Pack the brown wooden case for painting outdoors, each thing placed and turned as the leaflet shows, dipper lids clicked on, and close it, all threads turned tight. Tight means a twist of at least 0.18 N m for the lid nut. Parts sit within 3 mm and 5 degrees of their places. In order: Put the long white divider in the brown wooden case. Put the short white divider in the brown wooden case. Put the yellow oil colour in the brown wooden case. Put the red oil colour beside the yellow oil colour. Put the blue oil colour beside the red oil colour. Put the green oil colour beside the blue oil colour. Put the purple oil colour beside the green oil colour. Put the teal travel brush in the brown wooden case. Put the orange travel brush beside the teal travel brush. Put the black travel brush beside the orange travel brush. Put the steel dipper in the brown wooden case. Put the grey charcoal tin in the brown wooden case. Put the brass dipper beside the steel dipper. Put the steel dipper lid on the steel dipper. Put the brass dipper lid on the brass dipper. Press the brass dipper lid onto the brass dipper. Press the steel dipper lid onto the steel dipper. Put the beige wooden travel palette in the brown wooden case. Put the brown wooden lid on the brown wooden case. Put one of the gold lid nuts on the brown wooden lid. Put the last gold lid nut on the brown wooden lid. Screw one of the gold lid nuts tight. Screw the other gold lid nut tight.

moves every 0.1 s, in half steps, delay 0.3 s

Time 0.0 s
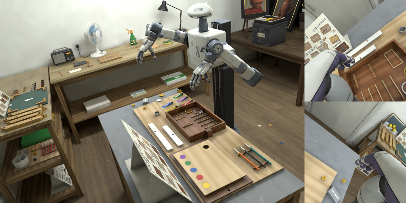C529 R466640647500600500409500459096t515488623i521606624m504606625r487607622l472604602e476612738 L543664577500600500591500541096t515512623i521394624m504394625r487393622l472396602e624672593

hold
R500496500 L500496500
R500486500e500486500 L500486500e500486500
R500472500e500470500 L500472500e500472500
R500458500e500460500 L500458500e500460500
R501450502e502454499 L501450502e500450497
R500450500e502454499 L500450500e500450497
R500452500e502456499 L500454500e499454498
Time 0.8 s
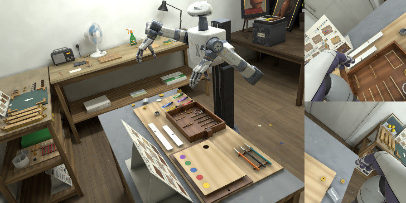C529 R466635647500600500409500459096t515488623i521606624m504606625r487607622l472604602e477607738 L543658577500600500591500541096t515512623i521394624m504394625r487393622l472396602e624666593

R500460500e500458500 L500460500e500460500
R500462500e500460500 L500462500e500462500
R500460500e500460500 L500460500e500460500
R500458500e500460500 L500460500e500460500
R500460500e500460500 L500460500e500462500
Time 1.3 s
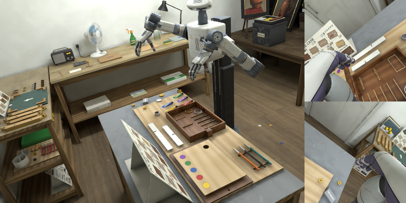C529 R466623647500600500409500459096t515488623i521606624m504606625r487607622l472604602e477595738 L543646577500600500591500541096t515512623i521394624m504394625r487393622l472396602e624654593

R500460500e500460500 L500460500e500460500
R500462500e500460500 L500462500e500460500
R500464500e500462500 L500464500e500462500
R500466500e499464498 L500464500e500466500
R500470500e496466501 L500470500e500470503
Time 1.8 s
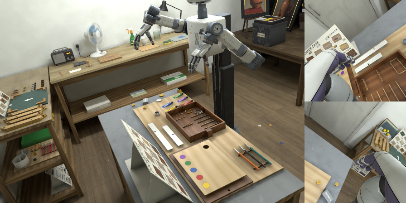C529 R466612647500600500409500459096t515488623i521606624m504606625r487607622l472604602e477584738 L543635577500600500591500541096t515512623i521394624m504394625r487393622l472396602e624643593

R500484500e496478501 L500484500e501484504
hold
hold
hold
hold
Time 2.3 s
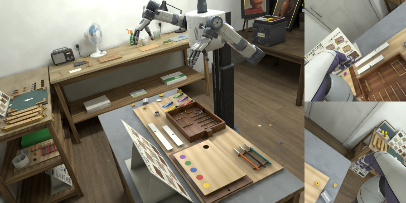C529 R467606647500600500409500459096t515488623i521606624m504606625r487607622l472604602e476578738 L543629577500600500591500541096t515512623i521394624m504394625r487393622l472396602e624638593

hold
B500502500
B500509500
B500518500
B500527500
B501535500
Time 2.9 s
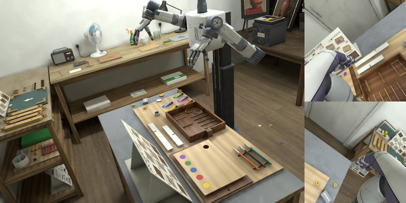C529 R467606647500600500409500459096t515488623i521606624m504606625r487607622l472604602e477578737 L543629577500600500591500541096t515512623i521394624m504394625r487393622l472396602e624638592

B501544501
B500551501
B501556500
B501561500
B501565500
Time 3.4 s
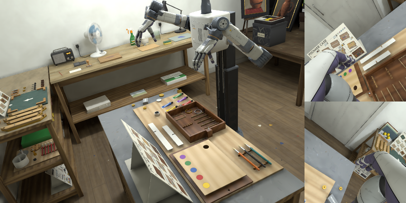C529 R474606631500600500409500459096t515488623i521606624m504606625r487607622l472604602e485578718 L550629560500600500591500541096t515512623i521394624m504394625r487393622l472396602e633637574

B501568501
B501570501
B501570500
B501570500
B501568500
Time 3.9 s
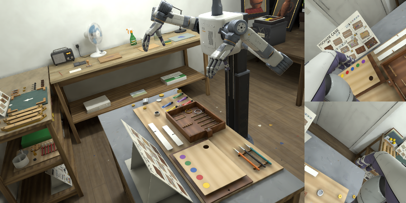C529 R488606599500600500409500459096t515488623i521606624m504606625r487607622l472604602e499578686 L565629528500600500591500541096t515512623i521394624m504394625r487393622l472396602e647637542

B501566501
B501562501
B501557500
B501551500
B501544500
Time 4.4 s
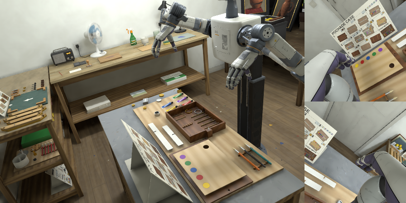C529 R503606565500600500409500458096t515488623i521606624m504606625r487607622l472604602e514578653 L580629495500600500591500542096t515512623i521394624m504394625r487393622l472396602e662637509

B500537500
B500529500
B501520501
B500511500
hold
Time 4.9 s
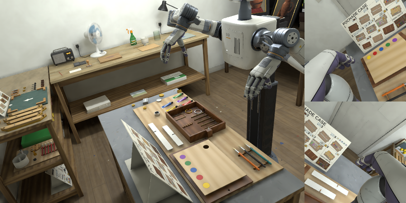C529 R513606542500600500409500458096t515488623i521606624m504606625r487607622l472604602e523578632 L590629472500600500591500542096t515512623i521394624m504394625r487393622l472396602e671637488

hold
hold
hold
hold
hold
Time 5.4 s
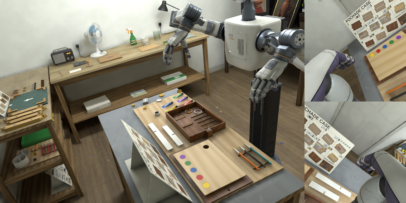C529 R514606539500600500409500458096t515488623i521606624m504606625r487607622l472604602e524578630 L591629469500600500591500542096t515512623i521394624m504394625r487393622l472396602e672637486

hold
hold
hold
hold
hold
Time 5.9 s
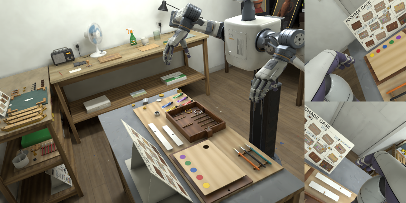C529 R514606539500600500409500458096t515488623i521606624m504606625r487607622l472604602e524578629 L591629469500600500591500542096t515512623i521394624m504394625r487393622l472396602e672637485

Lr500501500
Li501500500m501500500r500518501l500505503
Li502500500r501547490l503533506
Li502500500m502500500r502562461l507560489
Lr502544450l507557460
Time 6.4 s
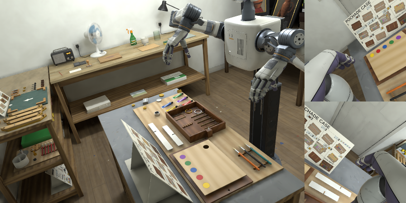C529 R514606539500600500409500458096t515488623i521606624m504606625r487607622l472604602e524578629 L591629469500600500591500542096t515512623i521394624m504394625r487394622l472396602e672637485

Lr501517458l502529455
Lr501502480l501506472
hold
Ll501500498
Rr500499500 Lr500500499l501500498
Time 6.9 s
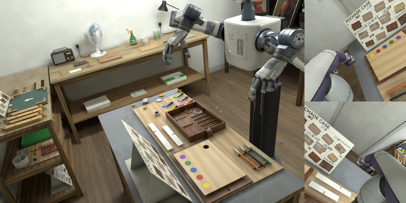C529 R514606539500600500409500458096t515488623i521606624m504606625r487607622l472604602e524578629 L591629469500600500591500542096t515512623i523394624m506394625r489459570l478462567e672637485

Ri501500500m501500500r500482501l500495503
Ri502500500r501452490l503467506 Ll500500498
Ri502500500m502500500r502438461l507440489
Rr502457449l507443460
Rr501483462l502471455 Ll500499499
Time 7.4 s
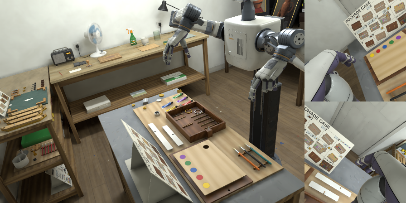C529 R514606539500600500409500458096t515488623i522605624m505606625r488584622l473594607e524578629 L591629469500600500591500542096t515512623i523394624m506394625r490460566l479462561e672637485

Rr501498481l500496471
Rl500501489
Rr500500495l501500496
R502502499499500498500r500500498
R505508494495502493500
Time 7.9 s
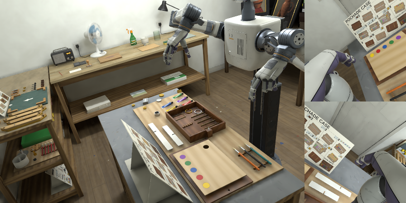C529 R514606539500600500409500458096t515488623i523606624m506606625r490540568l478539562e524578629 L591629469500600500591500542096t515512623i523394624m506394625r490460566l478461560e672637485

R511516485490502485500e496508501
R516524477486504476500e494512502
R524530471479508466500e491516504
R532532463475512457500e488524504
R539532458470516447500e485530503
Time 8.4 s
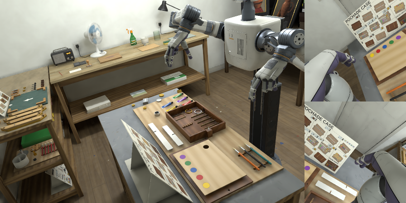C529 R517609536510599493409507460096t515488623i523606624m506606625r490540566l479539560e523580629 L591629469500600500591500542096t515512623i523394624m506394625r490460566l478461560e672637485

R543530453466522438500e483536504
R546522451466528426500e483538507
R544512447465534415500e483542507
R535500446466542406500e482546510
R522490448470548394500e482552513
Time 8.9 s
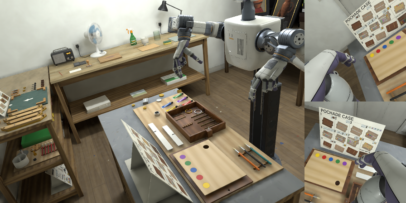C529 R530616523553576462416544469096t515488623i523606624m506606625r490540566l479539560e519588630 L591629469500600500591500542096t515512623i523394624m506394625r490460566l478461560e672637486

R503480449473554385500e483554514
R477478453476560375500e483560514
R447480459482564366500e485562518
R417490468486566358500e488566514
R389510480490568353500e489570515
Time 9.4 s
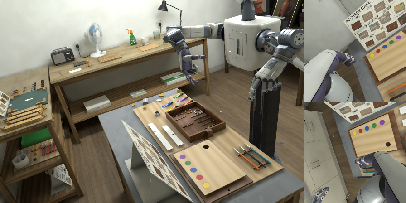C529 R533610507561495421477594477096t515488623i523606624m506606625r490540566l479539560e515601633 L591629469500600500591500542096t515512623i523394624m506394625r490460566l478461560e672637485

R366538494492568349500e492566520
R353572510493570346500
R349606528493570346500
R357638547492572349500
R374666564492574352500
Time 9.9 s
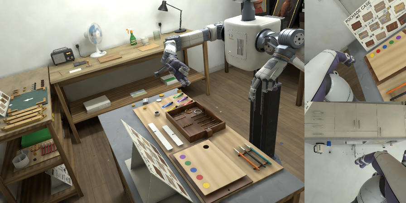C529 R500615503464466413570551450096t515488623i523606624m506606625r490540566l479539560e513618637 L591629469500600500591500542096t515512623i523394624m506394625r490460566l478461560e672638485

R397682577492578359500e507558524
R424688587493580368500e508552519
R452682592492580381500e510548518
R477666592494578394500e509542513
R492630579496576410500e508528504
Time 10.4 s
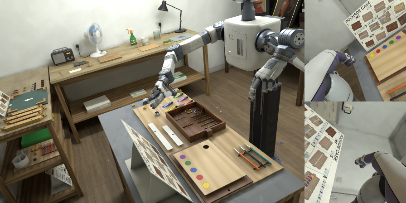C529 R467661522424551460524465409096t515488623i523606624m506606625r490540566l479539560e514634643 L591629469500600500591500542096t515512623i523394624m506394625r490460566l478461560e672637485

R500584559497570429500e507514493
R504548541498562445500e506504484
R507528531498556455500e505498482
R510520528498550462500e503498483
R512516524500542468500e504498485
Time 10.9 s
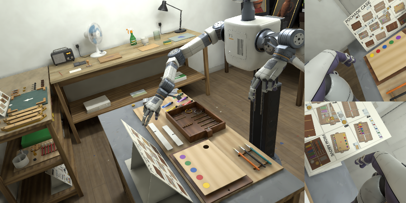C529 R466694542469595493438475425096t515488623i523606624m506606625r490540566l479539560e516641643 L591629469500600500591500542096t515512623i523394624m506394625r490460566l478461560e672637485

R512514521502534474500e502498486
R511512516502528479500e502498486
R510508510501522484500e503500490
R506502505501514492500
R503502505
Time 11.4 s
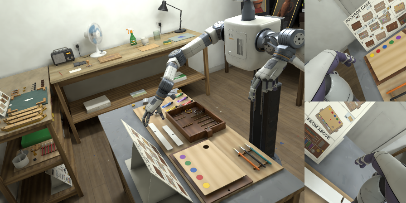C529 R470698548496600500411496454096t515488623i523606624m506606625r490540566l479539560e517641640 L591629469500600500591500542096t515512623i523394624m506394625r490460566l478461560e672638485

R501500502
R500500500500500500500
R500500500
hold
hold
L497504500
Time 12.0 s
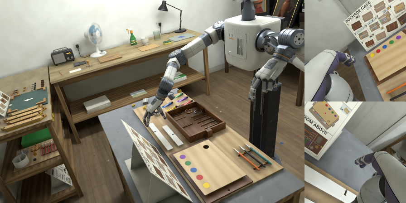C529 R471699549500600500408500460096t515488623i523606624m506606625r490540566l479539560e517641639 L591629469500600500591500542096t515512623i523394624m506394625r490460566l478461560e672637485

L494508502504500499500
L490514502507500500500e490510500
L484520501510498500500e487514499
L480526502512498499500e484516499
L473530504513500498500e482516498
L469534507514500500500e477518499
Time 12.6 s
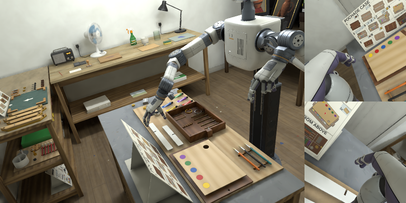C529 R471699549500600500408500460096t515488623i523606624m506606625r490540566l479539560e517641639 L589631469500600503591498542096t515512623i523394624m506394625r490460566l478461560e670639485

L462540512516500499500e474520498
L455544517518500497500e467522499
L451546520519500496500e462522498
L445548526519502496500e457522498
L440548532518504495500e452520497
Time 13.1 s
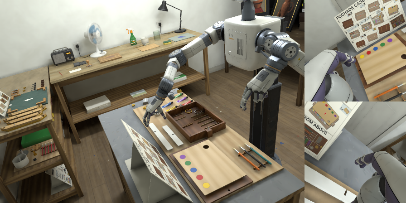C529 R471699549500600500408500460096t515488623i523606624m506606625r490540566l479539560e517641639 L581640472502599517591491542096t515512623i523394624m506394625r490460566l478461560e664644485

L435546536517504493500e449516497
L432546543516504491500e446512496
L433546547515504490500e442508497
L431544551514506488500e437506498
L432540553509506489500e437500498
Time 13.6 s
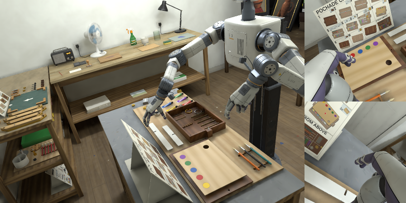C529 R471699549500600500408500460096t515488623i523606624m506606625r490540566l479539560e517641639 L566653480508594533591479537096t515512623i523394624m506394625r490460566l478461560e650648484

L434538556506506488500e437494498
L440536557504506488500e438490499
L443532555501506487500e438484499
L446530552498506487500e438478499
L452528546495504486500e442476501
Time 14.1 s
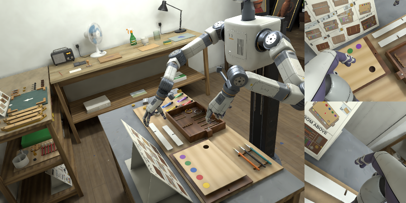C529 R471699549500600500408500460096t515488623i523606624m506606625r490540566l479539560e517641639 L549664495521589541589465529096t515512623i523394624m506394625r490460566l478461560e633647483

L458526541492504486500e443472503
L464522535489504488500e448470502
L469520529488504489500e453470503
L473518521488502489500e456468504
L477514516489500491500e463470504
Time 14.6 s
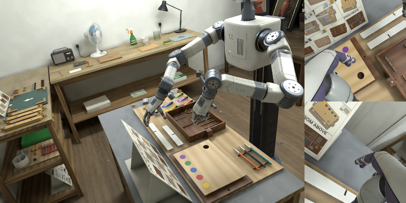C529 R471699549500600500408500460096t515488623i523606624m506606625r490540566l479539560e517641639 L536671507535586537585455527096t515512623i523394624m506394625r490460566l478461560e618641484

L481512511487500492500e466470504
L485510506488500494500e473474504
L488508504489500495500e478476503
L491506501490500497500e482480503
L493502500492500496500e485484503
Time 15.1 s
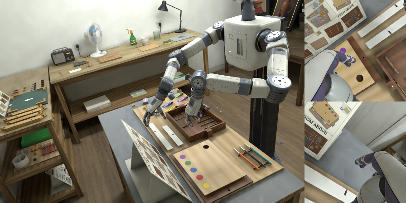C529 R471699549500600500408500460096t515488623i523606624m506606625r490540566l479539560e517641639 L530675511543586526581450531096t515512623i523394624m506394625r490460566l478461560e608633485

L494502499
L497502500497500500500
hold
hold
R500518500t500502501i500497501m500498500 L502500499t500498501i500503501m500502500
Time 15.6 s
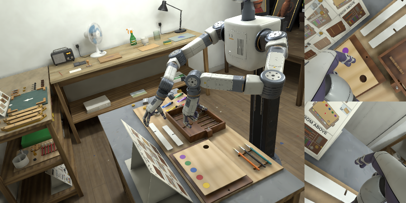C529 R471699549500600500408500460096t515488623i523606624m506606625r490540566l479539560e517641639 L528676511546586521579450534096t515512623i523394624m506394625r490460566l478461560e604630486

R500536500t500512501i500485501m500488500 L500498497500498500500t500488501i500515501m500512500
R500550500t500511501 Lt500489501m500512500
R499554498t500513501i501489500m500488500 Lt500487501i501511500m500512500
R500546500t500512500i501490500m500488500 Lt500488500i501510500m500512500
R502530499t500512500i500489500m500488500 Lt500488500i500511500m500512500
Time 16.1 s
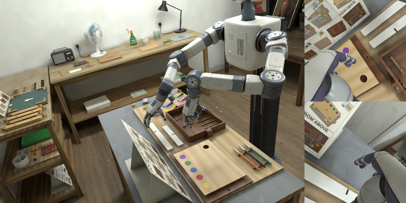C529 R471704549500600500408500460087t515495624i523595626m506599625r490540566l479539560e518644638 L528676511546587520579450535087t515505624i523405626m506401625r490460566l478461560e605630485

R500514500t500511500i500490500m500488500 Lt500489500i500511500m500512500
Rt500504500i500499500m500498500r500500499l500500499 Lt500489500i500512500m500512500
Rt501515498i499494499m500493498r500500497l500500498 Lt500490500i500512500m500512500
Rt500501500i500498500m500498500r500500499l500500499 Lt500491500i500512500m500512500
Rt500512498i499491499m500491499r500501499l500500499 Lt500490500i500506500m500507500
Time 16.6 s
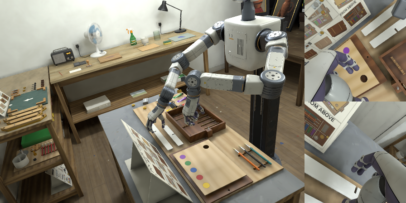C529 R471712549500600500408500460053t515512625i524579626m506581625r490540566l479539560e520648637 L528676511546587520579450535052t515487625i524421626m506420625r490460566l478461560e605630485

R500500500t499496500i500502500m500500501r500500502l500500501 Lt500491500i500504500m500505500
Lt500496500m500503500
Rr500500501 Lt500499499i500502499
R500512500499500498500t500497501m500502500 Lt500494498i499504499m500504499r500500499l501500499
R500530500 Lt500498500i500501500m500501500r500500499l501500500
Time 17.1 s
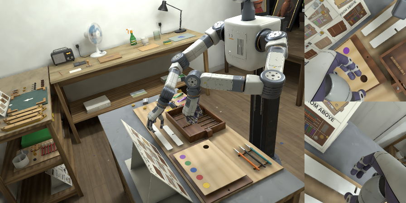C529 R471712549500600500408500460040t515520624i523576625m506576625r490540565l478539559e520648637 L528676511546587520579450535024t515473625i524435626m506434625r490460566l478461560e605630485

R500542500e509510489 Li500499500r500500501
R500540500 Lr500500501
R500528500 Li500499500
hold
hold
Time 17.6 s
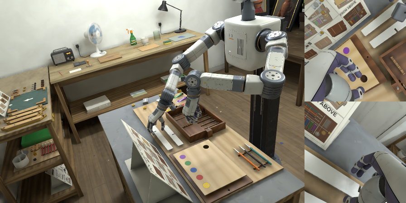C529 R471719549501600500408500460048t515515625i523579625m506579625r490540566l478539560e522650635 L528676511546587520579450535019t515470624i524436625m506436625r490460566l479461560e605630485

hold
Rt500506500i500495500m500495500
hold
Rt500506500m500495500
Rt500505500i500496500m500495500
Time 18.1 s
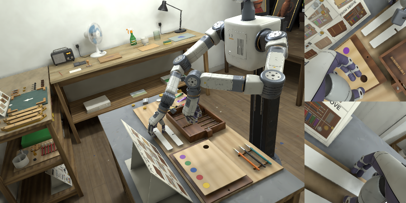C529 R471721549500600500408500460046t515516625i523578625m506578625r490540566l478539560e523651635 L528676511546587520579450535020t515471624i524436625m506436625r490460566l479461560e605630486

Rt500505500i500496500m500495500
Rt500505500i500496500m500495500
Rt500501499i500496500m501500500
Ri500499500
Rt500507499i500499500m500497499
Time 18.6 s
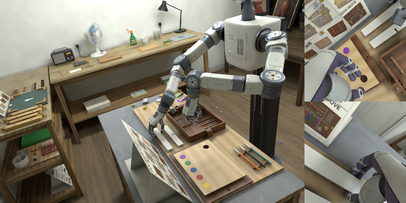C529 R471721549500600500408500460031t515524625i523571625m506570625r490540566l478539560e523650635 L528676511546587520579450535020t515471624i524436625m506436625r490460566l479461560e605630485

Rt501513497i500496499m499494498r500500497l501500497
Rt501517497i500494499m499492498
Rt501515496i499493498r500500497
R500488500r500500497l501501497
R500466500
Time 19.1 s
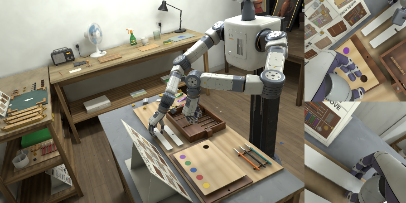C529 R471721549500600500408500460029t515526624i524570625m506570625r490540564l479539557e523650635 L528676511546587520579450535020t515471624i524436625m506436625r490460566l479461560e605630485

R512448506497500510500r500500497
R533440516492500523500r500500497l500500498
R553440527485500535500 L501500502
R567448533481500543500t501514497r500501497l500500498
R580456537478500549500e502526569
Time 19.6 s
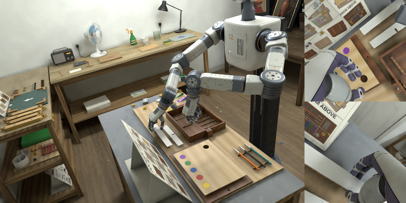C529 R474712551492600497409492460029t515526624i523570625m506570625r490540560l479540554e519649642 L528677511546587520579450535020t515471624i524436625m506436625r490460566l479461560e605630485

R584460536476500553500e510530556
R581460536476500553500r499501499l500501499e515534543 L498500504
R581462536477500555500e519538531 L487502524504498502500
R579464535476500553500e521534519 L475502552511494505500
R572468533479498547500r500502499l500501499e520530511 L460504582516490506500
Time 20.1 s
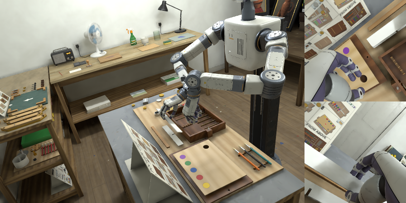C529 R492698560450584478423446467029t515526624i523570625m506570625r490541557l479540552e520656659 L528677511546587520579450535020t515471624i524436625m506436625r490460566l479461560e604630486

R557474526483500539500e515524504 L450506599520488508500
R540484518489500530500e513518498 L448506600520488508500
R525490512492500520500e508510497 L458504586517490507500
R512496504 L469504563512492506500
R504500499 L482502540508496504500
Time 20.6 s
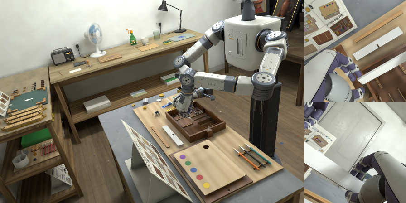C529 R508689567423554466450416478029t515526624i523570625m506570625r490543556l478542551e524662662 L517678533538585536579450535020t515471624i524436625m506436625r490460566l479461560e595634492

L491500516504498502500
L498500504
hold
L500500500
L501504502
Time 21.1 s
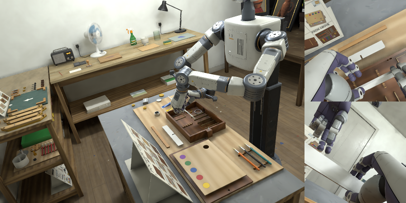C529 R509688567421551465454414480029t515526624i523570625m506570625r490543556l478542551e525663662 L512678543534584543579450534020t515471624i524436625m506436625r490460566l479461560e591636496

L507520510500498497500
L514536517501498494500
L515538519
L513530515e504508499
L509518509
hold
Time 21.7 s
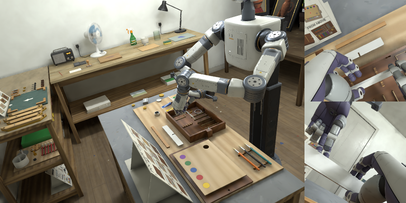C529 R509688567421551465454414480029t515526624i523570625m506570625r490543556l478542551e525663662 L514684545536583544578448535020t515471624i524436625m506436625r490460566l479461560e591639497

hold
Lt500495500i500504500m500505500
hold
Lt500495500i500505500m500505500
Rt500514496m500492497 Lt500495500i500505500m500505500
Lt500495500i500505500m500505500
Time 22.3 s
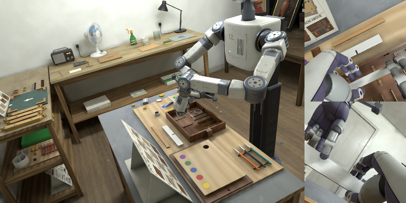C529 R509688567421551465454414480029t515526624i523570625m506570625r490543556l478542551e525663662 L516686546536583544578448535015t515468625i524438625m506438626r490460566l479461560e592640496

Lt500495500i500505500m500505500
Lt500495500i500505500m500506500
Lt500500499i500505500m500501500
Lt500493498i499502499m500503498r500500499l500500499
Lt501485494i498505497m500506496r500500497l500500498
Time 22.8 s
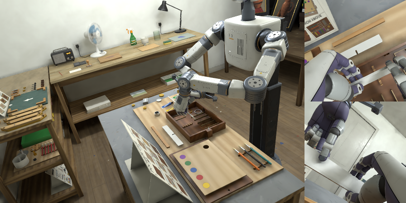C529 R509688567421551465454414480029t514525624i523569625m506569625r490543556l478542551e525663662 L516686546536583544578448535003t515463625i524444626m506445626r490460566l479461560e592640496

Lt502477491i498507496m499509495l500500497
Li498509496r500500497
Lt502480492m499510495r500500497l501499497
Lr500500497
Lr500500497l501499498
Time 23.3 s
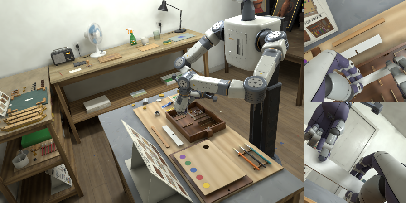C529 R509688567421551465454414480029t514525624i523569625m506569625r490543556l478542551e525663662 L516686547536583544578448535000t515461624i523446625m506446626r490460564l479461557e592640496

Lr500500497l500500498
hold
Rt501510498i500496499m500495498 Lr500499497l500500498
Rt500503500i500499500m500498500
Rt500499500i500501500m500501500
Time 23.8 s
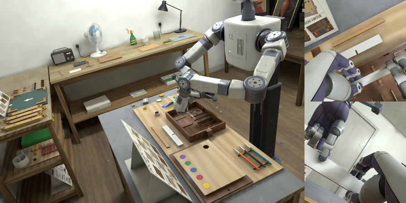C529 R509688567421551465454414480029t514525624i523569625m506569625r490543556l478542551e525663662 L516686547536583544578448535000t515461624i523446625m506446626r490460559l479460554e592640496

Rt500497500i500503500m500503500 Lr499499499l500499499
Rt500494500i500505500m500505500
Rt500492500i500508500m500507500r500499502l500499501
Ri500504500m500505500r500498506l501498505 Lr500498499l500499499
Rt501497500r500498504l500498504
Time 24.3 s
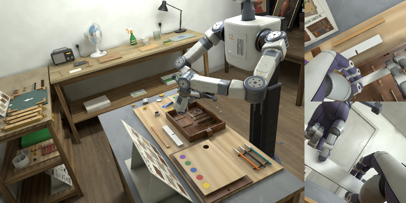C529 R509688567421551465454414480034t514523624i523572625m506572625r490543556l478542551e525663662 L516686546536583544578448535000t515461624i523446625m506446626r490459557l479459552e592640496

R504498502r500499506l501499506
R520486511r500499505
R532476521503500493500r500499505l501500504
R521470541512500475500r500500502l500500502
R502466555521500456500r500500501e479462557
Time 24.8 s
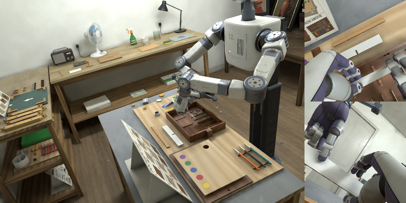C529 R510688568421551465454414480046t515516624i523577625m507578625r490541562l478539557e525663663 L516686546536583544578448535000t515461624i523446625m506446625r490457556l478458551e592640496

R486468561524500447500e474448564
R479474557524500444500e478446562
R475480554524500444500e482444561
R475480554524500444500e484438558 L503502500498500501500
R475480554524500444500 L516510506494500512500
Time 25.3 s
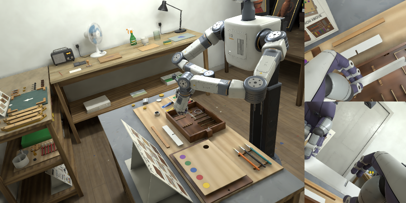C529 R513681580442578474429437469046t515516625i523577625m507578625r490540566l478539559e520654677 L516686547536583544578448535000t515461624i523446625m506446625r490457556l478458551e592640496

R478486552524500444500 L535522515490500524500
R494504543514498444500 L555534523483500539500
R513522525500498448500 L569542529480500548500
R534542500483500465500 L569542532482502547500
R545552481474500484500 L559536529484502540500
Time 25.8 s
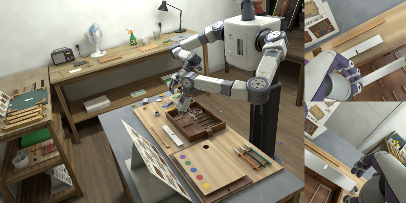C529 R508677595488599494409487460046t515516625i523577625m507578625r490540566l478539559e518640691 L520690548525589538583460538000t515461624i523446625m506446625r490457556l478458551e600643492

R538546478477500494500 L541528520487500531500
R525530483484502499500 L525518512492500520500
R511516492492502499500 L511508505497500510500
R503506498497500500500
R500500500
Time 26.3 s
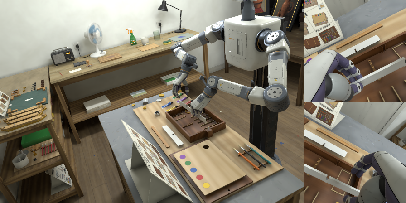C529 R517687593510597479409501460046t515516625i523577625m507578625r490540566l478539559e523647696 L533699555492597524591498540000t515461624i523446625m506446625r490457556l478458551e616652489

hold
R499504498t500507500i500494500m500493500
R495518493499498496500t500512500i500489500m500488500e499498498
R493534490500494493500t500512500i500489500m500488500
R495540489501494494500t500502499i501500500m500499499
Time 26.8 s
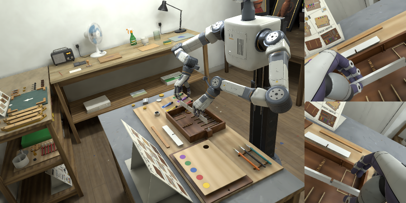C529 R518689592510597476408500460046t515516625i523577625m507577625r490540566l478539559e524648697 L534700555489597524591500540000t515461624i523446625m506446625r490457556l478458551e616652489

R499542491501496494500t500506499i500498500m500497499r500500499l501500499
R501534492t500501500i500499500m500498500r500500501l501500500
R504526492t500507499i499496500m500495500r500500499l500500499
R502514496t501510498i499494499m500494499r500500497l500500497
Rt500501500i500499500m500499500r499500500l500500501
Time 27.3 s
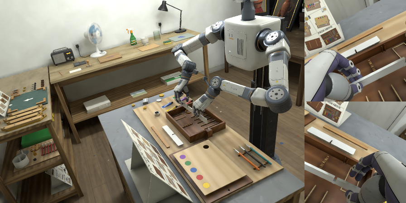C529 R517698590516596477410505457024t515528624i524568625m507567625r490540566l479539559e525651695 L534700555489597524591500540000t515461624i523446625m506446625r490457556l478458551e616652489

Rt500504499i500498499m500498499r500501500l501500500
Rt499497501i501501501m500500501r500500502l500500502
Rt499500501i501498501m500497501
Rt500500501m500497501
Rt500503501i500495500m500495500
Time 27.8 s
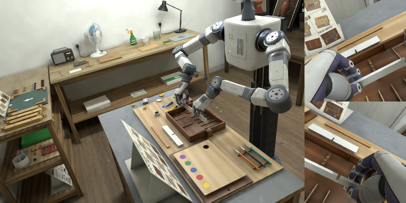C529 R518700589516596477410504457012t515535623i523563625m507561624r490540565l479539559e525652695 L534700555489597524591500540000t515461624i523446625m506446625r490457556l478458551e616652489

Rt500504501i500494500m500495500
Rt500504500i500494500m500495500
Rt500505500i500494500m500495500
R503502500501502502500t500501500i500494500m500499500 L502502499500502503500
R507510503499504506500t500506498i499497499m499497498 L502514499499504506500
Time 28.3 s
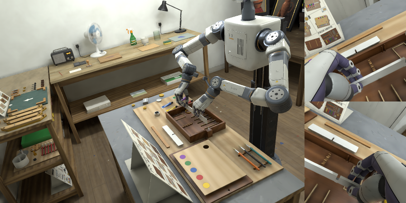C529 R518700589516596477410504457004t515537625i524557626m507555626r490540566l478539559e525652695 L534700555489597524591500540000t515461624i523446625m506446625r490457556l478458551e616652489

R511520502499506508500t501514494i498495497m499494496r500501498l501500498 L504524499500506510500
R508524501499504508500t502522491i498493496m499491495r500500497 L504526499499504508500
R504520499i498492496r500500497l501500497 L502522499
R500512500i498491496r500500497
Rm499491495r500500497l500500498 L500504500
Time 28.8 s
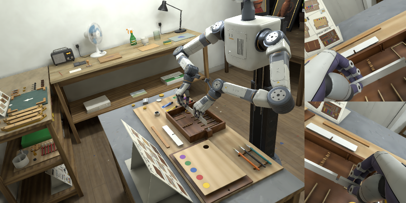C529 R519704590510597476409500460000t515539624i524554625m506554625r490540564l479539558e527655695 L535703555485596523593505537000t515461624i523446625m506446625r490457556l478458551e619654489

Rr500500497l500500498
Rr500500497l500500498
R500500500 L500502500
R500504500m500491496r500501497l500501498 L500506500
R498510501500500503500 L500510500500500503500
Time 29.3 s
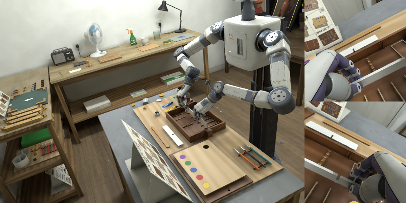C529 R519705590510597476409499460000t515539624i524554625m505554625r490540560l479539554e527656695 L535705555485596523593506537000t515461624i523446625m506446625r490457556l478458551e620655490

R500512500498500504500 L500510500498500504500e502502499
R500512500r500501499l500501498e501500502 L500510500498500504500
R500510500 L500510500
R498510501 L500512500
R500512500r499501499l500501500 L500512500
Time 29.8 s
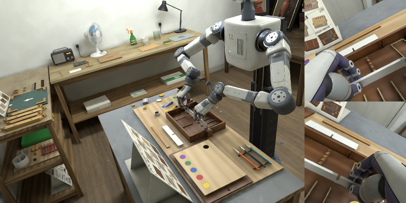C529 R519707590508597475409497460000t515539624i524554625m506554625r490541557l478541552e528657695 L534707555483596522592508537000t515461624i523446625m506446625r490457556l478458551e620656490

R500512500 L500512500
R500512500 L500512500
R500512500 L500512500
R500512500 L500510500
R500512500 L500510500
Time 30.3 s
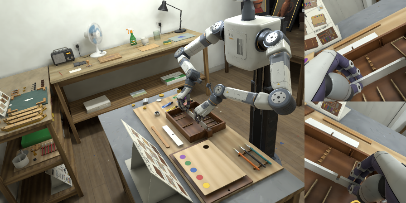C529 R519711590508597475409497460000t515539624i524554625m506554625r490542556l478542551e528657695 L534711555483596522592508537000t515461624i523446625m506446625r490457556l478458551e621657491

R500510500 L500512500
R500510500 L500512500
R500512500 L500512500
R500512500 L500512500
R501512502 L500512500
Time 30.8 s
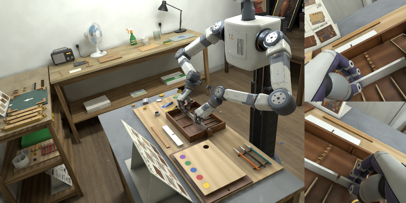C529 R519714590508597475409497460000t515539624i524554625m506554625r490542556l478542551e529659695 L534714555483596522592508537000t515461624i523446625m506446625r490457556l478458551e621658492

R501512502 L500510500
R500510500 L500508500
R500504500
hold
hold
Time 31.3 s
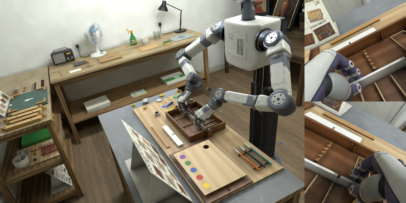C529 R519716590508597475409497460000t515539624i524554625m506554625r490542556l478542551e530660694 L534716555483596522592508537000t515461624i523446625m506446625r490457556l478458551e622659492

Rt501514495i498493498m500493497r500501500 Lt501486495i499507497m500507496
Rt500505498i499498499m500497499r500501500 Lt500495499i500502499m500503499
Rt500499500i500501500m500501500r500499500 Lt500501500i500499500m500499500
Rt500497500i500503500m500503500r500499500 Lt500503500i500497500m500497500
Rt500495500i500505500m500505500 Lt500505500i500495500m500495500
Rt500493500i500507500m500508500r500498503l501498502 Lt500507500i500493500m500492500r500502503l500502504
Rt500495500i500505500m500506500r500499506l500499503 Lt500505500i500495500m500494500r500501503l500501503
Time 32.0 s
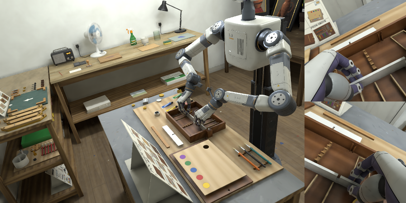C529 R519717590508597475409497460003t515537624i524556625m506556625r490542556l478542551e530660695 L534716555483596522592508537004t515463625i524444625m506445626r490457556l478458551e622659492

Rm500503500l500499504 Li500498500r500502506l501502506
R500496500r500500503l500499503 L502496499r500501504l501500503
R497476507r500500502l501498504 L505474494l500500503
R490454514502500499500r500500502 L504450488r500500502l500500502e499470481
R468432525510498493500r500500502l501499503 L478436479495498496500r500500502
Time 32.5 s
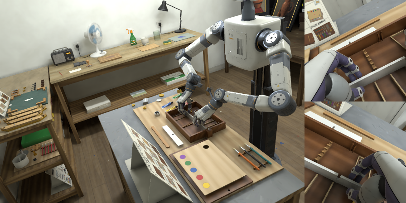C529 R519716590508597475409497460016t515531624i523562625m506563625r490541562l478540555e530660695 L535716555483596522592508537016t515469624i524438625m506437625r490459562l478460556e622659492

R446420531519498485500r500500502e460426509 L445442470491498491500r500500502
R423418537527496476500r500500502 L406462463486498488500r500500502l501500501
R411422540534496471500 L380486455482498485500
R408422540534496469500 L372498453481498484500e397474538
R414422538533496470500 L377504454481496484500r500501501l500501501e400474546
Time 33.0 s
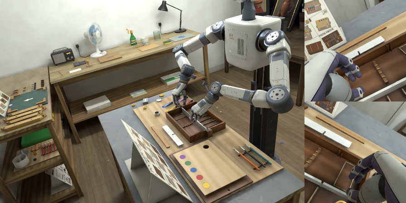C529 R509699597518598487410511459016t515531624i523562625m506563625r490540565l479539559e523646697 L525703548487598516592506538016t515469624i524438625m506437625r490459564l478460558e613651490

R426430534528494473500 L399520464482496488500e418486550
R437442529524496478500 L424540472487498492500e440500547
R454460522519496485500 L460548484
R470474513515498490500 L487544492
R487488506 L502526499498500501500
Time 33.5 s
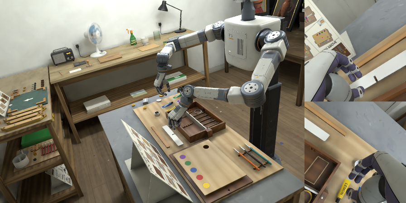C529 R488680608541590514418544463016t515531624i523562625m506563625r490541566l479539559e515631689 L496707537500600501592499540016t515469624i524438625m506437625r490460566l479461560e589647502

R497496502502500499500 L503510500
hold
hold
hold
hold
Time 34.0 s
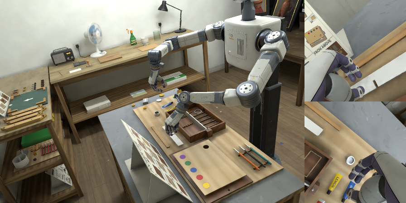C529 R485676610546587520421550465016t515531624i523562625m506563625r490541566l479539559e513629686 L495713536500600500592500540016t515469624i524438625m506437625r490460566l478461560e588649504

Rt500498500i500502500m500502500 Lt500512500i500488500m500488500
Lt500516500i500484500m500484500
Lm500487500
hold
hold
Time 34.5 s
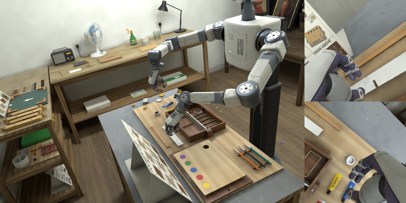C529 R485677610546587520421550465019t515530624i523564625m506564625r490541566l479539559e513629686 L495713536500600500592500540035t515478625i524428625m506427626r490460566l478461560e588649504

hold
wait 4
L500510500
L500528500500498500500
L498538501
L500538503
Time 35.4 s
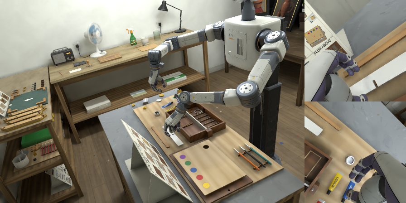C529 R485677610546587520421550465020t515529624i523564625m506565625r490541566l479539559e513629686 L495713536500600500592500540048t515485624i524422625m506422626r490460566l478461560e588650504

L500526500
hold
hold
L501500502
hold
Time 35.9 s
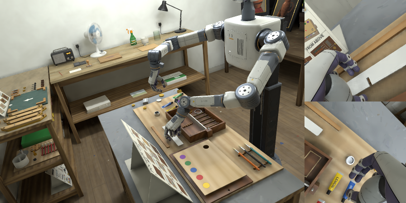C529 R484677610546587520421550465020t515529624i523564625m506565625r490541566l479539559e513629686 L494721536500600500591500541048t515485624i524422625m506422626r490460566l478461560e588653507

Lt500494500i500505500m500506500
hold
Li500505500m500506500
Lt500496500i500505500m500506500
Lt500496500i500504500m500506500
Lt500496500i500504500m500506500
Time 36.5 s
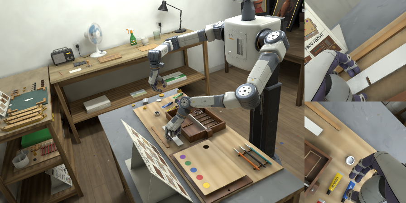C529 R485677610546587520421550465020t515529624i523564625m506565625r490541566l479539559e513629686 L495721536500600500591500541038t515480624i524426625m506427626r490460566l479461560e588653507

Lt499500500i500504500m500501499
Li500504500m500500499
Lt500497499i499500500m500502499
Lt501490498i500501499m500505499r500500499l500500499
Lt502485497i499504499m500508498r500500497l501500497
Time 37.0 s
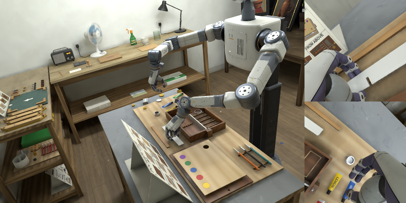C529 R485677610546587520421550465020t515529624i523564625m506565625r490541566l479539559e513629686 L495721536500600500591500541032t515479625i524432625m506432626r490460566l479461560e588653507

Lt501484496i499507498m499509497
L500488500t501485497r500500497l501499497
L500468500r500500497l501499497
L507446507495500511500r500500497
L525432522486500529500i500506499r500500497l500500498e527490469
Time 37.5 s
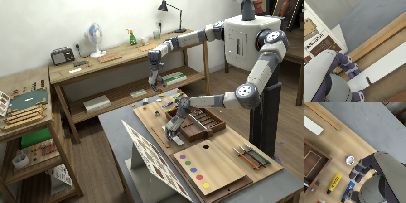C529 R485677610546587520421550465020t515529624i523564625m506565625r490541566l479539559e513629686 L495721536500600500591500541029t516476624i523432625m506433625r490460563l479461557e588653507

L539434534481500543500r500499497l500500498
L544444542480500551500
L545456544476500553500r500499498l500499498
L545460544476500553500
R504500488 L545462547477500555500e525538512
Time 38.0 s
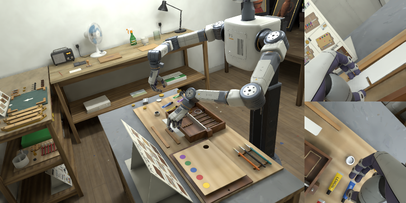C529 R485677610546587520421550465020t515529624i523564625m506565625r490541566l479539559e513629686 L499706541478597490589525539029t516476624i524432625m506433625r490460559l479460553e596654501

R511502470 L543462543477500555500r499499499l500499499e517534517
R521502443 L541466542478500549500e511532522
R530504418 L537472535479500544500e506530523
R536504399 L527478528484500536500t500485496r500498499e503524518
R539504392 L518486519490500524500e500516514
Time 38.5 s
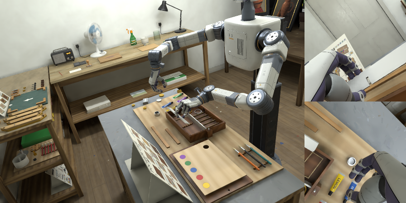C529 R486677606546587520421550465020t515529624i523564625m506565625r490541566l479539559e512629681 L509694552435571472565571529029t516476624i524432625m506433625r490459557l478459552e602663504

R539502399 L510492510495500513500
R534504415 L505498504497500507500
R526504436 L501500502
R518502456
R509500474500500500500
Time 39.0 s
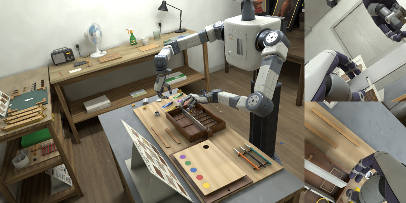C529 R496678580546587520421550465020t515529624i523564625m506565625r490541566l479539559e511631658 L514689557421550465546586521029t515476624i524432625m506433625r490457556l478458551e602667507

R503500490
hold
hold
R511518502503496498500
R521538502505494497500
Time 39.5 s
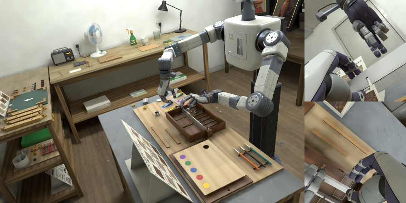C529 R499678571546587520421550465020t515529624i523564625m506565625r490541566l479539559e511631652 L514689557421550465545587521029t515476624i524432625m506433625r490457556l478458551e602667507

R522542504
R517534507502498499500
R510518508
hold
hold
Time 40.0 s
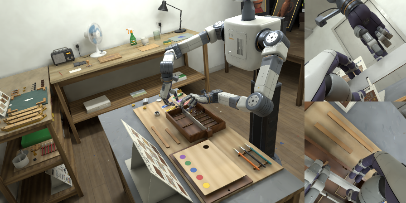C529 R503685572546585524422552464020t515529624i523564625m506565625r490541566l479539559e512635653 L514689557421550465545587521029t515476624i524432625m506433625r490457556l478458551e602667507

hold
R499500498t500505500i500495500m500495500
hold
Ri500495500m500495500
Rt500504500i500495500m500495500
Ri500495500m500495500
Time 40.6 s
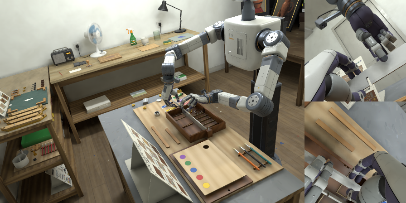C529 R504686573547585524423552464013t515532624i524561625m506561625r490541566l479539559e512635653 L514689557421550465545587521029t515476624i524432625m506433625r490457556l478458551e602667507

Rt500504500i500495500m500495500
Rt500504500i500494500m500495500
Rt500502500m500495500
Rt501507498i499497498m500497498r500500499l500501500
Rt502515494i498494496m500495496r500500497l500501498
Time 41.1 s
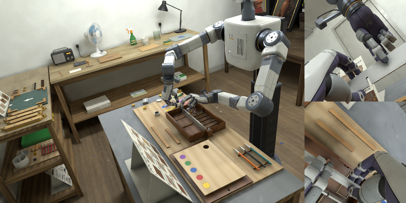C529 R504686573547585524423552464003t515536625i524554626m506554626r490541566l479539559e512635653 L514689557421550465545587521029t515476624i524432625m506433625r490457556l478458551e602667507

Rt503521492i498492496m499493495l501500497
Rt502519492i498491496r500500497l501500497
Rt502518493i498490496m499491495r500500497l501501498
Rl501500498 Lt500486497m500509497
Rr500500497l500500498
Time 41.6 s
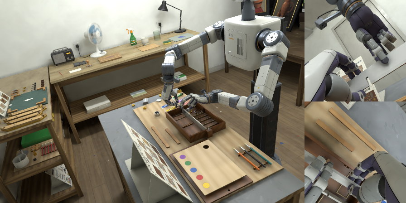C529 R504686573547585524423552464000t515539624i524554625m506554625r490540563l479539557e512635653 L514688557421550465545587521029t515476624i524432625m506433625r490457556l478458551e602667507

hold
Rm499491496r500501497l500500498
Lt500493499i500503499m500504499
Rr500501498l500501498 Lt500499500i500500501m500501500
Lt500502500i500498500m500498500
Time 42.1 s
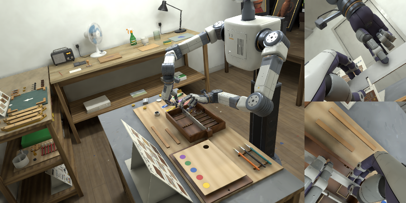C529 R504686573547585524423552464000t515539624i524553625m506553625r490541558l479539553e512635653 L514688557421550465545587521029t515477624i524432625m506433625r490457556l478458551e602667507

Lt500504500i500496500m500496500
Rr500501499l500501499 Lt500508499i500491499m500490499r500501502l500501501
Lt500506500r500500504l500501504
Lt500503500i500495500m500495500r500501505l500501503
Lr500503505l501501505
L511492505500500497500t500499500r500503504l501501504
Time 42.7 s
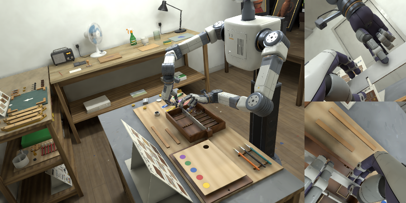C529 R504686573547585524423552464000t515539624i524553625m506553625r490542557l478541551e512635653 L514689557421550465545587521043t515483624i524425625m506425625r490457557l478459552e602667507

L531480513r500502503l501501504
L541472510503506483500r500500502l500500502
L539470500506512459500r500500502l500500502e514460454
L526472489507518444500l500500501e509440443
Re498494501 L517478486508520438500r500499501e505432445
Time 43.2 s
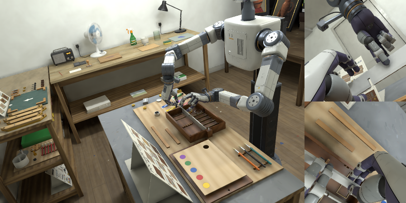C529 R504686573547585524423552464000t515539624i524553625m506553625r490542556l478541551e512635653 L519686559422552466548585521046t515484624i524422625m506423625r490461564l479461558e604666505

L513482484510520437500e501428453
L511482485510520437500e496424459
R501502502498494501500 L511486485510520437500e493426466
R504506502492482503500 L511486485511520436500e489426474
R510512503486466505500 L511488485511520436500
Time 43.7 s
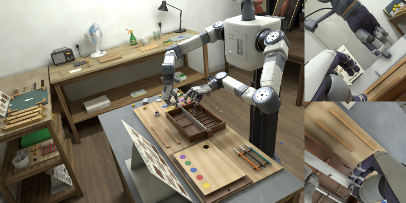C529 R504686573547585524423552464000t515539624i524553625m506553625r490542556l478541551e512635653 L526681556454587481586548515046t515484624i524422625m506423625r490460566l479461560e605648492

R511514505482452505500 L511488485510518437500
R512516504477442506500 L512492496509524440500
R513518505476438507500 L512496511509536447500
R515518507474438508500 L512506531511548463500
R513516508476440507500e505514543 L511514554511556488500
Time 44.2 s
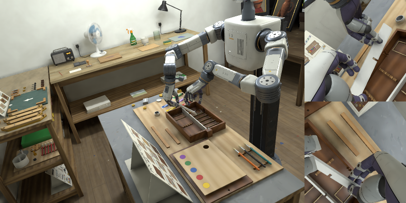C529 R505689573536589527435545439000t515539624i524553625m506553625r490542556l478541551e512638660 L530678552507600493600493499046t515484624i524422625m506423625r490459566l479461560e601633488

R513516508476440507500e506512540 L511522568511560505500
R515518507476438507500e508514536 L511524575512562514500
R513518508476438507500 L510524576514562517500
R513520508476438507500 L510526576515564519500
R510518508477442509500 L508524570514560517500
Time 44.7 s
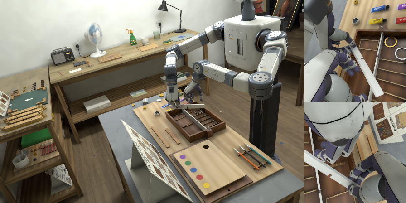C529 R508694575515597520479523405000t515539624i524553625m506553625r490542556l478541551e514642671 L534681564521597493585478452046t515484624i524422625m506423625r490459566l479461560e595635492

R510516508479446508500 L508522563511554516500
R507514507483456504500 L506518550509542513500
R505510504488470504500 L502512535506530508500
R503504500492482503500 L501506519503518505500
hold
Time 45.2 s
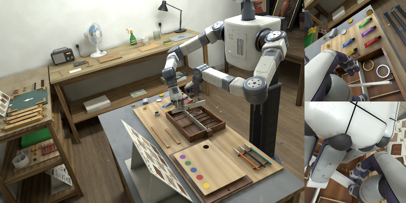C529 R511699576502600504530503405000t515539624i524553625m506553625r490542556l478541551e517647676 L535687583503600497550496413046t515484624i524422625m506423625r490459566l479461560e592642497

R500500500 L500500500
L500500500
hold
L500510500503500500500t500488500i500512500m500512500
L500526497e509508496
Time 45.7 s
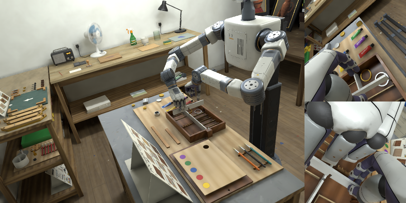C529 R511699576500600499540500408000t515539624i524553625m506553625r490542556l478541551e517648676 L535688587500600500540500408046t515484624i524422625m506423625r490459566l479461560e591643499

Ri497489496r499501499l500501500 L502538496503500500500t500489500i500512500m500511500
L502542499t500498499i500502499m500502499
L502538499501500502500t501494499i499504499m500504499r500500498l500500498
L500530500t500501500i500501500m500501500r500500501l501500500
L500520500t500496500i500504500m500503500r500500499l500500499
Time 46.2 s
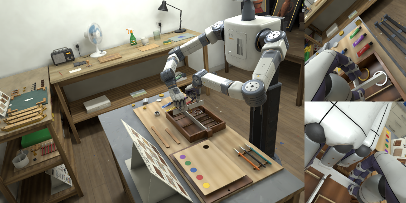C529 R511699576500600500540500408000t515538624i524553625m506553625r490543556l478542551e517648676 L536695587500600501540501408022t515472624i524435625m506435625r490459566l479461560e593646498

Lt500500501i500500501m500500501r500500501l500500501
L500502500t500496499i500501499m500502499
Lt500500501i500499500m500499500
Lt500501500
Lt500497501i500503501m500504501
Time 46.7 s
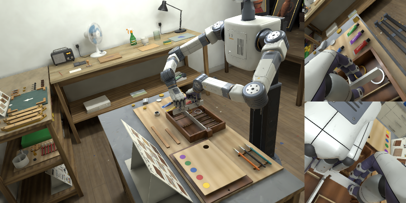C529 R511699576500600500540500408000t515538624i524553625m506553625r490543556l478542551e517648676 L535700587499600502540502408016t515469624i524437625m506437625r490460566l478461560e594648499

Lt500495500m500504500
Li500505500m500505500
Lt500495500i500506500m500505500
Lt500496500i500506500m500505500
Lt500496500i500506500m500505500
Lt500499500m500501500
Lt501492497i499504498m500503498r500500499l501500499
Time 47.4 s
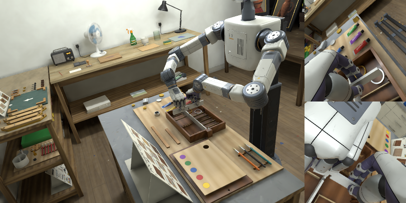C529 R511699576500600500540500408000t515538624i524553625m506553625r490543556l478542551e517648676 L535700587499600502540502408005t515463625i524443626m506443626r490460566l478461560e594648499

Lt501484494i498507497m499507496r500500497l501500497
Lt502479491i498509496m499509495
R500508500 L500506503r500500497l501500497
R501520502498498497500 L500518503499498498500i498510495m500509495r500500497l500500498
R501526502 L500526503496498498500i497510496l500500498
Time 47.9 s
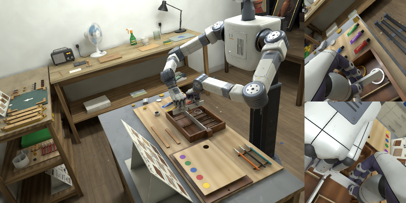C529 R511699576500600500540500408000t515538624i524553625m506553625r490543556l478542551e517648676 L535700587499600502540502408000t515461624i524446626m506445625r490460564l479461558e594648499

R498524501 L498524501r500500497l500500498
R500516500 L499518498
R500508500 Lt502481493m499509496r500499497l500499498
hold
L500500500
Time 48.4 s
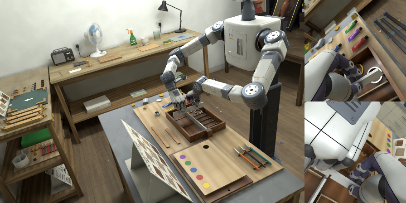C529 R511704576501600498540498409000t515538624i524553625m506553625r490543556l478542551e518651676 L535705587500600500541500409000t515461624i524446626m507446625r490460560l479461554e594651500

Lr499499498l500499498
R500504500 L498502501
R500508500500498500500 L500506500502500499500
R502510499 L500508500r500498499l500499500
R500510500500500497500 L500510500500500497500
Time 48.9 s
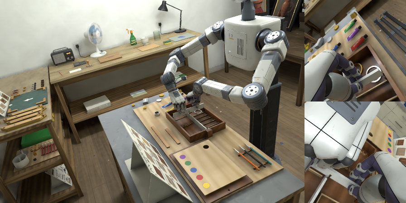C529 R511705576501600498540498409000t515538624i524553625m506553625r490543556l478542551e519651676 L535705587500600500541500409000t515461624i524446626m507446625r490458556l478459551e594651501

R500512500500500497500 L500510500
R500512500 L500510500
R500512500 L500510500500498500500
R500512500502498499500i497488495m500492496 L500510500
R502512499500498497500 L500512500500500497500
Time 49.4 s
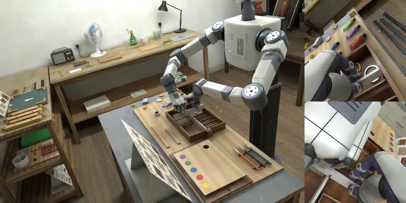C529 R511708576502600499541498409000t515538624i524553625m506553625r490543556l478542551e519652675 L535708587501600501541500409000t515461624i524446626m507446625r490457556l478458551e594652501

R500510497 L499512498500500497500
R500512500 L499512498
R500512500 L500510500
R502512499 L501512502
R502510499 L500512500
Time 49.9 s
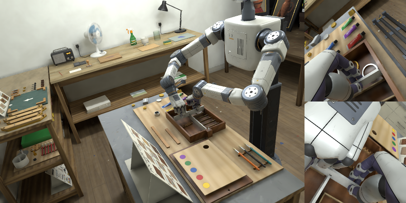C529 R511711576504600499542497409000t515538624i524553625m507553625r490543556l478542551e520654674 L535711587503600501542500409000t515461624i524446626m507446625r490457556l478458551e595653502

R500512500e499498498 L500512500
R500512500m499493497 L500510500
R500512500 L500512500
R500512500 L500512500
R500510500 L500510500
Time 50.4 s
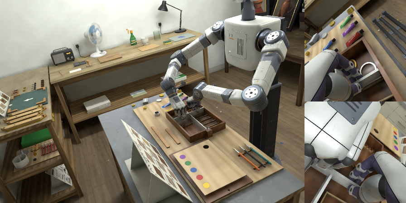C529 R511715576504600499542497409000t515538624i524553625m506553625r490543556l478542551e520654674 L535714587503600501542500409000t515461624i523446626m507446625r490457556l478458551e595655502

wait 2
Rt501514495i497492496m500495497 Lt502486495i499507497m499507497
Rt500504499i499498499m500499499 Lt500496499i500502499m500502499
R500502500t500499500i500501500m500501500 Lt500501500i500499500m500499500
Rt500497500i501503500m500503500 Lt500503500i500497500m500497500
Rt500495500i501506500m500506500r500500501 Lt500505500i499494500m500494500
Rt500493500i501510500m500509500r500499502l500500503 Lt500508500i500492500m500492500r500501502l500500503
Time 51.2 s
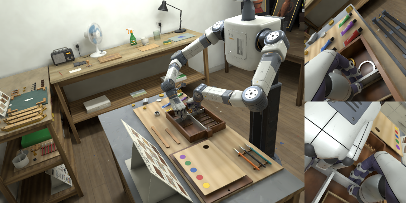C529 R511716576504600499542497409001t515537624i523554625m506554625r490543556l478542551e520655674 L535716587503600501542500409001t515462624i524445626m507445625r490457556l478458551e595656503

Rt500496500i500507500m500506500r500498506l500499504 Lt500505500i500494500m500495500r500502506l501502505
Rt500499500i499503500r500499504l501497506 Li500498500r500502504l501503506
R500494500r500499506l501498503 L500494500r500502506l501502504
R500474500r500499505 L500474500r500501505
R497456500l500500502 L497456500l500500502
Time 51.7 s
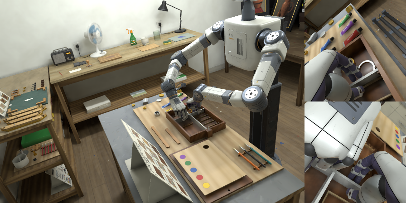C529 R511717576504600499542497409017t515531624i524563625m506562625r490541560l478541554e521655674 L535716587503600501542500409017t515469624i524437626m507437625r490458560l478459555e595656503

R497452500 L497452500
R500462500 L500464500r500500501e491478491
R500480500l501500501 L500480500r500500501
Ll501500501
hold
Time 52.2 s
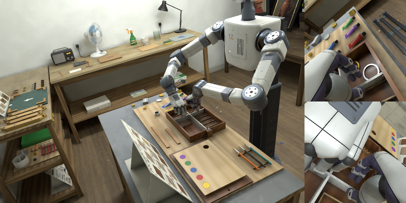C529 R511708576504600499542497409016t515531624i524563625m506562625r490540565l478540558e519652675 L535708587503600501542500409017t515469624i524438626m507437625r490460565l478461559e594651501

Rl500499501 L500500500
Li500499500
Lt500505501i500492502m499504497
Lt499519503i498478503m498516484
Lt500532501i497468501m499520466
Lt500534498i493467496m501513457
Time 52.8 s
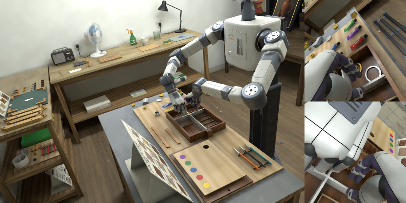C529 R511707576504600499542497409016t515531624i524563625m506562625r490540566l478539560e519651675 L535706587503600501542500409018t515470625i524435626m506438625r490460566l479461560e594651501

Lt500526496i494478495m501503468
Lt500514497i495490497m501499484
hold
Lm500500498
hold
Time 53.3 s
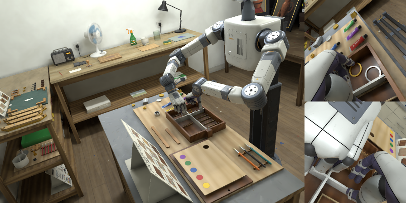C529 R511707576504600499542497409016t515531624i524563625m506562625r490540566l478539560e519651675 L535706587503600501542500409069t515511624i516396624m506457576r490460566l479461560e593651501

Rt500494501i500507502m499496497
Rt500481503i498522503m499485484
Rt500467501i497532501m499483467
Rt501467499i494533497m500488463
Rt500474496i494522495m500495471
Ri495511497m501499485
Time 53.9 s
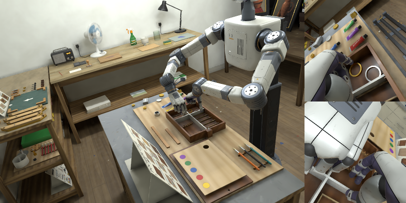C529 R511707576504600499542497409030t515519627i523577628m506551614r490540566l478539560e519651675 L535706587503600501542500409072t515512623i515395624m506457574r490460566l479461560e593651501

Rt500494498m501498493
Rm501500495
hold
R500496503t500511502i499488502m500501498 L502496496500498500500t500488502i500512502
R496484512t500517502i499482502 L509486484500494500500t500483502i500517502
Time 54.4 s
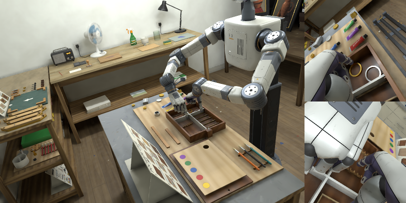C529 R511707576504600499542497409070t515488623i516605624m506542577r490540566l478539560e519651675 L535706587503600501542500409072t515512623i515395624m506457574r490460566l479461560e593651501

R492474530t500515501i500484501 L520478466500486500500t500485501i500515501
R483478566496502501500t500510500i500489500 L537482435498472501500t500490500i500511500
R476490598493502500500t500510500i500489500e518484592 L554492406498458501500t500491500i500511500
R474498613494502499500t500513500i500488500e526482599 L563500395500454500500t500489500i500511500
R471500616494502499500t500511500i500488500e531480593 L563502392500452500500t500490500i500511500
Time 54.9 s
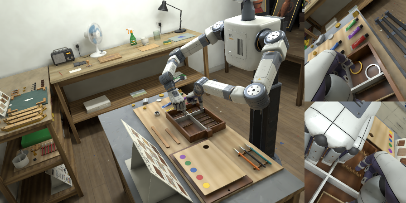C529 R509703583503600498541496409045t515505625i515587625m506543574r490540566l478539560e519649682 L539703579502600501552500414045t515495625i515413626m506457574r490460566l479461560e601649494

R470504614494502499500t500509500i500495500e535480588 L561500391500452500500t500491500i500512500
R471510606494502499500t500508500i500494500 L561500391499454498500t500491500i500512500
R480532580496502498500t500501499i500495499 L562502390497454500500t500491500i500506500
R488552550t501507498i501487498m500500498r500500498l501501498 L563502392498452501500t500499499i500503499
R493552522t500503499i500496499m500501500r501500500l501500500 L564502389500452500500t501494498i501509498m500500499r500500499l500500499
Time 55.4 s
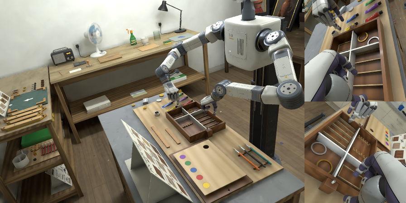C529 R502703610503600492540491409024t515519625i515573626m506543574r490540566l478539560e528644707 L554703553501600502581500441024t515482625i515429626m506457574r490460566l479461560e636642481

R496536505500500500500t501510498i501492498m500500498r500500499l501501499 L562500390500452500500t500495500i500502500m500499500r500501500l500501500
R499518498t500500501i500502501m500500501r500500501l500500501 L561500391497452500500t500492499i500505499m500500499r500500499l500500499
Rt500505499i500496499m500500499r500500499l500500499 L562500390497452500500t501487497i501511497m500500497r500500497l500500498
R500500500t499496501i499507501m500500501r500500501l500500501 L562502390500452500500t500498500i500501500m500500501r500499500l500499500
L562502390500452500500t500503501i499494501r500500501l500500501
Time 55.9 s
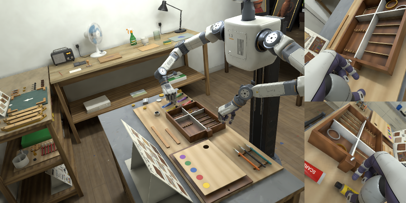C529 R500713620504599490539489408010t516528623i516563624m506543573r490540565l479539559e531647709 L571703524500600501598500482010t515472624i516438625m506456574r490460566l479461559e665625480

L561502391499452498500t499506502r500500502
Ri500502501 L559506395497456500500
L547528418498464501500
L533548445500476500500
L515550472500488500500
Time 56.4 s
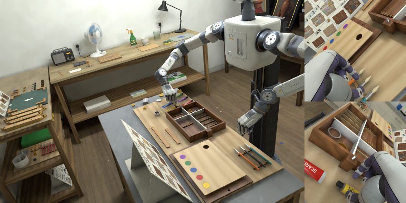C529 R500713620504599490539489408016t515525624i515569625m506543574r490540566l479539559e531647709 L588703495500600500597500526008t515470624i515437625m506456575r490460566l478461559e679607485

L503538490
L498520501
hold
hold
hold
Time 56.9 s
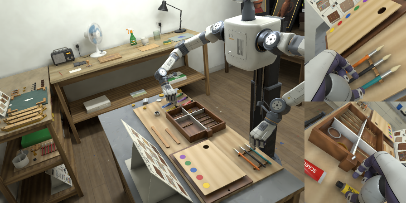C529 R500713619504599490539490408017t515524624i515570626m506543574r490540566l479539560e530647709 L594713485499600500592501540010t515471624i515436625m506456575r490460566l478461559e678610484

R500504500
R499518498
R500532497
R502536499500502500500
R500532500
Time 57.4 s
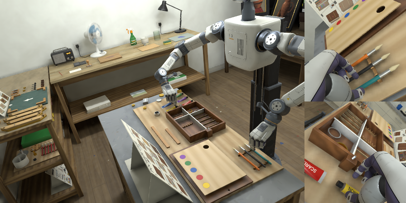C529 R500714620504599490539490409017t515524624i515570626m506543574r490540566l479539560e531648708 L594713485499600500592501540010t515471624i515436625m506456575r490460566l478461559e678610484

R500518500
R500506500
hold
hold
Rt501504501i500494500
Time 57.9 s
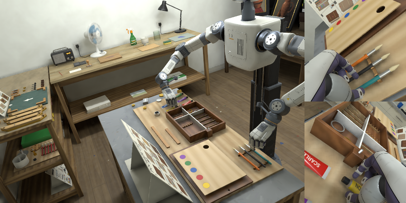C529 R500721619504599490538489408017t515524624i515570626m506543574r490540566l479539560e531651707 L594713485499600500592501540010t515471624i515436625m506456575r490460566l478461559e678610484

Rt500504501
Rt500505500i500494500
Rt500507500i500494500
Ri500494500
Rt500501499i500498499
Rt500505498i501494498r500500499l500500499
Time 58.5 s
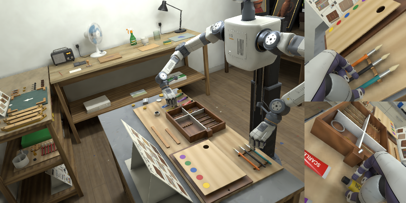C529 R500721619504599491538490408011t515528625i515564626m506543574r490540566l479539560e531651707 L594713485499600500592501540010t515471624i515436625m506456575r490460566l478461559e678610484

Rt501508497i502492497m500500497r500500497l500500497
R500488500l501500497
R502460499i501493498m500500497r500500497
R508430490m500500497r500500497l501501498e492466513
R522408472499498498500m500500497l500500498
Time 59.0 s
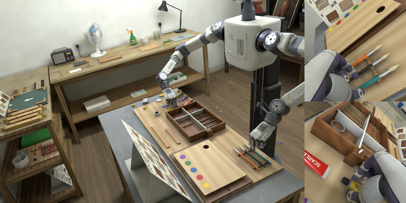C529 R500721619504599491538490408008t515529624i516561625m506543572r490540564l478539558e531651707 L594713485499600500592501540010t515471624i515436625m506456575r490460566l478461559e678610484

R544422447499498496500m500500497r500500497l500500498
R569462420500498493500m500500497l500500498
R582490401500498490500
R586500396500498490500m500500497r500501498l500501498e475526437
R584500397500498493500e476524431
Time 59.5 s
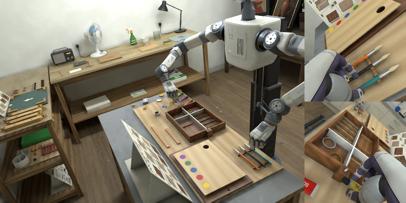C529 R506703611506599490539489409008t515529624i516561625m507544568r490540560l479540554e528646706 L594713485499600500592501540010t515471624i515436625m506456575r490460566l478461559e677610484

R587500398499496491500e480528423
R585500399499496491500m500501499r499502499l500501500 L500500500
R585502399499498491500
R585500399499498491500
R587500398499498491500
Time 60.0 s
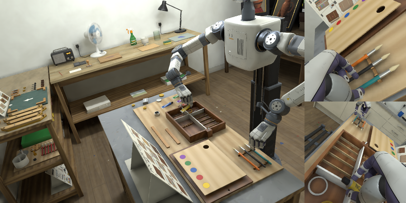C529 R530703584515598491540485410008t515529624i516561625m507544564r490541558l478541552e523653687 L594713485500600500592501540010t515471624i515436625m506456575r490460566l478461559e677610484

R582502404500498493500e503522400
R576506410500498493500e508518407
R555514432
R529524465499500498500
R509524491499500498500
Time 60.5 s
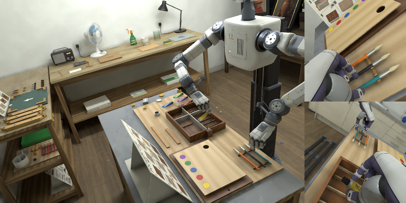C529 R552704557522597491541482411009t515529624i516561625m507545564r489543557l478542552e523660661 L594713485500600500592501540010t515471624i515436625m506456575r490460566l478461559e677610484

R500514500
hold
hold
R500500500
R500506500497504502500
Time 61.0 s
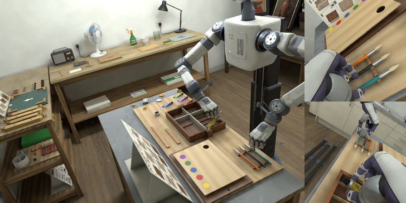C529 R558708550524597491541481411009t515529624i516561625m507545564r489543557l478542552e525663656 L594713485500600500592501540010t515471624i515436625m506456575r490460566l478461559e677610484

R498514501493508505500
R500522503492510506500
R501526502493508505500
R501526502
R500524500498502501500
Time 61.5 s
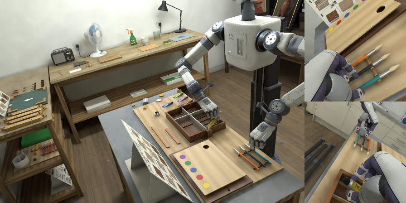C529 R558710550522597487538480410009t515529624i516561625m507545564r489543557l478542552e526665658 L594713485499600500592501540010t515471624i515436625m506456575r490460566l478461559e678610484

R500520500
hold
hold
hold
Rt500504499i500496499
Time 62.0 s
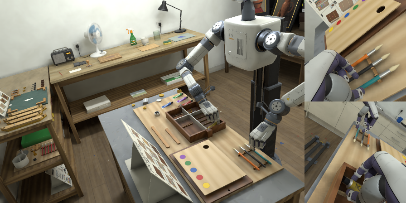C529 R558716550520597484536478409009t515529624i516561625m507545564r489543557l478542552e528668660 L594713485500600500592501540010t515471624i515436625m506456575r490460566l478461559e678610484

Rt499500500i500499500
Rt500498500i500502500
hold
hold
Rt500501500
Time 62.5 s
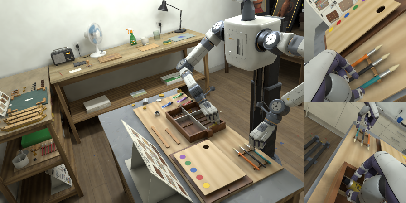C529 R558716550520597484536478409011t515528624i516562626m507545564r489543557l478542552e528668660 L594713485500600500592501540010t515471624i515436625m506456575r490460566l478461559e678610484

R500486500i500501500
R500460500
R494442516501500502500i499502500m500498503r500498503l501498502
R482436547502500503500m500498504r500499504l500499503
R470452582503500505500m500499507r500499504l501497504
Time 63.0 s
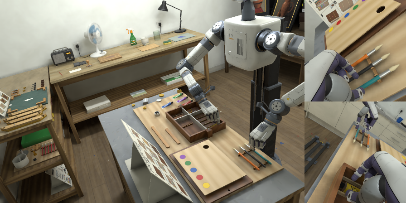C529 R558712550520597484536478409011t515528624i516564625m507545564r489543557l478542552e527666660 L594713485500600500592501540010t515471624i515436625m506456575r490460566l478461559e677610484

R461478608507498507500l501498503e483460598
R457496620507498507500m499501504r500500502l501499503e493458608
R455500624507500507500m499501503r500500502
R457500623509500509500r500500502
R457500623509498509500m500500502r500500502l500500501
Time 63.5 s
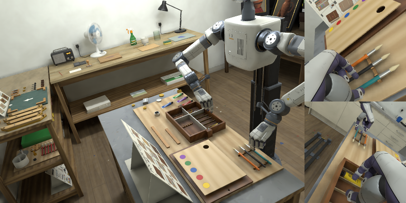C529 R550702573514598488537483409011t515528624i515566626m507543571r490541562l479538557e523657681 L594713485499600500592501540010t515471624i515436625m506456575r490460566l478461559e677610484

R457500623509498509500r500500502l500500501
R455502624509498509500
R457502623507498507500r500499501
R455502624507498507500
R461514608507500507500
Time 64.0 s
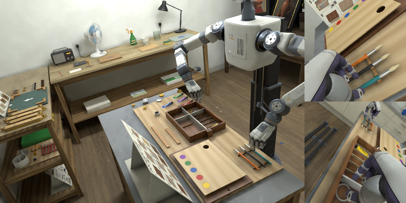C529 R538702606506600495539493408011t515528624i515566626m506543574r490541565l478539559e529644710 L594713485499600500592501540010t515471624i515436625m506456575r490460566l478461559e677610484

R469538585506500505500
R481552550505500504500
R491550521e502506499
R498534504e495506493
hold
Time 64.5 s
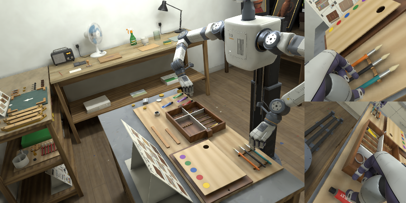C529 R529709631500600500539500408011t515528624i515566626m506543574r490540566l478539559e540634725 L594713485499600500592501540010t515471624i515436625m506456575r490460566l478461559e677610484

R502504499
hold
hold
R502518499t500496500i500504500
R500534497
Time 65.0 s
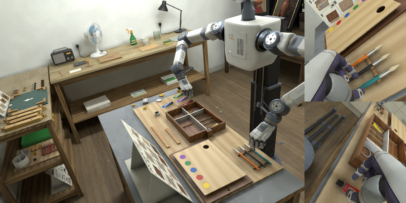C529 R528713632500600500539500408011t515528624i515566626m506543574r490540566l478539559e539635724 L594713485499600500592501540010t515471624i515436625m506456575r490460566l478461559e677610484

R502538499i500503500
R500530500
R500518500
R500506500
hold
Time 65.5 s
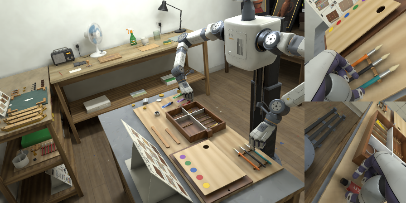C529 R529720632500600500539500408017t515524624i515569626m506543574r490540566l478539559e539639723 L594713485500600500592501540010t515471624i515436625m506456575r490460566l478461559e677610484

hold
Rt500505500i500494500
hold
Rt500505500i500494500
Rt500504500i500494500
Rt500501500i500494500
Rt501503499i501495498
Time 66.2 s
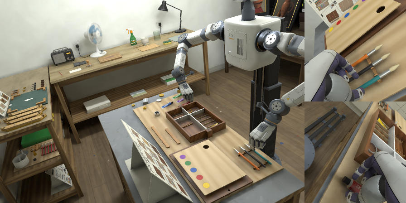C529 R529721632500600500539500408011t515528624i515564626m506543574r490540566l478539559e539639723 L594713485499600500592501540010t515471624i515436625m506456575r490460566l478461559e677610484

Rt501507498i501492497m500500497r500500497l501501498
Rt501508498i501494498
R500488500t501510498i501493498m500500497r500500497l501501497
R500464500m500500497r500500497
R503434493t500509498m500500497l500500498
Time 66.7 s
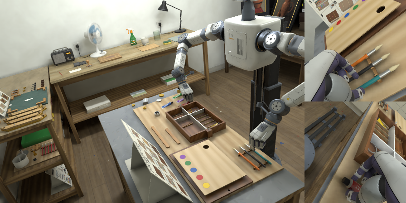C529 R528721632500600500539500408009t515528624i515561625m506543572r490540564l479539558e539639723 L594713485500600500592501540010t515471624i515436625m506456575r490460566l478461559e677610484

R506410481499500498500t500508498m500500497r500500497l500500498
R517418454500500497500
R527454417503500493500m500500497r500501498l500501498
R538484390504498492500e443548418
R538496380503498493500e441550402
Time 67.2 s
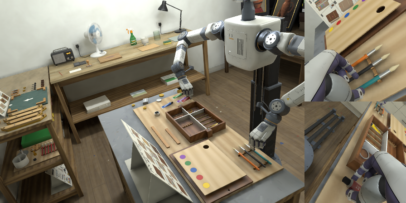C529 R529706629500600500539500408008t515529624i515561625m506544568r490540560l479540554e538635724 L594713485499600500592501540010t515471624i515436625m506456575r490460566l478461559e677610484

R539500382503500493500m500501498r500501499l500501499e448548395
R542500385503500493500e456544389
R542498385503500493500
R541498384503500493500
R541500381501500492500
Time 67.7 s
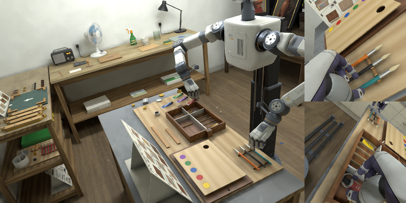C529 R540703600507600503540500408008t515529624i515561625m506544565r490541558l478541553e524647697 L594713485500600500592500540010t515471624i515436625m506456575r490460566l478461559e678610484

R541500384503500493500
R539502392501500494500
R532510407501500494500
R521520436
R511528470
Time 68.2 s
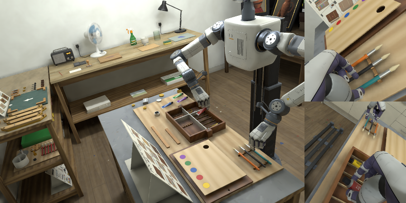C529 R551703569514599506541500409009t515529624i515561625m506545564r490542558l478541552e520656665 L594713485500600500592500540010t515471624i515436625m506456575r490460566l478461559e678610484

R503526493
hold
hold
hold
hold
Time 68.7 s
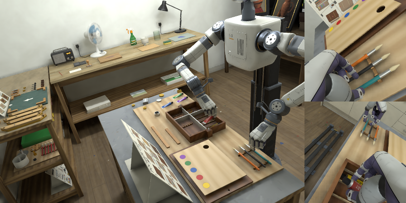C529 R555708557516598507541500409009t515529624i515561625m506545564r490542558l478541552e523659656 L594713485500600500592501540010t515471624i515436625m506456575r490460566l478461559e677610484

R500512500501502504500
R503524500500504507500e502500499
R503530500500502507500
R500528500499502506500
R500526500
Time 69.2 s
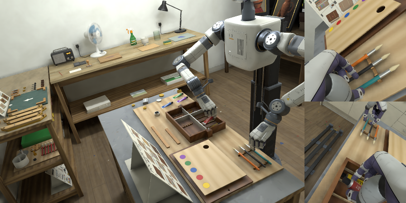C529 R555710558514599507540501408009t515529624i515561625m506545564r490542558l478541552e523659656 L594713485499600500592501540010t515471624i515436625m506456575r490460566l478461559e677610484

R500520500
R500512500
hold
hold
hold
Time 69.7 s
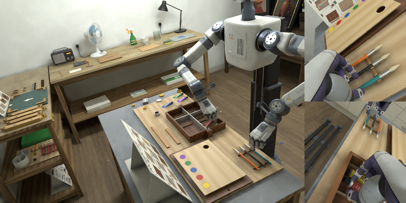C529 R555716558511599506538502408009t515529624i515561625m506545564r490542558l478541552e524661656 L594713485500600500592501540010t515471624i515436625m506456575r490460566l478461559e677610484

Rt501504499i501496499
Rt500499500i500499500
Rt500498500i500502500
Rt500498500
Ri500502500
Ri499503500m500500501r500500501l500500501
R500486500t500501500m500498503r500500503l501498503
R500460500m500499503r500500504l500499503
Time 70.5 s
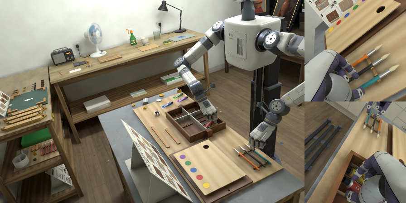C529 R555716557511599506538502408012t515527624i516563626m506545564r490542558l478541552e524661656 L594713485499600500592501540010t515471624i515436625m506456575r490460566l478461559e677610484

R490442514m500498505r500500504
R470436538498500501500t500501500m500500507r500500503l501498503
R448450566i500499500l501498503
R430474588500498503500r500500502l501499503
R421496600498498504500
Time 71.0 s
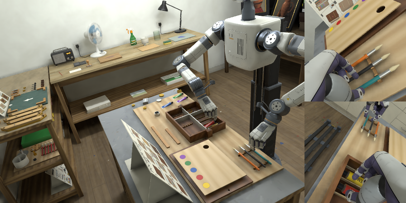C529 R554708559511599506538502408012t515527624i515566626m507543569r490541562l478540556e521657660 L594713485499600500592501540010t515471624i515436625m506456575r490460566l478461559e677610484

R416500603498500504500
R419502603498500504500m500500501r500499501e508466602
R419500603498498504500l500500501
R420500602498498504500r500499501
R417500602
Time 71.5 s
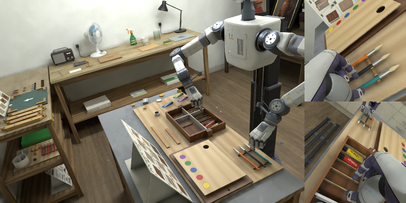C529 R534703584507600504539501408011t515528624i515566626m507543573r490541565l479539559e520649687 L594713485499600500592501540010t515471624i515436625m506456575r490460566l478461559e677610484

R416502603500500503500
R417502602499500506500
R417500602499500506500
R420500602498498504500e521472544
R428516589498498504500
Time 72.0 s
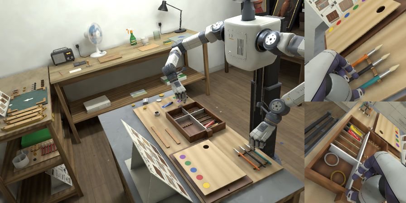C529 R512703611504600502539500408011t515528624i515565626m507543574r490540566l479539560e527642708 L594713485499600500592501540010t515471624i515436625m506456575r490460566l478461559e678610484

R443540569
R467554543
R485550518501500502500
R497534502
hold
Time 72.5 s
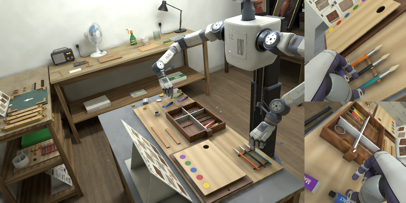C529 R494708634501600500540500408011t515528624i515565626m507543574r490540566l479539560e531640714 L594713485499600500592501540010t515471624i515436625m506456575r490460566l478461559e678610484

hold
R500500500
hold
R500510500t500496500i500504500
R500524500
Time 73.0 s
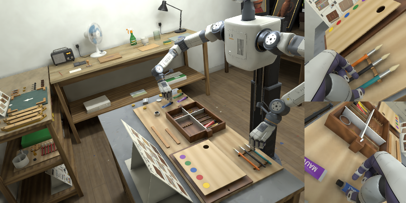C529 R493714635500600500540500408011t515528624i515565626m507543574r490540566l479539560e531641713 L594713485499600500592501540010t515471624i515436625m506456575r490460566l478461559e678610484

R501534502t500497500
R501534502
R500526500
R500512497498500501500
R500502500
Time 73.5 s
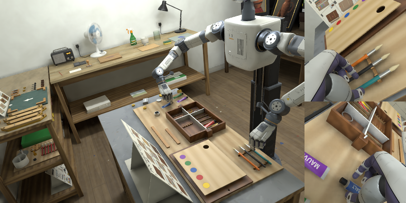C529 R493720635500600500540500408017t515524624i515569626m507543574r490540566l479539560e531644712 L594713485500600500592501540010t515471624i515436625m506456575r490460566l478461559e678610484

hold
hold
Rt500506500i500494500
hold
Rt500506500i500494500
Rt500505500i501494500
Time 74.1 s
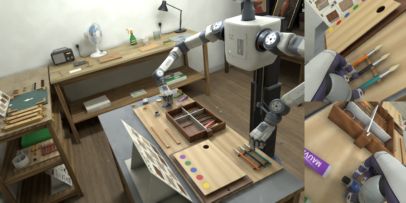C529 R493721635500600500540500408016t515525624i515569626m507543574r490540566l479539560e531645712 L594713485499600500592501540010t515471624i515436625m506456575r490460566l478461559e678610484

Rt500502499i500496499
Rt501506498i501492497m500500498r500500498l500501498
R500488500t501507498i501492497m500500497r500500497l501500497
R500466500t501509498i501492498m500500497r500500497l501500497
R504436495m500500497r500500497l501500497e496466515
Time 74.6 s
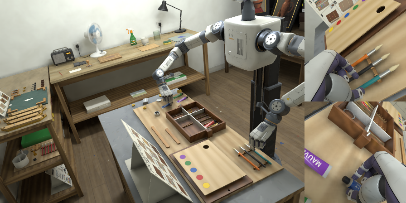C529 R493721635500600500540500408009t515529625i515563626m507543574r490540566l479539560e531645712 L594713485499600500592501540010t515471624i515436625m506456575r490460566l478461559e678610484

R511410485m500500497r500500497
R531416464500500497500m500500497r500500497l500500498
R556452434503500493500
R571486413503500493500m500500497r500501498l500501498
R575498406503500493500
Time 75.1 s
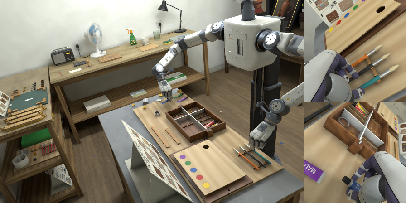C529 R494706633499600500540500408008t515530624i515562626m507543569r490540561l479539555e531638715 L594713485500600500592501540010t515471624i515436625m506456575r490460566l478461559e677610484

R577500404503500493500
R580500405501500494500m500501498r499501499l500501499e474520445
R578500406501500494500
R577498407501500494500
R577500407501500494500
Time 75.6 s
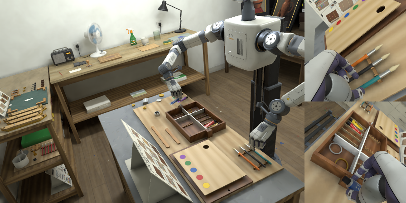C529 R514703610505600502540500408008t515530624i515562626m507544566r490541559l479540553e525643704 L594713485500600500592501540010t515471624i515436625m506456575r490460566l478461559e678610484

R578500406503500493500r500501499
R578500406
R578500406502500496500e488522406
R572504415501500494500e493518410
R560512426501500494500
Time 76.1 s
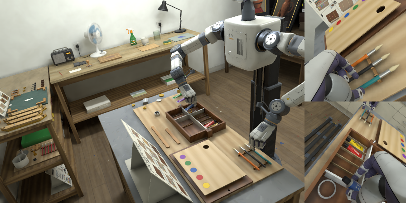C529 R535703585511599504540500408008t515530624i515562626m507545565r490542558l479541552e520651682 L594713485500600500592501540010t515471624i515436625m506456575r490460566l478461559e677610484

R542522449
R520530476
R505524497
R500512503
hold
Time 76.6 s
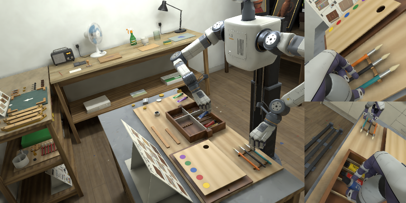C529 R551706566514599506540500408008t515530624i515562626m507545565r490542557l479541552e520656665 L594713485500600500592501540010t515471624i515436625m506456575r490460566l478461559e678610484

hold
hold
R501512502498498504500
R504524502497498510500
R504530502497498510500
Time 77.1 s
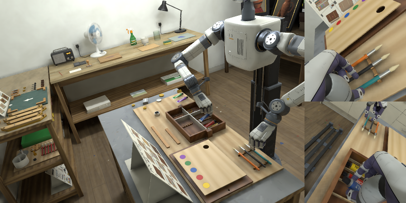C529 R551709566514599506540500408008t515530624i515562626m507545565r490542557l479541552e521657665 L594713485499600500592501540010t515471624i515436625m506456575r490460566l478461559e678610484

R502528499497498507500
R500524500
R500520500
R500512500
R500506500
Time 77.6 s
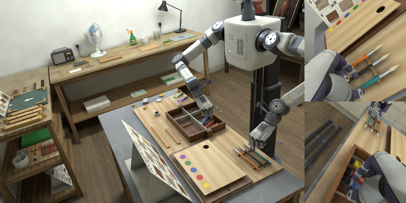C529 R551715566508600504541500409008t515530624i515562626m507545565r490542557l479541552e522659666 L594713485499600500592501540010t515471624i515436625m506456575r490460566l478461559e677610484

hold
hold
Rt500506499i501495499
Rt500502500i500498500
Rt500499500i500501500
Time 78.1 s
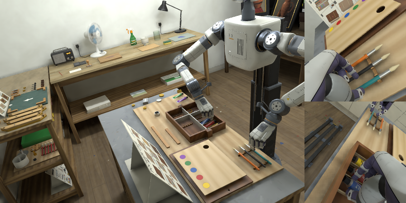C529 R551717566508600504541500409008t515530624i515562626m507545565r490542557l479541552e523660666 L594713485499600500592501540010t515471624i515436625m506456575r490460566l478461559e677610484

Rt500497500i499503500
hold
Ri500502500
Rt500501500
hold
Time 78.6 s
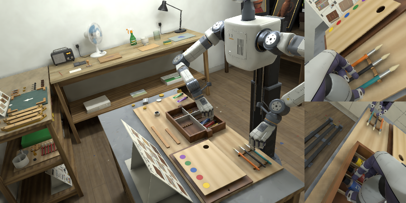C529 R551717566508600504541500409012t515527625i515564626m507545565r490542557l479541552e523660666 L594713485499600500592501540010t515471624i515436625m506456575r490460566l478461559e677610484

R500496500
R500476500
R498452504m500500502r500500502l500500502
R491434521m499501504r500500504l500500503
R482432547498502501500m499501504r500499504l500499503
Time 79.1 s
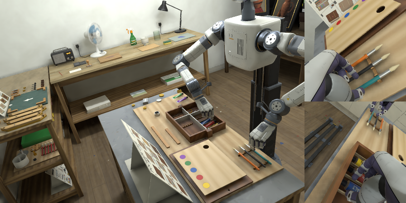C529 R551715566508600504541500409012t515528625i515565626m507545565r490542557l479541552e522659666 L594713485500600500592501540010t515471624i515436625m506456575r490460566l478461559e678610484

R470456579m500499506r500500503
R463484607m500498504r500500502l500500502
R458500618500500503500m500499504r500500502l500500502e515464619
R456502619r500500502e525460619
R457500616500500503500m500500502r500500502l500500502e533456614
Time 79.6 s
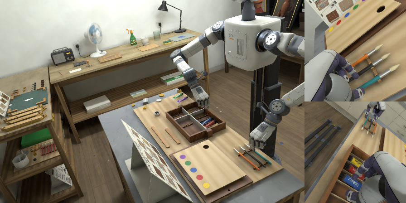C529 R545703582507600502541499409012t515528625i515566626m506544571r490542562l478540556e520652683 L594713485499600500592501540010t515471624i515436625m506456575r490460566l478461559e678610484

R458500615e540454606
R458502618500500503500r500499501l501500501e547450602
R458502615r500499501
R457500616500502503500l501499500
R455500617r500499501
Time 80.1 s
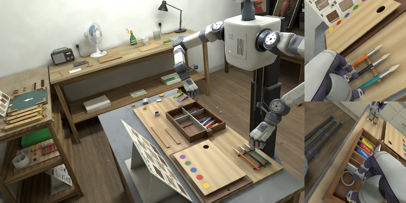C529 R534703613504600501540499409012t515528625i515566626m506543574r490541565l478540559e530639713 L594713485499600500592501540010t515471624i515436625m506456575r490460566l478461559e677610484

R457502616500500503500l500499501
R458502615500500503500
R455502617
R459508612500500503500
R469530588
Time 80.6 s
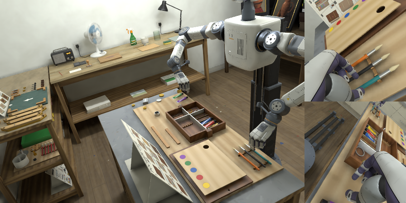C529 R522703644502600500539499408012t515528625i515566626m506543574r490540566l479539560e545626732 L594713485499600500592501540010t515471624i515436625m506456575r490460566l478461559e678610484

R479550557
R488552525
R497542507
R500522500
R502506499
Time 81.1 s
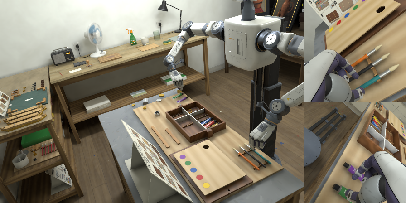C529 R515711664501600500539499408012t515528625i515566626m506543574r490540566l478539560e550622735 L594713485499600500592501540010t515471624i515436625m506456575r490460566l478461559e678610484

hold
hold
R497516500t500497500i500504500
R496532498500500503500
R498536497
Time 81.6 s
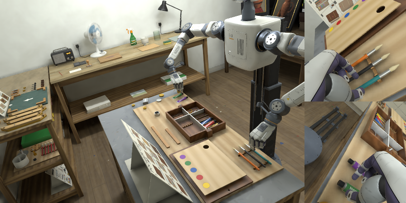C529 R515714664501600500539500408012t515528625i515566626m506543574r490540566l478539560e549623735 L594713485499600500592501540010t515471624i515436625m506456575r490460566l478461559e677610484

R500530500
R501518502
hold
hold
Rt500507500i500494500
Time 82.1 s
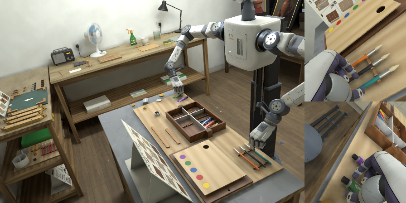C529 R514721664499600500539500408016t515525625i515569626m506543574r490540566l478539560e547627733 L594713485500600500592501540010t515471624i515436625m506456575r490460566l478461559e677610484

hold
Rt500507500i500493500
Rt500506499i500493499
Rt500504499i500495499
Rt501508497i501491497m500500497r500500497l501500498
R499496498
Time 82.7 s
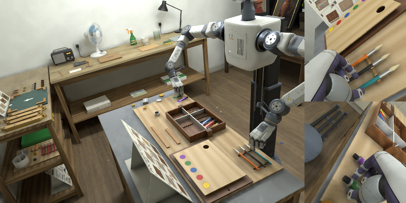C529 R514721664499600500539500408008t515530625i515564626m506543574r490540566l478539560e547627733 L594713485499600500592501540010t515471624i515436625m506456575r490460566l478461559e678610484

R499474498t501510497i502491497m500500497r500500497l501500497
R500448497m500500497r500500497l501500497
R505420487502500499500
R513408466i501492498m500500497r500500497l500500498
R525436431502500496500
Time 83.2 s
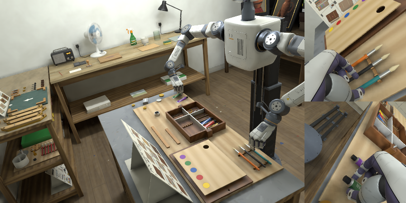C529 R514716663499600500539500408007t515531624i516563625m507544570r490540563l479539556e549624734 L594713485500600500592501540010t515471624i515436625m506456575r490460566l478461559e677610484

R536474399501500494500t501509498m500500497r500501497l500501498e464524474
R541496381503500493500
R542498378501500494500
R544500379501500494500i501491498m500501498r500501499l500501499
R544500381501500494500
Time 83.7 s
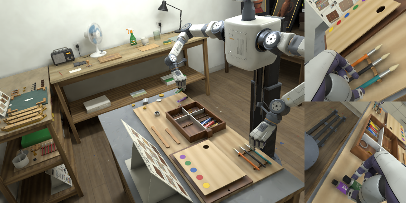C529 R522703644503600502540501408007t515531624i516563626m507544566r490540559l479540553e543626731 L594713485500600500592501540010t515471624i515436625m506456575r490460566l478461559e678610484

R544500381503500493500
R542500382503502493500r499501499e444546410
R544500381501502494500
R544500381501500494500
R544500381502500496500
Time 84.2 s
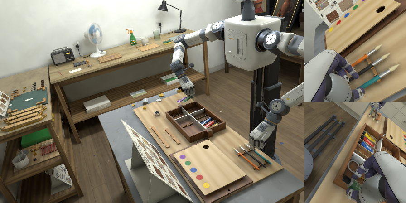C529 R534703612508600504540500408008t515531624i516563626m507545564r490541558l478541552e528641710 L594713485500600500592501540010t515471624i515436625m506456575r490460566l478461559e677610484

R542502385502500496500
R539508395501500494500
R531516415
R517526451e499516450
R509530484
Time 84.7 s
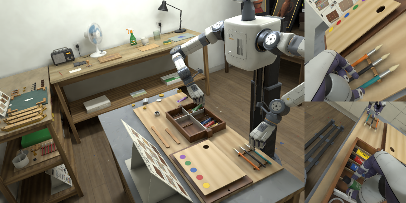C529 R545704581513599506540500408008t515531624i516563626m507545564r490542557l478541552e520651680 L594713485500600500592501540010t515471624i515436625m506456575r490460566l478461559e678610484

R500520500
hold
hold
hold
R502512503496502501500
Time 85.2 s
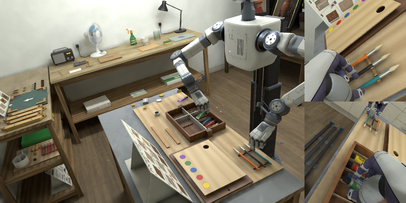C529 R547709575514599506540500408008t515531624i516563626m507545564r490542557l478541552e520654674 L594713485500600500592501540010t515471624i515436625m506456575r490460566l478461559e678610484

R502522506490502500500
R500528507490500500500
R500526503
R500524500498500501500
R499520498
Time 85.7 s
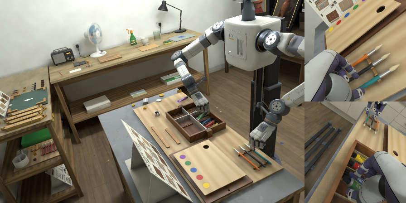C529 R548713575514599500539495408008t515531624i516563626m507545564r490542557l478541552e522657677 L594713485499600500592501540010t515471624i515436625m506456575r490460566l478461559e678610484

R500512500
hold
hold
Rt501507498i500493498
Rt500502500i500498500
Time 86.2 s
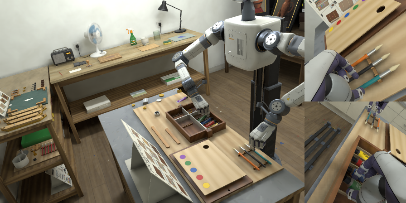C529 R547717575513599500539495408008t515531624i516563626m507545564r490542557l478541552e523659677 L594713485499600500592501540010t515471624i515436625m506456575r490460566l478461559e678610484

Rt500499500i500501500
Rt500497500i500503500
hold
hold
Rm500500502r500499502l500499502
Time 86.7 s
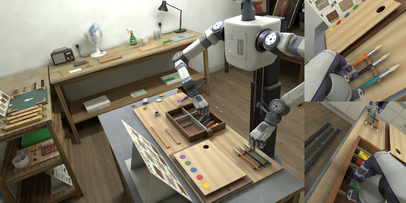C529 R547717575513599500539495408010t515529625i515565626m507545564r490542557l478541552e523659677 L594713485499600500592501540010t515471624i515436625m506456575r490460566l478461559e678610484

Rm500501504r500499504l501498503
R500496500m500501505l501499505
R500476500i500499500m500499507
R498454504i500499499m500498505r500500502l500500504
R492438523m499499504r500500502l500500502
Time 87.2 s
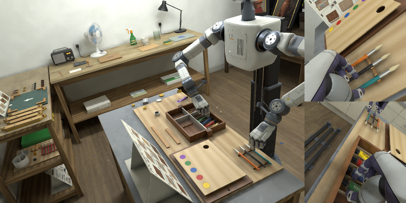C529 R547716575513599500539495408013t515528625i515567626m507545568r490541561l479539556e523658677 L594713485499600500592501540010t515471624i515436625m506456575r490460566l478461559e678610484

R484434548502500503500r500500502
R472456578503500505500r500500502l500500501
R463484604505500507500r500500502
R459500616505500507500e523456603
R459502616505498507500r500500501e530452601
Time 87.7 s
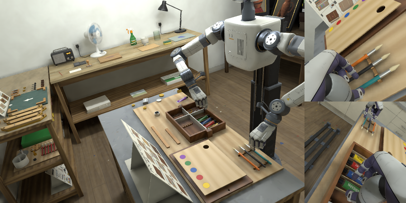C529 R544703585511599501539497408012t515528625i515566625m506544574r490541564l478539559e521651687 L594713485499600500592501540010t515471624i515436625m506456575r490460566l478461559e678610484

R461502615506498508500e538452596
R460500614506500508500e544452591
R460500614506500508500e549452583
R461502615505498507500e551450576
R461502615505498507500e553448568
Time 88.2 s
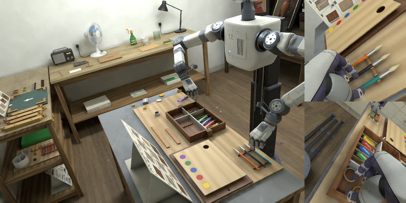C529 R533703616504600505539503408012t515528625i515566625m506544574r490541565l478539560e530638714 L594713485499600500592501540010t515471624i515436625m506456575r490460566l478461559e677610484

R461508608506500508500
R469530585505500507500
R481550553
R490552524
R497540507
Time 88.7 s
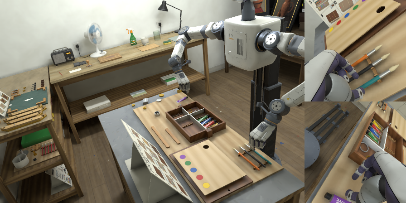C529 R523705644497600509539509408012t515528625i515566625m506544574r490541565l478539560e543627730 L594713485499600500592501540010t515471624i515436625m506456575r490460566l478461559e678610484

R500522500501500502500
hold
hold
hold
R500516500t500497500i499504500
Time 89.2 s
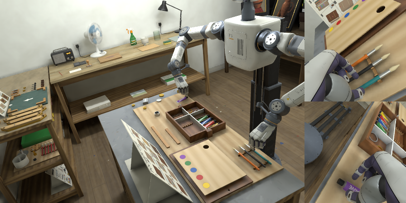C529 R521714648496600509539510409012t515528625i515566625m506544574r490541565l478539560e543629730 L594713485500600500592501540010t515471624i515436625m506456575r490460566l478461559e678610484

R500532500
R500536500t500497500
R500530500i500501500
R500518500
hold
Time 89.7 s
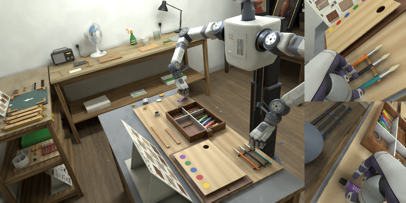C529 R521719648496599509539510409016t515525625i515569625m506544574r490541565l478539560e542631729 L594713485500600500592501540010t515471624i515436625m506456575r490460566l478461559e678610484

R501502502503500500500
hold
Ri500501501
Rt500506500i500497501
hold
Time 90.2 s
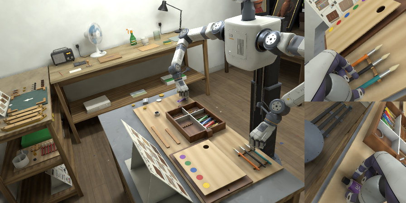C529 R522721647496599510539511409017t515524625i515569625m506544574r490541565l478539560e542632728 L594713485499600500592501540010t515471624i515436625m506456575r490460566l478461559e678610484

Rt500506500i500495500
R500504503t500505500i500493500
Rt500505500i500493500
Rt500501499i500496499
Rt501505498i501493497l501500499
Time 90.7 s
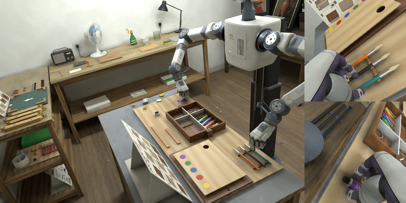C529 R522721647496599510539511409009t515531625i515565626m506544574r490541565l478539560e542632728 L594713485499600500592501540010t515471624i515436625m506456575r490460566l478461559e678610484

Rt501508497i502491497m500500497r500500497l501500497
R498500501500500500500i501493498
R498478501r500500497
R502450499m500500497r500500497l500500498
R506418484502500499500m500500497l500500498
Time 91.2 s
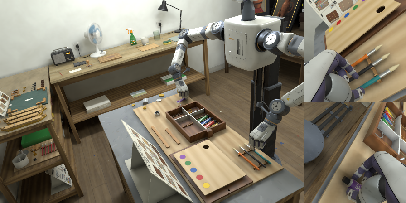C529 R521721647496599510540511409007t515531624i516563625m506544572r490541563l479539557e542632728 L594713485499600500592501540010t515471624i515436625m506456575r490460566l478461559e677610484

R511408463
R523436428505502497500m500500497r500501497l501501498e469508473
R535476397507502493500e441538436
R540496379509502491500m500500497l500501498e429554413
R540500376507502493500e432556399
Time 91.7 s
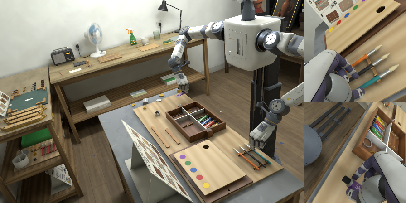C529 R524704640497599511539512409007t515531624i515563625m506544568r490541560l479540555e540629727 L594713485499600500592501540010t515471624i515436625m506456575r490460566l478461559e677610484

R542500378508502494500e439552392
R543500380507502493500e446546384
R542498378507504493500
R539500382507504493500
R535504393507502495500
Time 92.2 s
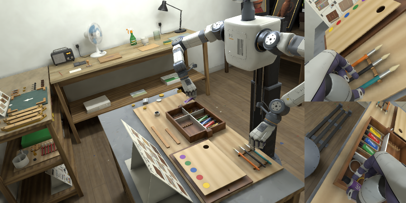C529 R535703608504598519539516409007t515531624i515563625m506544565r490541558l478541553e523642700 L594713485500600500592501540010t515471624i515436625m506456575r490460566l478461559e677610484

R528512412505502497500
R519522447
R509528481
R503520498
hold
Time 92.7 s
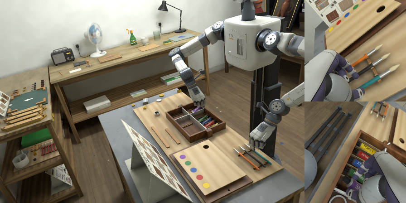C529 R544705583509596525537520409007t515531624i515563625m506544565r490541558l478541553e518650673 L594713485500600500592500540010t515471624i515436625m506456575r490460566l478461559e677610484

hold
hold
R500512500495498503500
R500522503493496507500
R501528504495496506500
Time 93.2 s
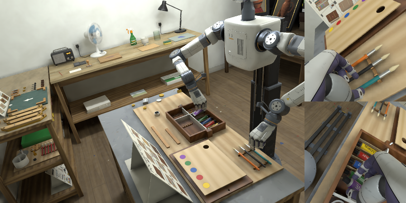C529 R544708582509597524537519409007t515531624i515563625m506544565r490541558l478541553e518652673 L594713485500600500592501540010t515471624i515436625m506456575r490460566l478461559e677610484

R500526500
R500524500
R500520500
R500512500
hold
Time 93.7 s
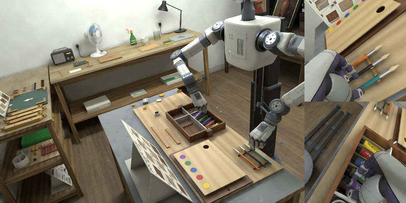C529 R544714583505598521539517409007t515531624i515563625m506544565r490541558l478541553e520654674 L594713485500600500592501540010t515471624i515436625m506456575r490460566l478461559e677610484

hold
R498498501501498502500
R497496500505496504500
R497496500505494504500
R499498498505496504500
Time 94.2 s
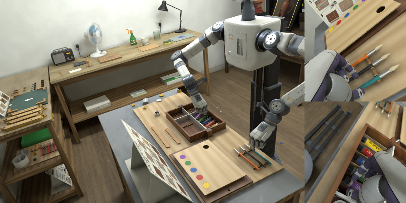C529 R544716583505598521539517410007t515531624i515563625m506544565r490541558l478541553e520655674 L594713485500600500592501540010t515471624i515436625m506456575r490460566l478461559e677610484

R500500500504498502500
hold
hold
R500498500
hold
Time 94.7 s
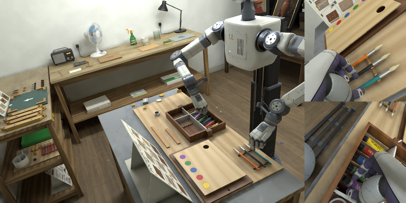C529 R544716583502597525541522412007t515531624i515563625m506544565r490541558l478541553e520654671 L594713485500600500592501540010t515471624i515436625m506456575r490460566l478461559e677610484

hold
Rt500504499i500496499
Rt500501500i500499500
Rt500498500i500502500
hold
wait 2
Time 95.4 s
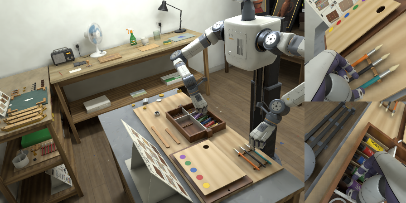C529 R544715583502597525541522412008t515531624i515564626m506544565r490541558l478541553e520654671 L594713485499600500592501540010t515471624i515436625m506456575r490460566l478461559e677610484

R502492499
R502476496t500498500e491484494
R505462487497504495500m500500501r500500501l500500501
R513456469491516487500m500500502r500498503l500500503
R523462452484528477500r500498503
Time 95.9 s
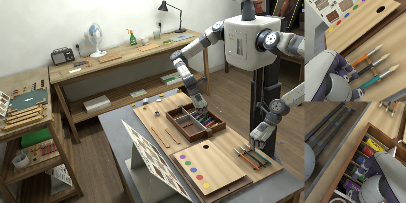C529 R544714583502597525541522412010t515530624i515565626m506544565r490541558l478541553e519653671 L594713485500600500592501540010t515471624i515436625m506456575r490460566l478461559e677610484

R530480438477538470500m500498505r500498503l500500503
R534496430473546465500r500500502
R534504427472548463500m500498504r500500502l500500502
R534504430472548463500m500500502r500500502
R532504438474544467500m500501502r500500502
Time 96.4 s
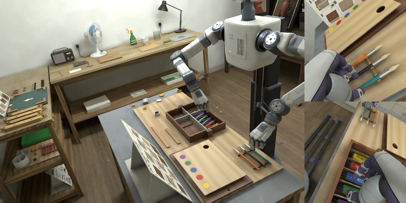C529 R550706570523597509522503403010t515529624i515566626m506543569r490539562l478541556e522658671 L594713485499600500592501540010t515471624i515436625m506456575r490460566l478461559e677610484

R528508449479534473500r500500502l500499501
R520512466486524483500m500501502r500501502l501498502
R509512481491514491500
hold
R502504499m500501501
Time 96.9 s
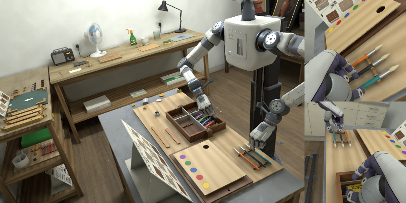C529 R559706553547585475483481403010t515529624i515566626m506542572r490539565l478540558e533672670 L594713485499600500592501540010t515471624i515436625m506456575r490460566l478461559e678610484

hold
hold
Rt500503501i500495500
hold
Rt500504500
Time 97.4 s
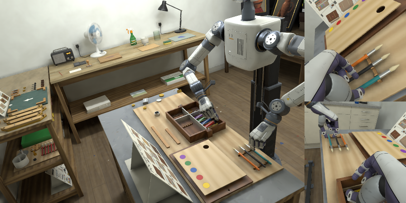C529 R560708551548583471479479404011t515529624i515566626m506543574r490540566l479539560e534674671 L594713485499600500592501540010t515471624i515436625m506456575r490460566l478461559e677610484

Rt501506498i501494498l500500499
R498506501t500501500i500499500l500501500
R498518501i500501500
R500528500
R500528500
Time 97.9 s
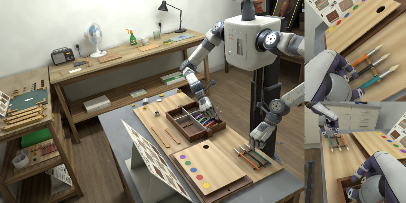C529 R560708552548583471479479404001t515534624i516558625m506543574r490540566l479539559e535674671 L594713485499600500592501540010t515471624i515436625m506456575r490460566l478461559e677610484

R501526502l500499500
R501520502
R500516500
R497512500
R499508498
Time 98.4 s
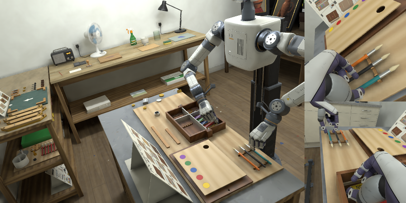C529 R560715552548583472479479404005t515532625i516561625m506544574r490540566l479539560e536675671 L594713485499600500592501540010t515471624i515436625m506456575r490460566l478461559e677610484

R499504496
R499502496
R498500494
R498500494
R500500493
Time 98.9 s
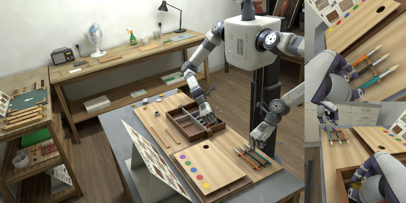C529 R559717551548583472479479404004t515533625i516561625m506544574r490540566l478539560e536676670 L594713485499600500592501540010t515471624i515436625m506456575r490460566l478461559e677610484

R500500493
hold
R500496500
R500486503
R500474503
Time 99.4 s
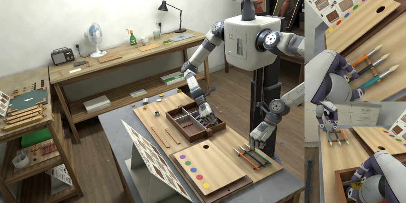C529 R559717550548583472479479404004t515532625i516561625m506544574r490540566l478539560e536676668 L594713485499600500592501540010t515471624i515436625m506456575r490460566l478461559e677610484

R498458504e485486506
R493454515e481480515
R484460533
R481472543
R485482538
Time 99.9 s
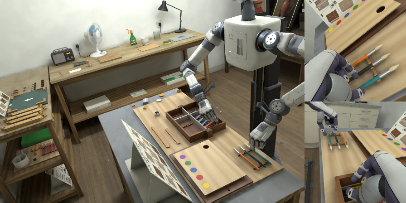C529 R559709551548583471479479404004t515532625i516561625m506544574r490540566l478539560e534673670 L594713485499600500592501540010t515471624i515436625m506456575r490460566l478461559e678610484

R490490524
hold
hold
hold
R500500500
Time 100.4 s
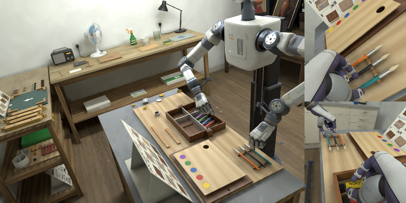C529 R555704559548583471479479404004t515532625i516561625m506544574r490540566l478539560e532669678 L594713485499600500592501540010t515471624i515436625m506456575r490460566l478461559e677610484

hold
hold
hold
hold
hold
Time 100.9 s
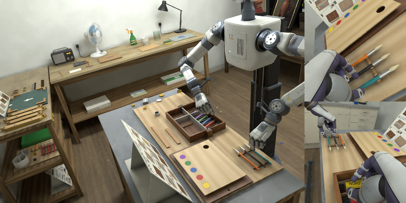C529 R555704559548583471479479404004t515532625i516561625m506544574r490540566l478539560e532669678 L594713485499600500592501540010t515471624i515436625m506456575r490460566l478461559e677610484

R500502503504488502500
R499504508508474504500
R498506511512460506500
R499510513515450507500
R500508514517442507500
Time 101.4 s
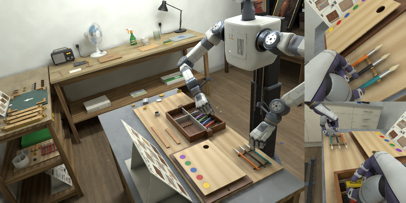C529 R555705560549584478488482402004t515532625i516561625m506544574r490540566l478539560e529667676 L594713485499600500592501540010t515471624i515436625m506456575r490460566l478461559e677610484

R501508516517442507500
R500512514515450507500
R501518512512462506500
R502526506508478504500
R500532503503490500500
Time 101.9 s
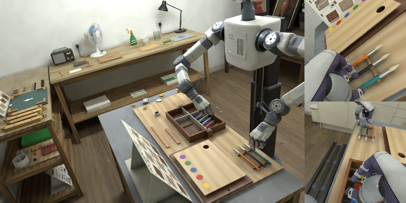C529 R555708565545588514536496407004t515532625i516561625m506544574r490540566l478539560e523661661 L594713485500600500592501540010t515471624i515436625m506456575r490460566l478461559e677610484

R501532502500496500500
R501524502
R500518500
R500514500
R499508498
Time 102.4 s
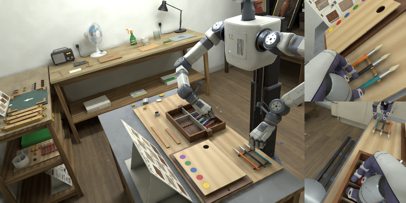C529 R555715566542588522546500411004t515533625i516561625m506544574r490540566l478539560e525663657 L594713485500600500592501540010t515471624i515436625m506456575r490460566l478461559e677610484

R495502496
R493500497
R495500496
hold
R499498498
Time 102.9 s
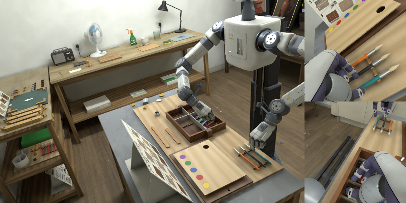C529 R554717566542588522546500411004t516532625i516561625m506544574r490540566l478539560e525663656 L594713485499600500592501540010t515471624i515436625m506456575r490460566l478461559e677610484

R500488500t499501499
R501474502
R499458506e484478509
R494448512t500499500
R484454533
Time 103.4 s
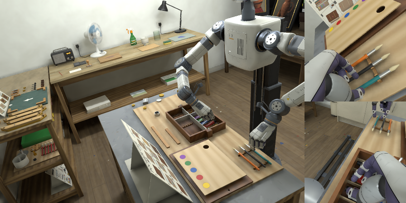C529 R554714566542588521546500411004t515533624i516561625m506544574r490540566l478539560e525662656 L594713485499600500592501540010t515471624i515436625m506456575r490460566l478461559e677610484

R478466552
R478478552
R485486538
R491494519
hold
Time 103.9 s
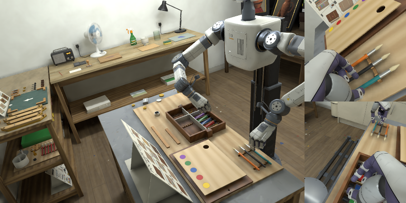C529 R550704575541589521546500411004t515533624i516561625m506544574r490540566l478539560e521657666 L594713485499600500592501540010t515471624i515436625m506456575r490460566l478461559e677610484

hold
hold
R500502503500512500500
R496502505498528501500
R494506509496544501500
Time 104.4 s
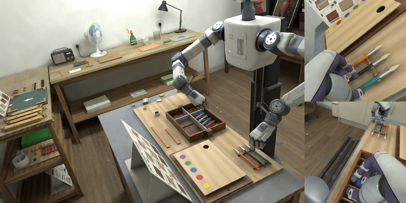C529 R549703577542588521546500411004t515533624i516561625m506544574r490540566l478539560e521657668 L594713485499600500592501540010t515471624i515436625m506456575r490460566l478461559e677610484

R494506512496556501500e514500576
R492508513496564501500e516496579
R492508513496564501500
R494508512496564501500
R494508509493564500500
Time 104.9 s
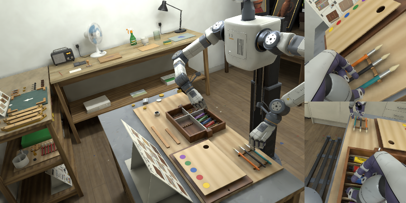C529 R547704579545589500506497400004t515533624i516561625m506544574r490540566l478539560e524657684 L594713485499600500592501540010t515471624i515436625m506456575r490460566l478461559e677610484

R496506508493562500500
R497508510496558501500
R496514508497548500500
R496520505498536501500
R497530502498522501500
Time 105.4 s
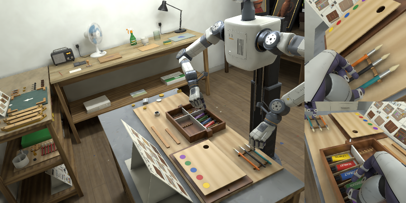C529 R546706580537588472451493413004t515533624i516561625m506544574r490540566l478539560e535664698 L594713485499600500592501540010t515471624i515436625m506456575r490460566l478461559e678610484

R498538501
R500534500
R499524498
R500518500
R500516500
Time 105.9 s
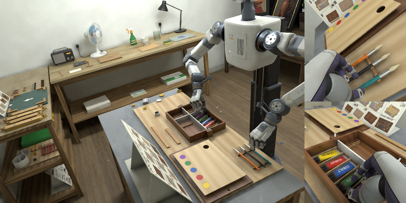C529 R545713581532588464437491423004t515533624i516561625m506544574r490540566l478539560e544671700 L594713485499600500592501540010t515471624i515436625m506456575r490460566l478461559e678610484

R497508500
R496502498
R494500499
R494500499
hold
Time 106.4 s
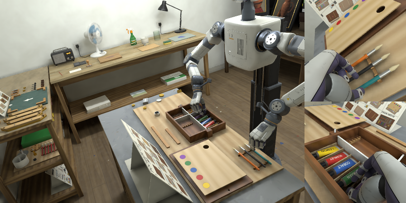C529 R545716580532588464437491423004t515533624i516561625m506544574r490540566l478539560e544672700 L594713485499600500592501540010t515471624i515436625m506456575r490460566l478461559e678610484

hold
R500492500
R500480500
R500464500
R497452502
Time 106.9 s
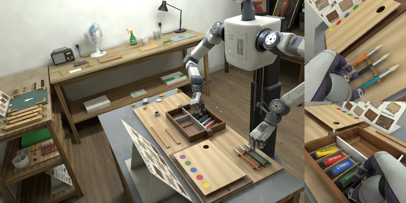C529 R544716580531588464437491423004t515532624i516561625m506544574r490540566l478539560e544671700 L594713485499600500592501540010t515471624i515436625m506456575r490460566l478461559e677610484

R482450513
R468458525
R454470535
R450480540
R457486533
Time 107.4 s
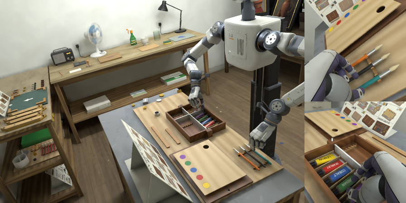C529 R541705583531588464437491423004t515532624i516561625m506544574r490540566l478539560e540666703 L594713485499600500592501540010t515471624i515436625m506456575r490460566l478461559e677610484

R471492521
R487496509
R497498502500502500500
hold
R500500500500500500500
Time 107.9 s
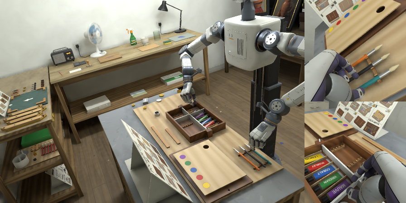C529 R531702590531588464437491423004t515532624i516561625m506544574r490540566l478539560e537658709 L594713485499600500592501540010t515471624i515436625m506456575r490460566l478461559e677610484

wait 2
Rt500493500i499507500 L500518500502498499500
Rt500484500i499517500 L500534500
L500536500
L500530500
L500518500
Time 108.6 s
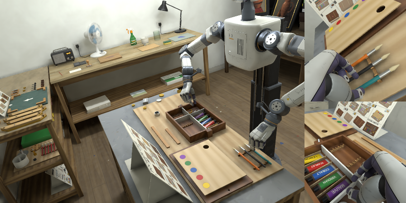C529 R531701590531588464437491423010t515529624i515564625m506544574r490540566l478539560e538658709 L594716485500600500592500540010t515471624i515436625m506456575r490460566l478461559e676612483

hold
hold
hold
Lt500495500i500503501
hold
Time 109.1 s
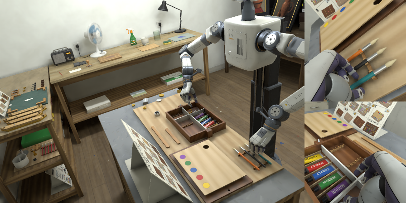C529 R531701590531588464437491423029t515516624i515578625m506544574r490540566l478539560e538658709 L594721485500600500591500540010t515471624i515436625m506456575r490460566l478461559e674615483

Lt500495500i500504500
Lt500495500i501507500
Lt500496500
Lt500495500i501506500
Lt500497499i500504498m500500499
Lt501494498i501507497m500500497r500500497l501500498
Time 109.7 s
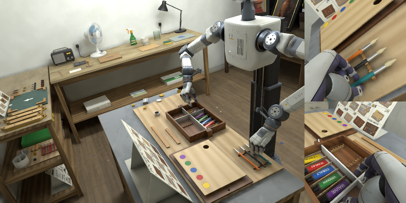C529 R531701590531588464437491423029t515516624i515578625m506544574r490540566l478539560e538658709 L594721485500600500592500540000t515464625i516442626m506456575r490460566l478461559e674615483

R498500501 L500496500
R479502505502498499500 L500472500t501492497i501508498m500500497r500500497l501500497
R452502512502494499500 L497444502t500492498m500500497r500500497
R420502522502492499500 L481420515498500501500m500500497r500500497l500500498
R397502528502490496500 L463412534500500503500
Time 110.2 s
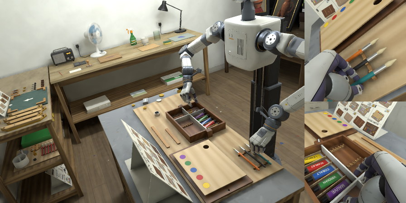C529 R531701590531588464437491423029t515516624i515578625m506544574r490540566l478539560e537657709 L594720485500600500592500540000t515464625i516443625m506456572r490460564l479461558e675613483

R384502530502488496500 L433440557498500504500t501492498i501507498m500500497r500499498l500499498
R381502529502488496500 L408478574497500507500
R380504528504488495500 L395500583497500510500
R380502528504488495500 L395502583497500510500e402594478
R383502528502486496500 L396502585496500508500e389590485
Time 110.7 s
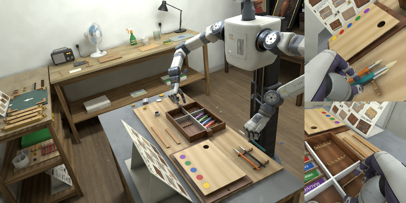C529 R507702597536588469443495418029t515516624i515578625m506544574r490540566l478539560e530648707 L583702494498600499591503540000t515464625i516443626m506456568r490459560l479460555e673615482

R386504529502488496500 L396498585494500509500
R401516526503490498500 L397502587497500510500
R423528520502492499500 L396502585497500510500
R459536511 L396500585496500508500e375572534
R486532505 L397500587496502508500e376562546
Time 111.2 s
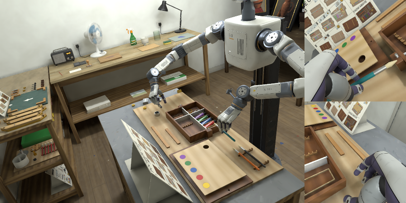C529 R476703604544587476453499412029t515516624i515578625m506544574r490540566l478539560e522650692 L555703516490599495591512540000t515464625i516443626m506456567r490459560l479460554e645639480

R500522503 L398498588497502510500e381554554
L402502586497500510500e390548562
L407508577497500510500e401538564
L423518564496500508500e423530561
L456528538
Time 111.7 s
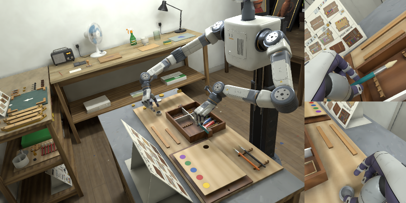C529 R469710606545586477455500411029t515516624i515578625m506544574r490540566l478539560e521652685 L527703539482598492590519539000t515464625i516443626m506456567r490459560l479460554e613656493

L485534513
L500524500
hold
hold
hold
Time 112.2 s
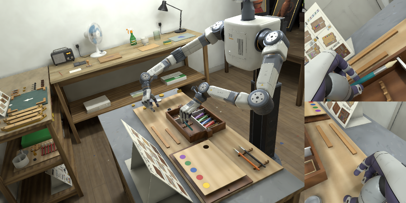C529 R469710606545587477455500411029t515516624i515578625m506544574r490540566l478539560e521652685 L513709550478597490589524539000t515464625i516443626m506456567r490459560l479460554e603661502

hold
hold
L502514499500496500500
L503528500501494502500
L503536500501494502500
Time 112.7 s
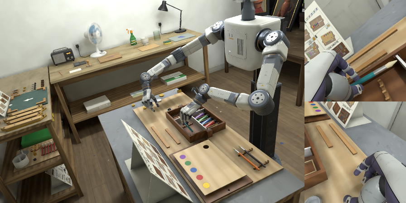C529 R469710606545587477455500411029t515516624i515578625m506544574r490540566l478539560e521652685 L514709550478597490589524539000t515464625i516443626m506456567r490459560l479460554e603661502

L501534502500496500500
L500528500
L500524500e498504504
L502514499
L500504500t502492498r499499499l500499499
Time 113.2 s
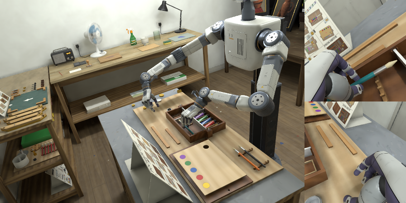C529 R469710606545587477455500411029t515516624i515578625m506544574r490540566l478539560e521652685 L514717550478597490587524543000t515464625i516443626m506456567r490459560l479460554e604666505

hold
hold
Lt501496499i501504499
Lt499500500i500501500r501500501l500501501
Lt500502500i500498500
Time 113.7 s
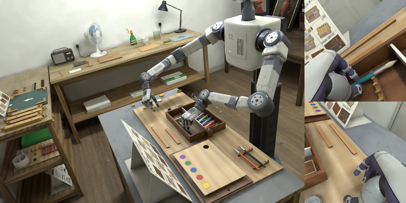C529 R469710606545587477455500411029t515516624i515578625m506544574r490540566l478539560e521652685 L514719550478597490587524543000t515464625i516443626m506456567r490458559l478459553e603666505

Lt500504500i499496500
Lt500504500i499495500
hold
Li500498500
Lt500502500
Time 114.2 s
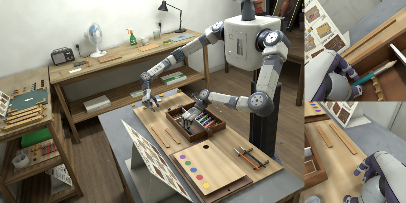C529 R469710606545587477455500411029t515516624i515578625m506544574r490540566l478539560e521652685 L514719550478597490587524543003t515467625i516441626m506456567r491458560l478460554e603666505

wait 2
R510500503 L503488500
R529500507 L508464504t501502500
R547500511 L518436497t501499500m500500502r499501502l501500501
R556500514 L531418481500500497500i500500499m500501504l501501503e514466464
R561498514 L548430454502500496500t500498499i500501499r499500503l501501504e535456446
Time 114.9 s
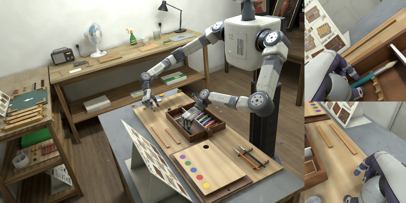C529 R470710607545587478455500411029t515516624i515578625m506544574r490540566l478539560e522652688 L514717550478597490587524543007t515469625i516438626m506456567r491458560l478460554e604665504

R562500512e520490552 L565464422504500492500t500498500m500501504r500499503l500501504e571454433
R555500508 L577492404503502490500m500500502r500500502l500500502e598454431
R545500508 L583500398503502490500m500500502r500500502l500500501e611446435
R529500507 L584500400504502492500m500499502l500500501e613438445
L582500401506502491500r500500501e613430455
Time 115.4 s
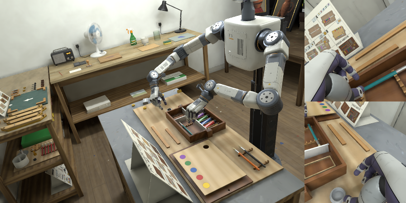C529 R485710610544587478455500411029t515516624i515578625m506544574r490540566l478539560e528651702 L527703538482598491588520543005t516468625i516439625m506457572r490459564l479461559e618654490

L582502401505502489500r500501501
L582502401503500490500
R499500498502498499500 L584500400503500490500
L582500401504502492500
R500500500500500500500 L581500399504502492500
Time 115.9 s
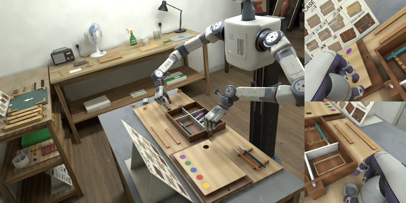C529 R490710611544587477455500411029t515516624i515578625m506544574r490540566l478539560e529650705 L549703512490599495590511542004t516467625i516439625m506456574r490460566l478461560e648636479

L582500401505502489500
L573514412503502490500
R500500500 L555536432503500493500
L535550459502500496500
L515548482
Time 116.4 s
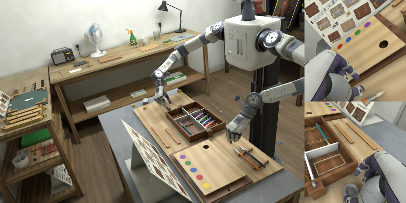C529 R490710611545587478455500410029t515516624i515578625m506544574r490540566l478539560e529650704 L572703486498600499591502541004t516467625i516439625m506456574r490460566l478461560e670618481

L502534496
L498514501
hold
hold
hold
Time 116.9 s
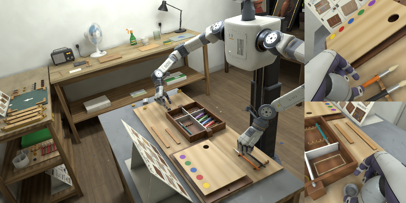C529 R490710611545587478455500410029t515516624i515578625m506544574r490540566l478539560e529650704 L578713478500600500591500541004t516467625i516439625m506456574r490460566l478461560e669620481

L499516498t499504500i499497500
L498532497
L498536497500502500500
L499530498i500499500
L500518500
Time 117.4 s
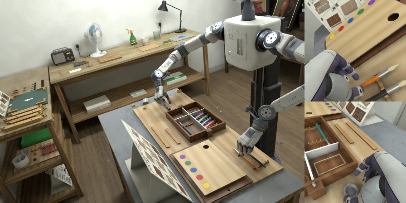C529 R490710611545587478456500410029t515516624i515578625m506544574r490540566l478539560e529650704 L578715478500600500591500541007t515469625i515438625m506456574r490460566l478461560e668621481

hold
hold
Lt500493499i500504500
hold
Lt500494500i500505500
Lt500496500i500505500
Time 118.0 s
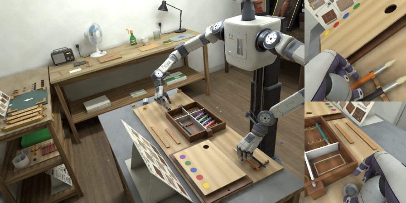C529 R490710611545587478456500410029t515516624i515578625m506544574r490540566l478539560e529650704 L578721478500600500592500540009t515471625i515437625m506456574r490460566l478461560e667624480

Lt500501500i500505500
Lt500499500i500503500
Lt501495498i501504498m500500499r500500499l501500499
Lt501492498i501504498m500500497r500500497l501500497
L500496500t501491498i501505498
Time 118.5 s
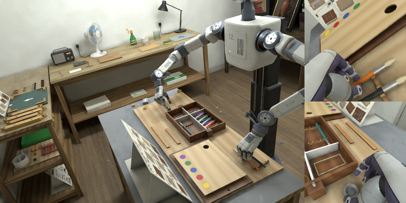C529 R490710611545587478456500410029t515516624i515578625m506544574r490540566l478539560e529650704 L578721478500600500592500540001t515465625i516443626m506456574r490460566l478461560e667624480

L500474500t501493498i501506498m500500497r500500497l501500497
L498448501m500500497r500500497l500500498
L490422514t500494498m500500497l500499498
L476412532
L455438561498500501500m500500497r500499498l500499499
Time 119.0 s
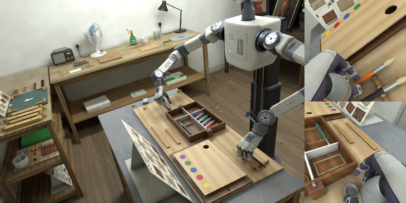C529 R490710611545587478456500410029t515516624i515578625m506544574r490540566l478539560e529650704 L578717478500600500592500540000t515463624i516442625m506456570r490460562l479461556e668621481

L433476586
L421496600e425560484
L419500601501500502500e407562489
L421500600e402562496
L424500600
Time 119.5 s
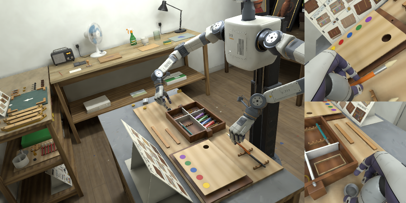C529 R490710611545587478456500410029t515516624i515578625m506544574r490540566l478539560e529650704 L567703492499600499592501540000t515463624i516443625m507456566r490459559l478460554e661625479

L425500602498500501500
L424500600
L421500600500500503500e385556534
L422500598e385546542
L424500600e387544552
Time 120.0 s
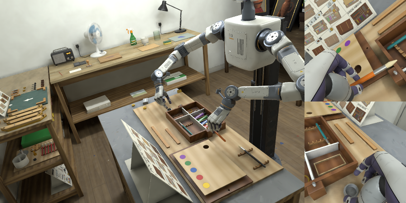C529 R490710611545587478456500410029t515516624i515578625m506544574r490540566l478539560e529650704 L546703519498600499592502540000t515463624i516443625m507456566r490459559l478460554e633643482

L427502598498500501500e393540560
L433510586e409532562
L446520570e431528555
L470528541e465522534
L490532514e493516515
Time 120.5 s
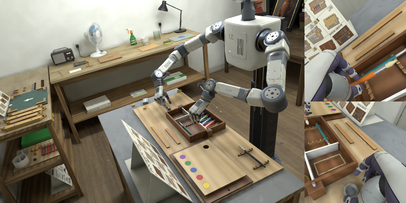C529 R490710611545587478456500410029t515516624i515578625m506544574r490540566l478539560e529650704 L525703545497600498592503540000t515463624i516443625m507456566r490459559l478460554e604654496

L500522500t502494498r500499499l500500499
hold
hold
hold
L500514500
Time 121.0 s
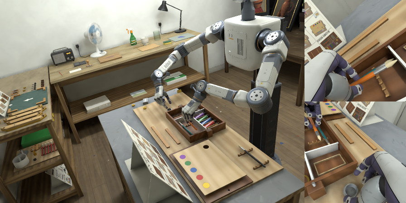C529 R490710611545587478456500410029t515516624i515578625m506544574r490540566l478539560e529650704 L520709552497600498592503540000t515463624i516443625m507456566r490459559l478460554e600658501

L503528500497500500500
L504536502
L501534502
L501532502
L501526502
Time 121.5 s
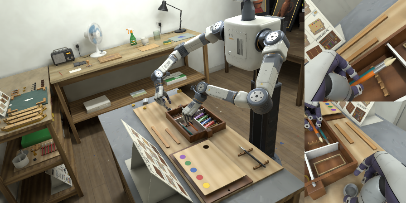C529 R490710611545587478456500410029t515516624i515578625m506544574r490540566l478539560e529650704 L520713552497600497592504540000t516463624i516443625m507456566r490458558l478460553e601660502

L500514500
hold
L500500500
hold
Lt500496499i500505499
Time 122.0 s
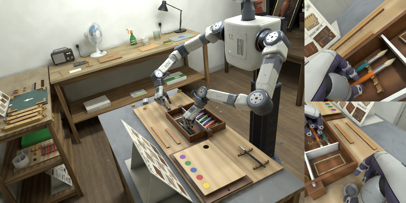C529 R490710611545587478456500410029t515516624i515578625m506544574r490540566l478539560e529650704 L520719552497600497592504540000t516463624i516443625m507456566r490458558l478460553e601662503

Lt500499500i500502500
Lt500501500i500499500
Lt500502500i500498500
hold
hold
Lm500500501r500500501l500500501
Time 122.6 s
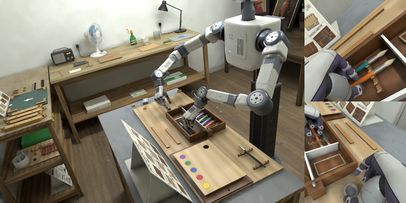C529 R490710611545587478456500410029t515516624i515578625m506544574r490540566l478539560e529650704 L520719552497600497592504540001t515465624i516441626m507456566r490458558l478460553e601662503

Lt500501500i500499500m500499503r500500503l500501503
L500496500m500499504r500500504l501501504
L500474500m500499504l501501504e493486493
L503446498r500500502e491476487
L517426486m500500502r500500502l500500502e503466473
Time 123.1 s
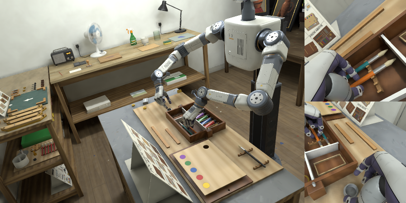C529 R490710611545587478456500410029t515516624i515578625m506544574r490540566l478539560e529650704 L520719552497600497592504540004t515466624i516440626m507455569r490458561l478461556e601662503

L533422467
L558448437m500500501r500500502
L578480413500500497500m500501501r500501501
L590498402r500501501e615458434
L589500404502500499500m500501501r500501501e621448442
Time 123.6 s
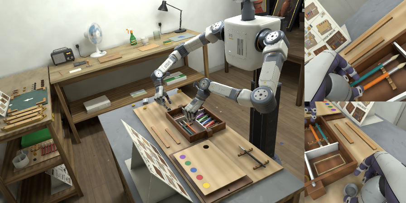C529 R490710611545587478456500410029t515516624i515578625m506544574r490540566l478539560e529650704 L527703546497600497592504540004t515467624i516440626m507455572r490458564l478461559e607654494

L587502405m499500501e624442454
L587500405502500499500m499500501
L589500404
L589500404500500497500
L588500402
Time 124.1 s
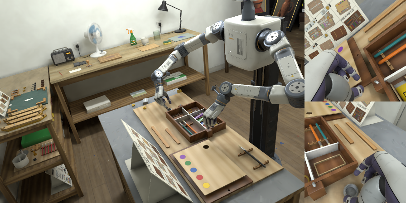C529 R490710611545587478455500410029t515516624i515578625m506544574r490540566l478539560e529650704 L551702520498600498592503540004t515467624i516440626m506456573r490460566l478461559e640640480

L587500405502500499500
L587500405
L585504406502500499500
L569524425
L550544443
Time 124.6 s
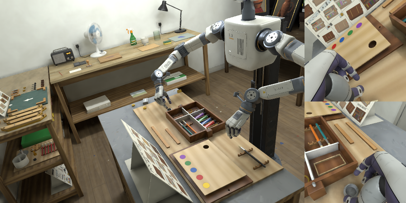C529 R490710611545587478455500410029t515516624i515578625m506544574r490540566l478539560e529650704 L575702494499600499592501540004t515467624i516440626m506456574r490460566l479461559e669619481

L525550470
L508542490
L500524500
hold
hold
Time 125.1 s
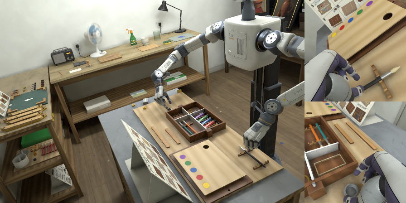C529 R490710611545587478455500410029t515516624i515578625m506544574r490540566l478539560e529650704 L586712481500600499592501540004t515467624i516440626m506456574r490460566l479461559e674614483

L498518501502498499500t500504500i499496500
L497536500
L499542498
L500532500
L500516500
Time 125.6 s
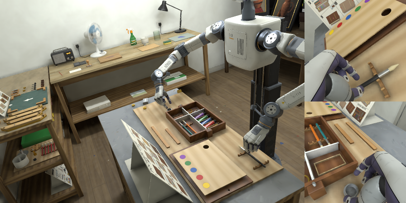C529 R490710611545587478456500410029t515516624i515578625m506544574r490540566l478539560e529650704 L586716482500600500591500541008t515469624i515438626m506456574r490460566l479461559e672617482

hold
L500500500
hold
Lt500495500i501506500
hold
Li501506500
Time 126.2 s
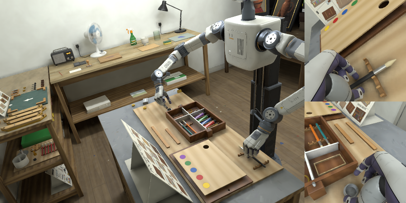C529 R490710611545587478456500410029t515516624i515578625m506544574r490540566l478539560e529650704 L586721482500600500591500541009t515470624i515437626m506456574r490460566l479461559e671619482

Lt500496500i500506500
Lt500496500i500502499
Lt500496500i500501499
Lt500497499i501507498
Lt500495498i501509498m501501497r500500497l500499498
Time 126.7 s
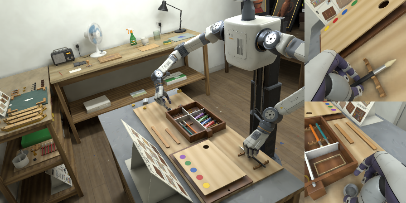C529 R490710611545587478456500410029t515516624i515578625m506544574r490540566l478539560e529650704 L586721482500600500591500541001t515465625i516443626m506456574r490460566l479461559e671619482

L500496500m501500497l501500497
L500476500i501509497m500500497r500500497l501500497
L500448503m500500497r500500497l501500498
L490422514500500497500t501494498i501507498m500500497l500499498
L475412530
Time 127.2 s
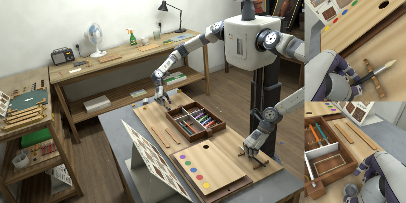C529 R490710611545587478456500410029t515516624i515578625m506544574r490540566l478539560e529650704 L586719481500600500591500541000t515465624i516445626m506456571r490460563l479461557e671618482

L451440559502500496500m500500497r500499498l500499498
L430476585502500496500
L420496598503502493500
L418500596503500493500e404576482
L420502598504500495500e392570488
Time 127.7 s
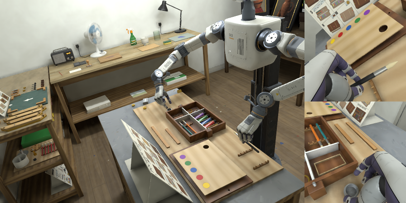C529 R490710611545587478456500410029t515516624i515578625m506544574r490540566l478539560e529650704 L576703494503600501591497541000t515465624i516445626m506456566r490459560l479459554e670618481

L420500598502500496500
L421500600501500494500
L420500598501500494500
L420500598503500493500e371554532
L420500598504500495500e373544542
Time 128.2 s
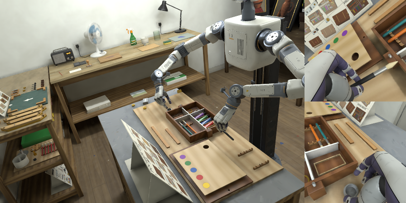C529 R490710611545587478456500410029t515516624i515578625m506544574r490540566l478539560e529650704 L555703520508600503591491540000t515465624i516445626m506456566r491459559l479459553e641638479

L419500601502502496500e376538553
L422502598502500496500e384534562
L432510587502500496500e402528562
L445518568502500496500
L469528539
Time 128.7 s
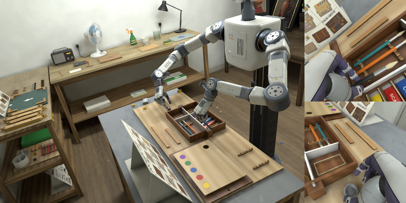C529 R490710611545587478456500410029t515516624i515578625m506544574r490540566l478539560e529650704 L534703546513599506591486540000t515465624i516445626m506456566r491459559l479459553e607650492

L489532512
L500522500
hold
hold
hold
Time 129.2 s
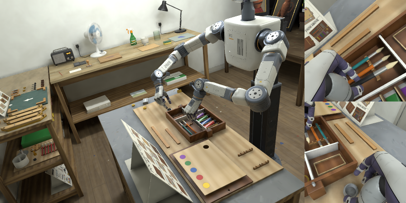C529 R490710611545587478456500410029t515516624i515578625m506544574r490540566l478539560e529650704 L526709555515599506590484540000t515465624i516445626m506456566r491459559l479459553e598655500

L500514500498498501500
L499528498497494500500
L497536500497494500500
L497534500498496501500
L500530500500498500500
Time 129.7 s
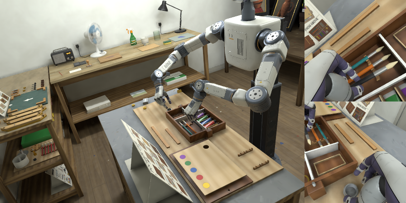C529 R490710611545587478456500410029t515516624i515578625m506544574r490540566l478539560e529650704 L526712555515599506590484542000t515465624i516445626m506456566r491459559l479459553e598656501

L500524500
L500514500
hold
hold
hold
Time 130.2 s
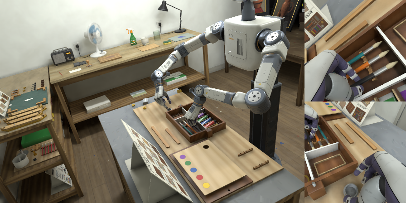C529 R490710611545587478456500410029t515516624i515578625m506544574r490540566l478539560e529650704 L526719555515599506589484543000t515465624i516445626m506456566r491459559l479459553e599659503

Lt501497499i501503499
Lt500501500i500501500
Lt500502500i500498500
Lt500504500i499496500
hold
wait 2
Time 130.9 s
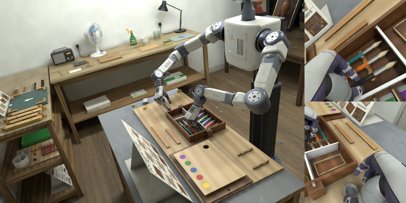C529 R490710611545587478456500410029t515516624i515578625m506544574r490540566l478539560e529650704 L526719555515599505589484544002t515467624i516444626m506456566r491459559l479459553e599659503

Lt500505500i500496500
R500510500 L499488498t500505501
R502528499 L496466498t499506501i499495501e491482494
R502540499 L493454497t500503501i499495501m500500501r500500501l500500501e487476492
R500540500 L492456499t500497500i499498500m500501503r500500502l500501502
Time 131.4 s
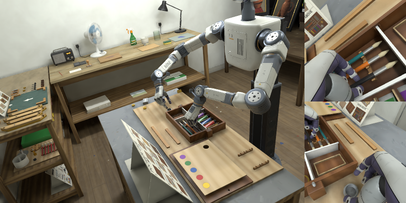C529 R490711611545587478456500410029t515516624i515578625m506544574r490540566l478539560e529650704 L526718555515599505589484543004t515468624i516441625m506456566r491459559l479459553e598659503

R498528501 L494470499i500500499m500502504r499500503l500501504
R499512498 L497484500m500502504r499500503l500501504
R500504500 Lt500498500i500501500m500501503r500500503l501501503
Lm500500502r500500502l500500502
Lm500499502r500500502
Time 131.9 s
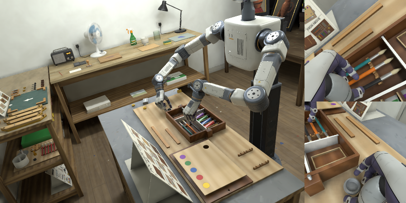C529 R490718611545587478456500410029t515516624i515578625m506544574r490540566l478539560e530654702 L524709555515599505589484543005t515468624i515439625m507458570r490459562l478460557e596655501

Rt500505500i500495500 Ll500500501
Lr500501501
Rt500505500i500495500 Lm500499501r500501501
Rt500503500i500495500 Lm500499501
Rt500503500
Ri500495500
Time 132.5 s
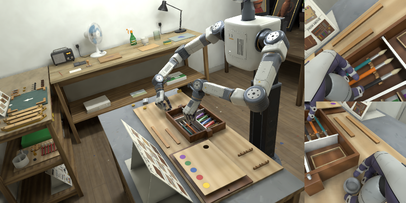C529 R490719611545587478456500410022t515521624i515573625m506543574r490540566l478539560e530654702 L524709555515599505589484543004t515467624i515439626m507457573r490460566l478461559e596655501

Rt500503500i500495500
Rt500501500i500498500
Rt501504499i501496499m500500498r500500498l501501498
Rt500504499m500500497r500500497
R500488500t500506499i500494499m500500497r500500497l501500497 L500488497
R500466500i500495499m500500497r500500497l500500498 L501466494
R506436498t500504500i500496500m500500497l500500498 L500448473503500493500
R521412492i501496499r500501498 L502438440507502485500
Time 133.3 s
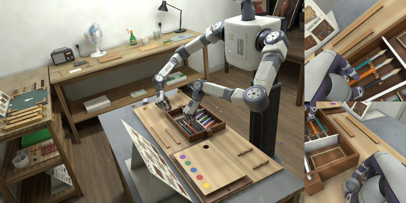C529 R490718611545587478456500410017t515523624i515568625m506544572r490540564l479540558e530654702 L524709555515599505589484543004t515467624i515439626m507456574r490460566l478461559e596655501

R548420486l500501499 L504434412509502481500
R585456472t501505499m500500499 L506436398511502480500e529444455
R610488465t501506499i500495499l500501499 L506438393511502478500
R618500463t501507499i500494499m500500498r499501498l500500499 L504438394513502476500
R615500466t501507499m500501498l500500498e505496511 L504444404512504479500
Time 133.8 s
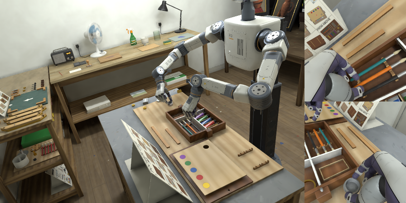C529 R497701609544587478455500411017t515523624i515568625m506544568r490541561l479540555e530646709 L525695541525596510587473542004t515467624i515439626m507456574r490460566l478461559e601644492

R617500465t501508498i501492498m500501498r500501498l500501498e504504502 L504450414509504481500
R600510469m500501497r500501498l500501498 L503462434507502485500
R582528474t500506499i501493499r500501498 L502472454503500490500
R550538484i501494499 L502486474501500494500
R523540494t500504499i500497499m500500501r500500501l501500500 L499494488500500497500
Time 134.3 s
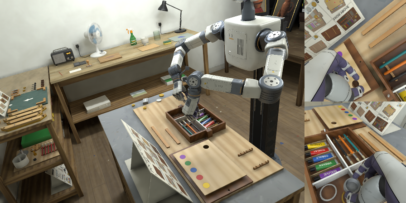C529 R528701599544587478456500410016t515525624i515568625m507545566r490542558l478541553e533647711 L527679516543589519581453536004t515467624i515439626m507456574r490460566l478461559e604634487

R503530498m500499503r500499502l501499501
Rl501499502
R498502501r500499502
hold
hold
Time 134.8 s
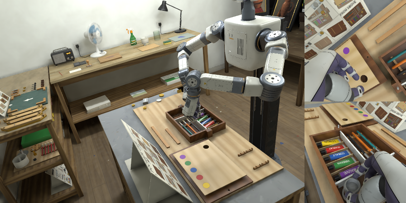C529 R537709596545587478456500410017t515524624i515569625m507544566r490542559l479541553e534653709 L528677511546587520579450535004t515467624i515439626m507456574r490460566l478461559e604633487

hold
R500500500
R500504500
R500510500497500500500
R501512502
R501512502496502501500
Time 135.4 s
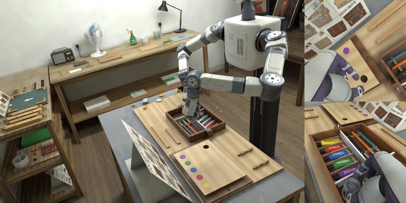C529 R537710596545587478456500410017t515524624i515569625m507544567r490541560l479540554e534653709 L528677511546587520579450535004t515467624i515439626m507456574r490460566l478461559e604633487

R498512501
R500512500
R502512499
R500512500
R500512500
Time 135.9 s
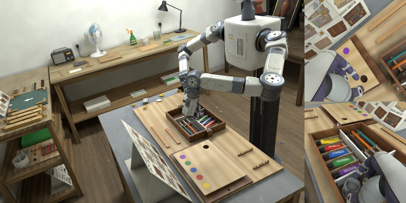C529 R537713596544586475455498411017t515524624i515569625m507544567r490541560l479540554e536654710 L528677511546587520579450535004t515467624i515439626m507456574r490460566l478461559e604633487

R500510500
R500510500
R500510500
hold
hold
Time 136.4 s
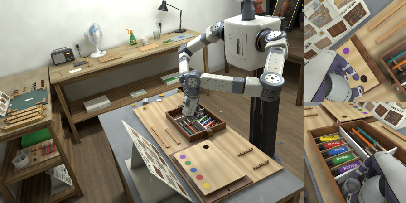C529 R537716596544586475455498411017t515524624i515569625m507544567r490541560l479540554e536655709 L528677511546587520579450535004t515467624i515439626m507456574r490460566l478461559e604633487

Rt500503500i501495500m500500501l500500501
Rt500501500i500498500
Rt500499500i500501500m500500499l500500499
Rt500498500i500502500m500500499l500500499
hold
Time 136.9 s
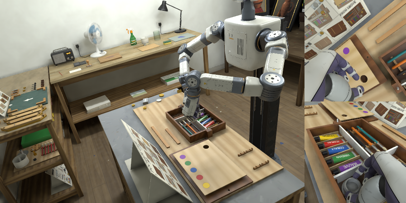C529 R537717596544586475455498411017t515524624i515569625m507544567r490541560l479540555e536655709 L528677511546587520579450535004t515467624i515439626m507456574r490460566l478461559e604633487

hold
Ri500501500m500500502r500500501l501500501
R500484500m500500505r500499503l500500502
R500460500t500499500i500501500m500500506r500498503
R484440509503504500500m500500502r500499503l500500502
R460432526508512501500m500500502r500500502
R433448547511522502500m500500502r500500502l500500502
R410476563514530502500r500500502
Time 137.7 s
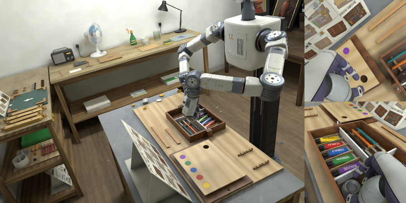C529 R537711596544586475455498411020t515522624i515572626m507543571r490540563l478540556e535652711 L528677511546587520579450535004t515467624i515439626m507456574r490460566l478461559e604633487

R398496571517534503500m499500502
R394500572518534505500r500501501l501499502e504460527
R394498572518534505500
R394500572518534505500
R395500573519536506500
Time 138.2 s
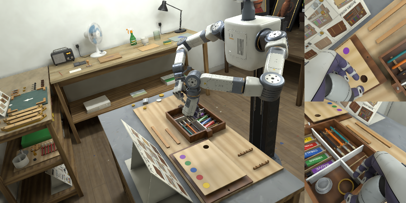C529 R516703611536590476435507425021t515522624i515572626m506543574r490540566l478540558e536641720 L528677511546587520579450535004t515467624i515439626m507456574r490460566l478461559e604633487

R394500572519536506500
R394500572518536505500
R396500571518534505500
R394500572519534506500
R394500572519534506500
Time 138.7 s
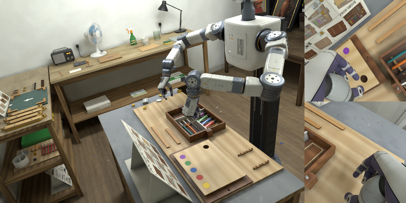C529 R487703631526595482414514451021t515522624i515572626m506543574r490540566l479539560e536636722 L528677511546587520579450535004t515467624i515439626m507456574r490460566l478461559e604633487

R396500571518534505500e477502474
R396500568518534505500e471502466
R409516559518530505500e471508462
R432540545512524504500
R460550526507514503500
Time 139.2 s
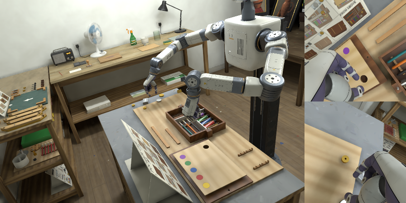C529 R459703650518598490403516483021t515522624i515572626m506543574r490540566l479539560e531637716 L528677511546587520579450535004t515467624i515439626m507456574r490460566l478461559e604633487

R484548511504506502500
R498532501
R502514499
hold
hold
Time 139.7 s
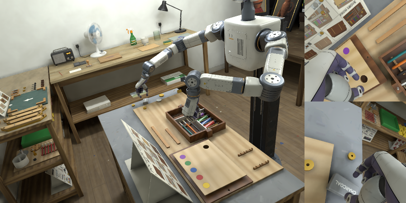C529 R446713659515599496401515500021t515522624i515572626m506543574r490540566l479539560e528641709 L528677511546587520579450535004t515467624i515439626m507456574r490460566l478461559e604633487

R502502499500498500500t500499500i500501500 Lt500501500i500499500
R501518502495496493500t500492500i500508500 Lt500504500i500497500
R502532503490494490500
R502538503493496493500
R500534503
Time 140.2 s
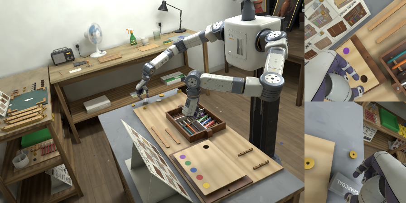C529 R446714659515599496401515499022t515521624i515573626m506543574r490540566l479539560e528642709 L528677511546587520579450535005t515468624i515439626m507456574r490460566l478461559e604633487

R500520500
hold
hold
hold
Rt500506500i500495500
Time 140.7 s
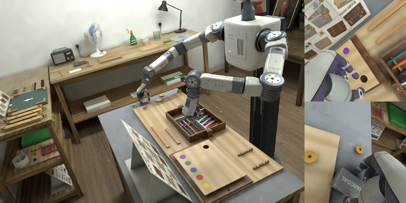C529 R446722659519598492402519496033t515514624i515580626m506543574r490540566l479539560e528645707 L528677511546587520579450535010t515471624i515436626m507456574r490460566l478461559e604633486

hold
Ri500495500
Rt500504500i500494500
Ri500494500
Rt500503500i500494500
Ri500496499r500500499
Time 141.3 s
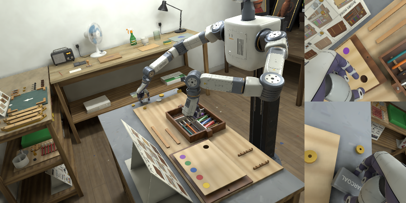C529 R446722659519598492402519496025t515519624i515575626m506543574r490540566l479539560e528645707 L528677511546587520579450535010t515471624i515436626m507456574r490460566l478461559e604633486

Rt501507499i501493498m501500497r500500497l500500498
R500496500t501508499i501493498
R500472500t501509499i501492499m500500497r500500497l501500497
R500442497500498500500m500500497r500500497
R508410490500492500500m500500497r500500497l501501498
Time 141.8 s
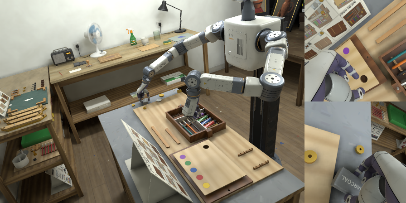C529 R446721659519598492402519496022t515520624i515572625m506543572r490540565l479539558e528645707 L528677511546587520579450535010t515471624i515436626m507456574r490460566l478461559e604633486

R520398476498482501500m500500497r500500497l500500498
R542428449497462502500
R561468423496442505500m500500497r500500497l500500498e506486515
R570496415495434506500e506498508
R570500412495432506500e502504499
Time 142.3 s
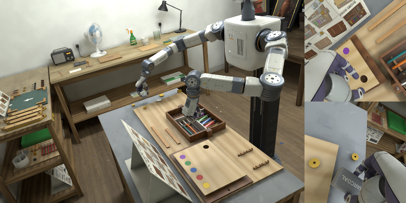C529 R449702656519598493403518486022t515521624i515572626m506543568r490540560l479540555e529638713 L528677511546587520579450535010t515471624i515436626m507456574r490460566l478461559e604633487

R571502413495432506500m500501498r499501499l500501498e497508492
R571500413495432506500
R571500413493434505500
R568500413493434505500m500501499r500501499l500501499
R571500413495432506500 L500500500
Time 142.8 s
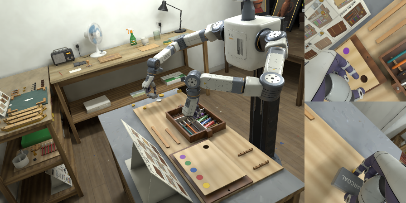C529 R468701633515599500428511432022t515521624i515572626m506544564r490541558l479540552e529639712 L528677511546587520579450535010t515471624i515436626m507456574r490460566l478461559e604633487

R571500413495432506500
R571500413493434507500
R571500416493434507500e478518444
R571500416495432506500e475516437
R567504419496436505500e477518428
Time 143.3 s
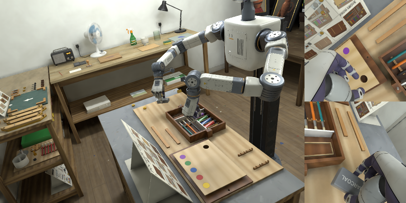C529 R486701610508600502480504402023t515521624i515572626m506545563r490542557l478542551e525644702 L528677511546587520579450535010t515471624i515436626m507456574r490460566l478461559e604633486

R557528431496448505500
R542552449496460505500
R522556475497478502500
R507544493
R500524503
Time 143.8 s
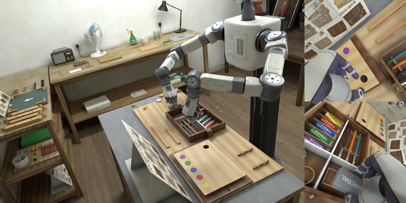C529 R503705590501600501535500406023t515521624i515572626m506545563r490542557l478542551e521651685 L528677511546587520579450535010t515471624i515436626m507456574r490460566l478461559e604633486

hold
hold
hold
R500500500501500502500
R500504497507502507500
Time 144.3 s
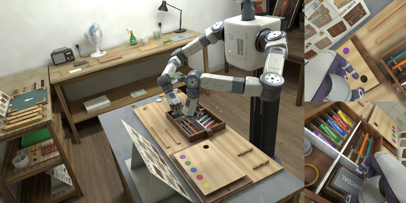C529 R505713588500600500540499409023t515521624i515572626m506545563r490542557l478542551e522654683 L528677511546587520579450535010t515471624i515436626m507456574r490460566l478461559e604633487

R502508496514504512500
R504510495511504512500
R502510496507502507500
R502510499
R500512500502500503500
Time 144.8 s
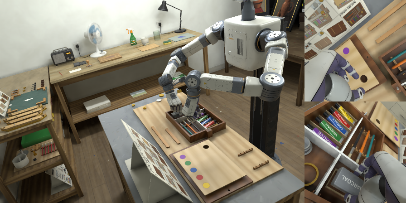C529 R505714587494600506539507408023t515521624i515572626m506545563r490542557l478542551e521653682 L528677511546587520579450535010t515471624i515436626m507456574r490460566l478461559e604633486

R500512500
R500512500
R500512500
R500510500
hold
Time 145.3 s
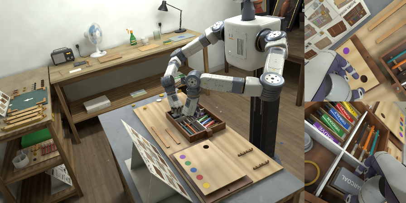C529 R505717587491599508538511408023t515521624i515572626m506545563r490542557l478542551e521654681 L528677511546587520579450535010t515471624i515436626m507456574r490460566l478461559e604633487

hold
R500500500
hold
hold
hold
hold
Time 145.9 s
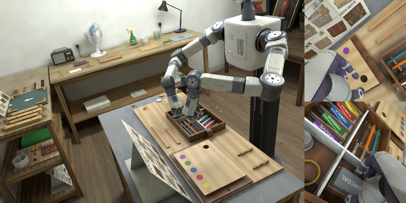C529 R505718587491599508538511408023t515521625i515572626m506545563r490542557l478542551e521654681 L528677511546587520579450535010t515471624i515436626m507456574r490460566l478461559e604633486

hold
Rt500504499i500496499
Rt500499500i500499500
Rt500498500i500502500
Rt500497500i500504500
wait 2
Ri500501500m500499504r500499502l500499501
Rt500501500m500500506r500499506l501498505
R500486500m500500506l500499504
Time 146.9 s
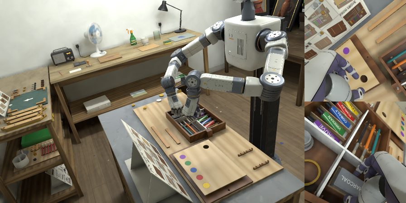C529 R505718587491599508538511408028t515517624i515576626m506545563r490542557l478542551e521654681 L528677511546587520579450535010t515471624i515436626m507456574r490460566l478461559e604633486

R500464500m500500506l500499503
R500440510500508500500m500499505r500500502l500500502
R501426529502518499500r500500502
R503438554504534499500r500500502l501500502
R506468579507550500500m500500501r500500502
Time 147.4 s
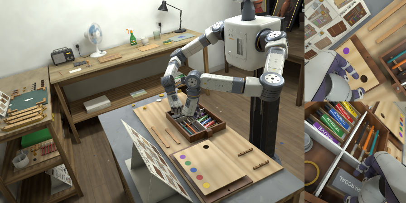C529 R505713587491599508537511408027t515518624i515576626m506544571r490541563l478540556e520651683 L528677511546587520579450535010t515471624i515436626m507456574r490460566l478461559e604633486

R509492594507560500500r500500502l500500502
R508500599506562501500
R509500596506562501500
R508500595507562500500l501499501
R508500595507562500500
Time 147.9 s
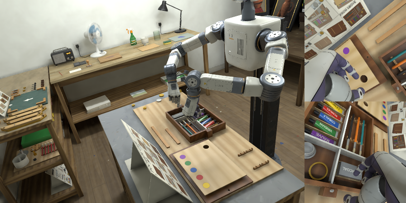C529 R506703606496599515498515401027t515518624i515576626m506544574r490540566l478540559e526645704 L528677511546587520579450535010t515471624i515436626m507456574r490460566l478461559e604633486

R506500596507562500500
R507502597507562500500
R507500597507562500500
R507500597507562500500
R506500596507562500500
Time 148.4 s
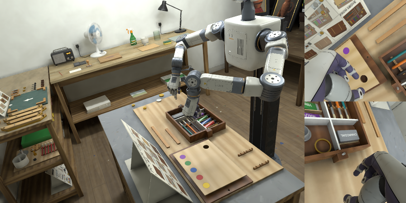C529 R509703634507598521440521422027t515518624i515576626m506544574r490540566l479539560e538636723 L528677511546587520579450535010t515471624i515436626m507456574r490460566l478461559e604633486

R506500596507562500500
R507500597507562500500
R507502597507562500500
R507502600507564500500
R509510589507556500500
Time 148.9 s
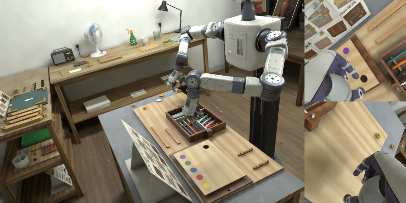C529 R511702658517597519410524463027t515518624i515576626m506544574r490540566l479539560e549624735 L528677511546587520579450535010t515471624i515436626m507456574r490460566l478461559e604633486

R507526573504546499500
R504538551504532499500
R500540524
R500530503
R500514497500500500500
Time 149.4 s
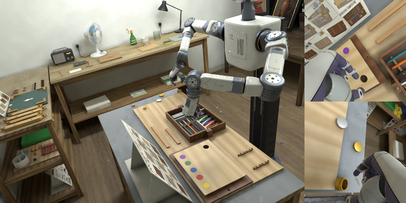C529 R513706681526596513404524512027t515518624i515576626m506544574r490540566l479539560e555615739 L528677511546587520579450535010t515471624i515436626m507456574r490460566l478461559e604633486

hold
hold
R498520501500500503500t500499500i500501500
R496540501
R496544501
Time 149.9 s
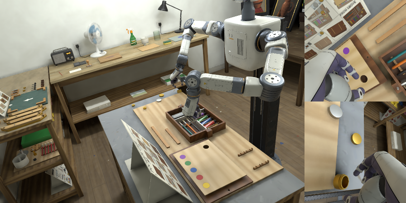C529 R513711682527596513404525516027t515518624i515576626m506544574r490540566l479539560e554617738 L528677511546587520579450535010t515471624i515436626m507456574r490460566l478461559e604633486

R497534500t500499500
R500520500
hold
hold
R500500500
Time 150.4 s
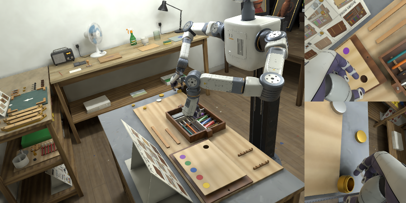C529 R513720682526596513404524516028t515517624i515577626m506544574r490540566l479539560e552622737 L528677511546587520579450535010t515471624i515436626m507456574r490460566l478461559e604633486

Rt500505500i500495500
hold
Rt500505500i500494500
Rt500505500i500494500
Rt500504500i500494500
Rt500504500i500494500
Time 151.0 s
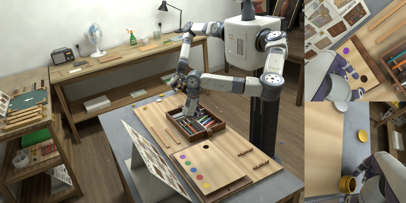C529 R513720682525596513404523516023t515520624i515573626m506544574r490540566l479539560e552622737 L528677511546587520579450535010t515471624i515436626m507456574r490460566l478461559e604633486

Rt500502499i500496499
Rt501507498i501493498m500500498r500500498l500501498
R500496500t501509498i501491498m500500497r500500497l501500497
R500474500i501492498m500500497l501500497
R500446497t501509498i501492498m500500497r500500497l501500497
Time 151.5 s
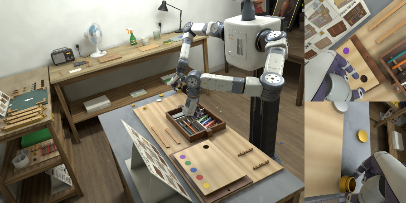C529 R513720682525596513404523516018t515523624i515568626m506544574r490540566l479539560e552622737 L528677511546587520579450535010t515471624i515436626m507456574r490460566l478461559e604633486

R503418483502492503500t501508499i501493498m500500497r500500497
R507408461503482505500t501507499i501494499m500500497r500500497l500500498
R514436422505466511500i501493499m500500497r500500497l500500498
R518476387509450516500t501508498i501492498m500500497e457570469
R520496369510442518500i501491498m500500497r500501497l500501498e440596449
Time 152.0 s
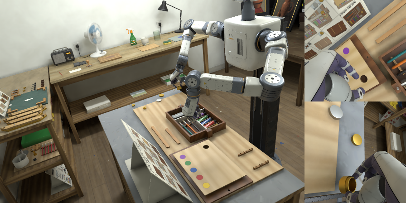C529 R513707680523596515403522512016t515524624i515567625m507544569r490540561l479539555e555616739 L528677511546587520579450535010t515471624i515436626m507456574r490460566l478461559e604633487

R518500365510440518500m500500497e437602432
R522502367511440516500e440600422
R524502371510442518500t500506499i500494499m500501499r499501499l500501499
R524502371510442518500t500504499i500496499m500500501r499501500l500501500
R524502371510440518500m500500502r500501501l500500501
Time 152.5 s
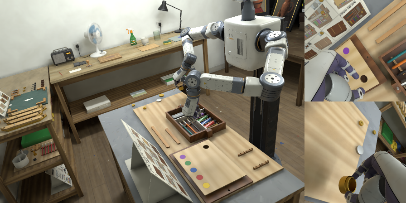C529 R517701650499596528406509467016t515524624i515567625m507544564r490541558l479540552e541639725 L528677511546587520579450535010t515471624i515436626m507456574r490460566l478461559e604633487

R523502372510440518500m500500503r500500502l500500502e460554401
R520504376508444519500r500500502e464538403
R517518395507452517500e475530420
R514532419505462511500t500506500i501494499e489524442
R509540457503478505500t500507499i501493498m500500499r500500499e499518471
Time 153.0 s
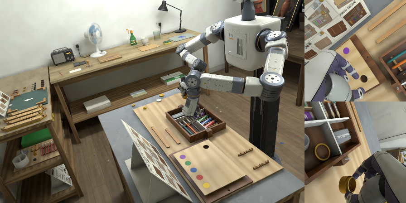C529 R522701615467590528436501423017t515524624i515568625m507544566r490542559l478541553e529656698 L528677511546587520579450535010t515471624i515436626m507456574r490460566l478461559e604633486

R502536489t500508499i501492498l501500499
R501524502t500507499i501493499m500500498r500501498
Rt500504499i500496499m500500499r500500499
Rm500500501r500500501l500500501
hold
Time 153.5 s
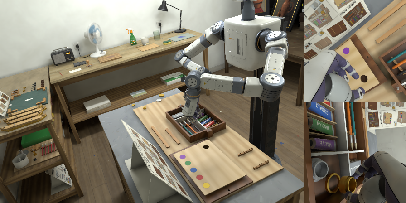C529 R524709601455586523455501411017t515524624i515567625m507544566r490542559l479541553e529661690 L528677511546587520579450535010t515471624i515436626m507456574r490460566l478461559e604633487

Rm500500502l500499501
R498504501496500498500
R498510501494500495500
R497512500494500495500
R497510500495500496500
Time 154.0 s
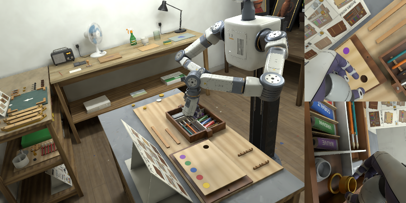C529 R524710601455587522455500411017t515523624i515568625m507544567r490542560l478540554e529661691 L528677511546587520579450535010t515471624i515436626m507456574r490460566l478461559e604633486

R498510501
R500512500
R500512500
R500512500
R500512500
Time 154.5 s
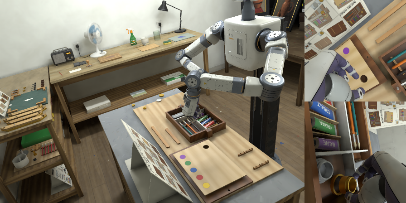C529 R524713601458589519455498411017t515523624i515568625m507544567r490542560l478540554e530661693 L528677511546587520579450535010t515471624i515436626m507456574r490460566l478461559e604633486

R500512500
R500510500
R500508500
hold
hold
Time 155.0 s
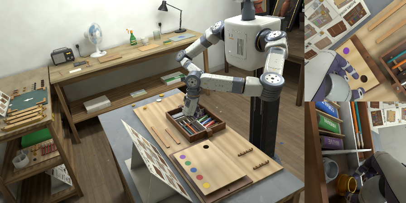C529 R524716601458589519455498411017t515523624i515568625m507544567r490542560l478540554e531662693 L528677511546587520579450535010t515471624i515436626m507456574r490460566l478461559e604633486

hold
Rt500502500i500498500
Rt499500500i500499500
Rt500498500i500502500
Rt500498500i500502500
hold
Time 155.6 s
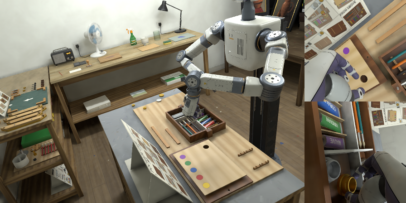C529 R524717601458589519455498411018t514523624i515568625m507544567r490542560l478540554e531662693 L528677511546587520579450535010t515471624i515436626m507456574r490460566l478461559e604633486

Ri500502500m500500501r500500501l500500501
R500486500i500502500m500500502r500500502l500500502
R500460500t501500500m500501503r500500503l500500503
R485438513498500494500m499499505e482462523
R460432538492498481500m499500502r500500502e483426563
R437450566485498469500m500500502r500500502l500500502
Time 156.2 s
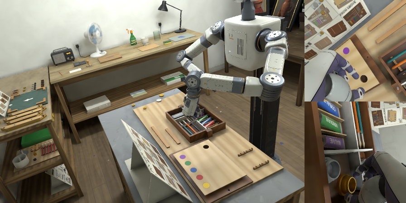C529 R524715601458589519455498411021t514521624i515572625m507544569r490542561l478540555e530661693 L528677511546587520579450535010t515471624i515436626m507456574r490460566l478461559e604633486

R417476590481500459500m500500502
R412492594480500458500m500500502
R418496582481500462500r500499501l501500501
R427498571483500465500m500500501
R434500566484500467500r500499501l501499501
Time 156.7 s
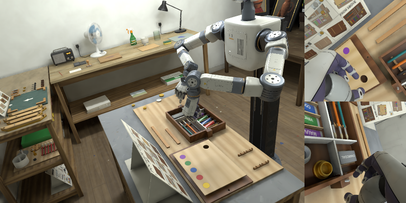C529 R510703616481598509456500410022t515521624i515572625m506544573r490542564l478540559e533638717 L528677511546587520579450535010t515471624i515436626m507456574r490460566l478461559e604633486

R434500566485502469500r500499501
R435500565487502470500e511504509
R435500568485500469500e506526498
R428504575482498464500e497538485
R421506580480498461500e481544467
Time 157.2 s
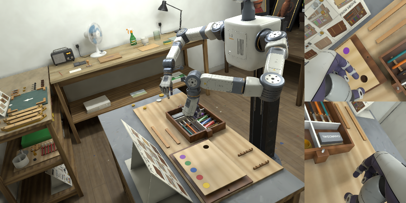C529 R492703634511599494455500411021t515521624i515572625m506544574r490540566l479539560e538630725 L528677511546587520579450535010t515471624i515436626m507456574r490460566l478461559e604633486

R428524572482498464500
R443544557486500473500
R467550533492500486500
R490544514
R500526503
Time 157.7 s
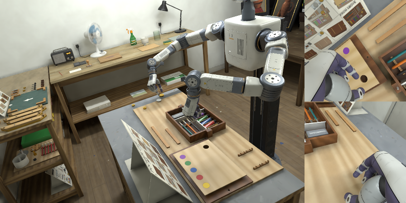C529 R474706652541589480456500410021t515521624i515572625m506544574r490540566l479539560e533642715 L528677511546587520579450535010t515471624i515436626m507456574r490460566l478461559e604633486

hold
R500500500
hold
R500504500t500494500i500506500
R500520503502502499500t500493500i500507500
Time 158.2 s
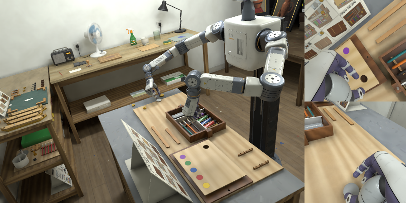C529 R472713655545587478456500410021t515521624i515572625m506544574r490540566l479539560e531645711 L528677511546587520579450535010t515471624i515436626m507456574r490460566l478461559e604633486

R500536503i500506500
R500540500t500497500
R500536500
R500522500
hold
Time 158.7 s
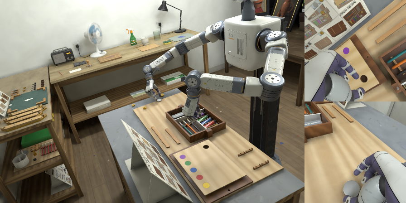C529 R472718656545587478455500411031t515515624i515579625m506544574r490540566l479539560e531648709 L528677511546587520579450535010t515471624i515436626m507456574r490460566l478461559e604633486

hold
hold
Rt500506500i500495500
hold
Ri500495500
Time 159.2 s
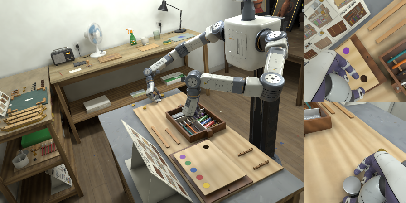C529 R472722656545587478455500411032t515514624i515579625m506544574r490540566l479539560e531649707 L528677511546587520579450535010t515471624i515436626m507456574r490460566l478461559e604633486

Rt500504500i500495500
Rt500504500i500495500
Ri500495500
Rt500504500i500494500
Rt500500499i500498500
Rt500504499i500494499m500500499r500500499l500500499
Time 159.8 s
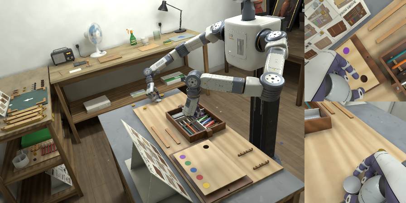C529 R472721655545587478455500411022t515522625i515574626m506544574r490540566l479539560e531649707 L528677511546587520579450535010t515471624i515436626m507456574r490460566l478461559e604633486

Rt501508498i501490498m500500497r500500497l500500497
R501500502l501500497
R501478502t501508499m500500497r500500497
R502450499t500507499i500493499m500500497r500500497l501501497
R504418495t500504499i500496499m500500497e505454538
R515402487m500500497r500501498e511446546
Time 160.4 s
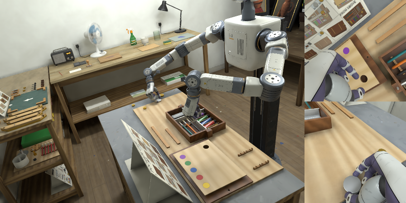C529 R472721656545587478455500411020t515523624i516573625m506544571r490540563l479539557e531649708 L528677511546587520579450535010t515471624i515436626m507456574r490460566l478461559e604633486

R544424462l500501499e522456548
R573462434t500504500e527474542
R587488419e522484531
R591496417t500506499i500494499e518490522
R592498416i500495499r499501499e511494512
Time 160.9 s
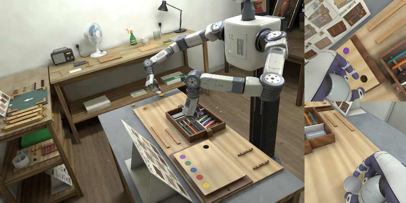C529 R478702650544587478455501411021t515522624i515573625m506544567r490541560l479540554e535638720 L528677511546587520579450535010t515471624i515436626m507456574r490460566l478461559e604633486

R591500417t500505500i500496500e506500505
R592500416i501496500e498504497
R592500416m500500501r500500501e493508490
R592498416e487512482
R592500416t500504499l500499501
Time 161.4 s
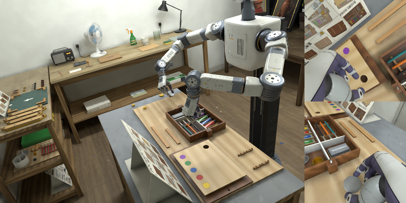C529 R503701628545587478455501411021t515523624i515573625m506544567r490542559l479541554e537637722 L528677511546587520579450535010t515471624i515436626m507456574r490460566l478461559e604633487

R592500416
R589502418
R574516431
R555532449
R529538475
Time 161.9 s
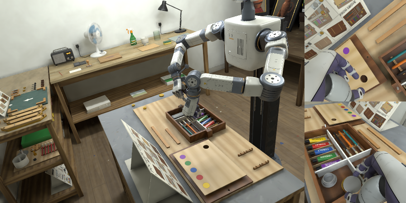C529 R527701605545587478455500410020t515523625i515573626m506544568r490541560l478540555e533643715 L528677511546587520579450535010t515471624i515436626m507456574r490460566l478461559e604633486

R510536493
R500522500
hold
hold
hold
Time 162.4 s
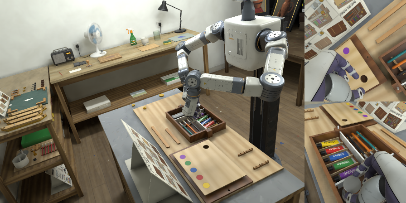C529 R537709596545587478455501411021t515523625i515573626m506544568r490541560l478540555e533650709 L528677511546587520579450535010t515471624i515436626m507456574r490460566l478461559e604633486

R498502501
R500506503
R500510503503500500500
R500512503
R501512502
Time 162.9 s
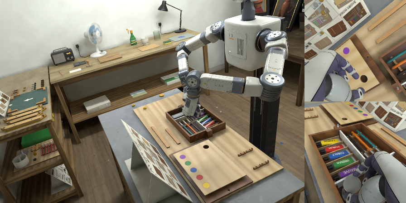C529 R537710596545587478455500411021t515523625i515573626m506544568r490541560l478540555e533651709 L528677511546587520579450535010t515471624i515436626m507456574r490460566l478461559e604633486

R501512502
R500510500
R500512500
R500512500
R500512500
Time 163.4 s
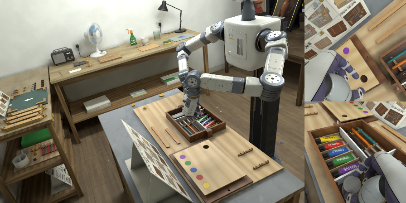C529 R537713597545587479455501411021t515523625i515573626m506544568r490541560l478540555e533652709 L528677511546587520579450535010t515471624i515436626m507456574r490460566l478461559e604633486

R500508500
R500504500
hold
hold
Rt501502500i500498500
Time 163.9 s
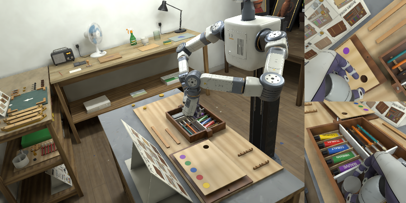C529 R537715597545587479455501411020t515523625i515573626m506544568r490541560l478540555e533653708 L528677511546587520579450535010t515471624i515436626m507456574r490460566l478461559e604633486

Rt500501500i500499500
Rt500498500i500502500
Rt500497500i500503500
hold
Rt500498500i500501500m500500501r500500501l500500501
R500490500i500499500m500500502r500500502l500500502
R500468500t500498500m500500502
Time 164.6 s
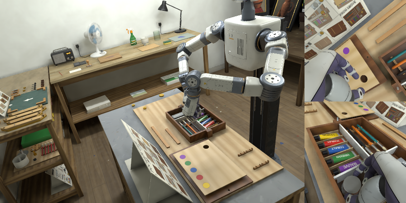C529 R537715597545587479455501411025t515520625i515576626m506544568r490541560l478540555e533653708 L528677511546587520579450535010t515471624i515436626m507456574r490460566l478461559e604633486

R492448510502500503500
R479438532507502510500
R461446556513504518500m500500502r500499501l501500501e503442542
R446472580517506525500t500501500m500500503r500500502
R436492594520508528500m500500503r500500502l500500502
R432498599521508529500m500500502r500500502
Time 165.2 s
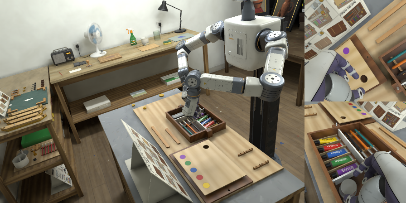C529 R534704601540590481454502411026t515518625i515575626m506544570r490541562l478540557e533644714 L528677511546587520579450535010t515471624i515436626m507456574r490460566l478461559e604633486

R432498599521508529500
R434500598521508529500m500500501l501499501
R434500598519506531500r500499501
R433500596519506531500
R431500597521508529500
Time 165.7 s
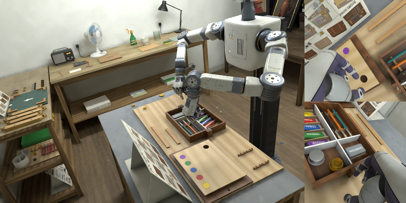C529 R516702627514599497447505415025t515519625i515575626m506544574r490541565l478540559e541631728 L528677511546587520579450535010t515471624i515436626m507456574r490460566l478461559e604633486

R432500599521508529500
R433500596521508529500
R431500597520508532500
R433504596520508532500
R435508595521508529500
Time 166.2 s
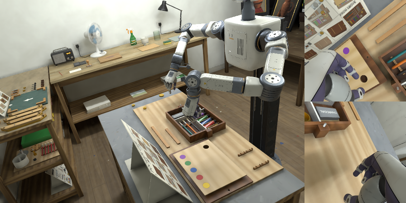C529 R497702654487598515440504420025t515519625i515575626m506544574r490540566l479539560e550621736 L528677511546587520579450535010t515471624i515436626m507456574r490460566l478461559e604633486

R444524583517506525500
R463552552511504516500
R481566525507502510500
R494556509
R500534500
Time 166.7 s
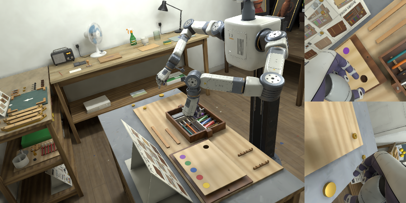C529 R479706678465588532434501425025t515519625i515575626m506544574r490540566l479539560e553619737 L528677511546587520579450535010t515471624i515436626m507456574r490460566l478461559e604633486

hold
hold
hold
hold
R500520500497500500500t500495500i500505500
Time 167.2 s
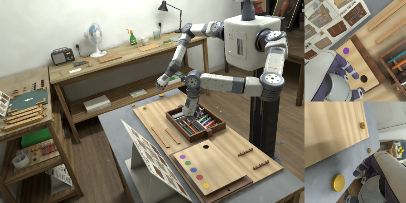C529 R478716680463586534434501425025t515519625i515575626m506544574r490540566l479539560e551624736 L528677511546587520579450535010t515471624i515436626m507456574r490460566l478461559e604633486

R499540498
R499546498
R499538498e488518489
R500522500
hold
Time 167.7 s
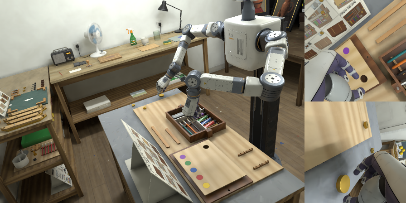C529 R478722680463587533434500425032t515515625i515580626m506544574r490540566l479539560e549628734 L528677511546587520579450535010t515471624i515436626m507456574r490460566l478461559e604633486

hold
hold
Rt501507500i500495500
hold
Ri500495500
Rt501505500i500494500
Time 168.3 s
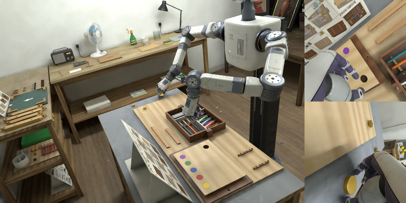C529 R478725679462587533434500425032t514515625i515579626m506544574r490540566l479539560e548629733 L528677511546587520579450535010t515471624i515436626m507456574r490460566l478461559e604633486

Rt501505500i500494500
Rt501505500i501493500
Rt501505500i501493500
Rt501504499i501494499
Rt501508498i501491498m500500498r500501498l500501498
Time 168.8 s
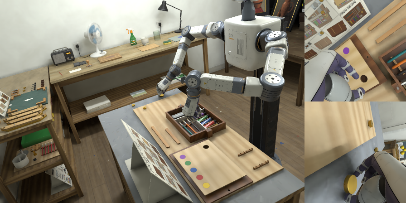C529 R478724679462587533434500425022t514522625i515573626m506544574r490540566l479539560e548629733 L528677511546587520579450535010t515471624i515436626m507456574r490460566l478461559e604633486

Rt501510498i501489498m500500497r500500497l501500497
R501498502m500500497r500500497l501500497
R501476502m500500497r500500497l501500497
R500446500t501508498i501491498m500500497r500500497
R500412497t501506499i501494499m500500497r500500497l500500498
R506392488t501505499m500500497r500501498l500501498
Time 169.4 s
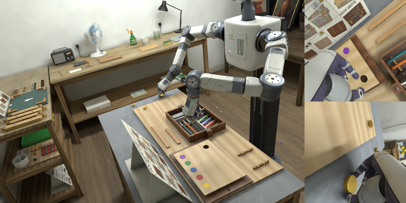C529 R478723680463587533434500425020t514522624i514571626m506544571r490540563l479539556e549627734 L528677511546587520579450535010t515471624i515436626m507456574r490460566l478461559e604633486

R527414454500496500500t501506499i501495499l500501499
R547450418500492500500
R559482395500490500500
R561494389500490500500
R564502386500490500500m500500501r500501501l500500501
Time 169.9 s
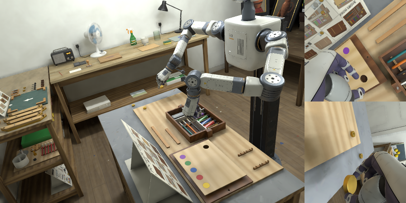C529 R483702670462587532436500423021t515521624i515572626m507544567r490541560l479540554e552619737 L528677511546587520579450535010t515471624i515436626m507456574r490460566l478461559e604633486

R566502388500490500500
R567500387500490500500e450568442
R566500388500488500500e449568431
R564500386500488500500
R563502388500490500500
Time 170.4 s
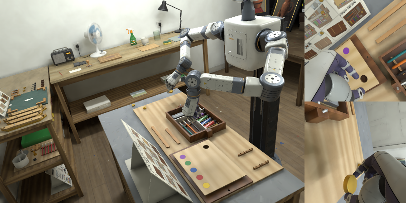C529 R500701641459587528443500418021t515522624i515572626m507544567r490542561l479540555e541635727 L528677511546587520579450535010t515471624i515436626m507456574r490460566l478461559e604633486

R564500386499490498500
R564502389500488500500e466570389
R555516405500490500500
R543532426500494500500
R524540461500496500500
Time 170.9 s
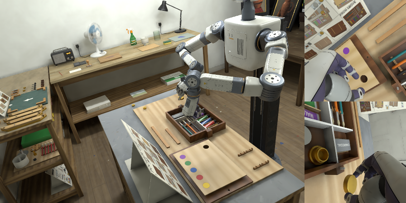C529 R517701611456587524452500412021t515522624i515572626m507544568r490542561l479540555e530655702 L528677511546587520579450535010t515471624i515436626m507456574r490460566l478461559e604633486

R508536490
R500522500
hold
hold
R500500500
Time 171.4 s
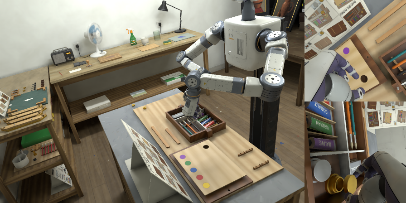C529 R523709601455586522455500411021t515522624i515572626m507544568r490542561l479540555e531663691 L528677511546587520579450535010t515471624i515436626m507456574r490460566l478461559e604633486

hold
R500504503502500499500
R501508504
R501512504503500500500
R501512502503500500500
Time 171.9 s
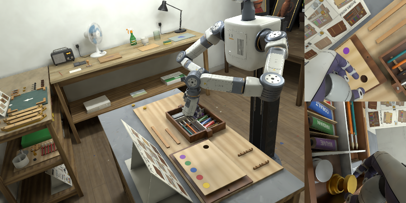C529 R523710601455587522455500411021t515522624i515572626m507544568r490542561l479540555e531663691 L528677511546587520579450535010t515471624i515436626m507456574r490460566l478461559e604633486

R500510500503500500500
R500512500
R500512500
R500512500
R500512500
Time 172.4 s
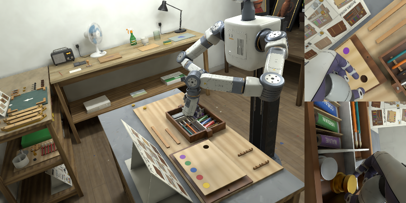C529 R523713601455586524455502411021t515522624i515572626m507544568r490542561l479540555e532664691 L528677511546587520579450535010t515471624i515436626m507456574r490460566l478461559e604633486

R501512502
hold
R500502500t499506499i501494499
hold
hold
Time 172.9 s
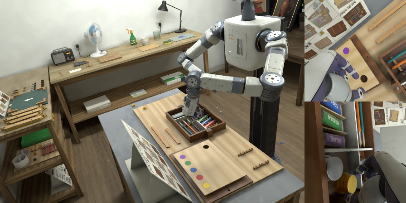C529 R523716601455586524455502411021t515522624i515572626m507544568r490542561l479540555e533665691 L528677511546587520579450535010t515471624i515436626m507456574r490460566l478461559e604633486

Rt500503500i500496500
Rt500501500i500499500
Rt500498500i500502500
Rt500497500i500503500
hold
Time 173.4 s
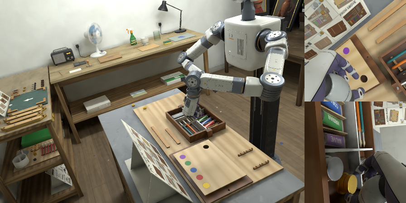C529 R523716601455586524455502411021t514521624i515572626m507544568r490542561l479540555e533665691 L528677511546587520579450535010t515471624i515436626m507456574r490460566l478461559e604633486

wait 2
Rt500497500
R500494500
R500474500t500496500e489486498
R500458500
R498460501t499497500
R498472501t499499500m500500501r500500501l500500501
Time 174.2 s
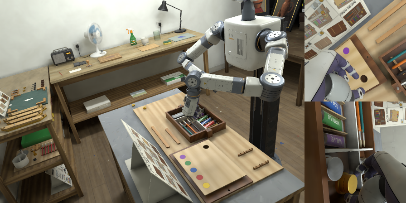C529 R523715601455586524455502411025t515520624i515575626m507544568r490542561l479540555e532664691 L528677511546587520579450535010t515471624i515436626m507456574r490460566l478461559e604633486

R500484500t500501500m500500504r500500502l500500502
R500494500t500502500m500500505
Rm500500504r499500502l500500502
Rm500500503r499500502
Rt502501500i500502500
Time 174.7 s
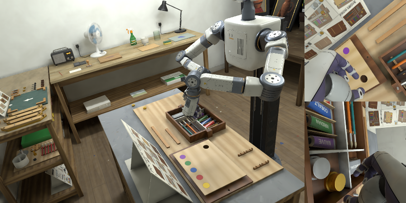C529 R523707601455586524455502411027t515517624i515575626m507544570r491542562l478540556e530662691 L528677511546587520579450535010t515471624i515436626m507456574r490460566l478461559e604633487

Rt524513499i500515499m499500512r500500502l500500501
Rt546534489i503539492m497520541r499502527l500498510
Rt550553472i506554481m497569549r496535554l495513537
Rt526563458i510546477m499600520r492588541l486552543
Rt495556459i509529480m501588485r494594509l480579518
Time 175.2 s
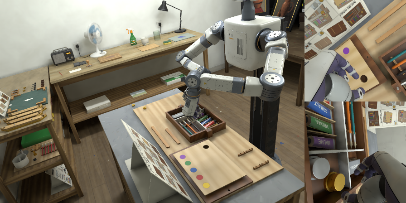C529 R523707601455586524455502411023t540531623i515593625m506544591r489540571l478539561e530662691 L528677511546587520579450535010t515471624i515436626m507456574r490460566l478461559e604633486

Rt485533475i506513488r497562484l485567491
Rt491512490i502503497m500514489
Rt497496503i495483515m499489509r500499500l500509491
Rt496481512i491452528m499440523r501469514l502487509
Rt486467513i492422524m501402496r504421504l509446515
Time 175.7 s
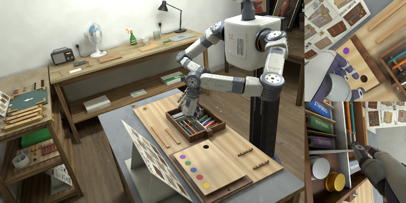C529 R523707601455586524455502411030t559602575i526642599m504652603r483638605l459619589e530662691 L528677511546587520579450535010t515471624i515436626m507456574r490460566l478461559e604633486

Rt473458504i496426509m502413460r507411464l516423489
Rt472462494i500452498m502454453r506440448l515438462
Ri501482497m501489474r503481463l512473462
Rt489487496l504496482
Rm500500495r500500495l501499494
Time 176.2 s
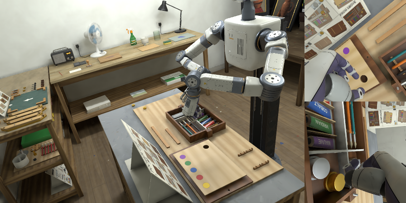C529 R523707601455586524455502411000t533558585i516553626m505545585r490541581l474542582e530662691 L528677511546587520579450535010t515471624i515436626m507456574r490460566l478461559e604633486

R500500500498500497500t498498499i500497499r500501496l500501496
R498500501488498489500t498499499
R496500505476494480500l500501498
R494500509465492471500
R494498509456490465500
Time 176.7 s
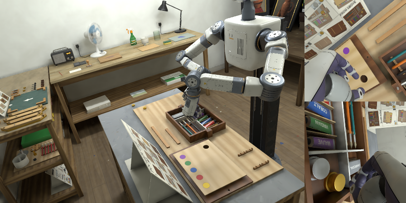C529 R523707601458588521456500410000t522544581i517547624m506544575r490540566l478539560e530661693 L528677511546587520579450535010t515471624i515436626m507456574r490460566l478461559e604633486

R493498507454490462500
R493500507456490465500
R493504507465492471500
R495512506475496478500
R497520502485498489500
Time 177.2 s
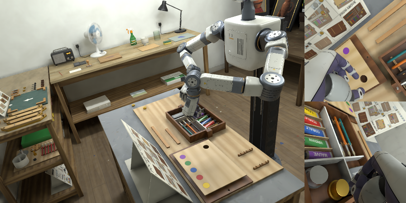C529 R523707602486598484460480410000t521544580i517547624m506544574r490540566l478539560e536651713 L528677511546587520579450535010t515471624i515436626m507456574r490460566l478461559e604633487

R500524500492498496500
R500522500
R500522500
R500522500e499506496
R500522500
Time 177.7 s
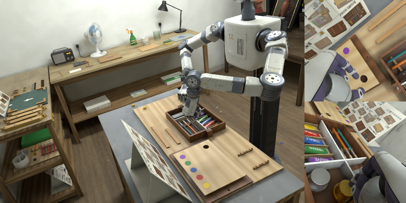C529 R523712602497596471460472412000t521544580i517547624m506544574r490540566l478539560e539650717 L528677511546587520579450535010t515471624i515436626m507456574r490460566l478461559e604633487

R500526503i500502501
R499534506
R499538506
R499544506i499503501
R499546506i499504501
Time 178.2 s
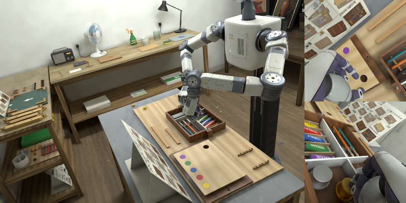C529 R522714602496595469461470413000t521544580i518546624m506544574r490540566l478539560e539651716 L528676511545587520579450535010t515471624i515436626m507456574r490460566l478461559e604633487

R500548507
hold
R498542504
R498528504
R501506502i499505502
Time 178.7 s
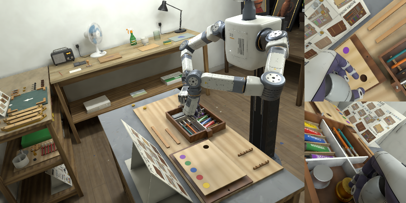C529 R523714602496595468461469413000t521544580i518546624m506544574r490540566l478539560e539651716 L529676511545587520579450535010t515471624i515436626m507456574r490460566l478461559e604633487

R508474497
R525452490i499505502
R557458480i500501500
R575484474i500498499
R563496478
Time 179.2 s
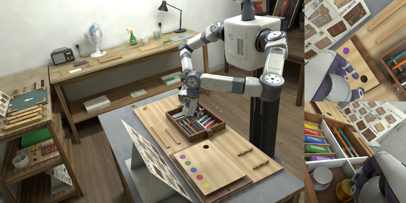C529 R525709601497596471460472413000t521544580i517550625m506544574r490540566l478539560e538649717 L527677511546587520579450535010t515471624i515436626m507456574r490460566l478461559e604633486

R536500485i500497499
R514502492
hold
hold
R501508502
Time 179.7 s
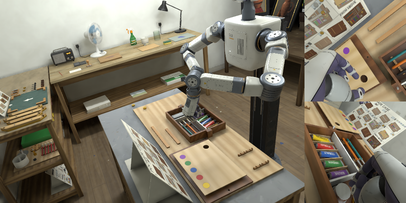C529 R537707596497596471460472412000t521544580i517547624m506544574r490540566l478539560e541656714 L528677511546587520579450535010t515471624i515436626m507456574r490460566l478461559e604633486

R501516502
R501520502e500504500
R500520500
R498520501
R500518500
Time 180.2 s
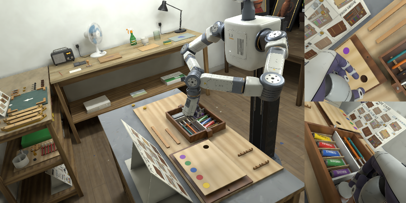C529 R538710597497596471460472413000t521544580i517546624m506544574r490540566l478539560e541657714 L528677511546587520579450535010t515471624i515436626m507456574r490460566l478461559e604633486

R500518500
R500520500
R500524503
R499532506
R499538506
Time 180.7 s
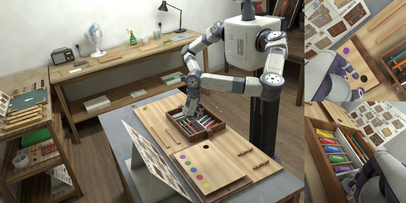C529 R538714596496595471461471413000t521544580i518545623m506544574r490540566l478539560e542659713 L528676511546587520579450535010t515471624i515436626m507456574r490460566l478461559e604633486

R499542506
R499546508i500501501
R499548508
Ri500503501
R497544507i499503501
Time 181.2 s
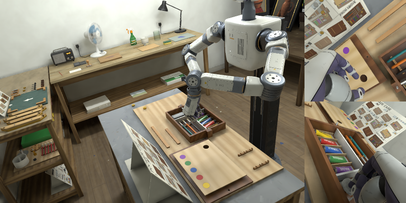C529 R537714596496595468461469413000t521544580i518544623m506544574r490540566l478539560e543659714 L528676511545587520579450535010t515471624i515436626m507456574r490460566l478461559e604633487

R498532504i499507502
R500516503
R498490501i499505502
R499464498
R500444497i499503501
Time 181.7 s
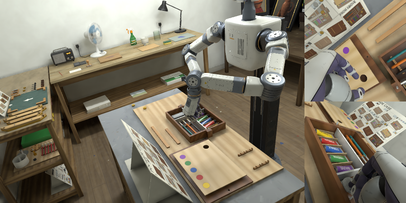C529 R538714597496595470461471413000t521544580i518546624m506544574r490540566l478539560e543659714 L528677511546587520579450535010t515471624i515436626m507456574r490460566l478461559e604633486

R502442499i500499500
R500456500i500498499
R500472500e488482501
R500486500i500499500
R500496500i500498500
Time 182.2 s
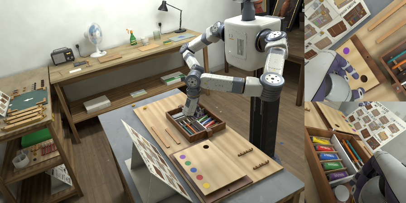C529 R538703597496596471460472412000t521544580i517549625m506544574r490540566l478539560e540655714 L528676511546587520579450535010t515471624i515436626m507456574r490460566l478461559e604633486

Ri500499500
hold
Ri500502500
Rt500500508i499510503m500499504
Rt498493528i499526505m499504522
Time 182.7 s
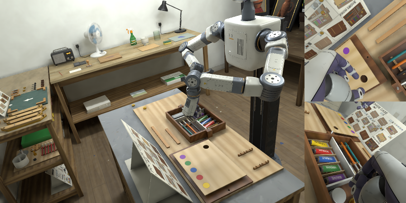C529 R538701597497596471460472412000t521544580i517547624m506544574r490540566l478539560e539653714 L528677511546587520579450535010t515471624i515436626m507456574r490460566l478461559e604633486

Rt496470542i502541503m499528543
R500500500t495447533i506547498m500552543l501500500
Rt496452515i505529497m501551526
Rt498473501i505518496m501536508
Rt499489498m501517501
Rt500496499
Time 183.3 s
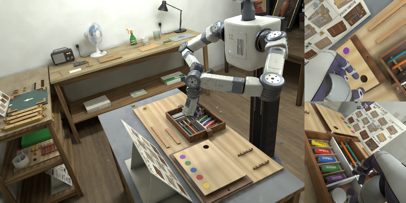C529 R538701597497596471460472412066t516506625i520595627m505580623r490540566l478539560e539653714 L528677511546587520579450535010t515471624i515436626m507456574r490460566l478461559e604633486

hold
Ri500501500 B501504500
B501514500
B500528500
B500542500
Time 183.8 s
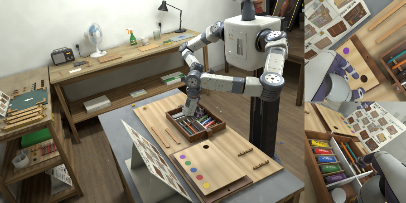C529 R538701597497596471460472412096t515488623i524605624m506606626r490540566l479539560e539653714 L528677511546587520579450535010t515471624i515436626m507456574r490460566l478461559e604633486

B501552500
B501559500
B501562499
B501561499
B501556500
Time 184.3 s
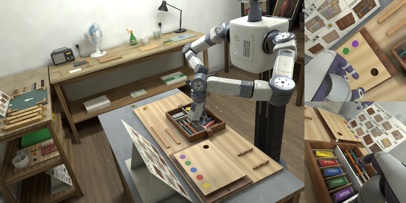C529 R546701579497596471460472413096t515488623i524605625m506606626r490540566l479539560e548653693 L536676493546587520579450535010t515471624i515436626m507456574r490460566l478461559e613633465

B501548500
B501537500
B500524500
B500511500
hold
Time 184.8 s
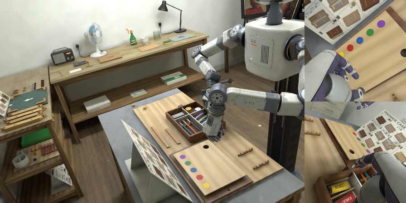C529 R558701551496596472460473412096t515488623i524605625m506606626r490540566l479539560e559653667 L548677465546587520579450535010t515471624i515436626m507456574r490460566l478461559e625633439

hold
hold
hold
hold
hold
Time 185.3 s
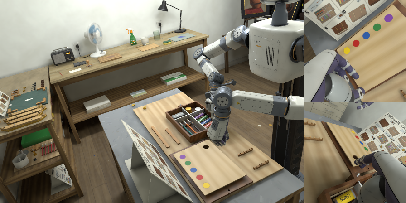C529 R559701548497596471460472413096t515488623i524605625m506606626r490540566l479539560e560653665 L549677462546587520579450535010t515471624i515436626m507456574r490460566l478461559e626633437

hold
hold
R479500483502510496500t500510502i500489501m500490500 L500516483500498510500t500510500i499490500
R454502462503522490500t500512502i500488501m500489500 L500534461499496523500t500521500i499478500
R426502437505536487500t500508501i500490500m500489500 L500558437498492536500t500525500i500474500
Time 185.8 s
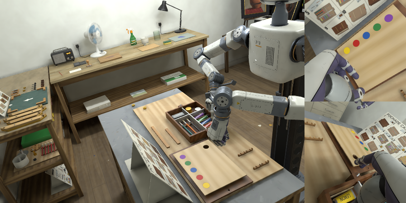C529 R559701547496596471460472413096t515488623i524605625m506606626r490540566l479539560e560653665 L549677462546587520579450535010t515471624i515436626m507456574r490460566l478461559e626633437

R406502422506546484500t500503499i500498499m500496499 L498574421498488546500
R396502414507550483500t500502500i500499500m500497500e463538384 L497584412497488551500
R394502415507550483500t500501500m500500499e466528378 L497584416495488552500
R393502414506552481500t500505501i500497500m500496500r500500499e471520371 L499584432495490542500
R397506416506550484500t500502500i500499500m500499500r500499500e478512371 L499578454498494528500
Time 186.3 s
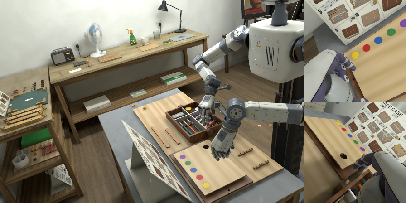C529 R542702534500597476434482427079t515499624i524592625m506593625r490540566l479539560e553663644 L548690447519596520588474541048t515496625i515409626m507456574r490460566l478461559e645640432

R408520428505544487500t500505500i500498500m500497500r500500499l500500499e487506384 L498562477499496516500
R427534444505536489500t500500499i500502500m500501500r500500501l501500500e498504406 L500544493
R458540468503522493500i500501500 L498522501500500503500
R486538490l500500501
R500526503 L501500502
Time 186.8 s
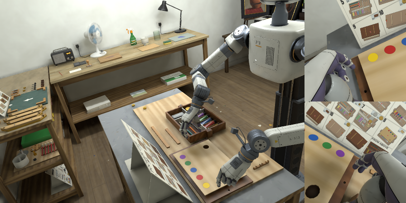C529 R516705513506598480408498461071t515504625i524590626m506590625r490540566l479539559e548665613 L546709434491598518588500547050t515498624i515409626m507456574r490460566l478461559e654647433

hold
Rr500500499
hold
Lt500499500i506501500m499506498r500505499l502503499
hold
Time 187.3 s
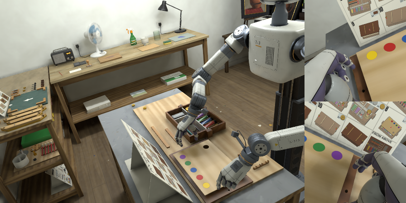C529 R513711510507598480406500467074t515502624i524591626m506592625r490540567l478539560e550667610 L546711435490598518589501546051t515498624i515409626m507456574r490460566l478461559e654647434

Lm499506499r500505500l502503500
Lm500504502r501503502l501502502
hold
Lm500502503l501501501
hold
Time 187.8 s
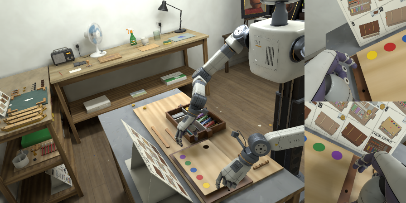C529 R513711510507598480406500467074t515502624i524591626m506592625r490540566l478539560e550667610 L546711435490598518589500546046t515497624i521410626m506464573r490466567l480465560e654647434

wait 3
Rt500501500i497499500m498489500r500495499l502496499
Rm497492502
Rm498486498r500495499l502497500
Rm500486497r500497501l501499501
Rm501486497r500498502
Rm501487496
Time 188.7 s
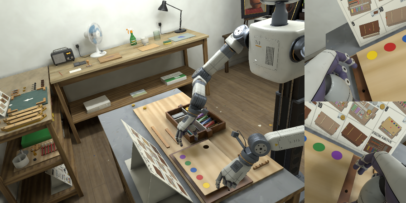C529 R513711510507598480406500467069t515503624i521591626m504583626r490536565l480535559e550667610 L546711435490598518589500546045t515497624i521410626m506466576r491467568l481466560e654647434

Rm500487495r500499501
Rm500488495l501500500
Rm500488494
Rm500489493
Rm500489493
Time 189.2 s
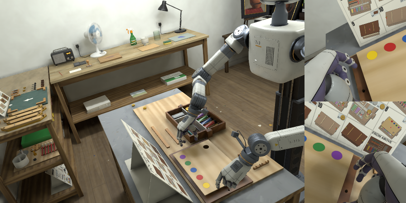C529 R513711510507598480406500467057t515503624i521591626m504561619r491533567l480535560e550667610 L546711435490598518589500546045t515497624i521410626m506466576r491467568l481466560e654647434

Rm501490492
R500502500m501491492 L500502500
R499518498m502491491 L502518499
R498532497500498500500m500492491 L502534499502498499500
R501536494m500493491 L500536500
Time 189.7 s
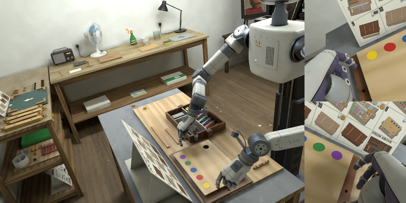C529 R513711510507598480406500467049t515503624i521591626m505544608r491533567l480534560e550667610 L546711435490598518589500546045t515497624i521410626m506466576r491467568l481466560e654647434

R503528493m500493490 L498530504
R505516489m500495492 L496516512
R505506487m500498493 L493504515
R505500489t500500501m500500495
R504500492t503499501i502500500m500501496 L496500508500500500500t504500500i501500499
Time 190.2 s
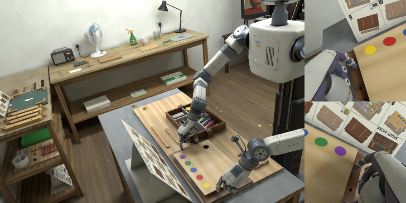C529 R513718509507598480406500466043t515503624i521591626m506531593r491533567l480534560e552669608 L546719435490598519588499547045t515497624i521410626m506466576r491467568l481466560e653651435

Rt506499501i504500500m500501496 Lt507500500
Rt508499501i505500500m500501496 Lt510500500i503499499
R504496495t510499501i505500500m500501496 L496496508t512500500
R505480494t511500500i505500500m500501496 L496480508t512500500i504499501
R507462493t510501499i503499500m500501496 L494460509i503501502
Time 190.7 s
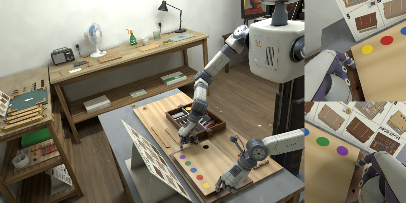C529 R513719508507598481406500466043t513503625i521591625m506531585r491533567l480534560e552669607 L546719436491598518588499548044t512497624i520410625m506466576r491467568l481466560e652651436

R507448493 L494448512
R508444497e482480503 L495446518
R506448513 L494452533e500482493
R505460531 L493460553
R502476552 L493476573
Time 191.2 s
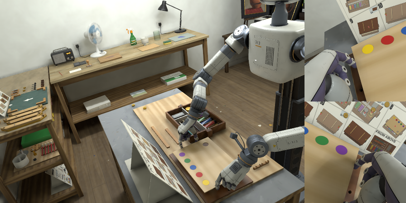C529 R513711508507598481406500466043t516504624i523591625m506533579r491533567l480534560e549667609 L546711436491598518588500547044t515497624i522409626m506466576r491467568l481466560e654648434

R504490565 L492490586
R504496573 L492496593
R504496573 L492498593
R503496571 L494498592
R503498571e507484573 L494498592
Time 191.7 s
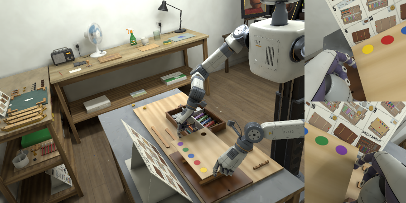C529 R513705522506598481406500466043t516503624i523591625m506533579r491533567l480534560e549665624 L545705449491598517588500547044t515497624i522410626m506466576r491467568l481466560e652649435

R504498573 L494496592e468522517
R504496573 L492498593e465522520
R504496573499500498500 L493496595
R503498571 L495498594
R503498571 L495498591
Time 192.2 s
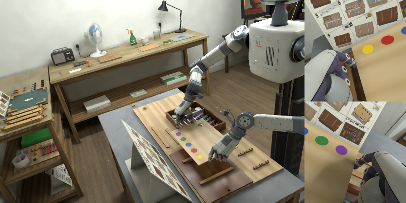C529 R512705544506598481406500466043t516503624i523591625m506533579r491533567l480534560e552660645 L544705470491598518588500547044t515497624i522410626m506466576r491467568l481466560e646654439

R503496571 L494498592
R505498570 L494496592
R503498571 L495496591e455524537
R504498573 L497498593
R503496571 L494498592
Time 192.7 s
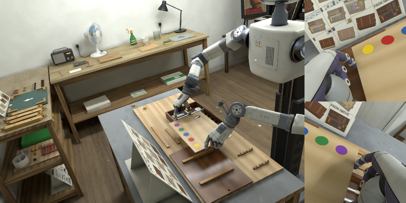C529 R511705565507598481406500467043t516503624i523591625m506533579r491533567l480534560e558652663 L544705492491598518588500547044t515497624i522410626m506466576r491467568l481466560e637662446

R503496571 L495498591
R503498571 L495496591
R503498571 L495496591e454520552
R503498571 L495498591e453516555
R504500565 L496498586
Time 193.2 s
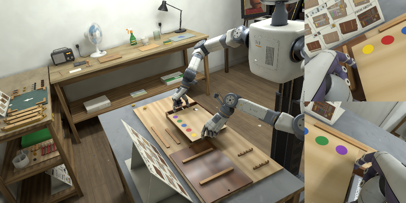C529 R511705586507598481406500466043t516503624i523591625m506533579r491533567l480534560e566638678 L543705513491598518588500547044t515497624i522410626m506466576r491467568l481466560e626668457

R505504555 L497504576
R505516531 L497514551
R505522507 L498522528
R505516494 L499516513
hold
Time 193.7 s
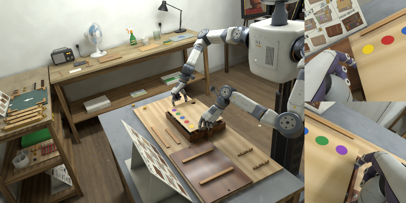C529 R510706605507598481406500466043t516503624i523591625m506533579r491533567l480534560e572626686 L542707532491598517588500547044t515497624i522410626m506466576r491467568l481466560e618672469

R504500492 L497496507
hold
L497496507
L499498506
hold
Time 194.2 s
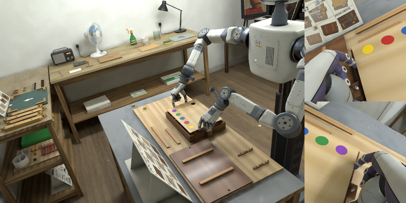C529 R510709606507598481406500466043t516503624i523591625m506533579r491533567l480534560e572627686 L542709533491598518588500547044t515497624i522410626m506466576r491467568l481466560e619673470

hold
R506502491498500501500 L500502507501500502500
R509506491497500502500 L500506507500500503500
L500504507
L500500507501500502500
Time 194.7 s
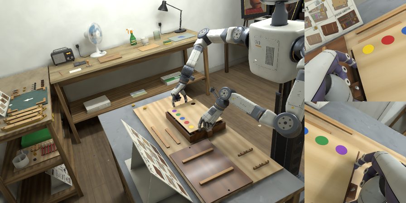C529 R510709606507598481406500466043t517503624i523591625m506533579r491533567l480534560e572627686 L542709533491598518588500547045t516497624i523410626m506466576r491467568l481466560e619673469

hold
hold
R502498496 L501496504
R500498500 L503496500
R500498503 L503498498
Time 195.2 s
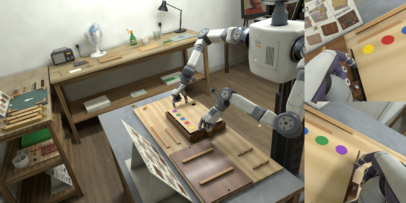C529 R511710606506598481406499467043t517503624i523591625m506533579r491533567l480534560e573627686 L543710533490598517588501547045t516497624i523410626m506466576r491467568l481466560e620674469

R500498503t495499500i495500500m500502497 L502500496t496499500i496498498
Rt490499500i494500500 L500498497t492499500
Rt487499500i496500500 Lt488499500i497499499
Rt497500500i501500500 L500500500t497500500i500501500
Rt504501500 Lt503500501i501501501
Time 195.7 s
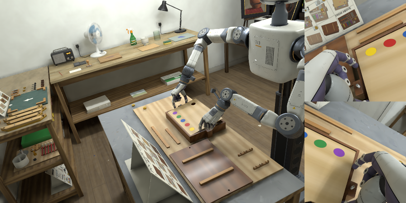C529 R510710607506598480406499466044t517503624i522591625m506534577r491533567l480534560e573626686 L543710532489598518588501547044t517497624i521409625m506466576r491467568l481466560e621674468

Rt506501500 L500500500t505500500
R500490500t504500500 L502490499t504500500
R500476503 L500476497
R498464504 L501464494
R498456504 L502456496
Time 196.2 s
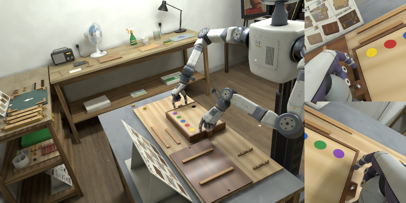C529 R510710607506598480406499466044t514503624i521591625m506535576r491533567l480534560e573626686 L543710532490598518588501547044t514497625i521409626m506466576r491467568l481466560e620674468

R498458504 L502458496
R500470503 L500468497
R500484503 L500482497
hold
R500498500
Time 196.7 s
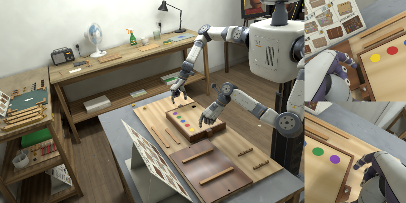C529 R510700608506598480406499466044t515503624i521591625m506535576r491533567l480534560e574619688 L544700531489598518588501547044t515497624i521409626m506466576r491467568l481466560e618671467

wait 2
Lt500501500i500499500m500500501
Lt500505500i501495500m500496514
Lt500510500i502490500m499476538r499499500l500499500
Lt500513499i503489499m500448545r499496497l499498499
Lt500510499m501442532r499496499l499497500
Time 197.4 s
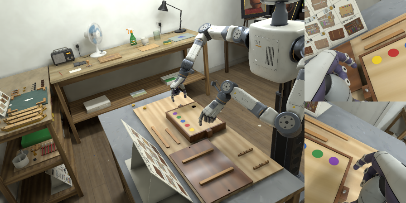C529 R510698608506598480406499466044t515503624i521591625m506535576r491533567l480534560e575619688 L544698530489598518588501547047t515498624i521408626m506465580r491467568l481466560e618671467

Lt500506499i501495499m501458512r500497500l500498502
Lm501474500r500498500l500498500
Lm500487499r500498500l500499500
hold
R499500498t500503500i503497500m499501512r499507499l499505499 Lt500494501i500503501m500504500r500498500l500499499
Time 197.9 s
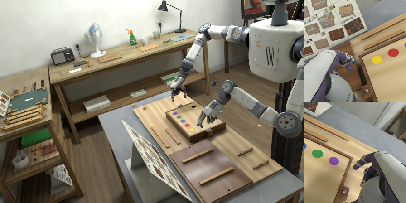C529 R510698608506598480406499466044t515503624i521591625m506535576r491533567l480534560e575619688 L544698530489598518588501547096t515512623i524394624m506398625r490462566l479462560e618671467

R501500480501492502500t500512500i503488500m500531547 L499500484498510501500t500483501i500512501m500512500
R503502456501482502500i502488500m501536546 L496502463497524502500t500484501m500512500e520474452
R509502423502470503500t500511500i500488500 L493504434494540502500t500487500i500511500m500512500
R510502395502460506500t500509500i500489500 L492506413493552500500t500487500i500510500m500512500
R513504379502452506500t500509500i500495500 L493506400493560500500t500485500i500511500m500512500
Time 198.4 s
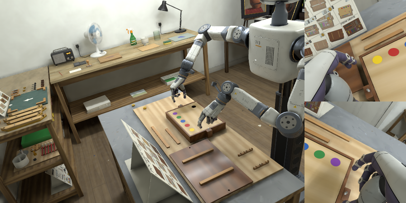C529 R510699604507598481408498461041t515512625i524581625m505556618r490539566l479539559e573622687 L543699527490598517592502540078t515498624i524405626m506405625r490460566l479461559e620669462

R513506376503450505500t500502500i500496500 L494506397492564503500t500486500i500511500m500512500
R513504376505450507500t501500500i500499500 L492504398492564503500t500490500i500511500m500512500
R513504379503452508500t501505499i500496500m500498500r500501499 L492504398492562503500t500498500i500512500m500510500
R512504384502454506500t500503500i500499500m500499500e445544414 L492504401495560503500t500499500i500506500m500505500e517428459
R511504387502454506500t500507499i500497499m500497499r500501498l500500499 L492504405494558502500t500501500i500501500m500501500e507440471
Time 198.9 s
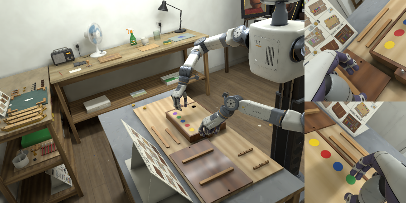C529 R514700573508599487433496426035t515520625i524571625m507570625r490540567l479539559e561642672 L542700502498599513599504486042t515479624i524421626m506423625r490460566l479461559e633652442

R511502390502456506500t500499500i500501500m500501500r500500501l500499500 L490504409492554503500t501490498i500504499m500504499r500500498l500500499
R514504390502456506500t500499500r500500501 L492504413492556503500t500498500i500503500m500502500r499500500l500500501
R512504389502456506500r500500501l500500501 L495504409492560503500i500502500m500501500l500500501
R513504383503454508500 L494506404492562503500r500500501
R513504379503452508500 L493514410492560503500
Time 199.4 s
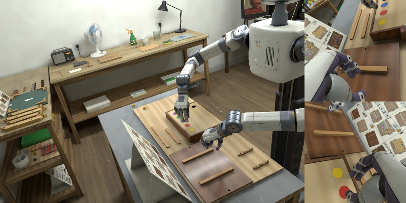C529 R517701543508599493469495405030t515524624i524570625m507569625r490540566l479539559e548652647 L540702476501600506579503439028t516474624i524430625m506431625r490460565l479461559e635641436

R513504376502450506500 L493530424492550503500
R513504376502450506500 L497544446494536502500
R514502378503452508500 L499546474497518500500
R514510388503456508500 L500534493
R511530412502464506500 L502518499498500501500
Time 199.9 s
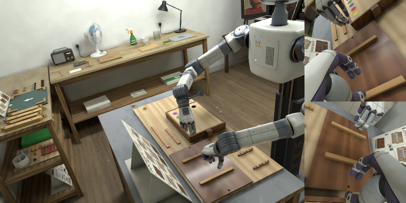C529 R520702511504600498514497401031t515524624i524570625m507570625r490540566l478539560e541654612 L539707455500600500542500409032t515477624i524430626m506430625r490460566l479461560e624643441

R507544444501476504500
R502544474
R498534494
hold
hold
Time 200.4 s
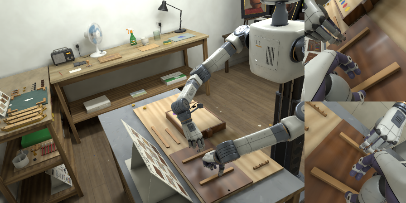C529 R523710491500600501541500409031t515524624i524570625m507570625r490540566l478539560e546652583 L539712454500600500540500408032t515477624i524430626m506430625r490460566l479461560e622645443

R500500500
hold
R500506500 L500506500
R500522500 L500522500
R500536500 L502534499
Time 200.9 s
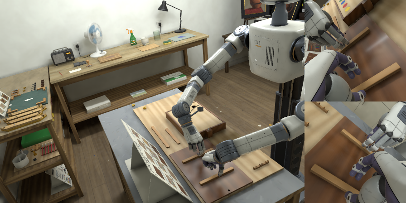C529 R523712491500600500540500408031t515524624i524570625m507570625r490540566l478539560e547653583 L539712454500600500540500408032t515477624i524430626m506430625r490460566l479461560e623645443

R500536500 L502536499
R499528498 L500526500
hold
R500502500
L502500499
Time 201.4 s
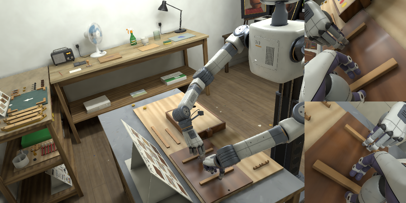C529 R523719491500600500540500408031t515524624i524570625m507570625r490540566l478539560e549655581 L539719454500600500540500408032t515477624i524430626m506430625r490460566l479461560e621649445

hold
Rt500505500i500495500m500496500 Lt500495500i500506500m500505500
hold
Ri500495500m500496500 Lt500495500i500506500
Rt500504500i500495500m500496500 Lt500496500i500506500m500505500
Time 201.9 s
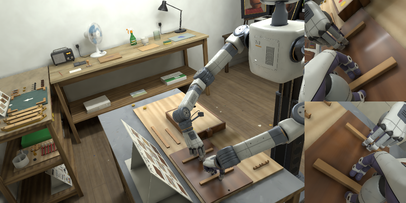C529 R523719491500600500540500408029t515524624i524569625m507569625r490540566l478539560e549655580 L539719454500600500540500408030t515476624i524431626m506431625r490460566l479461560e621649445

Ri500495500m500496500 Lt500496500i500506500
Rt500503500i500495500m500496500 Lt500496500i500506500m500505500
Rt500503500i500494500m500496500 Lt500496500i500501499m500505500
Rt500504500i500499500m500496500 Lt500496500m500505500
Rt500502500m500495500 Lt500496499i499505499m500501499l500500499
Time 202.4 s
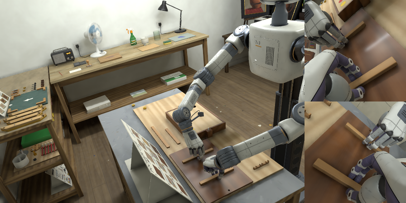C529 R523719491500600500540500408016t515531624i524561626m507562625r490540566l478539560e549655580 L539719454500600500540500408015t515469624i524439626m506438625r490460566l479461560e621649445

Rt500504499i499495499m500499500r500500499 Lt500490497i499509498m500504497r500500497l500500498
Rt501510497i499492498m499497498r500500497l501500498 Lt501485495i498512497m500507496l501500497
Rt501515495i498490497m499494497l501500497 Lr500500497
R500494500t501515495m499493497r500500497 L500492500t501486495r500500497l501499497
R500472500t501515495i498489496m500492497r500500497l501500497e486488515 L500472500r500500497e503482490
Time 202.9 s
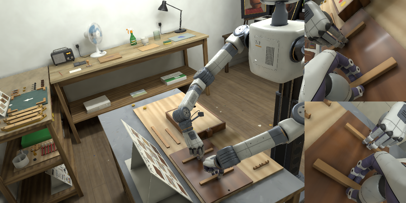C529 R523719491500600500540500408012t515532624i524559626m506560626r490540565l479539559e549655580 L539719454500600500540500408011t515466624i524440626m506440625r490460564l479461558e621649445

R500450500r500500497e479480519 L500450500r500500497l500500498e507472483
R501436502r500500497l500500498e478476520 L500436500r500500497l500500498e511470480
R501434509r500500497l500500498 L502434506e508470480
R499436520 L500436517r500499497l500499498e510474483
R497450541m499493497r500501497l500501498 L499448537
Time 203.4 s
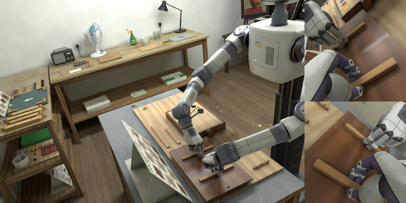C529 R523711491500600500540500408011t515533624i524559626m507559625r490540561l479539555e546652584 L539711454500600500540500408011t515466624i524441626m506440625r490460560l479460554e623644442

R495472569 L498470567
R497490593 L497488590r499499499l500499499
R496498603r500501499l500501499 L500498600
R496500603 L498498599e486504508
R497502600 L498498599r500498499l500499499e482502510
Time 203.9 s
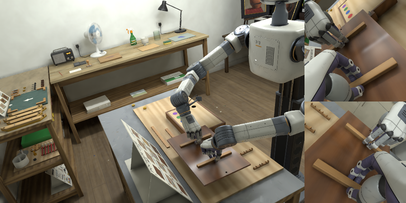C529 R522700507500600500540500408011t515533624i524559626m506559625r490541557l478540552e540651600 L538700470500600500540500408011t515466624i524440626m506440625r490459557l478459552e625641440

R497502600r499501499l500501499 L498498599e478504513
R498500602 L498500599e475506517
R498500602 L498498599e471506521
R496500603 L498498602e468508525
R496500603 L498498602e463508528
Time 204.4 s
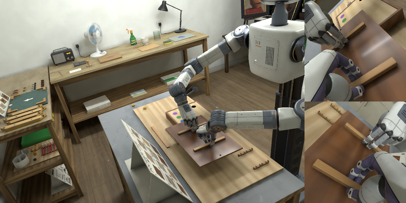C529 R522701530500600500540500408011t515533624i524559626m506559625r490542556l478542551e541652626 L538700493500600500540500408011t515466624i524440626m506440625r490457556l478458551e620642443

R495500601 L498500599e461506532
R495500601 L498498599e461506535
R496502603500500500500 L498498599e457506540
R497502600 L498498599500502500500e457506543
R495500601 L498498599e457506547
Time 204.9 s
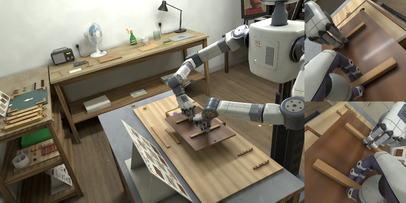C529 R521700556500600500540500408011t515533624i524559626m506559625r490542556l478542551e547649648 L537700520500600500540500409011t515466624i524440626m506440625r490457556l478458551e611644451

R495500601 L497498597e456506553
R495500594 L498500592e461504549
R497506576 L500504573
R497516548 L501514546
R498518521 L499518520
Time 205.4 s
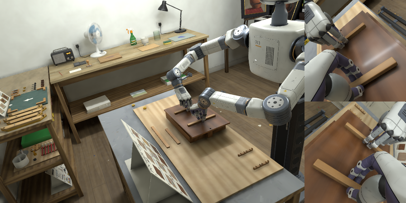C529 R520701582500600499540500408011t515533624i524559626m506560625r490542556l478542551e556642667 L536700545500600500540500408011t515466624i524440626m506440625r490457556l478458551e600646463

R497512507 L501514504
hold
hold
L500498500500500500500
R500502503 L500500500
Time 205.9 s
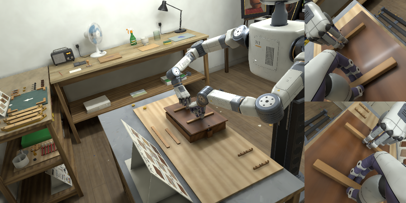C529 R520704588500600500540500408011t515533624i524559626m506560625r490542556l478542551e558641670 L536703551500600500540500408011t515466624i524440626m506440625r490457556l478458551e598647467

R497504502502502499500 L497504500502502499500
R497506502503502498500 L497510500503502498500
R497508502504502499500 L497512500503502498500
R500510503 L499512498
R500512503 L500510500
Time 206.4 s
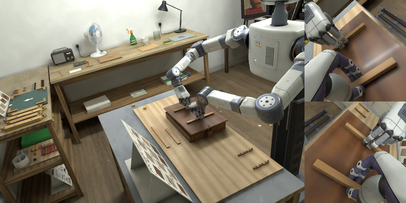C529 R520704588501600501539500408011t515533624i524559626m506559625r490542556l478542551e558641670 L536704551501600501539501408011t515466624i524440626m506440625r490457556l478458551e598648468

R500512503 L502510499
R498512501 L502512499
R498510501 L500510497t502487495
R498506501500500500500
L500500500
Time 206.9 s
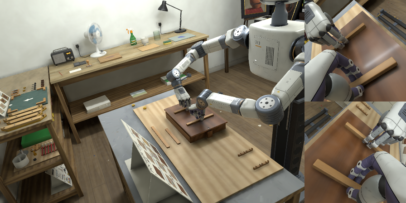C529 R520707588501600502539501408011t515533624i524559626m506560625r490542556l478542551e558643669 L536707551501600502539501408011t515466624i524440626m506440625r490457556l478458551e598650469

hold
hold
L500500500
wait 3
Rt501510497i498493498m500495498 Lt501491498i499507498m499504499
Rt500502500i500498500m500499500 Lt500498500i500502500m500501500
Rt500498500i500502500m500502500 Lt500502500i500498500m500498500
Rt500496500i500503500m500503500 Lt500503500i500497500m500496500
Rt500494500i500509500m500506500r500500501l500500501 Lt500507499i500491499m500494499r500500501l500500501
Rt500492500i500511499m500509500r500500503l501498503 Lt500507500i500489499m500493500r500502504l501502503
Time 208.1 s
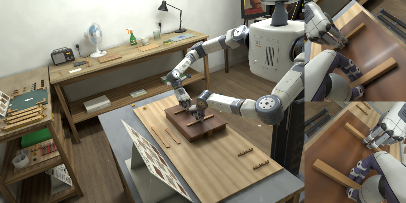C529 R520708588501600502539501408013t515532624i524560626m506561626r490542556l478542551e558643669 L536708551501600502539501408014t516468624i524439627m506439626r490457556l478458551e598650469

Rt500495500i500511499m500506500r500499504l501497504 Li499493499r500501503l501502506
Ri499507499r500498507l500499504 Li499499500r500502506l500501503
Ri499500500r500500504l500500502 Lr500500504l501502503
Ri500497500m500501500r500500504l500500502 Lr500500504l501502503
R500494500 L500492500r500500502
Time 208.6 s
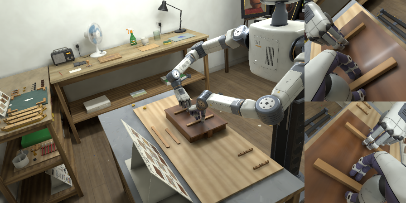C529 R520708588501600502539501408031t515524624i524573625m506569625r490541561l478540555e558643669 L536708551501600502539501408030t516475624i524429626m506431625r490459560l478460556e598650469

R498472501i500498500m500502500r500500502l501500502 L502472499r500500502
R497450510m500501500r500500502 L505450489r500500502l500500501
R489438530l501500502 L513440469r500500502l500499501
R482442544m500499500r500499501 L519444455r500501501
R482458540 L519458457
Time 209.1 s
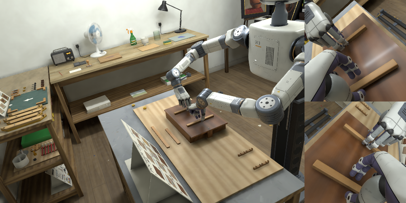C529 R519702589501600502539501408031t515524624i524570625m506570625r490541565l478540558e558641670 L536702551501600502539501408030t515475624i523430626m506431625r490459565l479462559e598648467

R488476528l500499501 L512474472
R492490513 L505490487
R496498505
hold
hold
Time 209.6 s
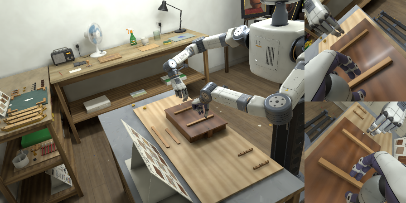C529 R516693597501600502539501408030t515524624i523569625m506569625r490540566l478539560e560635674 L540693542501600502539501408030t515475624i523430626m506431625r490460566l479461559e602644459

B500498500
B500491500
B499478500
B499463500
B500451500
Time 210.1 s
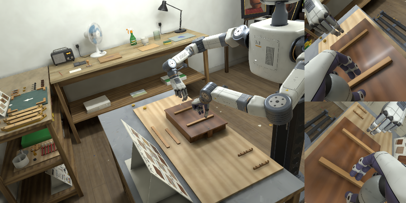C529 R515693598501600502539502408030t515524624i523569625m506569625r490540566l478539560e559635675 L540693543501600502539501408030t515475624i523430626m506431625r490460566l479461559e602644460

B499444499
B499439499
B499439500
B499443500
B500451500
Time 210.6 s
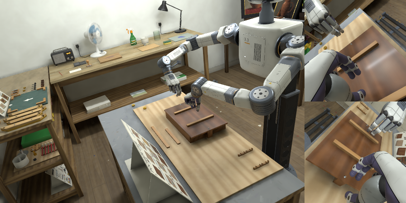C529 R505693623501600502539501408030t515524624i523569625m506569625r490540566l478539560e549635699 L529693568501600502538501408030t515475624i523430626m506431625r490460566l479461559e591644484

B500461500
B499474500
B499488500
hold
hold
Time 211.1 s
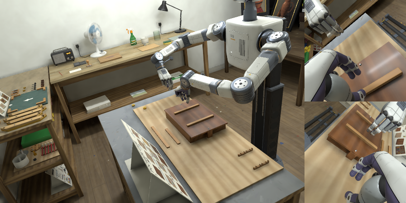C529 R494693646501600501539501408030t515524624i523569625m506569625r490540566l478539560e539635722 L519693590502600501539501408030t515475624i523430626m506431625r490460566l479461559e581644506

hold
hold
hold
hold
hold
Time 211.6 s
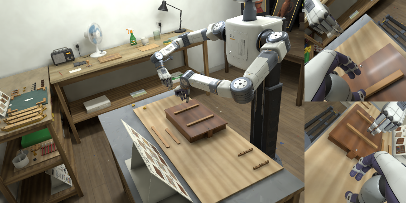C529 R495693645501600502539501408030t515524624i523569625m506569625r490540566l478539560e539635722 L519693590501600502539501408030t515475624i523430626m506431625r490460566l479461559e581644507

hold
hold
hold
R477504494500512500500t500497500i500503500m500503500 L507500475500492500500t500501500
R449510487500526500500 L515500445500480500500
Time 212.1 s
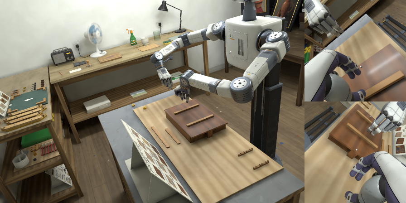C529 R495693645501600502539501408030t515524624i523569625m506569625r490540566l478539560e539635722 L519693590501600502539501408030t515475624i523430626m506431625r490460566l479461559e581644507

R421516477500540500500 L526500411500468500500
R399520471500552503500 L534498388500462500500
R386524470500558503500 L536498377500458500500
R382524471500560503500 L536498374499456498500e599480433
R382524471500560503500 L538500376499456498500e601476442
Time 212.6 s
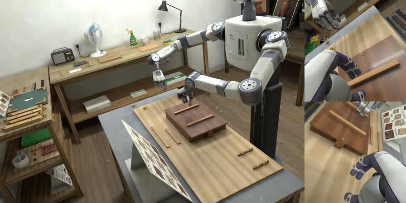C529 R479696642501600501512501401036t515521624i524572625m506572625r490540566l478539560e535640716 L524693573501600502557501418031t515476624i523430626m506431625r490460566l479461559e594643494

R387528472500558503500 L535498375499456498500e600476452
R410542475500546503500 L536500374499454498500e602478460
R440556484500532503500 L536498374498456501500e597472468
R471554493501516502500 L538500376498456501500
R490542500501506502500 L535498375499456498500
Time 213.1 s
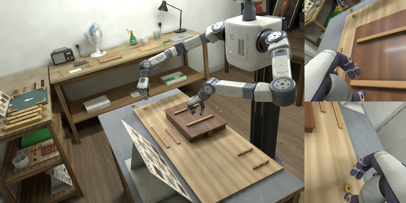C529 R450704634501600500462500407036t515521624i523572625m506572625r490540566l478539560e526646699 L534692539501600502585500448031t515476624i523430626m506431625r490460566l479461559e622637480

R498522501 L536498377499456498500
L536498374499456498500
L535498375498456501500
L534500378498456501500
L533500387497460500500
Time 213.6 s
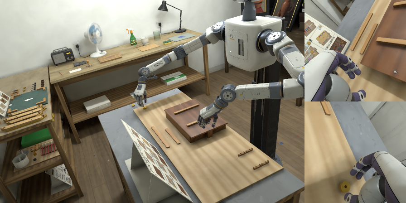C529 R446713633500600500455500411036t515521624i523572625m506572625r490540566l478539560e525650694 L544692506500600501599500486031t515476624i523430626m506431625r490460566l479461559e645630476

L529498402499466498500
L519498430500474500500
L512498455500484500500
L506500477499492498500
hold
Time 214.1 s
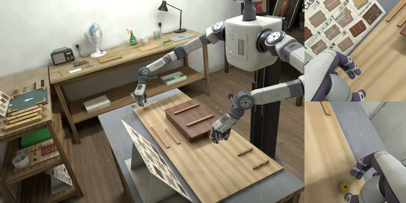C529 R446713633500600500455500411036t515521624i523572625m506572625r490540566l478539560e525650694 L552691479500600501598500520031t515476624i523430626m506431625r490460566l479461559e656625476

hold
hold
R500520500
R499538498501500502500
R500544497
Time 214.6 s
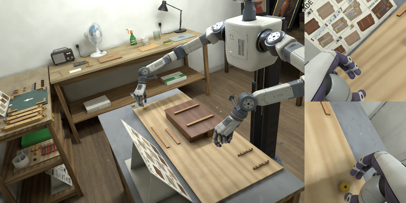C529 R446713633500600500455500410036t515521624i523572625m506572625r490540566l478539560e525650694 L552691476500600500597500524031t515476624i523430626m506431625r490460566l479461559e656625476

R499536498
R500520500
hold
hold
R501500502
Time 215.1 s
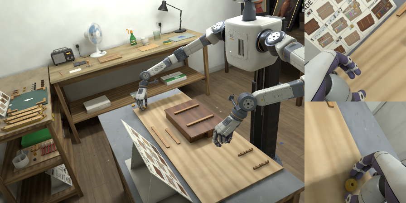C529 R446721633500600500455500411036t515521624i523572625m506572625r490540566l478539560e525653690 L552691476501600500597499523031t515476624i523430626m506431625r490460566l479461559e656625476

Rt500506500i500496500m500495500
hold
Ri500496500m500495500
Rt500504500i500496500m500495500
Rt500504500i500496500m500495500
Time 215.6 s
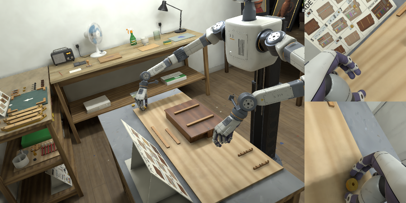C529 R446721633500600500455500410029t515525624i523570625m506569625r490540566l478539560e525653691 L552691476500600500597500523031t515476624i523430626m506431625r490460566l479461559e656625476

Rt500504500i500496500m500495500
Rt500504500i500495500m500495500
Rt500499500i500495500m500500499
Rt500504499i500499500m500498499
Rt501510497i499499499m500497498r500500497l501501498
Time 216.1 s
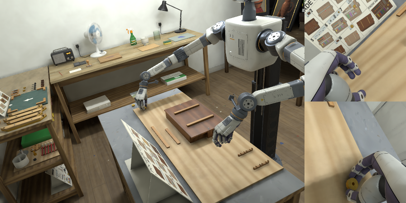C529 R446721633500600500455500411020t515529625i524564626m506563626r490540566l478539560e525653691 L552691476500600500597500523031t515476624i523430626m506431625r490460566l479461559e656625476

R500496500t501509498i500500499m500497499
R500474500i500497499m500496499r500500497l501500497e494482512
R499446498r500500497l500500498
R504412495500498500500i499496499r500500497l500500498
R516396484500494500500r500500497l500500498
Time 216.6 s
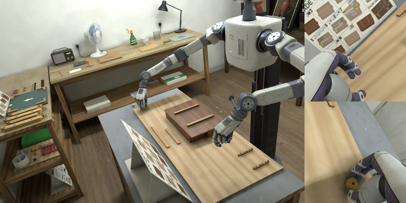C529 R446719633500600500455500410018t515530624i524565625m506563625r490540563l479540558e525652692 L552691476501600500597499523031t515476624i523430626m506431625r490460566l479461559e656625476

R544418455500486500500r500501498l501501498
R573462427499476498500t501508498m500495498r500501498l501501498
R589490408499470498500i500496499r500501498l500501498
R591498407500470500500t501509498r500501498l500500498e495506486
R592500404500470500500r500501498l500501498e492506479 L500500500
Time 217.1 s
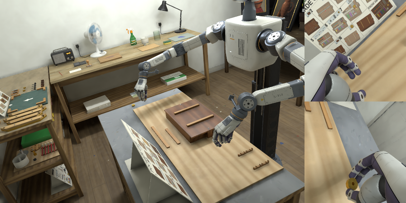C529 R455700624499600500465500406018t515530624i524564625m506562625r490540560l479540554e525645698 L552691476500600500597500523031t515476624i523430626m506431625r490460566l479461559e656625476

R590500405499468498500
R589500408499470498500
R591500407500470500500r499501499
R593500406500470500500
R593500406499470498500
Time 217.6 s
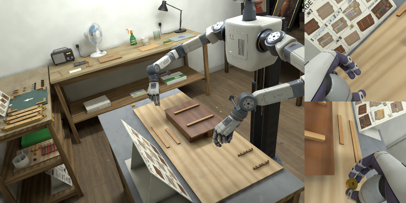C529 R479699599499600500492500400018t515530624i524564625m507562625r490541557l478542552e523648691 L552691476500600500597499523031t515476624i523430626m506431625r490460566l479461559e656625476

R591498407499470498500e487512433
R589500408500470500500e488508428
R590498405500470500500
R593500406500468500500
R589498408500470500500
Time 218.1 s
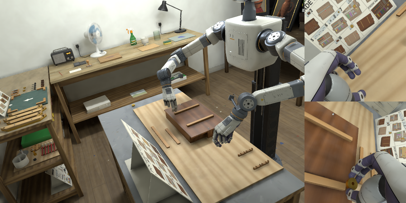C529 R504700574499600500520500402018t515530624i524564625m507562625r490542557l478542552e520652675 L552691476501600500597499523031t515476624i523430626m506431625r490460566l479461559e656625476

R589498408499470498500
R589500408499470498500
R588500409498470501500
R581500417498474501500e519494406
R572500428500478500500
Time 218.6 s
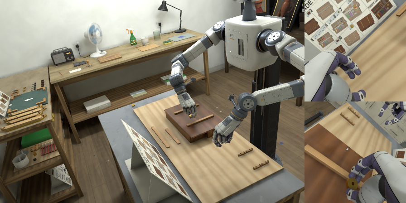C529 R528700549500600500547500412018t515530624i524564625m507562625r490542557l478542552e522655650 L552691476501600500597499523031t515476624i523430626m506431625r490460566l479461559e656625476

R549506451500484500500
R529512472500490500500
R511510488
hold
R498500501
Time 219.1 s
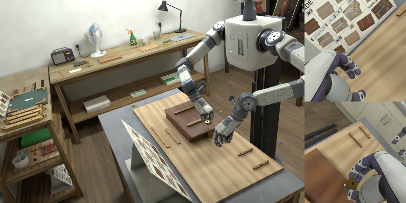C529 R544701533499600500562501422018t515530624i524564625m507562625r490542557l478542552e527655631 L552691476500600500597500523031t515476624i523430626m506431625r490460566l479461559e656625476

hold
hold
R497508500497500500500
R496516501
R496520501
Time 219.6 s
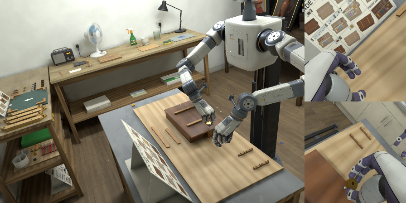C529 R544701532499600500562500422018t515530624i524564625m507562625r490542557l478542552e527655630 L552691476500600500597500523031t515476624i523430626m506431625r490460566l479461559e656625476

R497516500
R500512500
R500510500
R500508500
R500506500
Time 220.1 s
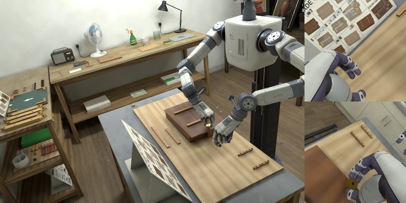C529 R544705532500600499562499422018t515530624i524564625m507562625r490542557l478542552e528657631 L552691476500600500597500523031t515476624i523430626m506431625r490460566l479461559e656625476

hold
hold
hold
R501500502501520502500
R501498502501542502500
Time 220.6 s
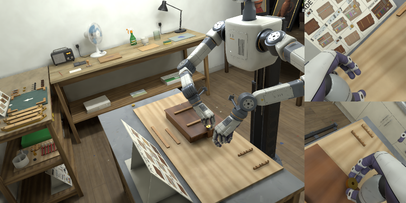C529 R544707532500600499562499422018t515530624i524564625m507562625r490542557l478542552e529658631 L552691476500600500597500523031t515476624i523430626m506431625r490460566l479461559e656624476

R501498502500564500500
R501500502500582500500
R502500503500590500500i498495498m500494497r500501499l500500499
R503500500498594501500
R503500500498596501500
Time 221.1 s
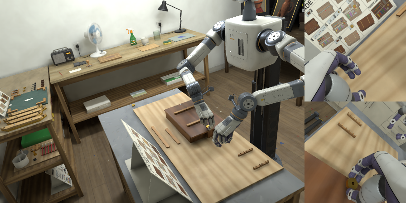C529 R544707532499600500524500403018t515531624i524564625m507563625r490542557l478542552e528660637 L552691476500600500597500523031t515476624i523430626m506431625r490460566l479461559e656625476

R503498500500596500500
R502498499500596500500
R502498499501596502500e539510441
R504498499501596502500e514474429
R502498499501594502500e507454422
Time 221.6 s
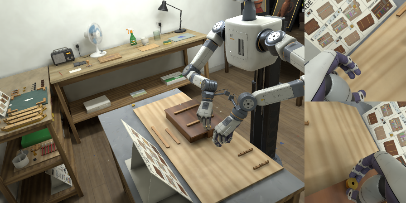C529 R544707532500600500441500419018t515531624i523564625m507563625r490543556l478542551e540671633 L552691476501600500597499523031t515476624i523430626m506431625r490460566l479461559e656625476

R502498499501576502500e508454431
R502498499501558502500e507460444
R502496499501532502500e500472466
hold
R500494500500502500500e495488493
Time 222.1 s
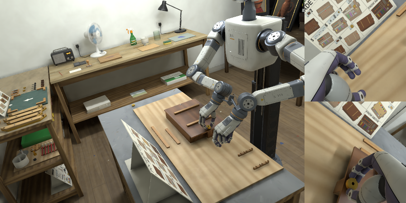C529 R544707532499600501402500480018t514530624i523564625m507563625r490543556l478542551e542663616 L552691476500600500597500523031t515476624i523430626m506431625r490460566l479461559e656625476

hold
Rt503508498i500496500m499494498
hold
Rt502507498m499495498
R502498499t500503499i500499499m500498499
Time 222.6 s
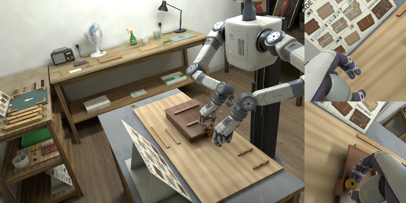C529 R544706532499600501401499485018t515530625i523564625m507562625r490543556l478542551e542660614 L552691476501600500597499523031t515476624i523430626m506431625r490460566l479461559e656625476

Rt500499500i499501499m501501500
Rt500497500i499503499m501504500
Rt500495500i500505500m501505500
Rt500495500i500506500m500507500r500499502l500499501
Ri501503501r500498506l501498506
Rm499502500r500499505l501499504
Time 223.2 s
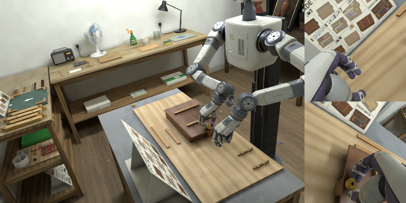C529 R544706532499600501401499485024t515527625i523567625m507566625r490543556l478542551e542660614 L552691476500600500597500523031t515476624i523430626m506431625r490460566l479461559e656625476

R498498501r500499503l500499503
R500486500i500499500r500498504l501499503e489484495
R500472500e480468489
R500458500e475458488
R500452500r500500502l500500502e476454490
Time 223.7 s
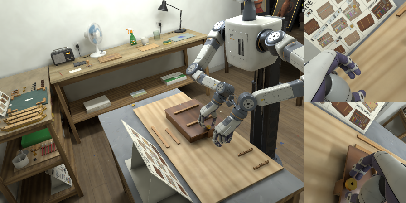C529 R544705532499600501401499485031t514523625i524570626m506570625r490540562l478539556e541659614 L552691476500600500597500523031t515476624i523430626m506431625r490460566l479461559e656625476

R500458500r500501501e481460491
R500472500r500501501e487470492
R500486500e494484495
hold
hold
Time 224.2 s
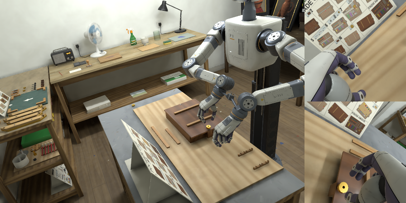C529 R544695532499600501401499485031t514523625i524570626m506570625r490540566l479539559e535649612 L552691476500600500597500523031t515476624i523430626m506431625r490460566l479461559e656625476

hold
B500497500
B500486500
B500470500
L497498507498500501500 B499455500
B499448499
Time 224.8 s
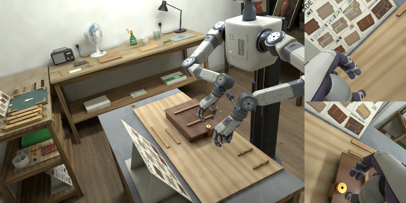C529 R544694533499600501401499485031t514523625i524570626m506570625r490540566l479539559e534648613 L552691476500600500597500523031t515476624i523430626m506431625r490460566l479461559e656625478

B500448499
B500457500
L501504492 B499471500
B499488500
hold
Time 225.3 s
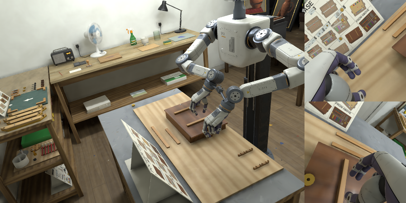C529 R534694556499600500401499486031t515523625i524570626m506570625r490540566l479539559e524648636 L542691500500600499597500523031t515476624i523430626m506431625r490460566l479461559e645625501

hold
hold
hold
hold
hold
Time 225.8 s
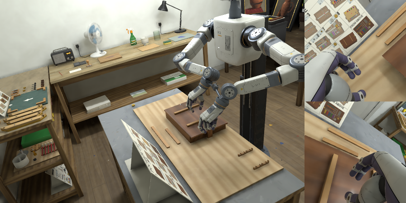C529 R533694559499600501401499485031t515523625i524570626m506570625r490540566l479539559e523648639 L540691503500600500597500523031t515476624i523430626m506431625r490460566l479461559e644625504

hold
hold
hold
hold
R481502518500496500500t500498500i500503500m500503500
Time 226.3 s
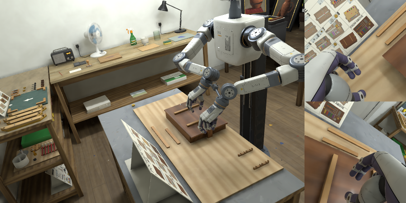C529 R532694560499600501401499485031t515523625i524570626m506570625r490540566l479539559e523648639 L540691503500600500597500523031t515476624i523430626m506431625r490460566l479461559e644625504

R459504536500490500500
R433506557500484500500i500502500m500502500
R414506572500478500500e435488602
R405506581499476498500e436482618
R406506583499476498500e448482622
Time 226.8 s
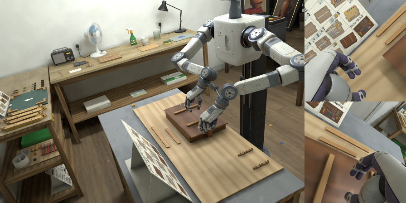C529 R527695565499600501402499480035t514522625i524572626m506572625r490540566l479539559e517648649 L540691503500600500597500523031t515476624i523430626m506431625r490460566l479461559e644625504

R405508584500476500500e458480625
R404508582500476500500e469478619
R404506582500476500500e479476617
R404506582500476500500e489474610
R406508583499476498500e497474604
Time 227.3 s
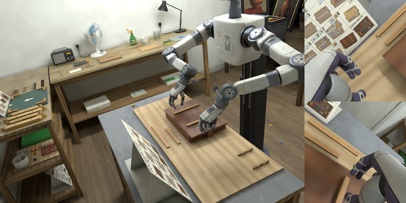C529 R502697586499600500409499460036t514522625i524572626m506572625r490540566l479539559e503643681 L540691504500600500597500523031t515476624i523430626m506431625r490460566l479461559e644625504

R404508582499476498500e503474595
R404506582500476500500e507474583
R404506582500476500500e509474572
R405508581500476500500e511476561
R404508582500476500500e509474548
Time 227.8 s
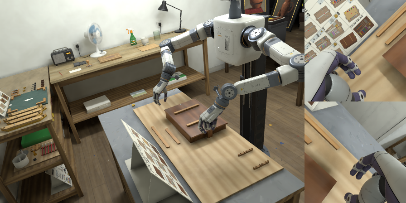C529 R476699608500600500420500440036t514522625i524572626m506572625r490540566l479539559e503636707 L540691504500600500597500523031t515476624i523430626m506431625r490460566l479461559e644625504

R406508583500476500500
R406508583500476500500
R404506582500476500500
R405508581500476500500
R407510577500476500500
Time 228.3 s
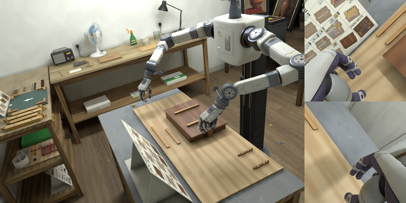C529 R450701630500600500435500424036t514522625i524572626m506572625r490540566l479539559e505631719 L540691503500600500597500523031t515476624i523430626m506431625r490460566l479461559e644625504

R411516575500476500500
R436538555498482501500
R461564535500488503500
R483564517
R495546506
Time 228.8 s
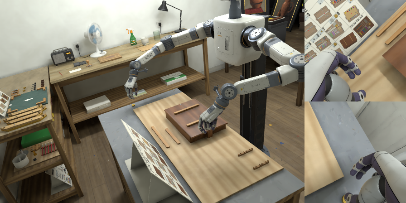C529 R426704651501600500452500412036t514522625i524572626m506572625r490540566l479539559e504637710 L540691504500600500597500523031t515476624i523430626m506431625r490460566l479461559e644625504

R500524503
hold
hold
hold
R499518498
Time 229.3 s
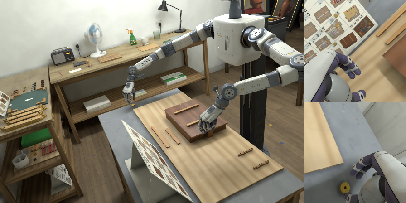C529 R423716654500600500455500411036t514522625i524572626m506572625r490540566l479539559e504643702 L540691503500600500597500523031t515476624i523430626m506431625r490460566l479461559e644625504

R499538498502500499500
R499544498
R499534498
R500520500
hold
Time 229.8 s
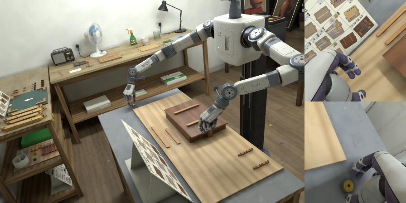C529 R422722654500600500455500411036t514522625i524572626m506572625r490540566l479539559e504646696 L540691503500600500597500523031t515476624i523430626m506431625r490460566l479461559e644625504

hold
hold
Rt501506500i500494500m500495500
hold
Rt500506500i500494500m500495500
Rt500505500i500494500m500495500
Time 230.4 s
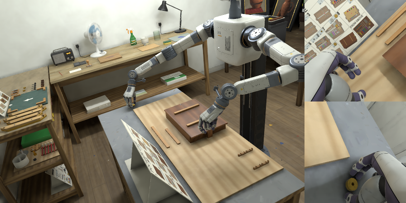C529 R422724654500600500455500411035t514522625i524572626m506572625r490540566l479539559e504647692 L540691504500600500597500523031t515476624i523430626m506431625r490460566l479461559e644625504

Rt500505500i500494500m500495500
Rt500505500i500496500m500495500
Rt500500499i500499499m500495500
Rt500503499i499496499m500499500
Rt501508498i499494499m500499499r500500499l500500499
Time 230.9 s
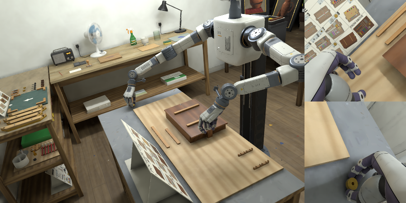C529 R422724654500600500455500411020t515529625i524564626m506564625r490540566l479539559e504647692 L540691503500600500597500523031t515476624i523430626m506431625r490460566l479461559e644625504

Rt501513497i499493498m500498498r500500497l501500497
R500498500i499494498
R499480498t501511497m500497499r500500497l501501497
R499458498i499493498r500500497l501501497
R501428502t502510498e493462571
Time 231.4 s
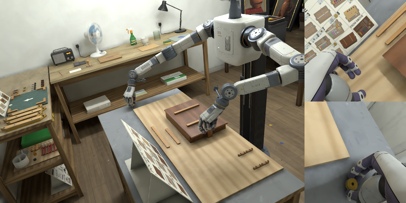C529 R422724654500600500455500411018t514530624i524563626m506563625r490540563l479539557e504647692 L540691503500600500597500523031t515476624i523430626m506431625r490460566l479461559e644625504

R501410502r500500497l500500498e494450568
R501410502e495452552
R502422499r500501497l500500498
R502444499
R499462498
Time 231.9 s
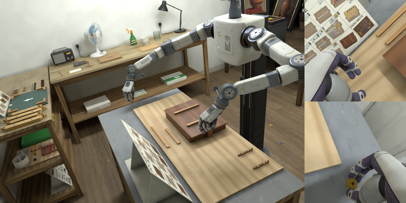C529 R422708654500600500455500411018t515530625i524563626m506563625r490540560l479540554e503637707 L540691504500600500597500523031t515476624i523430626m506431625r490460566l479461559e644625504

R500482500r500501499l500501499
hold
R500500500
Rr499501499l500501499
hold
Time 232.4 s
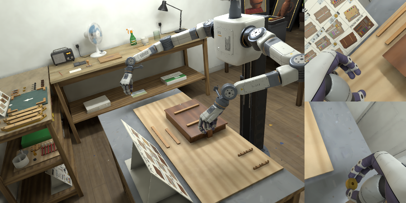C529 R423697654500600500455500411018t515530625i524563626m506563625r490541557l479540552e503633711 L540691503500600500597500523031t515476624i523430626m506431625r490460566l479461559e644625504

hold
B500504500
B501516500
B501532500
B500545499
B500552499
B501551500
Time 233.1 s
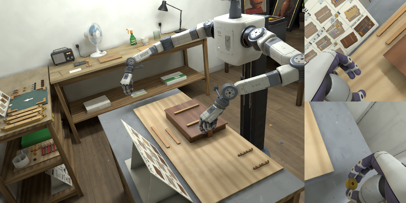C529 R424698651501600500455500411018t515530625i524563626m506563625r490542556l478542551e505633705 L541691501500600499597500523031t515476624i523430626m506431625r490460566l479461559e647625498

B501542500
B500527499
hold
hold
hold
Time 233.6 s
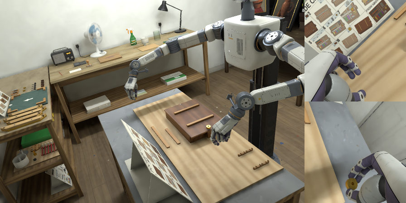C529 R435697626500600501455501411018t515530625i524563626m506563625r490542556l478542551e515633683 L552692476499600500597500523031t515476624i523430626m506431625r490460566l479461559e656625476

hold
hold
hold
hold
hold
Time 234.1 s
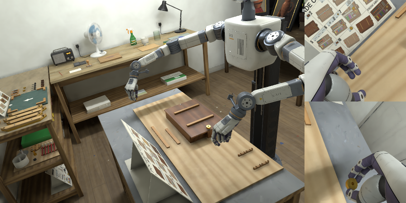C529 R434697628500600500455500411018t515530625i524563626m506563625r490542556l478542551e515633684 L551691477500600500597500523031t515476624i523430626m506431625r490460566l479461559e656625476

hold
hold
hold
hold
R504500499500498500500
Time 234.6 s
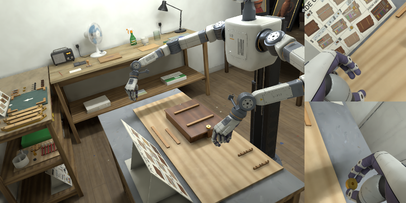C529 R434697627500600500455500411018t515530625i524563626m506563625r490542556l478542551e515633684 L551691477500600500597500523031t515476624i523430626m506431625r490460566l479461559e656625476

R523500494500488500500
R546502489500474500500
R575502482500456500500
R599504474500442500500
R610502472499436498500
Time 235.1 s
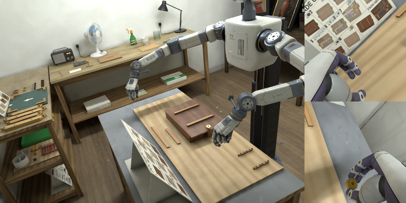C529 R438697626500600500460501408018t515530625i524563626m506563625r490542556l478542551e516634687 L551691476500600500597500523031t515476624i523430626m506431625r490460566l479461559e656625476

R611502471499436498500e509502523
R613504470499436498500
R611504471502436499500
R613504470500434497500
R613504470500434497500
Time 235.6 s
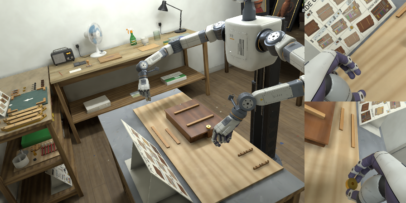C529 R464698619499600500513501401018t515530625i524563626m506563625r490542556l478542551e519635695 L552691476500600500597500523031t515476624i523430626m506431625r490460566l479461559e656625476

R613504470499434498500e496504488
R609502470499436498500e492500481
R600504472500442497500
R588506475502450499500
R562510484500464500500
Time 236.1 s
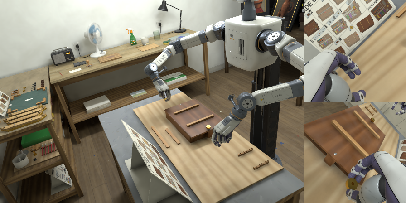C529 R494699612499600500566501425018t515530625i524563626m506563625r490542556l478542551e519637693 L552691476500600500597500523031t515476624i523430626m506431625r490460566l479461559e656624476

R534512493499480498500
R515508497500492497500
hold
hold
R500500500500500500500
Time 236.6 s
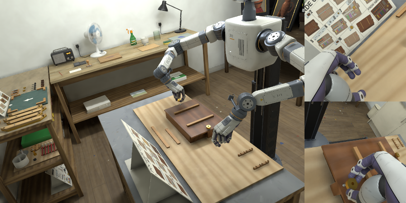C529 R511701607500600500588500452018t515530625i524563626m506563625r490542556l478542551e518639689 L552691476500600500597500523031t515476624i523430626m506431625r490460566l479461559e656625476

R500502500t503510497m500496498r500501499
R498510501
R497516502
R498518501
R498516501
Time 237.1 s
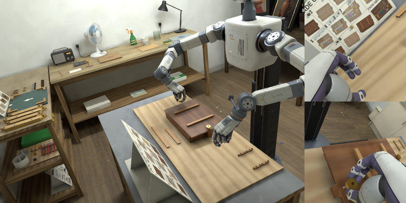C529 R511702607500600501588500452018t516530625i524563626m506562625r490543556l478542551e518639688 L552691476500600500597500523031t515476624i523430626m506431625r490460566l479461559e656625476

R500512500
R500510500
R500508500
R500506500t500510497m500498499
hold
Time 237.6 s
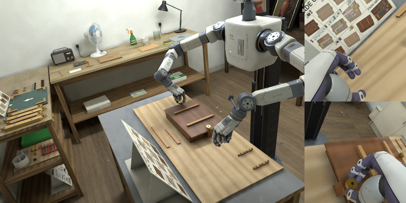C529 R511706607500600501588500452018t516530624i524563626m506562624r490543556l478542551e519641688 L552691476500600500597500523031t515476624i523430626m506431625r490460566l479461559e656625476

hold
R500500503498522501500
R500498503498548501500
R500498503498576501500e524488566
R500500503500596500500
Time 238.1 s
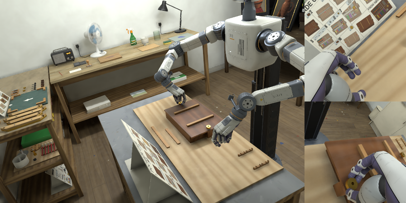C529 R511707607500600500585500447018t515530624i524563626m507562624r490543556l478542551e519642689 L552691476500600500597500523031t515476624i523430626m506431625r490460566l479461559e656625476

R500500503499598498500
R500500503498590501500
R501500502498582501500t503509498m499496499
R501500502500578500500
R501500502500574500500
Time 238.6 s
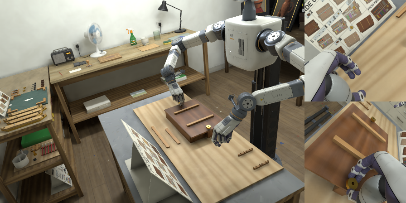C529 R511707608500600500523501403018t514530624i525563626m507563625r490543556l478542551e526638706 L552691476500600500597500523031t515476624i523430626m506431625r490460566l479461559e656624476

R503500500500574500500
R503500500500580500500
R503500500500586500500
R503500500500594500500
R502500499500602500500
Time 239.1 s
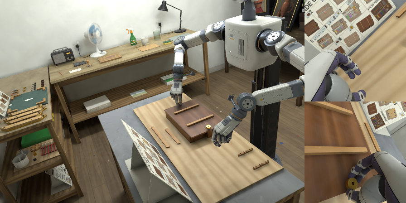C529 R511707608500600500454500411018t514530624i525563626m506563625r490543556l478542551e531642711 L551691476500600500597500523031t515476624i523430626m506431625r490460566l479461559e656624476

R502500499501610502500
R502500499501612502500
R502498499501596502500
R502498499502574499500e500546424
R502498499502544499500
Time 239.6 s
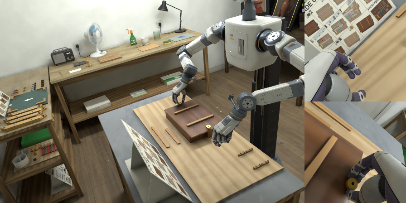C529 R511707608500600498401500484018t514530624i525563626m506562625r490543556l478542551e533660697 L552691476500600500597500523031t515476624i523430626m506431625r490460566l479461559e656624476

R502496499503518500500t504510498
hold
R500496497502500499500
hold
hold
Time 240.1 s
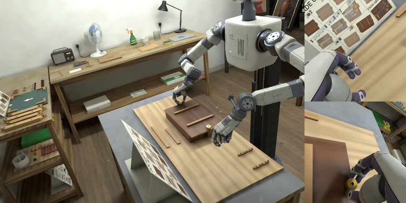C529 R511707608499600499402500520018t515530625i525563626m506562625r490543556l478542551e533667686 L551691476500600500597500523031t515476624i523430626m506431625r490460566l479461559e656625476

R500500500
hold
hold
hold
hold
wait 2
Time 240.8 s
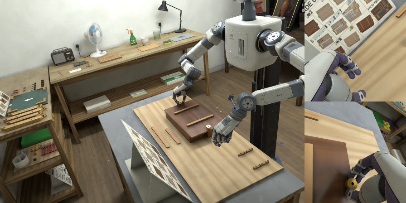C529 R511707608500600499402500520019t515529625i524563626m506563625r490543556l478542551e533667686 L552691476500600500597500523031t515476624i523430626m506431625r490460566l479461559e656625476

hold
Rt502508498
Rt501504499i499497499m500499499
Rt500499500i500501500m500501500
Rt500497500i500503500m500503500
R500500500t500495500i500505500m500505500
Rt501494499i500507499m500507500r500499504l500499503
Rt500497500i500505500m500504501r500499503
Rt500499500i499502500r500498507l501498506
R500500500500498500500r500499504l501499503 L500500503
R502500499500478500500 L498504518500492500500
R500500497502452499500i500499500r500500502l500500502 L495508542500480500500
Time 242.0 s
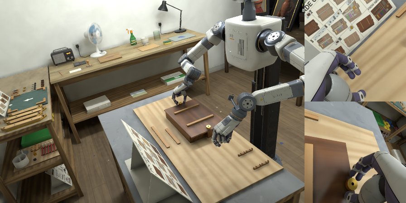C529 R511707608500600499402500520032t515523624i524571626m506570625r490542559l478541553e533667686 L552691476500600500597500523031t515476624i523430626m506431625r490460566l479461559e656625476

R499498498500424500500 L490512576502466499500
R500500500500402500500r500500502e496432586 L486514602500454500500
R501500502500392500500r500500502l500500502 L484516616500448500500
R498500501499390498500 L483516619500444500500
R498500501499398498500l501500501 L485516608500448500500
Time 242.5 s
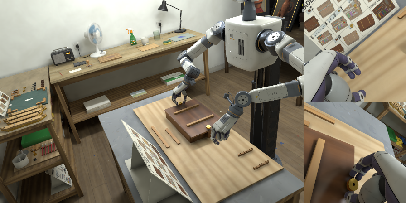C529 R511707607500600500402500478031t515523625i524570626m506569626r490541564l478539558e533658699 L550693488500600500592500540031t515476624i523430626m506431625r490460566l479461559e650630476

R498498501497410500500e486434529 L486514595500454500500e398566532
R500498500496418498500r500499501 L488514587500460497500
R497498500499422498500 L489512578500464497500
R497500500499426498500 L492512569499468498500
R499500498499426498500 L493514559500472500500
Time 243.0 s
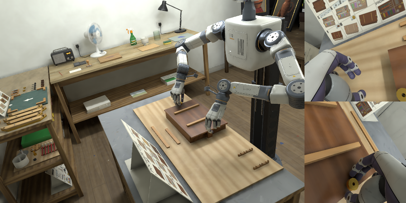C529 R512707608500600501458501409031t515523625i524570626m506569626r490541565l479539559e530640710 L546697517499600500564501577031t515476624i523430626m506431625r490460566l479461559e625648483

R499500498499424498500 L495522538500482500500
R499498498497420500500 L498528518500492500500
R500498497497412500500 L500530507500496497500
R503498498500402500500 L500528503
R500498497500394500500e463508416 L500522500500500500500e503502500
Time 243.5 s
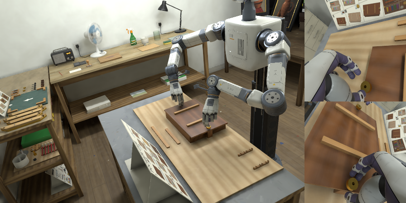C529 R511707608500600501526501403031t515523625i524570626m506569626r490540566l479539559e525637704 L544702531499600500544501590031t515476624i523430626m506431625r490460566l479461559e612659493

R499500498500390500500 L502512499e502498496
R500500500500388500500
R502500499503388500500e473490402 L500500500
R500500500503388500500e477480404
R500500500501390502500
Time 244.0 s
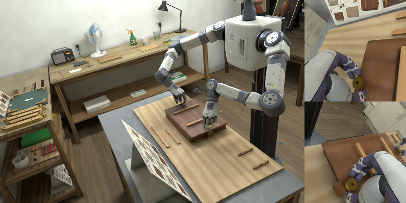C529 R511707607500600499593500463031t515523625i524570626m506569626r490540566l479539559e517640683 L544707532500600500543500590031t515476624i523430626m506431625r490460566l479461559e612660494

R498502501501390502500e490484426
R500502500501390502500e490474434
R499500498501398502500e490460444
R500500500501414502500e490452458
R500500500501440502500e493458473
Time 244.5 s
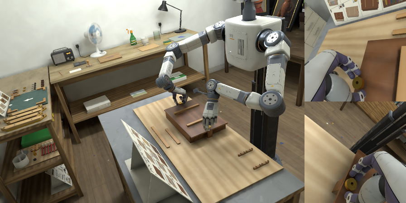C529 R511706607501600499580500560031t515523625i524570626m506569626r490540566l479539559e512635662 L544707532500600500543500590031t515476624i523430626m506431625r490460566l479461559e612660494

R500500500500470500500
hold
hold
Rt500505500i500494500m501494500 Lt500496500i500506499m500505500
hold
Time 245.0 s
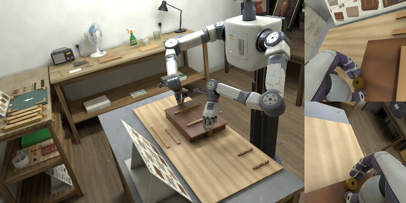C529 R511706607500600500536500593031t515523625i524570626m506569626r490540566l479539559e511627655 L544707532500600500543500590031t515476624i523430626m506431625r490460566l479461559e612660494

Rt500505500i500494500m500494500 L500500497i500506500m500505500
Rt500505500i500498499m500499499 Lt500497500i500504500m500505500
R500500500t500505500 Lt500497500i500499500m500505500
Rt500502499i500497499m500497499 Lt499499501m500501500
Rt500505498i499494499m500494498r500501498l500500499 Lt500497499i500503499m500502498
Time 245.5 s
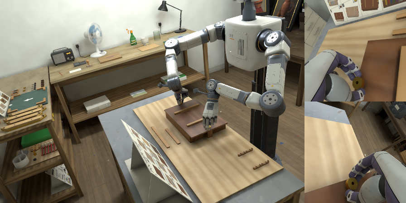C529 R511706607500600500536500593021t515528625i524565626m506565626r490540566l479539559e511627656 L544707532500600500543500590022t516473624i524436626m506436625r490460566l479461559e612659494

Rt501509497i499492499m499492498r500500497l500500497 Lt500493498i500506499m500504498r500500497l500500498
Rt501511497i499492498r500500497 Lt500496499i500504500m500503499
Rr500500497l501500497 Lt500495499m500503499r500500497l501500497
R499500498500504500500i499494498r500500497 L500500500500504500500t500494498i499503499r500500497
R499500498500524500500r500500497l501501498 L500500500500524500500t501493498m500504498r500500497l501499498
R500500500500548500500r500500497l500501498 L500500500500548500500r500500497l500500498
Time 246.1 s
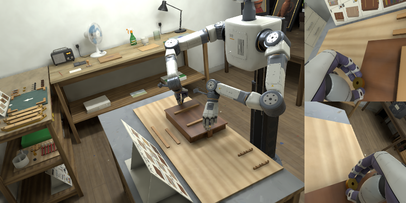C529 R511707607500600500536500593018t515530624i524563626m506563626r490540563l479540557e511627656 L544707532500600500543500590019t515472624i524438625m506437625r490460563l479461558e612660494

R500500500500574500500e500510524 L500500500500576500500i499504499r500500497l500500498
R500500500500594500500r500501497l500500498 L500500500500596500500l500500498
R500500500500604500500 L500500500501604502500t499492498r500499498l500499498e569432449
R500500500500604500500l500501498 L500500500503604500500t499491498i500505499m500504499l500499498
R500500500500600500500e508506570 L502500499502600499500t499490498r499499498
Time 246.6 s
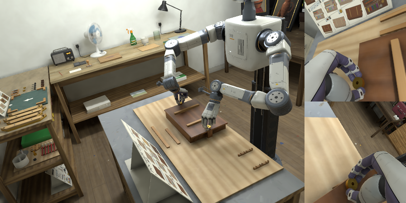C529 R511707607500600500571500570018t515530624i524563625m506563626r490540559l479541553e511630661 L544707532500600499577500564018t516471624i523438625m506437625r491460559l479460554e622651485

R500500500500594500500r500501499 L503500500500594500500r499499499l500499499
R500500500500582500500 L502500499501584502500i499505498m500505498l500499499e506440481
R500500500500568500500 L502500499503570500500t499492498r500498499e482434485
R500500500498560501500r499501499 L500500500503560500500e466430490
R500500500498556501500 L500500500500556500500e461440496
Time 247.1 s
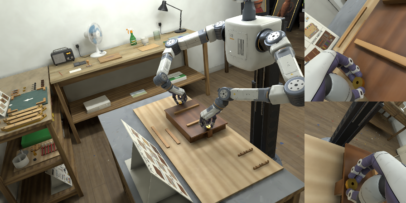C529 R511707607500600501599500486018t515530624i524563625m506563626r490541557l478541551e513632679 L544707532500600499598499479018t516470624i524438625m506437625r490459557l478459552e631635478

R501500502500556500500 L500500497500556500500
R501500502500556500500 L499500496500556500500e469482505
R502500499498556501500e515486546 L500500497500558500500
R502500499498558501500 L500500497500562500500
R500500500500568500500 L499500498500570500500
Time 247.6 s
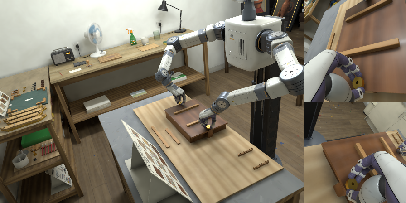C529 R511707608500600501577500436018t514530624i524562625m506563626r490542556l478542551e517632692 L544707532500600500573500431018t516470624i524438625m506437625r490457556l478458551e623622477

R500502500500578500500 L499500498500580500500
R500500500500578500500 L499500498500578500500
R500500500500568500500 L499500498499568498500e446510521
R502500499500562500500 L499500498499564498500
R502500499500560500500 L499500498499564498500
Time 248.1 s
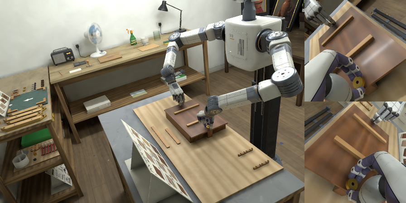C529 R511707608499600500525501403017t514530624i524562625m506563626r490542556l478542551e522627704 L544707532499600500518500402018t516470624i524437625m506437625r490457556l478458551e613628480

R502502499499562498500t504511497m501494498r500501500 L500500497499564498500e450502526
R502502499500566500500 L499500498499566498500
R502500499500570500500 L499500498499570498500
R502502499500584500500 L500500500499582498500e437496539
R502502499500598500500 L499500498498596501500
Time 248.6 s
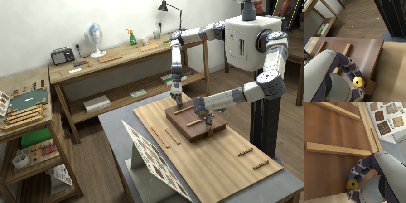C529 R511707608500600500469500405017t514530624i524562625m506563626r490543556l478542551e525630708 L544707532499600500460500408018t516470624i524437625m506436625r490457556l478458551e600629486

R502500499500604500500 L499500498497604500500
R500500497503606500500 L499500498497608500500e442488546
R500500497503608500500 L499500498497608500500
R500500497503606500500e489562405 L499500498497604500500
R500500497502592499500 L500500500497590500500
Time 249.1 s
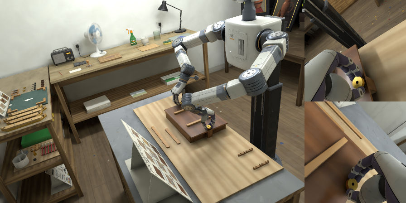C529 R511707608500600499409500458018t515530624i524562625m507563626r490543556l478542551e525646699 L544707532499600501406500466018t516470624i524437625m506436625r490457556l478458551e585627497

R500500497503568500500 L499500498497570500500
R502500499503540500500 L499500498499540498500
L500500500500514500500e495490503
hold
hold
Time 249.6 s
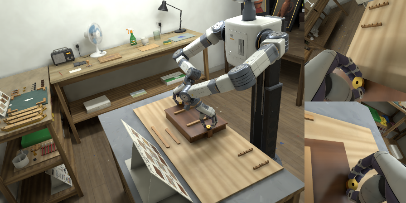C529 R511707608499600499406500534018t515530624i524562625m507564626r490543556l478542551e525658681 L544707532500600500410500543018t516470624i524438625m506437625r490457556l478458551e579624502

Rt503508498i499496499m499495498 Lt499494498i499504499m500504499
Rt501503499i500499499m500498499 Lt500498500i500501500m500501500
Rt500499500i500501500m500501500 Lt500501500i500499500m500499500
Rt500497500i500503500m501503500 Lt500503500i500497500m500497500
Rt500495500i500505500m500505500 Lt500505500i500495500m500495500
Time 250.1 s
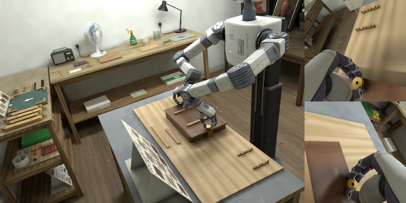C529 R511707608499600500407499537018t515530624i524562625m506564626r490543556l478542551e525658681 L544707532500600501411500545018t516471624i524438625m506436625r490457556l478458551e579623502

Rt500494500i499507500m500506499r500499502l500499501
Rt500497500i499505500m500504499r500498506l501498505 L500500500i500496500m500497500r500501502l500501501
Rm500501499r500499505l500499504 Lr500503503l501503503
R500500500500496500500r500499503l500499503 L500500500499496498500r500502506l501502505
R500500500500474500500r500500502l500500502 L500500500500474500500t499500500r500501504l500501503
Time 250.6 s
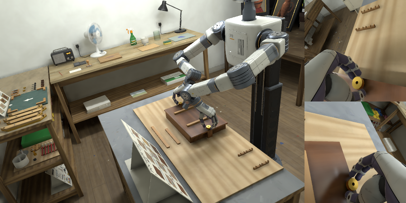C529 R511707607500600500407500537031t515524624i524570625m507571625r490542559l478540553e525658680 L544707532500600501411499545029t516476624i524432625m506431626r490458557l478459551e579623502

R500500500500446500500r500500502e493466546 L500500500500446500500r500500503l500500502
R498500501499420498500r500500502l501500502 L499500498500418500500r500500502l500500502
R498500501499400498500r500500502 L500500500500400500500r500500502e529518475
R501500502500392500500r500500502l500500502 L502500499500392500500r500500502
R501500502500392500500e513432581 L502500499500392500500r500500502l501500502
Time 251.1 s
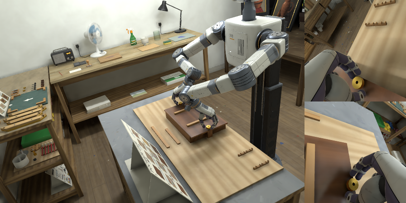C529 R511707607500600500400500502031t515524624i523570625m507570625r490541563l478540557e524652689 L544707532500600500401500511030t515476624i524431625m507430626r490460562l478461556e581626500

R501498502499396498500r500499501l500500501 L500500497501398502500r500500502
R500498500499400498500r500499501 L500500497501402502500e566506454
R500500500497412500500e496444522 L502500499503414500500l500500501
R497498500497428500500 L500500500502428499500
R496498501499438498500e481448491 L500500500500438500500
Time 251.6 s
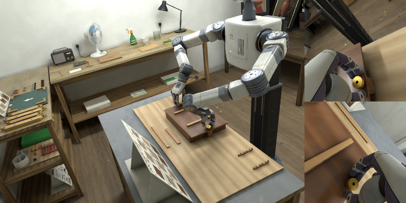C529 R512707608500600502441501419031t515524624i523570625m507570625r490540566l478540559e526636707 L544707532500600499434499425030t515476624i524431625m507430626r490460566l479461559e594629490

R497500500499440498500 L500500500501440502500
R496500501500440500500 L502500499501440502500e550490474
R498500501500440500500 L502500499500442500500
R499498498499440498500 L500500500500442500500
R500500500499436498500e487512470 L501500502500438500500
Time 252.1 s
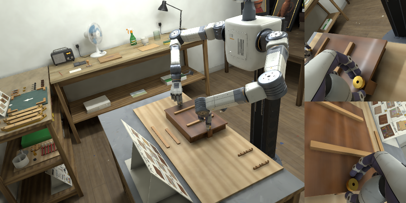C529 R511707608500600501497501400031t515524624i523570625m507570625r490540566l478539559e522624705 L544707532500600500490500401030t515476624i524431625m507430626r490460566l479461559e608629482

R502500499499426498500 L503500500500428500500
R502498499500418500500 L502500499500420500500e542466483
R502498499500426500500 L500500500501428502500
R499500498499442498500 L500498500501442502500e514466492
R500502500499450498500 L500500500500448500500e502464496
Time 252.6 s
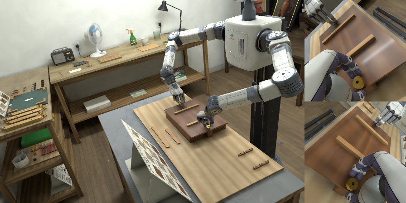C529 R511707608500600501557500418031t515524624i523570625m507570625r490540566l478539559e518627696 L544707531501600499550499413030t515476624i524431625m507430626r490460566l479461559e620624477

R500500500500452500500 L500500503500452500500
R500500500501450502500e486498456 L501500504500452500500
R499500498501446502500 L503502500502446499500
R499500498500442500500 L500500497500440500500
R499500498500438500500 L498500497500434500500
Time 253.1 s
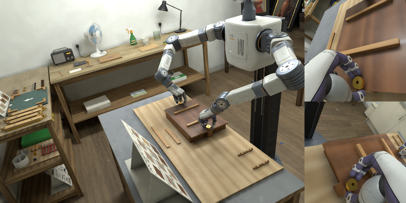C529 R511707608500600500589500455031t515524624i523570625m507570625r490540566l478539559e514629685 L545707532500600500584500446030t515476624i524431625m507430626r490460566l479461559e623619476

R500500500500424500500e487494433 L497500500498422501500
R500500500500406500500 L497500500498404501500e477556516
R499500498501394502500 L496498501501394502500
R500500497501392502500e496488427 L497500500500390500500e431556534
R502500499503390500500 L498500501499390498500
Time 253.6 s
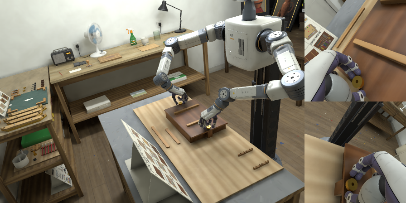C529 R511707608500600499598500521031t515524624i523570625m507570625r490540566l478539559e511629669 L545707532501600500599499512030t515476624i524431625m507430626r490460566l479461559e625633478

R500500500502390499500e499480447 L500500503497390500500
R500502500500404500500 L501502504499402498500
R500500500500424500500 L500502503499422498500e446540545
R500500500500452500500 L501502502499450498500
R502500499500480500500
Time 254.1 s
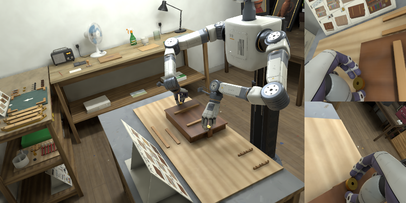C529 R511707607500600500538500593031t515524624i523570625m507570625r490540566l478539559e511625654 L544707532499600501546500589030t515476624i524431625m506430626r490460566l479461559e607648489

L500500500
hold
Rt500501500i500498500m500498500 Lt500498500i500502500m500503500
Rt500504500i500496500m500496500 Lt500495500i500504500m500506500
R498502501i500496500m500496500 Li500504500
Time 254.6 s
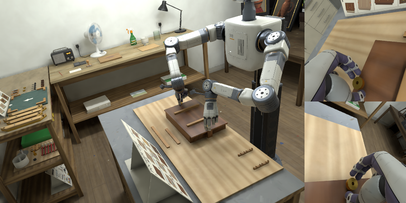C529 R511707607500600500517500599031t515524624i523570625m507570625r490540566l478539559e511623653 L544707532499600500525500597030t515476624i524431625m507430626r490460566l479461559e603651493

Rt500504500i500496500m500496500 Lt500496500i500504500m500506500
R500502500501502502500t500503500i500496500m500496500 Lt500496500i500504500m500506500
R500502500501520502500t500503500i500496500m500496500 L500500500500518500500t500501500i500504500m500501499
R500500500500546500500t500499500i500495500m499500500e500506507 L500500500500546500500m500500499
R500500500498574501500t500502499i500499499m499498499 L500500500500574500500t500495498i499501499m500504498
R500500500498596501500t501507498i499498499m500496498r500500498l501500498 L500500500500596500500t501490498i499503499m500507498r500500498l500499498e562446449
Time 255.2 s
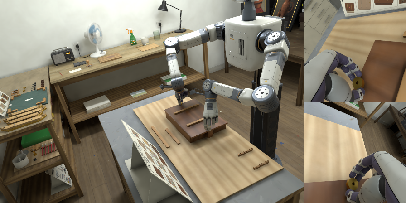C529 R511707607500600501519500598021t515529624i524564625m507565625r490540566l478539559e511624653 L544707532500600500527500596020t515472625i524436625m507437626r490460566l479461559e604651492

R502502499499606498500t501510498i499497499m500494498r500500497 L502500499500606500500t501487497i499504499m499508498r500500497l501500497
R500500500499608498500t501506499i499497499m500497499l501500497e502516559 L502500499500610500500t500488497l501500497
R500500500500608500500i499496499r500500497 L502500499500608500500t499488497i499504499r500500497l501499498
R500500500500604500500r500500497l501500498e507506576 L502500499503606500500t498489497r500500497l501500498e554440472
R500500500498596501500m500497499l500500498 L503500498503598500500l500500498
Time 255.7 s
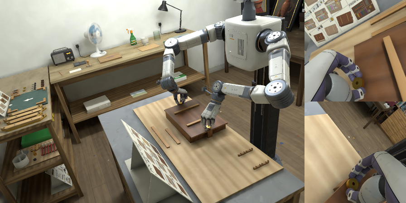C529 R511707608500600500583500556018t515531624i524564625m506564625r490540564l479540557e511628663 L544707532500600500587500549018t517471624i524438625m506438626r490460563l479461557e620638481

R500500500498582501500t500506499r500500497l500500498 L503500498503584500500r500500497l500500498
R500500500500572500500l500500498e513498564 L502502499502574499500e478438496
R500500500500564500500t500507498r500501497l500501498 L500502497502564499500t498490497r500499497l500499498e455426502
R500500500498552501500l500501498 L499500496500552500500
R500500500498544501500m500496499r500501498 L499500496500544500500t498492498i500504499l500499498
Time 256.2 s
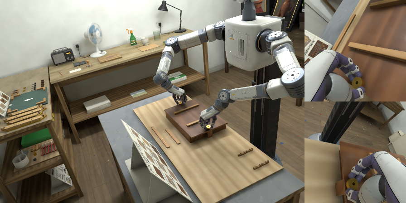C529 R511707608500600500596501473018t515530624i524564625m506564625r490540560l479540554e513630682 L545707532500600500594500465018t516470624i523438625m506437626r490460560l479460554e625623476

R500500497498542501500r500501499l500501499 L498500497500542500500t498491498m500508497r499499499e490502502
R500500497500542500500i499495498r500501499l500501499 L498500497500542500500t498490497l500499499e509536499
R499500498500550500500t500508498r500501499 L499500496500550500500t497489497r499499499e508556501
R499502498500568500500i499496499r499501499 L498500497500568500500r500499499e496564508
R498500501498582501500r499501499e517468549 L498500497500582500500
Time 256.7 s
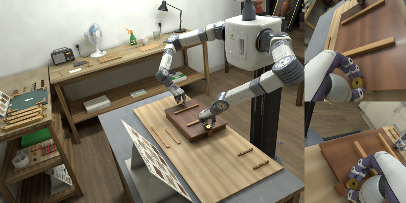C529 R511707608499600500574501433018t515530624i524563625m506564625r490541557l478541552e517629693 L544707532500600500568500427018t516471624i524438625m506438626r490459557l478459552e619617477

R498500501498574501500r500501499 L498500497502576499500
R497502500500560500500 L496500498502562499500
R499502498500552500500e501472509 L496500498500554500500
R499500498500550500500e498474501 L499500498499550498500
R500500500499550498500 L497500500499552498500
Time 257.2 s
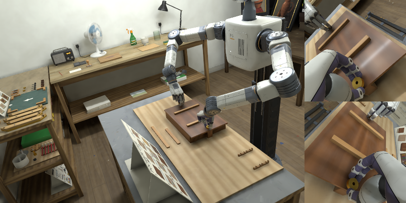C529 R511707608499600500522501402018t514531624i524564625m506564625r490542556l478542551e520622702 L544707532500600500514500401018t515470624i524438625m506437626r490458556l478458551e613628480

R500502500499552498500 L496500498499554498500
R500502500500554500500 L497500500498554501500e453498523
R497500500500556500500t503508498m500495498 L497500500498554501500
R497502500500568500500 L497500500499566498500
R497502500501584502500 L497500500499584498500
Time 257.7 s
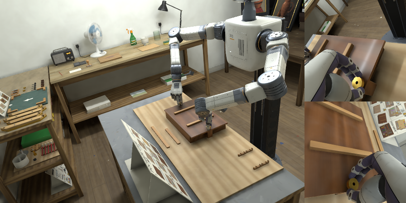C529 R512707608500600500476500403018t513531624i524563625m506564625r490543556l478542551e522624706 L544707532500600501467501406018t515470624i524438625m506437626r490458556l478458551e602629485

R499502498501598502500e495556465 L497500500497598500500e433494544
R499500498498606501500 L498500501497604500500e433478547
R500500500498608501500 L497500502497608500500
R500500500501610502500e483560409 L498500501497610500500t497490497m500509496r500499500e451478542
R499500498503604500500 L498500501499604498500
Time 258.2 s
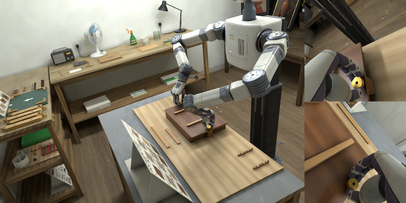C529 R511707608500600500417500444018t515530624i524563625m506564625r490543556l478542551e523638700 L544707532499600501413500452018t515470624i524438625m506437626r490458556l478458551e587627495

R499500498503586500500 L498500501499588498500
R500500500500562500500 L500500503498562501500
R500500500500532500500 L500500503498534501500
Re496500488
Le497492502
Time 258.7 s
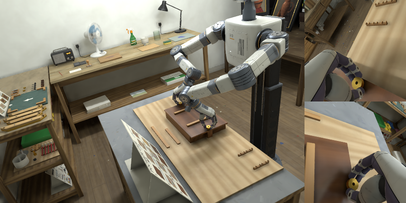C529 R511707607500600500404500530018t515530624i524563625m506564625r490543556l478542551e521652681 L544707531500600501407500537018t514471624i524439625m506438626r490457556l478458551e579623502

R500500500502500499500
Lt498491498i499502499m500507497
Lt498490498m500508497
Rt500505499i500497499m500498499 Lt499494498m500505498
Rt500501500i500499500m500499500 Lt500499500i500501500m500501500
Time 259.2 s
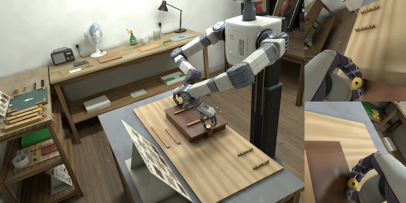C529 R511707607500600500407500538018t515530624i524563625m506564625r490543556l478542551e521652679 L544707532500600500411500546018t514471624i524439625m506438626r490457556l478458551e578622502

Rt500498500i500502500m500502500 Lt500502500i500499500m500499500
Rt500496500i500504500m500504500 Lt500504500i500496500m500497500
Rt500496500i500505500m500504500 Lt500506500i500493500m500493500r500501501l500501501
Rm500503500 Li500493500m500493499r500502504l500500503
Rt500498500m500502500r500498503l500499501 Lt500502500i500496500m500496499r500501503l500501504
Ri500501500r500498506l501498505 Lr500501506l501503504
R500500500500490500500r500499504l500499504 L500500500500490500500m500501500r500501505l501502504
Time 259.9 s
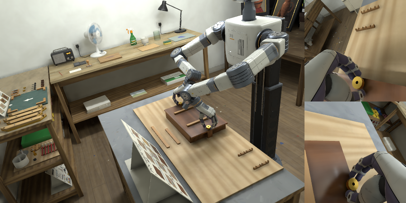C529 R511707607500600500407500538027t515526624i524568625m506568625r490543556l478542551e521652679 L544707532500600500411500546031t514477624i524431625m506431626r490458558l478459552e578622502

R500500500500466500500t500499500r499501505l500499503 L500500500500464500500t501499500r500501505l501501504
R498500501500438500500r500500505l501498503 L500500500500436500500r500500502
R500500503500412500500r500499505e502448577 L500500500500412500500r500500502
R501500502500396500500l501499502 L500500500500398500500l500500501
R501500502499390498500l500500501 L500500497500392500500e542510463
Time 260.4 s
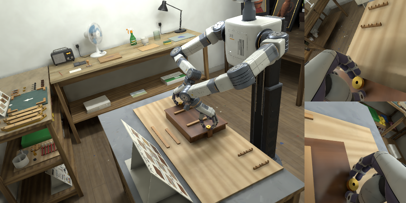C529 R511707607500600501401500515030t514524624i524569625m506569625r490541563l478539556e521649685 L544707532500600500403500522031t515476624i524430625m506430625r490460565l479461559e580624501

R501500502499392498500e518438578 L500500497500394500500
R501498502499394498500l500501501 L500498497501396502500
R500500500499402498500 L502498499503402500500
R500498500497418500500l500501501e495442513 L502500499503418500500
R497498500497434500500 L500500500500436500500
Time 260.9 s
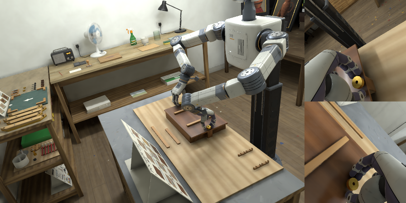C529 R511708608500600502432501427030t514524624i524569625m506569625r490540566l479538558e524633704 L544707532500600499426499433031t515476624i524430625m506430625r490460566l479461560e591628491

R497498500499442498500 L500500500500444500500e542494476
R498500501499446498500e475436468 L500500500501446502500
R496500501500450500500e479454466 L502500499501450502500
R497498500500456500500e490488482 L503500500500456500500
R502500499500456500500e500528497 L502500499500458500500
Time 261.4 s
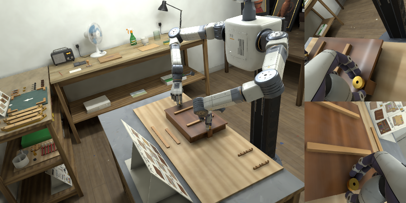C529 R512707608500600500488500401030t514524624i524569625m506569625r490540566l478539559e520618702 L544707532500600500480500402031t515476624i524430625m506430625r490460566l479461560e605628483

R503500500500456500500e505544504 L500500500500458500500
R501500502500450500500e504548499 L500500503500450500500
R500500500500434500500e499550484 L500500500500436500500
R500500497499420498500 L500500497498422501500e540468484
R500500497499426498500 L502500499501428502500e526460489
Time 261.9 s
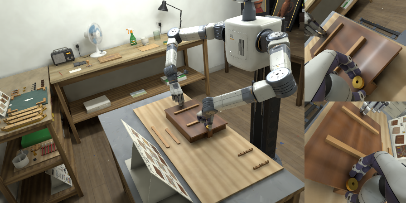C529 R511707608499600500530501405030t514524624i524569625m506569625r490540566l478539559e519623700 L544707532501600500523500403031t515476624i524430625m506430625r490460566l479461560e614626479

R499500498500442500500 L501500502501444502500
R498500501501454502500 L500500500500454500500
R498500501500458500500 L500500503500456500500e499474498
R500500500500456500500 L501500502502456499500
R500502500503450500500 L501500502502452499500
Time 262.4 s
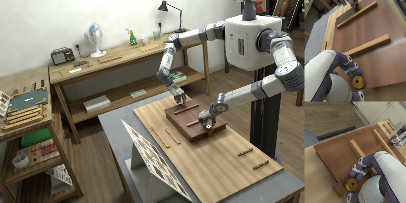C529 R511707608500600500578500437030t514524624i524569625m506569625r490540566l478539559e516629690 L544708531500600500572500431031t515476624i524430625m506430625r490460566l479461560e620618477

R500502500503444500500 L500500500500442500500
R500500497500440500500 L499500498498436501500
R502500499500434500500e488496440 L498500497498432501500e511550505
R500500500501416502500 L497500500500414500500
R497500500501400502500e489488418 L497500502500398500500e464554518
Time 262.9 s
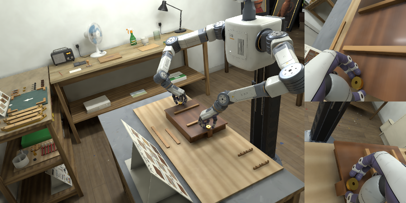C529 R511707608500600500598500481030t514524624i524569625m506569625r490540566l478539559e513631679 L545708532501600500596499472031t515476624i524430625m506430625r490460566l479461560e626625476

R499500498502390499500e491478414 L498500501501390502500
R499500498502388499500 L497498500498388501500
R500500500501390502500e499480442 L500500500499388498500
R501500502501396502500 L500500503499396498500
R500500500500414500500 L501502504499412498500
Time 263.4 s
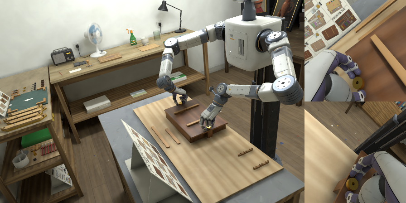C529 R511707607500600500576500565030t514524624i524569625m506569625r490540566l478539559e511627659 L544707531499600501581500558031t515476624i524430625m506430625r490460566l479461560e616640482

R502500499502436499500e499484481 L502502503499434498500e456532538
R502500499502466499500 L500502500499466498500
L499500498499490498500
hold
hold
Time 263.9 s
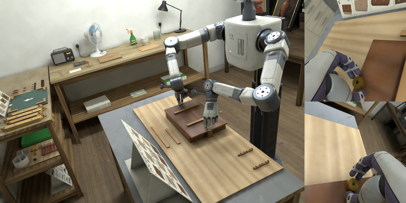C529 R511707607500600500517500599030t514524624i524569625m506569625r490540566l478539559e511622652 L544707532499600500526500597031t515476624i524430625m506430625r490460566l479461560e603650492

Rt501504500i500495500m500495500 Lt500495500i500504500m500505500
hold
Ri500495500m500495500 Lt500495500i500504500m500505500
Rt500503500i500495500m500495500 Lt500495500i500504500m500505500
Ri500495500m500499500 Lt499500500i500504500m500505500
Rt500503501i499500500 Li500504500m501500500
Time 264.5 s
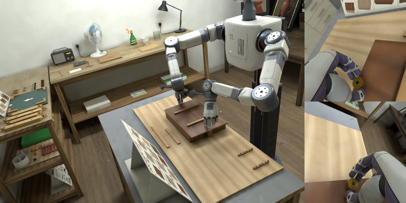C529 R511707607500600500517500599022t515528624i524565625m506565625r490540566l478539559e511623652 L544707532500600500525500597023t515472624i524434625m506435625r490460566l479461560e603650493

Rt500502500i499498499m500497499 Lt500496499i500501500m500502499
Rt500507498i499496498m500495498r500500498l501500498 Lt501490498i499501499m500503498r500500498l500500499
R500500500r500500497 Lt501488497i499502499m499505498r500500497l501500497
Rt500507498i499494499m500493498l501500497 Lt501491497
R500500500500508500500r500500497 L499500498500508500500t501492498i500504499r500500497l501499497
R499500498498532501500r500500497l500500498 L499500498500532500500r500500497l501500497
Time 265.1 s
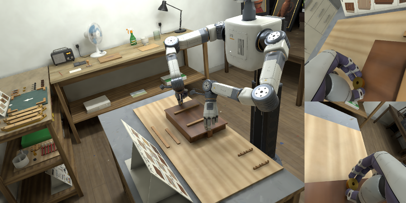C529 R511707607500600500517500599019t515529624i524563625m506564625r490540565l479539558e511623652 L544707532500600500526500597019t515470625i524436625m506436625r490460565l479461559e603650493

R499500498498560501500t501508498m500495498r500500497l500500498 L499500498500560500500r500500497l500500498
R499500498500586500500m500494498r500500497l500501498e500516524 L500500500500586500500t500491498r500500497l500500498e553454453
R499500498500602500500t502509498r500500497l501501498 L500500500500602500500
R499500498500608500500t501510497i499494498l500501498e500516549 L500500500501608502500t499490497r500499497l500499498
R499500498498608501500t501511497m499493497r500501498l500501498 L500500500501608502500t499489497i499503499m501505498l500499498
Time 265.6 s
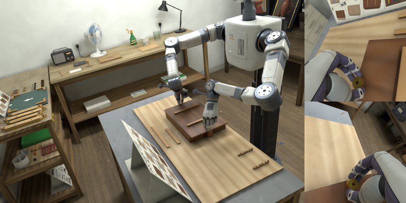C529 R511707608500600500546500589018t515529624i524562626m506563626r490540561l479539555e511625656 L544707532500600500554500584018t516470624i524437625m505437625r490460560l479461555e609644487

R500500500498606501500e506510574 L500500500500608500500t499488497i499504499m501506498e560440468
R498500501498602501500t501507498i499495498m500494498l500501499 L500500500502602499500r499499499l500499499
R498500501499586498500r499501499l500501499e509504569 L500500500503586500500
R498500501499572498500i499495499 L500500500503572500500r499499499l500499499
R498500501498564501500t501509498r500501499 L500502500503566500500t500492498i499503499m500506498r500499499e470436499
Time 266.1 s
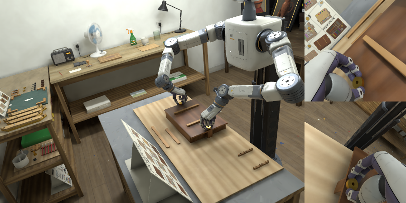C529 R511707608499600500599501511018t515530624i524562626m506563625r490541557l479541552e512629673 L544707532501600499600500502018t516469624i524437625m506436625r491459557l479460552e625629477

R498500501498556501500t501511498i499494499m499493498r500502499 L500500500500558500500t500493498
R498500501500548500500t501511497 L500500500500548500500r500499500
R500500500500542500500m499493497e510492535 L499502498500542500500t499493498e475476506
R500500500500540500500i499493498 L499500498500540500500t499492498m500505498e500516500
R500500500500538500500m500493497 L500500500500540500500
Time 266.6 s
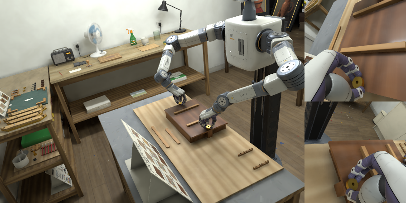C529 R511707608500600500587500450018t515530624i524562626m506563626r490543556l478542551e515629687 L544707532500600500582500443018t516470624i523436625m506436626r490458556l478458551e618613477

R500500500501546502500 L500500500500548500500t498490497m500505498e510554500
R498502501500566503500 L499500498500568500500t498491498
R498502501500582503500e517466549 L500500500500584500500t498490497
R500500503500574500500 L500500500500576500500i499505499m499507498
R498500501499558498500e504466517 L498500501500558500500t498491498i500504499
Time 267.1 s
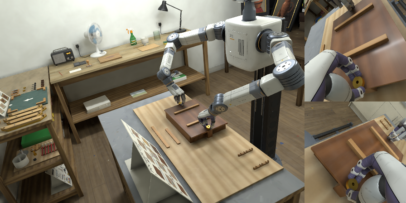C529 R511707608500600501559501420017t515529624i524561626m506562625r490543556l478542551e518626697 L544707531500600500553500415018t516469624i523436625m507436625r490457556l478458551e618622478

R498502501500550500500 L500500500500550500500t498493498i500503499m500506498
R501500502501546502500e498470501 L500500500500548500500
R501500502500546500500 L500500500500548500500
R501502502500550500500 L500500500499550498500t499492498
R501502502500554500500 L500500500499552498500e453500523
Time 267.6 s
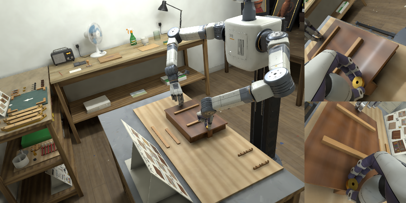C529 R511707608500600500505500400017t515530624i525562626m506562625r490543556l478542551e519618701 L544707532500600500496500400018t515470624i524437625m506436626r490457556l478458551e608627482

R501502502500556500500 L500500500500554500500
R501502502500562500500 L500500500500560500500
R500502500503578500500e507552493 L500500500498576501500e441496534
R500502500501594502500 L500500500498592501500
R500500500500604500500e489558449 L498500501497602500500
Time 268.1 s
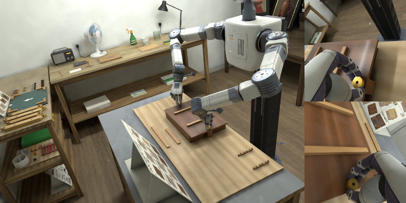C529 R511707608500600500459500409017t514530624i525561626m506563625r490543556l478542551e523627706 L544707532500600501451501413018t515470624i524437625m506436626r490457556l478458551e597628488

R500500500500610500500 L498500501499608498500
R500502500501612502500t503511497m500494498e481560411 L500500500500610500500e450482540
R502500499503610500500 L500500500500608500500t500491497m500507497
R502500499503594500500 L500500500498592501500t500492498m500506498
R502500499503572500500e498538435 L500500500500570500500e483482514
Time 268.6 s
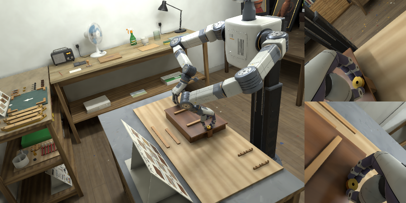C529 R511707608500600499403500474017t514530624i525561626m506562625r490543556l478542551e521642693 L544708532500600500401500484018t515470624i524437625m506436626r490457556l478458551e582625499

R502500499503542500500 L500500500500538500500
hold
hold
Rt503509498i499496498m500496498 L500500500500500500500t500494499i500502500m500504499
Rt501503500i499498500m500498500 Lt500498500i500501500m500502500
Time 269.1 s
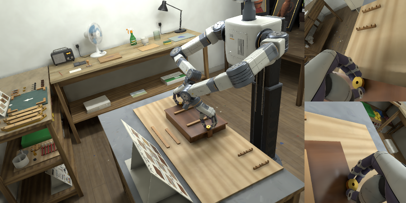C529 R511707608499600500407499538017t514529624i524561626m506562626r490543556l478542551e520651679 L544708532500600500411500545018t515470624i524437625m506436626r490457556l478458551e578622502

Rt500499500i500501500m500501500 Lt500501500i500499500m500499500
Rt500497500i500503500m500503500 Lt500503500i500497500m500497500
Rt500495500i500505500m500505500 Lt500505500i500495500m500495500
Rt500494500i500509499m500507499r500498503l501498502 Lt500505499i500494500m500494499r500501502l500501504
Rt501497500i499506499m500505499r500498506l500499503 Li500497500m500497499r500502507l500501503
Ri499503500m500502500r500499504l501498506 Lt499501500r500502506l501502506
R501500502499496498500r500500502l500499504 L500500500500496500500r500501503l500501503
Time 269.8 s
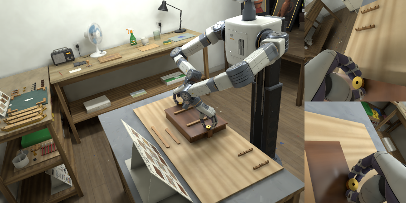C529 R511707607499600500407499538026t514525624i525566626m506567626r490543556l478542551e520651679 L544707532500600500411500545027t516474625i524433625m506432626r490457556l478458551e578622502

R500500500499474498500r500500502 L500500500500474500500r500500502l500500503
R498500501500446500500l500500502 L500500500500446500500r500500502l500500502
R498500501500418500500r500500502e501454568 L500500500500418500500
R501500502500400500500r500500502 L499500498500400500500r500500502e530518474
R501500502500392500500r500500502l500500501 L500500497500392500500l501500501
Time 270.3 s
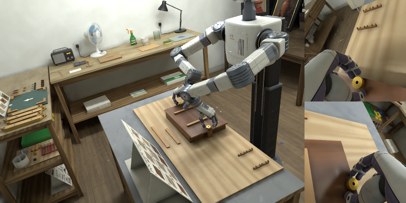C529 R511707607500600500403500525032t515523624i524570626m506570626r490541562l478539557e520648684 L544708532500600500406500534031t515476625i524431625m506430625r490459563l478460557e579624501

R501498502500390500500r500500502 L502500499500392500500e549512458
R501498502500392500500l501500501 L502500499502394499500r500500501
R500500500499400498500r500499501e506438540 L500498500501402502500e563504454
R498500501499414498500r500499501 L502500499501414502500
R496498501499430498500 L500500500501432502500
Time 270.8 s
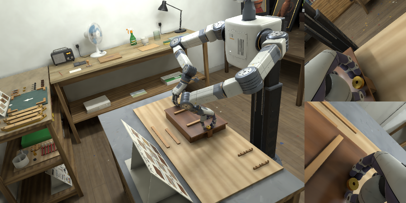C529 R511708608500600501422500438032t515523624i524570626m506570626r490541565l478539559e523633704 L544708532500600499417500444031t515476625i524431625m506430625r490459566l479461559e590628492

R497498500499440498500 L500500500501442502500e545494473
R497498500499444498500 L500500500501444502500
R498500501500450500500 L502500499500448500500
R497500500498454501500 L502500499502454499500
R500500500500456500500e498516494 L500500500501458502500
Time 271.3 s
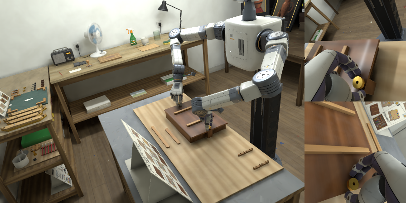C529 R512708608500600501481501402032t515523624i524570626m506570626r490540566l479539559e520618702 L544708531500600500472500404031t515476625i524431625m506430625r490459566l479460559e604627484

R500500500500456500500 L500500500501458502500
R501500502500452500500 L501500502500454500500
R500500500500438500500 L501500502500440500500e540482484
R502500499500424497500 L502502499500426500500e537464484
R500498497499424498500 L500500497500426500500
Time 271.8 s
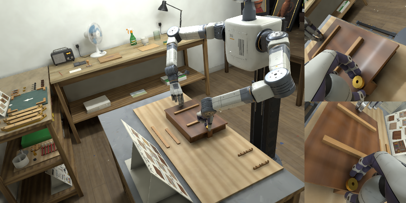C529 R511708608499600500522501403032t515523624i524570626m506570626r490540566l479539559e519620700 L544707531500600500515500401031t515476625i524431625m506430625r490459566l479460559e614626479

R499498498500440500500 L500500500500440500500e508460494
R498500501500452500500 L500498503500452500500
R500502500500458500500 L500498503500458500500e493462500
R500502500500458500500 L501500502500458500500
R500500500500456500500e487500458 L501502502502454499500
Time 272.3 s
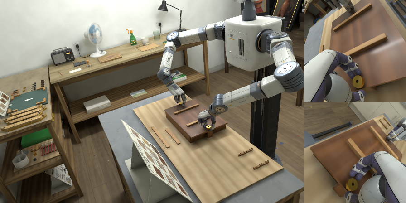C529 R511707608500600500573500432032t515523624i524570626m506570626r490540566l479539559e515626690 L544708531500600500567500426031t515476625i524431625m506430625r490459566l479460559e619617477

R500500500501448502500 L500502500502446499500
R499500498501440502500 L499500498500438500500
R499500498502434499500 L499500496498434501500
R500500500502420499500e488496428 L499498498498420501500
R500500500501404502500 L497498500498402501500e477558516
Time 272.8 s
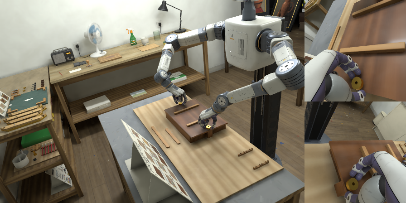C529 R511707608499600500595501470032t515523624i524570626m506570626r490540566l479539559e512627679 L545708532501600500592499461031t515476625i524431625m506430625r490459566l479460559e624623476

R500500497501394502500 L497500502500392503500
R500500497502390499500e497488426 L497500502501388502500e429558535
R500500500502392499500 L498500501500390500500
R498500501501392502500e500478448 L498500501499390498500e417554553
R500502500501406502500 L501502504499406498500
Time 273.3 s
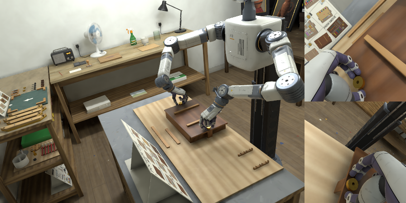C529 R511707607500600500587500550032t515523624i524570626m506570626r490540566l479539559e510625660 L544708532500600501591500542031t515476625i524431625m506430625r490459566l479460559e617638481

R502500499500424500500 L501502504499424498500
R502500499500454500500 L501502502499454498500
hold
R500500500500498500500 L500500500500498497500
hold
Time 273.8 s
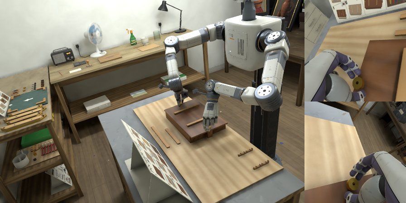C529 R511708607500600500520500598032t515523624i524570626m506570626r490540566l479539559e511621652 L544708532499600500528500596031t515476625i524431625m506430625r490459566l479460559e603650492

hold
Rt500503501i500496500m501496500 L498500501498500501500t500496500i500502500m500503500
Rt500504501i500494500m501494500 L497500500t500494500i500504500m500505500
Rt500505500i500494500m500494500 L497500500
R500500500500504500500t500507500i500494500m500494500 L498500501500504500500t500495500i500504500m500505500
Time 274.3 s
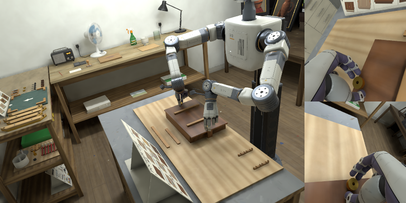C529 R511708607500600500517500599031t515523624i524570626m506570626r490540566l479539559e510621652 L544708532500600500525500597030t515476625i524431625m506430625r490459566l479460559e603650493

R500500500500526500500i500494500m500494500 L500500500500528500500t500500499i500504500m500505500e510480483
R500500500500554500500t500501499i500498499m500498499e500508510 L502500499500554500500i500504500m500499500
R499500498500582500500t501505498i499497499m499496498 L500500500500582500500t500501500i500504501m500499500
R499500498500600500500t501510497i499496498m499494497r500500497l500500498 L500500500500600500500i499504500
R500500500500608500500t502512497i499494498m499492497e500518552 L502500499500610500500t500498500i499500500m500502500e576438449
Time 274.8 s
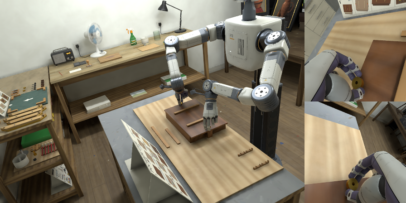C529 R511707608499600500530500596019t515529625i524562626m507564627r490540566l479539559e510622653 L544707532500600499538501593020t515472625i524437625m506436626r490459566l479460559e605646490

R500500500498610501500t501511497r500500497l500500497 L502500499500612500500t500492498i499501499m500504499r500500498l500500499
R500500500498608501500r500500497e503508574 L502500499500608500500t501488497i499504498m500506498r500500497l500500497
R500500500497604500500m500493497r500500497l501501498 L502500499502604499500
R499500498499590498500r500500497l501501498e509502572 L500500497502592499500t499489497i499506498m500506498r500500497
R499500498500574500500r500500497l500501498 L500500497503576500500r500500497l501499498
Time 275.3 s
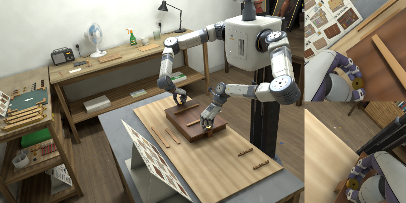C529 R511708608499600501594501533017t515530624i524562625m506564626r490540563l479540557e511627667 L544708532500600499597500525019t516471624i523438625m506436625r490459565l479460559e622632478

R500500500500566500500 L500500497503568500500l501499498e473436500
R500500500498560501500r500501497l500500498 L499500498501560502500r500500497l501499498
R500500500498548501500e506500530 L498498497500548500500l500500498e457440508
R500498500498540501500l500501498 L498498497500540500500r500499497l500500498e472470505
R499500498500540500500 L497500495500538500500e490504502
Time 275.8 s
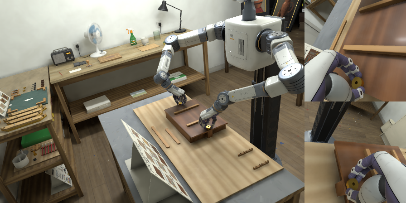C529 R511708608500600501591500460017t516530624i524562625m506563626r490540559l479541554e514627684 L544708532500600500588500452017t516470624i523438625m507437625r490460561l479460555e620617477

R499500498500540500500r499501499l500501499 L498498497500540500500t497490498r500499498l500499498e509534499
R500500500500544500500 L498498497500546500500e512552499
R500500500498562501500 L496500498500562497500e499564506
R498500501498580501500r500502499e516468547 L496500498500580497500t497490497r499499499
R498500501500576500500 L497498500502578499500
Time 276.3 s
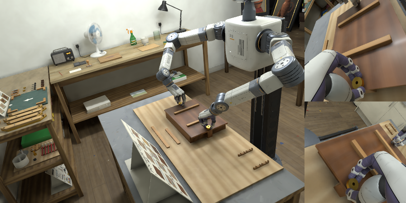C529 R511707608500600501569501428017t516530624i524562625m506564626r490541556l478542551e516625693 L544708532499600499563500422018t516470624i523438625m507437625r490459557l479459552e618618477

R498500501500562500500 L497498500503562500500
R498500501500550500500 L497500500500550500500
R498500501500546500500e503482508 L497500500500548500500
R500500500500546500500 L497498500499548498500
R501500502500550500500 L497498500499550498500
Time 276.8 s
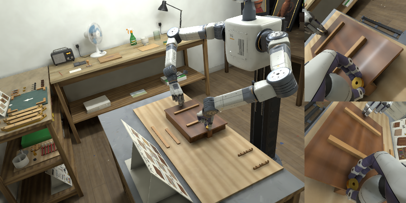C529 R511708608500600500515500401017t515530624i524562625m506564626r490543555l478542551e519617700 L544708532499600500507500400017t515470624i523438625m507437625r490458556l478458551e611627481

R500500500500554500500 L496498501499552498500
R498500501500554500500 L497498502499554498500e454500525
R498500501500558500500 L498500501500556500500
R498502501500574500500 L498500501500574500500i500505499r500499499e444496535
R500500500501592502500 L497500502499592498500
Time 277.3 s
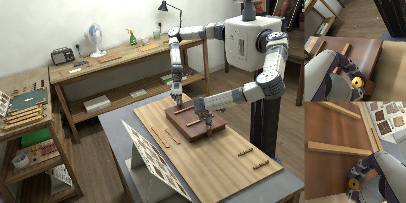C529 R511708608500600500471500404017t515530624i524562625m506564626r490543555l478542551e522623705 L544708531500600500463500407017t515470624i523438625m507436625r490458556l478458551e600629486

R500500500501604502500 L498500504496604498500e428488551
R498500501500610500500e485560433 L498500504497610500500e434478549
R498500501500612500500 L500498503499612498500
R500500500501612502500e485558405 L500498503499610498500e454480539
R501500502501596502500 L501500504499596498500
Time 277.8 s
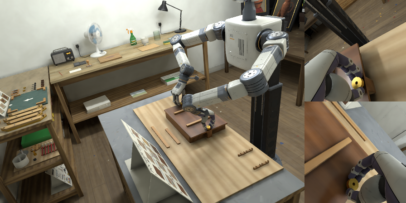C529 R511708607500600500412500452017t515530624i524562625m506564626r490543555l478542551e522639698 L544708531499600500408499460017t515470624i524439625m507437625r490457556l478458551e585626496

R501500502501576502500 L501498504497578500500
R503500500503546500500 L501498504497548500500
R503498500502518499500
L501498504499504498500
R501500502500500500500
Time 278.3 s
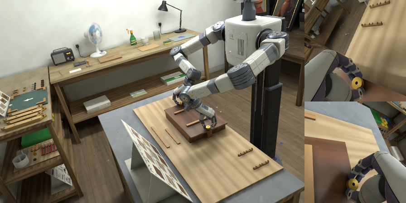C529 R511708607499600499406499534017t515530624i524562625m506564626r490543555l478542551e521651680 L544708531499600500409499542017t515470624i524439625m507437625r490457556l478458551e578622502

Rt501509498i499495499 Lt499491497i499503499m499506498
Rt500504499i500498499m500497499 Lt499496499i500501499m500502499
Rt500499500i500501500m500501500 Lt500501500i500499500m500499500
Rt500497500i500503500m500503500 Lt500503500i500497500m500497500
Rt500495500i500505500m500505500 Lt500505500i500496500m500496500
Rt500494500i500507500m500506500r500498504l501498502 L501500502t500506500i500492500m500494500r500501504l500500502
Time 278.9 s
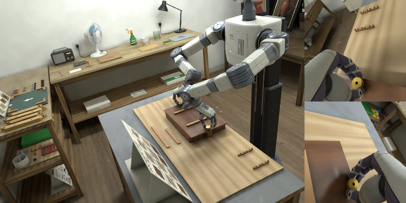C529 R511708607500600500407500538018t515529624i524562625m506564626r490543555l478542551e521651679 L544708531500600500411500546018t515471624i524438625m507436625r490457556l478458551e578622503

Rt500497500m500504500r500499503l500499502 Lt500503500i499493500m500496500l500501503
Ri500503500r500498507l501498505 Li499496500r500502507l501503504
R500500500500498500500m500500499r500499504l500500504 L500500500500498500500l501502505
R500500500500482500500l500499503 L500500500500478500500i500501500m500501500r500499503l500500503
R500500500500460500500r500500502l500500502e493474529 L500500500500452500500r500500502l500500503e508506494
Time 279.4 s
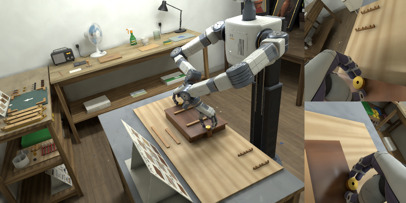C529 R511708608500600500407500538031t515524624i524570625m506571626r490542558l478541553e521651679 L544708532500600500411500545032t515477624i524430625m507430626r490458559l478459553e578623503

R500500500500436500500r500500502 L500500500500424500500r500500502
R498498501500420500500r500500502l500500502 L499500498501404502500r500501502
R501498502500412500500r500500502e510450576 L502500499501394502500l501500501e539516465
R501500502500410500500r500500502 L502500499500392500500
R500500500500408500500l501500501 L502500499500392500500e558508454
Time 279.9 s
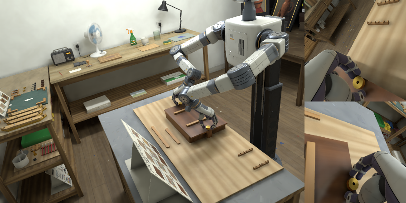C529 R511708607500600500400500503031t515524624i524570625m506570625r490541564l478540558e520644689 L544708532500600500400500505031t515476624i524430625m507430625r490459565l478461559e581626499

R501500502499408498500 L502500499501392502500
R498498501499408498500e508444543 L499498498501390502500e578500448
R500500500499408498500 L502500499501392502500
R500498500499420498500 L502500499501406502500
R498498501499436498500 L502500499501424502500e560492470
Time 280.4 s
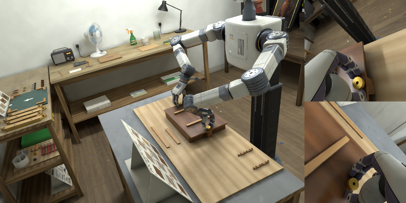C529 R511708608500600501430500428031t515524624i524570625m506570625r490541566l479540559e523631705 L544708532500600499442499419031t515476624i524430625m507430625r490459566l479461559e597628488

R497500500499446498500 L501500502501434502500
R497500500500450500500e475438464 L501500502501440502500
R496500501500454500500e482460471 L501500502501446502500
R496498501500456500500e495502489 L500500500501448502500
R500500500500456500500e502536503 L500500500500448500500e520470491
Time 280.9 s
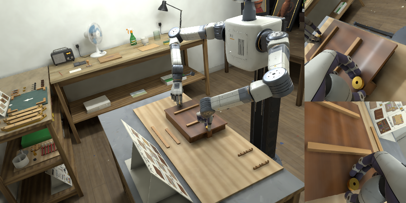C529 R512708608500600500487500401031t515524624i524570625m506570625r490541566l479540559e519616701 L544708532500600499515499401031t515476624i524430625m507431625r490459566l479461559e613626480

R501500502500456500500e506548505 L501500502500448500500
R500500500500458500500 L498498501500452500500
R502500499500460500500e501532494 L502500499500454500500
R502500499499460498500 L502500499500454500500e506484498
R500500500499460498500 L502500503502454499500e519512496
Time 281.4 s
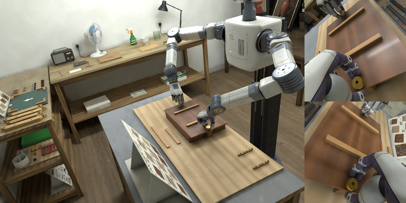C529 R511708608499600501527501404031t515524624i524570625m506570625r490541566l479540560e519622700 L544708532500600499559500419031t515476624i524430625m507431625r490460566l479461559e619619477

R500500500500458500500 L502500503502450499500e538548495
R500500497501450502500 L500500500500440500500e549572497
R502500499500446500500 L500502497498432501500e542580505
R500500500500440500500 L498500497498424501500
R498502501500428500500 L496500498498412501500
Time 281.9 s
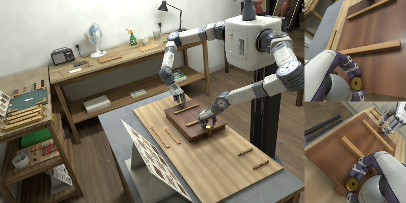C529 R511708608500600500561500421031t515524624i524570625m506570625r490541566l479540560e517627694 L544708532501600500588499452031t515476624i524430625m507431625r490460566l479461559e626625476

R497502500502416499500e480502426 L496500501500400503500
R499500498503410500500 L497500502500394503500
R498498497501414502500 L498500501500396500500e433556537
R499500498500428500500 L500500500500412500500
R500500500502446499500 L500500503497436500500
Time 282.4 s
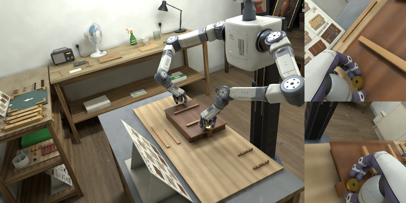C529 R511708608500600500597500475031t515524624i524570625m506570625r490541566l479540560e512629677 L544708532500600500596500529031t515476624i524430625m507431626r490460566l479461559e624643481

R501500502503472500500 L501502504499466498500
R500500500501492502500
L500500500
hold
Rt500505500i500495500m500496500 Lt500495500i500505500m500506500
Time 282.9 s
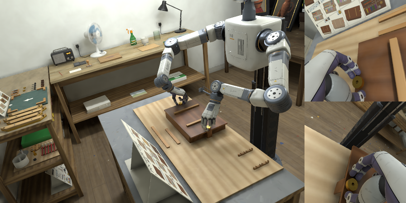C529 R511707608500600500597500523031t515524624i524570625m506570625r490541566l479540560e511629668 L544708532499600500563500578031t515476624i524430625m507430626r490460566l479461559e614651488

L497500500
Ri500495500m500496500 L496500498t500495500i500505500m500506500
Rt500504500i500495500m500496500 Lt500496500i500505500m500506500
R500500500500506500500t500504500i500495500m500496500 L499500498500508500500t500501500i500505500m500501500
R500500500500526500500t500499500i499500500m500496500 L500500500500532500500i500505500
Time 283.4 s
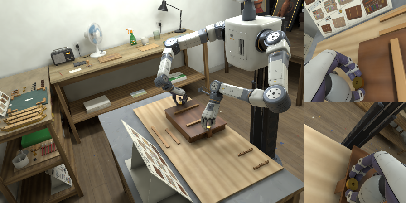C529 R511708608500600500597500523023t515528624i524565625m506567625r490541566l479540560e511629668 L544708532500600500563500577022t515473624i524435625m507436626r490460566l479461559e613650488

R500500500500550500500t500501500i499498500m500501500e503498539 L500502500500558500500t500497500i500501500m500503499e538464471
R500500500498572501500t501505499i499496499m500499500 L502502499500584500500t500491498i499502499m500505498
R498500501498584501500t501510497i499494498m500497498r500500497l500500498 L503500500500600500500t501487497i499504498m499506498r500500497l500500498
R501500502499586498500t502513497i499493498m500495498e517496576 L503498500500606500500t501486496i499506498m499506498e553438468
R501500502499582498500t502512497r500500497l501500497 L501500502500602500500t500488497i499507498r500500497l501500497
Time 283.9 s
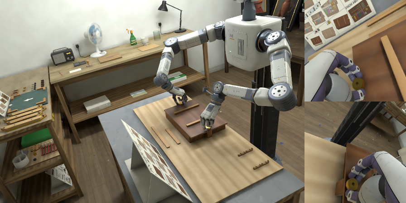C529 R511708607499600500599501490020t515529625i524564626m506564625r490541566l479540560e512629675 L543708531500600500588500547019t515473625i524438626m507439625r490460566l479461559e621644482

R501498502500570500500t503512497r500500497 L500498500501586502500r500500497
R501498502498560501500i499493498r500500497l501500498 L500498500503572500500t499489497l501499498e492442489
R501498502498554501500r500500497l500500498 L502498499502564499500r500500497l500500498
R501498502500550500500e512486535 L502498499500560500500
R503498500500546500500r500500497l500500498 L500500497500556500500t499489497r500499497l500500498
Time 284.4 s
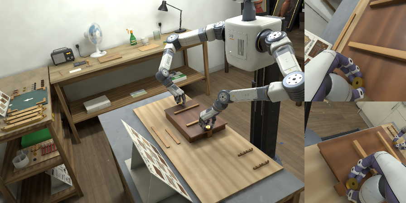C529 R511708608500600501570501428018t514530624i524563626m506563625r490541561l479540556e517628693 L544708532500600500594500466017t516471624i524438626m506439626r490460561l479461556e627629477

R503500500498546501500 L500498497500556500500
R503500500498546501500t504511497r500501497l500501498 L500498497498556501500e475494506
R503500500500546500500e503468515 L499500498500556500500t498490497r500499498l500499498
R500500500503544500500 L499498498500556500500
R500500500501544502500r499501499l500501499e497466500 L499498498500556500500
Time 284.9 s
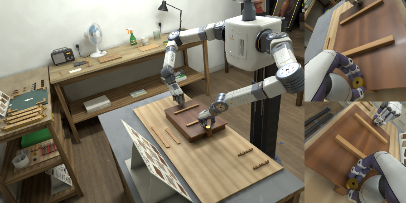C529 R511708608500600500532500405018t514530624i524563626m506563625r491541558l479540553e520625701 L544708531500600499564500423017t516470624i524437626m506439626r490459558l479460553e620621477

R503500500500546500500t503509498m500497499 L499498498500556500500t497490497r499499499l500499499
R503500500499548498500t503508498i499494498r499502499l500501499 L499498498499558498500
R503500500500550500500t503509498 L500498500499560498500
R503500500500550500500t503511497i499493498 L500498500499562498500
R502500499500556500500i498493498m500496499 L500498500499568498500e444506525
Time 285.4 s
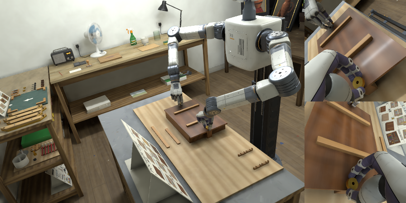C529 R511708608500600500491500400018t515530624i524563626m506563625r490542556l478542551e520618702 L543708531499600500519500402017t516470624i524437626m506439626r490458556l478459551e613626480

R502500499500570500500e512548506 L500498500499584498500
R500500500500584500500t504512497 L500498500499600498500
R499500498501592502500t504511497m500495498 L500498500499608498500e416498551
R499500498501594502500 L500498500499612498500
R500498497501592502500 L500498500497610500500
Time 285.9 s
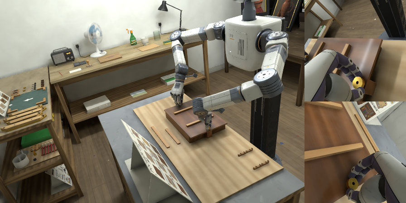C529 R511708608500600500438500422018t514530624i524563626m506563625r490543556l478542551e524630705 L543708531499600500451500413017t515470624i524438626m506439626r490457556l478459551e598628487

R500498497500592500500e484550428 L500498500497610500500e443488547
R499500498500592500500 L498498501497610500500
R499498498503588500500 L498498501497606500500e461482535
R502498499503574500500 L498498501497588500500t497490497i498508497
R502498499503554500500 L498498501497566500500
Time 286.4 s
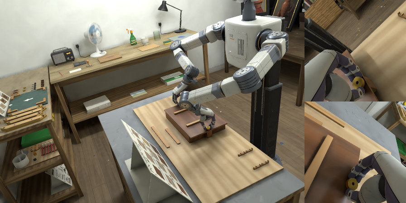C529 R511708608500600499400500494018t515529624i524563625m506562625r490543556l478542551e521644690 L543708531499600501400499494017t515470624i524438626m506438626r490457556l478459551e582626499

R500498500503530500500e497512471 L500498503497536500500
hold
hold
R500498500
Rt502508498i500495499m500498499 Lt500493499i499505499m501504499
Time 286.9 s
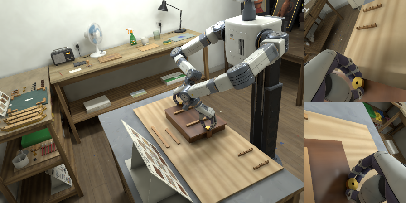C529 R511708608499600500406499534018t515529624i524563626m506563625r490543556l478542551e520650680 L543708531500600500409500542017t513471624i524438625m506438626r490457556l478459551e578623502

Rt500502500i500499500m500499500 L500498503500502500500t500498500i500501500m500501500
Rt500498500i500502500m500502500 Lt500502500i500499500m500499500
Rt500496500i499504500m500504500 Lt499504500i500497500m499497500
Rt500495500i499506500m500506500r500499501l500500501 Lt500506499i499494499m500492499r500500501l500500501
Ri500505500r500498504l501498503 Lt501504500i499494499m500492499r500500503l500501504
Rr500499503l500499503 Lm501495499r500501504l501503504
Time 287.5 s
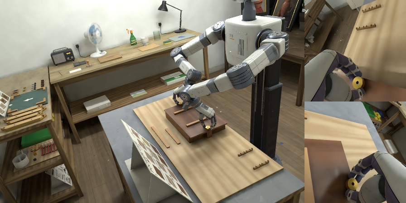C529 R511707608499600500406499534023t515527625i524565626m506565625r490543556l478542551e520650680 L543708531500600500409500542022t514473624i524435626m506436626r490457556l478459551e578623502

Rr500499506l501498505 Lm501499500r500502506l501501504
R500500500500494500500 L500500500500492500500i501500500r500501504l500500503
R500500500500472500500r500500502l500500503 L500500500500470500500m500501500r500499503l500500503e500504500
R500500500500450500500r500500502l500500502 L502500499500446500500r500500502
R500500500499428498500r500500502 L500500500500424500500r500500502l501500502
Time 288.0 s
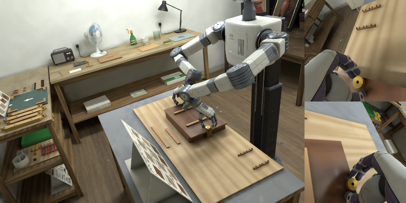C529 R511708607499600500405499531031t515523625i524570626m506569625r490541563l478539557e520650680 L543708532500600500408500538032t514477624i524430625m506430625r490459562l478460556e578623502

R501502502499414498500 L500500500500410500500e527518476
R500500503500408500500r500500502l501500501 L500500497500404500500r500500502l501500501
R501498502500406500500e513446571 L500500497500404500500r500501501e544508462
R500498500499408498500r500499501 L502500499501404502500r500501501
R500500500499408498500 L500498500501404502500e561506455
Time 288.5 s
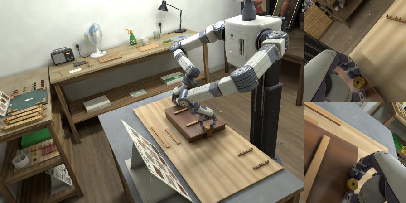C529 R511708608500600501405500468031t515523625i524570626m506569625r490541565l478539559e522641696 L543708532500600499404500472032t514477624i524430625m506430625r490459565l479461559e584627497

R498500501499410498500 L502500499503406500500
R500500500499416498500e490438507 L502500499501412502500e566498459
R500500500499432498500 L502500499500430500500
R499498498499448498500 L500500500500446500500
R497500500500454500500e477442467 L500500500501452502500
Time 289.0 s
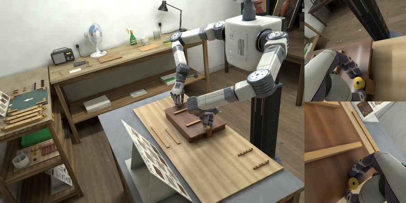C529 R512708608500600501459501409031t515523625i524570626m506569625r490540566l479539559e523626706 L543708531500600499459499409032t514477624i524430625m506430625r490460566l479461559e600628486

R497500502500456500500 L500500500501454502500
R496498501500458500500e484468474 L502500499501456502500
R499500498500460500500 L502500499500458500500e531490485
R502500499500462500500e503534505 L500500500500462500500
L500500503500478500500
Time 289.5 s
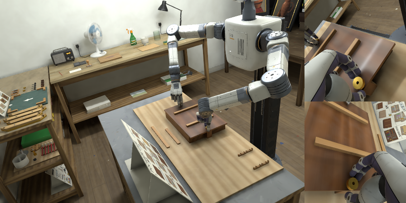C529 R511708608500600500501501400031t515523625i524570626m506569625r490540566l479539559e518613699 L543708531500600500504500400032t514477624i524430625m506430625r490460566l479461559e610628481

R501500502499492498500
hold
R500500500500500500500
R500500500
hold
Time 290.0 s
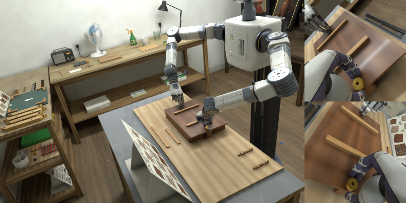C529 R511708608500600500519500402031t515523625i524570626m506569625r490540566l479539559e518618700 L543708532500600499522499402032t514477624i524430625m506430625r490460566l479461559e614626480

hold
Rt500503500i500496500m500498500 Lt501498500i500501501m500502500
R500500497t500506500i500494500m500495500 Lt501495500i500503501m500505500
Ri500494500 Li500504500m500505500
R499500498500502500500t500506500i500494500m500495500 L500500500500502500500t500496500i500506500m500505500
R500500500500514500500t500500499i500494500m500495500 L500500500500516500500t500496500i500506500m500505500
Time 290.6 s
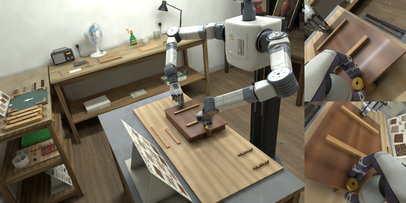C529 R511708608500600500519500402028t515525625i524568626m506568625r490540566l479539559e518618699 L543708531500600500522500402030t515476624i524430625m506431625r490460566l479461559e614626479

R500500500500530500500i500498499m500495500e501488504 L500500500500530500500t500499500i500505500m500502500e489504505
R500502500500540500500t501506499i499497499m500499499e509506516 L499500498500540500500t500501500i500506500m500500499
R501502502500546500500t502514497i499495498m500496498r500501498l500500499e518534529 L499500498500546500500t499499500i500502500m500502500
R501500502500550500500t502519496i499492498m500494497r500500497l500500497e525554536 L498500501500552500500t500492498i499504498m500505498r500500499
R500500500500556500500t502515496i499493498r500500497l501500497 L498500501500556500500t501485496i498508497m500508497r500500497l500500498
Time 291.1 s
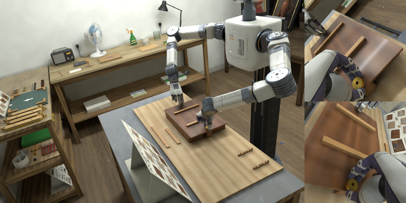C529 R511708607500600500505500400020t515527624i524562626m506563626r490540566l479539559e519617701 L544708531500600500507500400020t516472625i524438626m506436626r490460566l479461559e610627481

R500500500500560500500t503515496i498492498m499492497r500500497 L500500500499558498500
R499500498498562501500t504517495i498490497m499491496r500500497l501501498 L500500500499560498500t500485496r500500497l501500497e451498527
R499500498498562501500m499490496l500500498 L498500501500560500500t500483495i498509497m500507497r500500497
R497500500500562500500t505512497i499493498m500494498r500500497l500500498 L498500501500562500500l501499498
R499500498500560500500l500500498 L498500501499560498500t500482494m499508497r500500497l500500498e457496530
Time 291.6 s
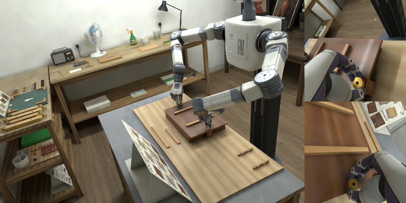C529 R512708607500600500457500410017t513531624i524562626m506564625r490540562l479540556e524630707 L543708531500600500458500409018t516471624i524438626m506438625r490460563l479461557e598628487

R499500498501560502500r500501497l500501498 L498500501497560500500l500500498
R500500500501560502500t504515495i498492497m500494497l500501498 L498500501498562501500r500499497l500500498
R500500500500560500500t504517495i498491497m500493497l500501498e489532456 L500500503500562500500m500508497r500499497l500499498e465492527
R500500500500560500500i497491497r500501499 L500500503500560500500
R499500498500560500500t505517495m500492497l500501499 L500500503500560500500
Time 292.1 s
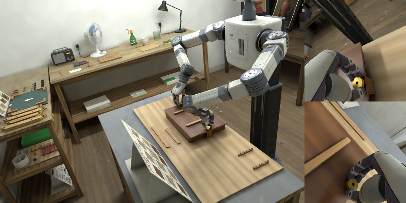C529 R511708607500600500415500447017t514530625i525561626m506563625r490541558l478540553e524640701 L543708531500600500416499446017t516471624i524438626m506438625r490460559l479460554e588628494

R500500500500556500500t506518494i497490496r500501499 L500500503500556500500r500499499l500499499
R500500500501546502500r500501499e491516455 L500500503499546498500e479488515
R500500500503530500500 L500500503498530501500
R500498500502514499500 L500500503498514501500t499482495r499499499
R501498502t509518494i498490497m500491496r499501500
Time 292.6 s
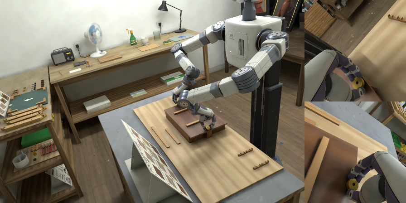C529 R511708607500600499400500497016t512531624i524562625m506563625r490542556l478542551e522648689 L543708531500600500400500496017t516471624i524438626m506438625r490459557l478459552e581626500

hold
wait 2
Rt508514496i498492497m499493497 Lt499487496i499508498m500506498
Rt503505499i499497499m500498499 Lt499495499i500503499m500502499
Rt500499500i500501500m500501500 Lt500501500i500499500m500499500
Rt500497500i500503500m500503500 Lt500503500i500497500m500497500
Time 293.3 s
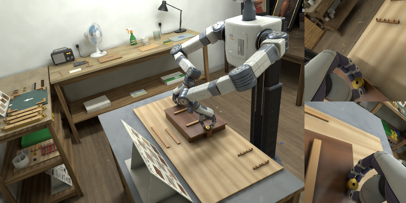C529 R511708607500600500400500506018t512530624i525562626m507564625r490543556l478542551e521648687 L543708531500600499400500506019t516471625i524437626m506437625r489458556l478459551e580625501

Rt500495500i500505500m500505500 Lt500505500i499495500m500495500
Rt502494500i499508500m500506500r500498503l501498504 Lt499506500i499493500m500494500r500500503l500501502
Rt503496500i499506500m500503500r501497504l500499503 Lt499503500i500495500r500501504l501502505
Ri499502500r500498506l501498506 Li500498500r501502507l500501504
R500502500500498500500l500499503 L500500500500498500500r500500504
R500502500500480500500l500500503e497484517 L500500500500480500500r500500503l500500502
R500500500500456500500r500500502l500500502 L502500499500456500500r500500502
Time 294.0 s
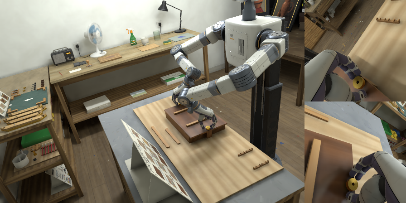C529 R511707607500600500400500506032t514524624i524571626m507570625r490540559l478541554e521648687 L543708532500600499400500506032t516477625i523430626m506430625r490458559l478460554e580625501

R498498501500434500500r500500502 L502500499500434500500r500500502
R501500502500420500500t501500500r500500502e512454565 L502500499500420500500r500500502l501500502e535508470
R500500500500414500500r500500502l501500501 L500500500501414502500
R500498500499416498500 L499498498501416502500r500501501
R498498501497426500500 L500500497503428500500r500501501l500501501e545502466
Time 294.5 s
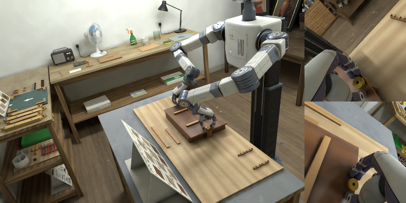C529 R511708607500600501405500470031t514523624i523570626m507570625r490540564l478540558e522641697 L543708531500600499405500470032t515477625i523430626m506430625r490459564l478460557e585627496

R498498501497442500500 L502500499503444500500
R498500501498468501500 L500500500500468500500
R497500500
hold
hold
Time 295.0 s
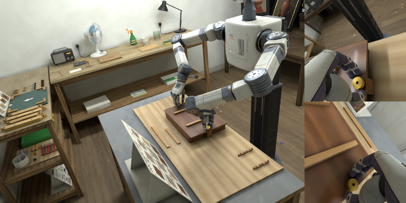C529 R511707607499600500442500419031t515523624i523570626m507570625r490540566l479540559e524632706 L543708531500600500442500419032t515477625i523430626m506430625r490460566l478461559e595628489

hold
Rt500504500i500494500m500495500 Lt500494500i500507500m500505500
L502498499
Rt500504500i500494500m500495500 Li500507500m500505500
Rt500503501i500494500m500495500 L500500500501502502500t500495500i500507499m500505500
R501500502500508500500t500503500i500494500m500495500 L500500500501510502500t500498500i500507500m500505500
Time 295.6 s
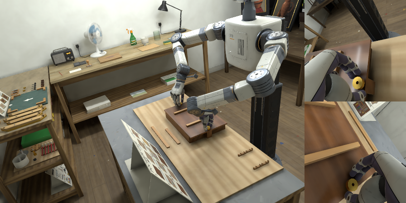C529 R511708607499600500443499418024t515526624i523565626m507566625r490540566l479540559e524632706 L543708531500600500443500418023t515473625i523435626m506434625r490460566l478461559e596628489

R501500502502516499500t499500500i500498500m500499500 L500500500500518500500i500502499m500501499
R501502502502524499500t500507498i499495498m500497498r500500499e496508491 L500500500499528498500t500491497i499505498m500503498r500500499l501500499
R500502500500528500500t502514496i498492497m499493496r500500497l500500498 L500500500500534500500t500484495i499508497m500506497r500500497l501499497
R500500500500532500500t503519494i498489496m499490495 L498500501500536500500t501480493i498510496m500508496
R501500502500532500500m499491496r500500497l501500497 L498500501500538500500t500481494m500508497r500500497l501500497
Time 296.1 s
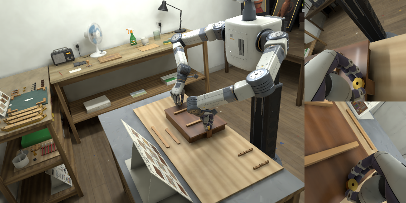C529 R511707607500600500437500422020t514528625i524563626m507564626r490540566l479540559e524633705 L544708531500600500436500423019t516472625i524439626m506437625r490460566l478461559e594628490

R500500500500532500500t505518495m500491497r500500497 L500500503500538500500i498511497m500508497r500500497l501500498
R498500501500532500500i498489497l501501498 L500498503500538500500l500500498e474492518
R500500500500532500500t507518495r500500497l500500498 L500498503500538500500r500500497l500500498
R501500502500532500500 L501500502500534500500
R501500502501524502500t510519494m499490496r500501497l500500498 L500500503498526501500r500499497l500499498
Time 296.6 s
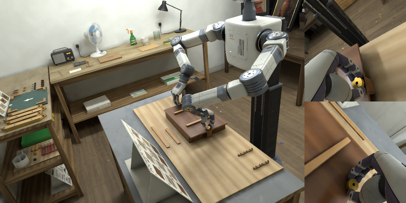C529 R511708607500600500417500444017t511530624i524561625m506562625r490540561l479540556e523638701 L543708531500600501414500449016t517470624i524439626m506438625r490460562l479461555e588628494

R501500502501516502500 L500500503498518501500
R500500503500512500500 L501500502500514500500
R500500503500512500500t510519494r500501498l500501498e495500489 L501500502500512500500t498481494r500499498l500499499
R500500503500512500500t504517495 L500500500499512498500
R498500501500512500500 L500500500499514498500
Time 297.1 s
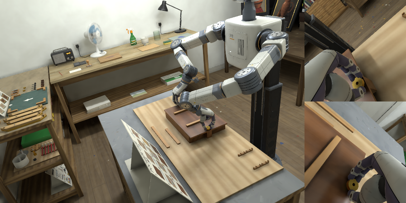C529 R511708607499600500407499462016t515530624i524560626m506563625r490541558l479540553e523642698 L543708531499600500404499471016t518470624i524439626m506438625r490459558l478460552e585627497

R498500501502520499500i498492497r500502499l500501499 L500500500500524500500t497481494i498510496r499499499l500499499
R500500503502526499500 L501500502500532500500e490490510
R500500503500522500500 L500500500500526500500
R500500503500516500500 L500500500500518500500
R500500503500512500500 L503500500500514500500
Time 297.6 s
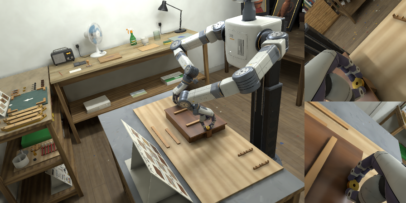C529 R511708607500600500403500476015t516530624i523558625m506563625r490543556l478542551e522643694 L543708531500600500401500487016t517470624i524440626m506438625r490458556l478458551e582627499

R498500501501512502500 L503500500500512500500
R498500501501512502500t505518494i499494497m499488495 L501500502500512500500
R498500501500512500500 L501500502500514500500
R498500501500512500500 L501500502500514500500
R498500501500512500500t507519494i499496499 L500500500500512500500t495481494r500499500
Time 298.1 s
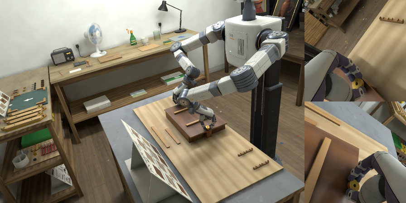C529 R511708607499600500401499489016t514529624i523557625m506563626r490543556l478542551e521645691 L543708531500600500400500502016t518470624i524440625m506438625r490458556l478458551e581626500

R498500501500510500500 L500500500500512500500
R500500500500510500500 L500500500498514501500
R500500500500512500500 L500500500499514498500
R500500500500512500500 L500500500499512498500t494481494i499507498m500507498
R498500501500510500500 L500500500500510500500
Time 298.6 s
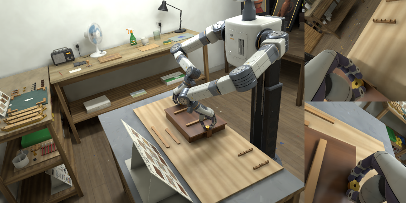C529 R511708607499600500400499498016t514529624i523557625m506563626r490543556l478542551e521647689 L543708531500600501401499514015t518470625i524441625m506438625r490457556l478458551e580625501

R500500503500508500500t500515495i499496498m499486494 L503500500500510500500
R502500503500508500500t497514496 L503500500500508500500
R502500503502508499500 L503500500500508500500t493481493m501508497e497492502
R501500502502506499500t497515495i500499500 L502500499500508500500
R500500503500506500500 L502500499500508500500
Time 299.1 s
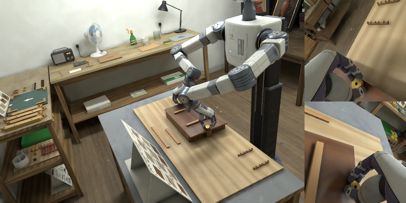C529 R511708607499600500400499507009t521534623i522554624m506562625r490543556l478542551e521649687 L543708531500600500403500523015t518470625i524442625m505438625r490457556l478458551e580625501

L502500499498506501500
Rt497515494
R500500503t496514495i500496499m500488495 Li499502499m500510496
hold
Rt497513496 Lt498483494
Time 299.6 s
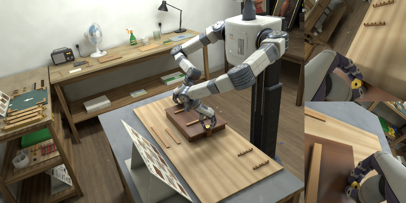C529 R511708607500600500401500511009t519533624i522553623m505562625r490543556l478542551e522649686 L543708531500600500404500528013t515469624i523445624m507436626r490457556l478458551e579624502

Rt499507498i499500500m500494498 Lt499492498m499505498
Rt501500500i500502500m499500500 Lt500501500m499500500
Rt500498500i500504500m500502500 Lt500503500i500498500m500498500
Rt500496500i500506501m500504500 Lt500504500i500496500m500496500
Rt499492500i501513501m501507499r500498502l500499502 Lt500507500i501487501m500493500r500501502l500501502
Rt498491500i501512501r500499504l500499503 Lt501506500i501488501m500496499r500503504
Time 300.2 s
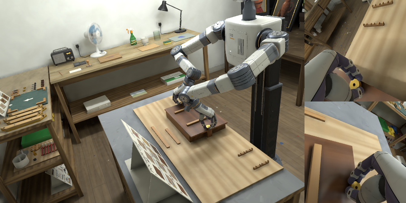C529 R511707607500600500401500511011t518532624i522552623m505563626r490543556l478542551e522649686 L543708531500600500404500529015t514470624i523445624m506435626r490457556l478458551e579624502

Rt498496500i501510501m501503500r500498507l501498506 Lt501503500r500502506l501502505
Rl501499504 Lt501500500i500496501r500501504l501503504
R502500499500486500500i500503501r500500504 L500500500500484500500l501501505
R500500500500464500500t499500501r500500502l500500502e498478528 L500500500502458499500r500500502l501501504
R500500500500440500500r500500502 L500500500500430500500r500500502l501500502
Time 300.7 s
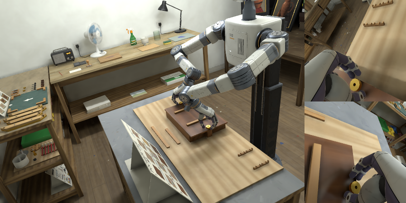C529 R511708607500600500401500511030t516523624i523567625m506570625r490541561l478540555e522649686 L543708531500600500404500529031t514477624i524432625m507430625r490460561l478460555e579624502

R500500500500422500500l500500502 L499500498500410500500r500500502l500500502e532512473
R501500502500412500500r500500502 L502500499500398500500r500500502l500500501
R501498502500410500500r500499501 L502500499501396502500m500501500r500500502e551510457
R498498501499416498500e510450549 L500500497503404500500
R497498500499432498500t499502499l501499501 L499500498503422500500m499502500
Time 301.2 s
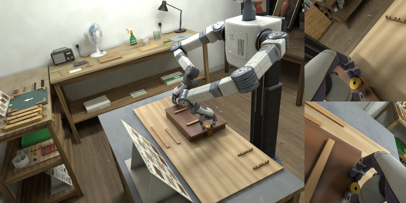C529 R511708607499600501407500464031t515523625i523569625m506570625r490541565l478540558e523640699 L543708531500600500404500473032t515476624i524430626m507429625r490460564l479461559e585627496

R496500501499456498500 L497500500500450500500m499503500
L497500500500478500500m499503500
R497500500498496501500t498504499 Lm500504499
Rt498504499
R499500498500500500500t498505499 Lm500505499
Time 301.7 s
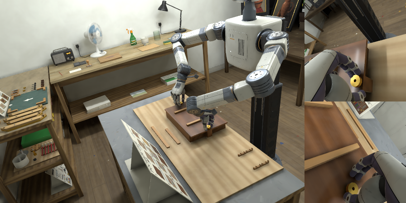C529 R512708608500600501443500418033t516521625i523569625m506570625r490540566l479539559e524631706 L544707531500600500443500418032t515476624i524430626m506428626r490460566l479461560e596629489

hold
Lm500505499
Rt498505500
Rt498503500i500499500m500499500 Lt500499500i500502500m500505498
R497500502t499501500i500495500m500495500 L501502502t500495500i500506500m500502499
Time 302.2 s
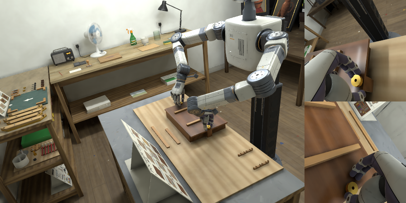C529 R512708608500600500443500418032t515522625i523569625m506570625r490540566l479539560e524632706 L544707531500600500443500418032t515476624i524430626m506429626r490460566l479461560e596629489

R499500508t500500499m500495500 L503502508500498500500
R500500510499498498500i500495500m500495500 L504502509t500496500i500506500
Ri500495500m500495500 Lt500496500i500500499
R500500503500506500500t500499501i500495500m500495500 L501500502500506500500t500496500
R502500499500514500500t500499501i500495500m500495500 L500500500500516500500i500498500
R502502499500520500500i500500499m500495500 L498500501500524500500t500497499i500504500m500502500e479494512
R501502502500526500500t500504499i500498499m500499499 L500500503500532500500t501490497i499508499m500506499r500500498l500499498
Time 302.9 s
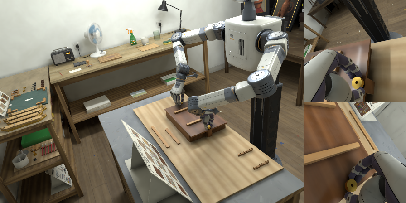C529 R511707609500600500443500418025t515522624i523563626m506562625r490540566l479539560e525631708 L544708533500600500443500418022t515471624i524436625m506431625r490460566l479461560e596629488

R501500502500532500500t501511498i499495499m500496498r500500499l500500499e496514488 L501500502500536500500t501483494i498511497m500509497r500500497l501500497
R501500502500532500500t501517496i499491498m500493496r500500497l500500497 L501500502500536500500t501482494l501500497
R501500502500532500500t502519495i498490497m499491496 L501500502500538500500t500481494i499511497m500506498r500500497l501499497
R501500502500532500500t502515496i499492497m499492496r500500497l501500497 L500498503497538500500t498482494r500500497l501499497
R500500500500532500500t503515497i498490497m499491497r500500497l501501498 L500498503497538500500
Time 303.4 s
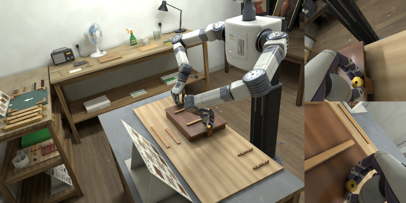C529 R512707609500600500426500433019t515526624i524560626m506560625r490540565l479539559e525635706 L544708533500600500424500435017t517468624i523437625m506435624r490460563l479461558e591628492

R500500500502530499500t504512497i499492497m500493497l501501498 L501500502500538500500t496482494i498509497r500499497l500500498
R501500502502532499500t506515497i498492498m500492497r500500497l500500498 L501500502500538500500t494483494l500500498e481494515
R503500500500532500500t507517496i498491497m500491496l500500498 L501500502500538500500
R503500500500532500500t508519495m500489496r499500497l500500498 L499498506500538500500t493484494i499506498m500507497r500499498l500499498
R503500500500532500500t510519494i498491496m499489495r499501498l500501498e490516468 L500498507500538500500
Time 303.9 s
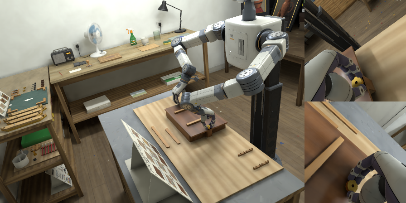C529 R511708609500600500410500456017t511527624i524558625m506559625r491540561l479540555e524640701 L544708532500600500407500464014t520467624i524440625m506435625r490459559l479460554e585628496

R503500500500532500500t511519495 L500498507500538500500e483492514
R502500499500532500500t513519495i498492497r500501499l500501499 L500498507500538500500t492485494r500499499l500499499
R502500499500532500500 L502498506500538500500i499503499m500509497
R500500500500532500500t505519494i499495498m500487494r500501499l500501499 L501498504500538500500
R500500500502530499500 L501500504500534500500t491486494r499499499e486490512
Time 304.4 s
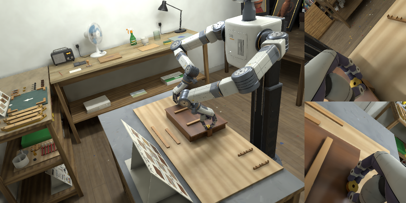C529 R512707609500600499401500484016t515527624i523556624m506560626r490540557l479541552e522644694 L544708532500600500400500497011t520465623i524443624m506434625r490458557l478459552e581626500

R502500499502524499500t496510497i500496499m500486494r500501499 L501498504500528500500t494489496i499504499m500511496
R503500500500514500500t495503500i500498501m500493498r500502499 L501496504500518500500t496490497
R506500501500506500500t496503499i499496499m499495498
Rt498506498m499495498 Li500502499m499512496
Rt498507497i499496498 Lt497489496
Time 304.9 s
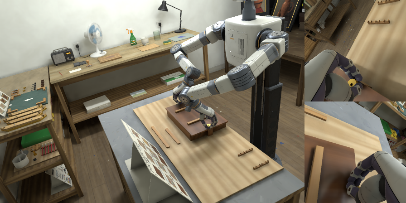C529 R511708609500600500401500510000t519540621i523551623m506553623r490542556l478542551e522648688 L544708533500600500404500527006t515461622i522447623m507434625r490457556l478458551e579625502

Rt499509497i499493498m500492497 Li500502500
Lt498494498i500501500m500507498
Lt500499500i500499500m500501500
Rt500509497i498492497m499492497 Lt500502500i500497500m500498500
Ri498491497 Lt500504500i500495500m500496499
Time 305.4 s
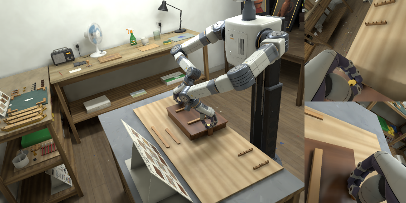C529 R511708609500600500401500512000t517542621i523551624m506551623r490543556l478542551e522648687 L544708533500600500404500528004t515461623i522450622m507434625r489457556l478458551e579624502

Lt499510500i500488501m500493499r500501502l500501501
Rt500510497m499493497 Lt499512501i501487503m500493500r500502504l500502504
Ri498491497m499493497 Lt500509501i501488503m500498501r501503505l501503504
R500500500500500500500t500511496 Li501493502m499503501r500501506l501501505
Rt500512495i498490496m499493496 Lt501502500
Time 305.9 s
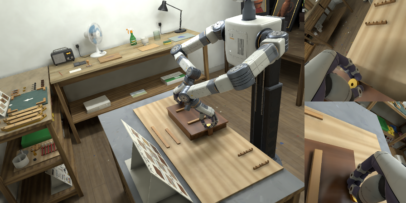C529 R511707609500600500401500512000t517541621i523550625m506548624r490543556l478542551e522648687 L544708533500600500404500528023t514471623i522438623m507427625r490458558l478459552e579624502

Ri498489496m499493496 Li501498500r500500504l500500503
Ri499490496 Lr500500502
Rm500493497 Li500499500r500500502l500500502
Rt500507497i499494497m501496498r499501499l500501499
Rt500499500i499500500m502499500r499501498l500501498 Ll501500501
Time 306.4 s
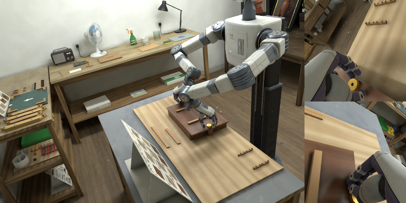C529 R511708609500600500401500512000t516542622i523548625m504546623r490543556l478542551e522648688 L544708533500600500404500528030t515476624i524431625m506430626r490460565l478461558e579624502

Rt499497501i500502501m501500501r499500500l500500501
Rt499499501r500499502l501499502
Rt499498501i501504501m500504501r501498502l501498503
Rt499492501i501512502m501512501r501498506l501498505
Rt499486501i500518501m500517501r500498508l501498506
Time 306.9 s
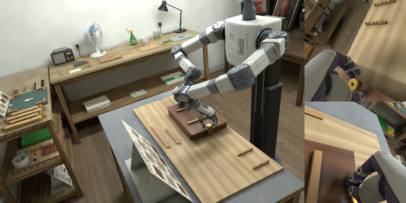C529 R511707609500600500401500512000t515538623i524548625m506546625r489543556l478542551e522648688 L544708533500600500404500528030t515476624i524430625m506430626r490459566l479461559e579624502

Rt499486501i500519500m500519500l500499505
Rt499489501i500513499r500500504l500499504
Rt500493500i500507499m500507500r500500502l500500502
Rt500497500r500500502
Rt500501500
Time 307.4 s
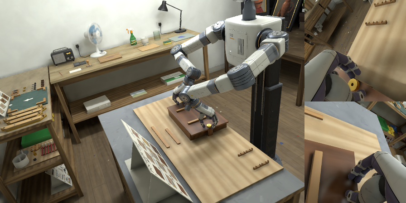C529 R511708609500600500401500512028t515524624i524567626m506568625r490540564l478539558e522648687 L544708533500600500404500528030t515476624i524430625m506430626r490459566l479461559e579624502

Ri500501500
R503498500
R510490508 L502490506
R520480515t500501500 L506478513
R523476518 L509476516500502500500
R521480517500498500500 L509480513
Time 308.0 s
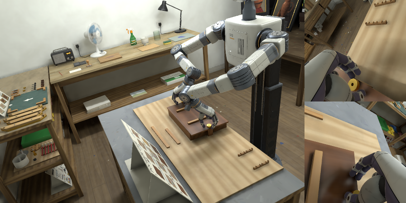C529 R512707610500600500401500512031t515523624i524570626m506570625r490540566l478539559e522648688 L544707533500600500404500528030t515476624i524430625m506430626r490459566l479461559e579624502

R512488511 L505488507
hold
hold
L498500501
hold
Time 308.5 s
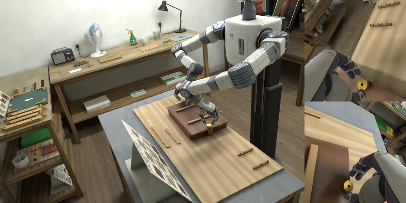C529 R517703613500600500401500511031t515524624i524570626m506570625r490540566l478539559e522647691 L546703536500600500404500529030t515476624i524430625m506430626r490459566l479461559e579622501

R500504500 L500502500
R501514502 L502514499
R503522500 L500524497
R501522502 L500524497
R500518500 L502518499
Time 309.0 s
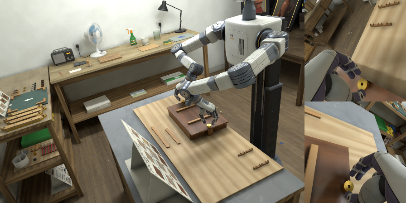C529 R517705613500600500401500511031t515524624i524570626m506570625r490540566l478539559e523647691 L546705536500600500404500529030t515476624i524430625m506430626r490459566l479461559e579623501

R501510502
L500502500
R500500500
hold
hold
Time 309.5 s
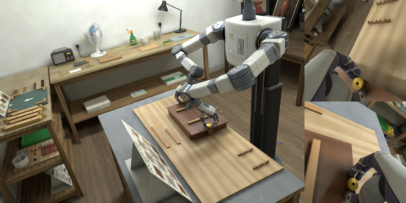C529 R517708613500600500401500511031t515524624i524570626m506570625r490540566l478539559e524649691 L546708536500600500404500529030t515476624i524430625m506430626r490459566l479461559e579625502

hold
L500500500500490500500
L500500500500468500500
L500500500500442500500e517510486
L500500500500416500500
L500500497500402500500e539510465
L500500497503398500500
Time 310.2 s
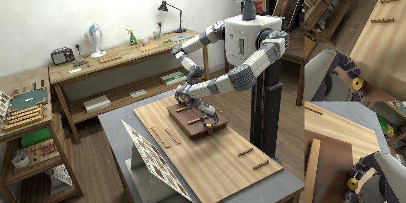C529 R517708613500600500401500511031t515524624i524570626m506570625r490540566l478539559e524649691 L546708536500600500401500513030t515476624i524430625m506430626r490459566l479461559e581626501

L500500500501404502500
L502500499500418500500e551504462
L502500499502442499500
L500500500503472500500
L500500500501492502500
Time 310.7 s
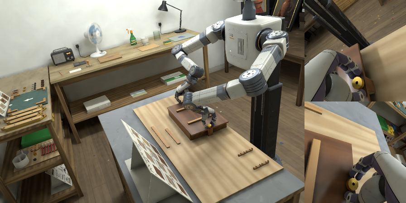C529 R517708613500600500401500511031t515524624i524570626m506570625r490540566l478539559e524649691 L546708536500600499426500433030t515476624i524430625m506430626r490459566l479461559e593629491

hold
hold
hold
Rt500505500i500494500m500495500 L500500503t500497501i500505500m500506500
L501500504
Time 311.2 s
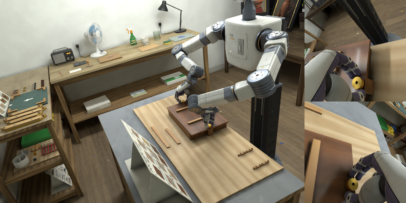C529 R517708613500600500401500511031t515524624i524570626m506570625r490540566l478539559e523649691 L546708535500600500440500420030t515476624i524430625m506430626r490459566l479461559e596629489

Rt500505500i500494500m500495500 Lt500496500i500505500m500506499
Rt500505500i500494500m500495500 L500500500500502500500t500495500i500505500m500506500
Ri500499500m500495500 L500500500500508500500t500495500i500505500m500506500
Rt500503499i499497499m500499499 L500500500500518500500t499500500i500505500m500500499
Rt501510497i498493498m500496498r500500498l501500499 L500502500500528500500t500496498i500502499m500503498
Rt501516495i498490497m500493497r500500497l501500497 L499502498500532500500t500488496i499504498m500506497r500500498l500500499
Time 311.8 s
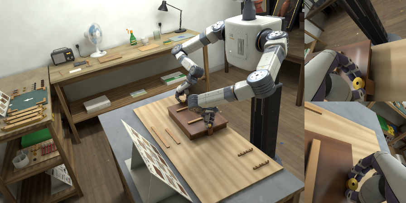C529 R517707613500600500401500511020t515529625i524564626m506564626r490540566l478539559e523649691 L546708536500600500439500421020t515472625i524437626m506437626r490459566l479461559e596629489

Rt501513496i499491497 L500500500499534498500t500484496i499506498m500508498r500500497l500500497e475494517
Rr500500497l501500497 L500500500499536498500l501500497
Rr500500497 L500500500500536500500t498484496i499508498r500500497
Rt502513496l500500498 L500500500500534500500t497482495i498509497m500508497r500500497l501499498
Rt502514496r500500497l500500498 L500500500498526501500t496480493i498511496m500509496l500500498
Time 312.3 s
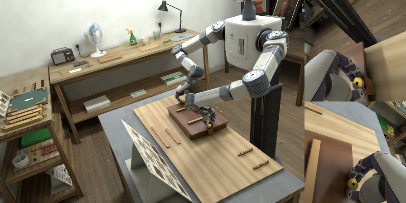C529 R517708613500600500401500511017t515530624i524563626m506563625r490540563l479539557e524649691 L546708536500600500420500440017t518471624i524438625m506439625r490459564l479461557e590629493

Rl500500498 L500500500498518501500r500500497l500500498
Rm499493497r500501497l500501498 L502500499500514500500t494481493l500500498
Rt502515496l500501498 L502500499500512500500m500508497r500499497l500499498e492494506
Rt502515495i498491497r500501498 L502500499500512500500
Rt502516495l500501499 L502500499500514500500
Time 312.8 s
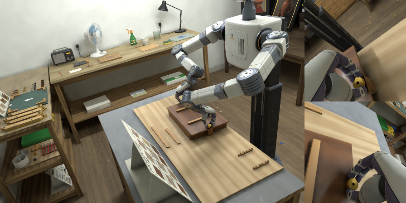C529 R517708613500600500401500511017t515530624i525563625m506563625r490540559l479540553e524649691 L546708536500600500408500460017t520470624i524438626m506440625r490460560l479461554e586629496

Rr499501499l500501499 L500500497500522500500t497481494m500506497r500499498l500499498
L500500497500530500500
Rt502516495i498490497m500493497r500501499 L502500499499526498500
Rt502517495r500501499 L500500497497518500500
L500500497498514501500
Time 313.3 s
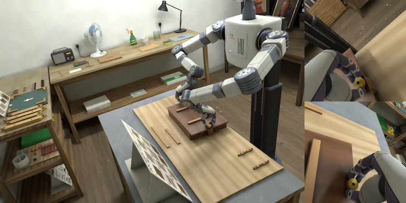C529 R517708613500600500401500511017t515531624i524563625m506563625r490541557l478541551e524649691 L546708536500600501403500475016t517470624i524438626m505441625r490458557l478459552e584628498

Rr500501499 L502500496500512500500
L502500496500512500500
L502500496500512500500t494482494m501505498r499499500
L502500496500512500500e492488503
L502500496500514500500
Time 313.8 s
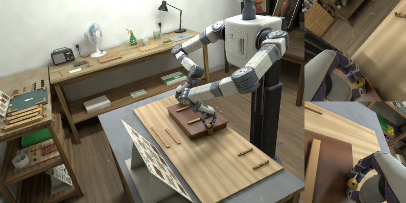C529 R517708613500600500401500511017t515531624i524563625m506563625r490543556l478541551e524649691 L546708536500600500401500490016t518470624i524437626m505441625r490458556l478459551e582628499

L500500500500496500500e504508499
Le508510497
hold
L502500499
hold
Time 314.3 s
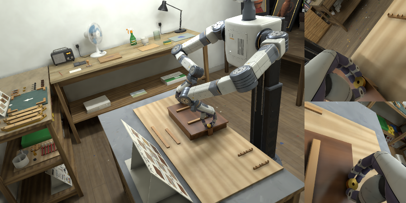C529 R517708613500600500401500511017t515530624i524563626m506563625r490543556l478541551e524648691 L546708536500600500400500493016t517470624i524437626m506441625r490457556l478459551e582628500

Rt501510497i499494498m500495498 Lt496489497i499507498m500503499
Rt500502500i500499500m500499500 Lt499498500i500501500m500501500
Rt500498500i500502500m500502500 Lt500502500i500498500m500498500
Rt500497500i500504500m500504500 Lt500503500i500496500m500496500
Rt500495500i500507500m500506500r500499501l500499501 Lt499506500i500493500m500490500r500501501l500501501
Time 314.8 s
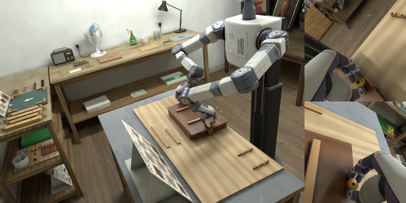C529 R517708613500600500401500511018t515530624i525563626m506563625r490543556l478541551e524649691 L546708536500600500400500493017t517471625i524437626m505441625r490457556l478459551e582627499

Rt500495500i499506500m500505500r500499502l501498503 Lt498506500m501490500r500501504l501502503
Rt500497500i499503500r500498506l501498505 Lt499502500i499497500l501502505
Rr500499504 Lt499500500m501498500r500501507
R500500500500494500500 L498490501
R501500502500478500500r500498503l500500502 L500466503500498500500m500501500r500501505l500499503
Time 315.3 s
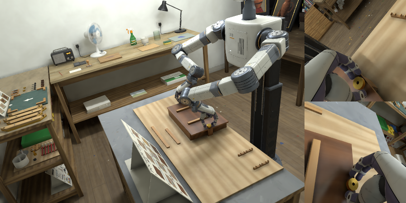C529 R517708613500600500401500511031t515524624i524571626m506570625r490541560l479539555e524649691 L546708536500600500400500493033t516477625i524430626m506429625r490459560l479461555e582627499

R501500502500460500500r500498503 L495452511500488500500r500500502
R501500502500442500500m501500500r500499503l500500502 L489460530500464500500l500500502
R501500502499434498500l500500502 L484478548500446500500r500500501
R501500502499430498500r500501501e511452558 L480492555500436500500l501500501e500506503
R500500500500430500500r500501501 L477500555500434500500l501500501e500506500
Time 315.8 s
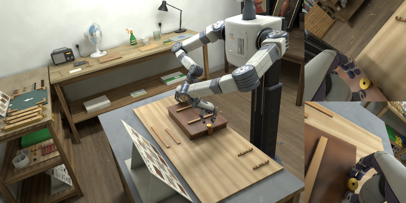C529 R517708613500600501401500484031t515524624i524570626m506570625r490539564l479539557e525644698 L545700539500600500402500482032t515477625i523430626m507430625r490459565l478460558e583625498

R500500500498430501500r500501501 L479502554500434500500e503508498
R500500500497430500500r500500501 L481502553502436499500
R500498500499430498500 L481500553503436500500
R498500501499434498500 L482502554501434502500
R498500501499446498500e493460505 L479502554500434500500e513504491
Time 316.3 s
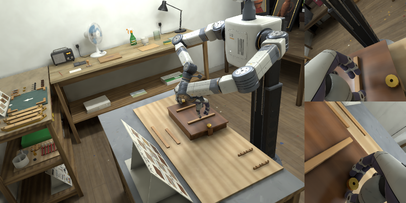C529 R517708613500600500431500428031t515524624i524570626m507570625r490540565l478539559e528633710 L539699554500600500429500430032t515477625i523430626m507430625r490460567l479461559e583627498

R498500501500462500500 L479502554500434500500e509496491
R499498498500480500500 L482502554501436502500e507494493
R500500500 L482500551501438502500
L483502549501442502500
L486510539501454502500
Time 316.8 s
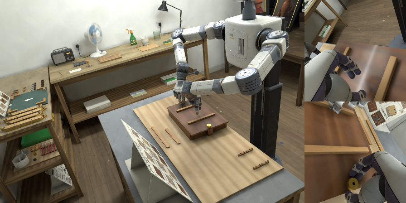C529 R517708613500600500467500406031t515524624i524570626m507570625r490540566l478539559e527625712 L534700568501600500482500402032t515477625i523430626m506430625r490460567l479461559e586628496

L491526526500472500500
L496538512498486501500e493506507
L500536503
L500524500501498502500
hold
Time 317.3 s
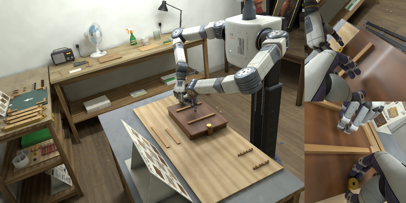C529 R517708614500600500467500406031t515524624i524570626m507570625r490540566l478539559e527625712 L531705577501600500517500401032t515477625i523430626m507430625r490460567l479461559e584628498

hold
L499500498
hold
L500502500
L500508500
L500512500
L500516500
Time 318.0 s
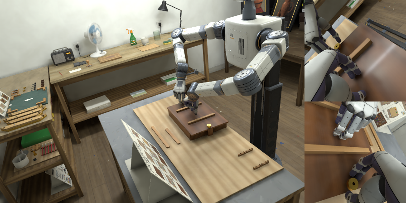C529 R517708614500600500467500406031t515524624i524570626m507570625r490540566l478539559e527625712 L531708577500600500518500402032t515477625i523430626m507430625r490460567l479461559e585630498

L502520499
hold
Lt499498499
L500522497
Lt499498500i501500500
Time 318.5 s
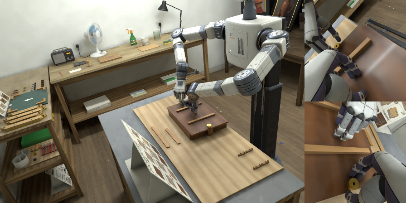C529 R517707614500600500467500406031t515524624i524570626m507570625r490540566l478539559e527625712 L531708577499600500518500402032t516477625i523430626m507430625r490460567l479461559e584630498

Lt499499500
Lt499496500i500502500m500502500r500500499
Lt500492499i499505499m500504499r500500497l500500498
Lt500488498i499506499m500505499
Rt500505500i500494500m500496500 Lt500489498i499505499r500500497l501500497
R493502497 Lt500491499i500502500m500501500r500500497
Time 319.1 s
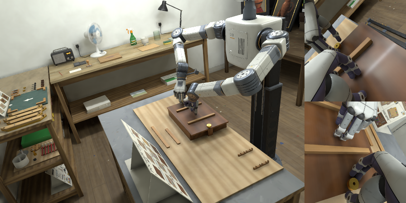C529 R517708614500600500467500406031t515524624i524570626m507570625r490540566l478539559e527625712 L530708577500600500518500402032t516478624i524430625m506432625r490460566l479461559e584631498

R492502496t500505500i500494500m500495500 Lt499494499i500499500m500499500r500500497l501499498
R493502497t500504500i500494500m500495500 Lt499496500m500498501r500500497l500500498
R494502499498504501500t500499500i500494500m500495500 Lt499497500i500498501m500497501l500499498
R494502499498512501500i500493499m500495500 Lt499498500r500499499l500500499
R497502500500520500500t500504499i500497499m500499500 Lt499499500r500499501l500500501
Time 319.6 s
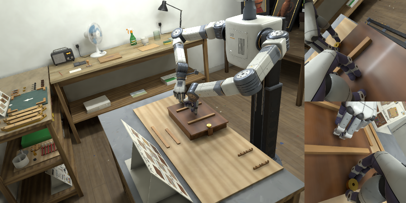C529 R517708613500600500467500406021t515528625i524563626m507564625r490540566l478539559e526625711 L531708577500600499518499402027t516476624i523434624m506434624r490460561l479460555e584630498

R498502501502528499500t501514497i499495498m499497498r500501499l501500499 Li500497500m500498500l500501502
R498502501502534499500t502521494i498492497m499494497r500500497l501500497 Lr500500502l500501503
R497502500500536500500t503523493i498489496m499490496 Lt499499500r500500502
R494502499500534500500t504521493m499489495r500500497 Lt499498501r500500502
R494500499500534500500r500500497l500500498 Lt499494500i500500501m500501500r499500500l501500500
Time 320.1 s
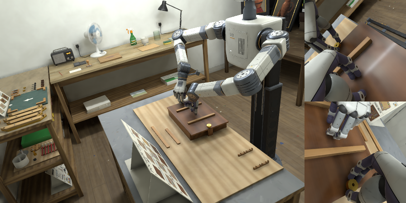C529 R517708613500600500449500414017t514529624i524560626m506563625r491540565l479539558e528629712 L531708577500600500518500402028t516476624i523434624m506432625r490459562l478461556e584630498

R496500501500536500500l500501498 L501522502t499493499i500501500m500502499r500500497l501499498
R496500501500536500500t506520494r499500497l500501498 Lt499494499i500501500m500502500
R494500499500536500500e492516481 Lt499495499m500500501l500499498
R494502499500534500500t509520494r500501497l500501498 L503522500t499497500i500499501m500499501r500499499
R494502499500534500500
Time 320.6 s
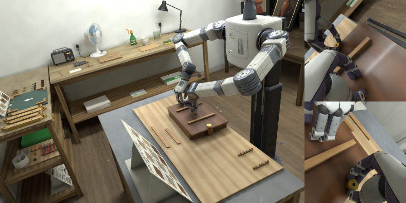C529 R517708613500600500424500435015t511531624i525559625m505563625r490540560l479540554e528635709 L530708577500600499518499402028t516476624i523433625m506433624r490459561l479460555e584630498

R496500501500536500500 Lt499498500m500498500r500500501l500500501
R494500502500532500500t511520494i497491497r500501499l500501498 Lt499498500i501498500r500501502
R494502502502524499500t512521493m500488495r499501499 Lt499499500r500501502l501501502
R494502502503516500500 Lr500500502l501501502
R494502502503514500500t515521493r499501499 Lt499498500r500500502
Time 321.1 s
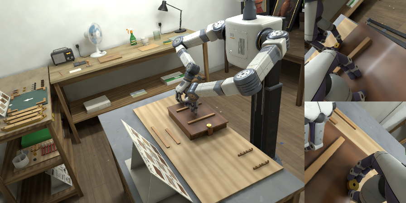C529 R517708613500600499408499460015t509531624i525557625m505563625r490541557l478541552e526640704 L530708577500600500518500402029t516476624i523433625m506432625r490459561l478460555e584630498

R496502501499498498500 Lt499496500i500499500m500501500r500500501
Rt508519493i497493497m500486494r500501499 Lr500500499l500500499
Rt501517494
Rt492512496i498493497m500489496 Lt499497500
hold
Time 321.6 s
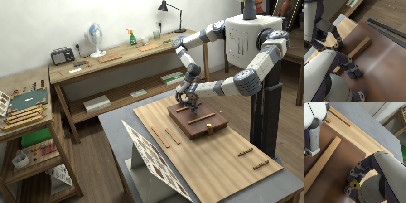C529 R517708612500600498406499465004t525539622i524555624m506563625r490542556l478542551e526642703 L530708577500600499518499402028t516476624i524432624m506432625r490459563l479461557e584630498

R497498507t493510497i499494498m500490496 Lt499496500i500501501r500499499l500499499
R499484508t494502499i499500499m500495497r500499502l500499501 Lr500499498
R497468510503500500500t492490502i501510501m501503499r500499504l501499503 Ll500499499
R496462512504500499500t491481503i501512501m500509500r500498508l501498508 Lt499496500i500499500
R497464507503498498500t495482503i501515502l500498505 Lt499497500
R498482504m500506501l500499502 Lt499497500i500498500m500499500r500500501l501501501
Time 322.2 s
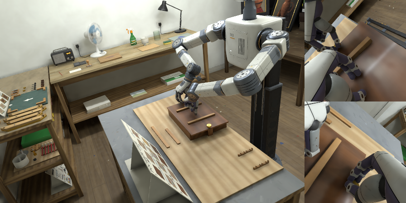C529 R517705612500600498406499465001t522542621i523555624m506562624r490542557l478541551e526640703 L530708577500600500518500402028t516476624i524433625m506432625r490459561l478460555e584630498

R497496500r500500502l500500502 Lt499498500r500501502
Rr500500502 Lt499499500l501501502
Rr500500502 Lr500501502
Rl501500501
Lt499498500l500500501
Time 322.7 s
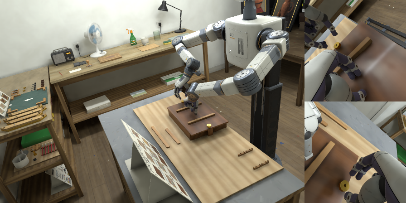C529 R517699614500600500406500465033t515523624i524571626m506571625r490540565l478539558e525638704 L530708577500600499518499402029t516476624i523433625m506431625r490459562l479460556e584630498

R494502499 Lt499497500
R493504497 Lt499496499m500501500r499499499l500500499
R494504499 Li500499500r499499498l500499498
Lt499496500
Lt499494500i500500501m500501500r500500498l500499498
Lt500490499i500502500m500503499r500499497l500499498
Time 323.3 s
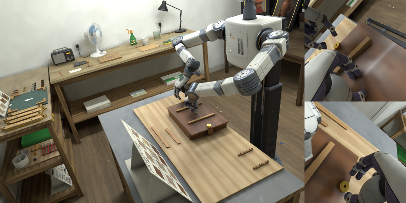C529 R516699614500600500406500465034t515522625i524571626m506571625r490540566l479539559e525638704 L530709577500600499518499402029t516477624i523433624m506432625r490459562l479460556e584630498

R493490507 L503506500l500499498
R489472520 L503484500t499493499i500501500m500501500r500499497l500499498
R484446536e513456540 L503446490t499498500i500499501m500498501r500499499l501500499
R482422551e523440554 L510410473t499507501i500496501m500496501r500502508l501504504
R482414554e531438559 L523406445m500496501r500502508l501502507
R489438540 L525436441
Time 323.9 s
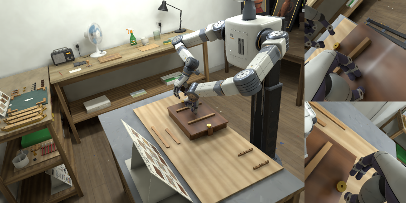C529 R515695617501600500406501465034t515522625i524571626m506571625r490540566l479539559e527633709 L531706577500600500518500402019t516469623i523434625m506434624r490458558l478458553e585628496

R494476516 L514476464
R496498501
hold
R498502501
L501500502
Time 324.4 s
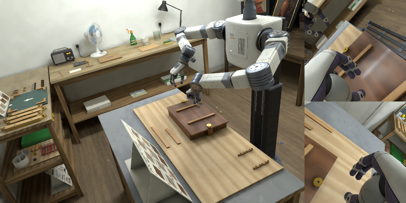C529 R512680626500600500406500465034t515522625i524571626m506571625r490540566l479539559e532624718 L535690566499600500518500402030t515475624i523431626m506430625r490460566l479461560e594620489

hold
hold
hold
L506486481
L516470457
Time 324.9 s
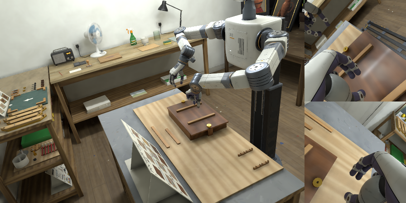C529 R512680626500600500406501465034t515522625i524571626m506571625r490540566l479539559e532624718 L535690566500600500518500402030t515475624i523431626m506430625r490460566l479461560e594620489

L526450428
R502498499 L533440411e575472460
L533438411e577470463
L528446422e564472472
L520462445499500498500
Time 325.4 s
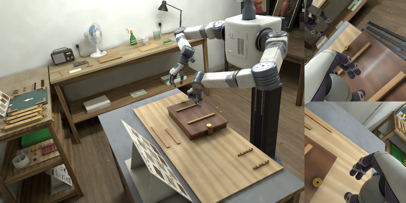C529 R511681626501600500406501465034t515522625i524571626m506571625r490540566l479539559e532624718 L538682555500600500518500402030t515475624i523431626m506430625r490460566l479461560e605617482

L512474465
L506486484
hold
hold
L500502500
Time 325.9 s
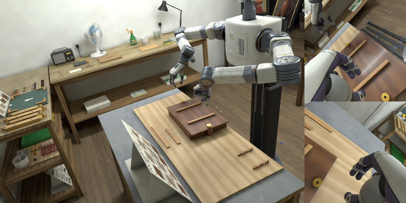C529 R511680626500600500406501465034t515522625i524571626m506571625r490540566l479539559e532624718 L544671540500600500518500402030t515476624i523431626m506430625r490460566l479461560e617612478

hold
hold
L500500500
hold
hold
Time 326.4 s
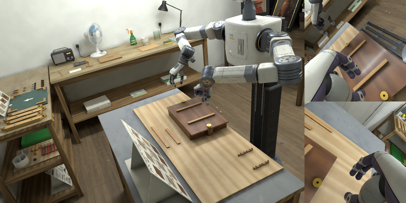C529 R511681626501600500406501465034t515522625i524571626m506571625r490540566l479539559e532624718 L544671539500600500518500402030t515476624i523431626m506430625r490460566l479461560e617612478

hold
hold
hold
hold
hold
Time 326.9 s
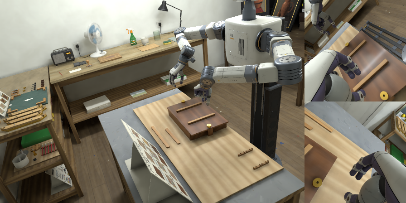C529 R511681626501600500406501465034t515522625i524571626m506571625r490540566l479539559e532624718 L545671539500600500518500402030t515476624i523431626m506430625r490460566l479461560e617612478

done
